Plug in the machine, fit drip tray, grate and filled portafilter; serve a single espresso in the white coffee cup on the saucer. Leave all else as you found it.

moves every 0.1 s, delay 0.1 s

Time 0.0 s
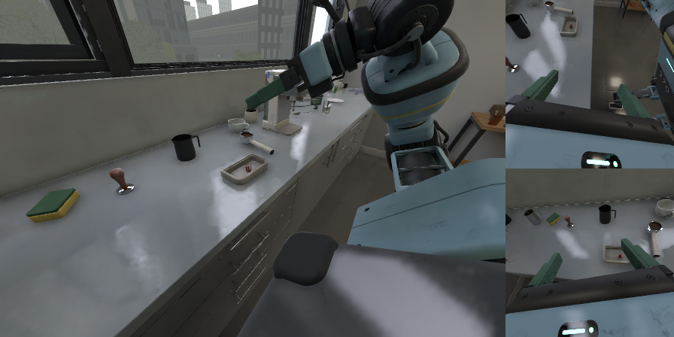C534 R505517342424552539544497590110e594547340 L438537266553557563569514429110e396564183 E447534

hold
R500497500 L500497500
R501489499e502489498 L500489500e500488498
R501481499e504480497 L501480499e501478496
R501475499e505474496 L501475499e501473496
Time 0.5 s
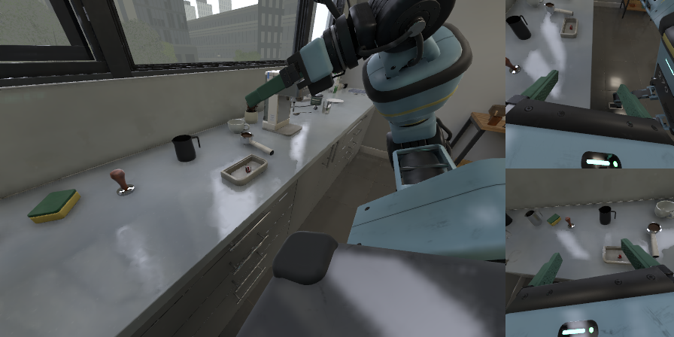C534 R505516342424551539544497590110e594547340 L438535266553557563569514429110e395564184 E447534

R500476500500500500500e507472495 L500476500500500500500e501474497
R500477500e507474495 L499478501e501476498
R499485501e502482498 L499484500e502482496
Re498494502 L499494500e502490495
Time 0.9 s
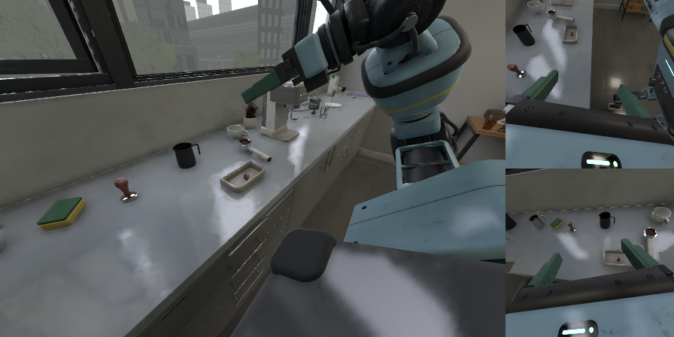C534 R503515343424551539544497590110e595544340 L436534268553557563569514429110e394562184 E447534

hold
R499501500 L500502501
hold
hold
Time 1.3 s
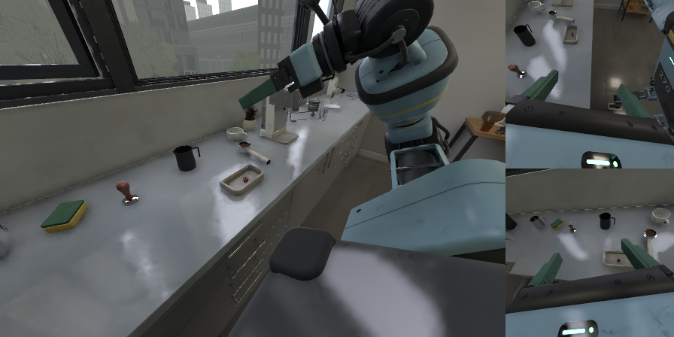C534 R502518344424551539544497590110e594546341 L435537268553557563569514429110e394562183 E447534

hold
R500500501
R499501502499500500500
R497502502
R495503503498500501500
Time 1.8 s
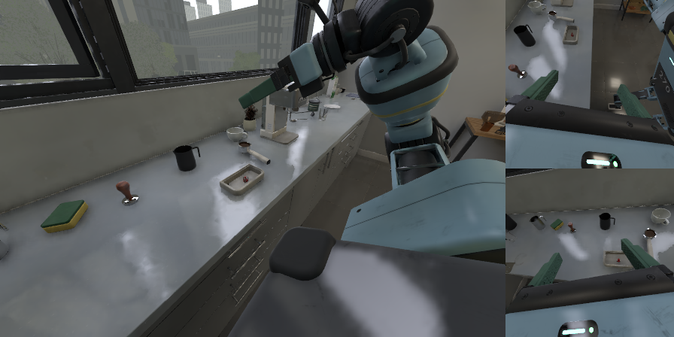C534 R502518344424552539544498590110e594546341 L435537268553557563569514429110e394562183 E447534

R494504504498500501500e494506504 Le500499500
R492506505497499501500
R490506506496499502500
R488509506496499502500e492507504
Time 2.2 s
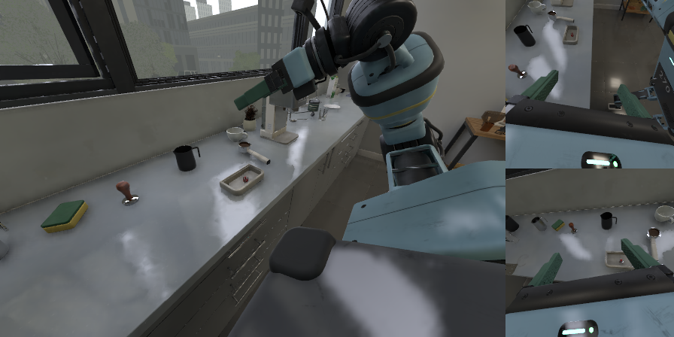C534 R499519346423552537543501590110e592547342 L435537268553557563569514429110e394562183 E447534

R485509506496499502500e490509506
R483510506496499502500e486510507
R481511505496499502500e486510507
R478512503496498501500e487508507
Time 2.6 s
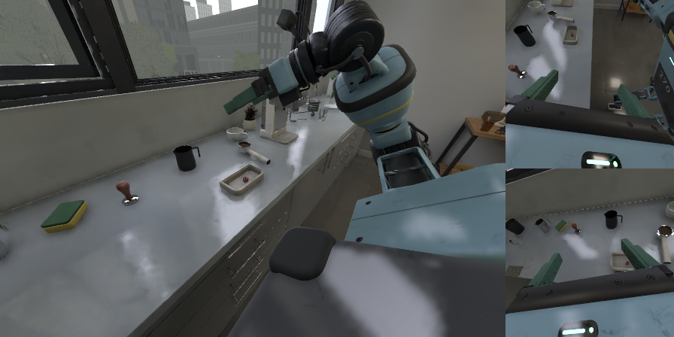C534 R493523349421552532542508590110e588551344 L435537268553557563569514429110e393562183 E447534

R476513502496497501500e484508507
R474513501496497501500e483507507
R472514500496497501500e482506507
R471514497497497500500e482503507
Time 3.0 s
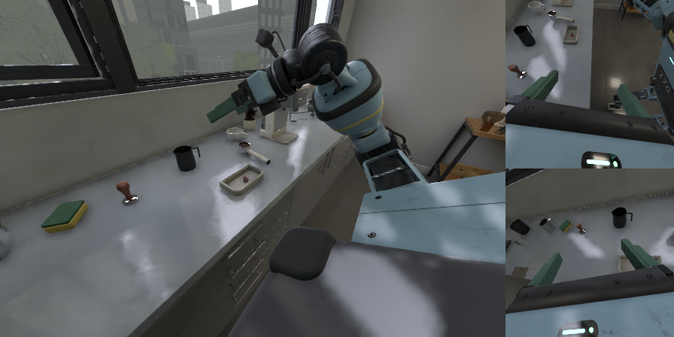C534 R483529350419552526539515591110e581555347 L435537268553557563569514429110e393562183 E447534

R469514495498496500500e479502507
R468514493499496500500e479502507
R468515491499496499500e478498506
R469514490500496499500e478496505
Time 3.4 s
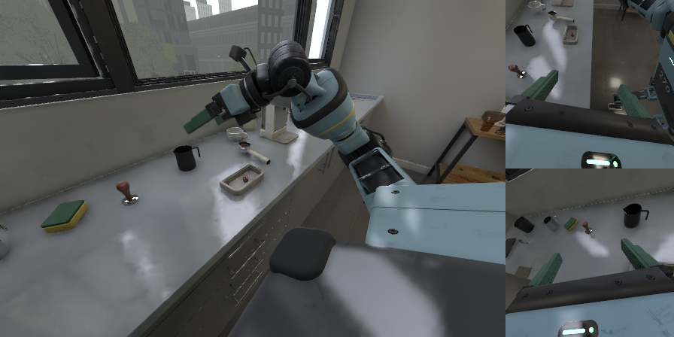C534 R470535348418553520534518592110e572555350 L435536268553557563569514429110e394562183 E447534

R470513489501496498500e478494505
R471515488501496498500e480496505
R472514487502496498500e481493504
R474513487503496498500e481492503 L500499500
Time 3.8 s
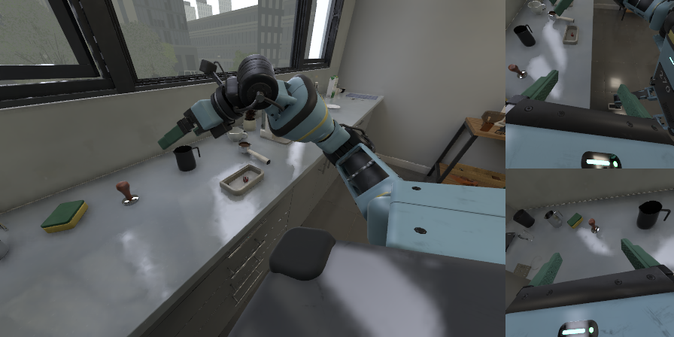C534 R456542344418556515529516594110e563553352 L435537268553557563569514429110e394562183 E447534

R476512488503496497500e480490502
R479513488503497497500e483491502
R481512490504497498500e485490501
R483511491504497498500e487492501
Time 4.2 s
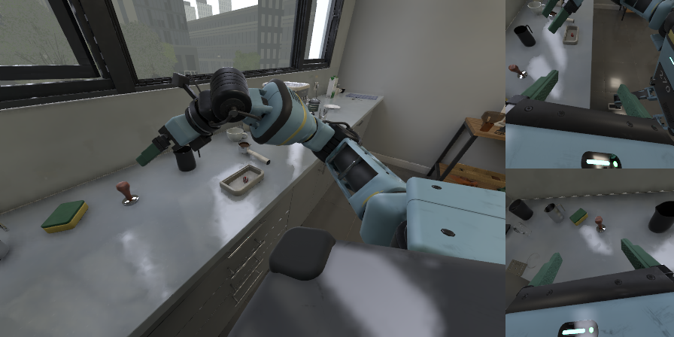C534 R445548339420559514525511596110e554550353 L435537268553557563569514429110e394562183 E447534

R486509492504498498500e487490500
R488510492504498498500e490490500
R490508494503498498500e492492500
R492506496503499498500e492495500
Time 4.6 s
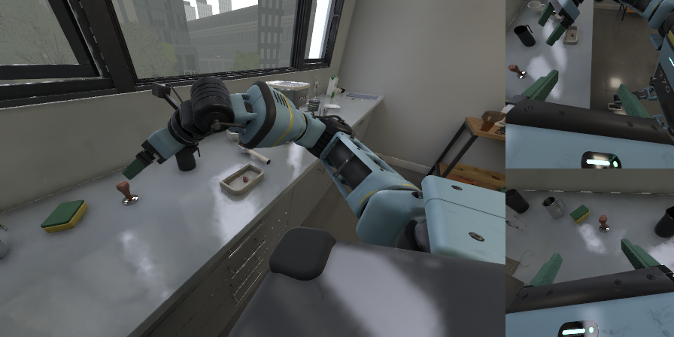C534 R439552335421560515521504598110e549546353 L435536268553557563569514429110e394562183 E447534

R494505497503499499500e492495499
R495504498502499499500e497495500
R497503499
hold
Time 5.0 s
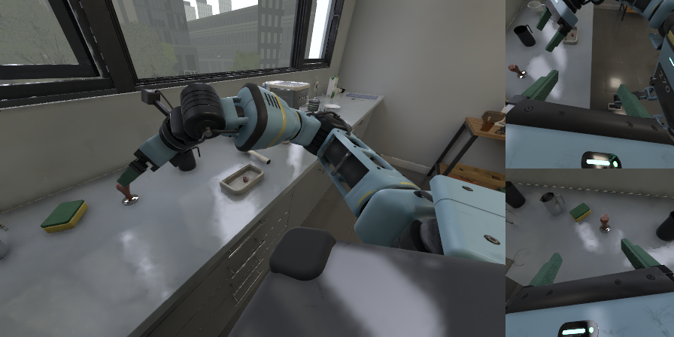C534 R436554334423561516520500598110e546543353 L435536268553557563569514429110e394562183 E447534

hold
hold
L492503499499495499500
L483506499499489499500
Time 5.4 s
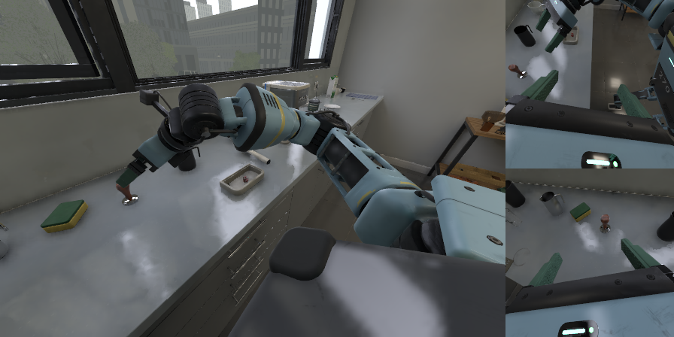C534 R436554334423561515520500598110e546543353 L435536268552557564570514430110e393562183 E447534

L475508498499483498500
L471510497499479498500
L466511496499476497500
L464512496498475497500
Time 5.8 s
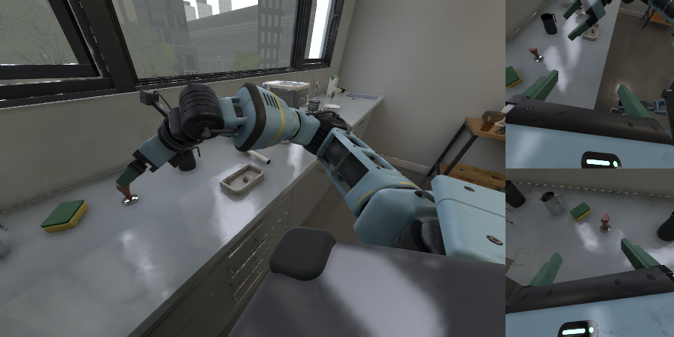C534 R436554334423561515520500598110e546543353 L424540267535557574587511451110e393563174 E447534

L463512496498475498500
L463512496499475498500
L463512494499475497500
L462512494498475497500
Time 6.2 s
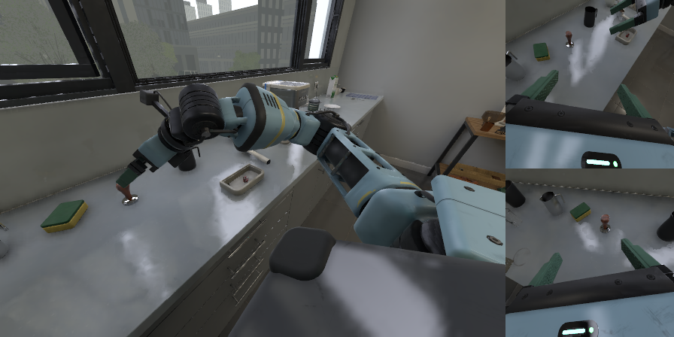C534 R436554334423561515520500598110e546543353 L407546265508557581599506486110e393564164 E447534

L463512494498475498500
L463512494498475498500
L465512493498475498500
L467511493499477498500
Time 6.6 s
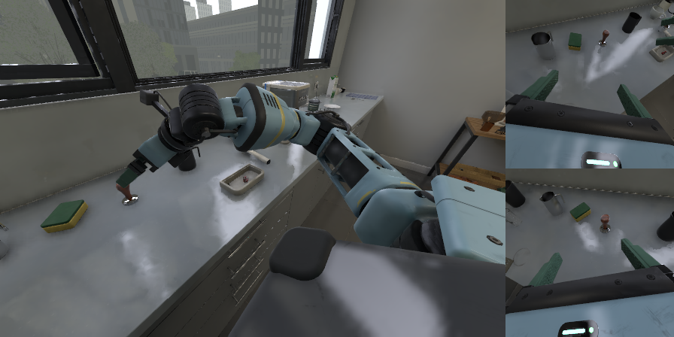C534 R436554334423561515520500598110e546543353 L391551262480560578597502523110e393564159 E447534

L473509494499481498500
L480507495499486499500
L489503498499492500500
L496501499
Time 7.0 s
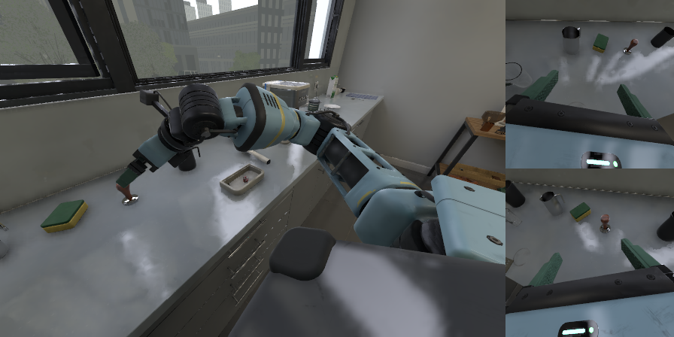C534 R436554334423561515520500598110e546543353 L381554260463562570588500547110e393564158 E447534

L500500500500500500500
hold
E502500
E517501
E545502
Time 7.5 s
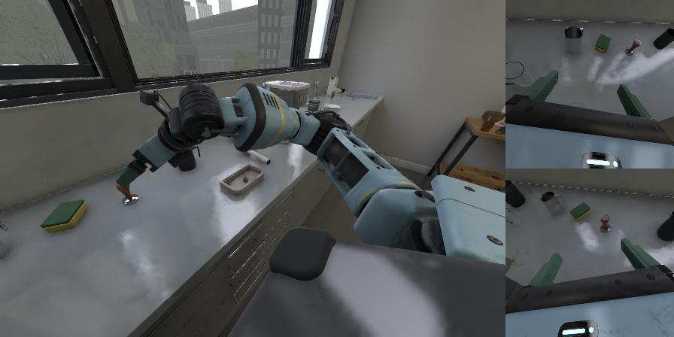C534 R436554334423561516520500598110e546543353 L381554260462562569588500548110e393564159 E447534

E580503
E610504
E630505
E635506
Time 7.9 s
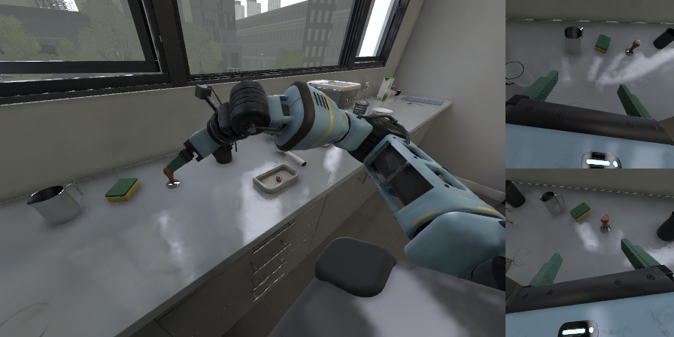C534 R467554348430561536546500589110e578543336 L394554291483562577598500522110e378564190 E463534

E624505
E599504
E563503
hold
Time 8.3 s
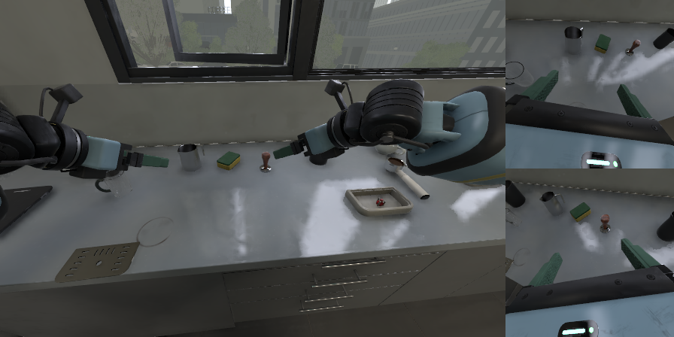C536 R533554348458561567585500552110e623542280 L442554337525562575595500468110e376564259 E494536

hold
hold
hold
hold
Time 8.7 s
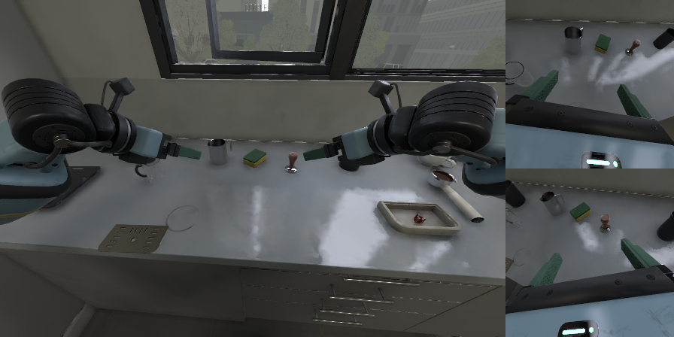C536 R546554343466561571590500543110e628542267 L454554343533562572591500458110e381563272 E500536

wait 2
B500499500
B499497500
B499495500
B499492499
B498490499
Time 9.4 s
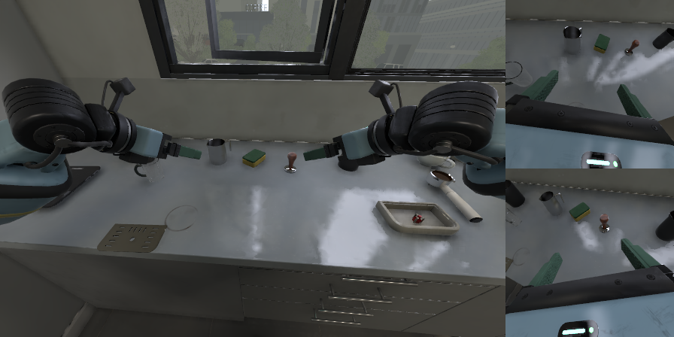C536 R547554343466561571590500543110e628542267 L454554343533562572591500458110e380563273 E500536

B497488499
B497486499
B497483499
B497481499
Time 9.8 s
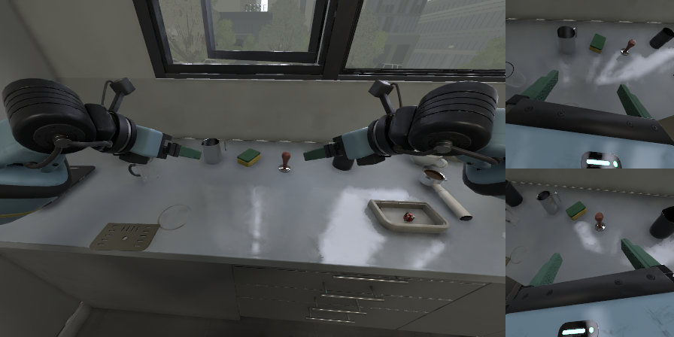C536 R547553343466561571590500543110e627542267 L454554343533562572591500458110e380563273 E500536

B496479499
B495477499
B495475499
B495473498
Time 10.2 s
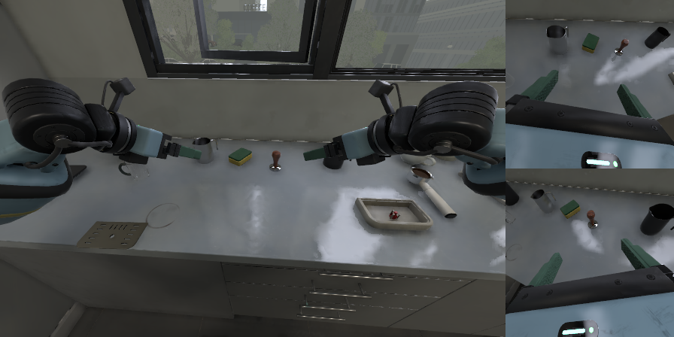C536 R547554343466561571590500543110e627542267 L454554343533562572591500458110e379563273 E500536

B495472498
B494470498
B494468498
B493467498
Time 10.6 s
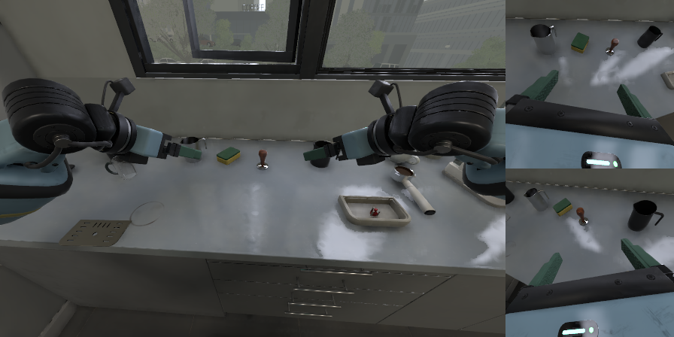C536 R547554343466562571590500543110e626542267 L454554343533562572591500458110e379563273 E500536

B493466498
B493464498
B493463498
B493462497
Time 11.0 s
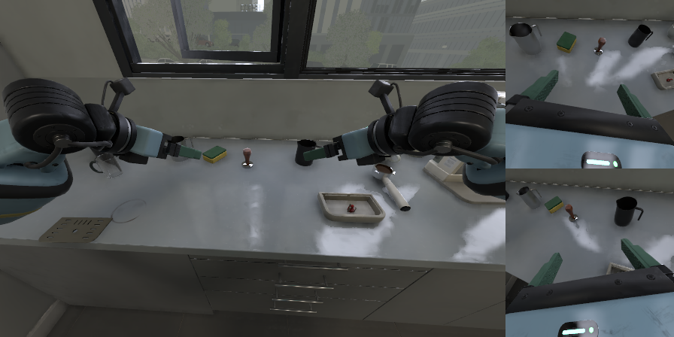C536 R547554343466561571590500543110e626542267 L454554343533562572591500458110e379563273 E500536

B493462497
B492461498
B492460498
B492460497
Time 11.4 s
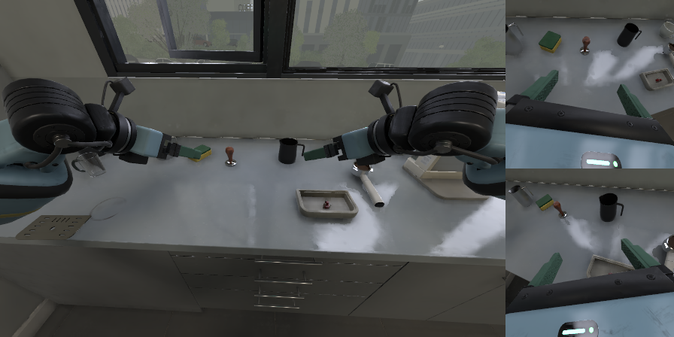C536 R547554343466562571590500543110e626542267 L454554343533562572591500458110e378563273 E500536

B492460497
B492459498
B492459498
B492460497
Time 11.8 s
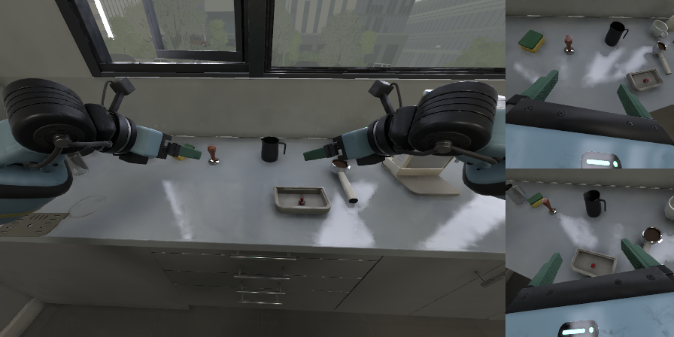C536 R547554343466561571590500543110e626542267 L454554343533562572591500458110e378563273 E500536

B492460497
B493460498
B493461498
B493462497
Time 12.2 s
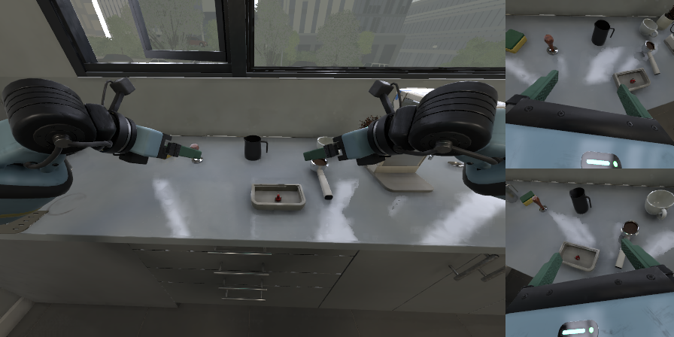C536 R546554343466561571590500543110e626542267 L454554343533562572591500458110e378563273 E500536

B492462497
B492463498
B493464498
B494466498
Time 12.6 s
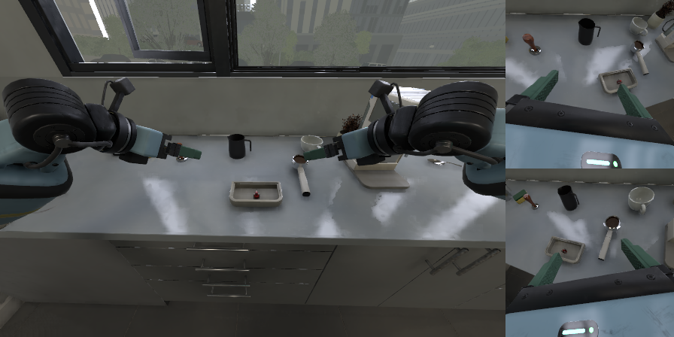C536 R546554343466561571590500543110e626542267 L454554343533562572591500458110e378563273 E500536

B494467498
B494469498
B494470498
B494472498
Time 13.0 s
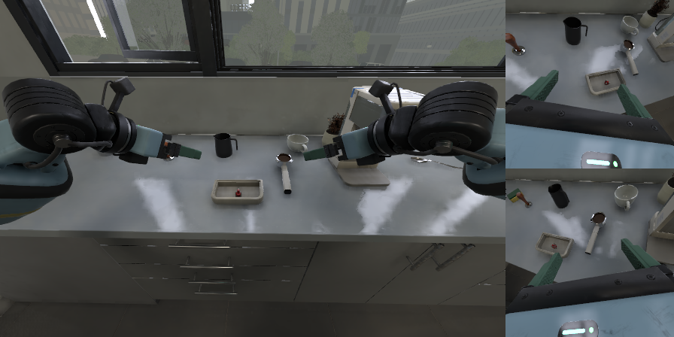C536 R546554343466561571590500543110e626542267 L454554343533562572591500458110e379563273 E500536

B495473499
B495475499
B496477499
B496480498
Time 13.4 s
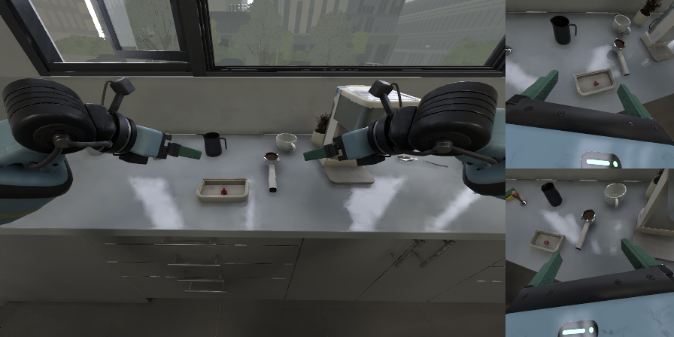C536 R546554343466561571590500543110e626542267 L454554343533562572591500458110e379563273 E500536

B496482498
B497483499
B497485500
B498488499
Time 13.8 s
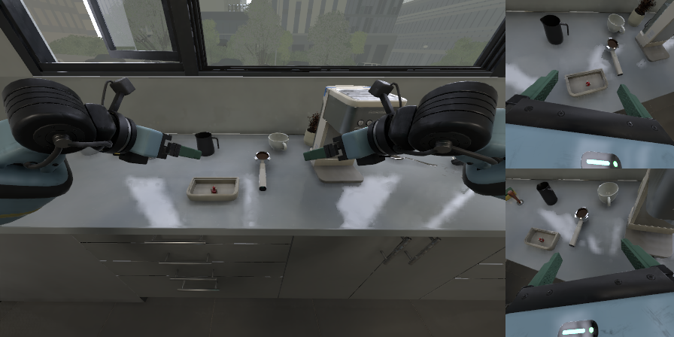C536 R546554343466561571590500543110e627542267 L454554343533562572591500458110e380563273 E500536

B498491499
B499493500
B499495500
hold
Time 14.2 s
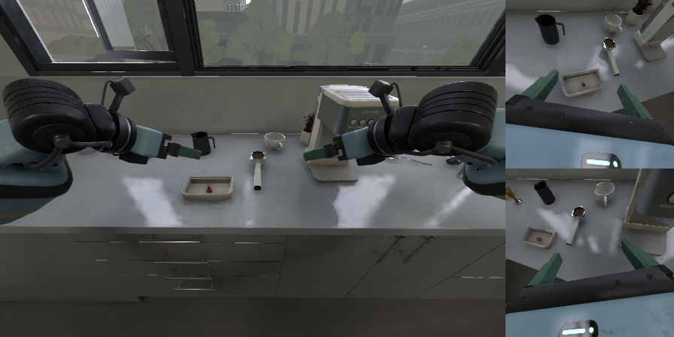C536 R546554343466561571590500543110e628542267 L454554343533562572591500458110e380563273 E500536

B500499500
B500498500
B500496500
B500494500
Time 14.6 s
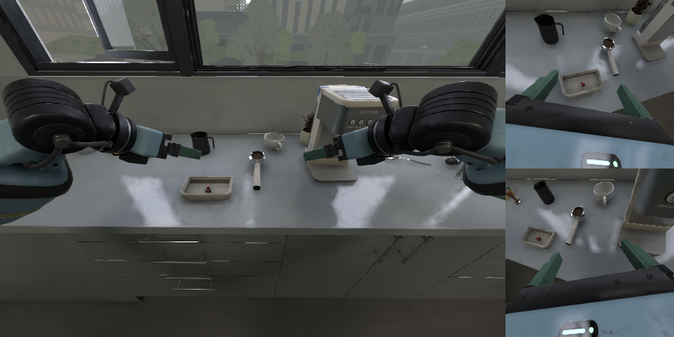C536 R547554343466562571590500543110e628542267 L454554343533562572591500458110e381563272 E500536

B499493501
B499491501
B500489501
B500487501
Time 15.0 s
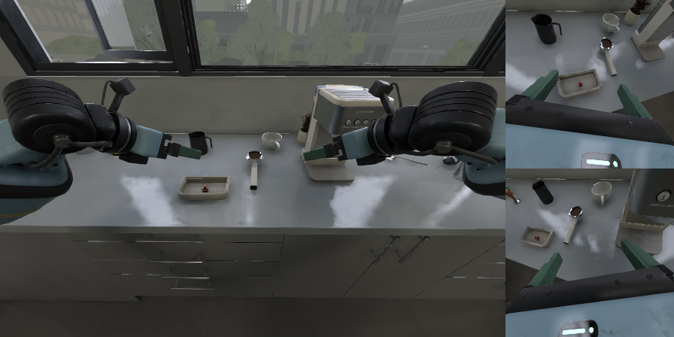C536 R547553343466561571590500543110e628542267 L454554343533562572591500458110e380563273 E500536

B500485501
B499484501
B499482501
B500481501
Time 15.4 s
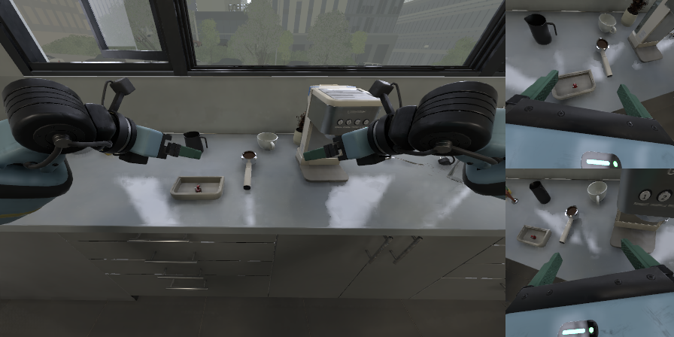C536 R546554343466561571590500543110e627542267 L454554343533562572591500458110e380563273 E500536

B500479501
B499477502
B499475502
B499474502
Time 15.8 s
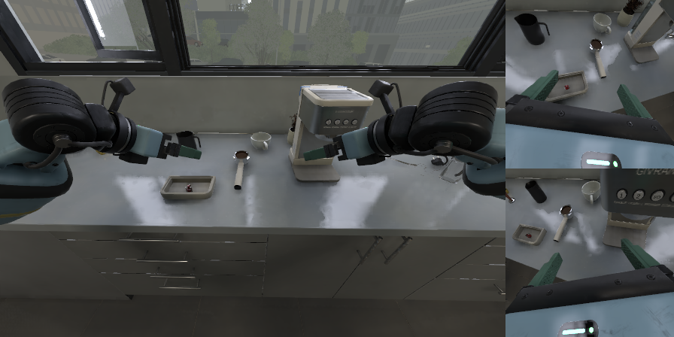C536 R547554343466562571590500543110e627542266 L454554343533562571591500458110e379563273 E500536

B499473502
B500472502
B500470502
B499469502
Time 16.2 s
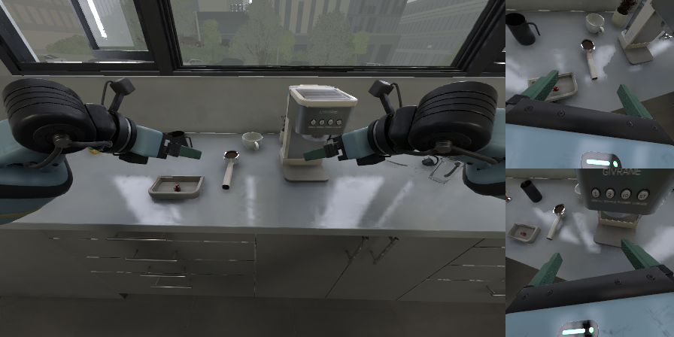C536 R546554343466561571590500543110e626542267 L454554343533562572591500458110e379563273 E500536

B499468502
B499467502
B499465502
B499464503
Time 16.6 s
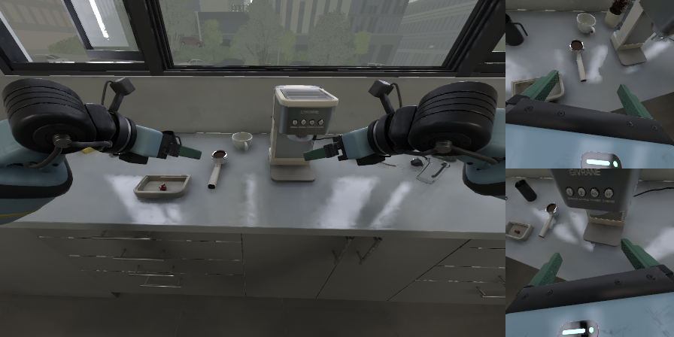C536 R547554343466561571590500543110e626542267 L454554343533562572591500458110e379563273 E500536

B499463503
B499463503
B499462502
B499461502
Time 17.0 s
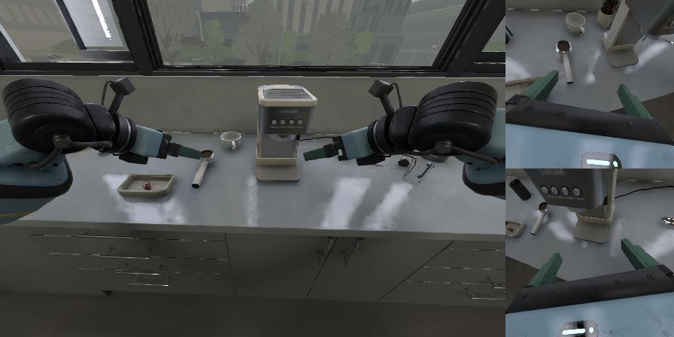C536 R546554343466561571590500543110e626542267 L454554343533562572591500458110e379563273 E500536

B499461503
B499461503
B499460503
B499459503
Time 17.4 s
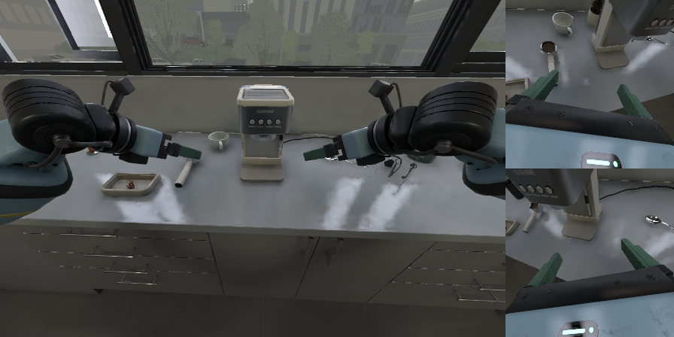C536 R546554343466561571590500543110e626542267 L454554343533562572591500458110e379563273 E500536

B499459503
B499459503
B499459503
B499459503
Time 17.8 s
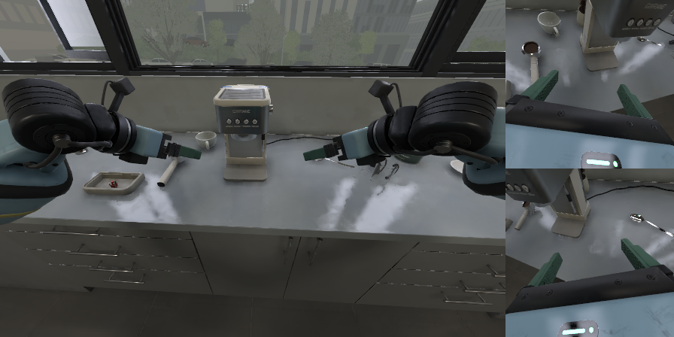C536 R546554343466561571590500543110e626542267 L454554343533562572591500458110e378563273 E500536

B499459503
B499459503
B499459502
B499460502
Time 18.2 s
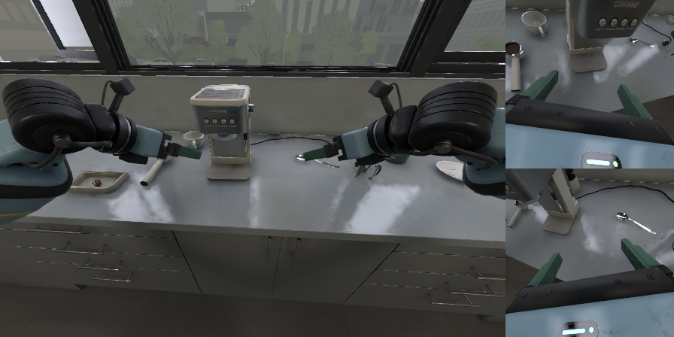C536 R546554343466561571590500543110e626542267 L454554343533562572591500458110e378563273 E500536

B499460503
B499461503
B499461503
B499462503
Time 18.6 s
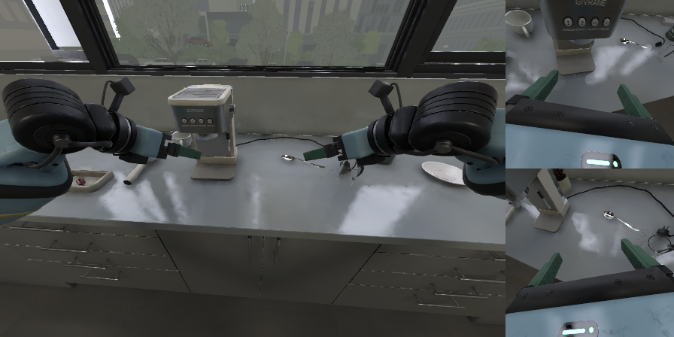C536 R546554343466561571590500543110e626542267 L454554343533562572591500458110e378563273 E500536

B499462503
B499463502
B499464502
B499465502
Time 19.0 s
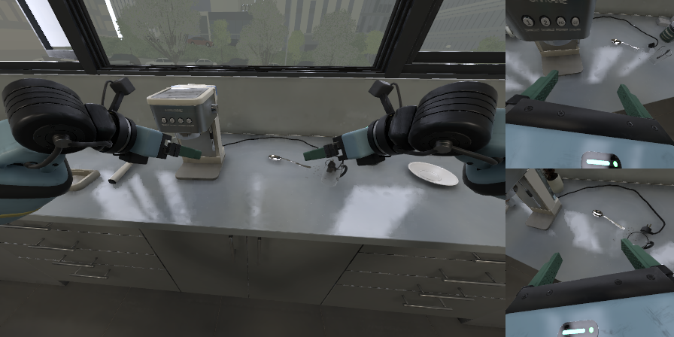C536 R546554343466561571590500543110e626542267 L454554343533562572591500458110e379563273 E500536

B499466503
B500467503
B500469502
B499470502
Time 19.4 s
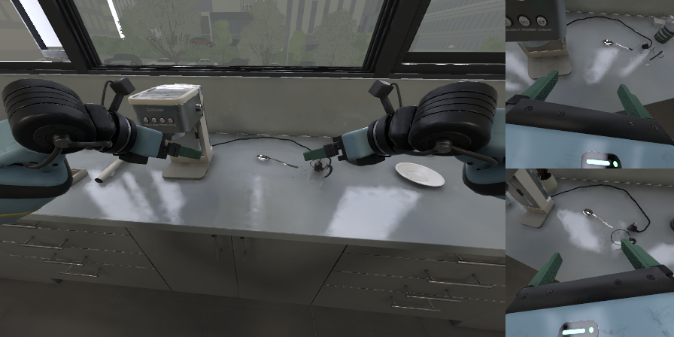C536 R546554343466561571590500543110e626542267 L454554343533562572591500458110e379563273 E500536

B499471502
B499472502
B499474502
B499475502
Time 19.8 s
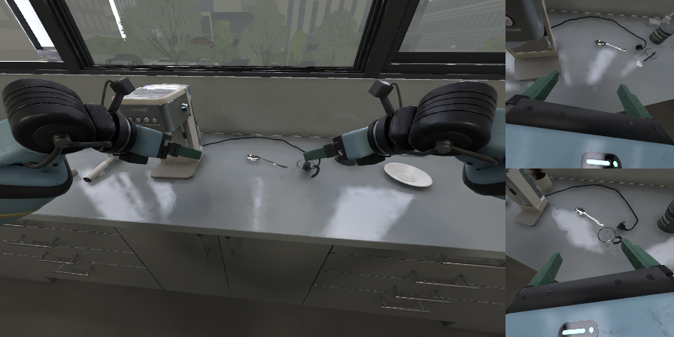C536 R546554343466561571590500543110e626542267 L454554343533562572591500458110e379563273 E500536

B500476501
B500478501
B500480501
B499482502
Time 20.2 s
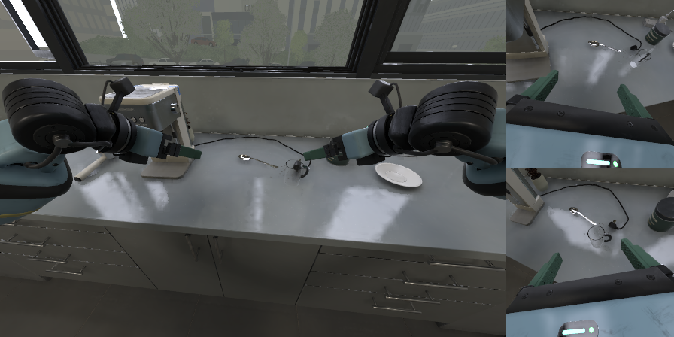C536 R546554343466561571590500543110e627542266 L454554343533562572591500458110e379563273 E500536

B499483501
B499485501
B500486501
B500488501
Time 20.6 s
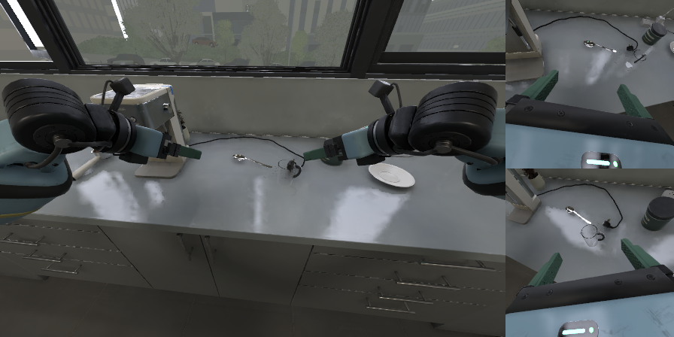C536 R546554343466561571590500543110e627542267 L454554343533562572591500458110e380563273 E500536

B500490501
B500492501
B500494500
B500496500
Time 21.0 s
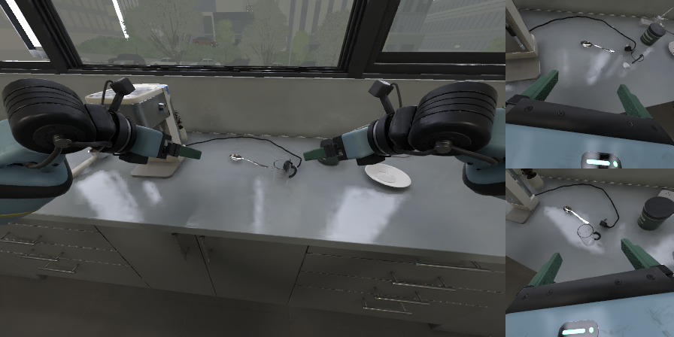C536 R546554343466561571590500543110e627542267 L454554343533562572591500458110e380563273 E500536

hold
B501498501
B508495502
B518489505
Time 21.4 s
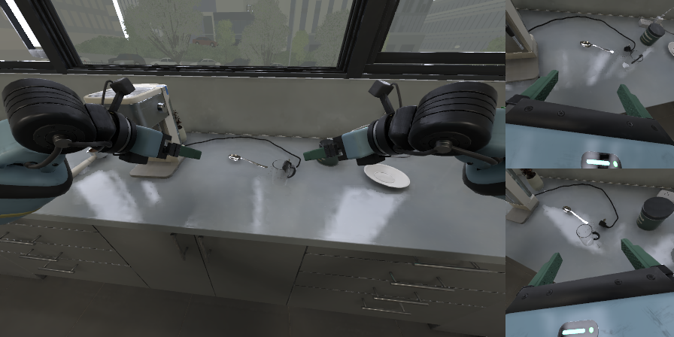C536 R547553343466561571590500543110e628542267 L454554343533562572591500458110e381563273 E500536

B530483507
B540477510
B547472512
B552469514
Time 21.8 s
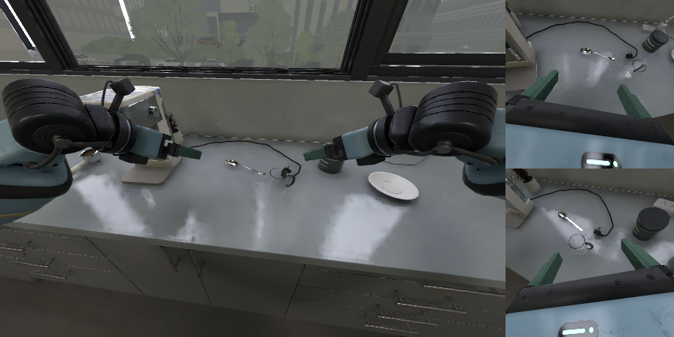C536 R547553343466561571590500543110e627542264 L454554343533562572591500458110e380563271 E500536

B555468514
B555468514
B554469514
B549472513
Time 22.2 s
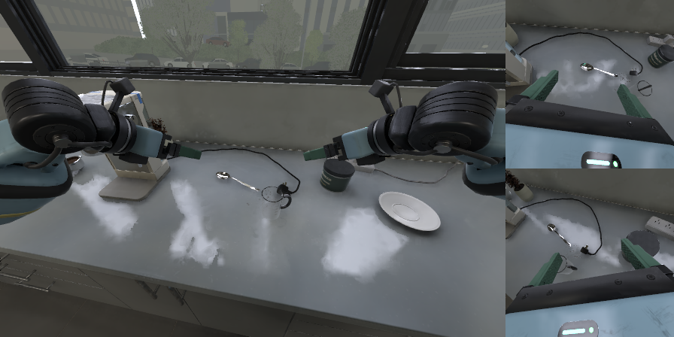C536 R546554343466562571590500543110e626542263 L454554343533562571591500458110e379563270 E500536

B543475512
B535479509
B525485507
B514492504
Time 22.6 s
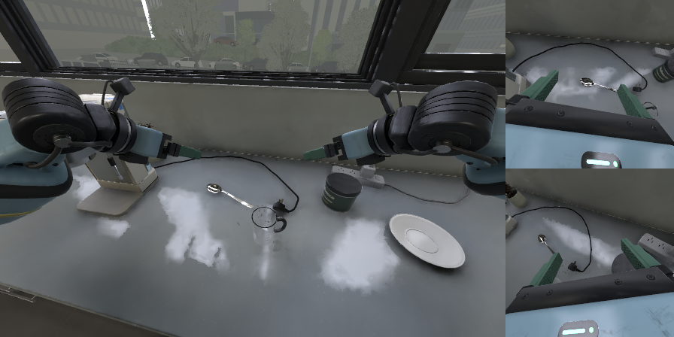C536 R546554343466562571590500543110e627542264 L454554343533562571591500458110e380563271 E500536

hold
hold
hold
hold
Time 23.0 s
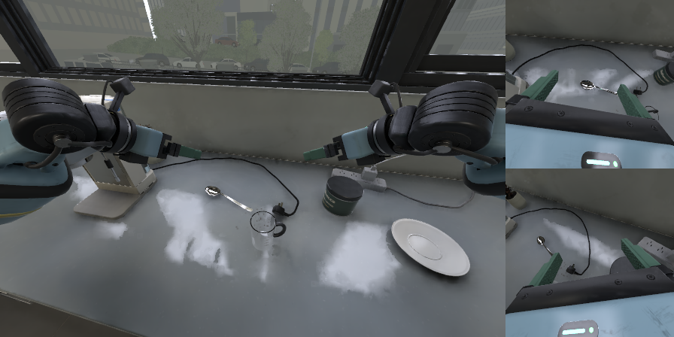C536 R546553343466561571590500543110e628542267 L454554343533562572591500458110e381563273 E500536

hold
hold
hold
L509506500496503498460
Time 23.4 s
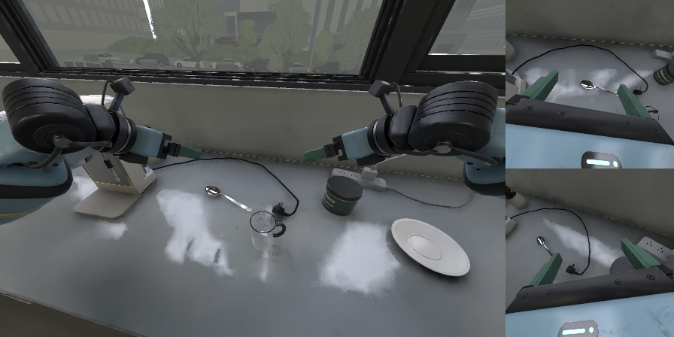C536 R546554343466561571590500543110e628542267 L454554343533562572591500458110e381563272 E500536

L518513500492506495460
L527519501489508493460
L532522500486510492460
L537525500484511490460
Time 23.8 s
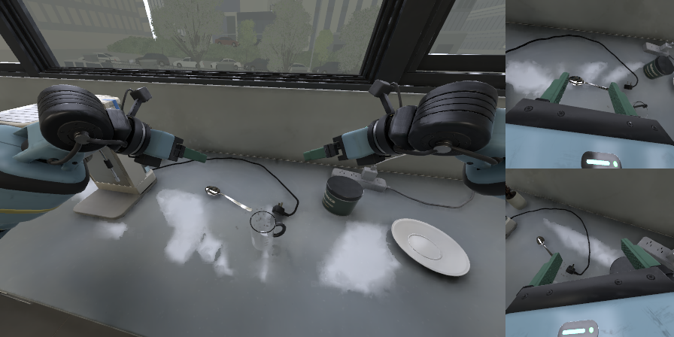C536 R546554343466561571590500543110e628542267 L463560343544567560586487451067e384566275 E500536

L539527500483512489467
L540527499483512489500
L540526499483512490500
L539526499483513490500
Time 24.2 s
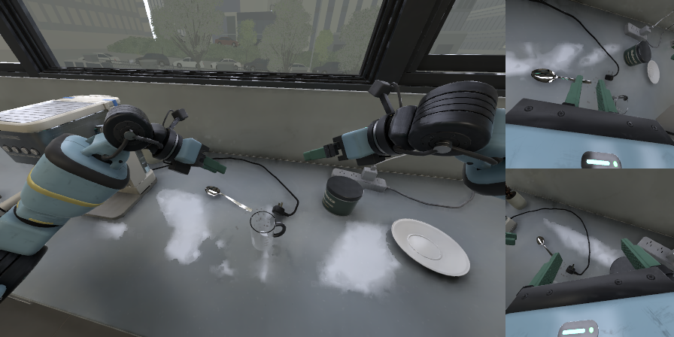C536 R546554343466562571590500543110e628542267 L480571343563570533572461443027e394572280 E500536

L539525499483513489500
L536522500484511489500
L533520500485510491500
L526517499488508493500
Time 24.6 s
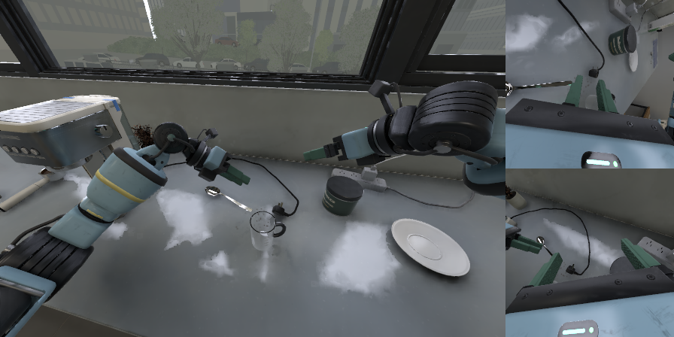C536 R546554343466562571590500543110e628542267 L496582343577564503554437444027e409578285 E500536

L519512499492506495500
L510506500495503497500
L504502500
L501501500500501499500
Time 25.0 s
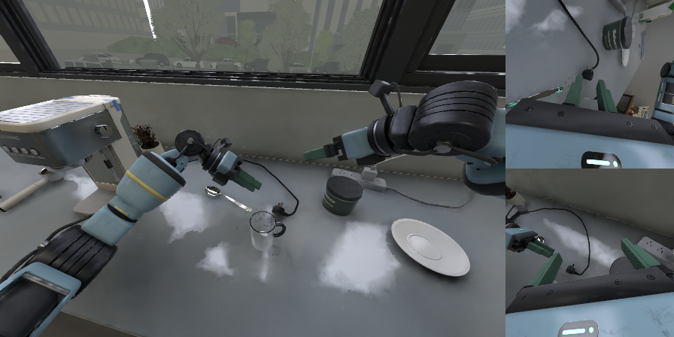C536 R546554343466561571590500543110e628542267 L503586343581558489545427449027e418580288 E500536

hold
L500500500500500500500
hold
L501501500
L508505499
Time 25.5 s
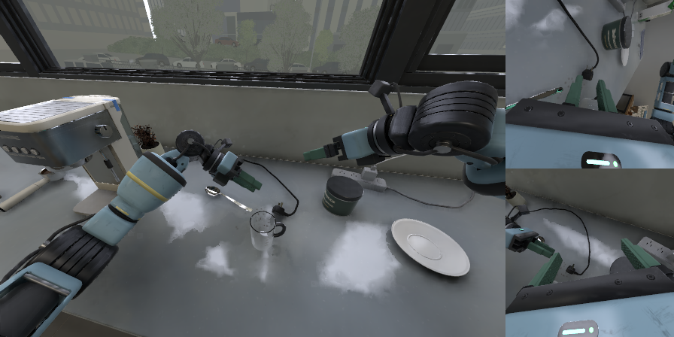C536 R546554343466561571590500543110e628542267 L503586343581557489545427448027e419580288 E500536

L517511498499500500500
L524516497
L527519497499499500500
L527519496499499500500
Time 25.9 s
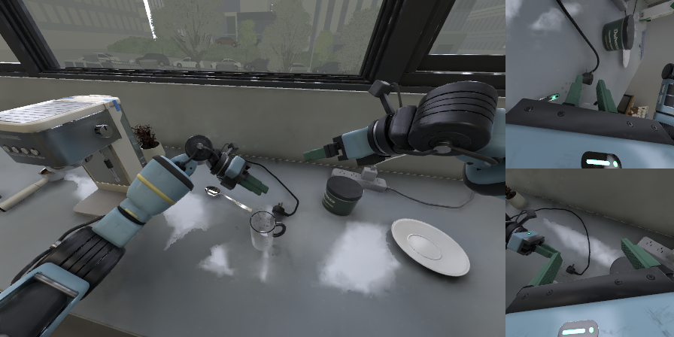C536 R546554343466561571590500543110e628542267 L509591342581557488545427449027e423582288 E500536

L526518495
L521516495
L515513495
L509508497
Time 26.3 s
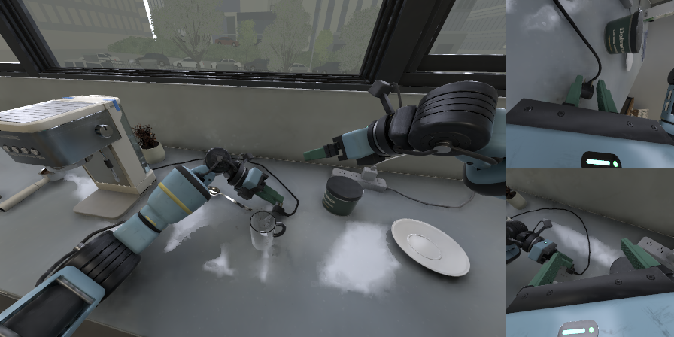C536 R546554343466561571590500543110e628542267 L520598340581557488545426450027e429585287 E500536

L505504498
hold
hold
L499500500500500500473
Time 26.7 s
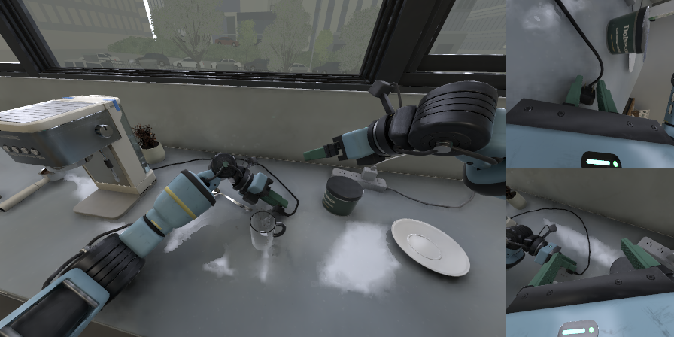C536 R546554343466561571590500543110e628542267 L523601339581557489545426450027e431586287 E500536

hold
L500500500
hold
hold
hold
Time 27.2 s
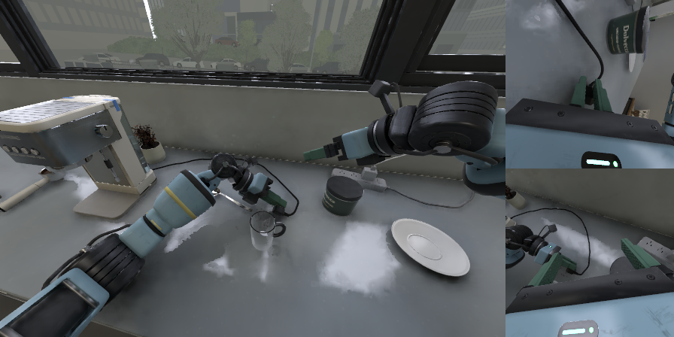C536 R546554343466561571590500543110e628542267 L523601339581557489545426450015e431586287 E500536

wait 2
R500501499497503504460 L500493500
R499502498494506508460 L500485500
R498502497491509511460 L500479500499498500500
R498502496489511514460 L500478500498495500500
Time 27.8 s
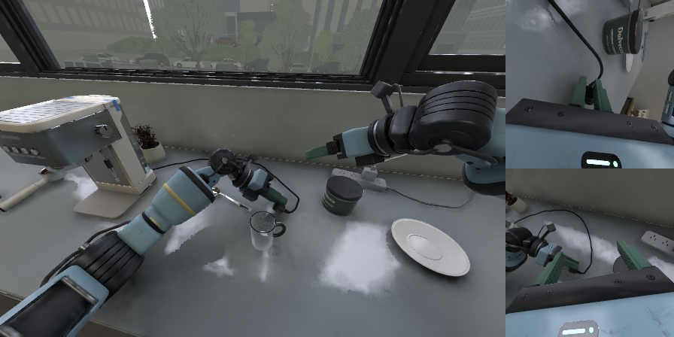C536 R546554343466563570592510537089e628542267 L523597339581557489545426450015e431585288 E500536

R498503496488512516466 L501479502497491500500
R498504496487513517500 L502481502495488500500
R498504496487514517500 L502485502494484500500
R497504495487514517500 L502489503493480501500
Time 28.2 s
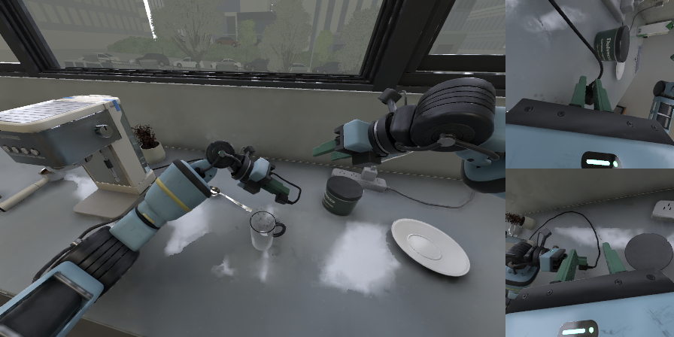C536 R545555341462567564591537515047e627544267 L524588340582557498552424462015e428582289 E500536

R497503495487513517500 L502491504492478500500e494503498
R498503496487513517500e502501498 L502491504491477500500e497503498
R498503496487513517500 L502492504491477500500
R497503495487513517500 L501491503492477501500
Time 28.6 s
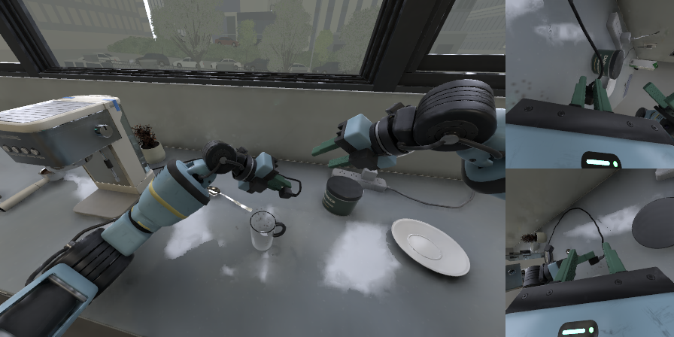C536 R544557339457568559579560488047e628545267 L524584341579558518561421490015e426583288 E500536

R497503495487513517500 L501491503492477501500
R497503496487513517500 L501491503491477500500
R497502496487514517500 L501492503491477500500
R497503496487514517500 L500492503492477500500
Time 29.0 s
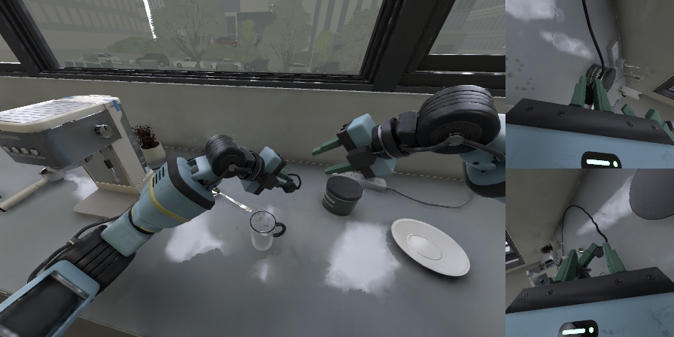C536 R543558337451568555556573461047e629547266 L525580343570562536559422521015e427582289 E500536

R497502496487513517500 L500492502492477501500
R497502496487513517500 L500492502491477501500
R497503496487513517500e503502495 L500492502491477500500
R497502496487513517500 L500492502492477500500
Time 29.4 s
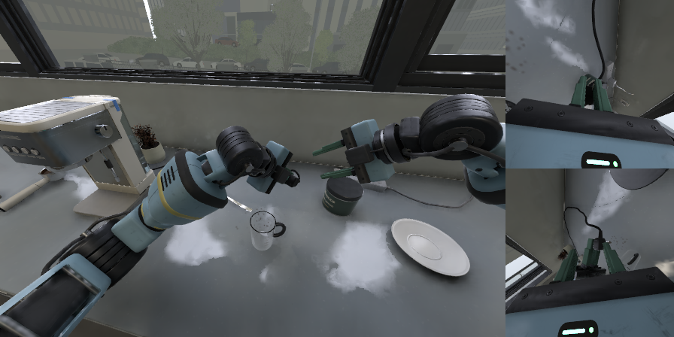C536 R541559335445565553527574438047e630550264 L525577344554568549548427549015e433579290 E500536

R498502496488513516500 L499492502492477501500
R498502497489512515500 L499492501491477501500
R498501498491509512500 L499492501492478500500
R498501498493506509500 L500493501493480500500e517482505
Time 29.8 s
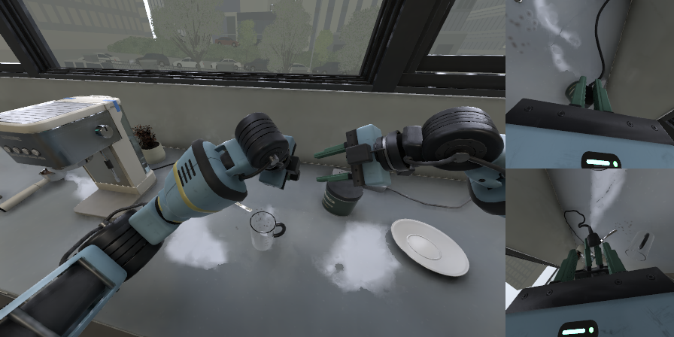C536 R540560334440560552498564423047e631552262 L524573344536575556527434570015e442574292 E500536

R499501499496504505500 L499495500494485501500e510479506
R500501499498502502500 L499496500496489501500e507485503
L500497500498493500500
R500500500 L500499500499497500500
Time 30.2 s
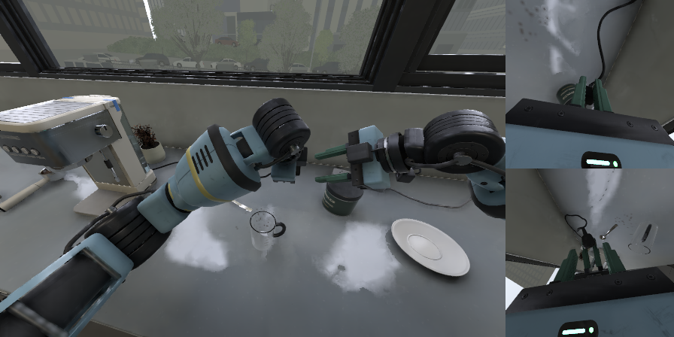C536 R540560334438559552489559420047e632553261 L524571344524579556512440579015e447567294 E500536

L500500500
hold
hold
R495503505500500501500
R490507510499500501500
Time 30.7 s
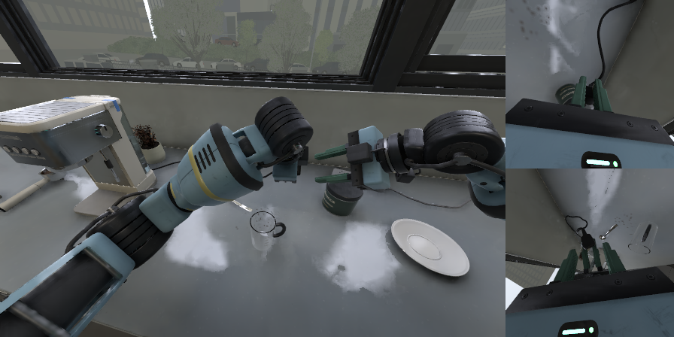C536 R540560334438559552490559420047e632553261 L524571344523579556511440580015e448567294 E500536

R487510512498500501500
R487510512
R489509510
R490509508
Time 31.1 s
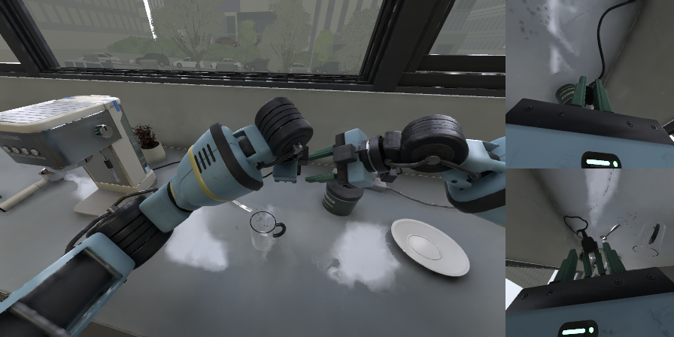C536 R535564338438559551489558419047e628555266 L524571344523579556511440580015e448567294 E500536

R491508507
R492507506
R496505504e498499503
R498503502
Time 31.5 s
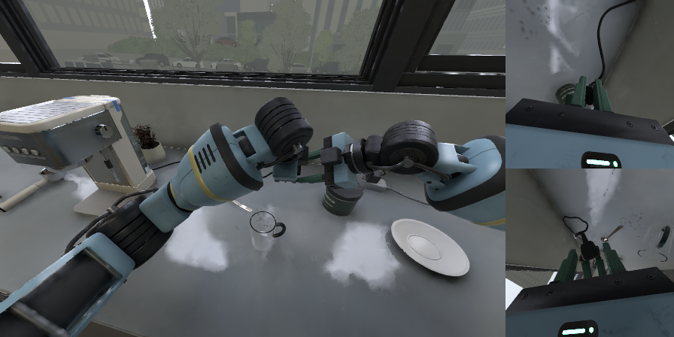C536 R532567342438559551489558419047e625557270 L524571344523579556511440580015e448567294 E500536

hold
hold
R499500500500500500460
R499500500500500500460
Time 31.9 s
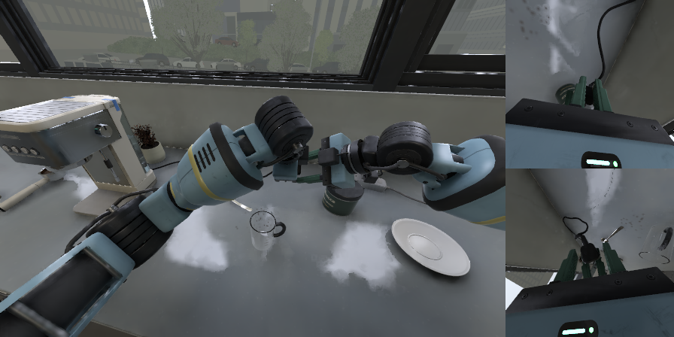C536 R531568342438559551489558419047e624556270 L524571344523579556511440580015e448566294 E500536

R500500500500500500460
R501500500500500500490
R501500500500500500490
R500499500500500500490
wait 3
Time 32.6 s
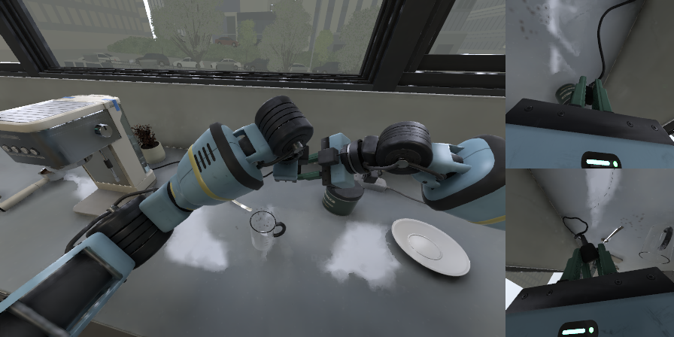C536 R531568342438559551489558419031e624556270 L524570344523579556511440580015e448566294 E500536

hold
L500500500500500500518
hold
hold
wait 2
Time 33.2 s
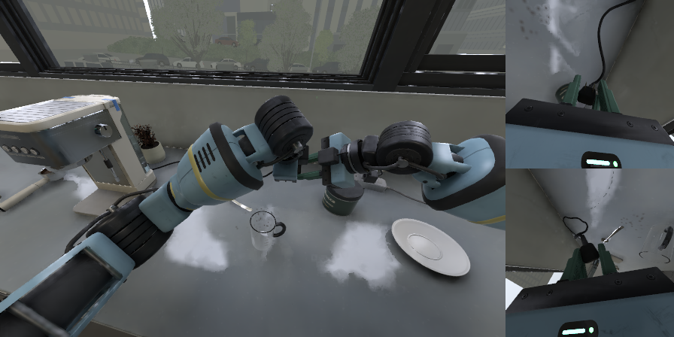C536 R531568342438559551489558419031e624556270 L524570344523579556511440580033e448566294 E500536

hold
L498498499
L496495496
R501501500 L492489493
R502501501500499499500 L487483489500501501500e489491503
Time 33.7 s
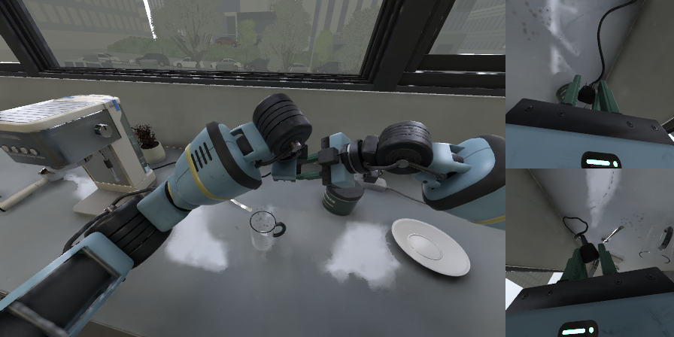C536 R531568342438559551489558419031e624556270 L523569343523579556511440580033e448566294 E500536

R506502503501498495500 L479481489502505503503e479486505
R511505507502496489500 L471482491505511507500e465481505
R517508512502493484500 L463486495508518512500e455481503
R522509515502492479500 L457489500512524517500e448485499
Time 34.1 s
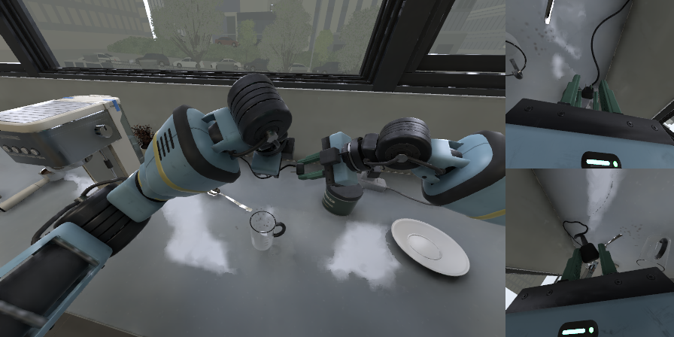C536 R535570344442565550499560420031e624555271 L513561339524578558524437574036e438561296 E500536

R526510516503491477500 L453493503514528520500
R527509517504491477500 L451494504514530521500
R527509517503491476500 L451494504515530522500
R527508517503491476500 L451493504516529523500
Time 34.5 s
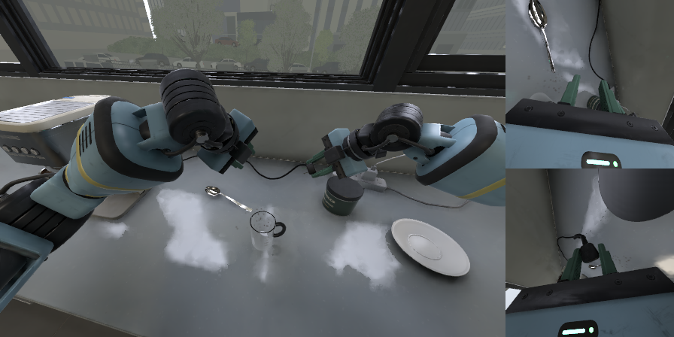C536 R546574351460579546530559425031e621550274 L493558340527573563568440541036e415556293 E500536

R527508517503491476500 L452493504516528523500
R527509517504491476500 L452494504516528523500e454499475
R527508517504491477500 L452494504516527524500
R527507517503491477500 L452494504516526524500
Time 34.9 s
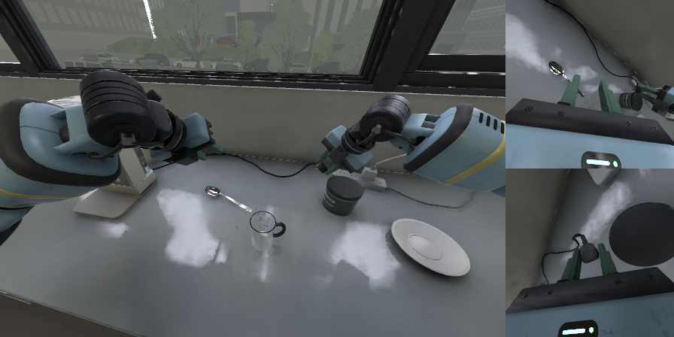C536 R557577358484587546559546433031e617546278 L471555342530567568593464494036e393554284 E500536

R527506518503491476500 L458493503515523521500
R527506518504491476500 L468496502512518517500
R527506518504491477500 L480497502508511511500
R527506518503491477500 L490498501504506506500
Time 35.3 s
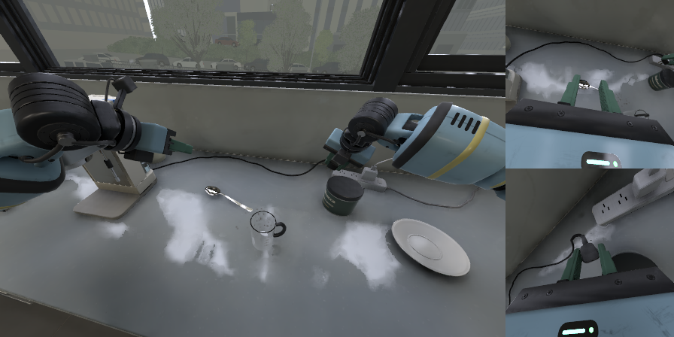C536 R569580366508586550580525445031e614544281 L455553343532562571592496462036e378553272 E500536

R523505516503492479500e495494503 L496499501
R517503512502494484500
R511502508502496490500 L499500500500500500500
R506501504501497495500
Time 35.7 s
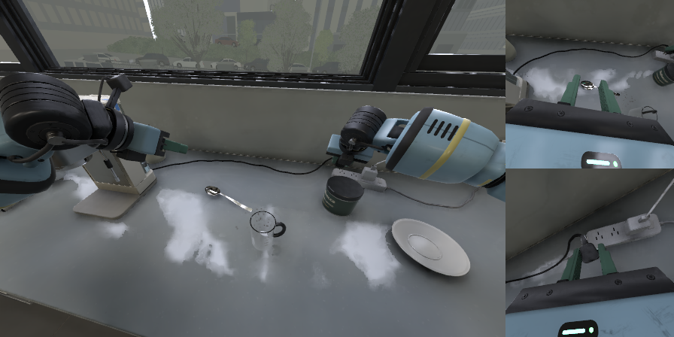C536 R578582372525580554589503454031e611542282 L453552343533562572591500458036e376553269 E500536

R503500501
R501500500500500499500
hold
R500500500
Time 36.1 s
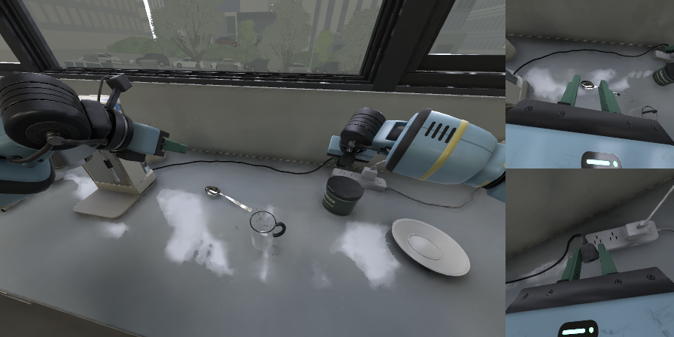C536 R579582373527579555590500456031e611542282 L453552343533562572591500458036e376553269 E500536

hold
R503501502
R507504505
R511507507
R514510509
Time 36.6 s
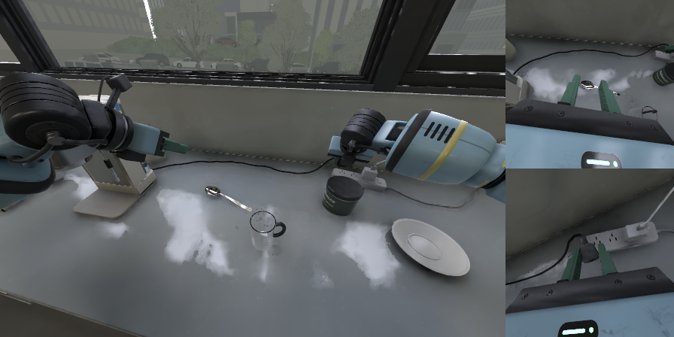C536 R581583374527579555590500456031e611543282 L453552343533562572591500458036e376553269 E500536

R514511509
R512512508
R508511506
R504509503
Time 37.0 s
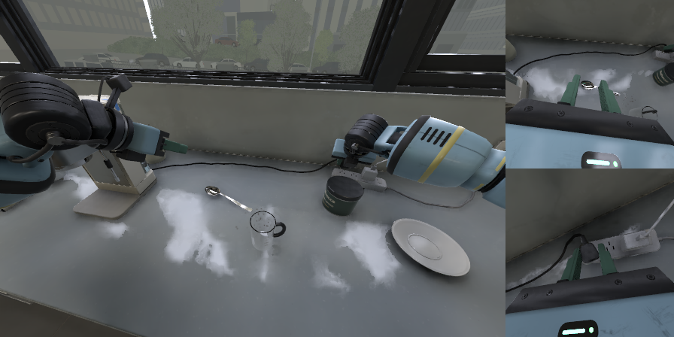C536 R586588378527579555590500456031e611545282 L453552343533562572591500458036e376553269 E500536

R501506501
R501503500
hold
R500500500
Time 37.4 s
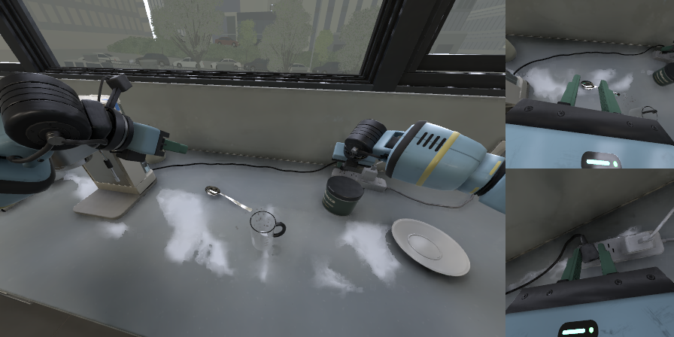C536 R588590379527579555590500456031e611547282 L453552343533562572591500458036e376553269 E500536

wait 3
R500500500500499499500
hold
R500501500
R500502500500499500500
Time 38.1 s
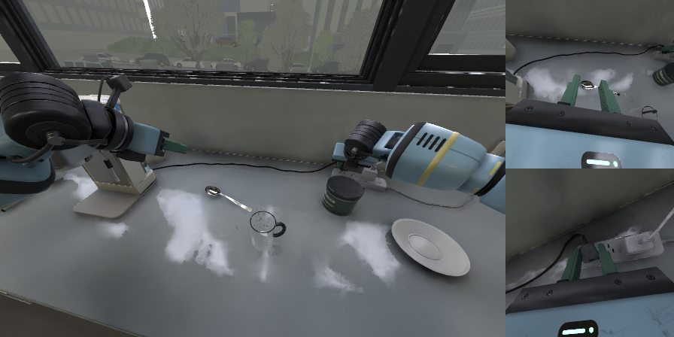C536 R588591379527579555590500457031e611547282 L453552343533562572591500458036e376553269 E500536

R500504500
R500506500
R500507500
R500506500
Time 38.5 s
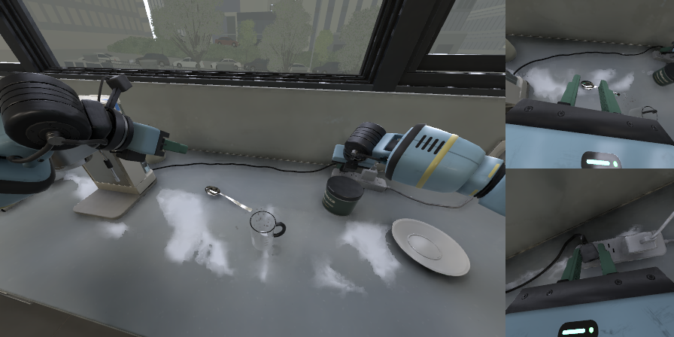C536 R588592379527579556590500457031e611547282 L453552343533562572591500458036e376553269 E500536

R500508500
R500510500
R500511500498500500500
R500510500
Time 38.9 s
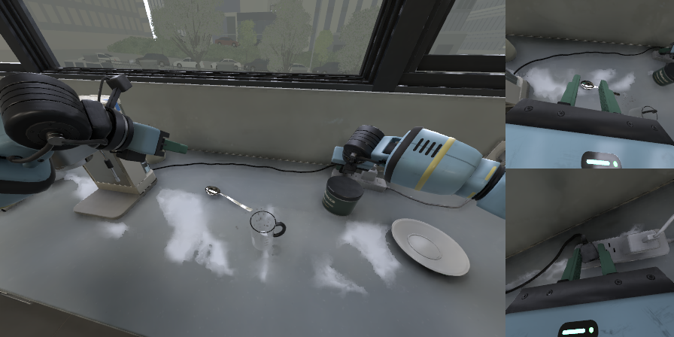C536 R588594379527578556590500457030e612548282 L453552343533562572591500458036e376553270 E500536

R500513500498500501500
R500515500497500501500
R501516500
R501518499496500501500
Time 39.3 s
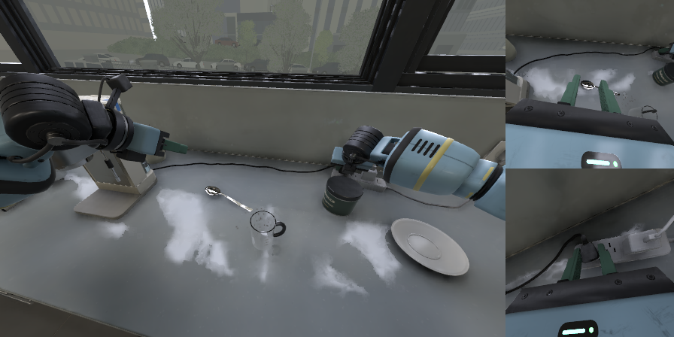C536 R588594379527579556590500457030e611549283 L453552343533561572591500458036e376553270 E500536

R501520499 L501501502
R501519500496500501500
R501521500
R501523500496500501500
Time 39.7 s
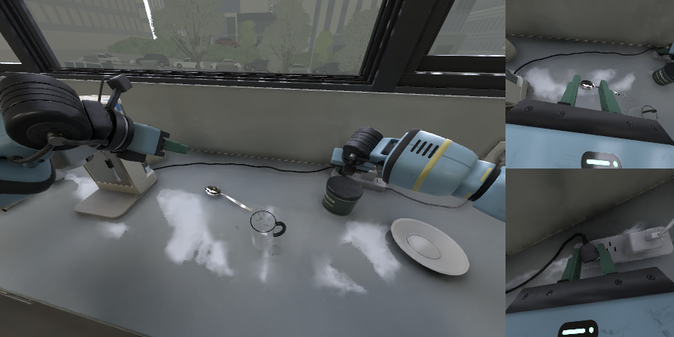C536 R588596380526580555590501457030e611549283 L453552343533561572591500458036e376554270 E500536

R501524500
R501502501499500500500
R501502501498500500500
hold
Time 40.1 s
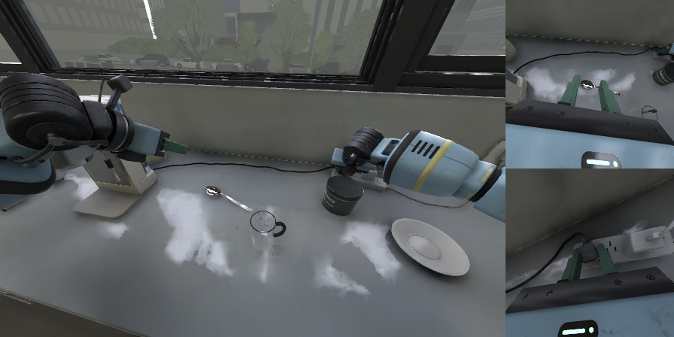C536 R588596379525580555590501457030e611549282 L453552343533562571591500458036e376553269 E500536

hold
hold
hold
R500502498498500499514
R500503497497500499500
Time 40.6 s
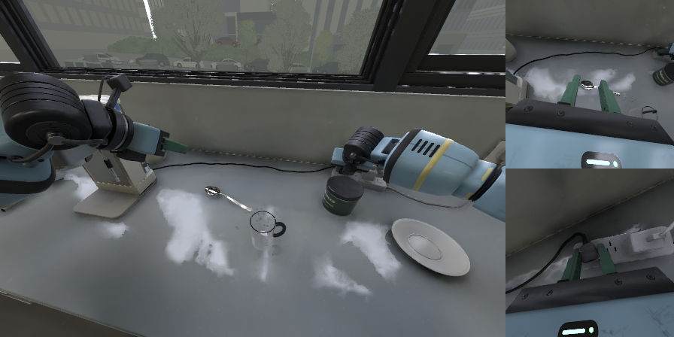C536 R588596379525580554590501457030e611549282 L453552343533562572591500458036e376553269 E500536

R499503498498500500500
hold
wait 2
R498501499
R498496498
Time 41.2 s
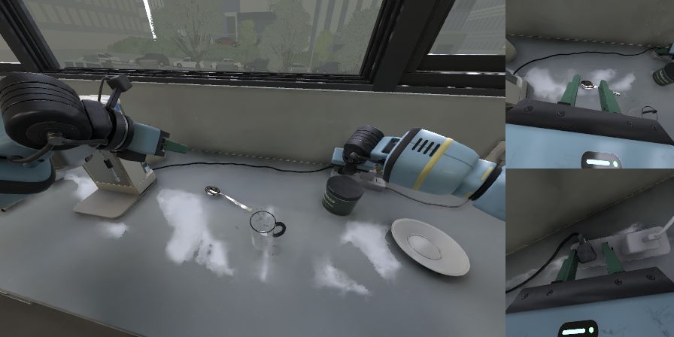C536 R588596379525581553590500457044e611549283 L453552343533562572591500458036e376553270 E500536

R497487496
R496474493
R494466489500500500490
R490465486501497500500
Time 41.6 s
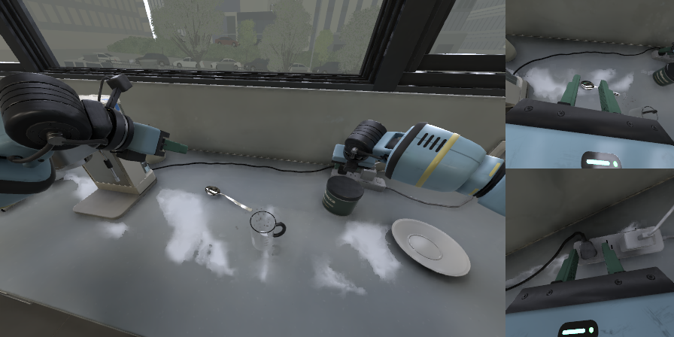C536 R586590377525581553590500457044e612547282 L453552343533562572591500458036e376553269 E500536

R484466484502492500500
R477469480504486500500
R469472476506481500500
R465473474507478501500e517491484
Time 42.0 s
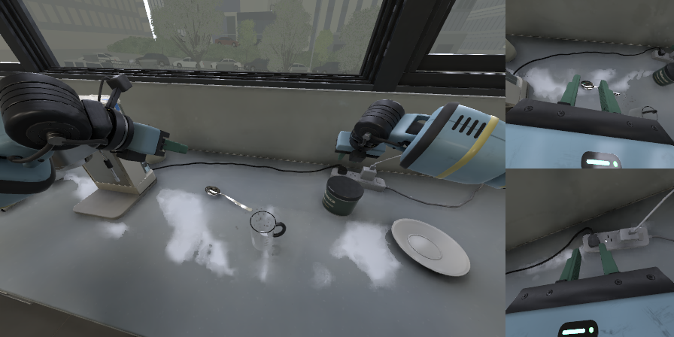C536 R580576369519579558595501468034e616542278 L453552343533562572591500458036e376553269 E500536

R463474473507476501500
R462475472507475500500
R461475471507475500500
R462475472507476501500
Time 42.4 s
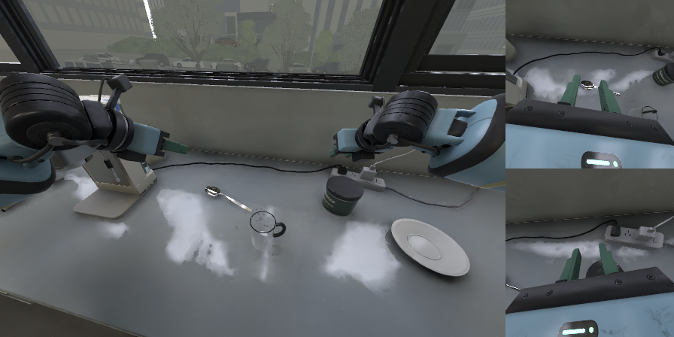C536 R564565358496572569600503503034e623539271 L453552343533562572591500458036e376553269 E500536

R464476473506477501500
R469480477505480501500
R477485483504485501500e503495495
R488492491502492500500
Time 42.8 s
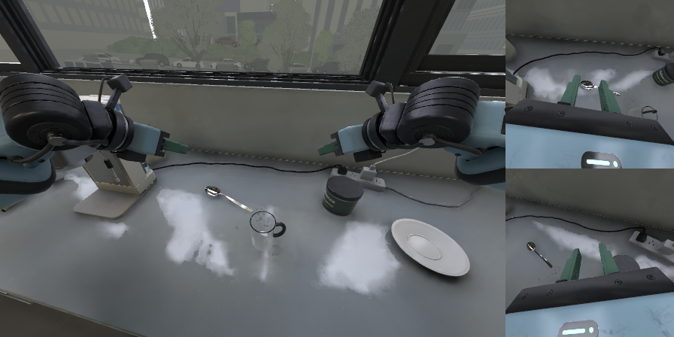C536 R549554346473565571594501535034e626538268 L453552343533562572591500458036e376553269 E500536

R496498497501497500500
hold
hold
B499501500
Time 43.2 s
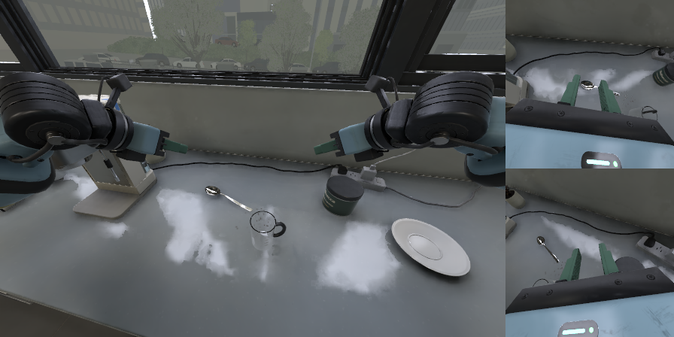C536 R545552344467563570591500542034e627537267 L453552343533562572591500458036e376553269 E500536

B495504500
B488510500
B480518500
B472524499
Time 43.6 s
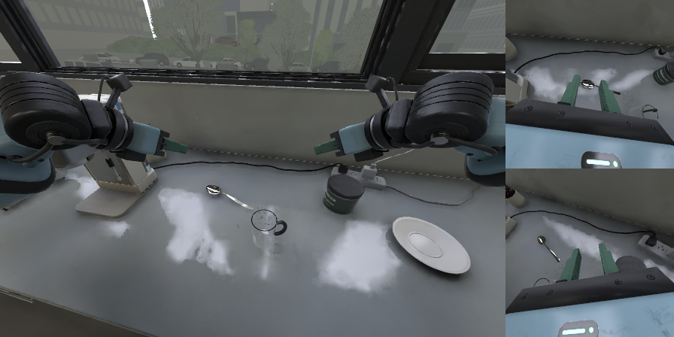C536 R545553344467563570591501542034e626536266 L453552343533562571591500458036e375553269 E500536

B466529499
B462532499
B461534500
B461534500
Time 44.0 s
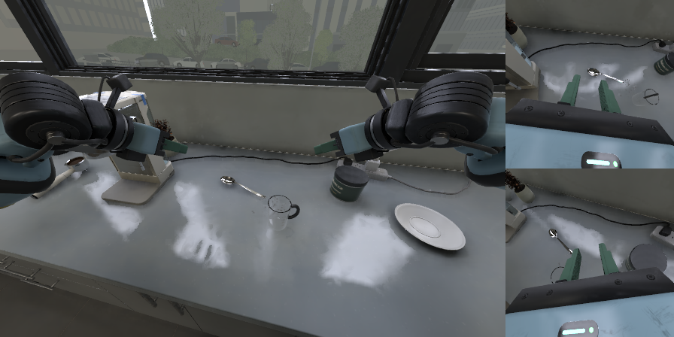C536 R545552344467563570591501542034e627537267 L453552343533562572591500458036e375553269 E500536

B463532499
B466529499
B471525499
B477519500
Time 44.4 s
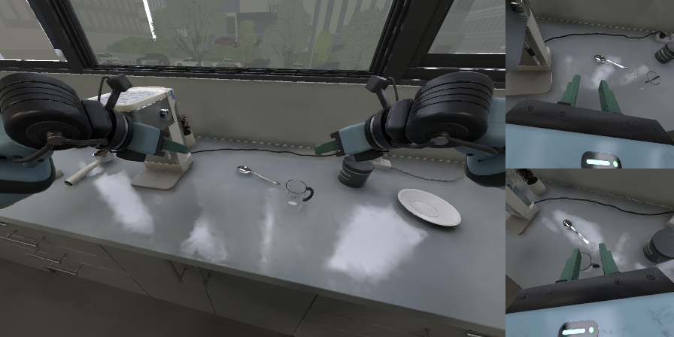C536 R545552344467563570591500542034e627537267 L453552343533562572591500458036e376553270 E500536

B485513500
B493506500
B499502500
B501503500
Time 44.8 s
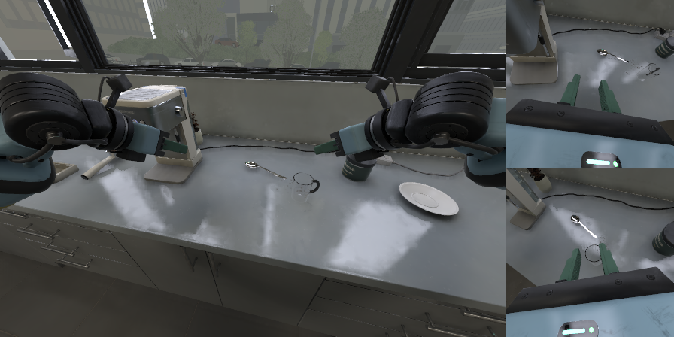C536 R546552344467563570591500542034e627537268 L453552343533561572591500458036e376553270 E500536

B501507500
B501511499
B502514499
B502518499
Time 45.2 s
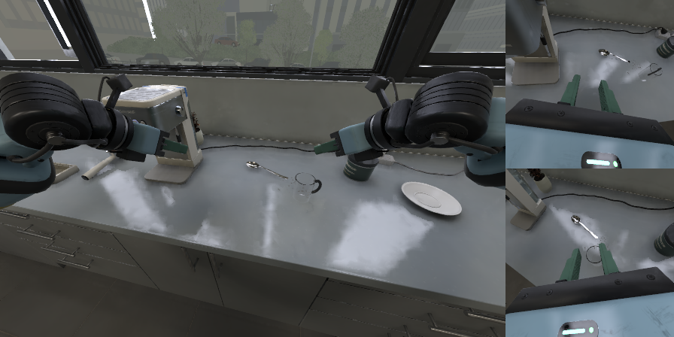C536 R545552344467563570591501542034e627537267 L453552343533562572591500458036e376553269 E500536

B502521500
B502523499
B503525499
B503528499
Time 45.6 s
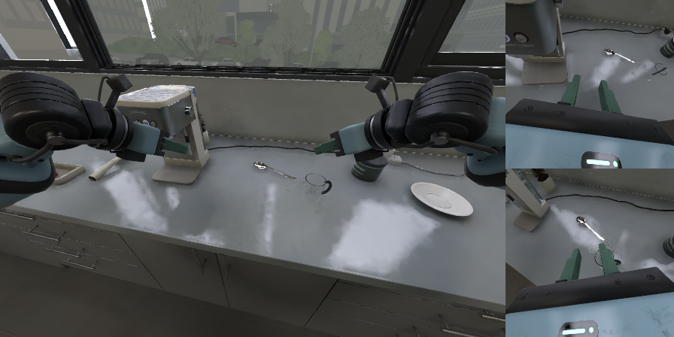C536 R545552344467563570591501542034e627537267 L453552343533562572591500458036e376553269 E500536

B503530499
B504532499
B504534499
B504536498
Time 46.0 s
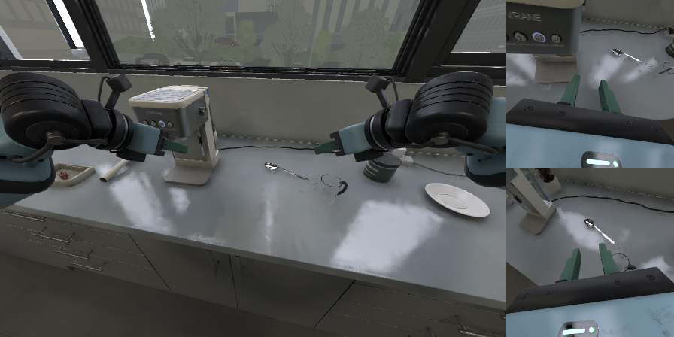C536 R545552344467563570591501542034e627537267 L453552343533562572591500458036e376553270 E500536

B504537498
B504538499
B505539499
B505540498
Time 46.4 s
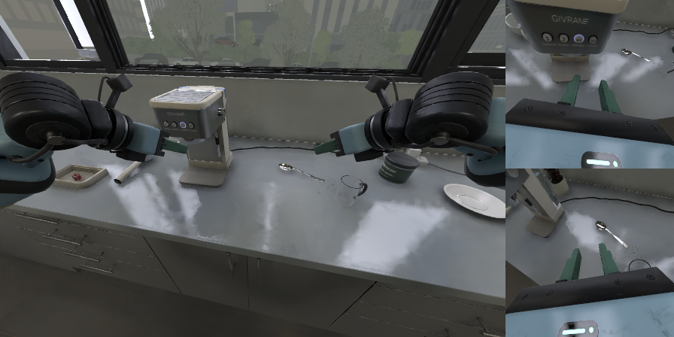C536 R545552344467563570591501542034e627537267 L453552343533562572591500458036e376553269 E500536

B505540498
B504539499
B504538499
B504538499
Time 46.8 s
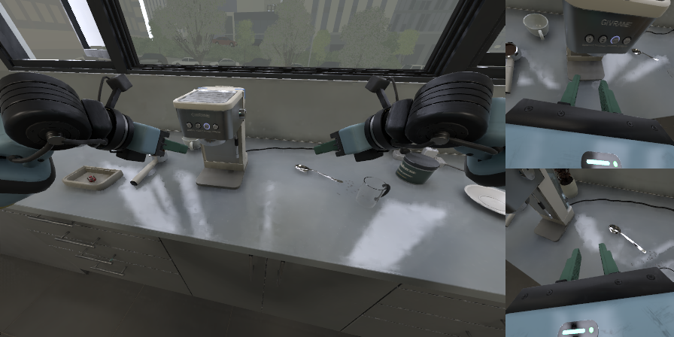C536 R545552344467563570591501542034e627537267 L453552343533562572591500458036e376553269 E500536

B504538498
B504536498
B504535499
L501500500 B504533499
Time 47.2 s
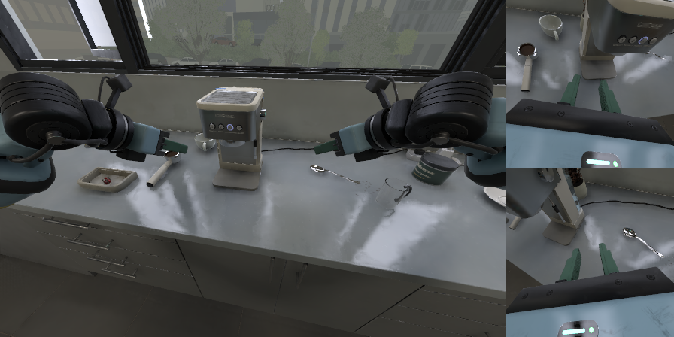C536 R545552344467563570591500542034e627537267 L453552343533562572591500458036e376553269 E500536

B504531499
B504528499
B503526499
B502524499
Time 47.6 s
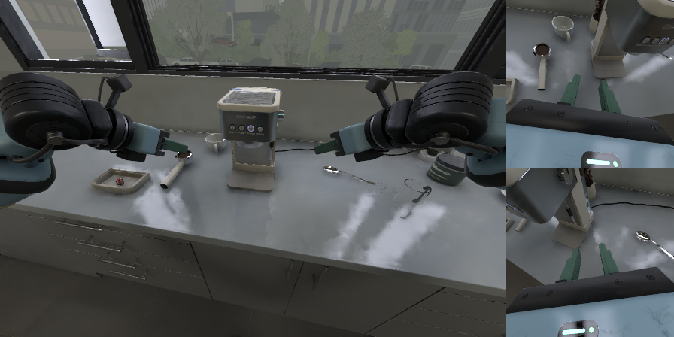C536 R545552344467563570591500542034e627537267 L453552343533562572591500458036e376553269 E500536

B502521499
B502518499
B502515499
B502512500
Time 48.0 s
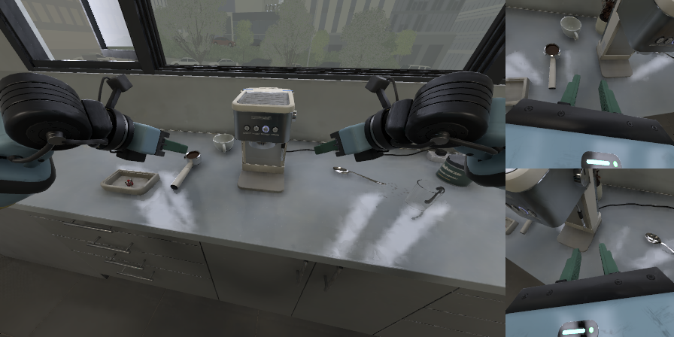C536 R545552344467563570591500542034e627537267 L453552343533562572591500458036e376553269 E500536

B501508500
B500505500
hold
hold
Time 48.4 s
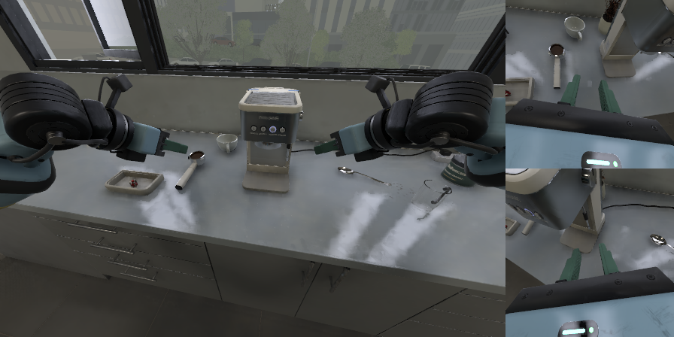C536 R545552344467563570591500542034e627537267 L453552343533562571591500458036e376553269 E500536

hold
hold
hold
L489504503500499500500
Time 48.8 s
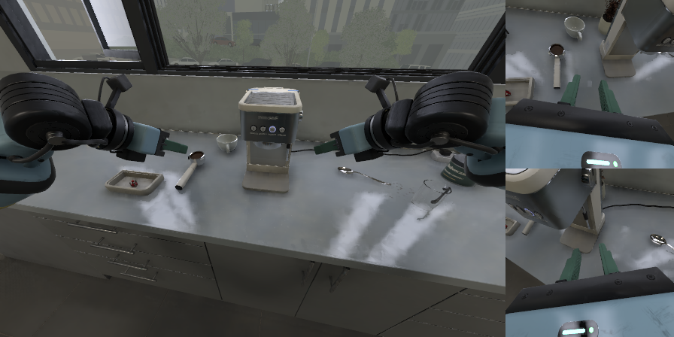C536 R545552344467563570591501542034e627537267 L453552343533562572591500458036e376553269 E500536

L478508507501498500500
L467512511501497499500
L460514513501496499500
L455516514502496500500
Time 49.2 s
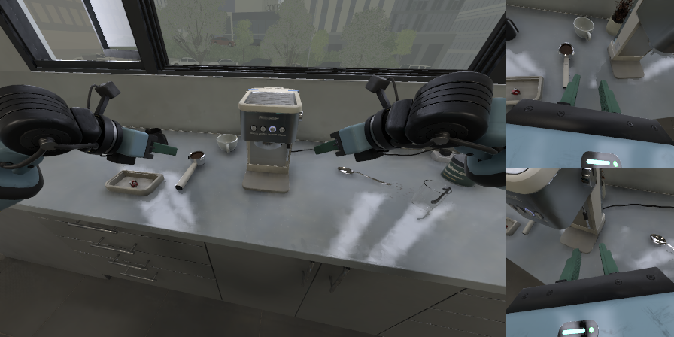C536 R545552344467563570591501542034e627537267 L442556346531561573592500462036e372555264 E500536

L453517515502496500500
L451518515502495499500
L451518516502495499500e487500477
L451517516502495500500e490498481
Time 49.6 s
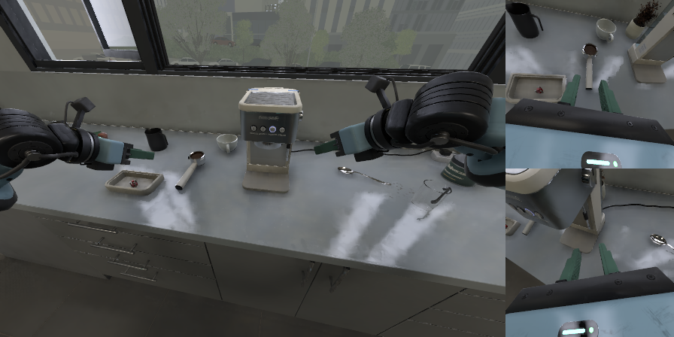C536 R545552344467563570591501542034e627537267 L422564353526558577595500468036e365558254 E500536

L451517515502495500500
L452518515502496499500
L451518515502496499500
L451517516502495499500
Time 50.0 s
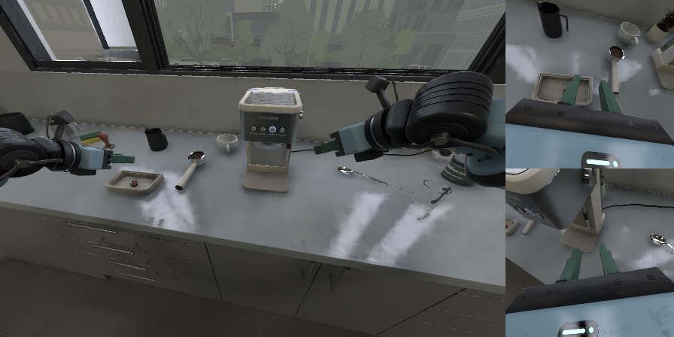C536 R545552344467563570591501542034e627537267 L401571359522556580597500474036e361558246 E500536

L452517516502495500500
L454517515502495500500
L457516513501496500500
L466512510501497500500
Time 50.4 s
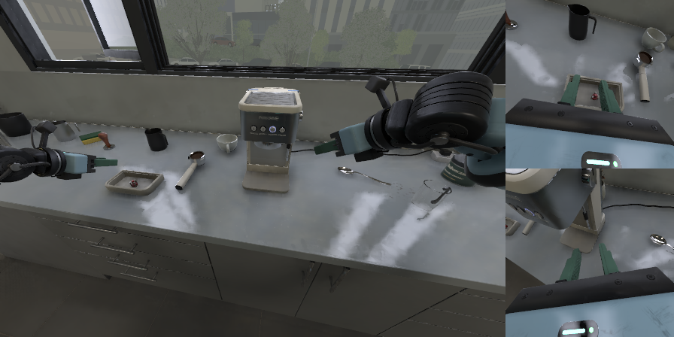C536 R545552344467563570591501542034e627537267 L380579366516554583598500481036e361559244 E500536

L476508508501497500500
L486505505
L493502502
hold
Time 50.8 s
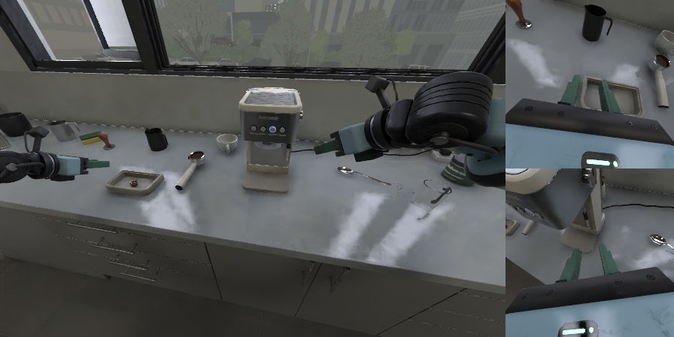C536 R545552344467563570591501542034e627537267 L371582368514553583599500483036e362561246 E500536

hold
hold
L501508504
L501516508
L501524511500499499500e505506508
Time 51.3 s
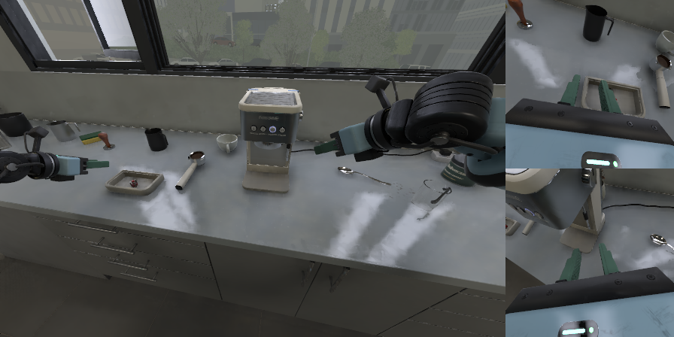C536 R545552344467563570591501542034e627537267 L370583369514553584599500484036e362562246 E500536

L501526512501499499500
L502525509
L501524506
L500520503
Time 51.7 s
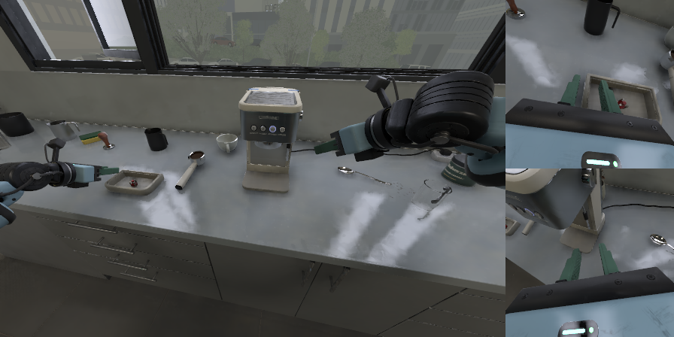C536 R545552344467563570591501542034e627537267 L371594373514553584599500484036e364565250 E500536

L500516501
L499509500
L500504500
hold
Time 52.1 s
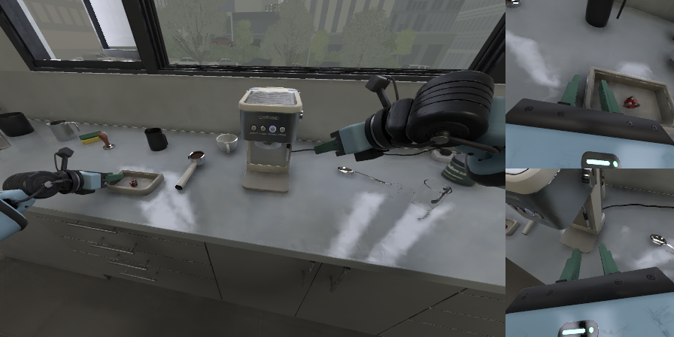C536 R545552344467563570591501542034e627537267 L371600374514553584599500484036e366568251 E500536

L500501500
L500501500500500500464
hold
hold
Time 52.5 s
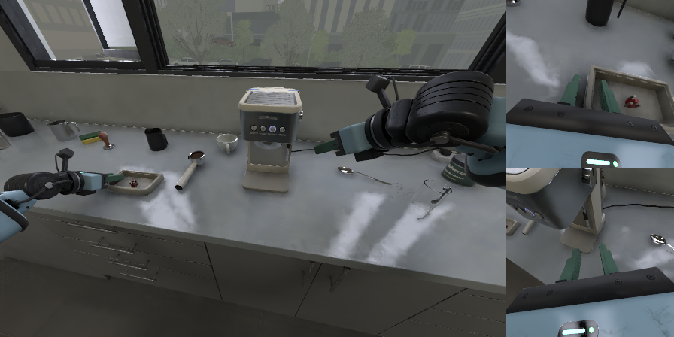C536 R545552344467563570591501542034e627537267 L371601374514553584599500484036e366568251 E500536

hold
hold
hold
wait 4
L500490497
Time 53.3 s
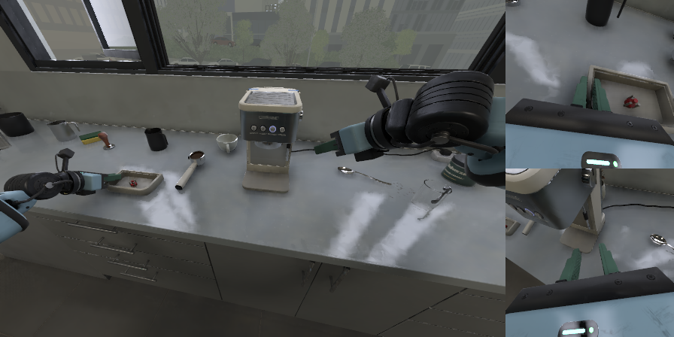C536 R545552344467563570591501542034e627537267 L371601374514553584599500484012e366568251 E500536

L499480494
L499470491
L501466489
L506466489
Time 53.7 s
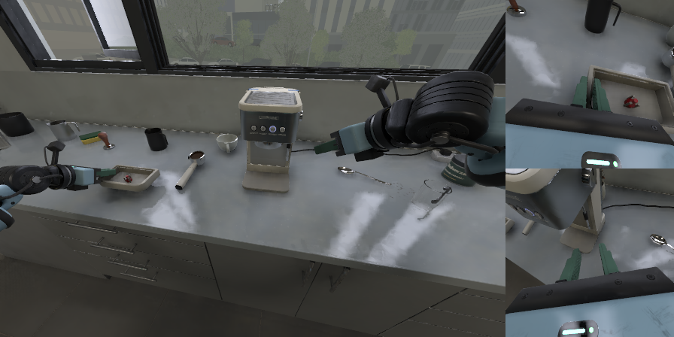C536 R545552344467563570591501542034e627537267 L371592371513552584599500484012e364565249 E500536

L514471489
L526478489
L536486489
L545494490
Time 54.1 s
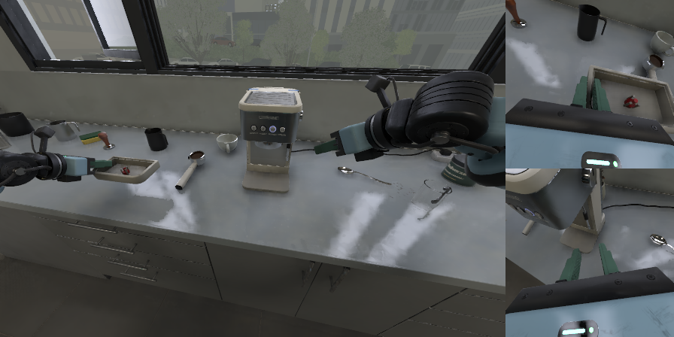C536 R545552344467563570591501542034e627537267 L379580367513552584599500485012e361560245 E500536

L551499491
L554501491500500500500
L553500490e507504513
L553499490
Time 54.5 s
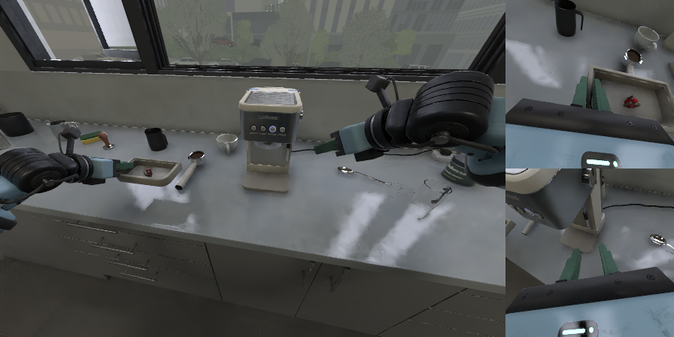C536 R545552344467563570591501542034e627537267 L401580363513552584599500485012e362562246 E500536

L552499490499500499500
L553501491
L553501491
L553501490
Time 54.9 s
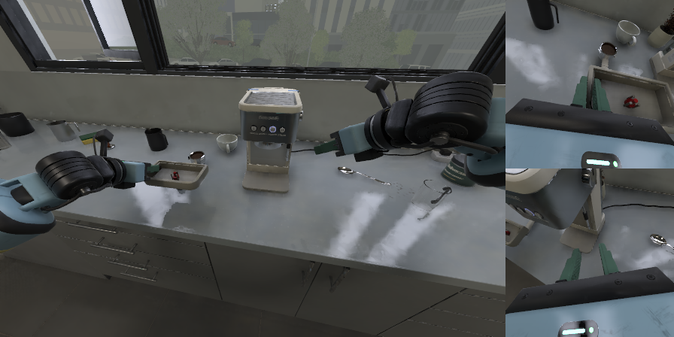C536 R545552344467563570591501542034e627537267 L424580359513553584599500485012e367566254 E500536

L553500490e523510527
L553499491e526509529
L553499491e530510529
L552501491500500500500e534510529
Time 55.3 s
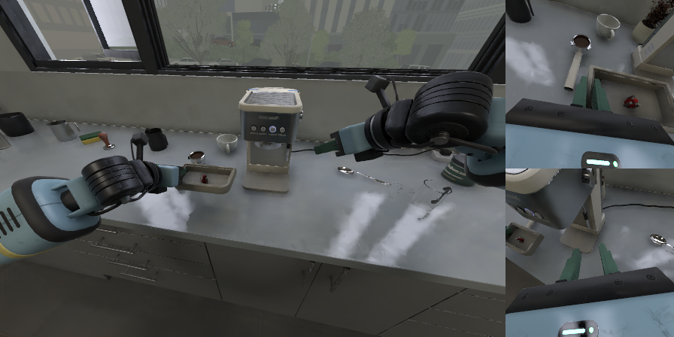C536 R545552344467563570591501542034e627536267 L447580355513553584599500485012e377571265 E500536

L551501491e535509527
L550503493e537510525
L547505497e538508523
L543509502e536508519
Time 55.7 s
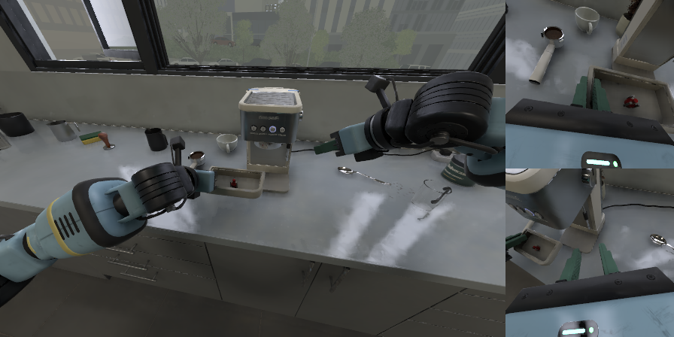C536 R545552344467563570591501542034e627537267 L469581352513553584599500485012e392575277 E500536

L539512506e534508515
L534515509e531507511
L530515509e527506508
L523512508500500499500e521504506
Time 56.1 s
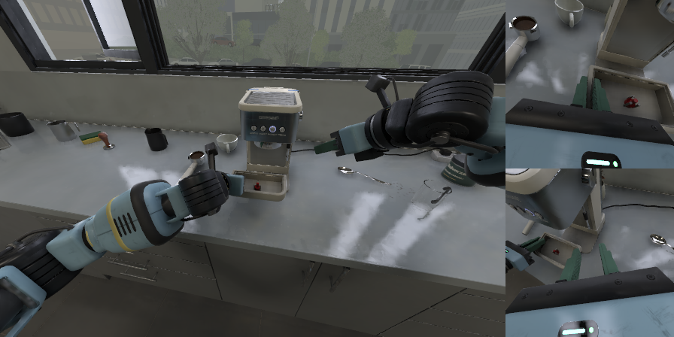C536 R545552344467563570591501542034e627537267 L485587355512553584599500485012e406579284 E500536

L516509505e514500505
L509504503e507497504
L505502501e503497502
hold
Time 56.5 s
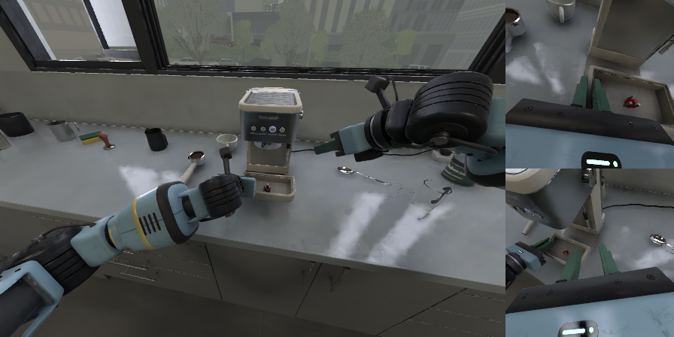C536 R545552344467563570591501542034e627537267 L491590357512553584599500485012e413579287 E500536

hold
hold
hold
L499504509
L499508518
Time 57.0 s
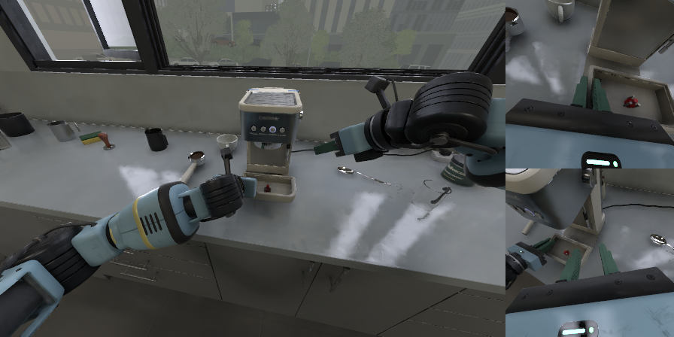C536 R545552344467563570591501542034e627537267 L491590357513553584599500485012e413579287 E500536

L500511524501500500500e505498503
L500511527e507497504
L501508526e509497504
L503504524
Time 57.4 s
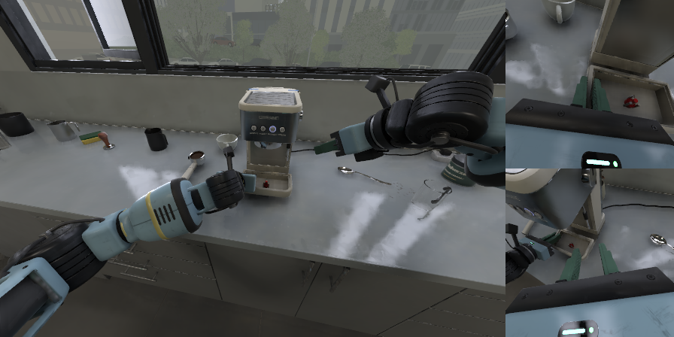C536 R545552344467563570591501542034e627537267 L491595368512553584599500486012e416578288 E500536

L503504519
L502504514500500499500
L501503509
L501502506
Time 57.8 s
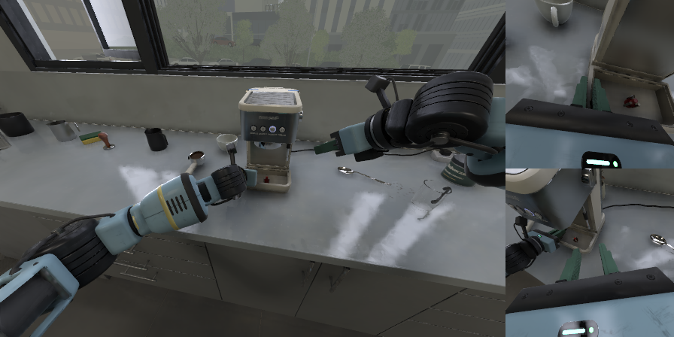C536 R545552344467563570591501542034e627537267 L492597376512552584599500486012e420577289 E500536

L501502505
L501502505
hold
hold
L501502506500500500518
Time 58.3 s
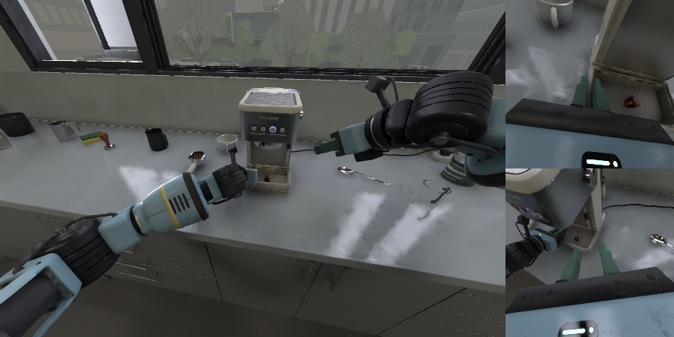C536 R545552344467563570591500542034e627537267 L492597377512552584599500486012e421577290 E500536

hold
L502503507
L501501501
L499495495
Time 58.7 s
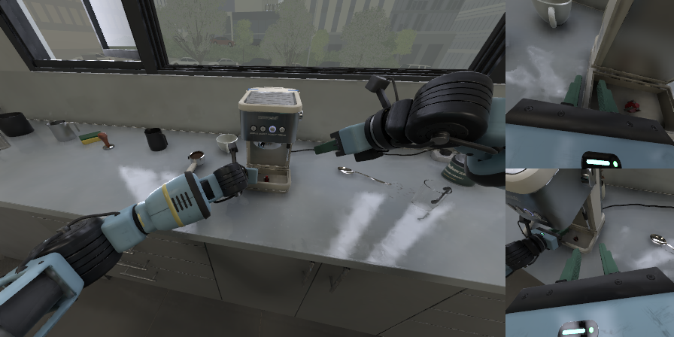C536 R545552344467563570591501542034e627537267 L493598378512552584599499486030e422577289 E500536

L498491490
L496486483
L493481476
L487476472
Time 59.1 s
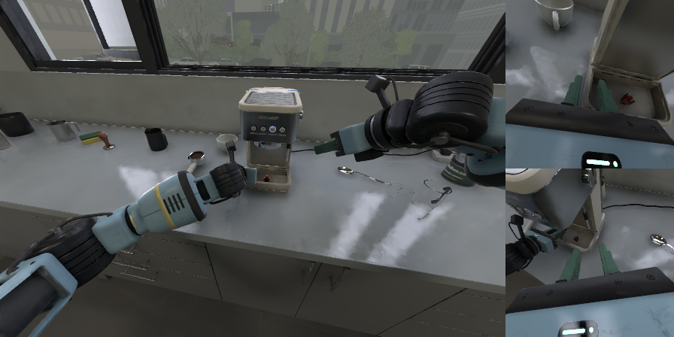C536 R545552344467563570591501542034e627537267 L491593373513552584599499486030e419577289 E500536

L481473471500501501504
L475471472499502501500e468485494
L471469473498503501500
L468468476497506501500
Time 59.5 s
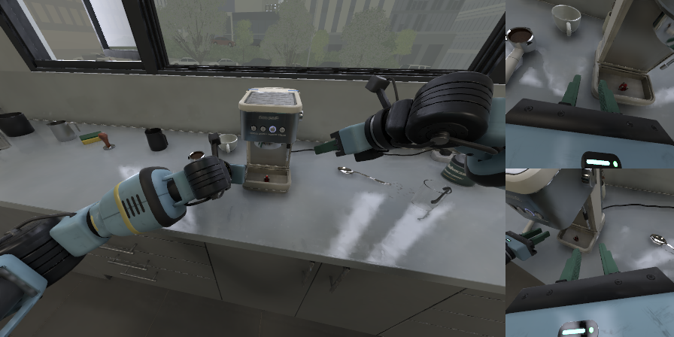C536 R545552344467563570591501542034e627537267 L483581361514553584599500484034e408573287 E500536

L467467479497508501500
L466466481496509501500
L466467482496510501500
L466467482496510502500
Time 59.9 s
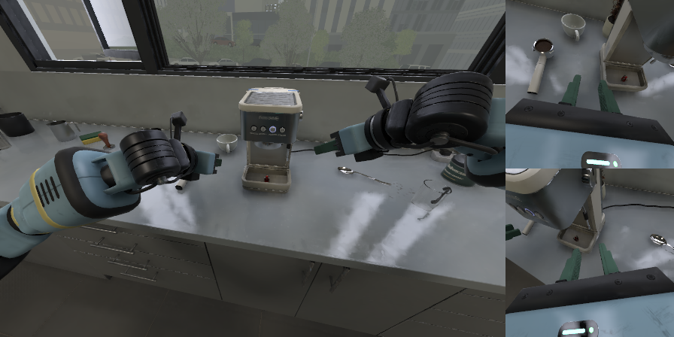C536 R545552344467563570591501542034e627537267 L469567351523557579596500472034e392565281 E500536

L467468483496509502500
L474474486497508501500
L482481490498506500500
L489490495
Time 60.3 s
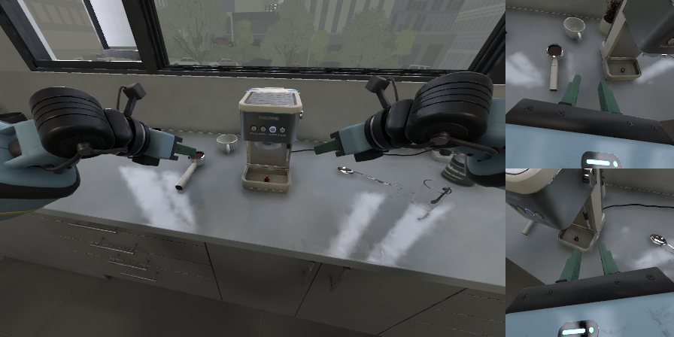C536 R545552344467563570591501542034e627537267 L456555345531561573592500460034e380558273 E500536

L494495498499501500500e494493495
Le497495498
hold
hold
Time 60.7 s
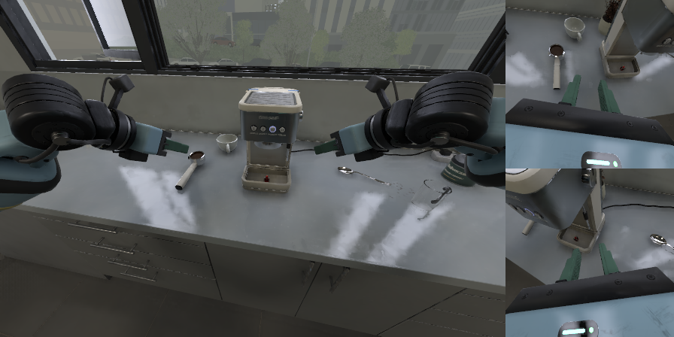C536 R545552344467563570591501542034e627536267 L454552344533562572591500459034e377555270 E500536

hold
B499502500
B495507501
B490514503
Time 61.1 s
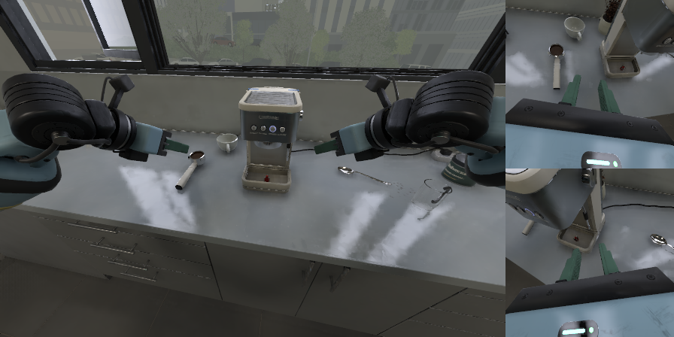C536 R545552344467563570591501542034e627536267 L454552344533562572591500459034e377555270 E500536

B485522504
B481528505
B478531506
B478532506
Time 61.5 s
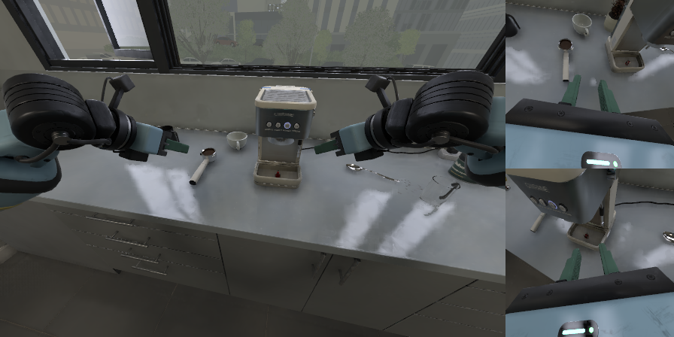C536 R545552344467563570591501542034e629537268 L454552344533562572591500459034e379555272 E500536

B479531506
B481528505
B484523505
B488517503
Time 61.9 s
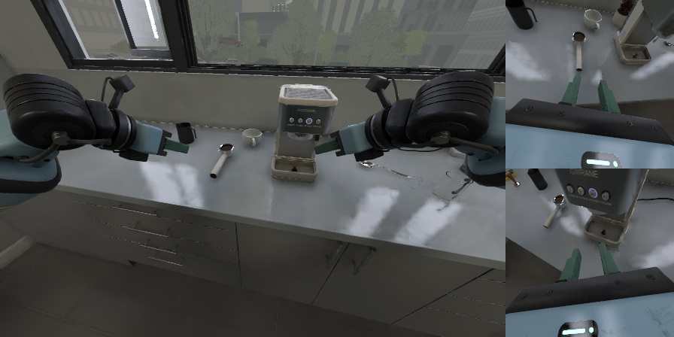C536 R545552344467563570591500542034e629537268 L454552344533561572591500459034e379555272 E500536

B494509502
hold
B501501500
B502503500
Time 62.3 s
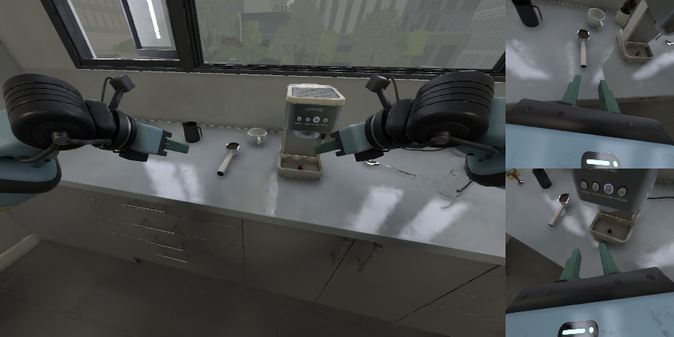C536 R545552344467563570591500542034e627537267 L454552344533561572591500459034e377555270 E500536

B502506501
B503508502
B503510502
B504511503
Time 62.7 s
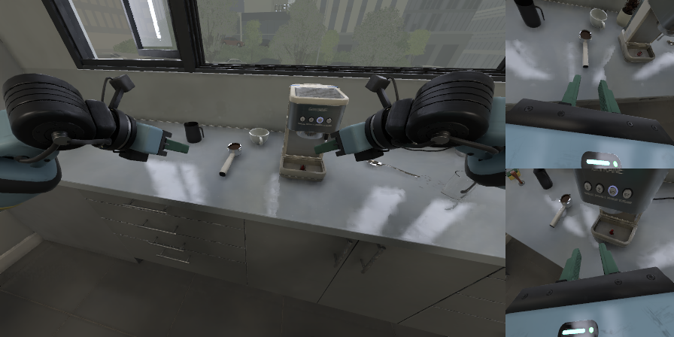C536 R545552344467563570591501542034e627537267 L454552344533561572591500459034e378555271 E500536

B505513503
B506515503
B506517503
B507518504
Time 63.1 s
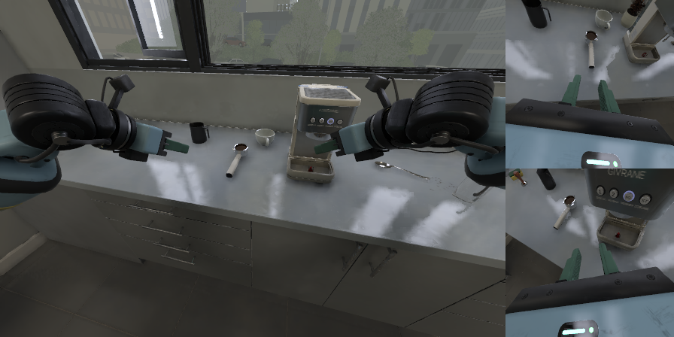C536 R545552344467563570591501542034e628537267 L454552344533561572591500459034e378555270 E500536

B508520505
B508522505
B509524505
B510525505
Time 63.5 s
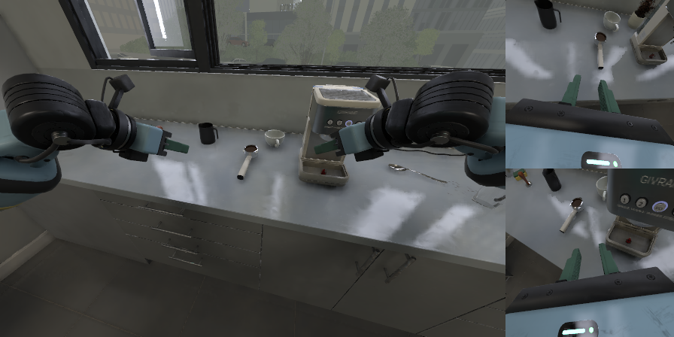C536 R545552344467563570591501542034e628537266 L454552344533562572591500459034e378555270 E500536

B510526506
B510527506
B511529507
B512531507
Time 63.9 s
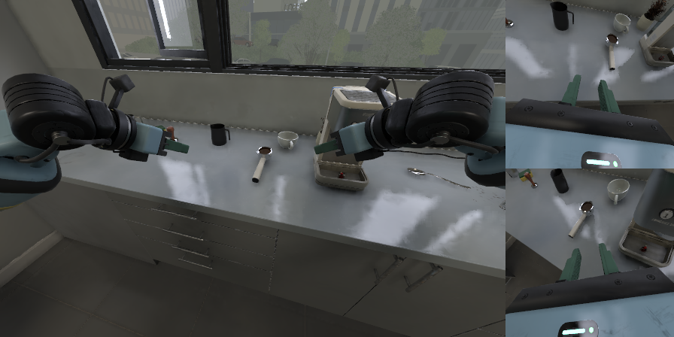C536 R545552344467563570591501542034e628537266 L454552344533561572591500459034e378555270 E500536

B512532507
B513533507
B513534507
B513535508
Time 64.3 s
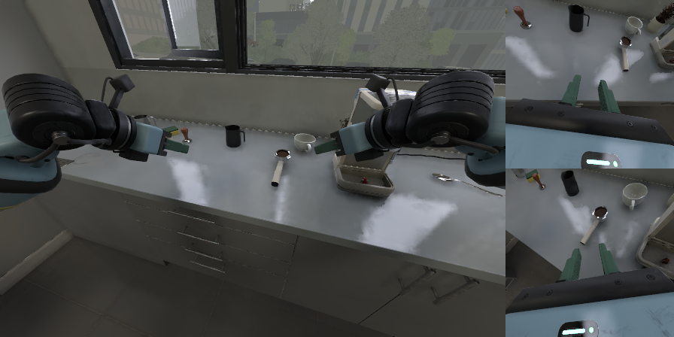C536 R545552344467563570591501542034e629537266 L454552344533561572591500459034e379555270 E500536

B514536508
B514537508
B515538508
B515539508
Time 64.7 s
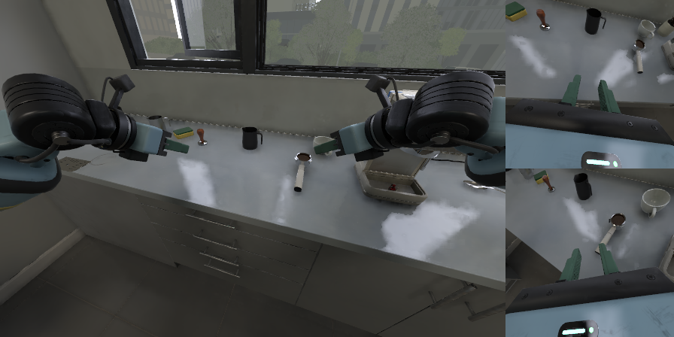C536 R545552344467563570591501542034e629537266 L454552344533562572591500459034e379555270 E500536

B515539509
B515540509
B515540509
B515541509
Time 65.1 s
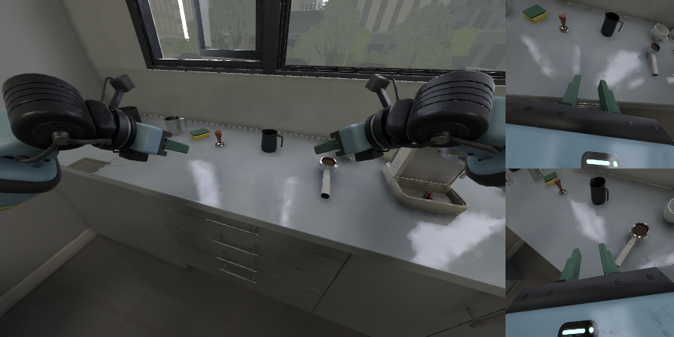C536 R545552344467563570591501542034e629537266 L454552344533561572591500459034e379555270 E500536

B515541509
B516541509
B516541509
B516541509
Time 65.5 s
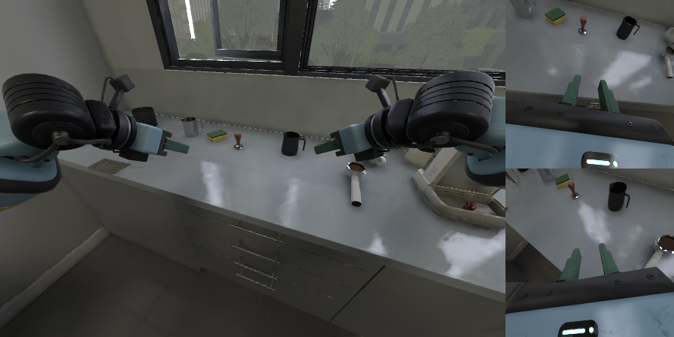C536 R545552344467563570591501542034e629537266 L454552344533561572591500459034e379555270 E500536

B516541509
B515541509
B515541509
B515541509
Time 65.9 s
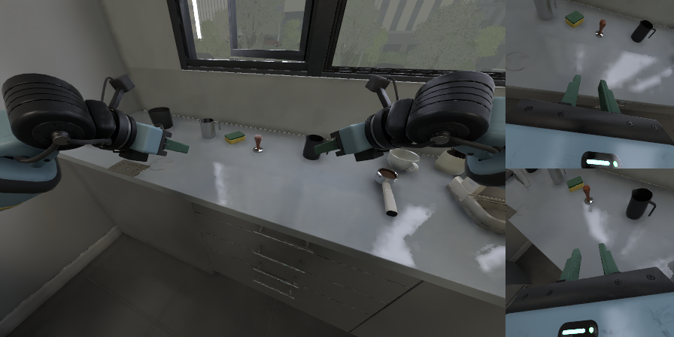C536 R545552344467563570591501542034e629536266 L454552344533562572591500459034e379555270 E500536

B516540509
B515539508
B515539508
B515538508
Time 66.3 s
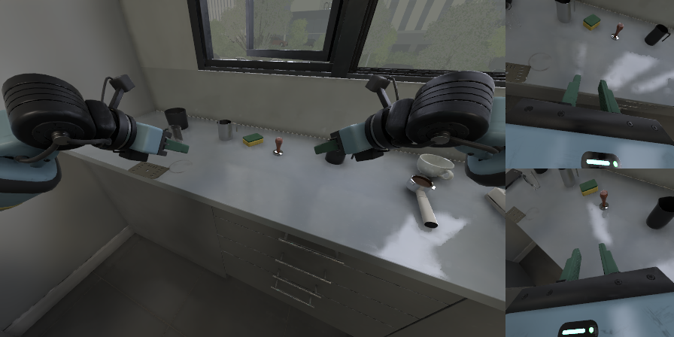C536 R545552344467563570591501542034e629536266 L454552344533562572591500459034e379555270 E500536

B514538508
B514537508
B514536508
B513534508
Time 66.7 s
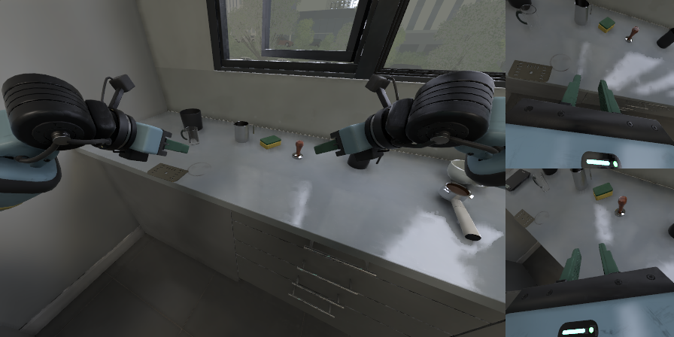C536 R545552344467563570591501542034e629537266 L454552344533561572591500459034e379555270 E500536

B512533508
B512533507
B512532507
B512530506
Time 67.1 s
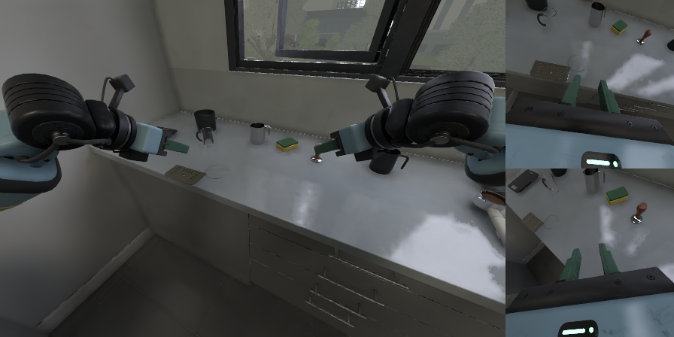C536 R545552344467563570591501542034e629537266 L454552344533561572591500459034e379555270 E500536

B511528506
B511527506
B510526506
B509525505
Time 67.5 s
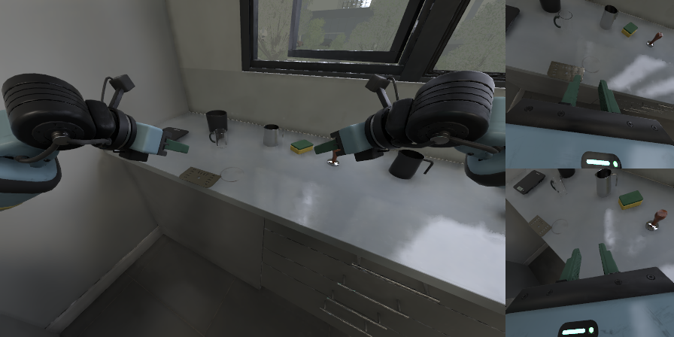C536 R545552344467563570591501542034e628537266 L454552344533561572591500459034e378555270 E500536

B508523505
B508521505
B508519505
B507517504
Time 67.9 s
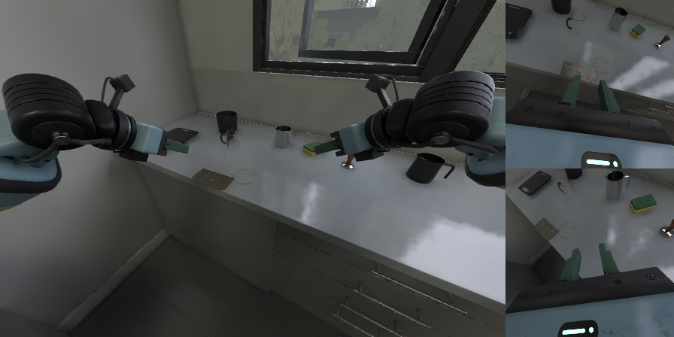C536 R545552344467563570591501542034e628537266 L454552344533561572591500459034e378555270 E500536

B506516503
B505514503
B505512503
B504511502
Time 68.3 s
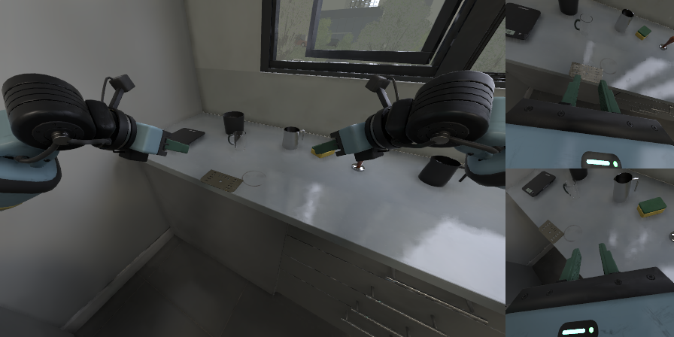C536 R545552344467563570591500542034e628537267 L454552344533561572591500459034e378555270 E500536

B503509502
B503507501
B502505501
hold
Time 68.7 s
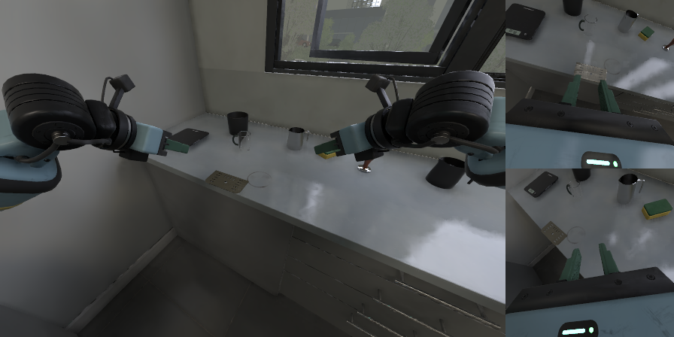C536 R545552344467563570591500542034e627537267 L454552344533561572591500459034e377555270 E500536

hold
hold
hold
hold
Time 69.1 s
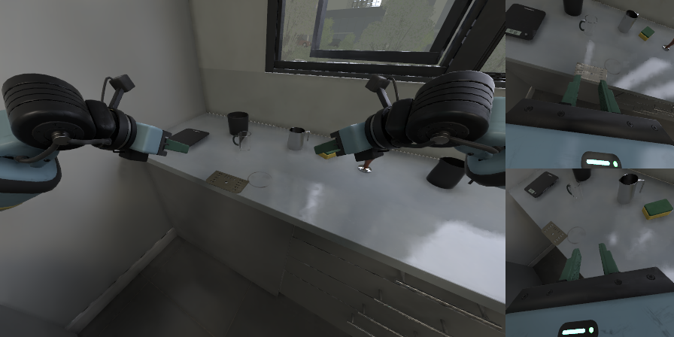C536 R545552344467563570591501542034e627537267 L454552344533561572591500459034e377555271 E500536

R498501501500500500504 L498500500
R491505504501498497500 L491497499500499500500
R482509509503496494500 L482495498500498500500
R473514514505494492500 L472493498500497500500
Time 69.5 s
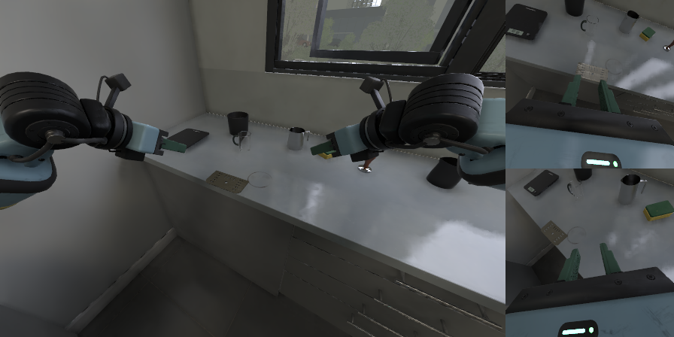C536 R543553345468563570590497544038e625537268 L451551343532561572591500459034e376555270 E500536

R467518517505493490500 L465492497500497500500
R462520519506492488500 L460490497500496500500
R459521520507491487500e464500528 L457489496500496500500
R458522520507491487500e462500526 L459489496500496500500
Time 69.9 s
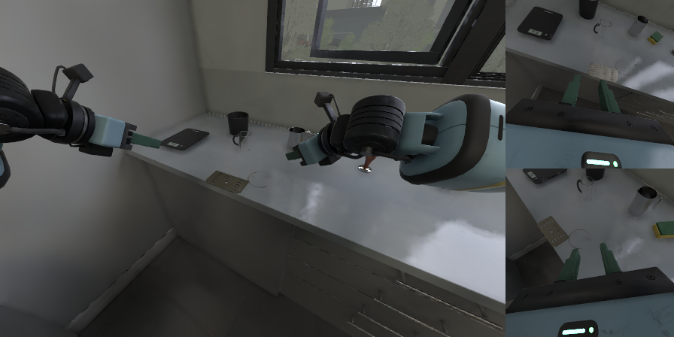C536 R528561353470563572583480552038e615538279 L436548342528561574593500464034e369553261 E500536

R458521521507491487500e461503524 L463491497500496500500
R458521521507491487500e459505522 L471493498500497500500
R459522521507491487500e458504519 L479495498
R459521521507491487500e455504517 L488496499500499500500
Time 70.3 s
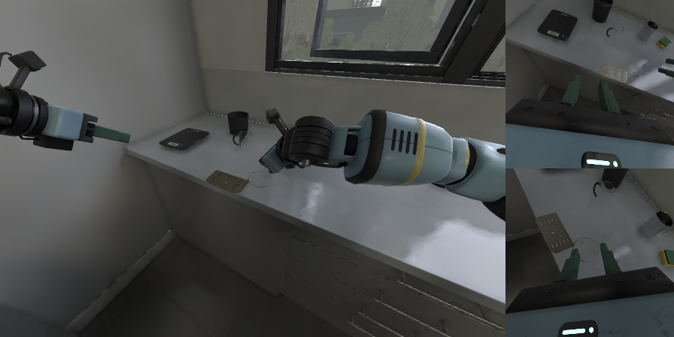C536 R510570362473561574569459560038e597539290 L421544340525561575595500469034e363551252 E500536

R458522521507491487500e455506514 L494498499
R458522520506491487500e454507511 L498500500
R459522520506491487500e453507508
R461520520507492488500
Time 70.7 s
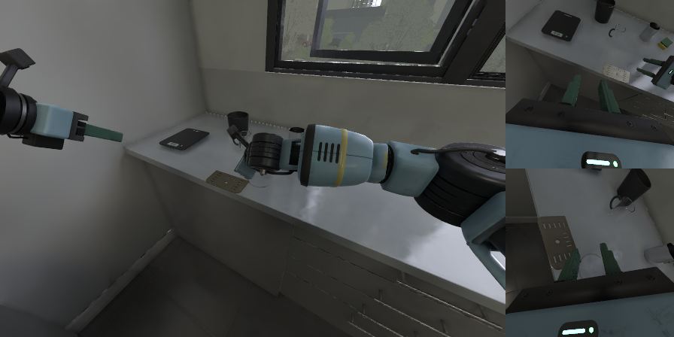C536 R492580371474560576550441563038e577541296 L419543340524561575595500469034e362550250 E500536

R465518518506492489500
R472514514505494492500
R480511510503496494500
R488506506502497496500
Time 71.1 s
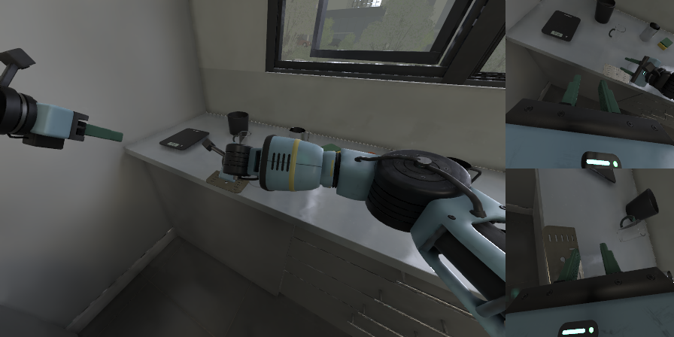C536 R478587378475557578534430562038e559545297 L419543340524561575595500470034e362550250 E500536

R495502503
R499501501
hold
hold
R502509501
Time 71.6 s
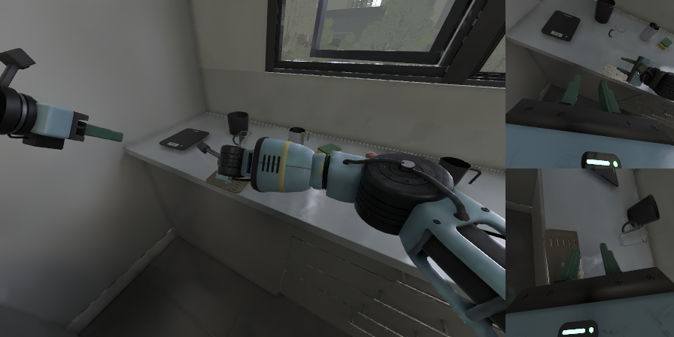C536 R476588380475557578531428562038e554546297 L419543340524561575595500469034e362550250 E500536

R504518501500501500500
R504522502
R502519501
R501515500
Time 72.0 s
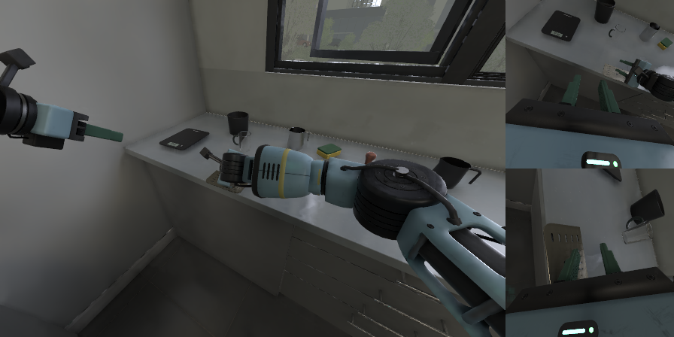C536 R477594380476557579532428562038e554549297 L419543340524561575595500469034e362550250 E500536

R500509498
R497507494500501500500
R495506490
R493506488
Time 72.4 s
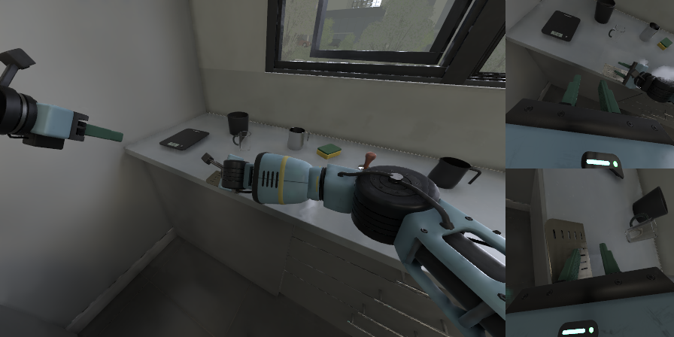C536 R477597380476556579533428561036e554552297 L419543340524561575595500469034e362550250 E500536

R494505489
R496500492
R498494495e499491501
R499488493501500499500
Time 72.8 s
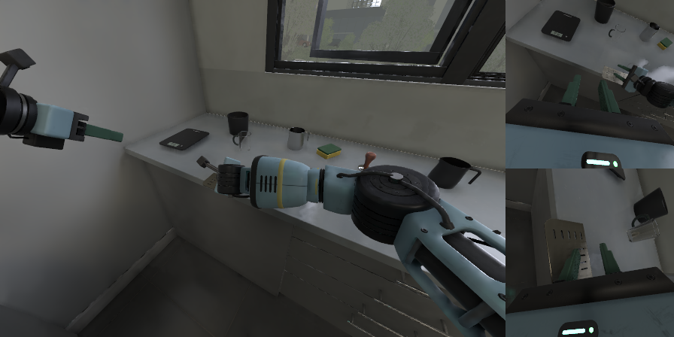C536 R475597376477556579532428561037e554551297 L419543340524561575595500469034e362550250 E500536

R500486487503500498500
R501491478504500498500
R501496472506500497500
R500498470506500497500
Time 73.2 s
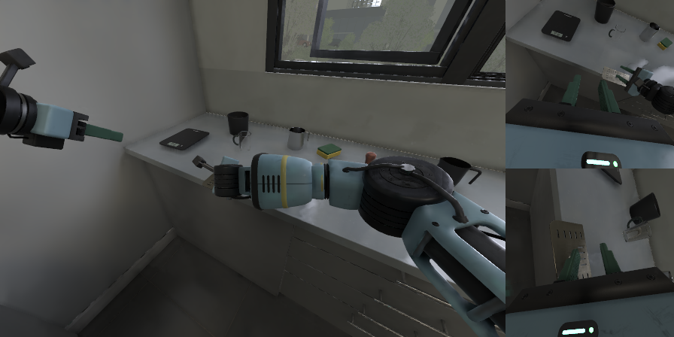C536 R475593370478554581531425558038e556547297 L419543340524561575595500469034e362550250 E500536

R500499471506500497500
R500502478505500498500
R500507486503500499500
R500514494501500499500
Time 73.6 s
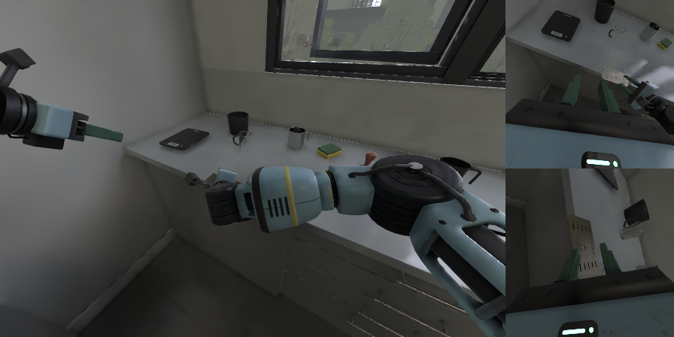C536 R475593358480547586527419551038e559547297 L419543340524561575595500469034e362550250 E500536

R500520498
R500520500e497509499
R500517499e498507499
R499510500e497504500
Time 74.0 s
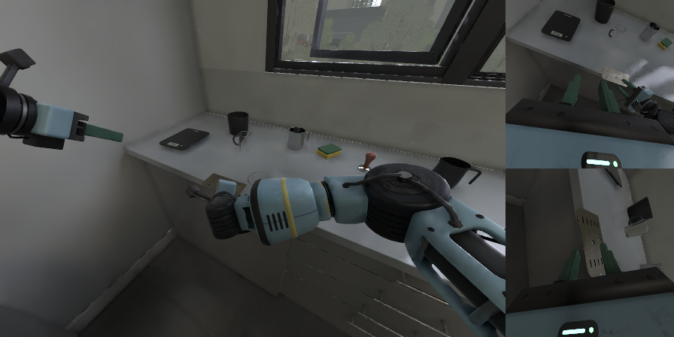C536 R475600357480547586526418551038e558551297 L419543340524561575595500469034e362550250 E500536

R500506500e499503500
R500501500
hold
hold
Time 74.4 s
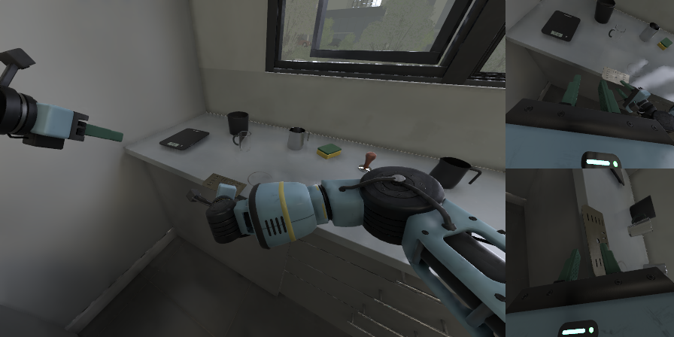C536 R475603357480547586526418551038e557553297 L419543340524561575595500469034e362550250 E500536

hold
R502502507
R503504513
R505505516
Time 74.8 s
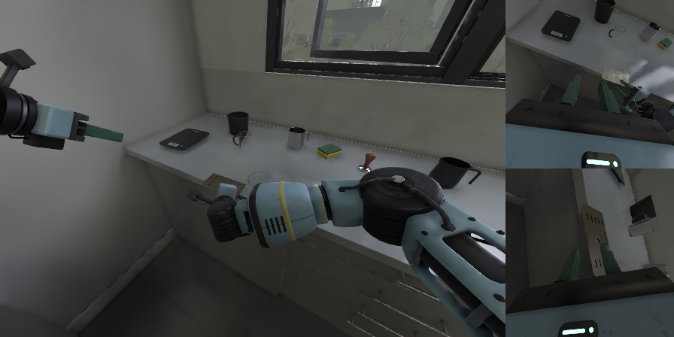C536 R476604359480547586527418551038e557553297 L419543340524561575595500469034e362550250 E500536

R504503516
R503498512
R502492505
R502486503
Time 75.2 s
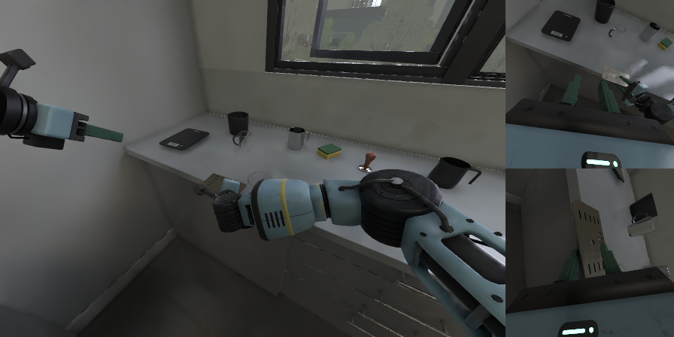C536 R477604364480547586527418551038e557554297 L419543340524561575595500469034e362550250 E500536

R501483502
R500483502
R501485501
R501490501
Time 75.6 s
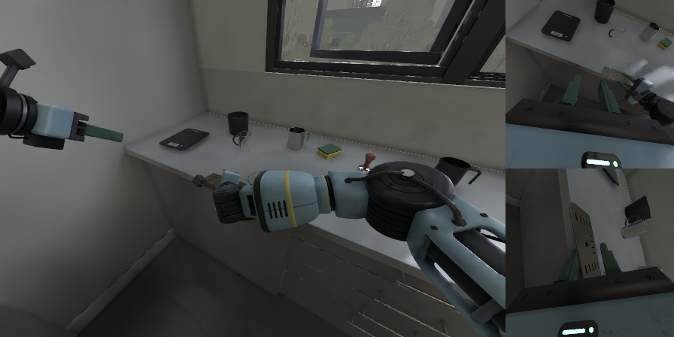C536 R478597365480547586527418551038e558550297 L419543340524561575595500469034e362550250 E500536

R500496500
hold
hold
R500500500500500500462
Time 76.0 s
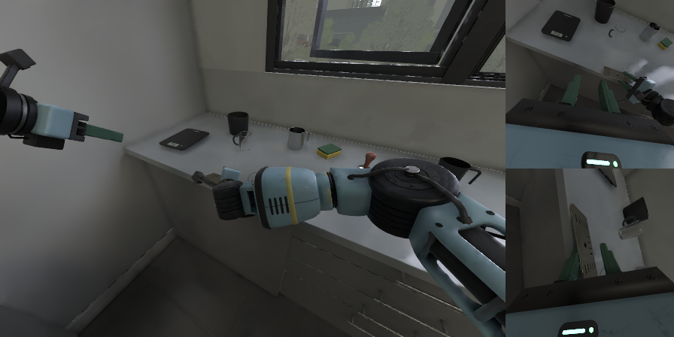C536 R478595365480547586527418551038e559549297 L419543340524561575595500469034e362550250 E500536

hold
hold
hold
hold
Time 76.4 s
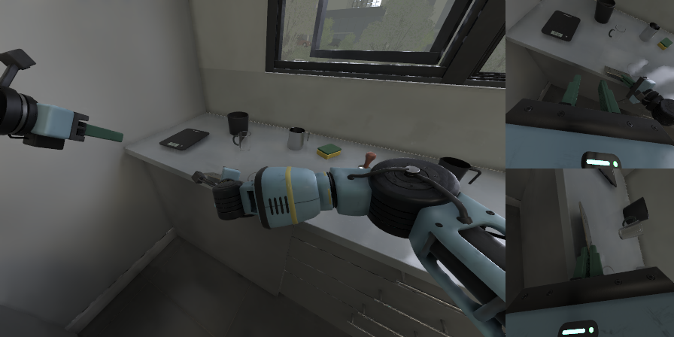C536 R478595365480547586527418551002e559549297 L419543340524561575595500469034e362550250 E500536

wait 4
R500500500
hold
hold
R501491501
R502480503
R504470504e504479500
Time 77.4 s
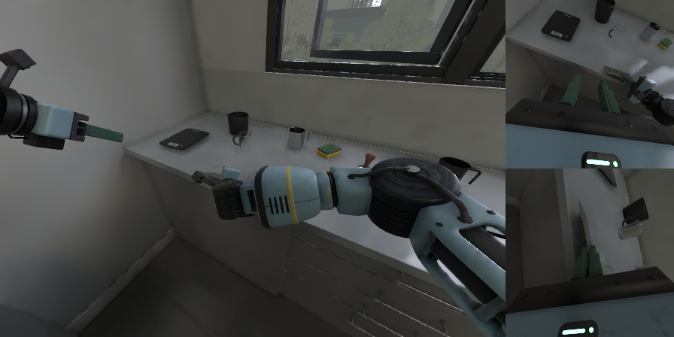C536 R478594365480547586526418551002e559548297 L419543340524561575595500469034e362550250 E500536

R507466503500499500500
R513464499500497500500
R519466495500494500500
R527469492500492500500
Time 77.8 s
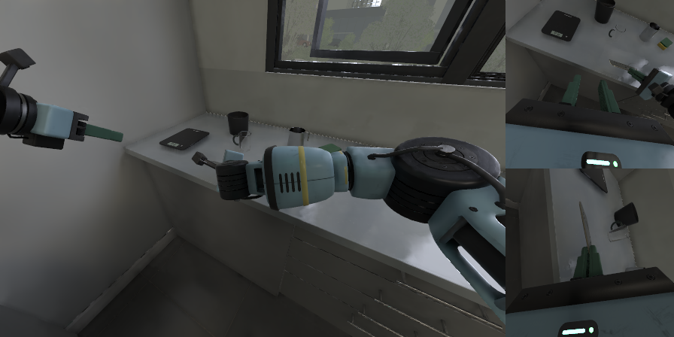C536 R481580366478547586526418552002e565538297 L419543340524561575595500469034e362550250 E500536

R533472489500490500500
R536474486500488499500e554481485
R537475485500488499500e553481481
R536477485500489500500e550484478
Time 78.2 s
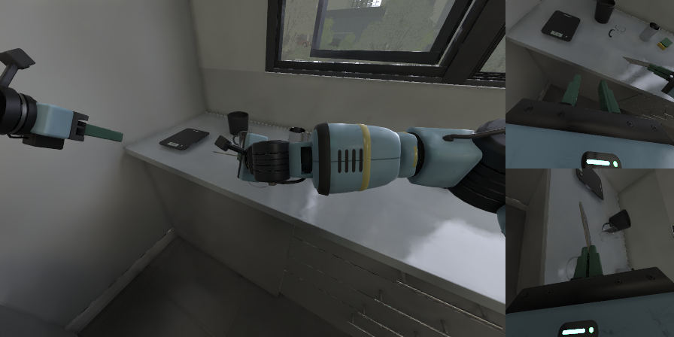C536 R494567361466547582518418554002e584530293 L419543340524561575595500469034e362550250 E500536

R533479486500490500500e544486477
R527484489500492500500
R519487493500494500500
R511494496500496500500
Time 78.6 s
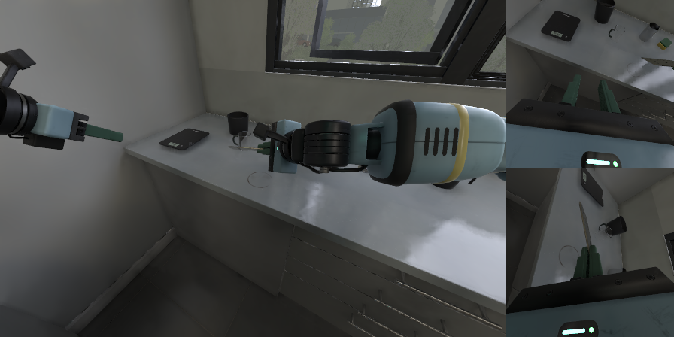C536 R508558355455546576510418556002e603525284 L419543340524561575595500469034e362550250 E500536

R505497498
hold
hold
hold
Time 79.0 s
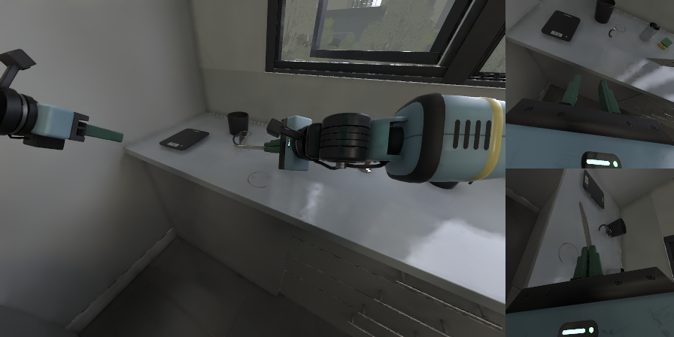C536 R511556353452547574508418556002e607524281 L419543340524561575595500469034e362550250 E500536

B500499500
B499498499
B497495499
B496492498
B495490498
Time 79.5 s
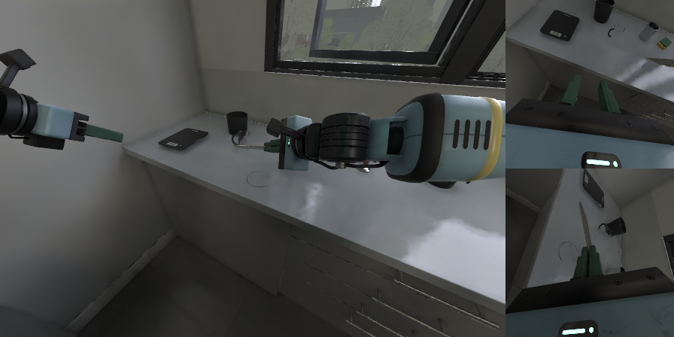C536 R511556353452547574508418556002e607524281 L419544340524561575595500469034e362550250 E500536

B494488497
B493485496
B492482496
B491480495
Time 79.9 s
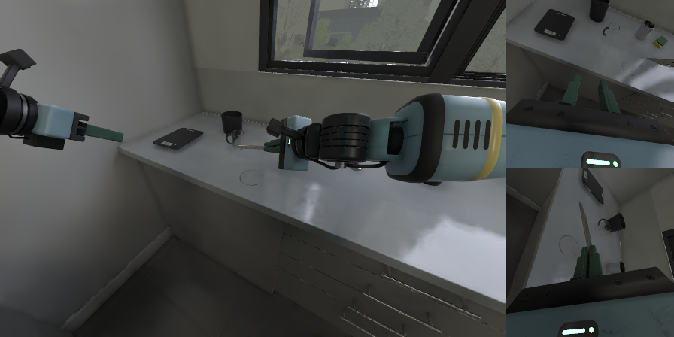C536 R511556353452547574508418556002e606524282 L419543340524561575595500469034e362550250 E500536

B489478495
B488476494
B487475494
B486473493
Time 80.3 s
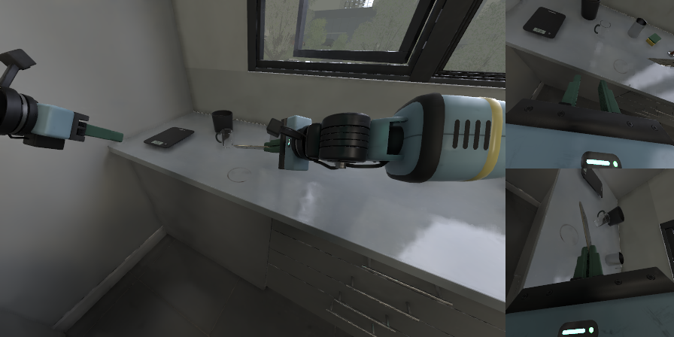C536 R511556353452547574508418556002e605524282 L419543340524561575595500469034e361550250 E500536

B486470493
B485468492
B484467492
B483466492
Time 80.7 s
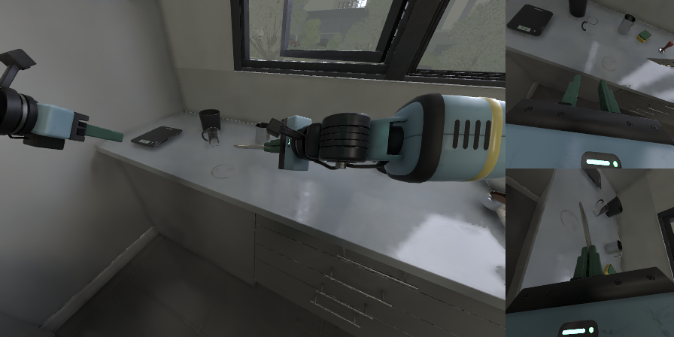C536 R511556353452547574508418556002e605524282 L419543340524561575595500469034e360550250 E500536

B483465491
B482463491
B481462491
B481462491
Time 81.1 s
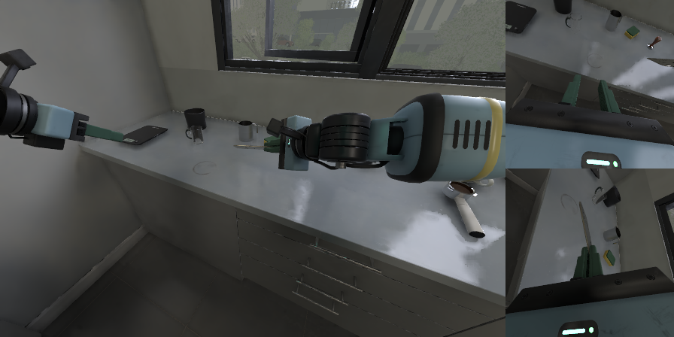C536 R511556353452547574508418556002e605524282 L419543340524561575595500469034e360550250 E500536

B481461490
B481460490
B480460490
B480460490
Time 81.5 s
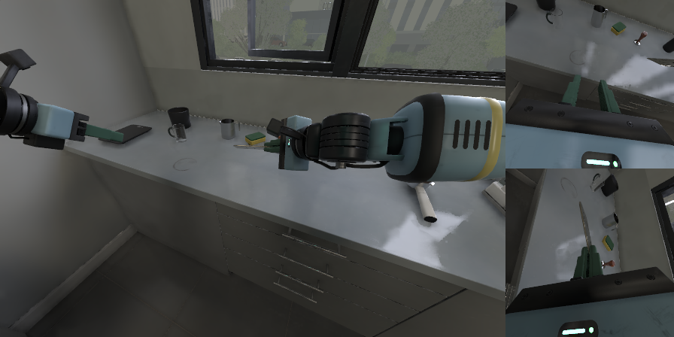C536 R511556353452547574508418556002e604524283 L419543340524561575595500469034e360550250 E500536

B480460490
B480460490
B481460491
B481461491
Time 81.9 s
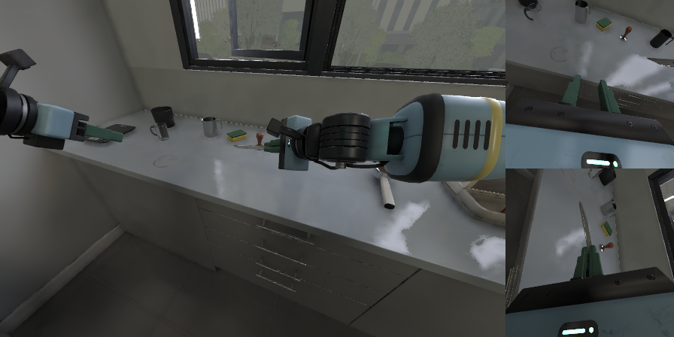C536 R511556353452547574508418556002e604524283 L419543340524561575595500469034e360550250 E500536

B481461491
B481462490
B482463491
B482464491
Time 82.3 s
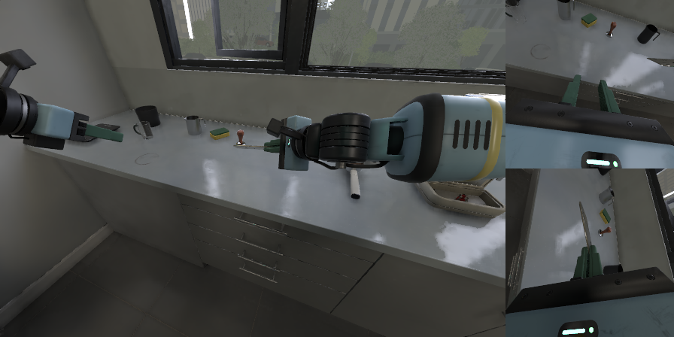C536 R511556353452546574508418556002e604524283 L419543340524561575595500469034e360550250 E500536

B483466492
B484467492
B485468492
B485470492
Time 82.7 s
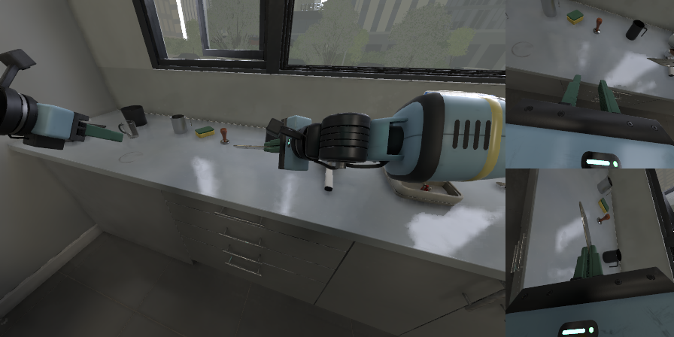C536 R511556353452546574508418556002e605524283 L419543340524561575595500469034e360550250 E500536

B486472493
B487474494
B488476494
B489478495
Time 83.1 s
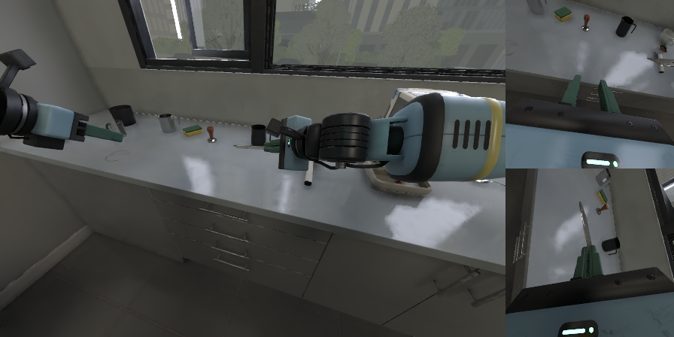C536 R511556354452546574508418556002e605524282 L419543340524561575595500469034e361550250 E500536

B491480495
B492482496
B492484496
B493487497
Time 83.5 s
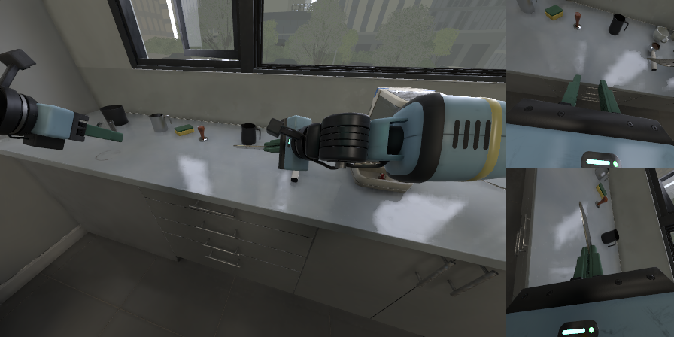C536 R511556353452546574508418556002e606524282 L419543340524561575595500470034e361550250 E500536

B495490497
B497492498
B498494499
hold
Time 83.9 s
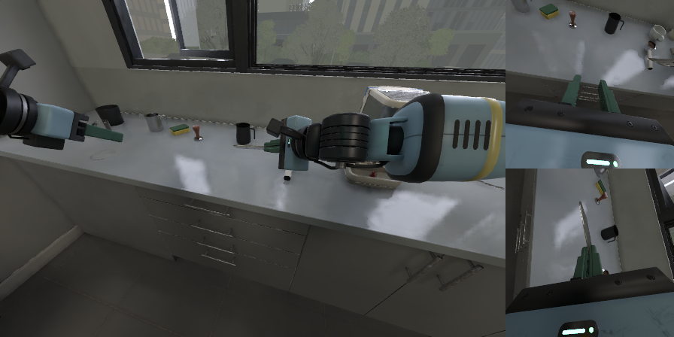C536 R511556353452546574508418556002e606524281 L419543340524561575595500470034e362550250 E500536

B499498499
B499497499
B498493498
B498488498
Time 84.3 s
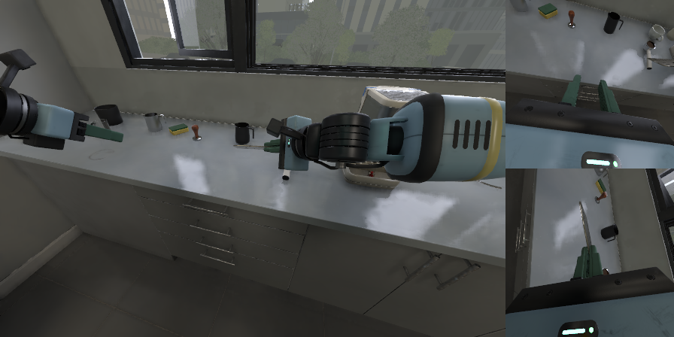C536 R511556353452547574508418556002e607524281 L419543340524561575595500469034e362550250 E500536

B497484497
B497480496
B496477495
B495474494
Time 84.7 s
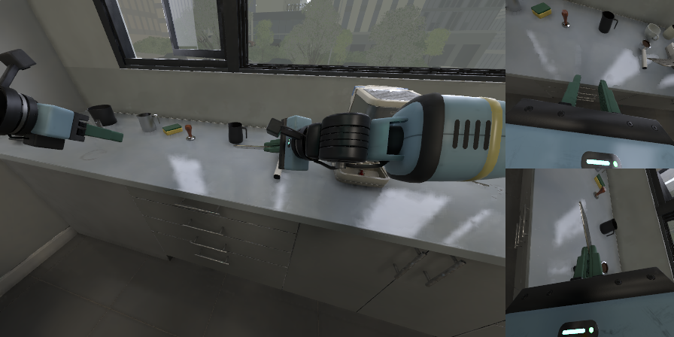C536 R511556353452547574508418556002e606524282 L419543340524561575595500469034e361550250 E500536

B494472494
B494469493
B494467493
B494465492
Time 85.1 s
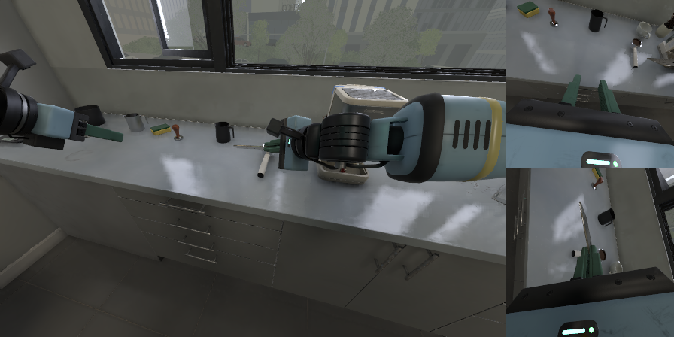C536 R511556354452547574508418556002e605524282 L419543340524561575595500469034e360550250 E500536

B494463492
B493462492
B493462492
B493461492
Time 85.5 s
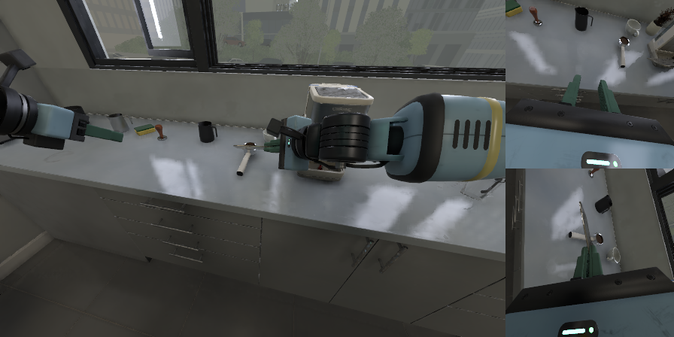C536 R511556353452547574508418556002e604524282 L419543340524561575595500469034e360550250 E500536

B493461492
B493462492
B493464491
B493465492
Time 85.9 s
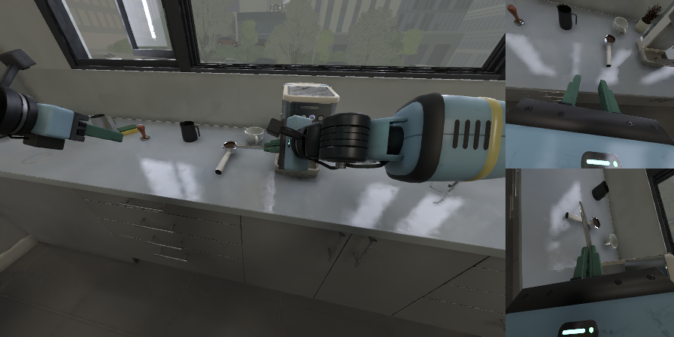C536 R511556353452546574508418556002e604524282 L419543340524561575595500469034e360550250 E500536

B494467493
B494469494
B495471494
B495474494
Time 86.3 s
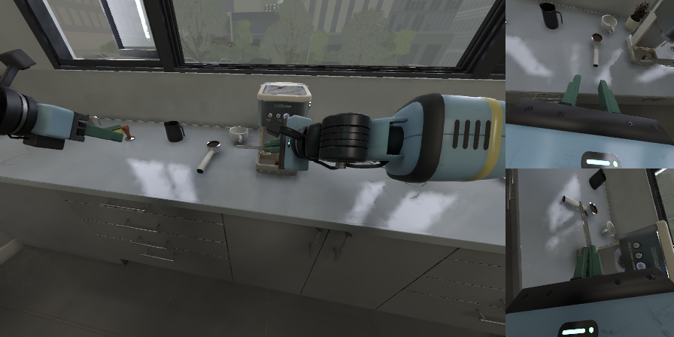C536 R511556353452547574508418556002e605524282 L419543340524561575595500470034e360550250 E500536

B496478495
B497481496
B497484497
B498488497
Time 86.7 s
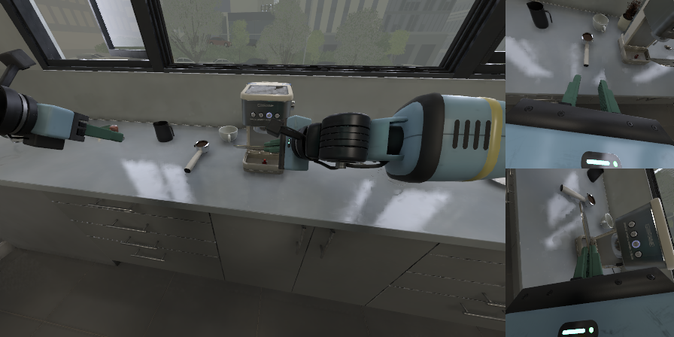C536 R511556353452546574508418556002e606524282 L419543340524561575595500470034e361550250 E500536

B499492498
hold
hold
hold
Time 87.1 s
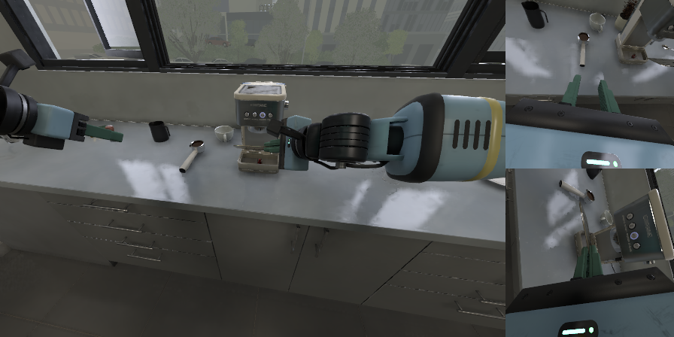C536 R511556353452546574508418556002e607524281 L419543340524561575595500470034e362550250 E500536

hold
hold
hold
hold
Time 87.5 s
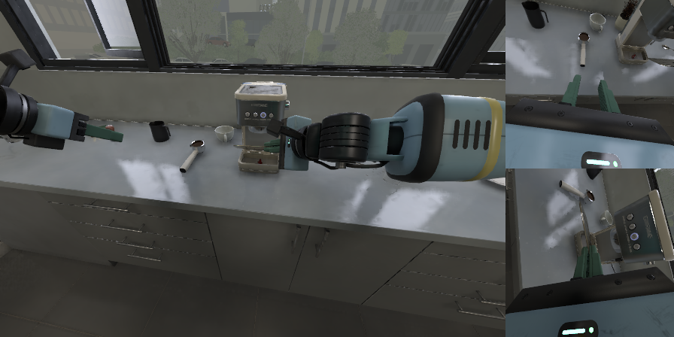C536 R511556353452547574508418556002e607524281 L419543340524561575595500469034e362550250 E500536

R499511503 L508504508500502500500
R499523507500499500500 L517509516501505499500
R498533513 L525515525501507499500
R498536517500499500500e494521509 L530517530502508499500
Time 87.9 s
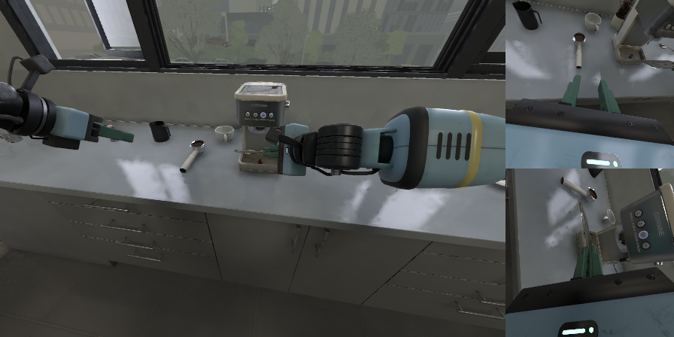C536 R511562356452547574507418557002e606527283 L424546345528561574594499465034e364552253 E500536

R497534521500499500500e490519510 L534519533502510499500
R498529525500499500500e489516510 L536519535502511499500
R499521530 L537520536502511499500
R500513533 L537520536502510499500
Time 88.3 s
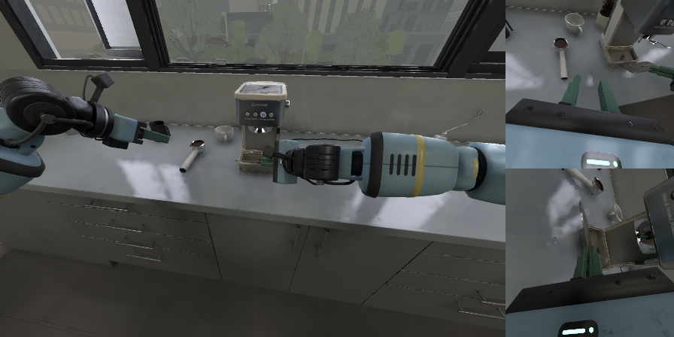C536 R510576366451547573506418557002e602535287 L439554360540559570587499451034e373557265 E500536

R500509533 L536519535502510499500
R500507531 L536520535502510498500
R501505528e480496508 L536520536502510498500
R501504523 L536520535502511499500
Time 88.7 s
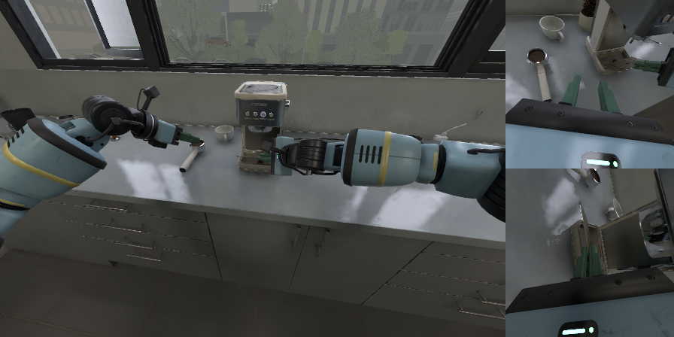C536 R510580380450547573506418557002e595537291 L454563375551556565579499438034e386562278 E500536

R502502517 L535519533503510499500
R502503511 L532518531502509499500
R501500506 L525513525502507499500
R500500503 L518508518502505499500
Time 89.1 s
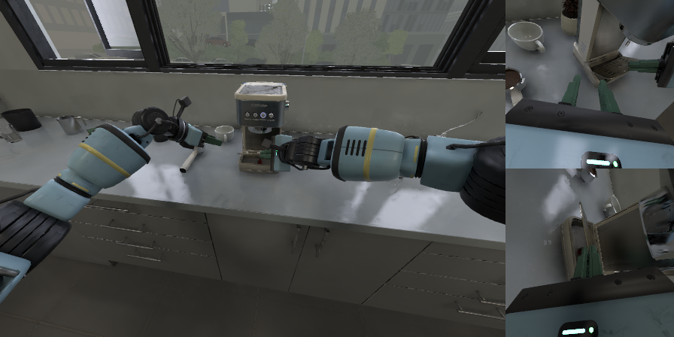C536 R510581387450546573506418556002e589536293 L469572389561554558569499427034e404564288 E500536

L510505510
R500499500 L504502505500501500500
hold
L500499500
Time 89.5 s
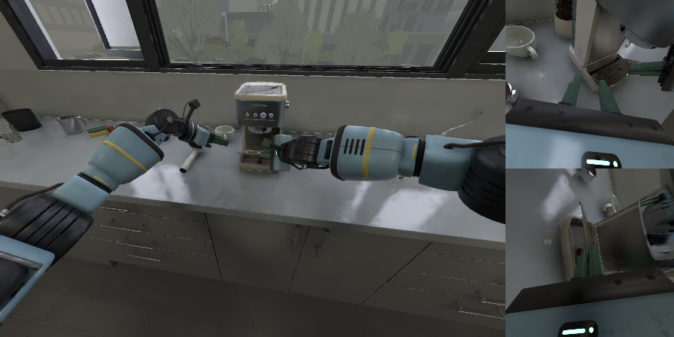C536 R511581387451546573506418556002e588536293 L473574393564553556566500425034e413563292 E500536

hold
L500500500
R500500501
R502501504500501500500
R504501508500503500500
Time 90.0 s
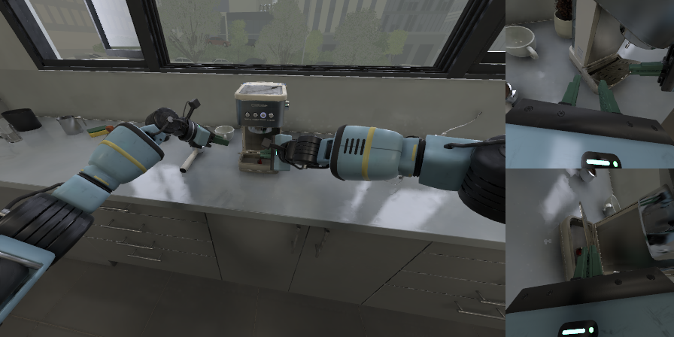C536 R511581387451546574507418556002e588536293 L473574393564553556566500425034e413563292 E500536

R504503510500504500500
R504504510500503500500
R502505507
R502506504
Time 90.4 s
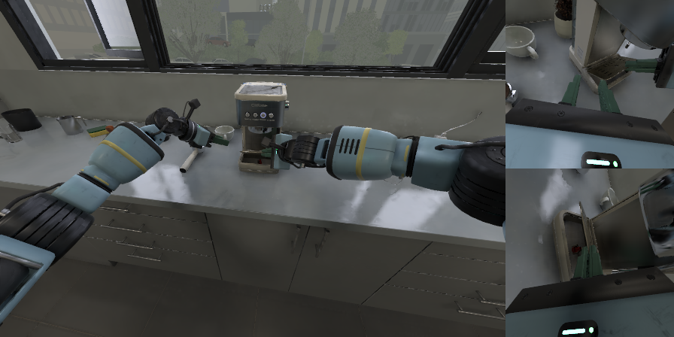C536 R513583391454547576509418556002e586537294 L473574393564553556566500425034e413563292 E500536

R501505504
R501502505
R500501505
R500501505499501500500
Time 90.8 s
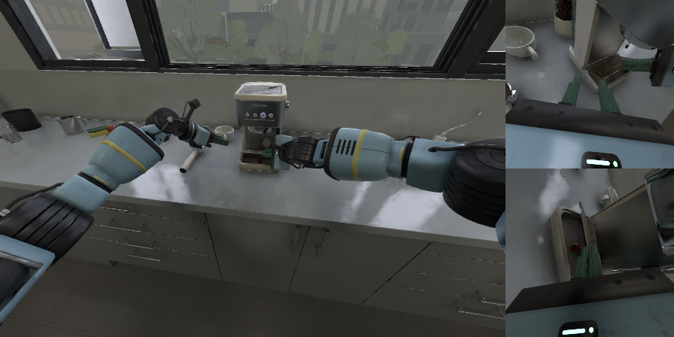C536 R513584393454546576509418556002e584539294 L473574393564553556566500425034e413563292 E500536

hold
hold
hold
R501501502500500500516
R500501501
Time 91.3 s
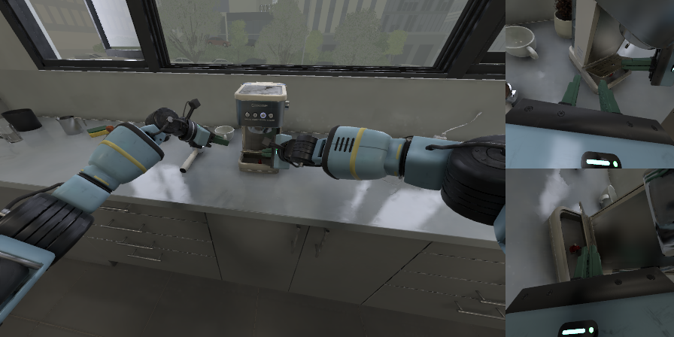C536 R513584394454547575509418557002e583538295 L473574393564553556566500425034e413563292 E500536

R499501500
R499501498
R500503497
R500507496
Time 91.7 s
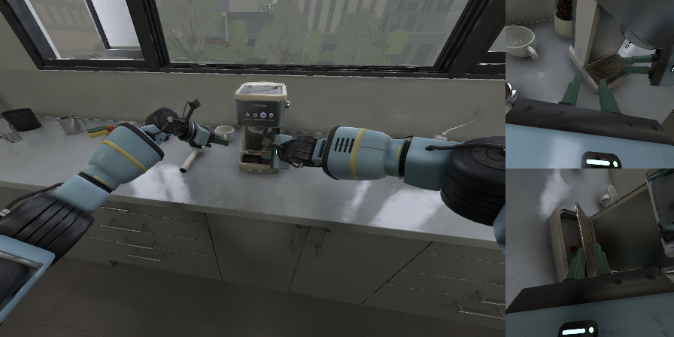C536 R513584394454547575509418557018e583538294 L473574393564553556566500425034e413563292 E500536

R500508495
R499506493
R499504490
R499501488
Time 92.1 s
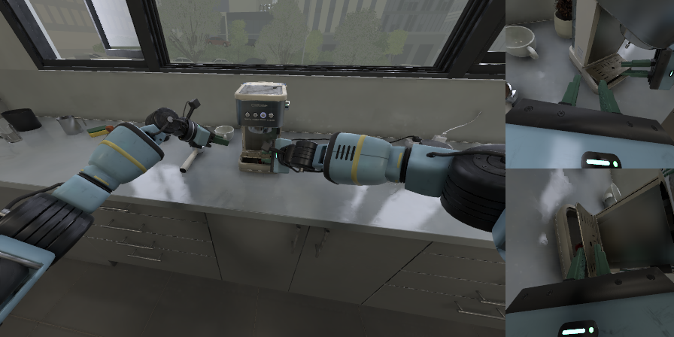C536 R512587391454547575509418557018e586541294 L473574393564553556566500425034e413563292 E500536

R499498487
R498496486
R498495488e508497497
R498495490e505494498
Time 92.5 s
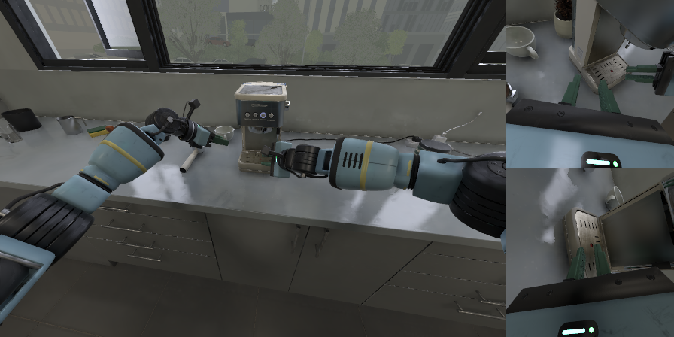C536 R512587386454547575509418557018e590543293 L473574393564553556566500425034e413563292 E500536

R499496493
R500498496
hold
hold
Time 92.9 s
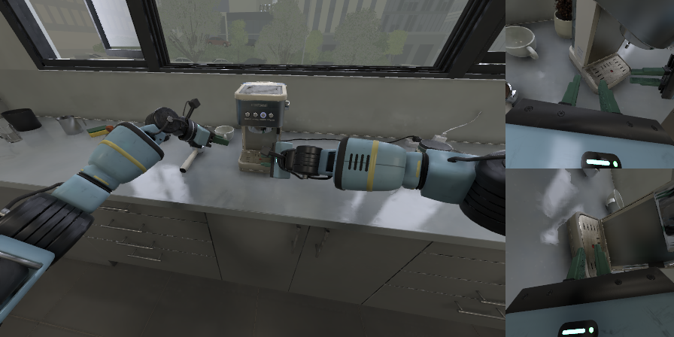C536 R511585383454547575509418557018e592542292 L473573393564553556566500425034e413563292 E500536

hold
R498496494498504503482
R497491487497510507500
R496486481496514511500
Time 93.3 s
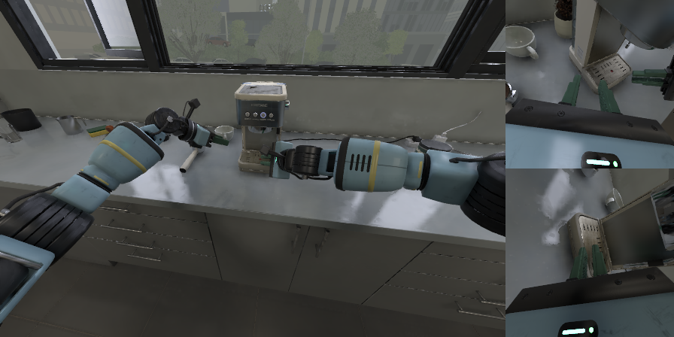C536 R511584381456547576514420558004e593542292 L473574393564553556566500425034e413563292 E500536

R496483478495518514500
R495481475494520516500e500506500
R495480473493521516500
R495479474493522517500
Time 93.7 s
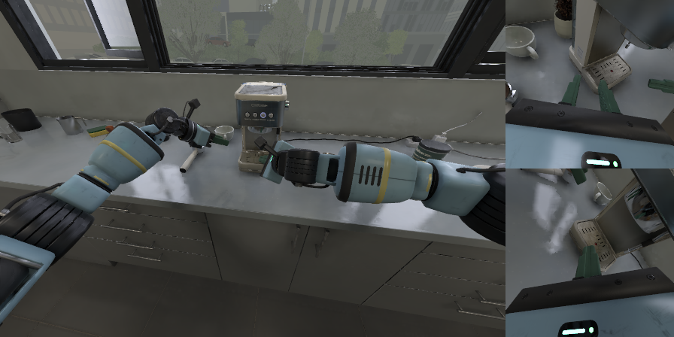C536 R509577371468545583546431556000e595547291 L473574393564553556566500425034e413563292 E500536

R495481476493522517500
R495480482493522517500
R497478489492522516500e480493507
R498476497492522516500e478490507
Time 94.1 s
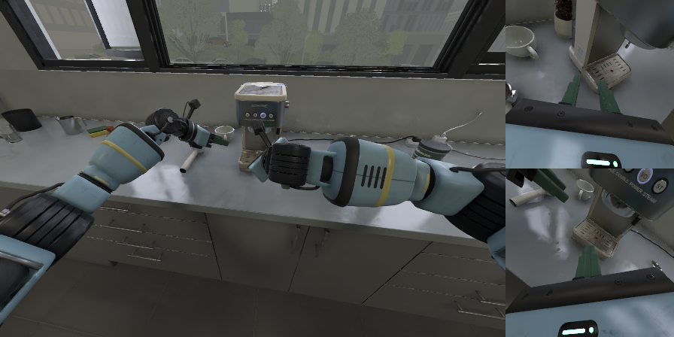C536 R507569361483548586577452542000e591547293 L473574393564553556566500425034e413563292 E500536

R499475504493522516500e474489507
R499475509493522517500
R499475510493522517500
R499477510493521515500
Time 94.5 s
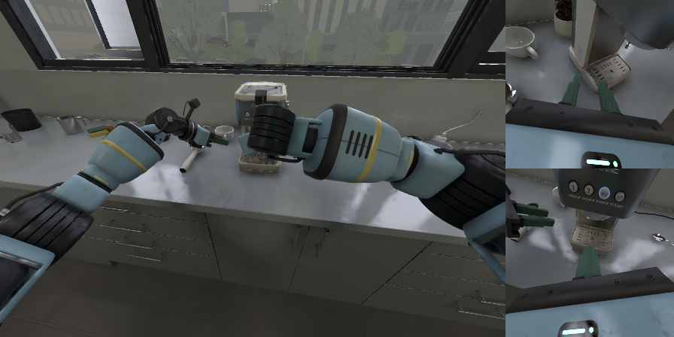C536 R507557363498555583596478517000e581543295 L473573393564553556566500425034e413563292 E500536

R499478509494519514500
R500482507495515511500
R500488505497510508500
R500493503498506505500
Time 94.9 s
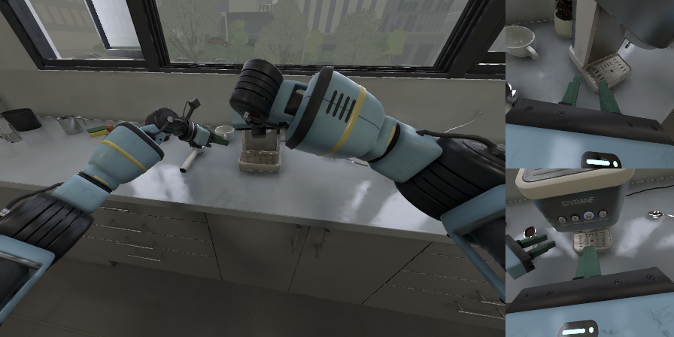C536 R507549367508563577600497493000e570539297 L473574393564553556566500425034e413563292 E500536

R500496501499503502500
hold
hold
hold
R503498510 L490503504501496499514
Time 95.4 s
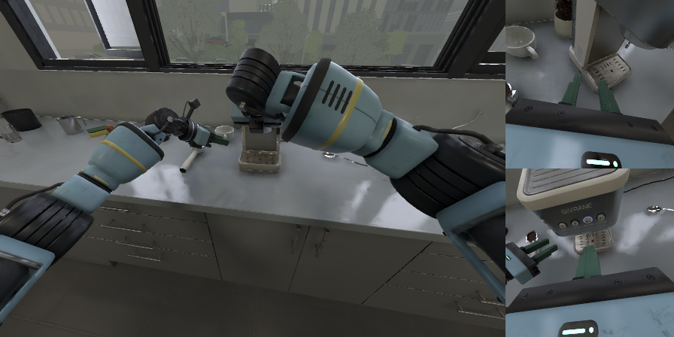C536 R506547367509564576599500489000e568538297 L473574393564553556566500425034e413563292 E500536

R506496519 L479506508502491499500
R506495522 L470509510503487499500
R505496520 L467510511504485498500
R504497515501500500500 L465511512504484498500
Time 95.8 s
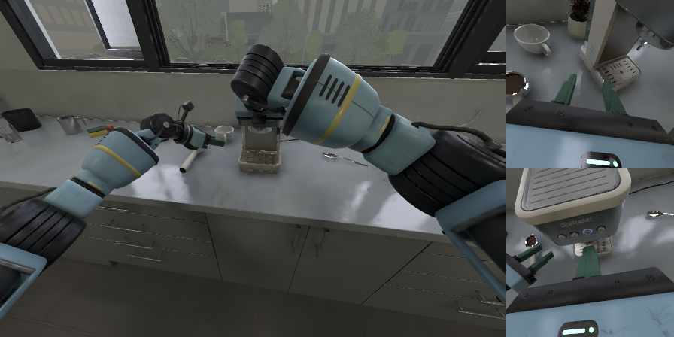C536 R508546373509565576599500489000e567537297 L465576396557551564574501433048e408565289 E500536

R502499510 L464510513503483498500
R501500506 L464510513503483498500
R500500504 L464511512504484498500
R500500501 L463511512504484498500
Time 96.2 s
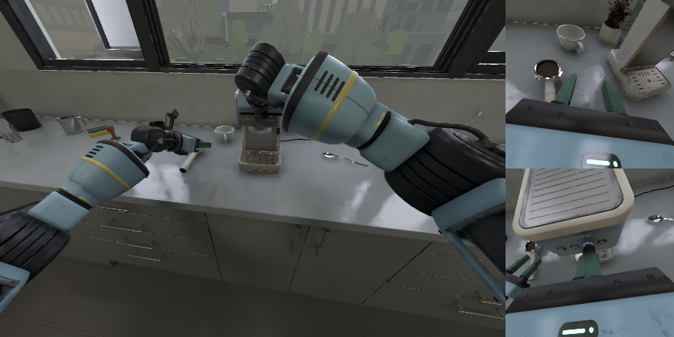C536 R509545378509564576599500489000e565536297 L449580401541546579588501453048e402569286 E500536

R500500496 L464510512503484498500
R500500486 L470509510502486498500
R500501478501499501500 L478507507502489499500
R504504478503493502500 L486503504502494499500
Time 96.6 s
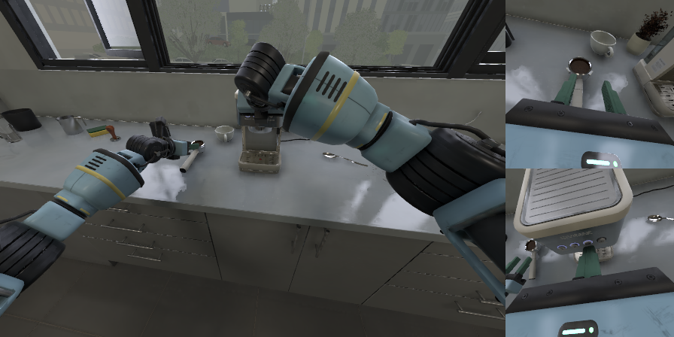C536 R509545376509564576599500489000e566536296 L434585405523541588597500474048e400572284 E500536

R511509484505487503500 L494501501501497500500
R517512490508482504500 L498501501
R520513494510479504500
R521514494510478505500
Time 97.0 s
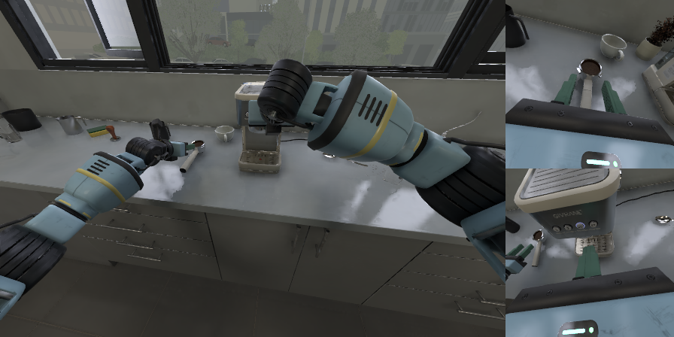C536 R513548368493557582600504506000e583543295 L431586406518539590598500480048e400574283 E500536

R520514493510478505500
R520513493510477505500
R520513494510477504500e546517470
R521512498510477504500
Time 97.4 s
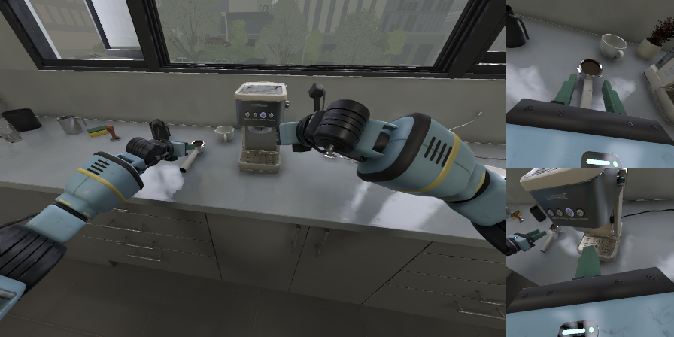C536 R522554366462543582592507539000e606555285 L431586407518539590598500480048e400573283 E500536

R520510504509478505500
R517507508507483504500
R513504510506487503500 L500500500
R510502510505489502500e503503497
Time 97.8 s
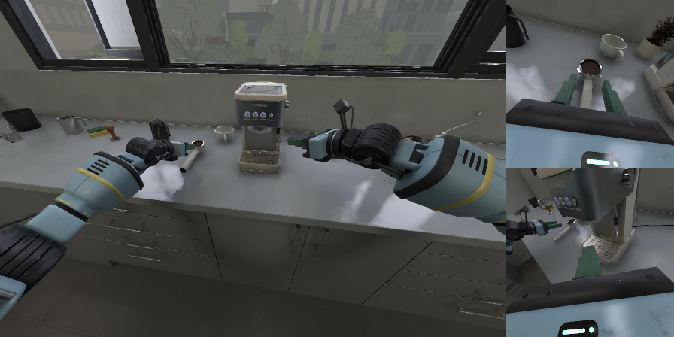C536 R530558367437530572576505565000e619557275 L430586407518539590598500480048e400573283 E500536

R511502510505490502500e499514498
R511503510505489503500e493524501
R512503511506488503500
R508503508505490502500
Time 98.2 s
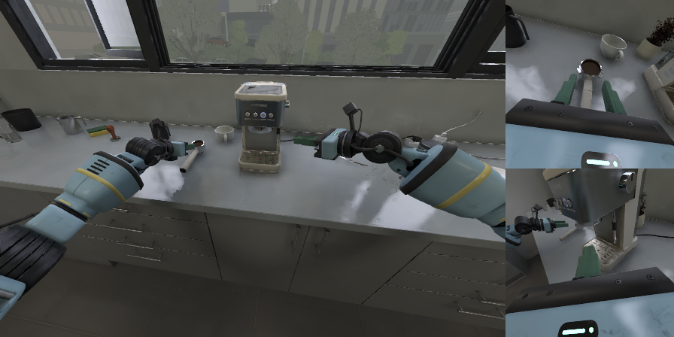C536 R535559371425522563565502576000e618563275 L431585407518539590598500480048e400573283 E500536

R504501504503495501500
R501500501502498501500
hold
R500500500
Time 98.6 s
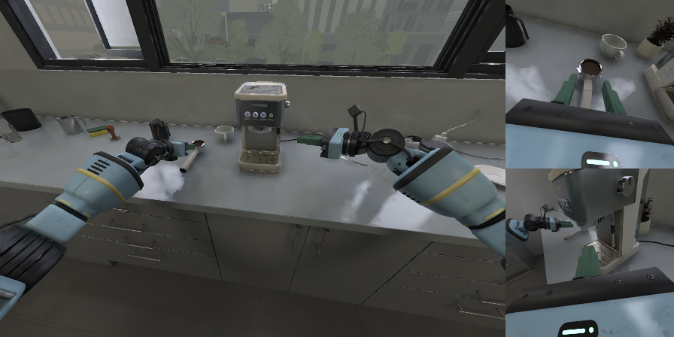C536 R538559373419517556557500582000e615569276 L431586406518539590598500480048e400573283 E500536

hold
hold
L501507501500499499500
L503518502
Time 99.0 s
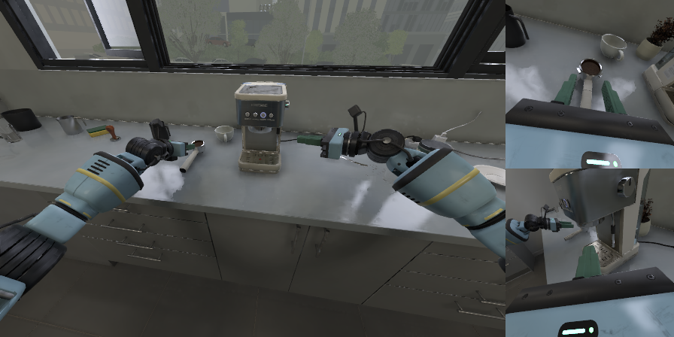C536 R538559373419517556557500582000e615569276 L431585406518539590598500480048e400573283 E500536

L504527502500498500500
L503530503500498500500
L503527503
L501522503500499500500
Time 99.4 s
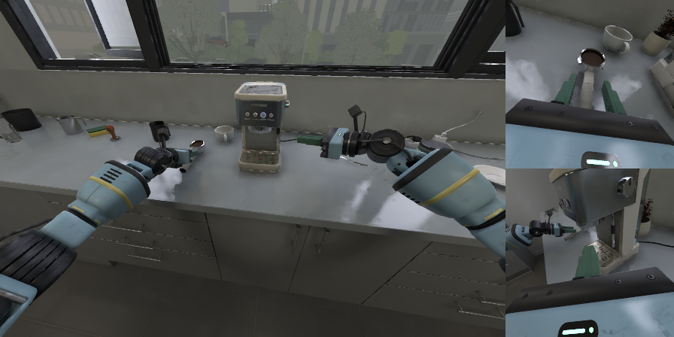C536 R538559373419517556557500582000e615569276 L432595407516539591598500483048e403578283 E500536

L501516503
L500511503
L500507503
hold
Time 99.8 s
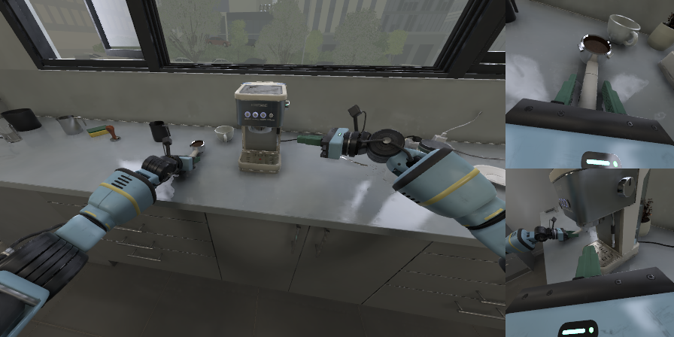C536 R538559373419517556557500582000e615569276 L432603409515539591599500483048e407580284 E500536

hold
L501503501
hold
hold
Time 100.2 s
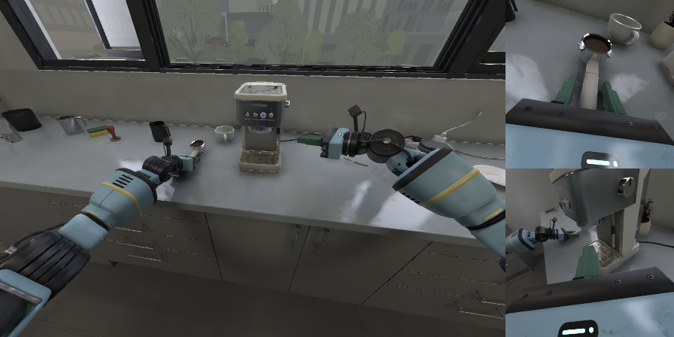C536 R538559373419517556557499582000e615569276 L432603409515540591599500483048e407580284 E500536

L501503501500500500460
L501503501500500500460
L500503501501500499460
L501503501501500499468
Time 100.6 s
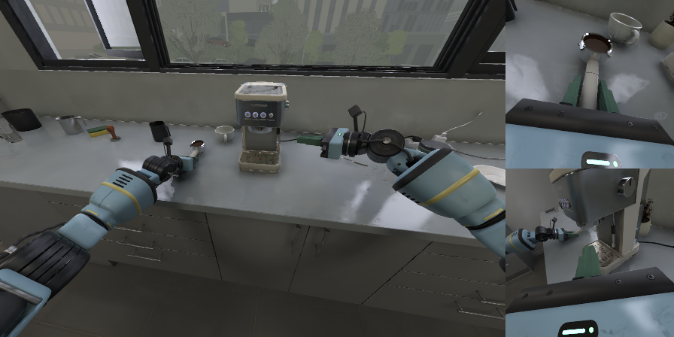C536 R538559373419517556557499582000e615569276 L432603409515540590599500483026e407580284 E500536

hold
hold
hold
hold
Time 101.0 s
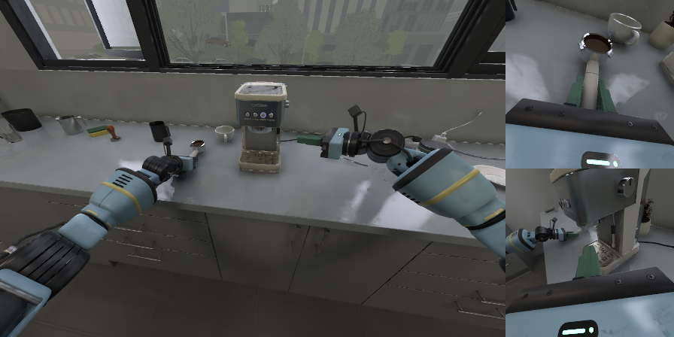C536 R538559373419517556557499582000e615569276 L432603409516540590599500483024e407580284 E500536

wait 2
L500496499499500500500
L500487496498500500500
L499476493497500500500
L500469491497501501500e485486499
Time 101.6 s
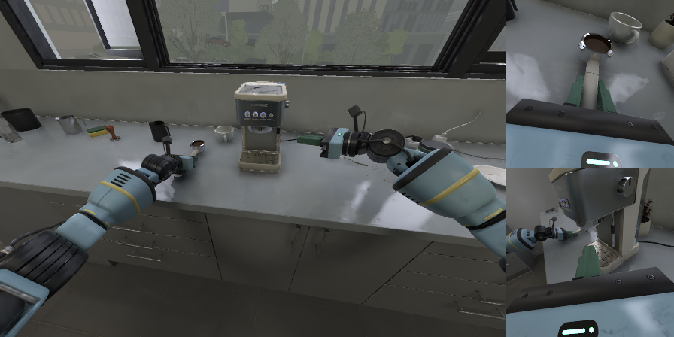C536 R538560373419517556557500582000e615569275 L432602408515542590599500483024e406579284 E500536

L504470488497504501500e484486498
L510475485498507501500e485489496
L517481483499511500500
L523485481499515500500
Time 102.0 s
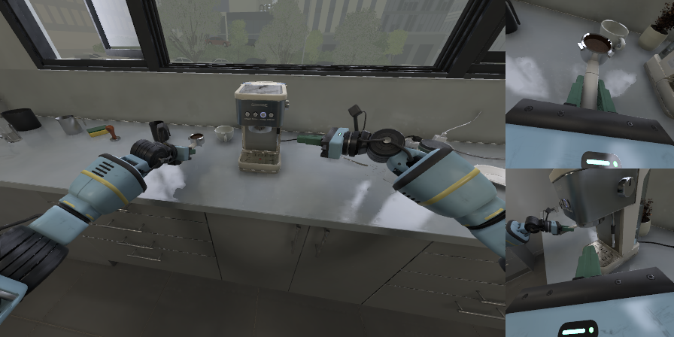C536 R538559373419517556557500582000e615569275 L434590403519546587598500478024e400574283 E500536

L528490479500517500500
L530490478501518500500
L530492478501519500500
L530491478501519499500
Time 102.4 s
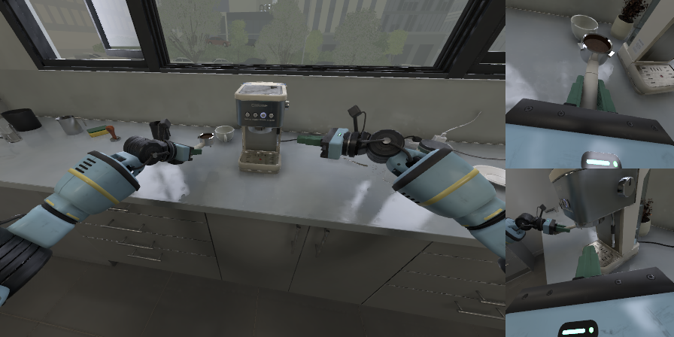C536 R538560373419517556557500582000e615569275 L445585395539547579590500456024e395572281 E500536

L530492477500519499500
L530492476500519500500
L530491477501519500500
L530491478501518499500
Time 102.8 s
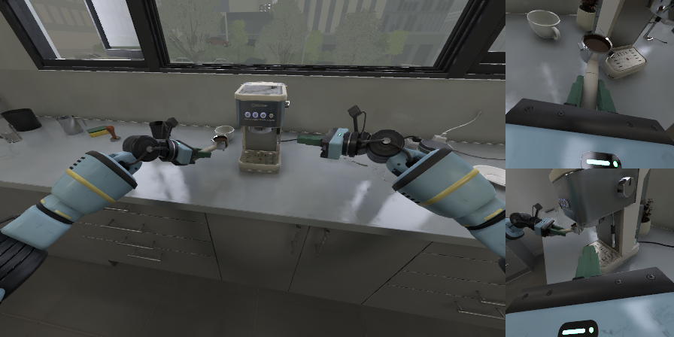C536 R538560373419517556557500582000e615569275 L458582385559548565574500433024e395572280 E500536

L530492482501516499500
L531493489500513499500
L531493498500509499500
L532494506501506500500
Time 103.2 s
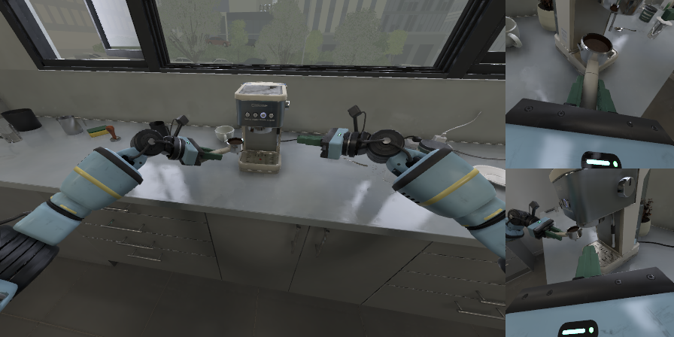C536 R538560373419517556557500582000e615569276 L471579378573547549556500417024e399572283 E500536

L531496512
L529495515
L525497515
L521497512500500499500
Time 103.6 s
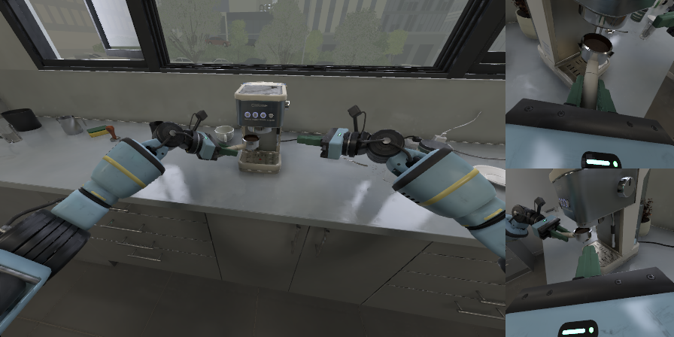C536 R538560373419517556557500582000e615569275 L484578382576547545551500414024e411569289 E500536

L514498508
L509497506
L504499503
L502499501
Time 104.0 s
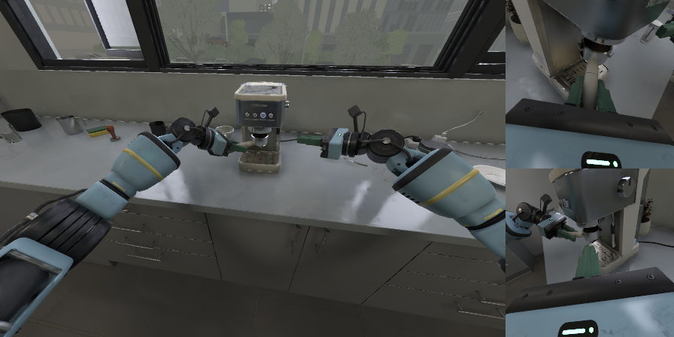C536 R538560373419517556557500582000e615569275 L491577386576547545551500414024e419567292 E500536

hold
hold
hold
hold
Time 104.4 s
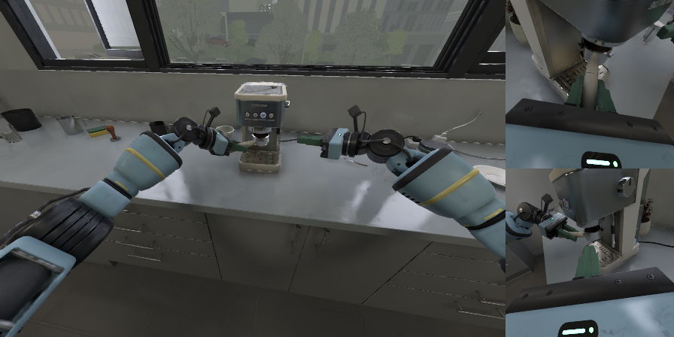C536 R538560373419517556557500582000e615569275 L492577387576547545551500414024e420567293 E500536

hold
hold
hold
L500498500
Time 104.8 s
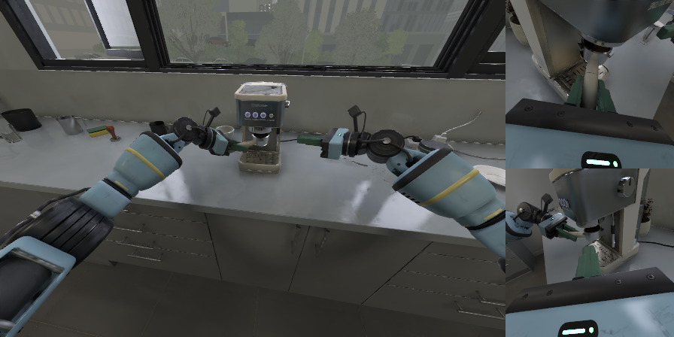C536 R538560373419517556557500582000e615569275 L492577387576547545551500414024e420567293 E500536

L500496500
L500494500
L499494500501499500500
L499494500
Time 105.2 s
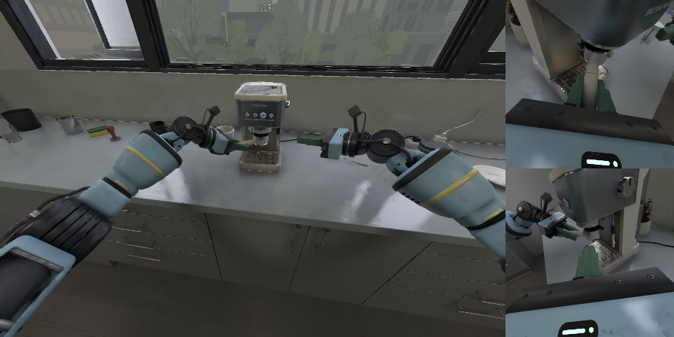C536 R538560373419517556557500582000e615569275 L492576387576547545551500414024e420566293 E500536

L498494500
L499493499501500500500
L499493500
L499493500
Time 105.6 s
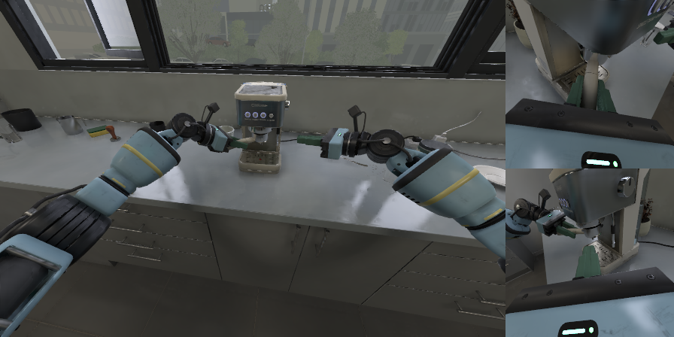C536 R538560373419517556557500582000e615569275 L491573387575547546552501415024e419565293 E500536

L499493500
L500493500
L500493500
L500493499
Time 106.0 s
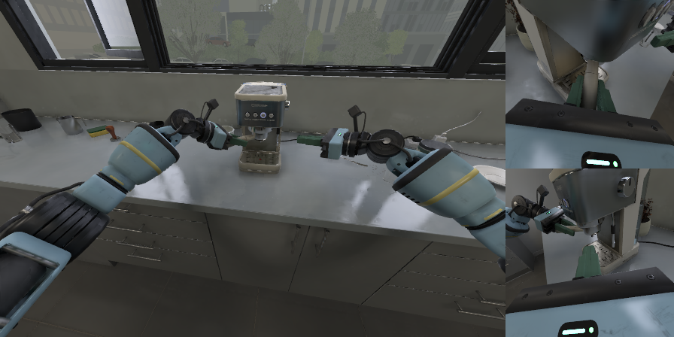C536 R538560373419517556557500582000e615569275 L491571387575547546552501415024e419564293 E500536

L500494499
L500494500
L500494500
L500493500
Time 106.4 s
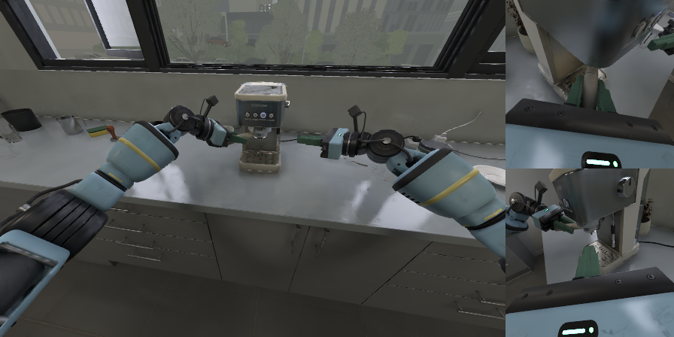C536 R538560373419517556557500582000e615569275 L491568387575547547552501415024e419562293 E500536

L500493500
L500494500
L500499500500500499500
L500499500501500499500
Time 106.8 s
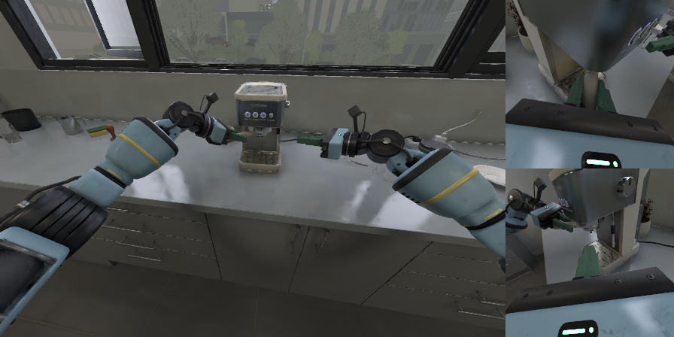C536 R538560373419517556557500582000e615569275 L491567387575548546552501414024e419561294 E500536

hold
hold
hold
hold
R499498503497501497500 L501499498501495499500
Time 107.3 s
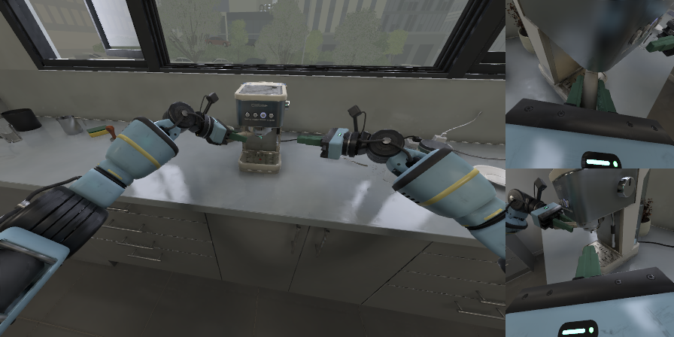C536 R538560373419517556557500582000e615569275 L491567387575548546552501414024e419561294 E500536

R497496508494502493500 L503500495501490499500
R496494512492502489500 L504500493501487499500
R496494514490503486500 L505500491500485499500
R496492515489504485500 L507500491500483499500
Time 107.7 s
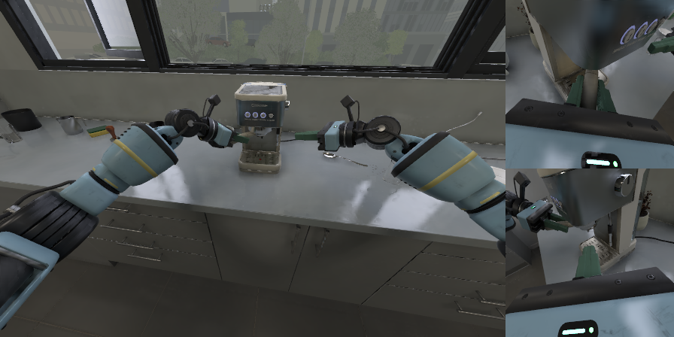C536 R537558377423531556559501581000e613562279 L493567385567547558565502424024e415563292 E500536

R497492516488504484500 L508500491500483499500
R497492516488504484500 L509500492499483499500
R497491515489504485500 L509500492499482499500
R496492513490504487500 L509500493500482500500
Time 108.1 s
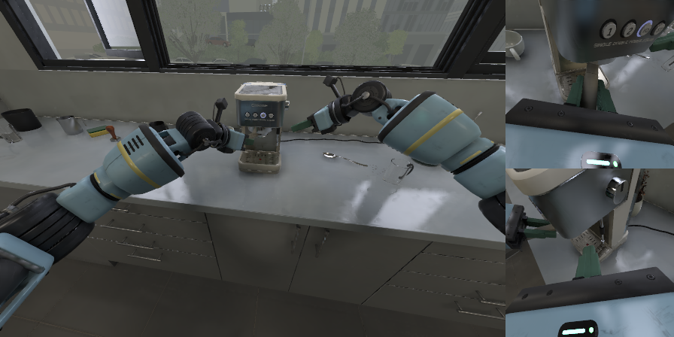C536 R535554384436557552563501577000e602547288 L496567381550547573582500443024e413563292 E500536

R494494511492503489500 L509500494500482500500
R491496507495502492500 L510500495500483500500
R490498504497502496500 L510500496500483500500
R491499502499501498500 L508500496500486500500
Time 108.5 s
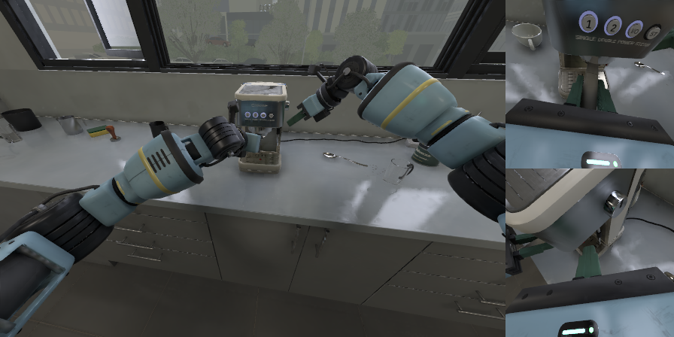C536 R532552388446570547566500575000e588537293 L500567379529546584594500467024e421565293 E500536

R492499502 L507500497500489500500
hold
hold
hold
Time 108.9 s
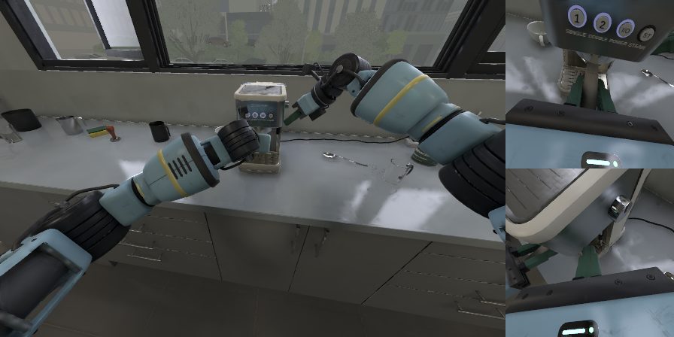C536 R529552388448571547567500575000e584535294 L502567378518546587598500480024e428565295 E500536

R497500500
L500500500500500500500
R496500501 L501500499499499500500e502494502
R495500501 L502500499499497500500e503491502
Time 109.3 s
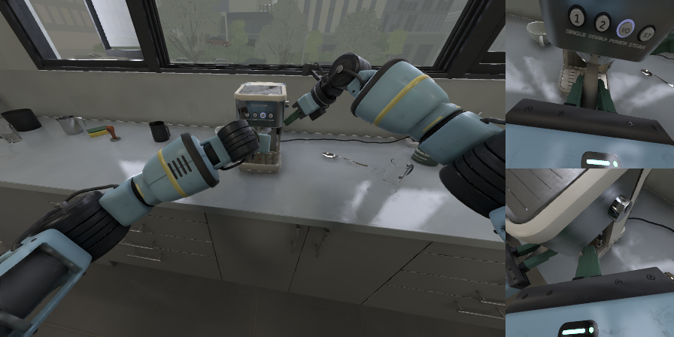C536 R530552388448571547567500575000e584535294 L502567378518546587598500480024e428565295 E500536

R494500501 L503501499500496499500e504491502
R492500500 L503501499500497500500e504491502
R490500499 L504501500500497500500e506492502
R487500498 L506501500e509492503
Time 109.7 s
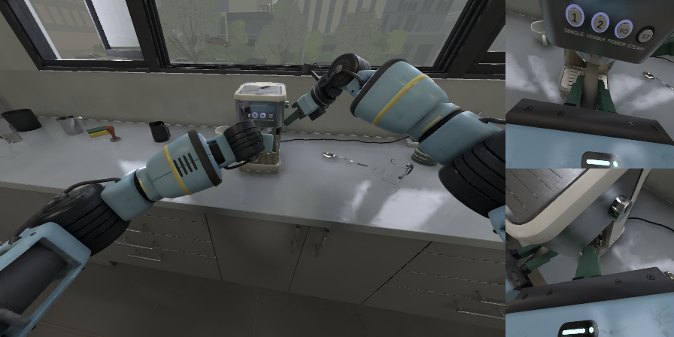C536 R529552388448571547567499574000e584535294 L503567378513546588599500485024e429561295 E500536

R485500497 L508501500499497500500e510491502
R482500496 L509501501e511492502
R479500494 L510501501500498500500e512491502
R477500493 L512501501500498500500e514490502
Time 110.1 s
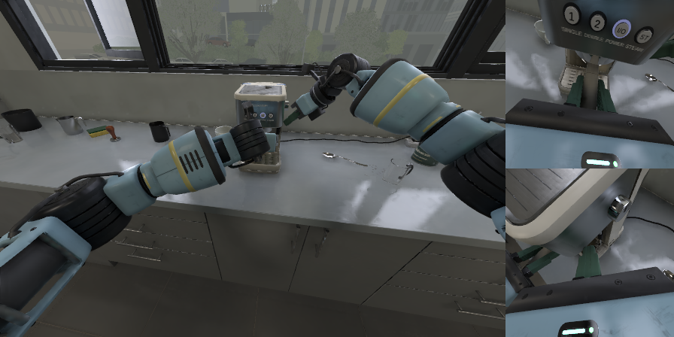C536 R529552388450572549569499572000e584535294 L504567378509547588599500489024e431557296 E500536

R474500492 L514501502500498499500e516491502
R471500491 L515501502500498499500e518492502
L516501502e515493501
R470500490 Le514493501
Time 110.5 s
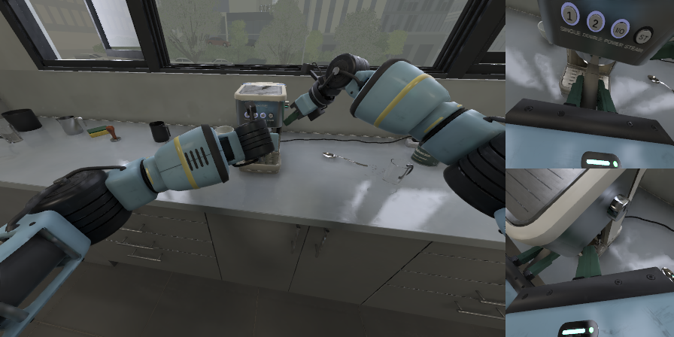C536 R530552388452572551571497570000e585535294 L504567379506547588600501493024e432554297 E500536

L515501502501500498500
hold
hold
R469500489 L515501502e512496501
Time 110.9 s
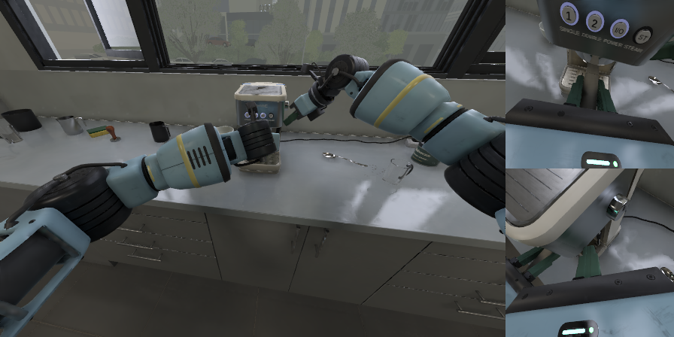C536 R530552389453572551572497570000e585535293 L504567379504547588600502494024e433552297 E500536

L516501502e512493501
R468500488 Le513493501
L517501503
R467500487
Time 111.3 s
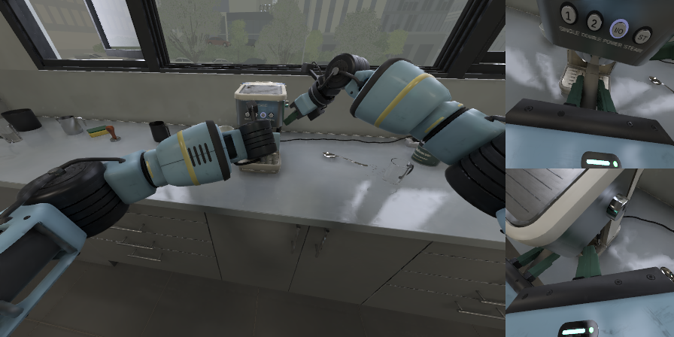C536 R530552389453572552572497569000e585535293 L504567379504547588600502495024e433549297 E500536

hold
hold
hold
hold
L517501503
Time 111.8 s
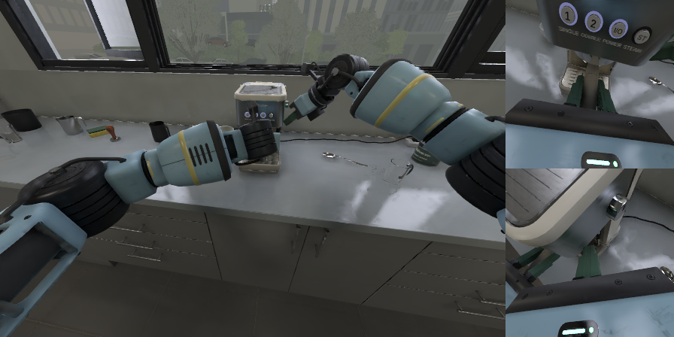C536 R530552389454572552572496569000e586534293 L504567379504547588600502495024e433549297 E500536

R466500487
R466500486 L518501504
R465500486 L519501504
hold
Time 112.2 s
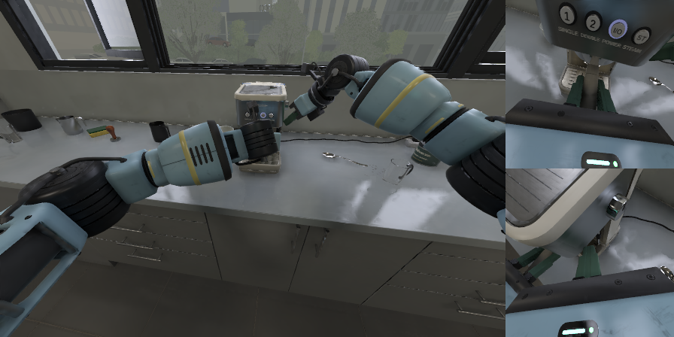C536 R530552389454572552573496569000e586534293 L505567379503547588600502495024e434549297 E500536

hold
hold
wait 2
L516501503
L513501503501502498500
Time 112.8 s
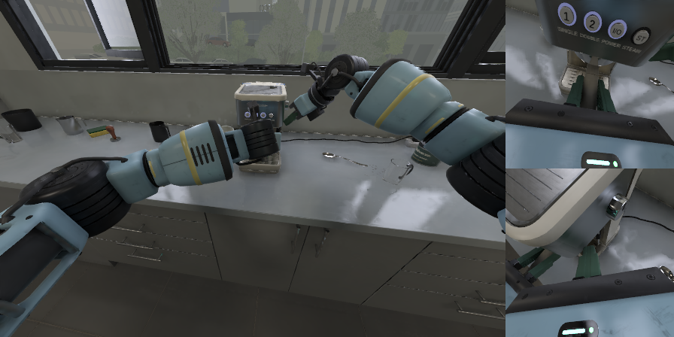C536 R530552389454572552573496569000e586534293 L505567379503547588600502496024e434549297 E500536

L509500502e507498501
R467500486 L506501501501501499524e504498500
R474499486 L504501501501500499500
R483498485 L504501501
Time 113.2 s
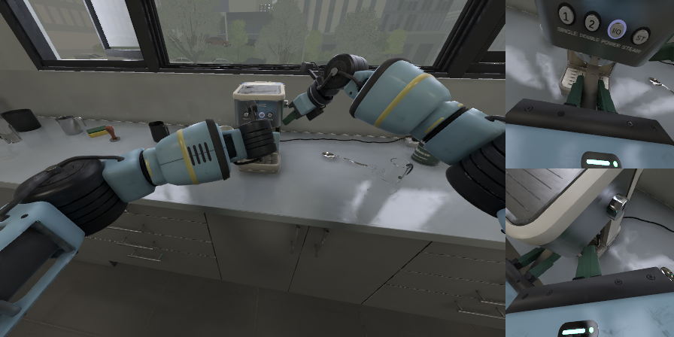C536 R528552388453571552572496569000e585534293 L504566379503547588600501495024e432548297 E500536

R496498483498494503500 L500503503501498500500
R505496480499497504500 L498502504
R510495472501501504500 L498497502
R515501466501506504500 L498493499
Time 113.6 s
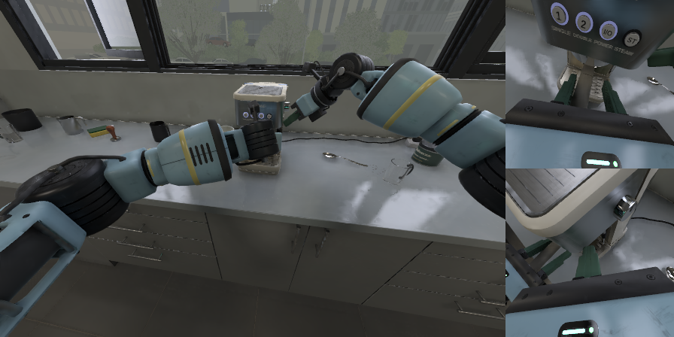C536 R529550382449571549569499572000e592535292 L506566378504547588600501495048e434548297 E500536

R514503459501508504500 L498486493
R512503453502509505500 L496480486
R512502448503510505500e543501469 L490479478
R513503447502510504500e539499467 L481484471
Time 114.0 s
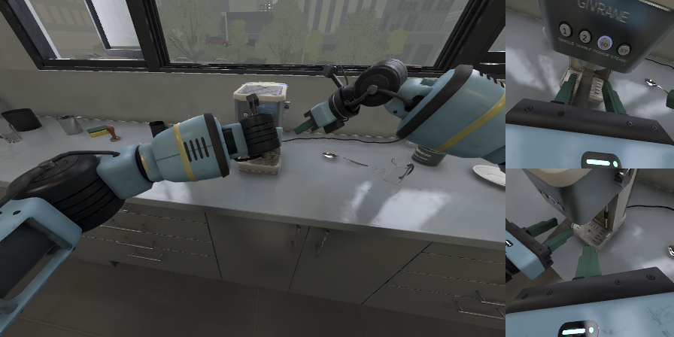C536 R535551365452566557577501564000e612537281 L504560375503546589600501496048e432545297 E500536

R512502451502510504500e531498470 L472488467499501500488
R510502459501508504500 L465493467498502500500
R506502472500505502500 L460496470497505501500e450497487
R503501488500502501500 L456498475496509501500e444497481
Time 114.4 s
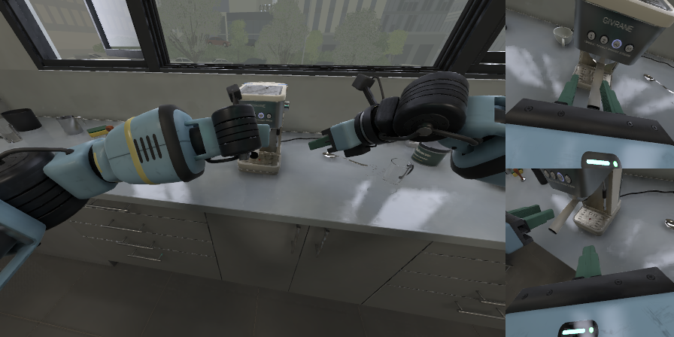C536 R539552345457561566585504552000e626537269 L494554361505547588600501494036e418543295 E500536

R500501497500501500500 L453498480495512501500
L451500481494513501500
L452499481493514501500
L452499481493514501500
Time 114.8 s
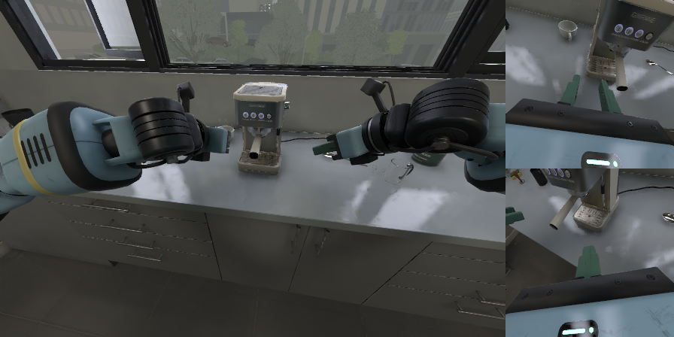C536 R540552342458561567587504550000e627537267 L474554351518553583598501479036e393544284 E500536

L456499483494512501500
L464499486495510501500e466498466
L477499490497507500500
L489499496
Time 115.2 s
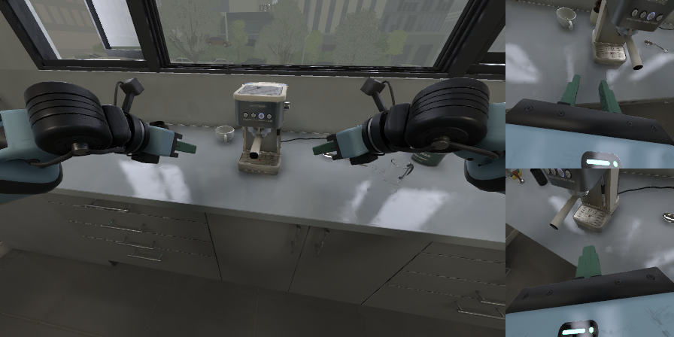C536 R540552342458561567586504550000e627537267 L456553344531560574592500461036e375544268 E500536

hold
L500501501
hold
hold
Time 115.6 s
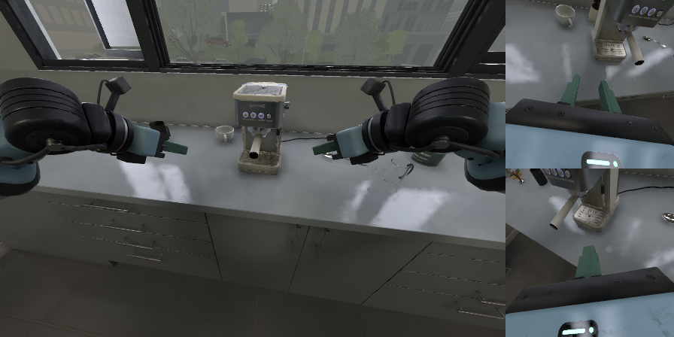C536 R540552342458561567586504550000e627537267 L453553343533560573591499459036e372544265 E500536

hold
B503503497
B508509491
B514516484
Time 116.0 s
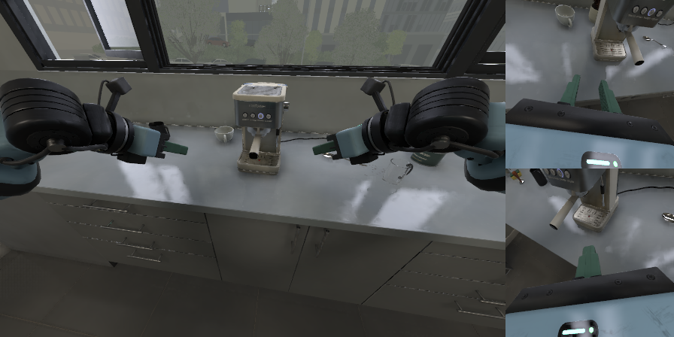C536 R540552342458561567586504550000e627537267 L453553343533560573591500459036e372544265 E500536

B519522479
B523527474
B527530471
L500500500 B529532468
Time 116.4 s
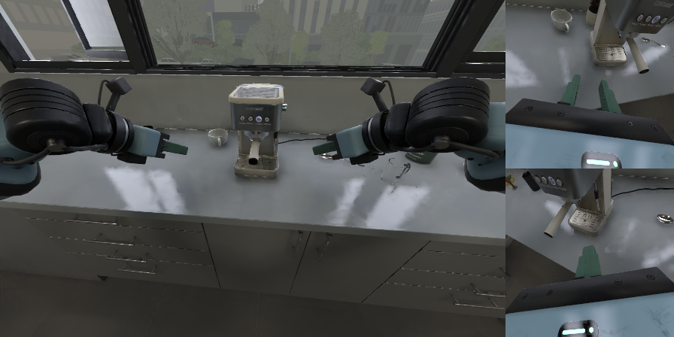C536 R540552342458561567586504550000e628537267 L453553343533560573591499459036e373544263 E500536

B530533467
B530533466
B529532467
B527530470
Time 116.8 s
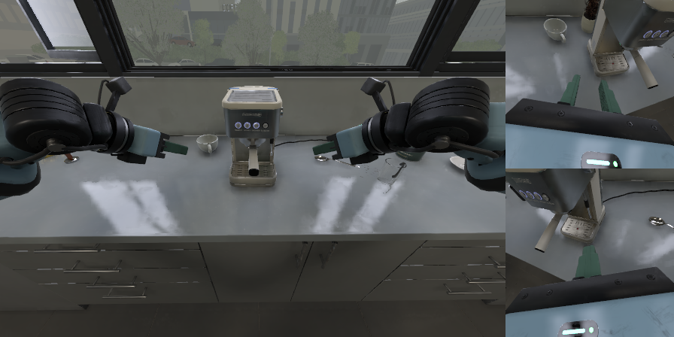C536 R540552342458561567586504550000e628537267 L453553343533560573591499459036e373544262 E500536

B523526475
B519521479
B514515485
B508509491
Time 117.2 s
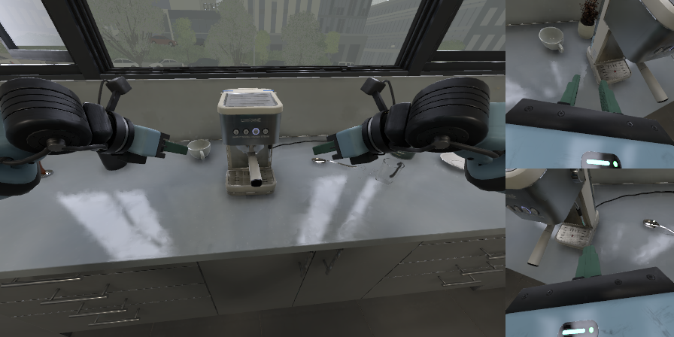C536 R540552342458561567586504550000e628537267 L453553343533560573591499459036e373544264 E500536

hold
hold
hold
hold
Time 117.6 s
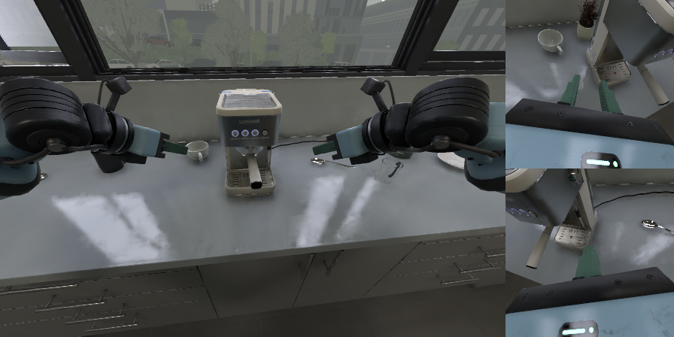C536 R540552342458561567586504550000e627537267 L453553343533560573591499459036e372544266 E500536

hold
hold
hold
L499505509500497500518
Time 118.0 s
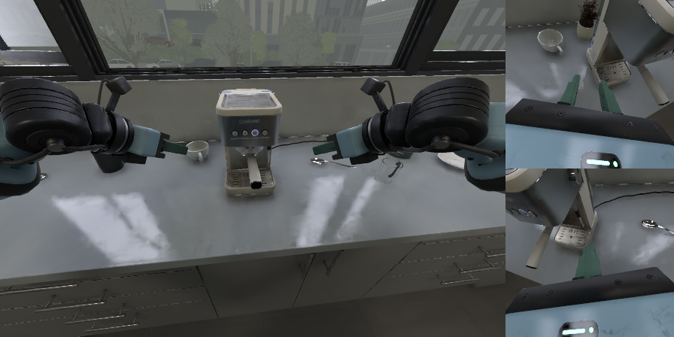C536 R540552342458561567586504550000e627537267 L453553343533560573591499459036e372544266 E500536

L497510519500493500500
L495515528501489500500
L494518534501487500500
L494521539501485500500
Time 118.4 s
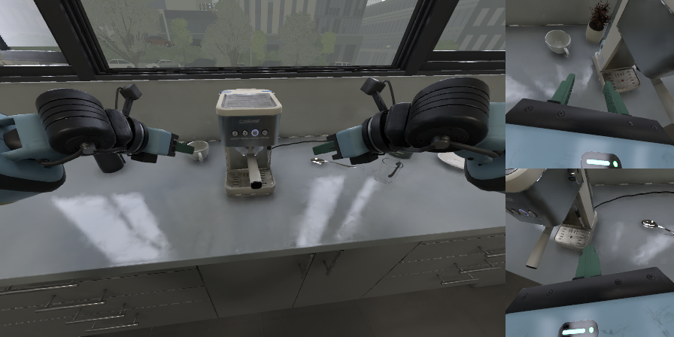C536 R540552342458561567586504550000e627537267 L451558352524560576595500470054e375546269 E500536

L493523542501484500500e521507520
L492523544501484500500
L492522543501483500500
L493523543501483500500
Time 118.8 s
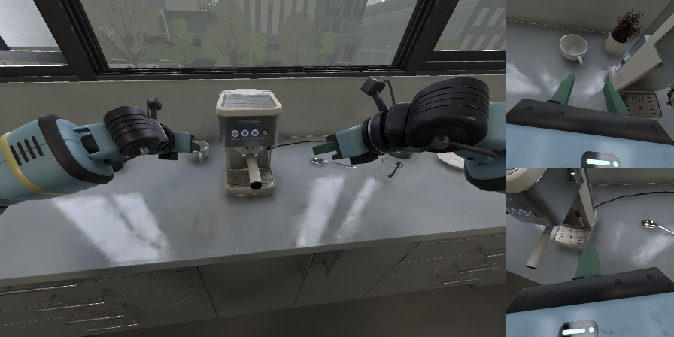C536 R540552342458561567587504550000e627537267 L448567370506559580600500493054e384549278 E500536

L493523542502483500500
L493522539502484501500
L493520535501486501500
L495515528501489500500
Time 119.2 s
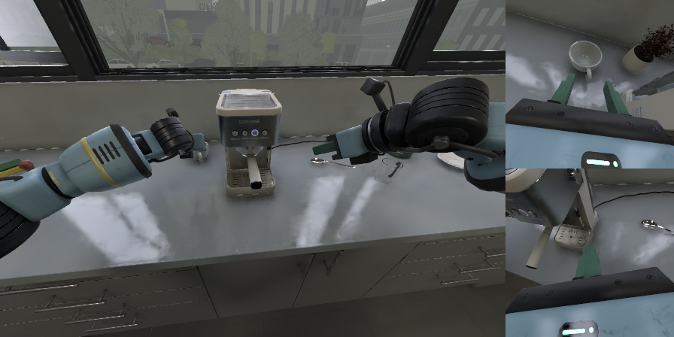C536 R540552342458561567587504550000e627537267 L445577387486558580599500517054e398554287 E500536

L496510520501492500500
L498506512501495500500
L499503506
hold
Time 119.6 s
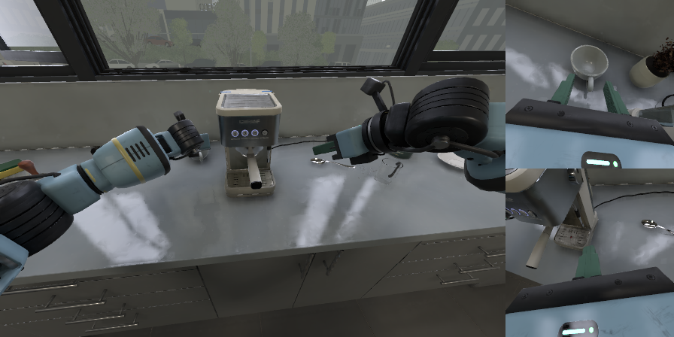C536 R540552342458561567586504550000e627537267 L444581395478557579596500527054e408556291 E500536

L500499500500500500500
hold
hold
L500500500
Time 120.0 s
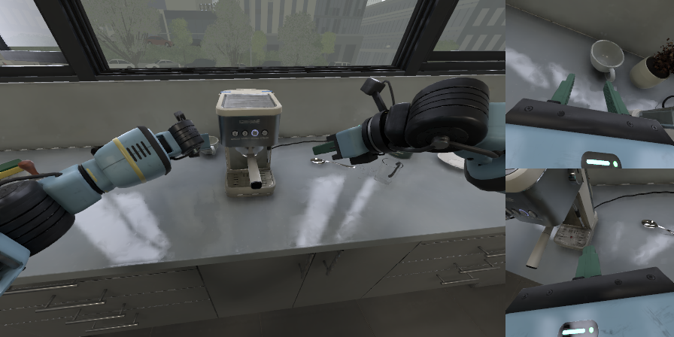C536 R540552342458561567586504550000e627537267 L444581395478557579596500527054e408556291 E500536

hold
L500501501500501500540
L501503505500504500540
L501505508500507500540
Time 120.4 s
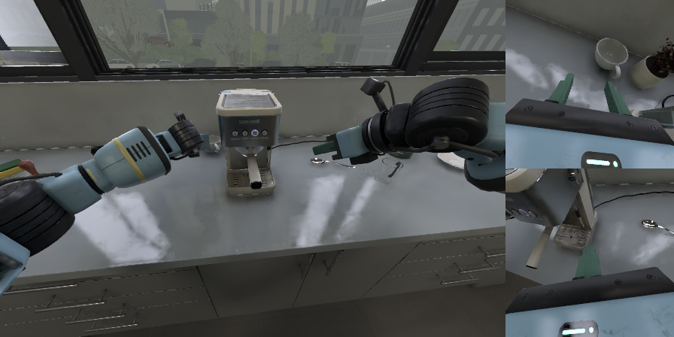C536 R540552342458561567586504550000e627537267 L444582396479557579597500526065e408556291 E500536

L502507511500509500538
L503508512500511500500
L503508512500512500500
L502509513501511500500e500500500
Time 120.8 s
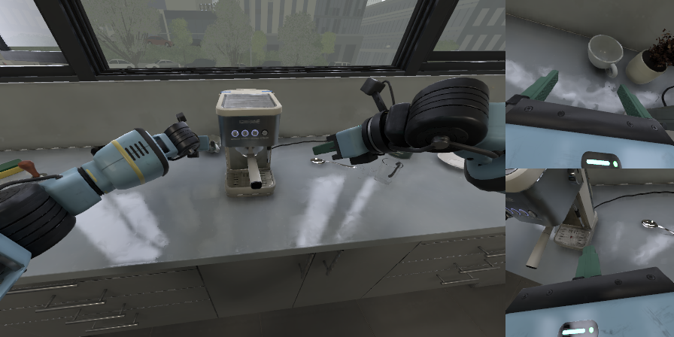C536 R540552342458561567586504550000e627537267 L445585400490558581599500512110e408557291 E500536

L502511514501509500500
L502513515500506500500
L501517517500503500500
L501520519
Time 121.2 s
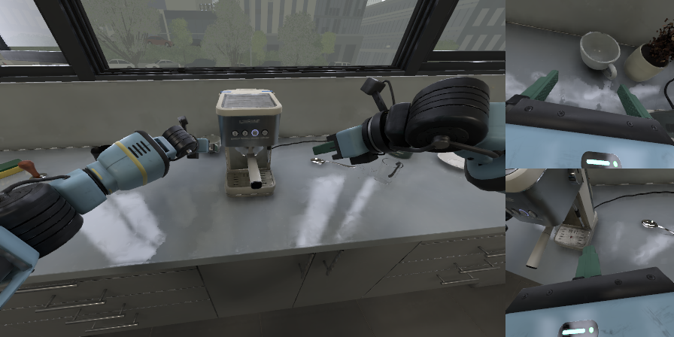C536 R540552342458561567586504550000e627537267 L445590407500557582600500500110e411558292 E500536

L501520518
L501516516500500500500
L500512513
L499509509
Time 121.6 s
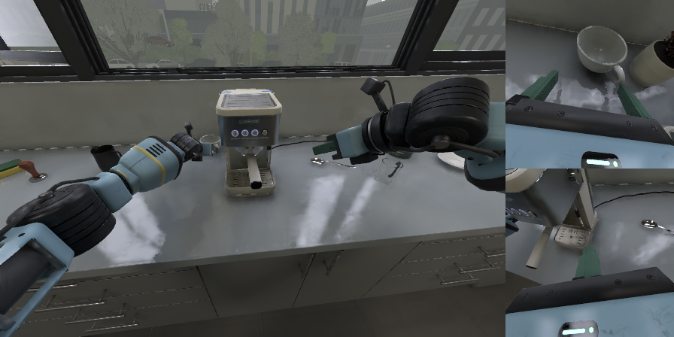C536 R540552342458561567586504550000e627537267 L446597414500557582600500499110e423560295 E500536

L499505505
L500502502500500500482
L500500499
L500500497500500500463
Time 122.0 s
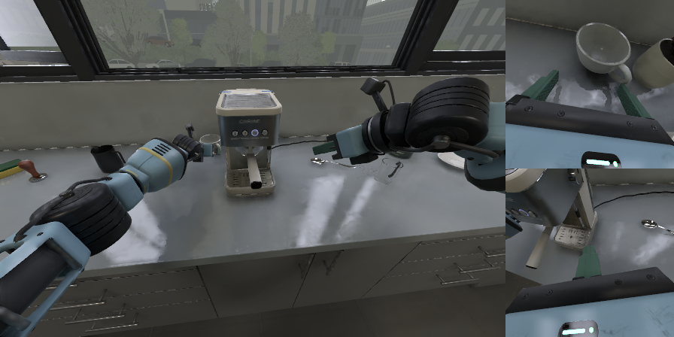C536 R540552342458561567586504550000e627537267 L445599416501557582600500499102e430560295 E500536

L499501496
L500500495500500500472
L500500496
L500500497500500500472
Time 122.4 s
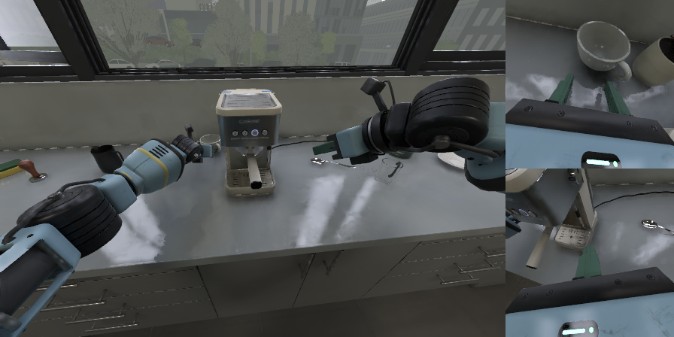C536 R540552342458561567586504550000e627537267 L445599414500557582600500499052e426561295 E500536

L500501498
L500500498
hold
hold
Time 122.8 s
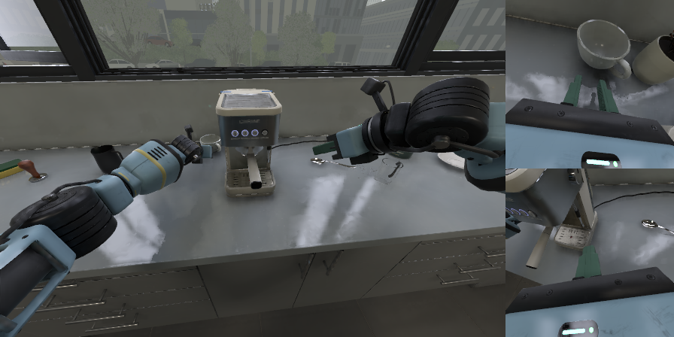C536 R540552342458561567586504550000e627537267 L445599413500557582600500499030e423561294 E500536

hold
L500500499
L499500497 B502499500
L498500495 B505498500
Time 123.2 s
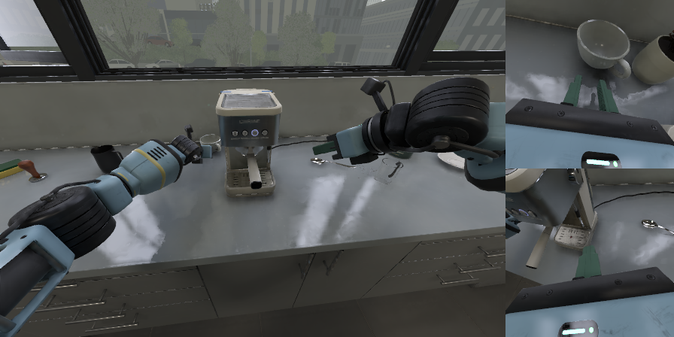C536 R540552342458561567586504550000e627537267 L445599413500557582600500499030e423561294 E500536

L497501493 B508498500
L496501490 B511497499
L494501488 B513496499
L495500487 B513496499
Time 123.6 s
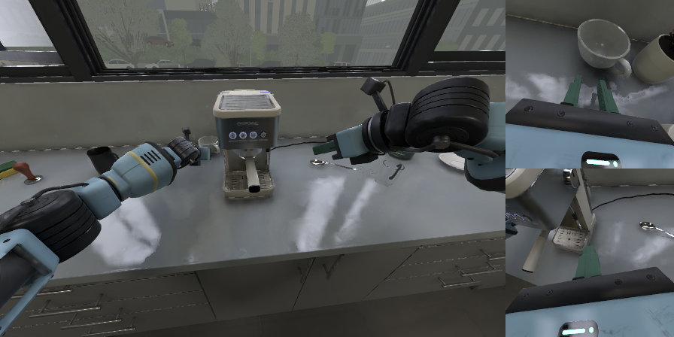C536 R540552342458561567586504550000e627537266 L444599409500557582600500499030e416562292 E500536

L496500487 B513496500
L496500487 B512497500
L496500489500499500500 B511497499
L497500491 B509497499
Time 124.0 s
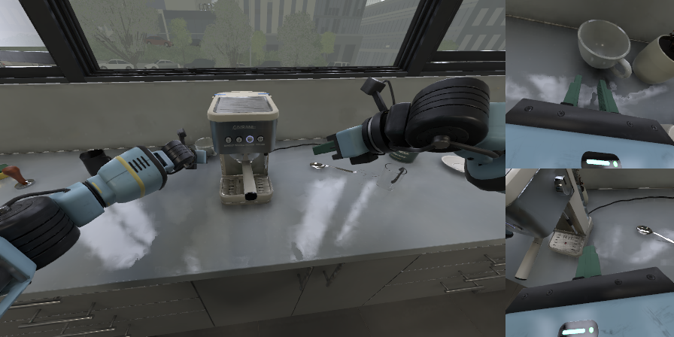C536 R540552342458561567586504550000e627537266 L442600403500557582600500500030e408563289 E500536

L498499494 B506498500
hold
hold
hold
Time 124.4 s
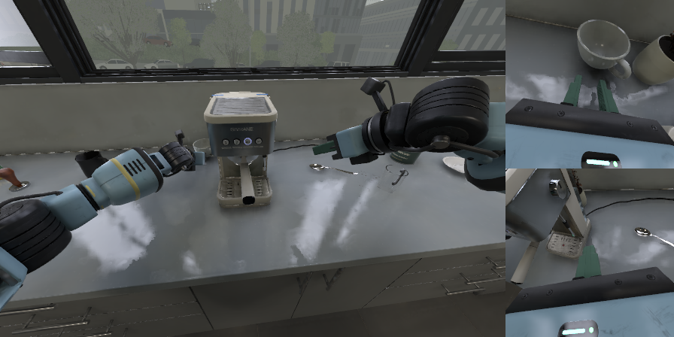C536 R540552342458561567586504550000e627537267 L441600401500557582600500500030e405564288 E500536

hold
hold
L501496502500501500540
L502490504500501500540
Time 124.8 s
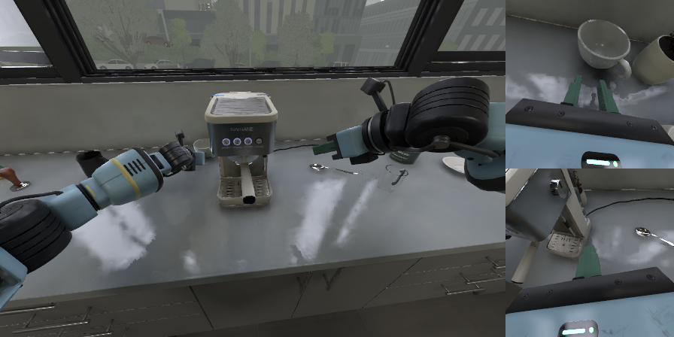C536 R540552342458561567586504550000e627537267 L441599401500557582600500500030e405564288 E500536

L503486506500501500540
L504485507500502500540
L504485507500502500540
L504485507500502500530
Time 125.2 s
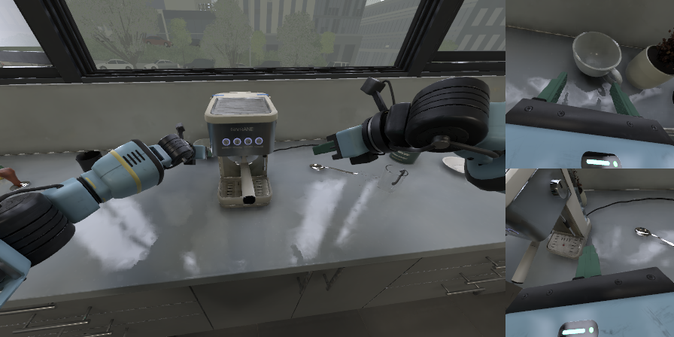C536 R540552342458561567586504550000e627537267 L443593404502557582600500498087e407561290 E500536

L506491508
L509497510500501500500
L508507509
L507514507
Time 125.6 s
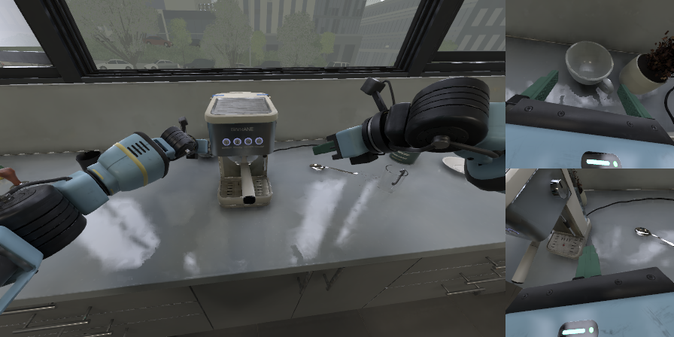C536 R540552342458561567586504550000e627537267 L446590408504557582600500496110e412559292 E500536

L503519504
L501518502
L500513500
L500505499500500500484
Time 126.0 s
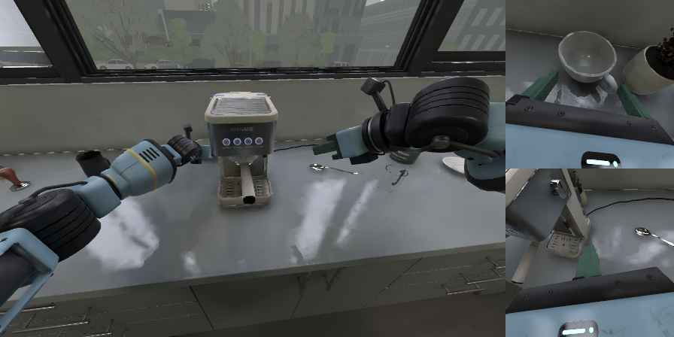C536 R540552342458561567586504550000e627537267 L447598409503557582600500496110e416562293 E500536

L498501498
L497501495500500500474
L495500493
L493500492500500500482
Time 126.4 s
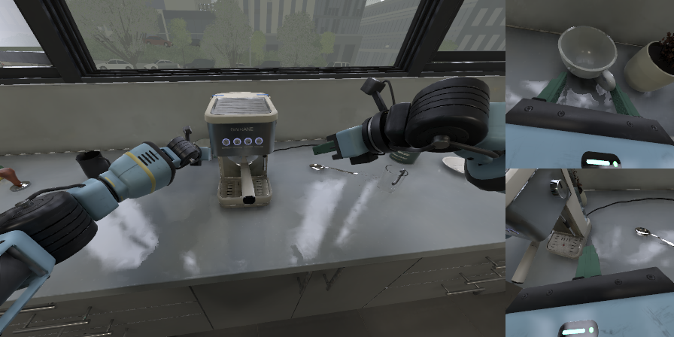C536 R540552342458561567586504550000e627537267 L446599408503557582600500496080e415563292 E500536

L493500492
L495500493500500500478
L497500495
L497500497
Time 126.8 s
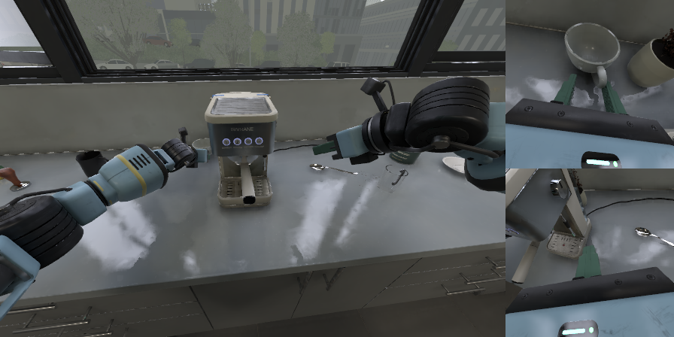C536 R540552342458561567586504550000e627537267 L444599405503557582600500496044e409563290 E500536

hold
L500500500
L501500500500500500486
hold
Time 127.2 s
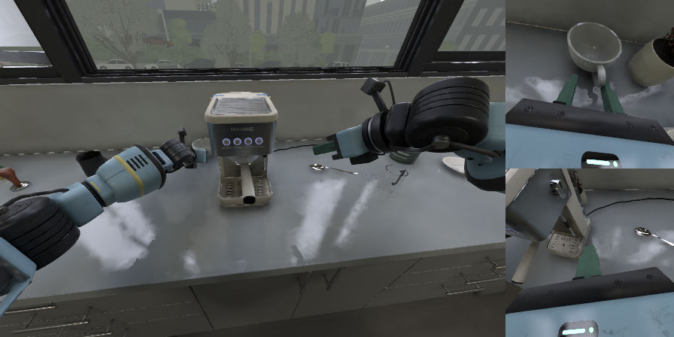C536 R540552342458561567586504550000e627537267 L443599404503557582600500496037e408563290 E500536

L500500501
hold
L500500500
hold
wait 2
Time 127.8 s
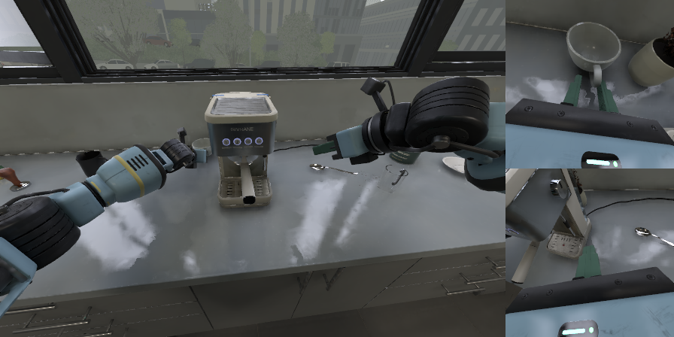C536 R540552342458561567586504550000e627537267 L443599404503557582600500496030e408563290 E500536

L501501503499497500500
L501502505499494500500
L502502507500493500500
L501503507500493499470
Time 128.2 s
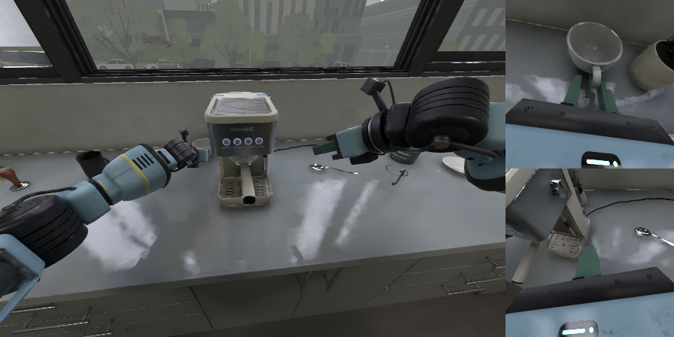C536 R540552342458561567586504550000e627537267 L443599406499558582600500501030e411563291 E500536

hold
L500501501500498500500
hold
L500500501
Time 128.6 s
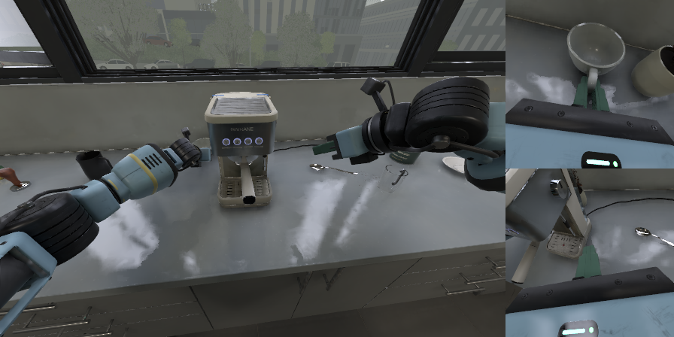C536 R540552342458561567586504550000e627537267 L444600407495558582600500507009e415563292 E500536

hold
hold
hold
L499495497500501500500
L497489492500503500500
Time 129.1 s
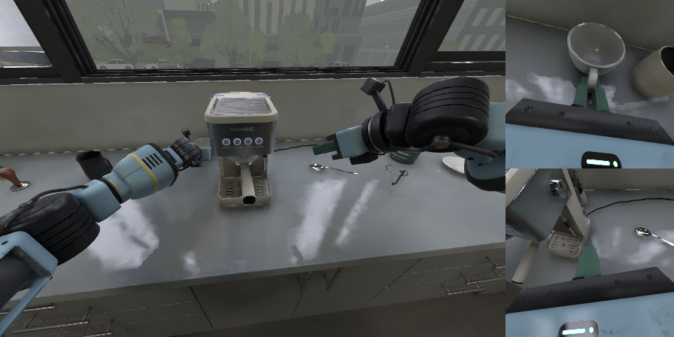C536 R540552342458561567586504550000e627537267 L444600407495558581600500507010e415563292 E500536

L495482485500505500500
R498499498 L493480477500506500500
R492499494500502500500 L492479469501508500500e457491483
R485498490500504500500 L492480462501510499500
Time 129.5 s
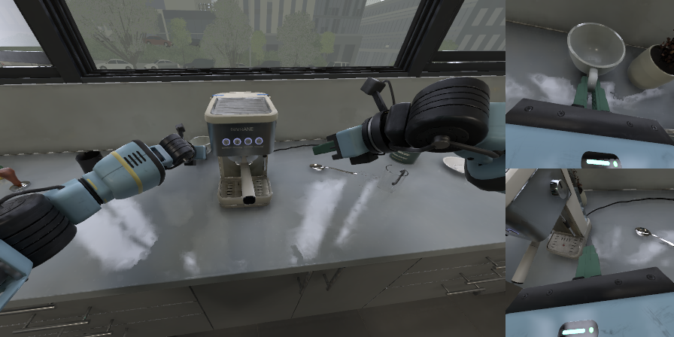C536 R540552341458561567586504550000e627537267 L442594401500559581600500501010e405561289 E500536

R477497485500505499500 L491481455500511499500
R470497481500507499500 L492484451500512500500
R463497477499509499500 L493486449500513500500
R460496475499510499500e461479528 L494489448500514500500e460491463
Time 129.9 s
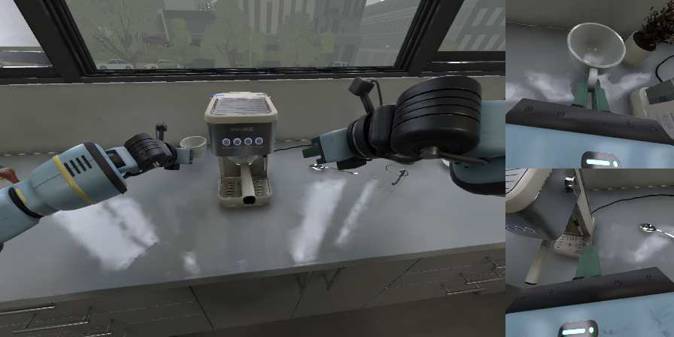C536 R531551335464562570590504543000e621534273 L439586383513558580599499485010e385558277 E500536

R457495477500510499500e454476528 L494490446501514500500e462490460
R456495481500510499500e446477527 L495491445501514500500e466491459
R454496486499510499500e440479525 L498494446500515499500e471491460
R454496490499511499500e436480520 L502494448500516499500
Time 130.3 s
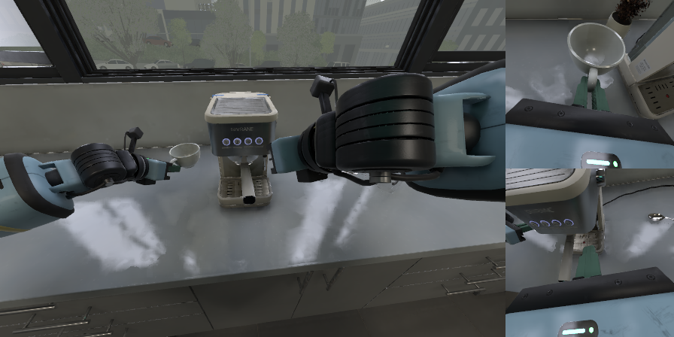C536 R512549326476563574596502529000e602525285 L436582360528558576594500465010e369555261 E500536

R455496493499510499500e437483514 L506496448500516500500
R459496495499509499500 L510498450500516500500
R467497496500507499500 L515500454500516499500
R477498498500505499500 L518501459501515499500
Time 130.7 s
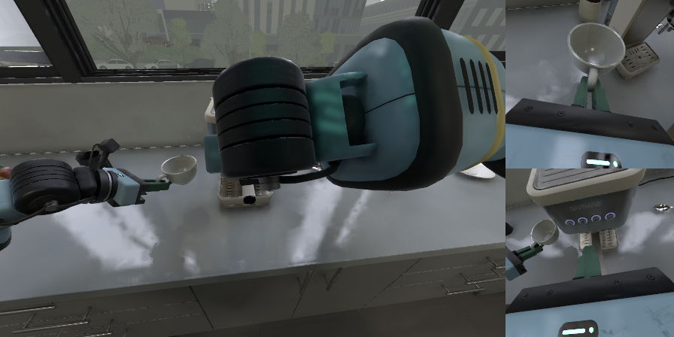C536 R493548323488564576599501515000e575518291 L439581338545559567583500444010e360552245 E500536

R487499499500503500500 L523503468501513499500
R494499499500502500500 L528504477500510499500
R498499500 L531505487500508500500
L530505494500506500500
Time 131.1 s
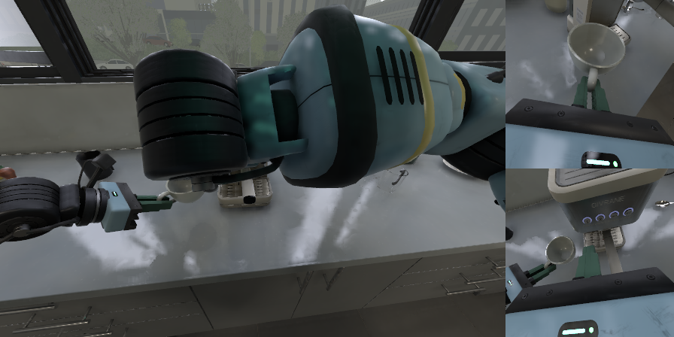C536 R486547322493564576600500509000e565516291 L448582324558558558571499430010e359552241 E500536

L525504498500504499500
L518503499501503499500
L510502499
L505501500
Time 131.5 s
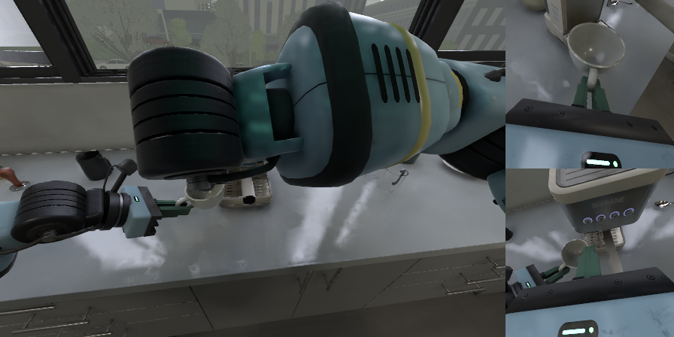C536 R486547322493564576600500509000e565516291 L459584322561558553566499425010e362554248 E500536

L502500500
hold
hold
L506500505500501499500e505498508
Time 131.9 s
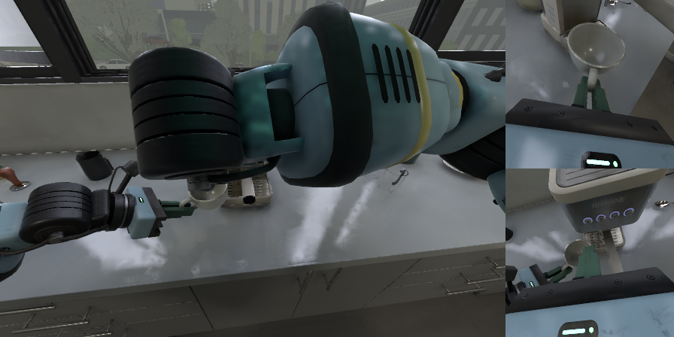C536 R486547322493564576600500509000e565516291 L460584322562558553566499425010e362555249 E500536

L512500510
L518500516501501500500
L521501518501502500500
R500500500 L523501519
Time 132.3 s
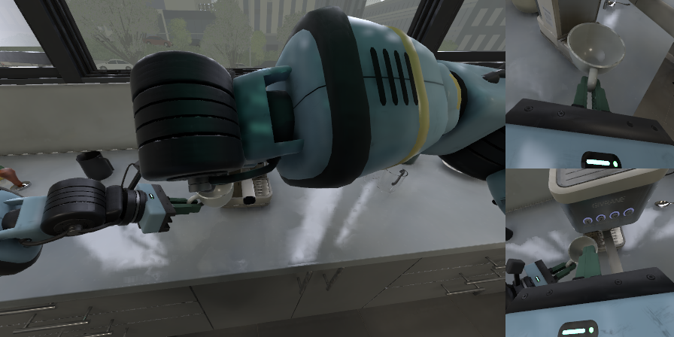C536 R486547322493564576600500509000e565516291 L465585326562558552565499424010e366556255 E500536

L523500519501501499500
L522501518501501499500
L520502517501501500500e518500521
L517503514e517501518
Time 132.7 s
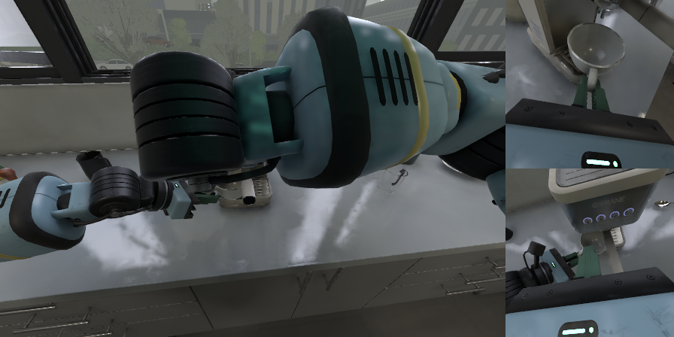C536 R486547322493564576600500509000e565516291 L475586334564558551563499422010e374558266 E500536

L515503512e513503513
L512503509
L508502507
L504502503
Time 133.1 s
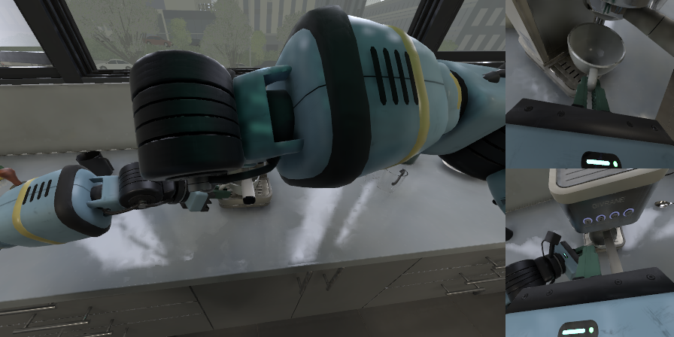C536 R486547322493564576600500509000e565516291 L481588340564558551563500422010e380559273 E500536

hold
hold
hold
hold
L500501500
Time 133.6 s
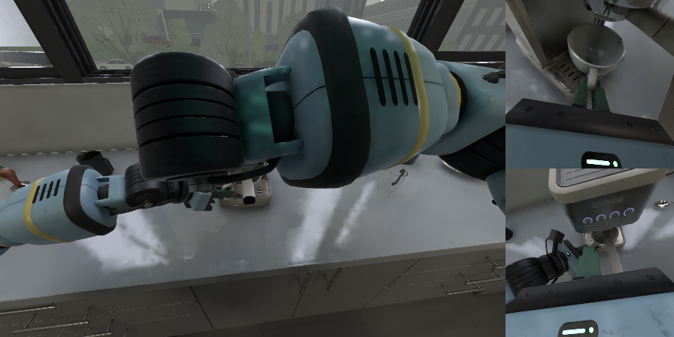C536 R486547322493564576600500509000e565516291 L482588341564558551563500422010e381559274 E500536

L500502500500500499500
L500503500
L500503500
L500504500
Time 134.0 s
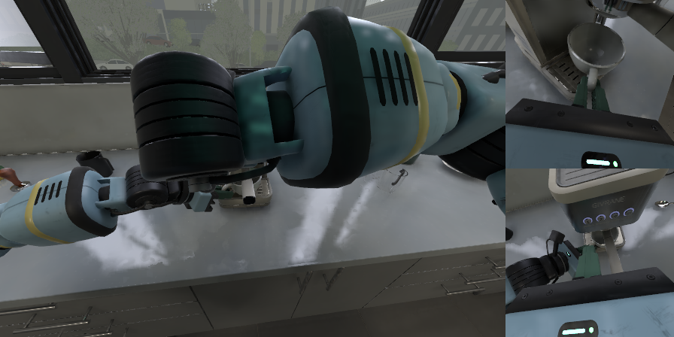C536 R486547322493564576600500509000e565516291 L482589341564557551563500422010e381560274 E500536

L500499500
L500499500
hold
hold
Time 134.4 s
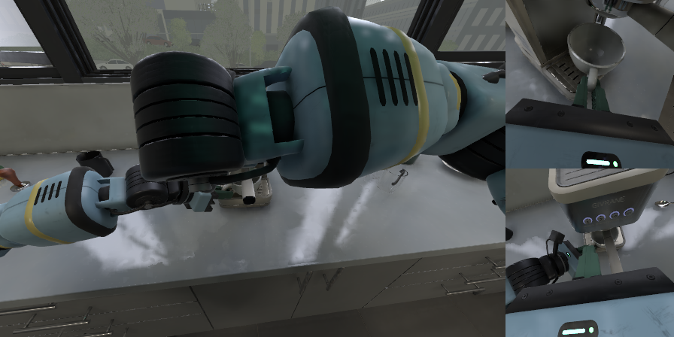C536 R486547322493564576600500509000e565516291 L482589341564557551563500422010e381560274 E500536

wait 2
R501499510500501500500
R502497520500502500500
R502497523500502500500
R501498521500502500500
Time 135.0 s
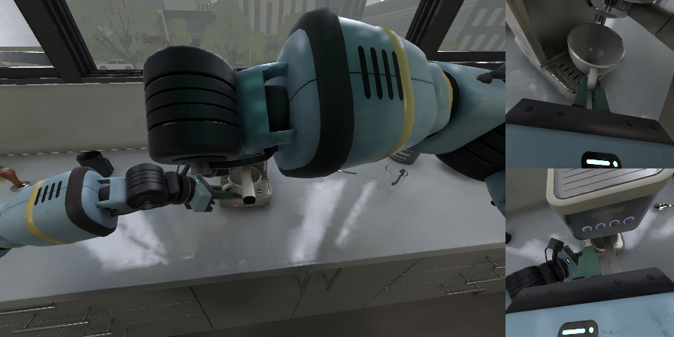C536 R487546328495564576600500507000e565517292 L482589341564557551563499422010e381560274 E500536

R500499515
R500499509
R500499506
R500500504
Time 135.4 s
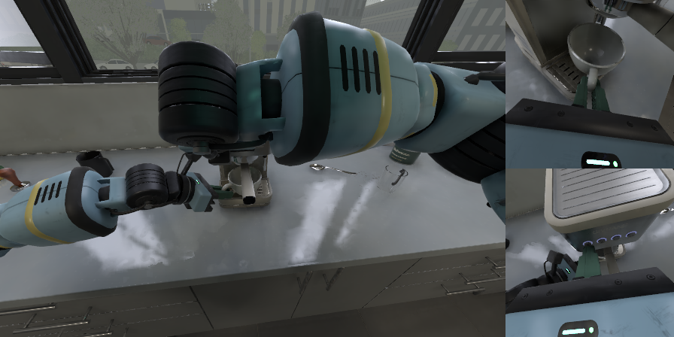C536 R487546333496565576600500505000e565517292 L482589341564557551563499422010e381560274 E500536

R500500499
R501500493
R504500483
R509500477501499500534
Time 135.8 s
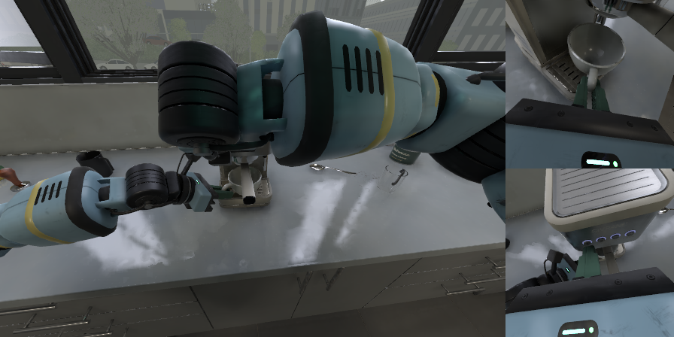C536 R487546332496565576600500505000e565517292 L482589341564557551563499422010e381560273 E500536

R523499484501496500500
R537498496500494500500
R547498505500492500500e560507491
R551499508500491500500e564509485
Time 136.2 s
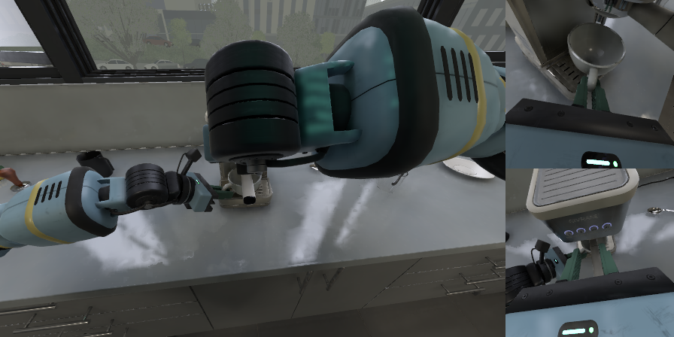C536 R499545327491564577599500512034e576518291 L482589341564557551563499422010e381560274 E500536

R552499509500491500500e565513480
R552498509501491500500e562516475
R552498509501491500500
R552498508500491500500
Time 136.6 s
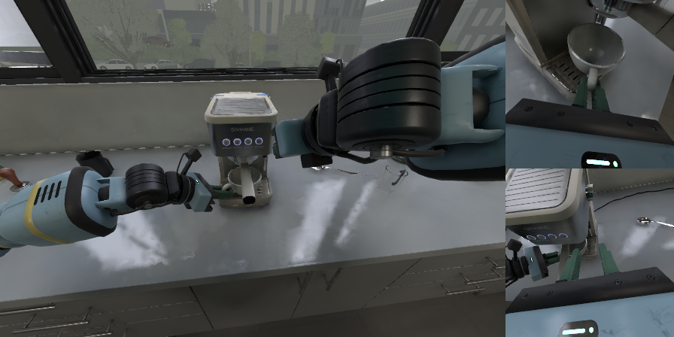C536 R521545330480563575597500526034e604523283 L482589341564557551563499422010e381560273 E500536

R553498508500491500500
R551498508501492500500e543516461
R543499507501493500500
R533498506501494500500
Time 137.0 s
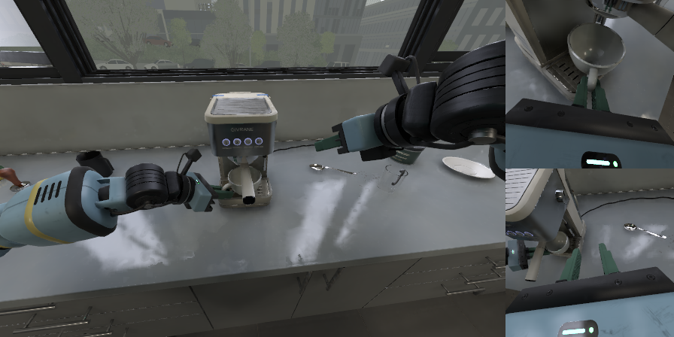C536 R543544334470562573593500538034e625532267 L482589341564558551563499422010e381560274 E500536

R520499504
R510500502500499500500
hold
hold
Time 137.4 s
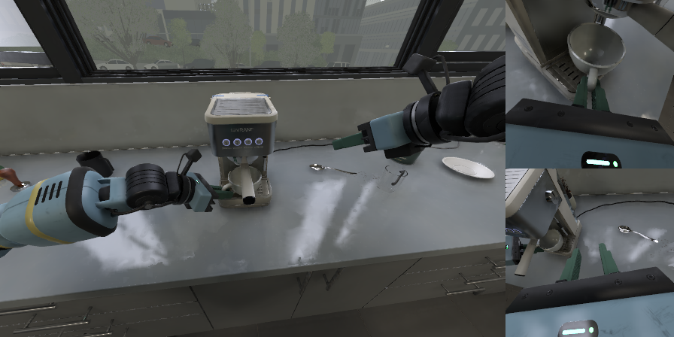C536 R551544335467561572591500542034e632535260 L482589341564557551563499422010e381560274 E500536

hold
hold
hold
hold
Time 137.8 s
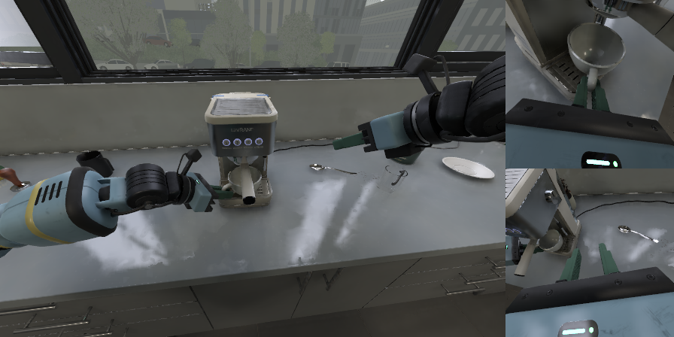C536 R551544335467561572591500542034e632535259 L482589341564558551563499422010e381560274 E500536

hold
hold
hold
hold
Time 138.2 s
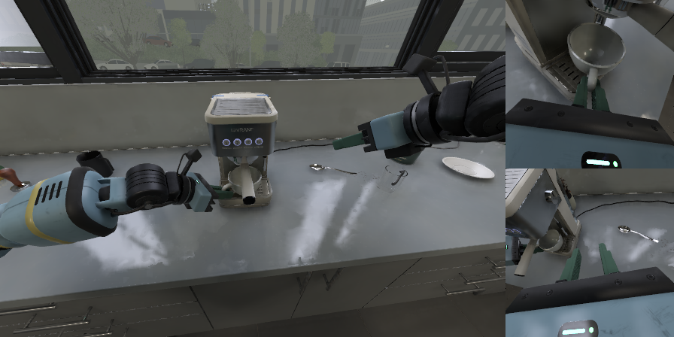C536 R551544335467561572591500542034e632535259 L482589341564558551563499422010e381560274 E500536

hold
hold
hold
hold
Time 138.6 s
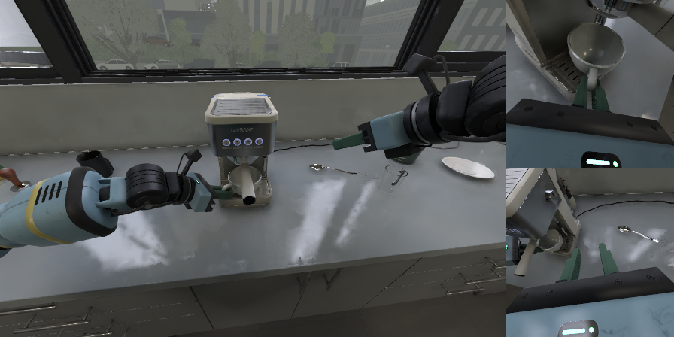C536 R551544335467561572591500542034e632535259 L482589341564557551563499422010e381560274 E500536

hold
hold
hold
hold
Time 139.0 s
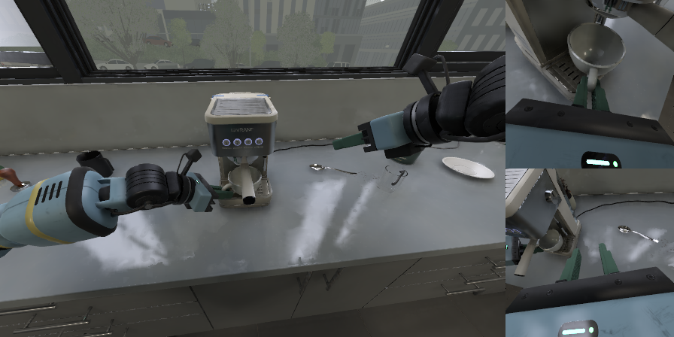C536 R551544335467561572591500542034e632535259 L482589341564557551563499422010e381560274 E500536

hold
hold
hold
hold
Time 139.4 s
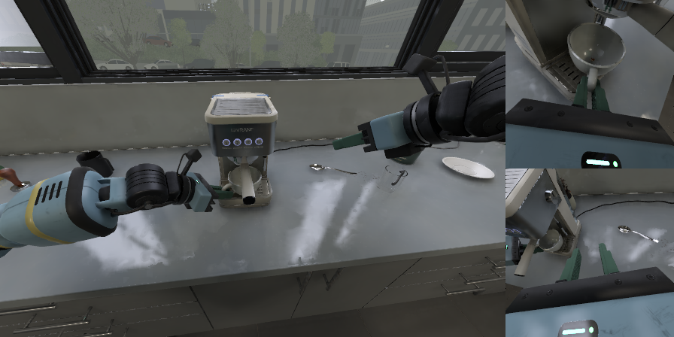C536 R551544335467561572591500542034e632535259 L482589341564557551563499422010e381560274 E500536

hold
hold
hold
hold
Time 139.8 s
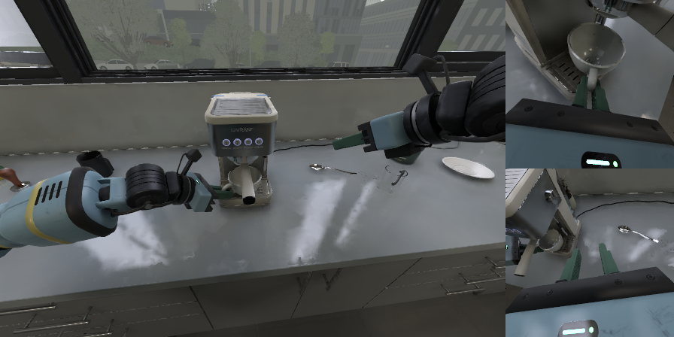C536 R551544335467561572591500542034e632535259 L482589341564557551563499422010e381560274 E500536

hold
hold
hold
hold
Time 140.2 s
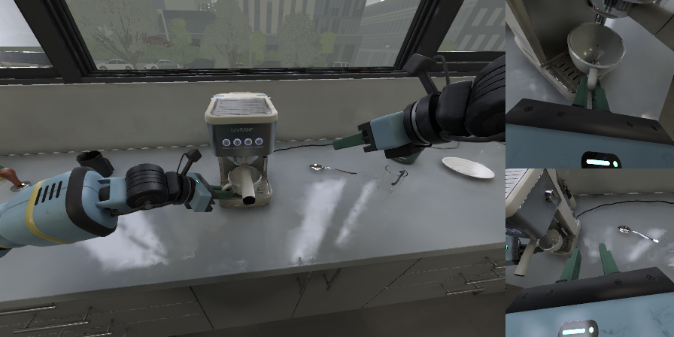C536 R551544335467561572591500542034e632535259 L482589341564557551563499422010e381560274 E500536

hold
hold
hold
hold
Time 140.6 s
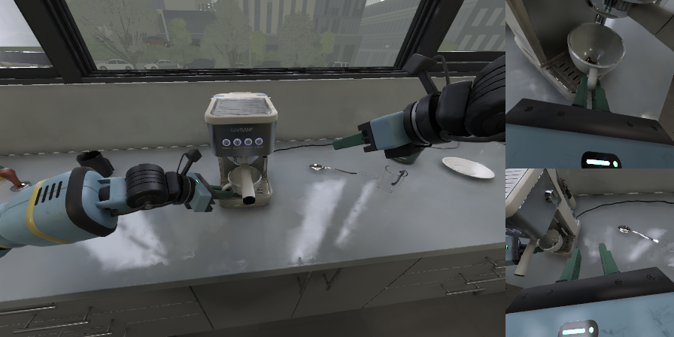C536 R551544335467561572591500542034e632535259 L482589341564557551563499422010e381560274 E500536

hold
hold
hold
hold
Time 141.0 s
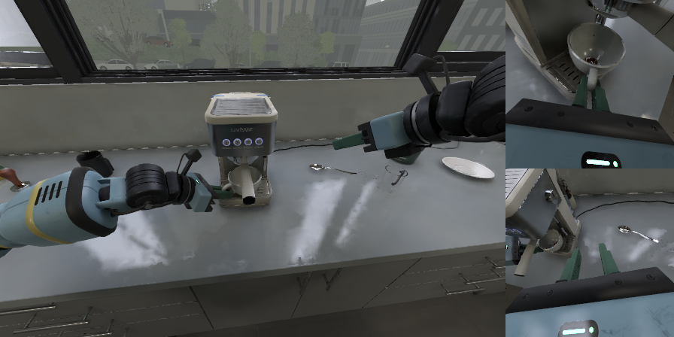C536 R551544335467561572591500542034e632535259 L482589341564557551563499422010e381560274 E500536

hold
hold
hold
hold
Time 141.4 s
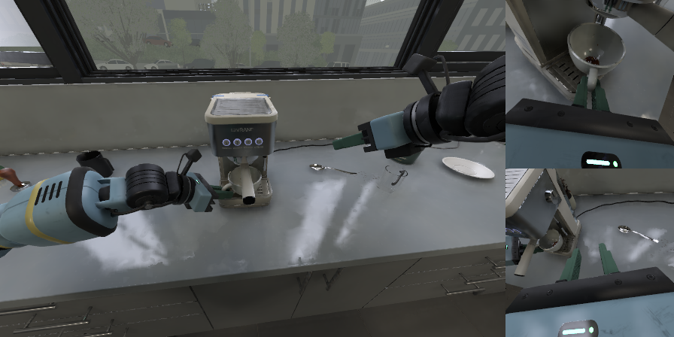C536 R551544335467561572591500542034e632535259 L482589341564557551563499422010e381560274 E500536

hold
hold
hold
hold
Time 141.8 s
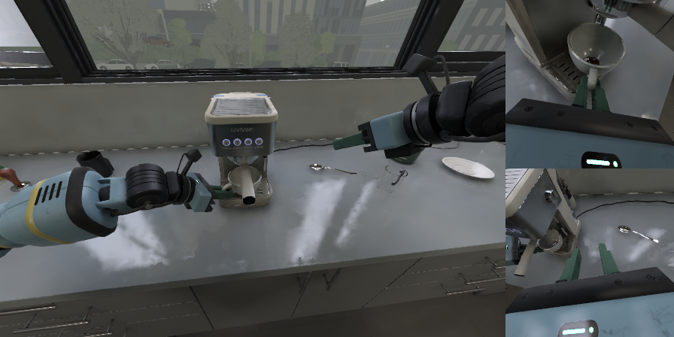C536 R551544335467561572591500542034e632535259 L482589341564557551563499422010e381560274 E500536

hold
hold
hold
hold
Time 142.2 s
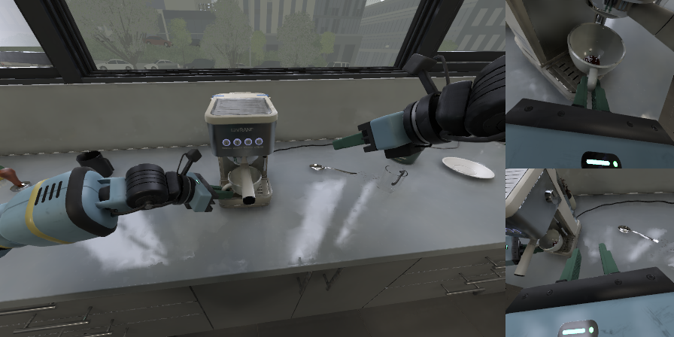C536 R551544335467561572591500542034e632535259 L482589341564557551563499422010e381560274 E500536

hold
hold
hold
hold
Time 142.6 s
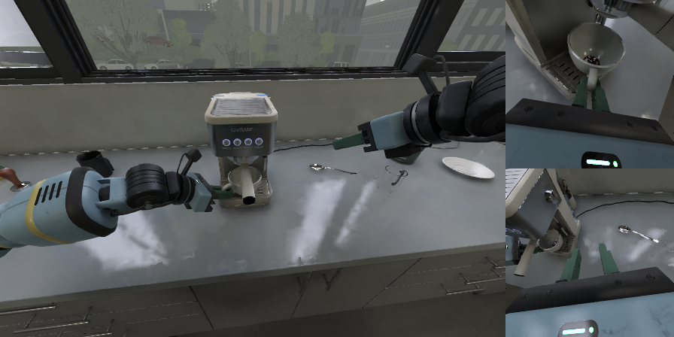C536 R551544335467561572591500542034e632535259 L482589341564557551563499422010e381560274 E500536

hold
hold
hold
hold
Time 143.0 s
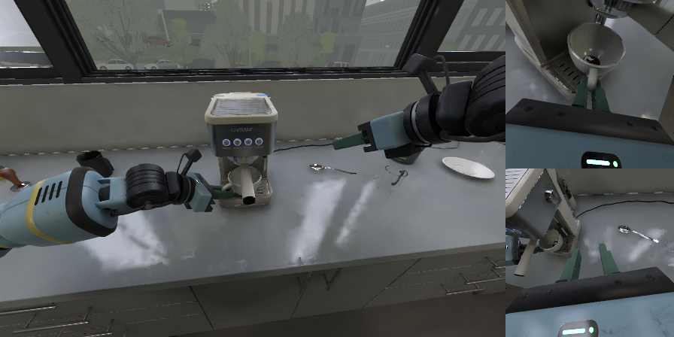C536 R551544335467561572591500542034e632535259 L482589341564557551563499422010e381560274 E500536

hold
hold
hold
hold
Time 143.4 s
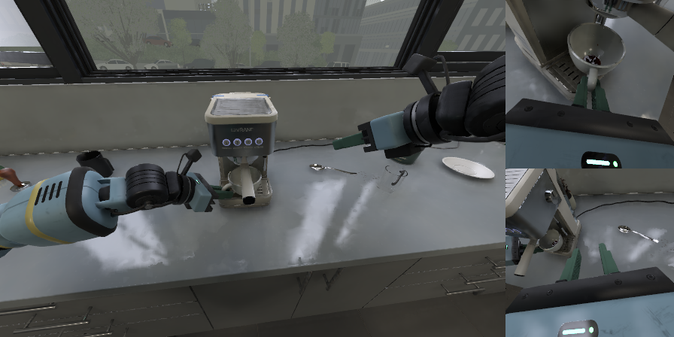C536 R551544335467561572591500542034e632535259 L482589341564557551563499422010e381560274 E500536

hold
hold
hold
hold
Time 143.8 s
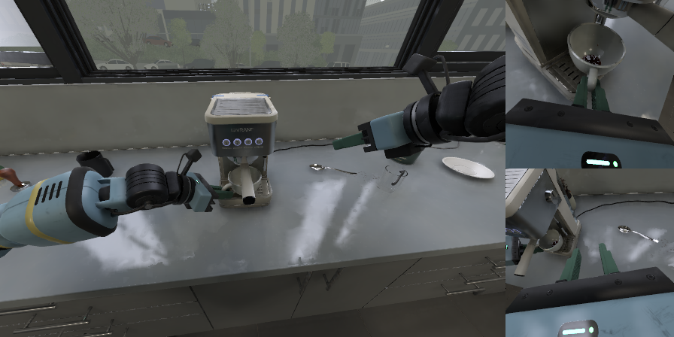C536 R551544335467561572591500542034e632535259 L482589341564558551563499422010e381560274 E500536

hold
hold
hold
hold
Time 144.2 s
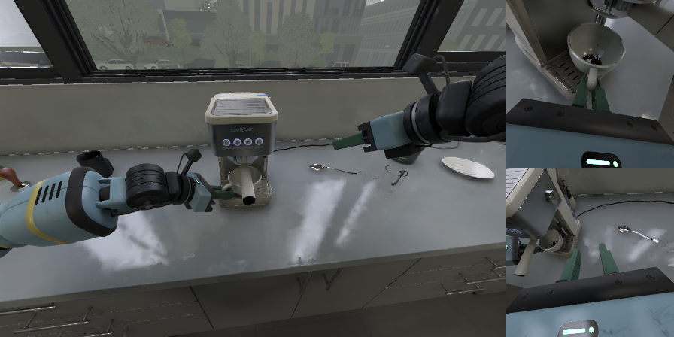C536 R551544335467561572591500542034e632535259 L482589341564557551563499422010e381560274 E500536

hold
hold
hold
hold
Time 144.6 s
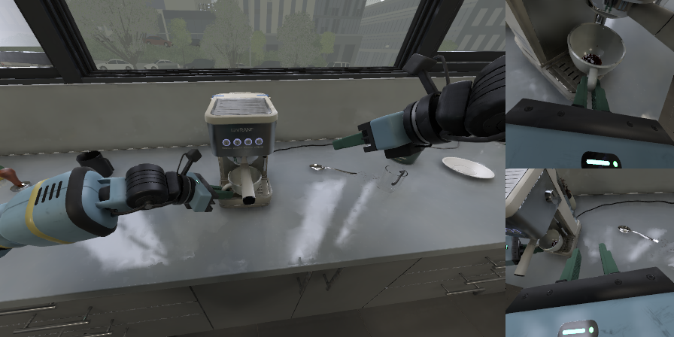C536 R551544335467561572591500542034e632535259 L482589341564557551563499422010e381560274 E500536

hold
hold
hold
hold
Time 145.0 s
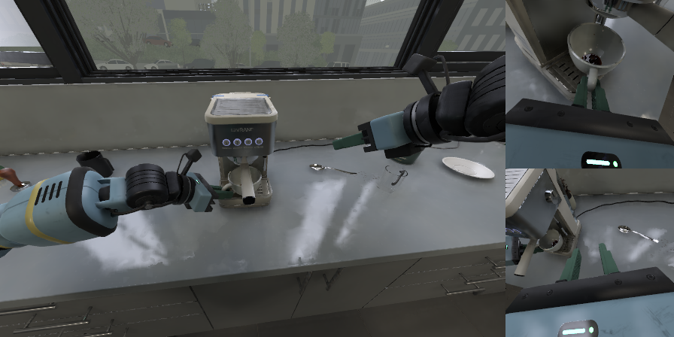C536 R551544335467561572591500542034e632535259 L482589341564557551563499422010e381560274 E500536

hold
hold
hold
hold
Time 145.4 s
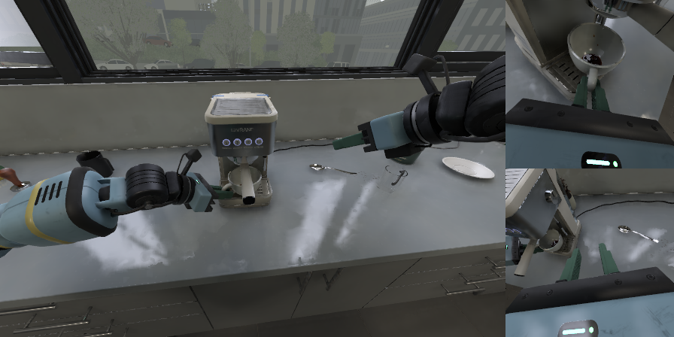C536 R551544335467561572591500542034e632535259 L482589341564557551563499422010e381560274 E500536

hold
hold
hold
hold
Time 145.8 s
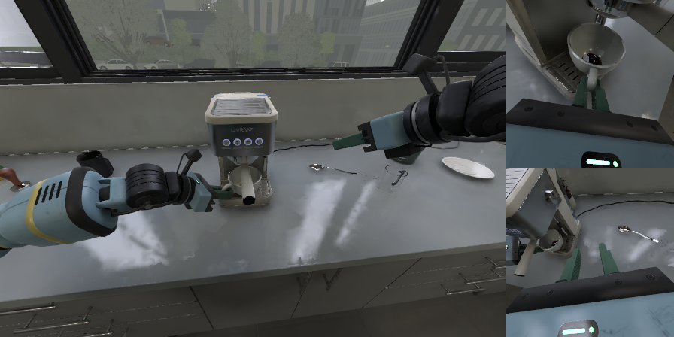C536 R551544335467561572591500542034e632535259 L482589341564557551563499422010e381560274 E500536

hold
hold
hold
hold
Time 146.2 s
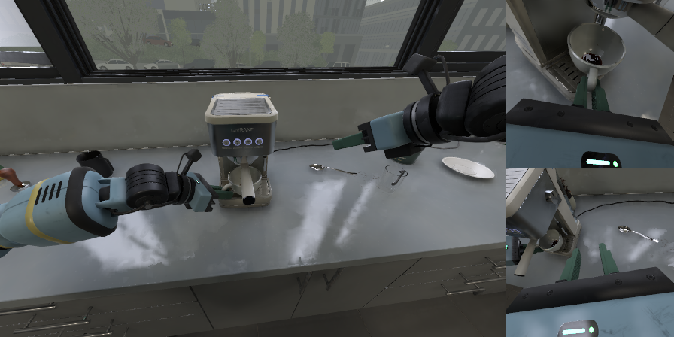C536 R551544335467561572591500542034e632535259 L482589341564557551563499422010e381560274 E500536

hold
hold
hold
hold
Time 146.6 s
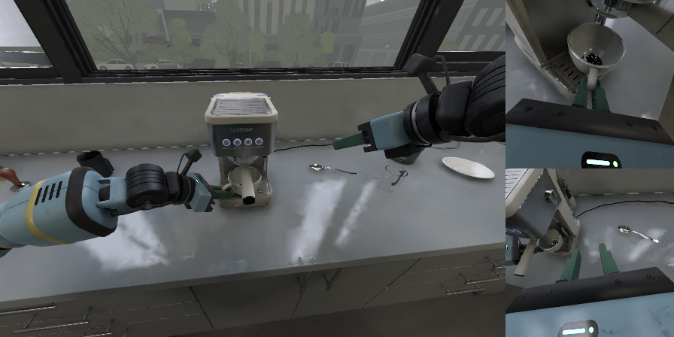C536 R551544335467561572591500542034e632535259 L482589341564557551563499422010e381560274 E500536

hold
hold
hold
hold
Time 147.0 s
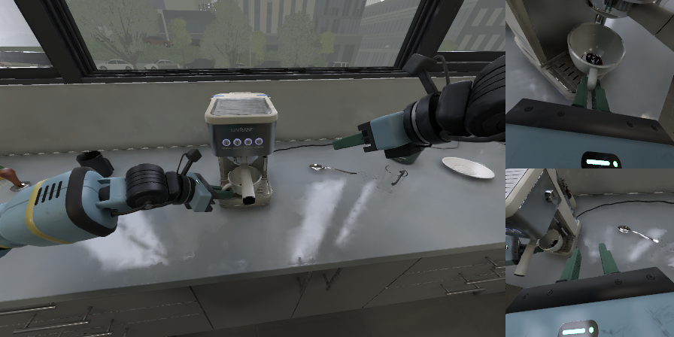C536 R551544335467561572591500542034e632535259 L482589341564557551563499422010e381560274 E500536

hold
hold
hold
hold
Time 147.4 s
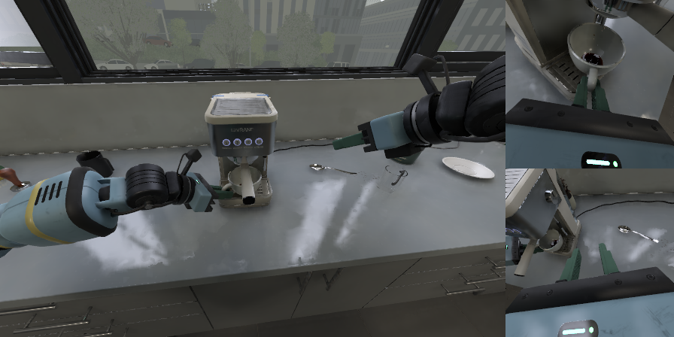C536 R551544335467561572591500542034e632535259 L482589341564557551563499422010e381560274 E500536

hold
hold
hold
hold
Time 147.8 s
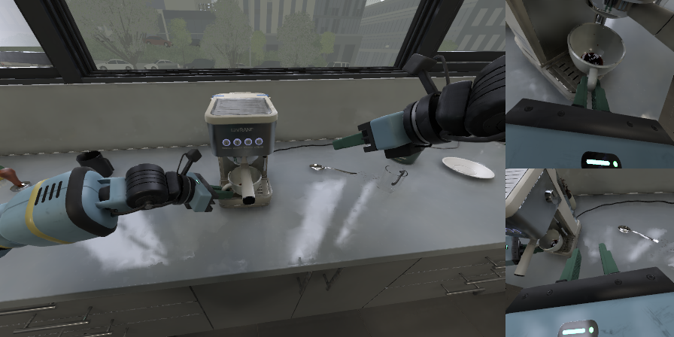C536 R551544335467561572591500542034e632535259 L482589341564558551563499422010e381560274 E500536

hold
hold
hold
hold
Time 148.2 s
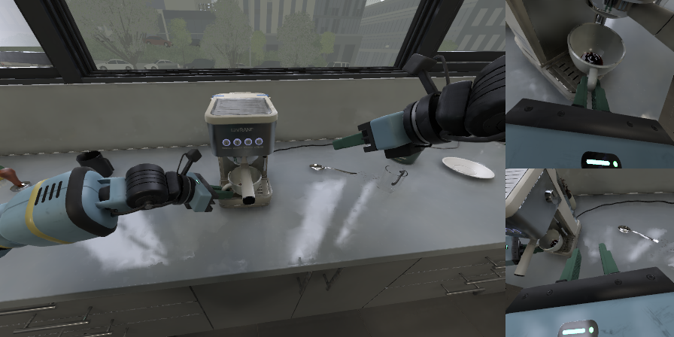C536 R551544335467561572591500542034e632535259 L482589341564558551563499422010e381560274 E500536

hold
hold
hold
hold
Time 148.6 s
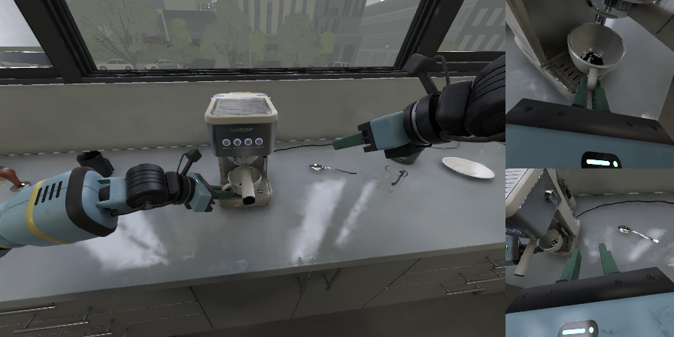C536 R551544335467561572591500542034e632535259 L482589341564557551563499422010e381560274 E500536

hold
hold
hold
hold
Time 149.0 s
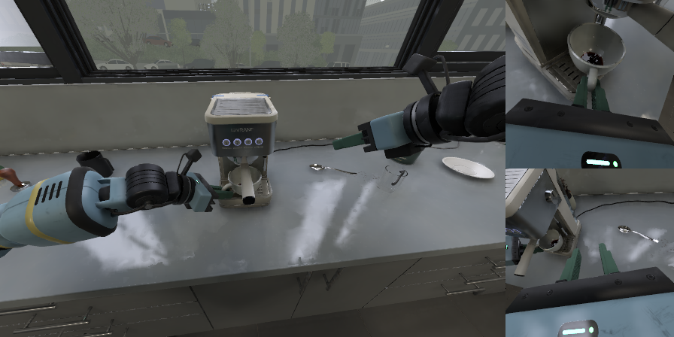C536 R551544335467561572591500542034e632535259 L482589341564557551563499422010e381560274 E500536

hold
hold
hold
hold
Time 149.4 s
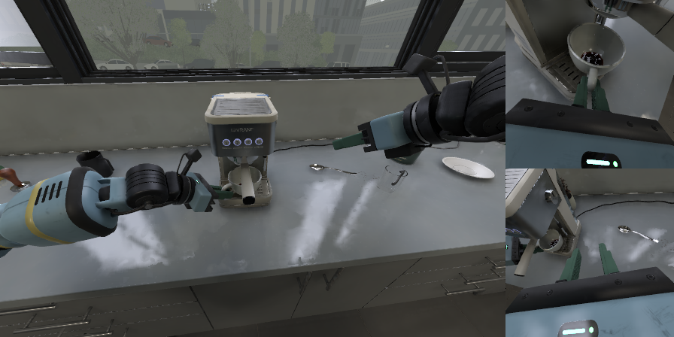C536 R551544335467561572591500542034e632535259 L482589341564557551563499422010e381560274 E500536

hold
hold
hold
hold
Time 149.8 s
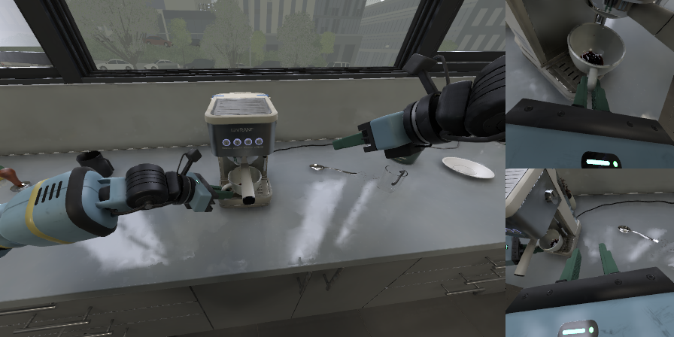C536 R551544335467561572591500542034e632535259 L482589341564557551563499422010e381560274 E500536

hold
hold
hold
hold
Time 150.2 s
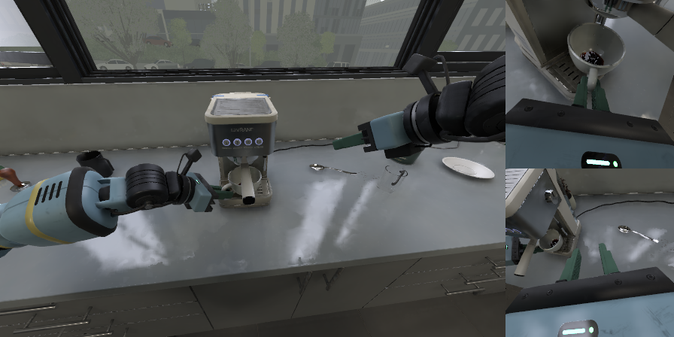C536 R551544335467561572591500542034e632535259 L482589341564558551563499422010e381560274 E500536

hold
hold
hold
hold
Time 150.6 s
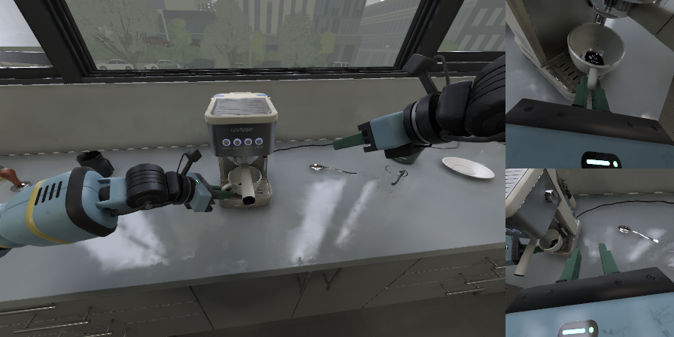C536 R551544335467561572591500542034e632535259 L482589341564558551563499422010e381560274 E500536

hold
hold
hold
hold
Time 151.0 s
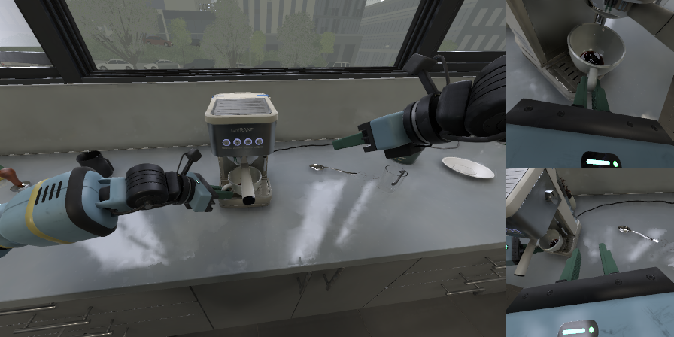C536 R551544335467561572591500542034e632535259 L482589341564558551563499422010e381560274 E500536

hold
hold
hold
hold
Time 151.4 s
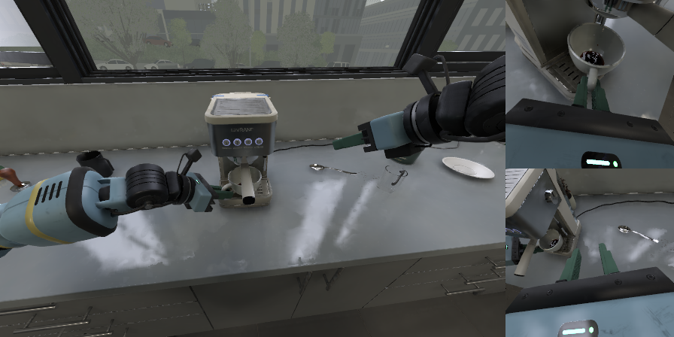C536 R551544335467561572591500542034e632535259 L482589341564558551563499422010e381560274 E500536

hold
hold
hold
hold
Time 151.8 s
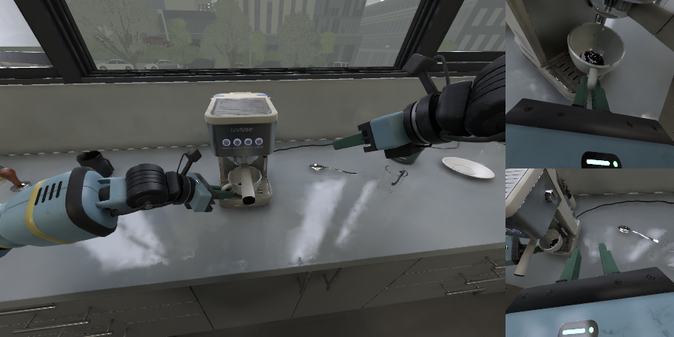C536 R551544335467561572591500542034e632535259 L482589341564557551563499422010e381560274 E500536

hold
hold
hold
hold
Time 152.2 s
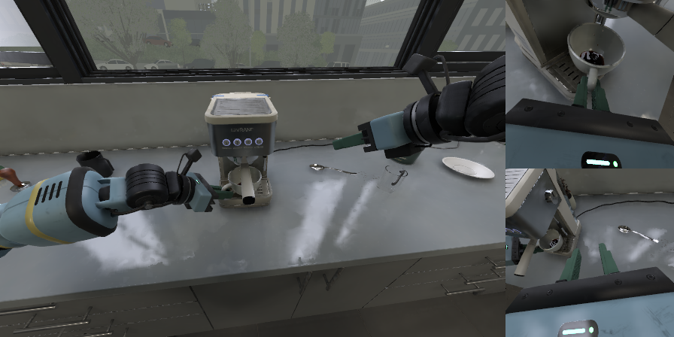C536 R551544335467561572591500542034e632535259 L482589341564557551563500422010e381560274 E500536

hold
hold
hold
hold
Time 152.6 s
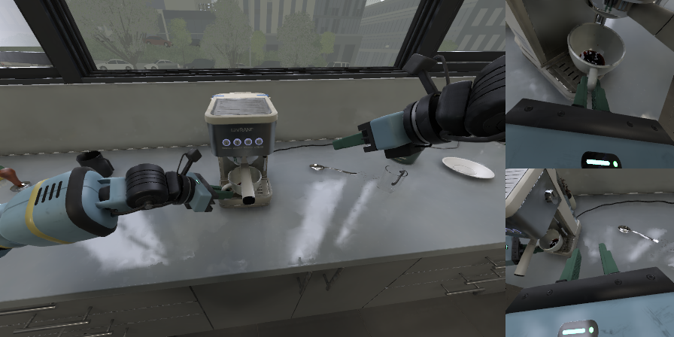C536 R551544335467561572591500542034e632535259 L482589341564557551563499422010e381560274 E500536

hold
hold
hold
hold
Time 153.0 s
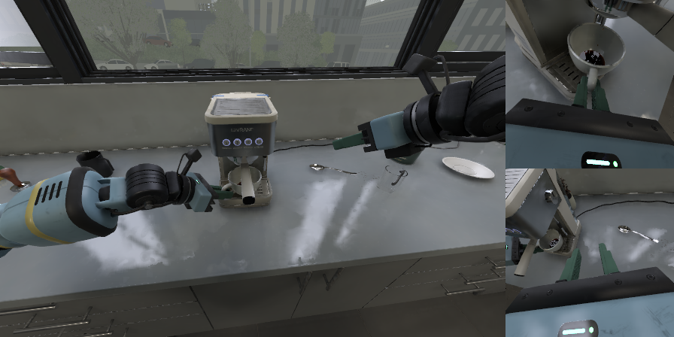C536 R551544335467561572591500542034e632535259 L482589341564557551563499422010e381560274 E500536

hold
hold
hold
hold
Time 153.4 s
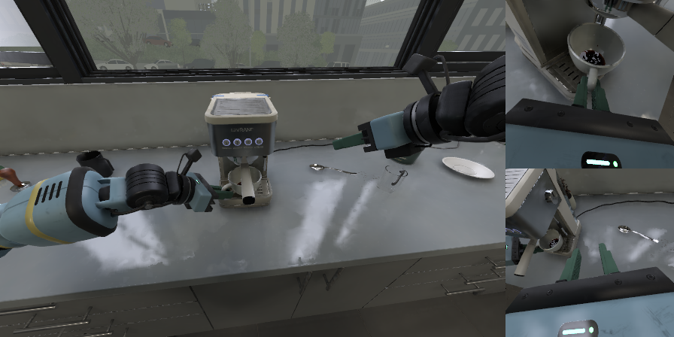C536 R551544335467561572591500542034e632535259 L482589341564558551563499422010e381560274 E500536

hold
hold
hold
hold
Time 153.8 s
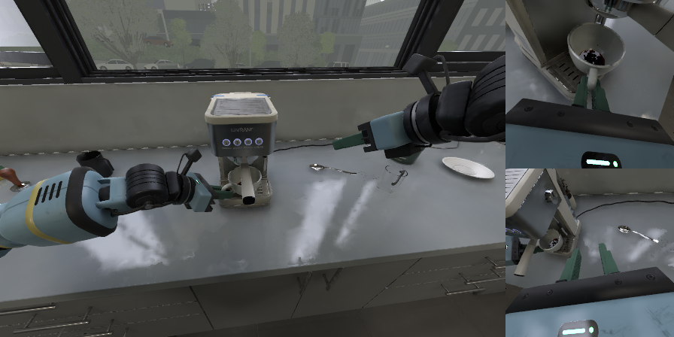C536 R551544335467561572591500542034e632535259 L482589341564558551563499422010e381560274 E500536

hold
hold
hold
hold
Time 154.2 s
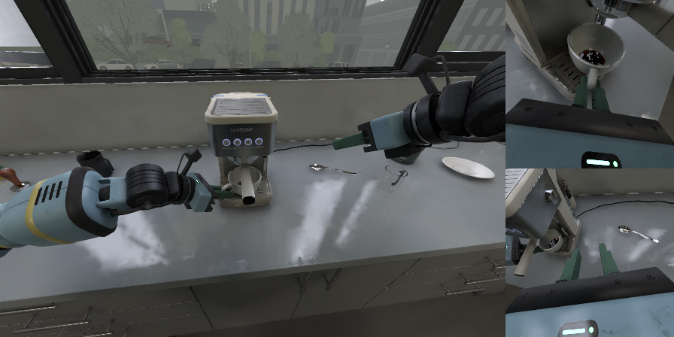C536 R551544335467561572591500542034e632535259 L482589341564558551563499422010e381560274 E500536

hold
hold
hold
hold
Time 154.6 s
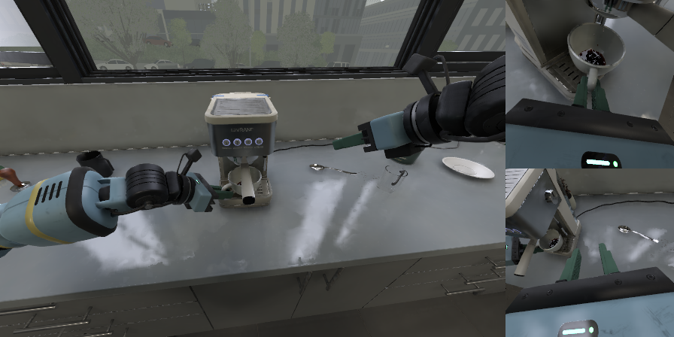C536 R551544335467561572591500542034e632535259 L482589341564558551563499422010e381560274 E500536

hold
hold
hold
hold
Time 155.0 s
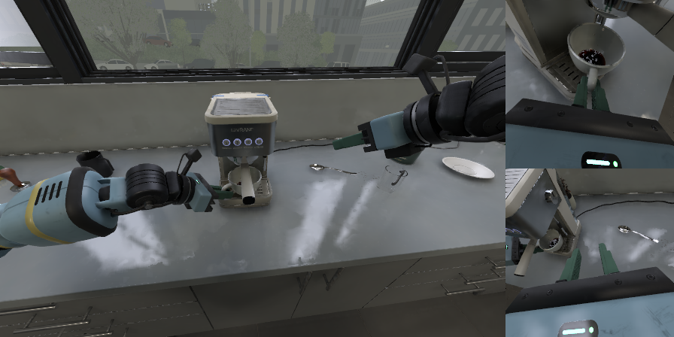C536 R551544335467561572591500542034e632535259 L482589341564558551563500422010e381560274 E500536

hold
hold
hold
hold
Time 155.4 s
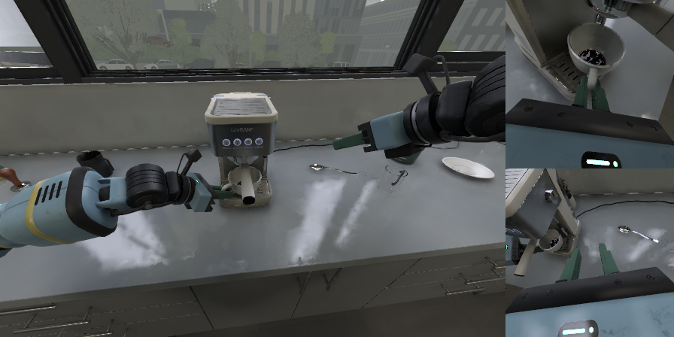C536 R551544335467561572591500542034e632535259 L482589341564557551563500422010e381560274 E500536

hold
hold
hold
hold
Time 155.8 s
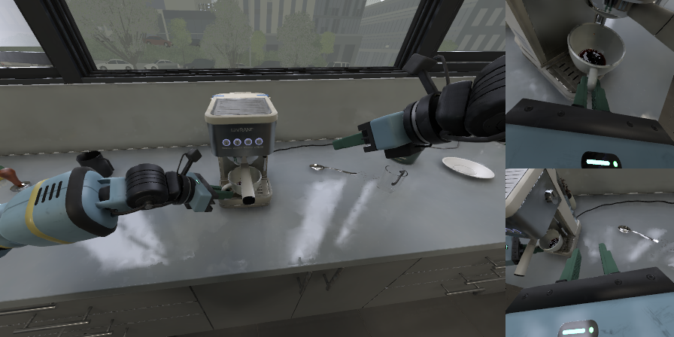C536 R551544335467561572591500542034e632535259 L482589341564557551563499422010e381560274 E500536

hold
hold
hold
hold
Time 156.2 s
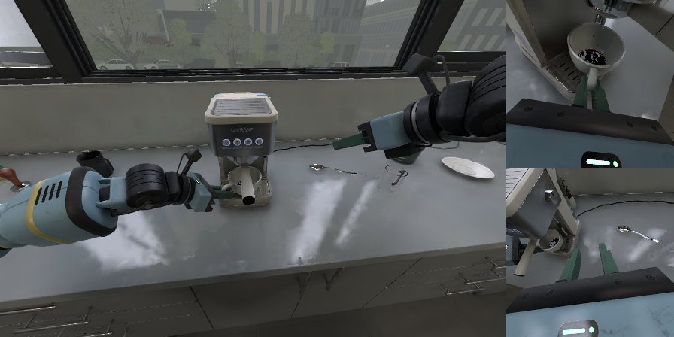C536 R551544335467561572591500542034e632535259 L482589341564558551563500422010e381560274 E500536

hold
hold
hold
hold
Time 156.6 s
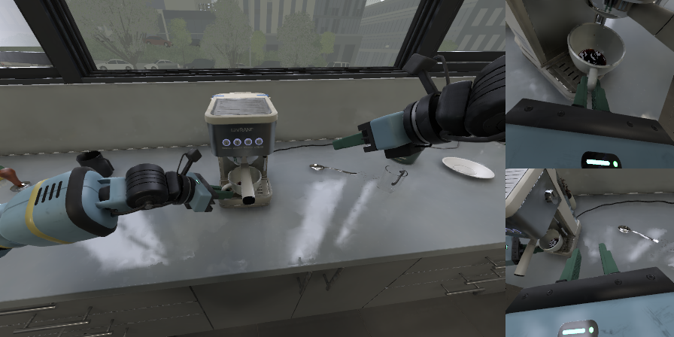C536 R551544335467561572591500542034e632535259 L482589341564558551563500422010e381560274 E500536

hold
hold
hold
hold
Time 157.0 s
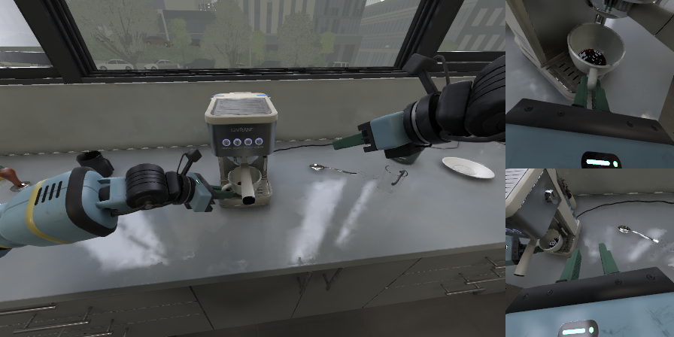C536 R551544335467561572591500542034e632535259 L482589341564558551563500422010e381560274 E500536

hold
hold
hold
hold
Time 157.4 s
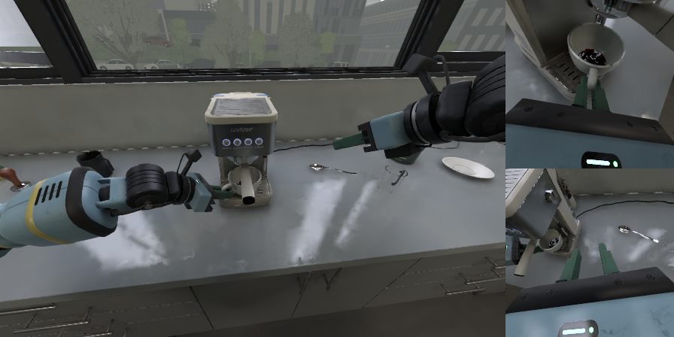C536 R551544335467561572591500542034e632535259 L482589341564558551563500422010e381560274 E500536

hold
hold
hold
hold
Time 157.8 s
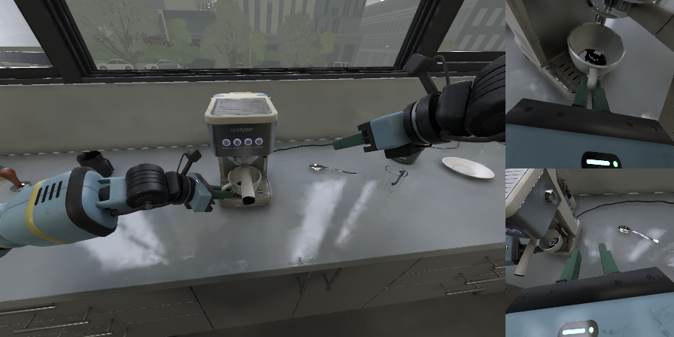C536 R551544335467561572591500542034e632535259 L482589341564557551563500422010e381560274 E500536

hold
hold
hold
hold
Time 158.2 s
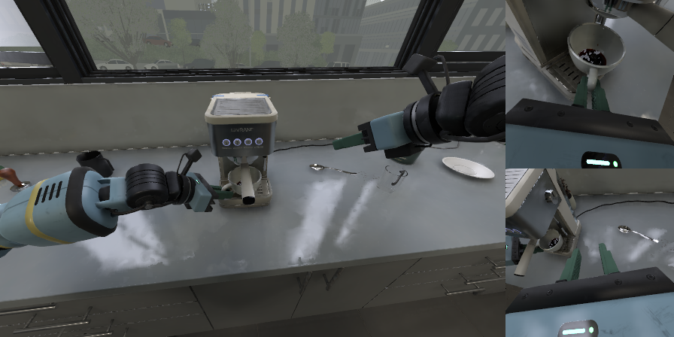C536 R551544335467561572591500542034e632535259 L482589341564558551563500422010e381560274 E500536

hold
hold
hold
hold
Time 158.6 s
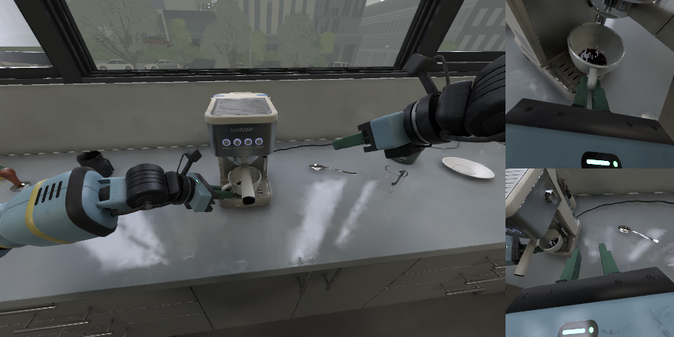C536 R551544335467561572591500542034e632535259 L482589341564558551563500422010e381560274 E500536

hold
hold
hold
hold
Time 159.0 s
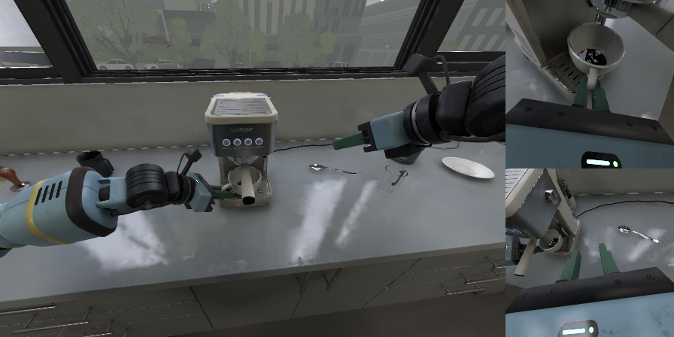C536 R551544335467561572591500542034e632535259 L482589341564558551563500422010e381560274 E500536

hold
hold
hold
hold
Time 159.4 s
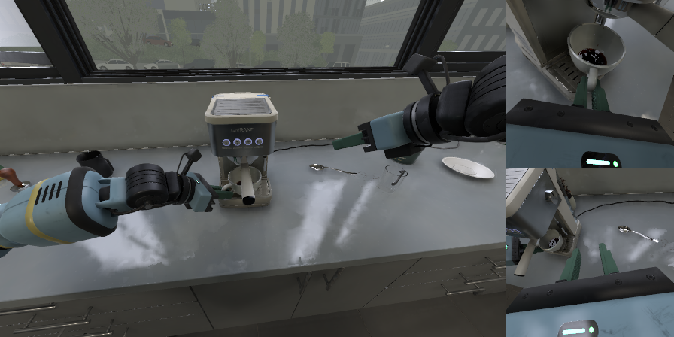C536 R551544335467561572591500542034e632535259 L482589341564558551563500422010e381560274 E500536

hold
hold
hold
hold
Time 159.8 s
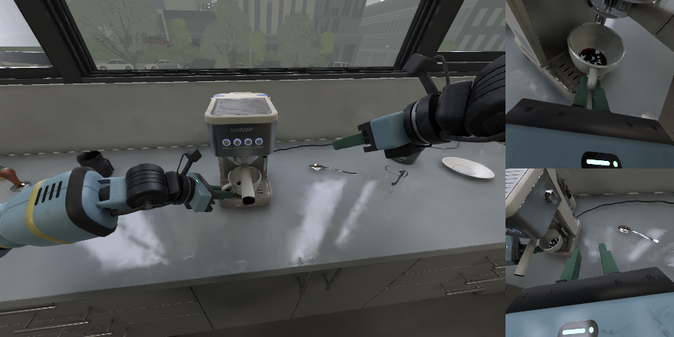C536 R551544335467561572591500542034e632535259 L482589341564558551563500422010e381560274 E500536

hold
hold
hold
hold
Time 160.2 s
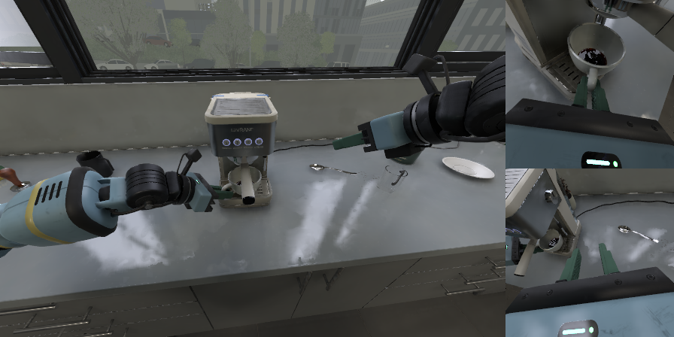C536 R551544335467561572591500542034e632535259 L482589341564558551563500422010e381560274 E500536

hold
hold
hold
hold
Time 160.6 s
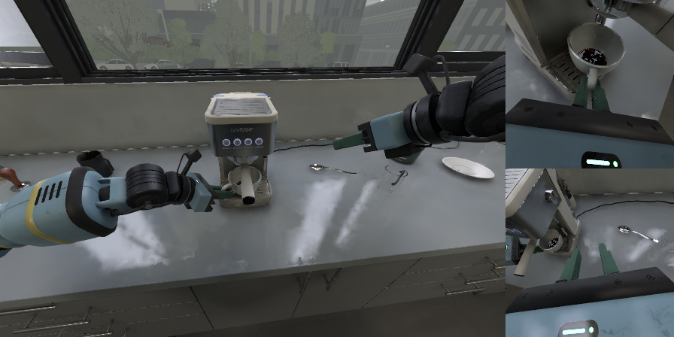C536 R551544335467561572591500542034e632535259 L482589341564558551563500422010e381560274 E500536

hold
hold
hold
hold
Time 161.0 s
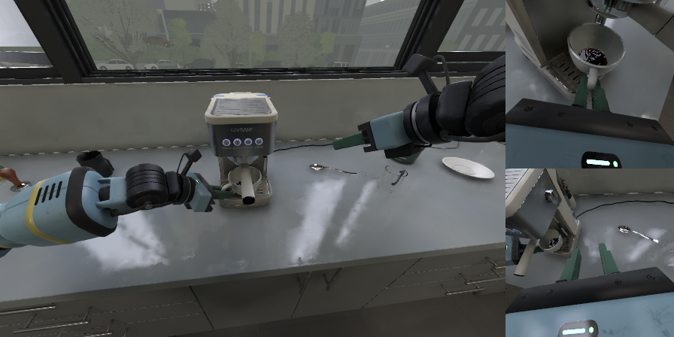C536 R551544335467561572591500542034e632535259 L482589341564558551563500422010e381560274 E500536

hold
hold
hold
hold
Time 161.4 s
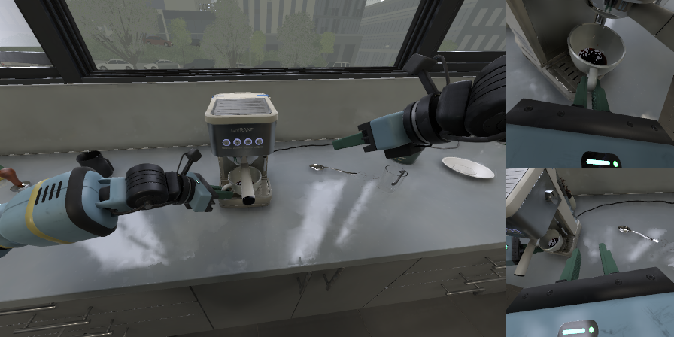C536 R551544335467561572591500542034e632535259 L482589341564558551563500422010e381560274 E500536

hold
hold
hold
hold
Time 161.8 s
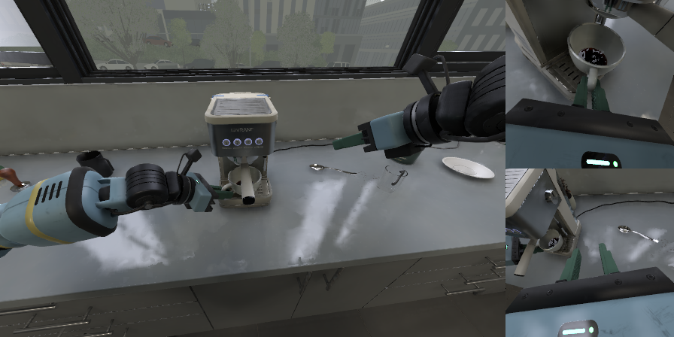C536 R551544335467561572591500542034e632535259 L482589341564558551563500422010e381560274 E500536

hold
hold
hold
hold
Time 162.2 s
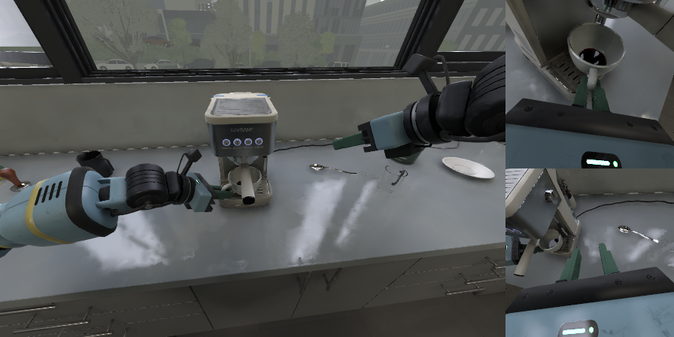C536 R551544335467561572591500542034e632535259 L482589341564558551563500422010e381560274 E500536

hold
hold
hold
hold
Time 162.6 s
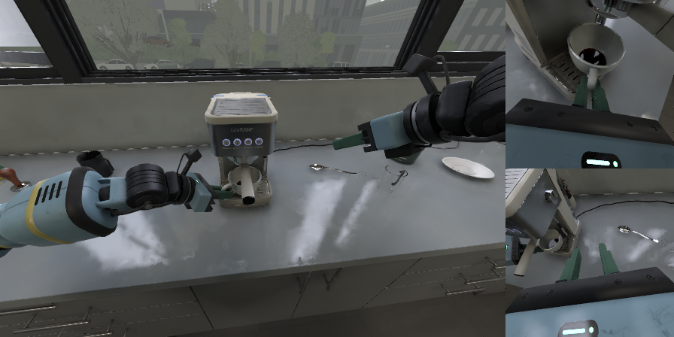C536 R551544335467561572591500542034e632535259 L482589341564558551563500422010e381560274 E500536

hold
hold
hold
hold
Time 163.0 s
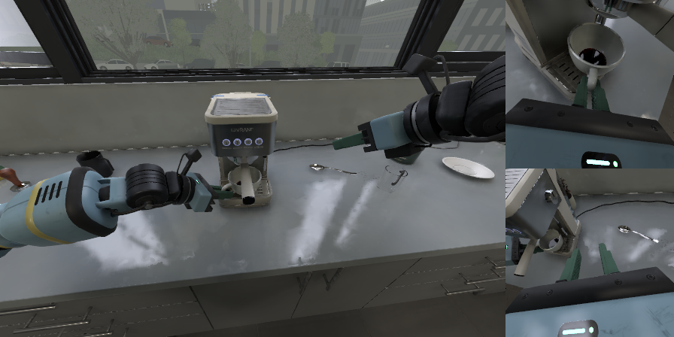C536 R551544335467561572591500542034e632535259 L482589341564558551563500422010e381560274 E500536

hold
hold
hold
hold
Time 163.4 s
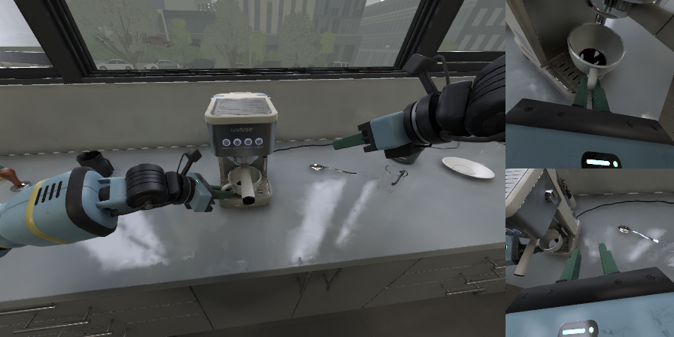C536 R551544335467561572591500542034e632535259 L482589341564558551563500422010e381560274 E500536

hold
hold
hold
hold
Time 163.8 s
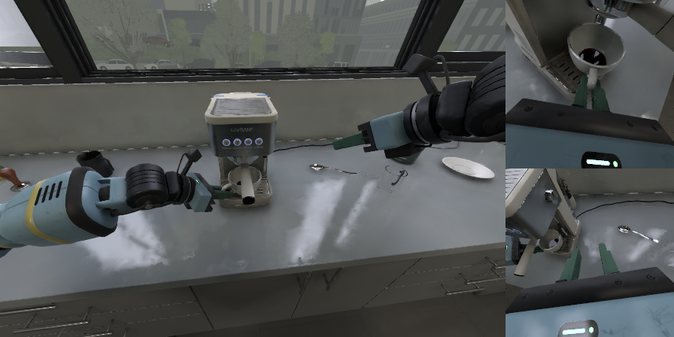C536 R551544335467561572591500542034e632535259 L482589341564558551563500422010e381560274 E500536

hold
hold
hold
hold
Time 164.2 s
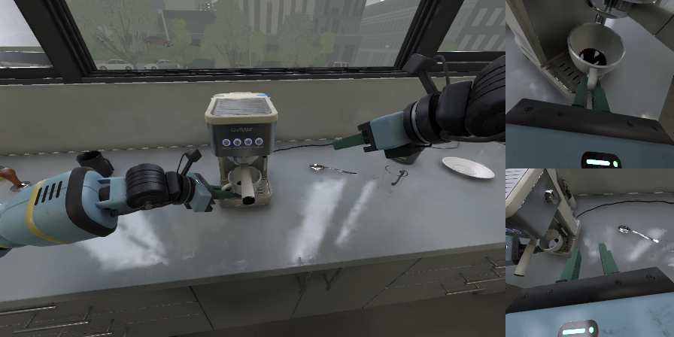C536 R551544335467561572591500542034e632535259 L482589341564558551563500422010e381560274 E500536

hold
hold
hold
hold
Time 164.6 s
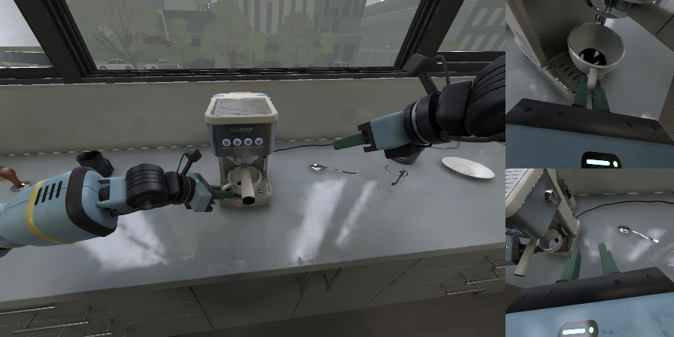C536 R551544335467561572591500542034e632535259 L482589341564557551563500422010e381560274 E500536

hold
hold
hold
hold
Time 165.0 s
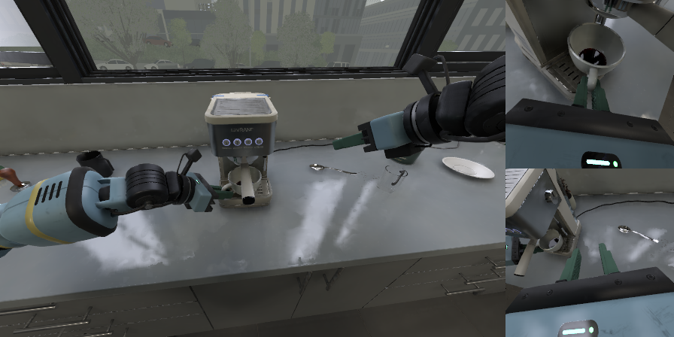C536 R551544335467561572591500542034e632535259 L482589341564558551563500422010e381560274 E500536

hold
hold
hold
hold
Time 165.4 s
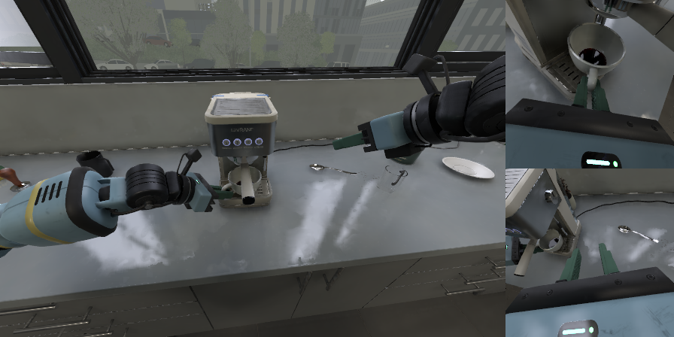C536 R551544335467561572591500542034e632535259 L482589341564558551563500422010e381560274 E500536

hold
hold
hold
hold
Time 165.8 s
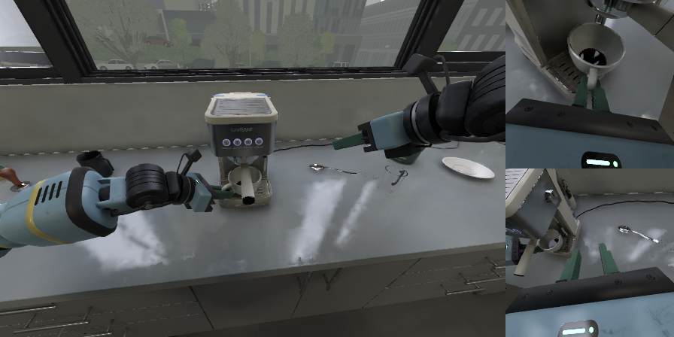C536 R551544335467561572591500542034e632535259 L482589341564558551563500422010e381560274 E500536

hold
hold
hold
hold
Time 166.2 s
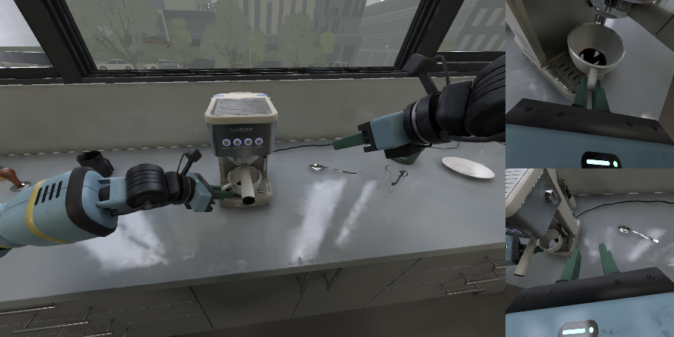C536 R551544335467561572591500542034e632535259 L482589341564557551563500422010e381560274 E500536

hold
hold
hold
hold
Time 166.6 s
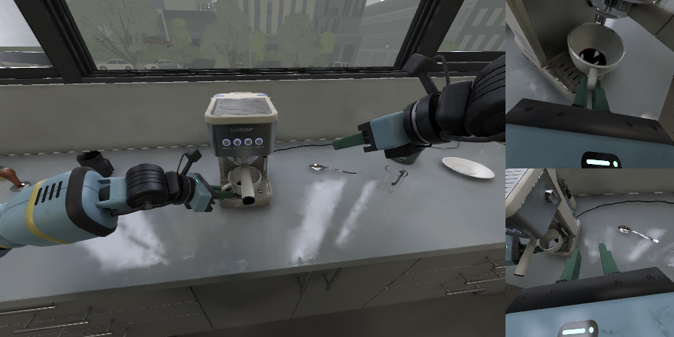C536 R551544335467561572591500542034e632535259 L482589341564558551563500422010e381560274 E500536

hold
hold
hold
hold
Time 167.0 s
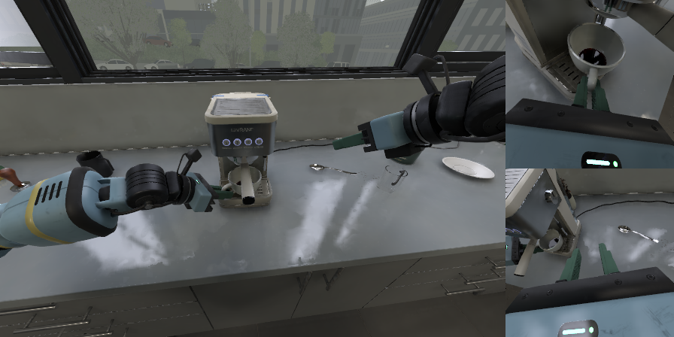C536 R551544335467561572591500542034e632535259 L482589341564558551563500422010e381560274 E500536

hold
hold
hold
hold
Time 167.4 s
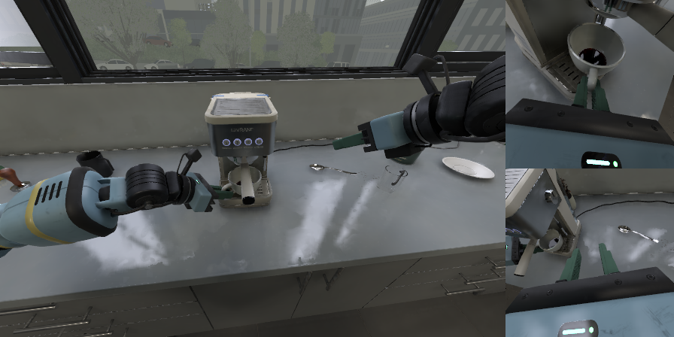C536 R551544335467561572591500542034e632535259 L482589341564558551563500422010e381560274 E500536

hold
hold
hold
hold
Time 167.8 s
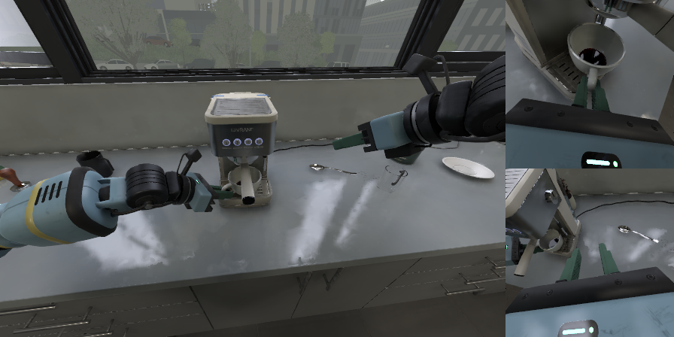C536 R551544335467561572591500542034e632535259 L482589341564557551563500422010e381560274 E500536

hold
hold
hold
hold
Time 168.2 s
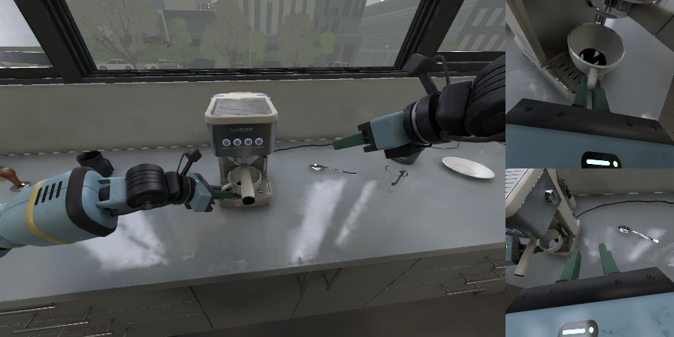C536 R551544335467561572591500542034e632535259 L482589341564558551563500422010e381560274 E500536

hold
hold
hold
hold
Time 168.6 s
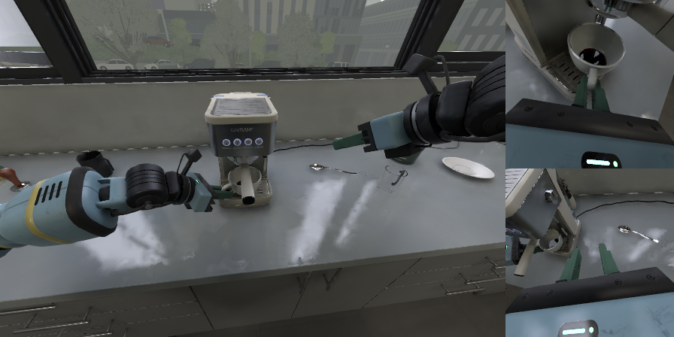C536 R551544335467561572591500542034e632535259 L482589341564558551563500422010e381560274 E500536

hold
hold
hold
hold
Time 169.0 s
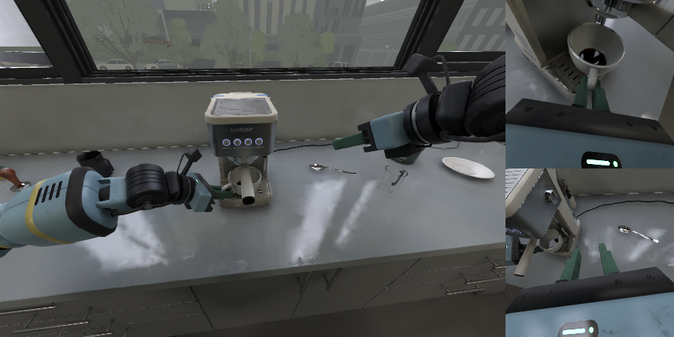C536 R551544335467561572591500542034e632535259 L482589341564557551563500422010e381560274 E500536

hold
hold
hold
hold
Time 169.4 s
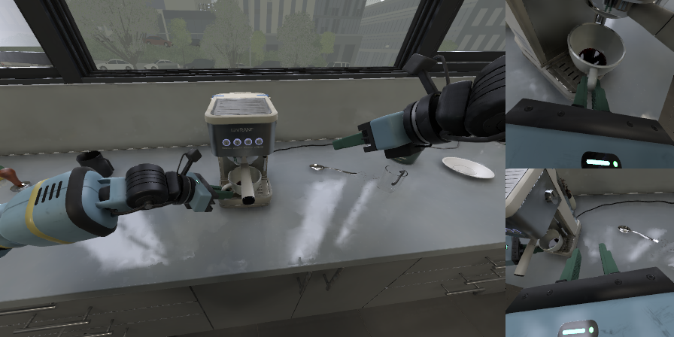C536 R551544335467561572591500542034e632535259 L482589341564557551563500422010e381560274 E500536

hold
hold
hold
hold
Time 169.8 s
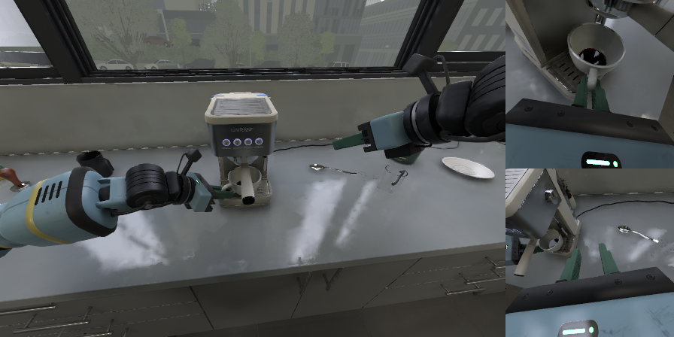C536 R551544335467561572591500542034e632535259 L482589341564558551563500422010e381560274 E500536

hold
hold
hold
hold
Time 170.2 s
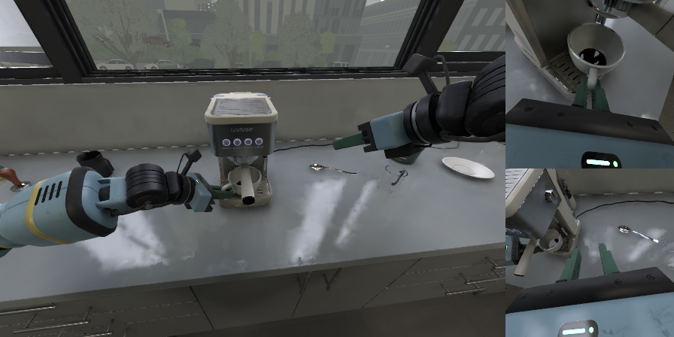C536 R551544335467561572591500542034e632535259 L482589341564558551563500422010e381560274 E500536

hold
hold
hold
hold
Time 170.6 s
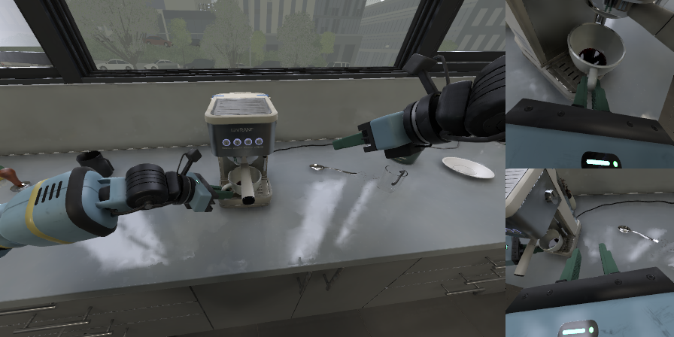C536 R551544335467561572591500542034e632535259 L482589341564558551563500422010e381560274 E500536

hold
hold
hold
hold
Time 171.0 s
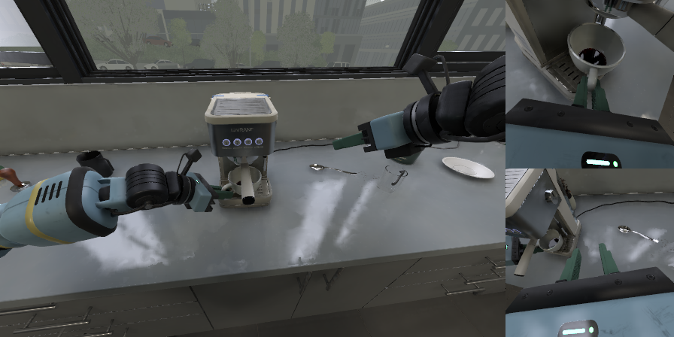C536 R551544335467561572591500542034e632535259 L482589341564557551563500422010e381560274 E500536

hold
hold
hold
hold
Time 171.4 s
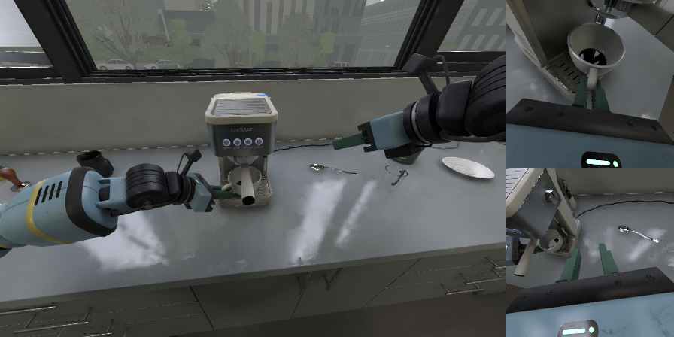C536 R551544335467561572591500542034e632535259 L482589341564557551563500422010e381560274 E500536

hold
hold
hold
hold
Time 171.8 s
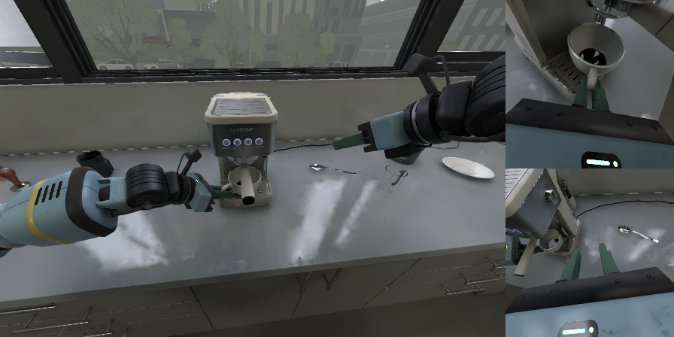C536 R551544335467561572591500542034e632535259 L482589341564557551563500422010e381560274 E500536

hold
hold
hold
hold
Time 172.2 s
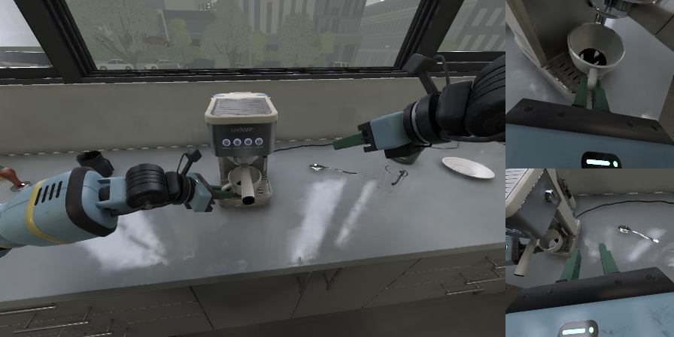C536 R551544335467561572591500542034e632535259 L482589341564558551563500422010e381560274 E500536

hold
hold
hold
hold
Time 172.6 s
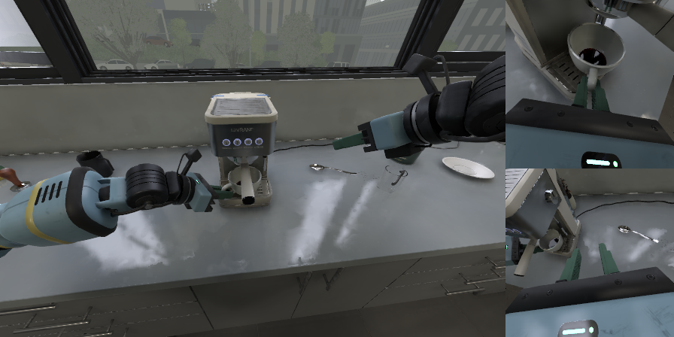C536 R551544335467561572591500542034e632535259 L482589341564557551563500422010e381560274 E500536

hold
hold
hold
hold
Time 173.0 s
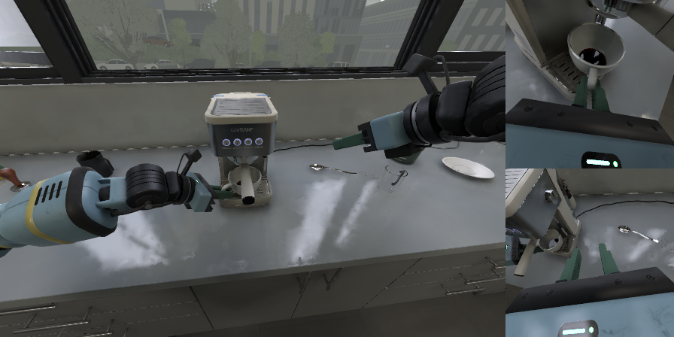C536 R551544335467561572591500542034e632535259 L482589341564557551563500422010e381560274 E500536

hold
hold
hold
hold
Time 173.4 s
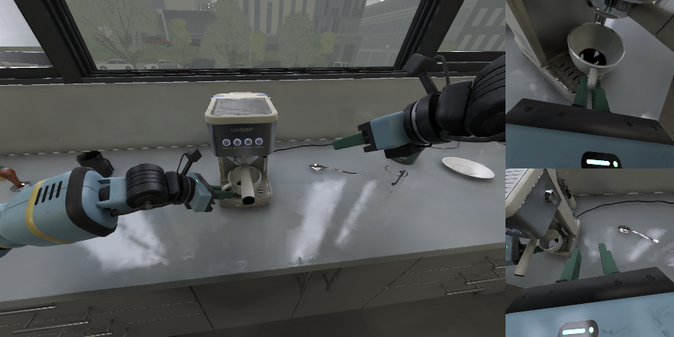C536 R551544335467561572591500542034e632535259 L482589341564557551563500422010e381560274 E500536

hold
hold
hold
hold
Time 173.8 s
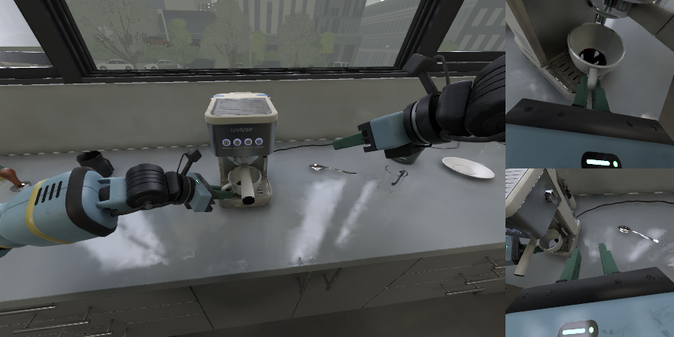C536 R551544335467561572591500542034e632535259 L482589341564557551563500422010e381560274 E500536

hold
hold
hold
hold
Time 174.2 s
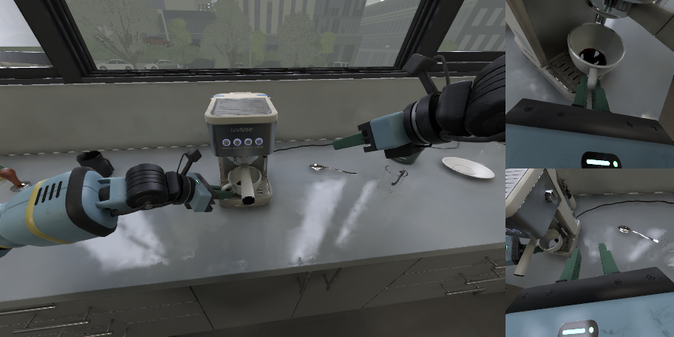C536 R551544335467561572591500542034e632535259 L482589341564557551563500422010e381560274 E500536

hold
hold
hold
hold
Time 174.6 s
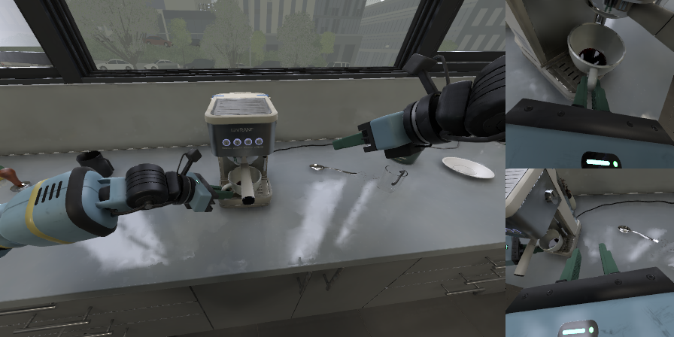C536 R551544335467561572591500542034e632535259 L482589341564557551563500422010e381560274 E500536

hold
hold
hold
hold
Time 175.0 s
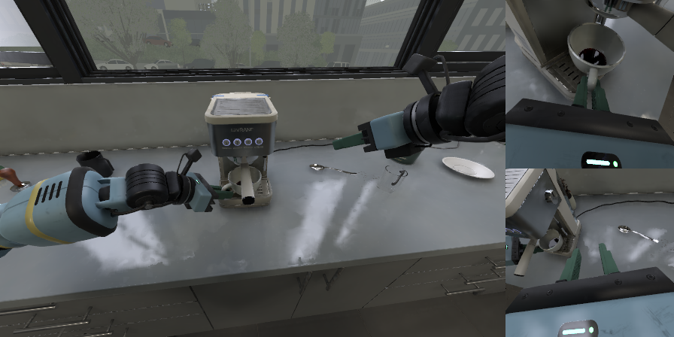C536 R551544335467561572591500542034e632535259 L482589341564557551563500422010e381560274 E500536

hold
hold
hold
hold
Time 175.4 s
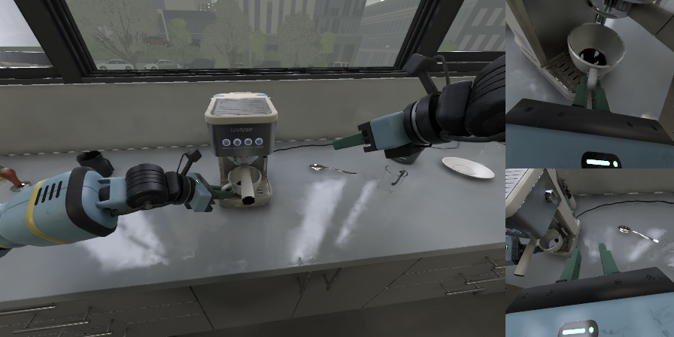C536 R551544335467561572591500542034e632535259 L482589341564557551563500422010e381560274 E500536

hold
hold
hold
hold
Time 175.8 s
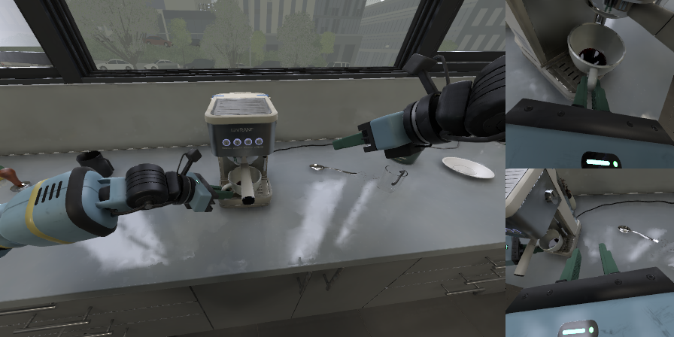C536 R551544335467561572591500542034e632535259 L482589341564557551563500422010e381560274 E500536

hold
hold
hold
hold
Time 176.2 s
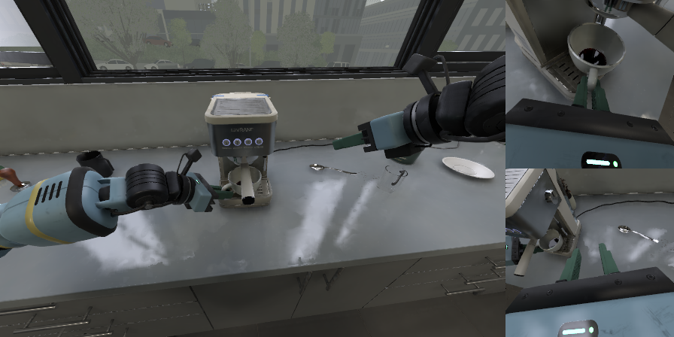C536 R551544335467561572591500542034e632535259 L482589341564557551563500422010e381560274 E500536

hold
hold
hold
hold
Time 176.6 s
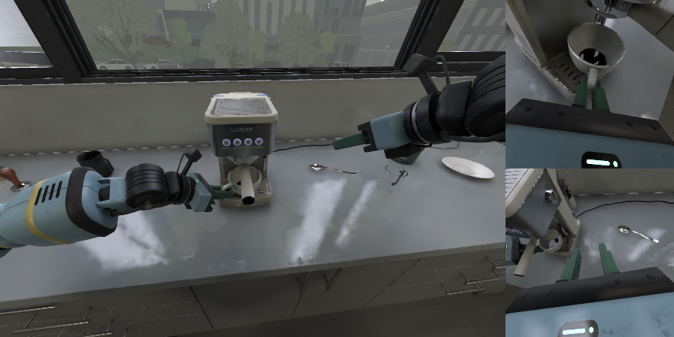C536 R551544335467561572591500542034e632535259 L482589341564557551563500422010e381560274 E500536

hold
hold
hold
hold
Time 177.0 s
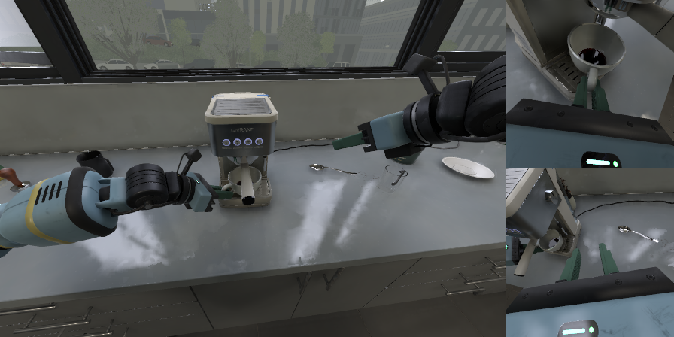C536 R551544335467561572591500542034e632535259 L482589341564557551563500422010e381560274 E500536

hold
hold
hold
hold
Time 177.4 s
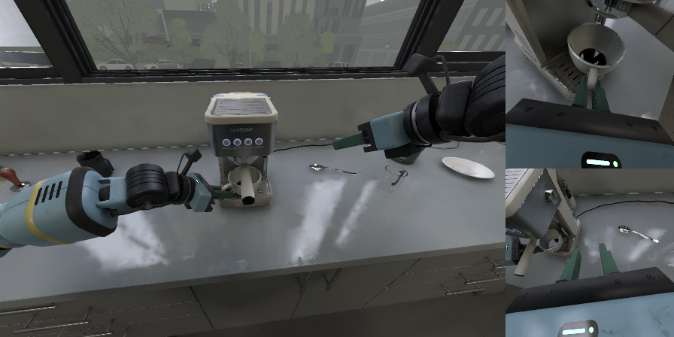C536 R551544335467561572591500542034e632535259 L482589341564557551563500422010e381560274 E500536

hold
hold
hold
hold
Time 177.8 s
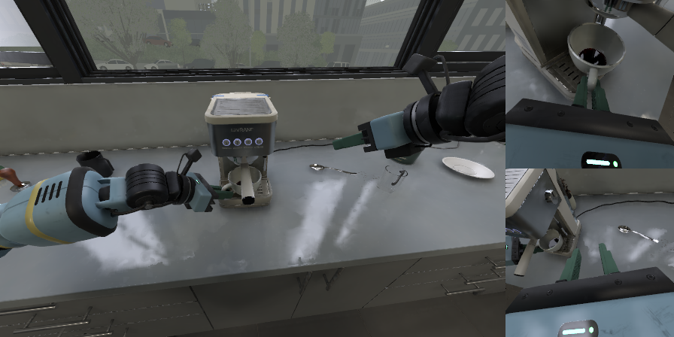C536 R551544335467561572591500542034e632535259 L482589341564557551563500422010e381560274 E500536

hold
hold
hold
hold
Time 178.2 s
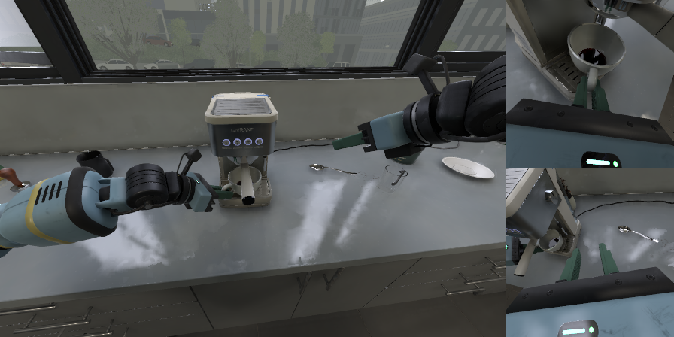C536 R551544335467561572591500542034e632535259 L482589341564557551563500422010e381560274 E500536

hold
hold
hold
hold
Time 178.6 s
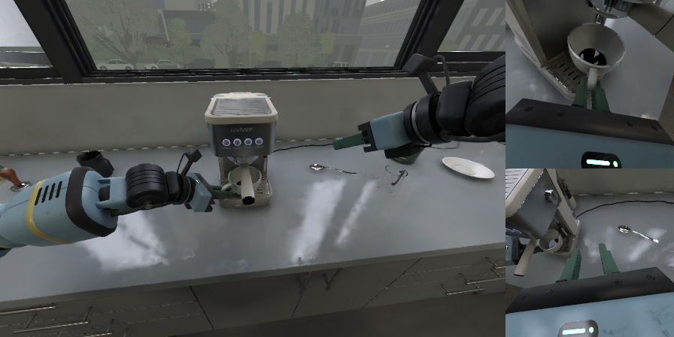C536 R551544335467561572591500542034e632535259 L482589341564557551563500422010e381560274 E500536

hold
hold
hold
hold
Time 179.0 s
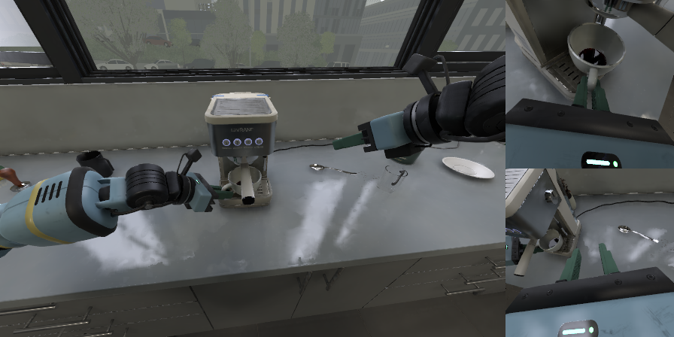C536 R551544335467561572591500542034e632535259 L482589341564557551563500422010e381560274 E500536

hold
hold
hold
hold
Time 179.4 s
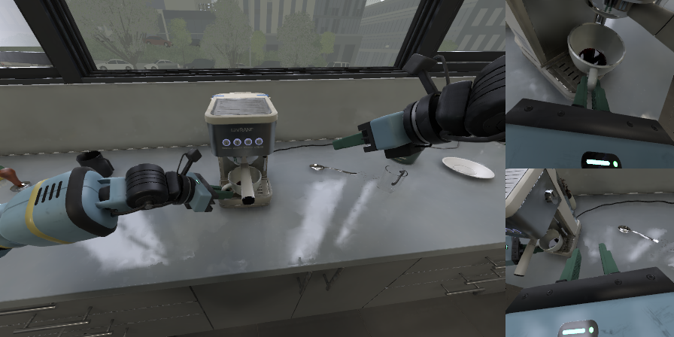C536 R551544335467561572591500542034e632535259 L482589341564557551563500422010e381560274 E500536

hold
hold
hold
hold
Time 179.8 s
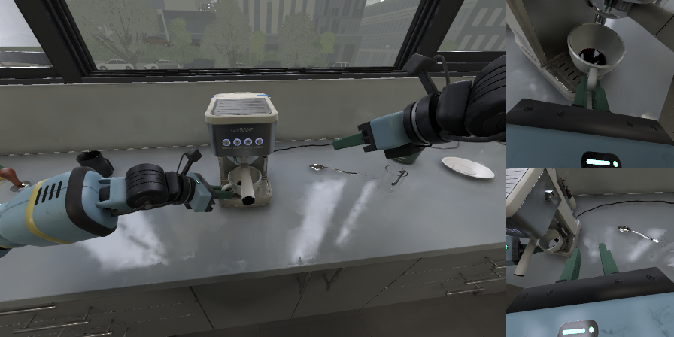C536 R551544335467561572591500542034e632535259 L482589341564557551563500422010e381560274 E500536

hold
hold
hold
hold
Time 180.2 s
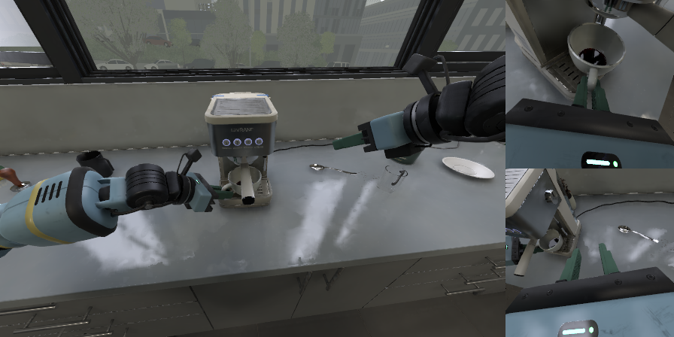C536 R551544335467561572591500542034e632535259 L482589341564557551563500422010e381560274 E500536

hold
hold
hold
hold
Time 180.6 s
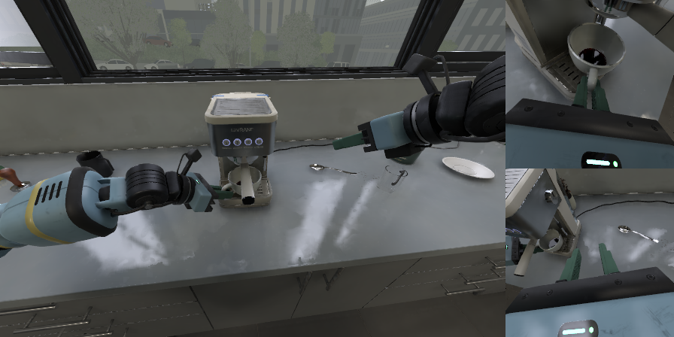C536 R551544335467561572591500542034e632535259 L482589341564557551563500422010e381560274 E500536

hold
hold
hold
hold
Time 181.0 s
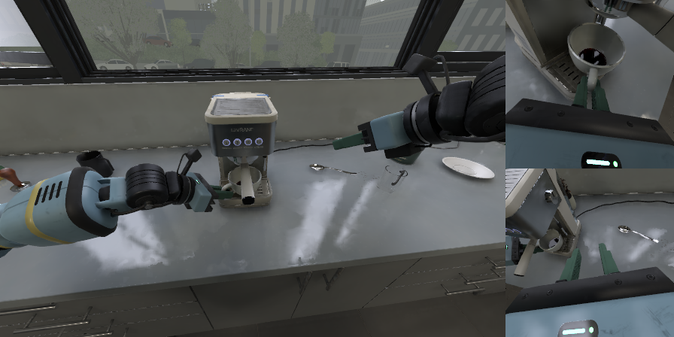C536 R551544335467561572591500542034e632535259 L482589341564557551563500422010e381560274 E500536

hold
hold
hold
hold
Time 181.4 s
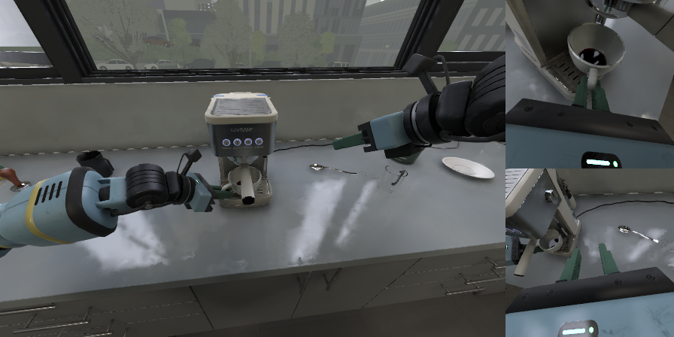C536 R551544335467561572591500542034e632535259 L482589341564557551563500422010e381560274 E500536

hold
hold
hold
hold
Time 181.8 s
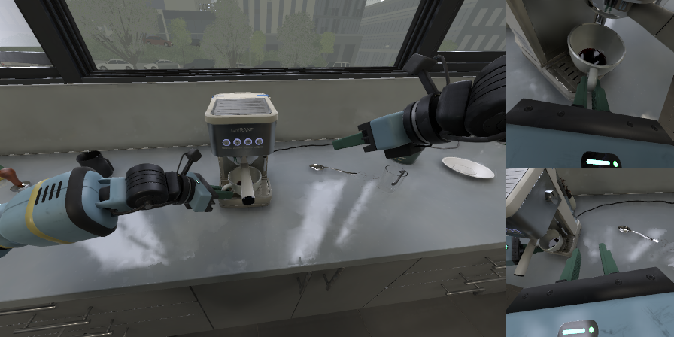C536 R551544335467561572591500542034e632535259 L482589341564557551563500422010e381560274 E500536

hold
hold
hold
hold
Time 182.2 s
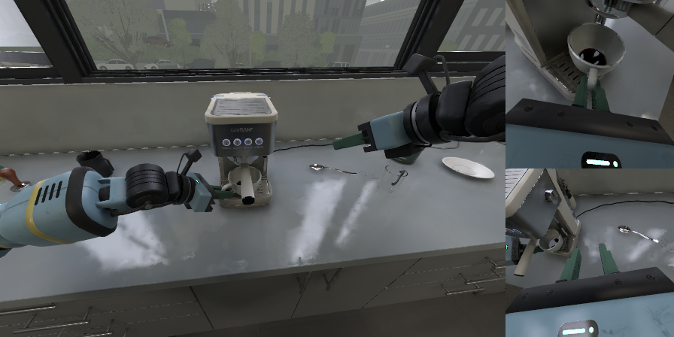C536 R551544335467561572591500542034e632535259 L482589341564557551563500422010e381560274 E500536

hold
hold
hold
hold
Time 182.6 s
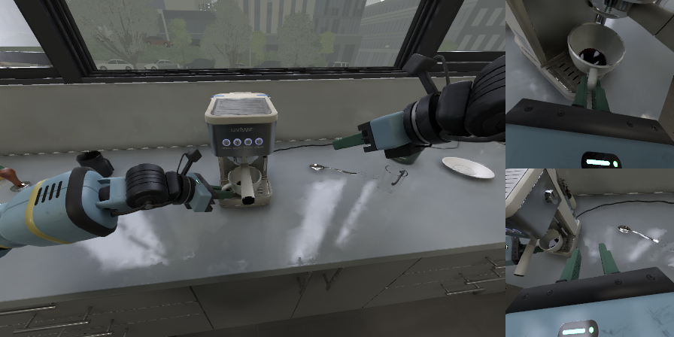C536 R551544335467561572591500542034e632535259 L482589341564557551563500422010e381560274 E500536

hold
hold
hold
hold
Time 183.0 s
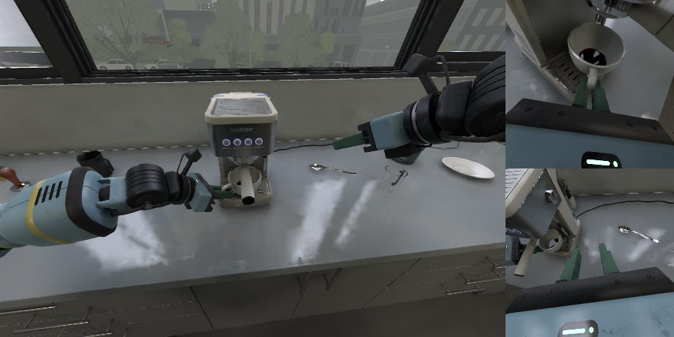C536 R551544335467561572591500542034e632535259 L482589341564557551563500422010e381560274 E500536

L499498499
L497495498
L493493495
L489493492
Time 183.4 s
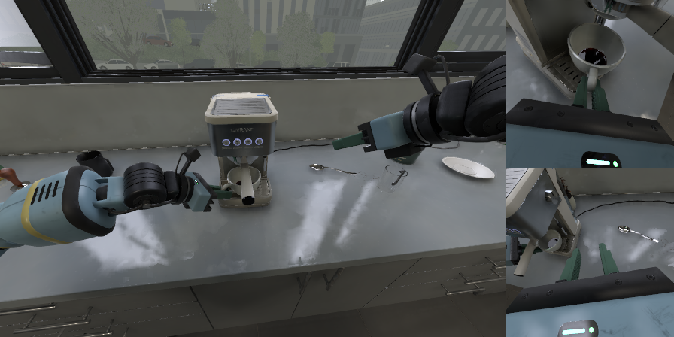C536 R551544335467561572591500542034e632535259 L482588340564558551563499422010e380560273 E500536

L484493487
L480493483
L475494480
L471495477
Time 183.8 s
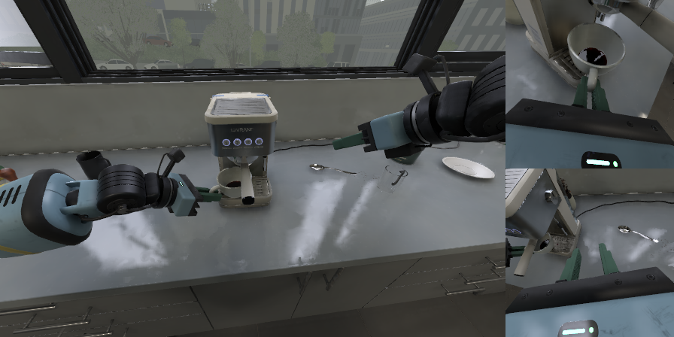C536 R551544335467561572591500542034e632535259 L474586334564558551563499422010e374558267 E500536

L469494475
L468493474
L469490476500501500500
L472485478
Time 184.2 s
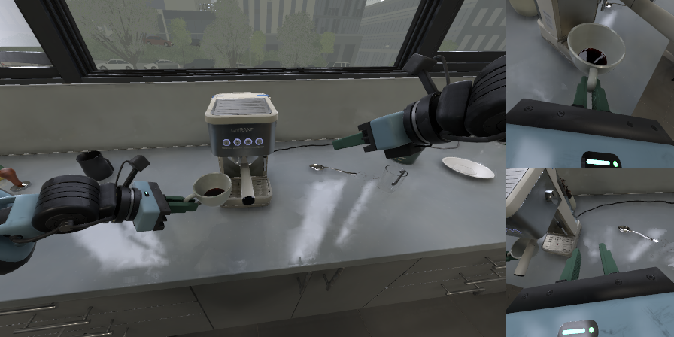C536 R551544335467561572591500542034e632535259 L460583323564558551563500422010e364555252 E500536

L476477481500502500500
L480470484500503500500
L484466488500503499500
L488466491501503499500
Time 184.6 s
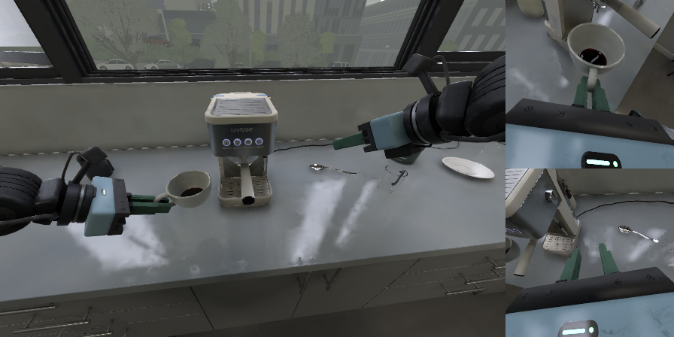C536 R551544335467561572591500542034e632535259 L451573315565558548560499420010e358550239 E500536

L491471494501503500500
L494477496
L497486498500501499500
L498493500
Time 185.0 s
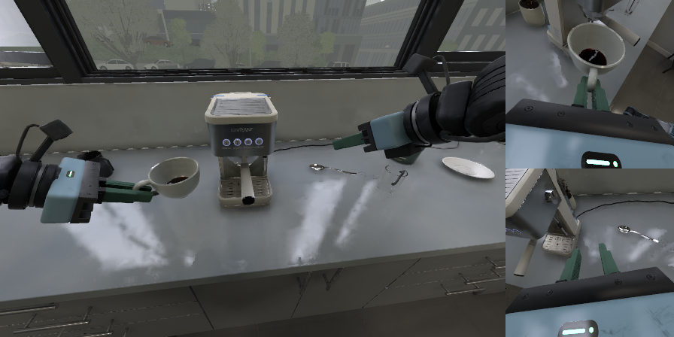C536 R551544335467561572591500542034e632535259 L447561313567558547557500418010e356547235 E500536

hold
L500499500
hold
hold
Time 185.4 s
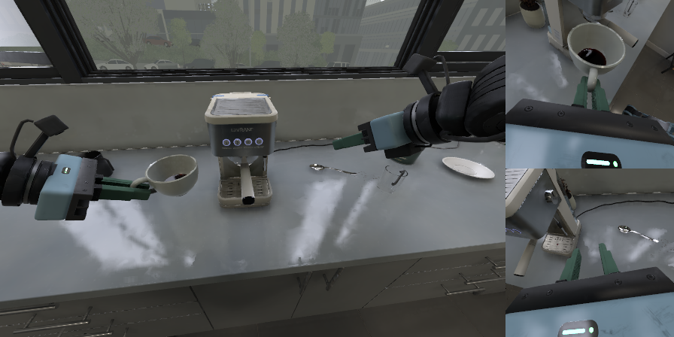C536 R551544335467561572591500542034e632535259 L447561313567558546557499418010e356547234 E500536

B499500500
B493497499
B481492498
B468486497
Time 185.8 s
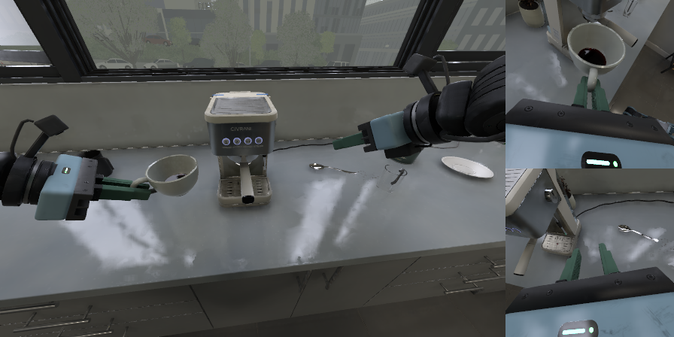C536 R551544335467562571591500542034e632535259 L447561313567558546557499418010e357547234 E500536

B457482496
B449479495
B444477495
B444476495
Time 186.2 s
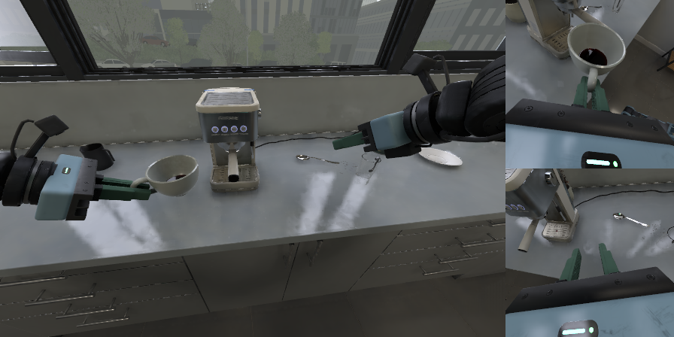C536 R551544335467561572591500542034e631535263 L447561313567558546557499418010e355547237 E500536

B448478496
B455481496
B465485497
B477490498
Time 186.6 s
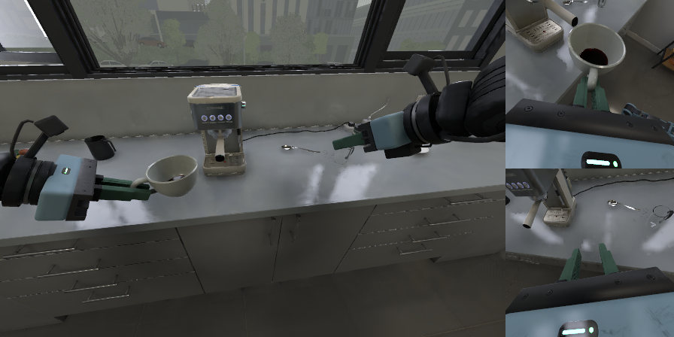C536 R551544335467561572591500542034e631535262 L447560313567558546557500418010e355547237 E500536

B490496499
B499499499
B504497499
B505494498
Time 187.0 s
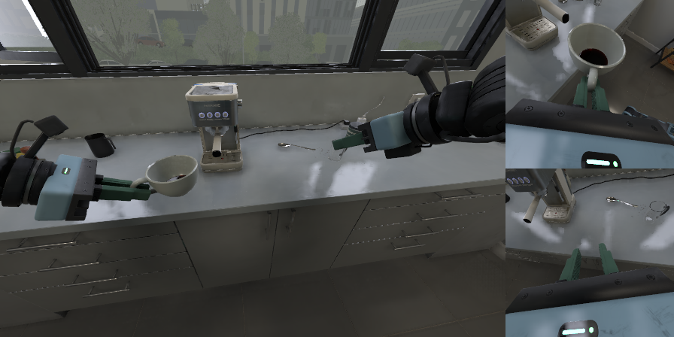C536 R551544335467561572591500542034e632535259 L447561313567558546557499418010e357547234 E500536

B505491497
B506488496
B508485495
B509482494
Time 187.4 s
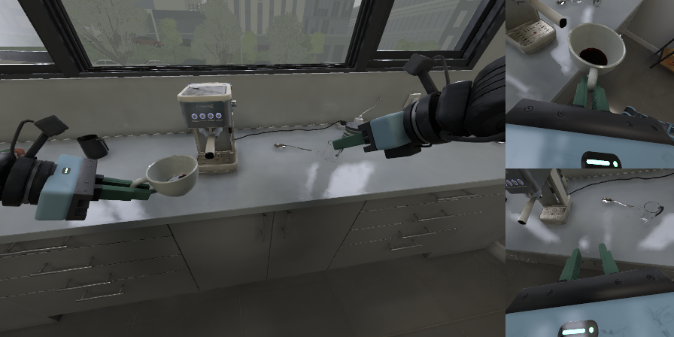C536 R551544335467561572591500542034e631535260 L447561313567558546557499418010e356547234 E500536

B511480493
B512478492
B514476492
B515474491
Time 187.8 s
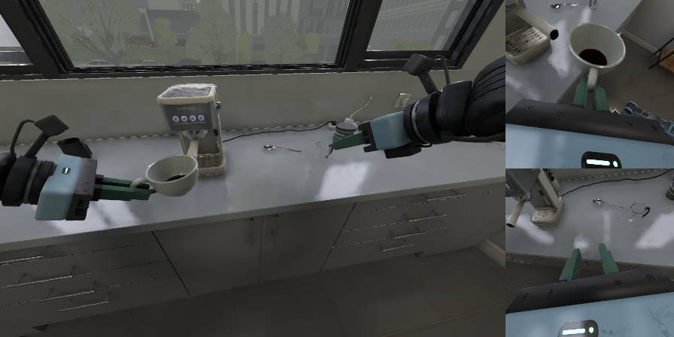C536 R551544335467561572591500542034e631535259 L447561313567558546557499418010e355547233 E500536

B516472490
B517470489
R501500500 B518468489
B519466489
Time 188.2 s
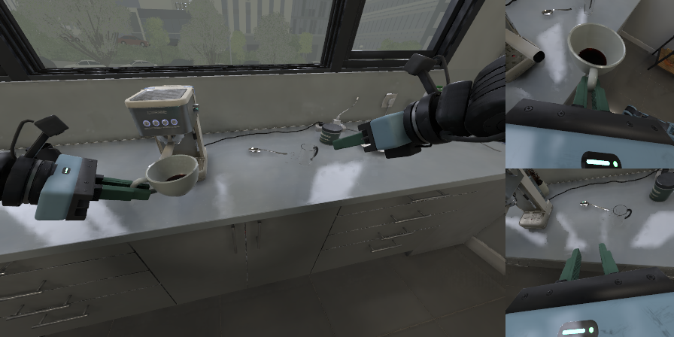C536 R551544335467561572591500542034e630535259 L447561313567558546557499418010e355547233 E500536

B520465488
B521464488
B522462487
B522461487
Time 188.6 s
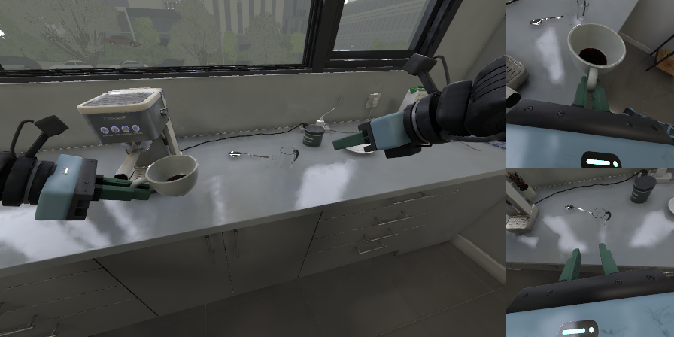C536 R551544335467561572591500542034e630535259 L447561313567558546557499418010e354547233 E500536

B522461486
B522460486
B523460486
B523460487
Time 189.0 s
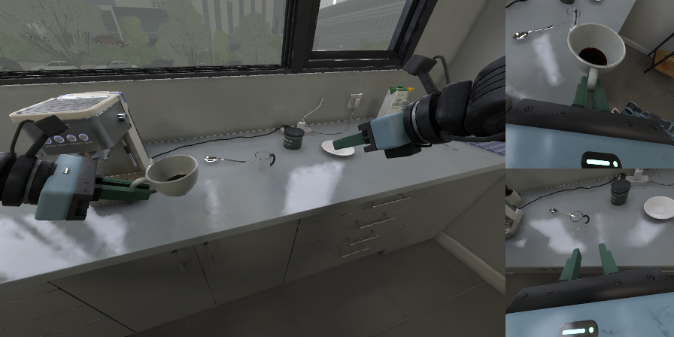C536 R551544335467561572591500542034e630535259 L447561313567558546557499418010e354547233 E500536

B523460487
B523459486
B522460486
B522461486
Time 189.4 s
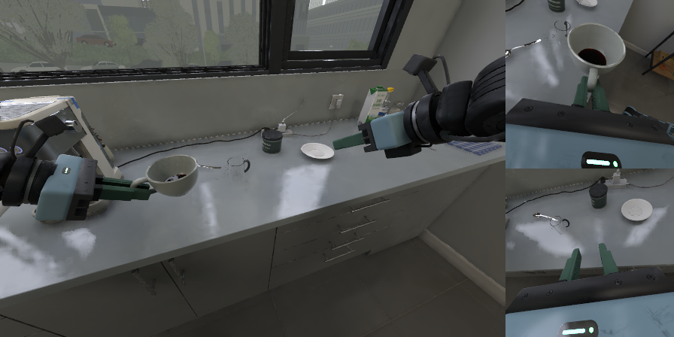C536 R551544335467561572591500542034e630535259 L447561313567558546557499418010e354547232 E500536

B522461487
B522462487
B521464488
B520465488
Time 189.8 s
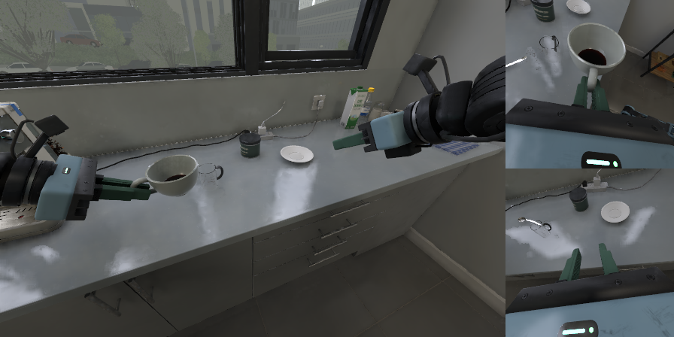C536 R551544335467561572591500542034e630535259 L447561313567558546557499418010e354547232 E500536

B519466489
B518468489
B517470490
B516472490
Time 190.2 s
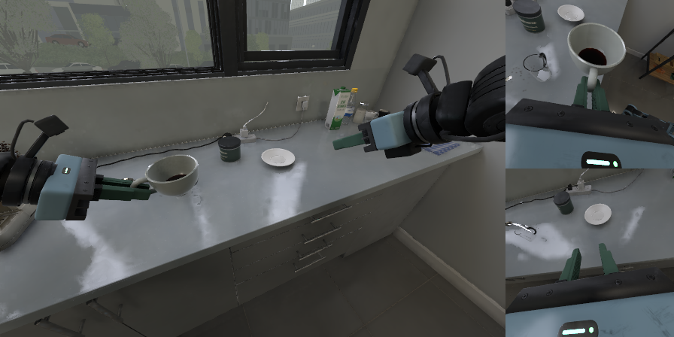C536 R551544335467561572591500542034e630535259 L447561313567558546557499418010e354547233 E500536

B515474491
B514476491
B513478492
B511480493
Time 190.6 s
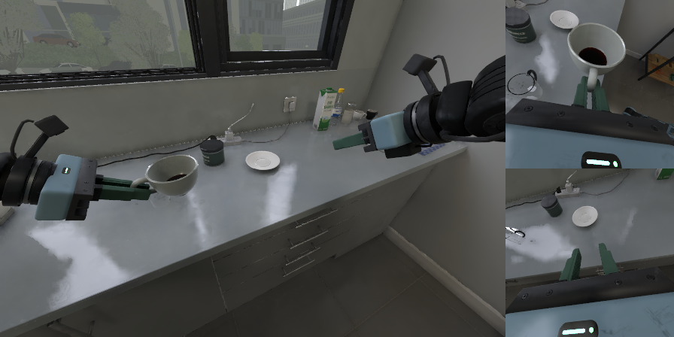C536 R551544335467561572591500542034e631535259 L447561313567558546557499418010e355547233 E500536

B510483495
B508486496
B507488496
B505491496
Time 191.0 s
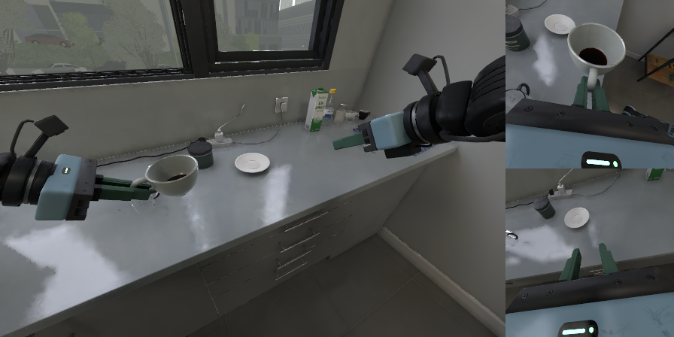C536 R551544335467561572591500542034e631535259 L447561313567558546557499418010e356547234 E500536

B504494498
B502496499
hold
hold
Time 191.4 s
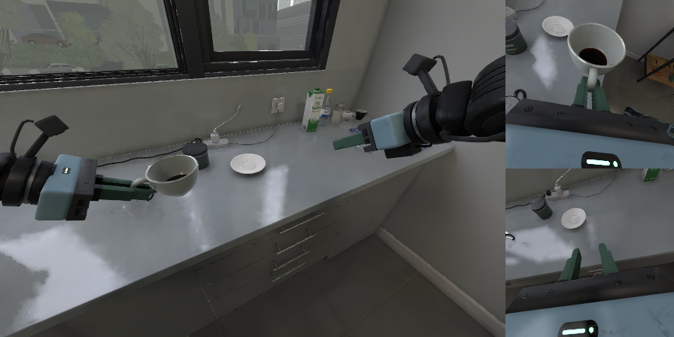C536 R551544335467561572591500542034e632535259 L447561313567558546557499418010e356547234 E500536

hold
hold
hold
hold
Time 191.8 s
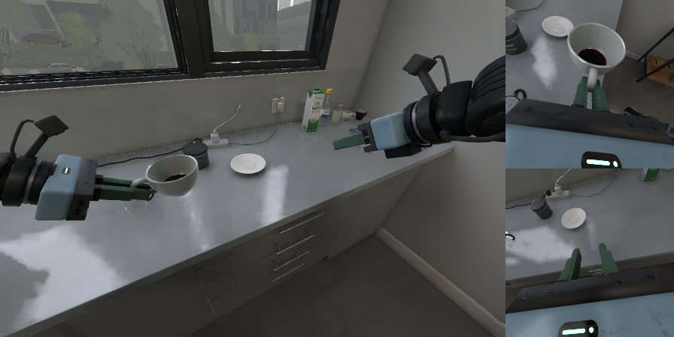C536 R551544335467561572591500542034e632535259 L447561313567558546557499418010e357547234 E500536

L505500509500499499500
L510502519500497499500
L514504529501495500500
L517504535501494500500
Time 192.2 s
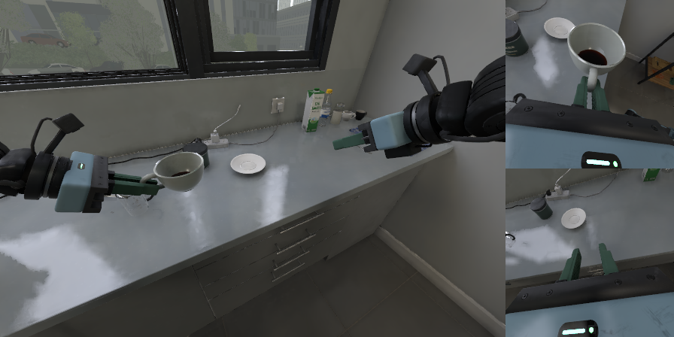C536 R551544335467561572591500542034e632535259 L449562318566558548560499420010e358548239 E500536

L520504539501494500500
L521504541501494499500
L521504543501493499500e523502538
L521504543501493499500e526500537
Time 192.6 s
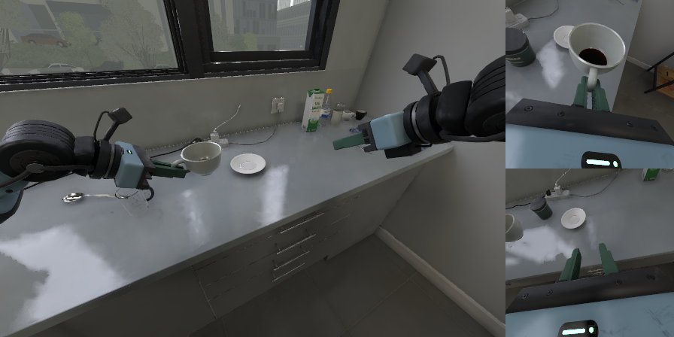C536 R551544335467561572591500542034e632535259 L458564335561558554567499425010e365550256 E500536

L522503543501493499500
L522504543501493500500
L522505543501493500500
L521504543501493499500
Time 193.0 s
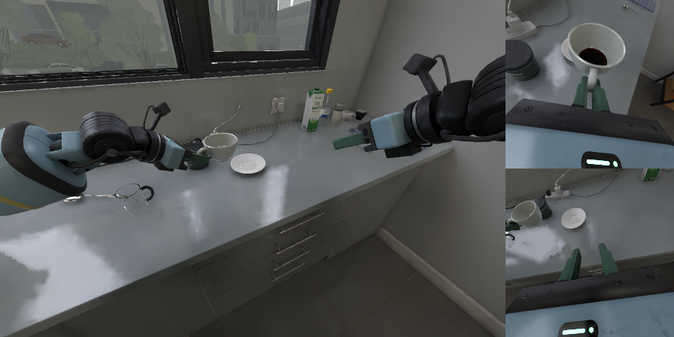C536 R551544335467561572591500542034e632535259 L467566354555558560574500433010e377551271 E500536

L520505542501493499500
L520507539501494500500e533499524
L518512534501495500500
L515515529501496499500
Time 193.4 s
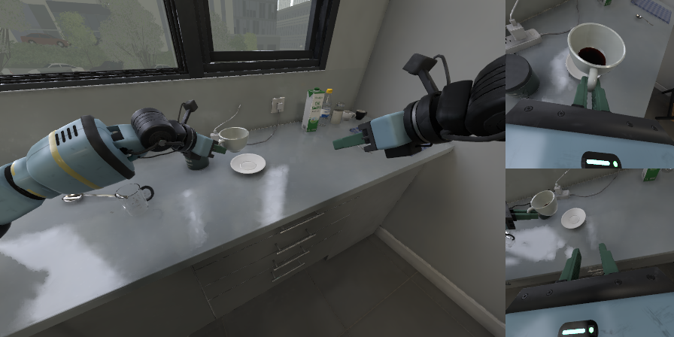C536 R551544335467561572591500542034e632535259 L476570371549558565580499440010e392551283 E500536

L513521523501497499500
L511525518
L509527514
L508525512
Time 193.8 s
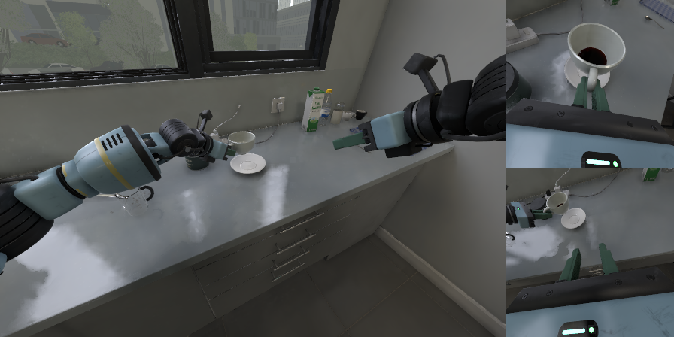C536 R551544335467561572591500542034e632535259 L481580381547558567582499443010e402555288 E500536

L506519509
L504514506
L502507504
L501504502
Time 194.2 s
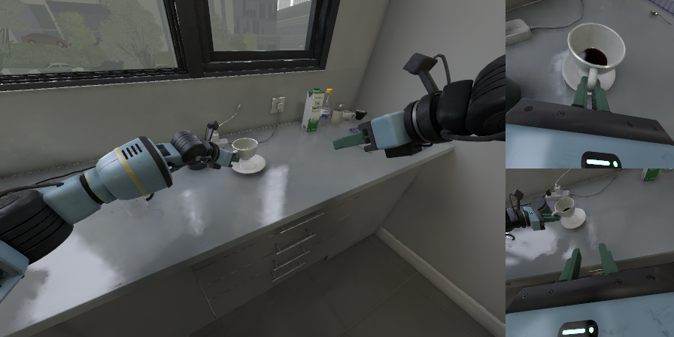C536 R551544335467561572591500542034e632535259 L484588384547558567582499443010e407560290 E500536

hold
hold
hold
hold
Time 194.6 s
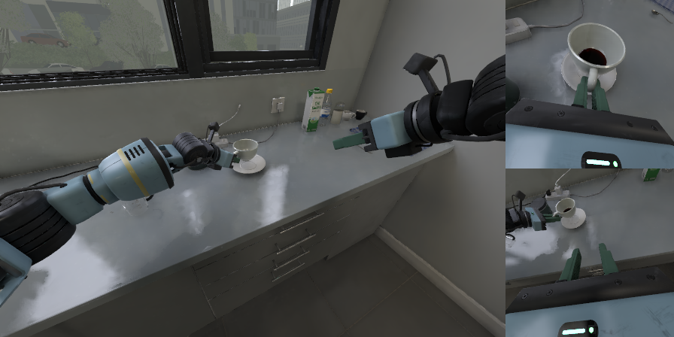C536 R551544335467561572591500542034e632535259 L484589385547558567582499443010e407560290 E500536

hold
L500498499
hold
hold
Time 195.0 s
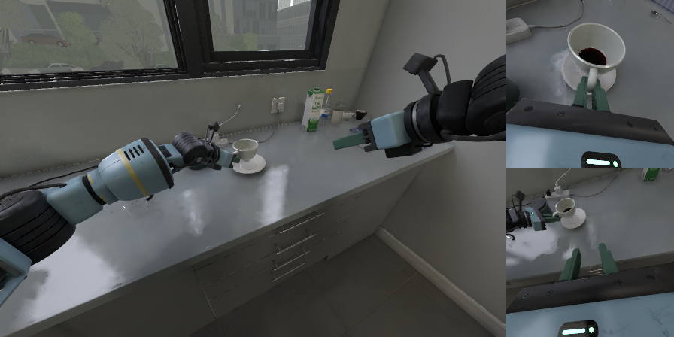C536 R551544335467561572591500542034e632535259 L484588385547558567582499443010e407560290 E500536

hold
L501505502501500500500
L503511503
L504516503
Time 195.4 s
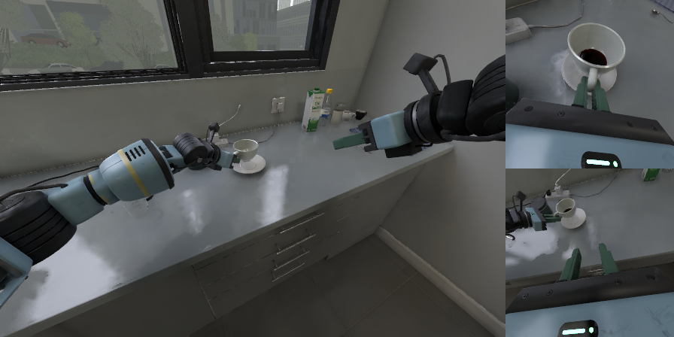C536 R551544335467561572591500542034e632535259 L484590385547558567582500443010e407560290 E500536

L504515504
L503514503
L502510501
hold
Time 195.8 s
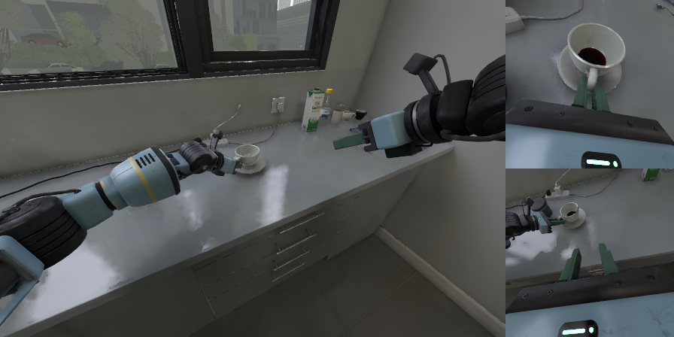C536 R551544335467561572591500542034e632535259 L486596386547558567582500443010e410564290 E500536

L500500500
hold
hold
hold
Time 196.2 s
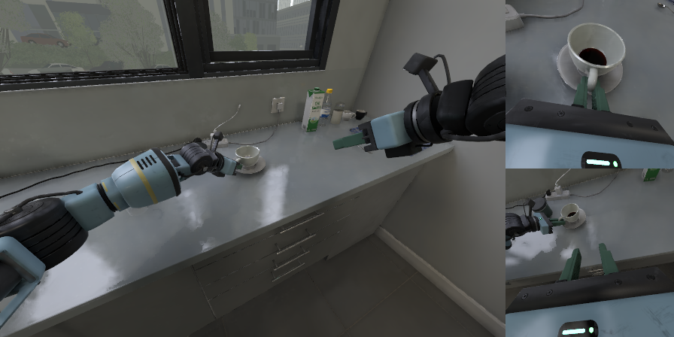C536 R551544335467561572591500542034e632535259 L486597387547558567582500443010e410565290 E500536

L500501500
L501502500
L501504500
L500504500
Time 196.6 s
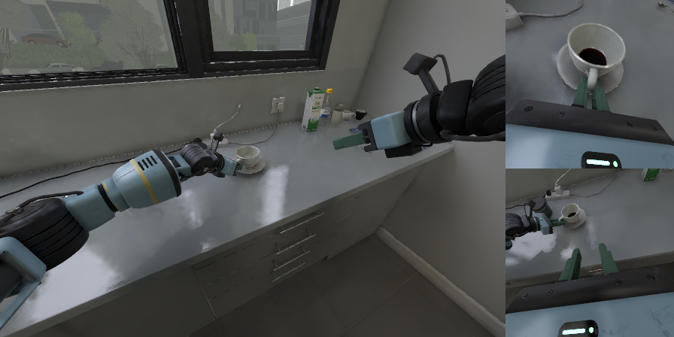C536 R551544335467561572591500542034e632535259 L486598387547558567582500443010e411565290 E500536

L500504500
L500499500
hold
L500499500
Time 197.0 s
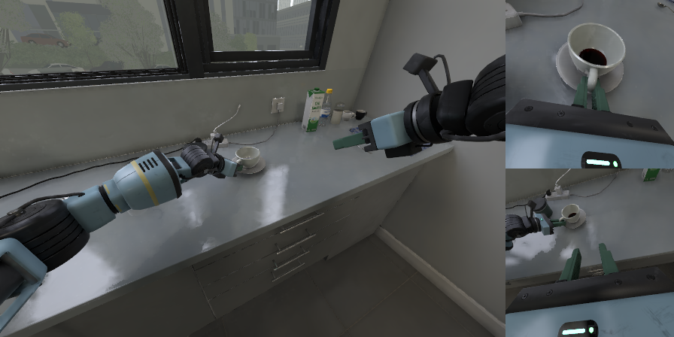C536 R551544335467561572591500542034e632535259 L486599387547557567582500443010e411566290 E500536

hold
hold
hold
L500500500500500500521
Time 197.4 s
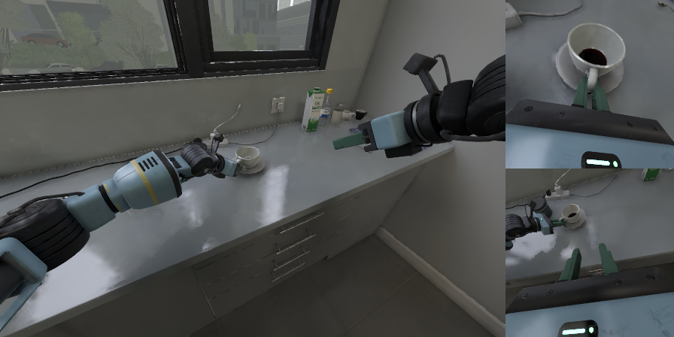C536 R551544335467561572591500542034e632535259 L486598387547558567582500443010e411565290 E500536

hold
hold
hold
hold
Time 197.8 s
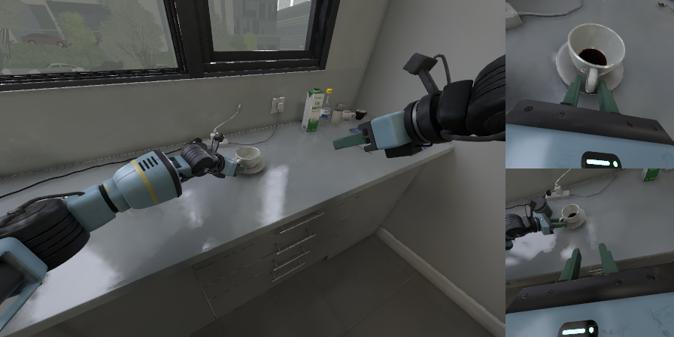C536 R551544335467561572591500542034e632535259 L486598387547558567582500443031e411565291 E500536

hold
L499500499
L498498497
L496495495
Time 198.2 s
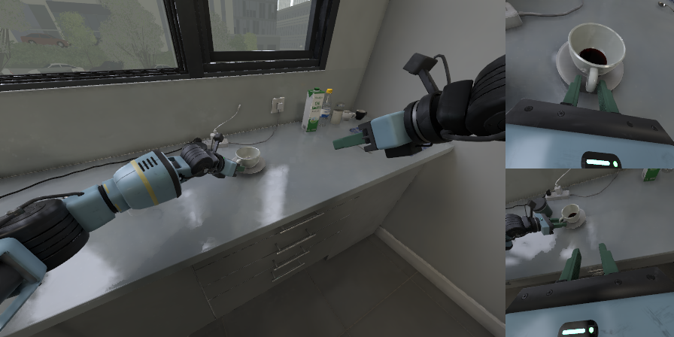C536 R551544335467561572591500542034e632535259 L486598386547558567582500443031e411565290 E500536

L493489490
L489484486
L488479483
L487474482
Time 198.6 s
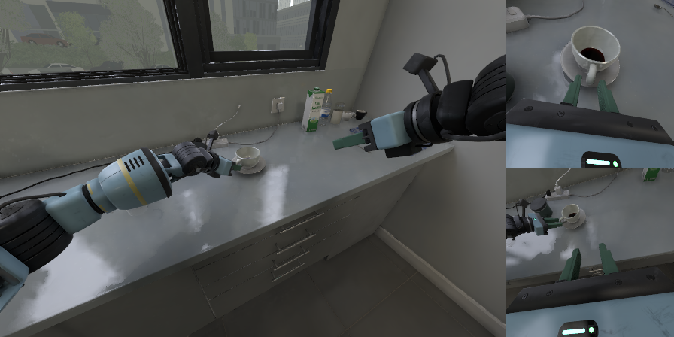C536 R551544335467561572591500542034e632535259 L482593382547558567582500443031e405564289 E500536

L487468482
L487465482
L485465479
L482468475e474482486
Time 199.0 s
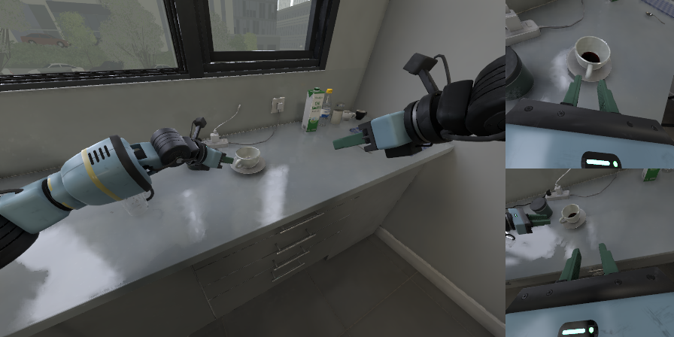C536 R551544335467561572591500542034e632535259 L476579374547557567582500443031e396559285 E500536

L478475469
L475482463
L477488466
L483493474
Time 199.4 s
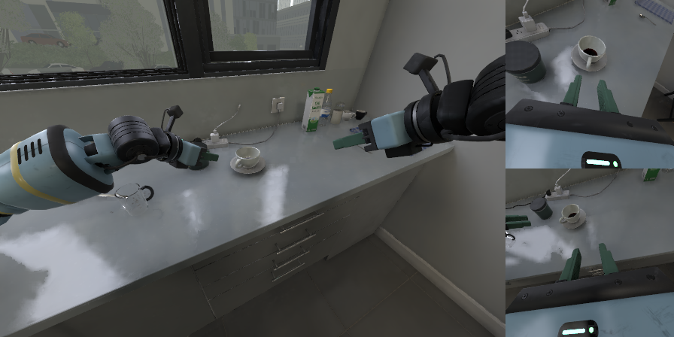C536 R551544335467561572591500542034e632535259 L467569359547557567582500443031e383553277 E500536

L490497485
L495499493
L498500497
hold
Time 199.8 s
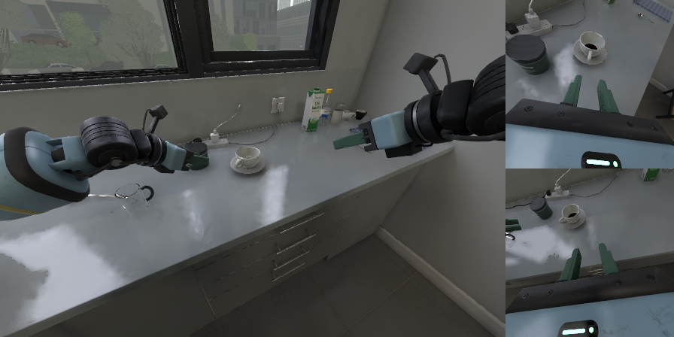C536 R551544335467561572591500542034e632535259 L463567353547557567582500443031e377552271 E500536

hold
hold
hold
hold
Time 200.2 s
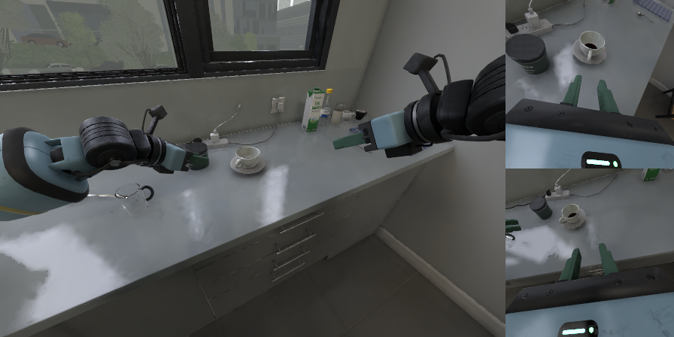C536 R551544335467561572591500542034e632535259 L463567353547558567582500443031e377552271 E500536

L500500501
hold
hold
hold
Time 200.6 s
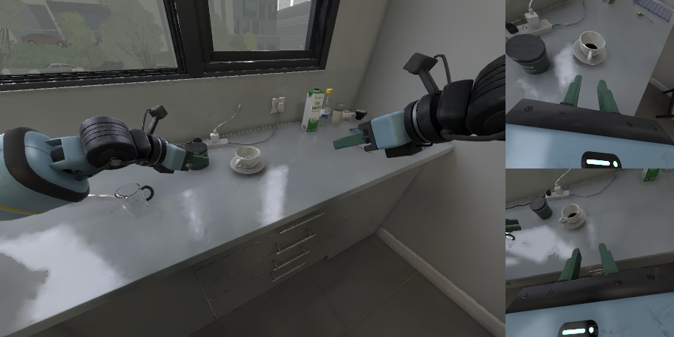C536 R551544335467561572591500542034e632535259 L463567354547558567582500443031e377552271 E500536

hold
hold
hold
hold
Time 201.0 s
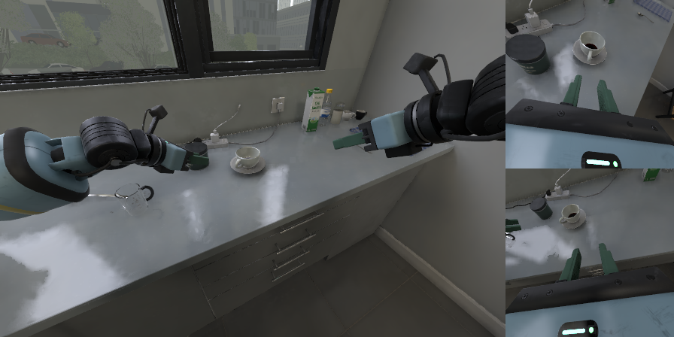C536 R551544335467561572591500542034e632535259 L463567354547558567582500443031e377552271 E500536

hold
hold
hold
hold
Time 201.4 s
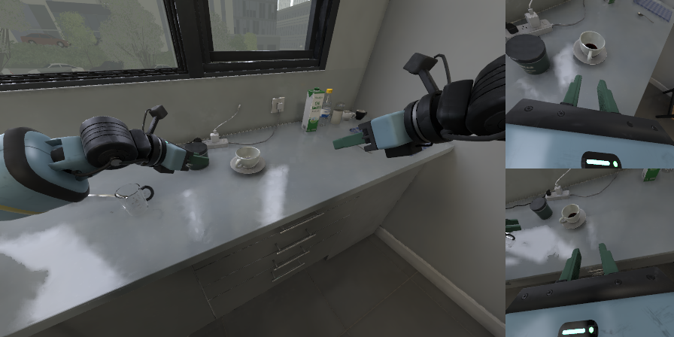C536 R551544335467561572591500542034e632535259 L463567353547558567582500443031e377552271 E500536

hold
hold
hold
hold
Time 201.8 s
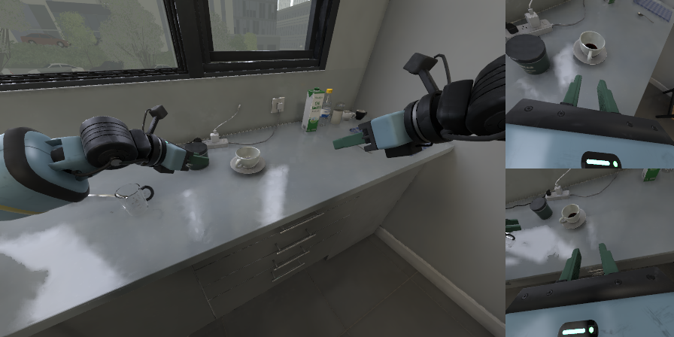C536 R551544335467561572591500542034e632535259 L463567353547558567582500443031e377552271 E500536

done
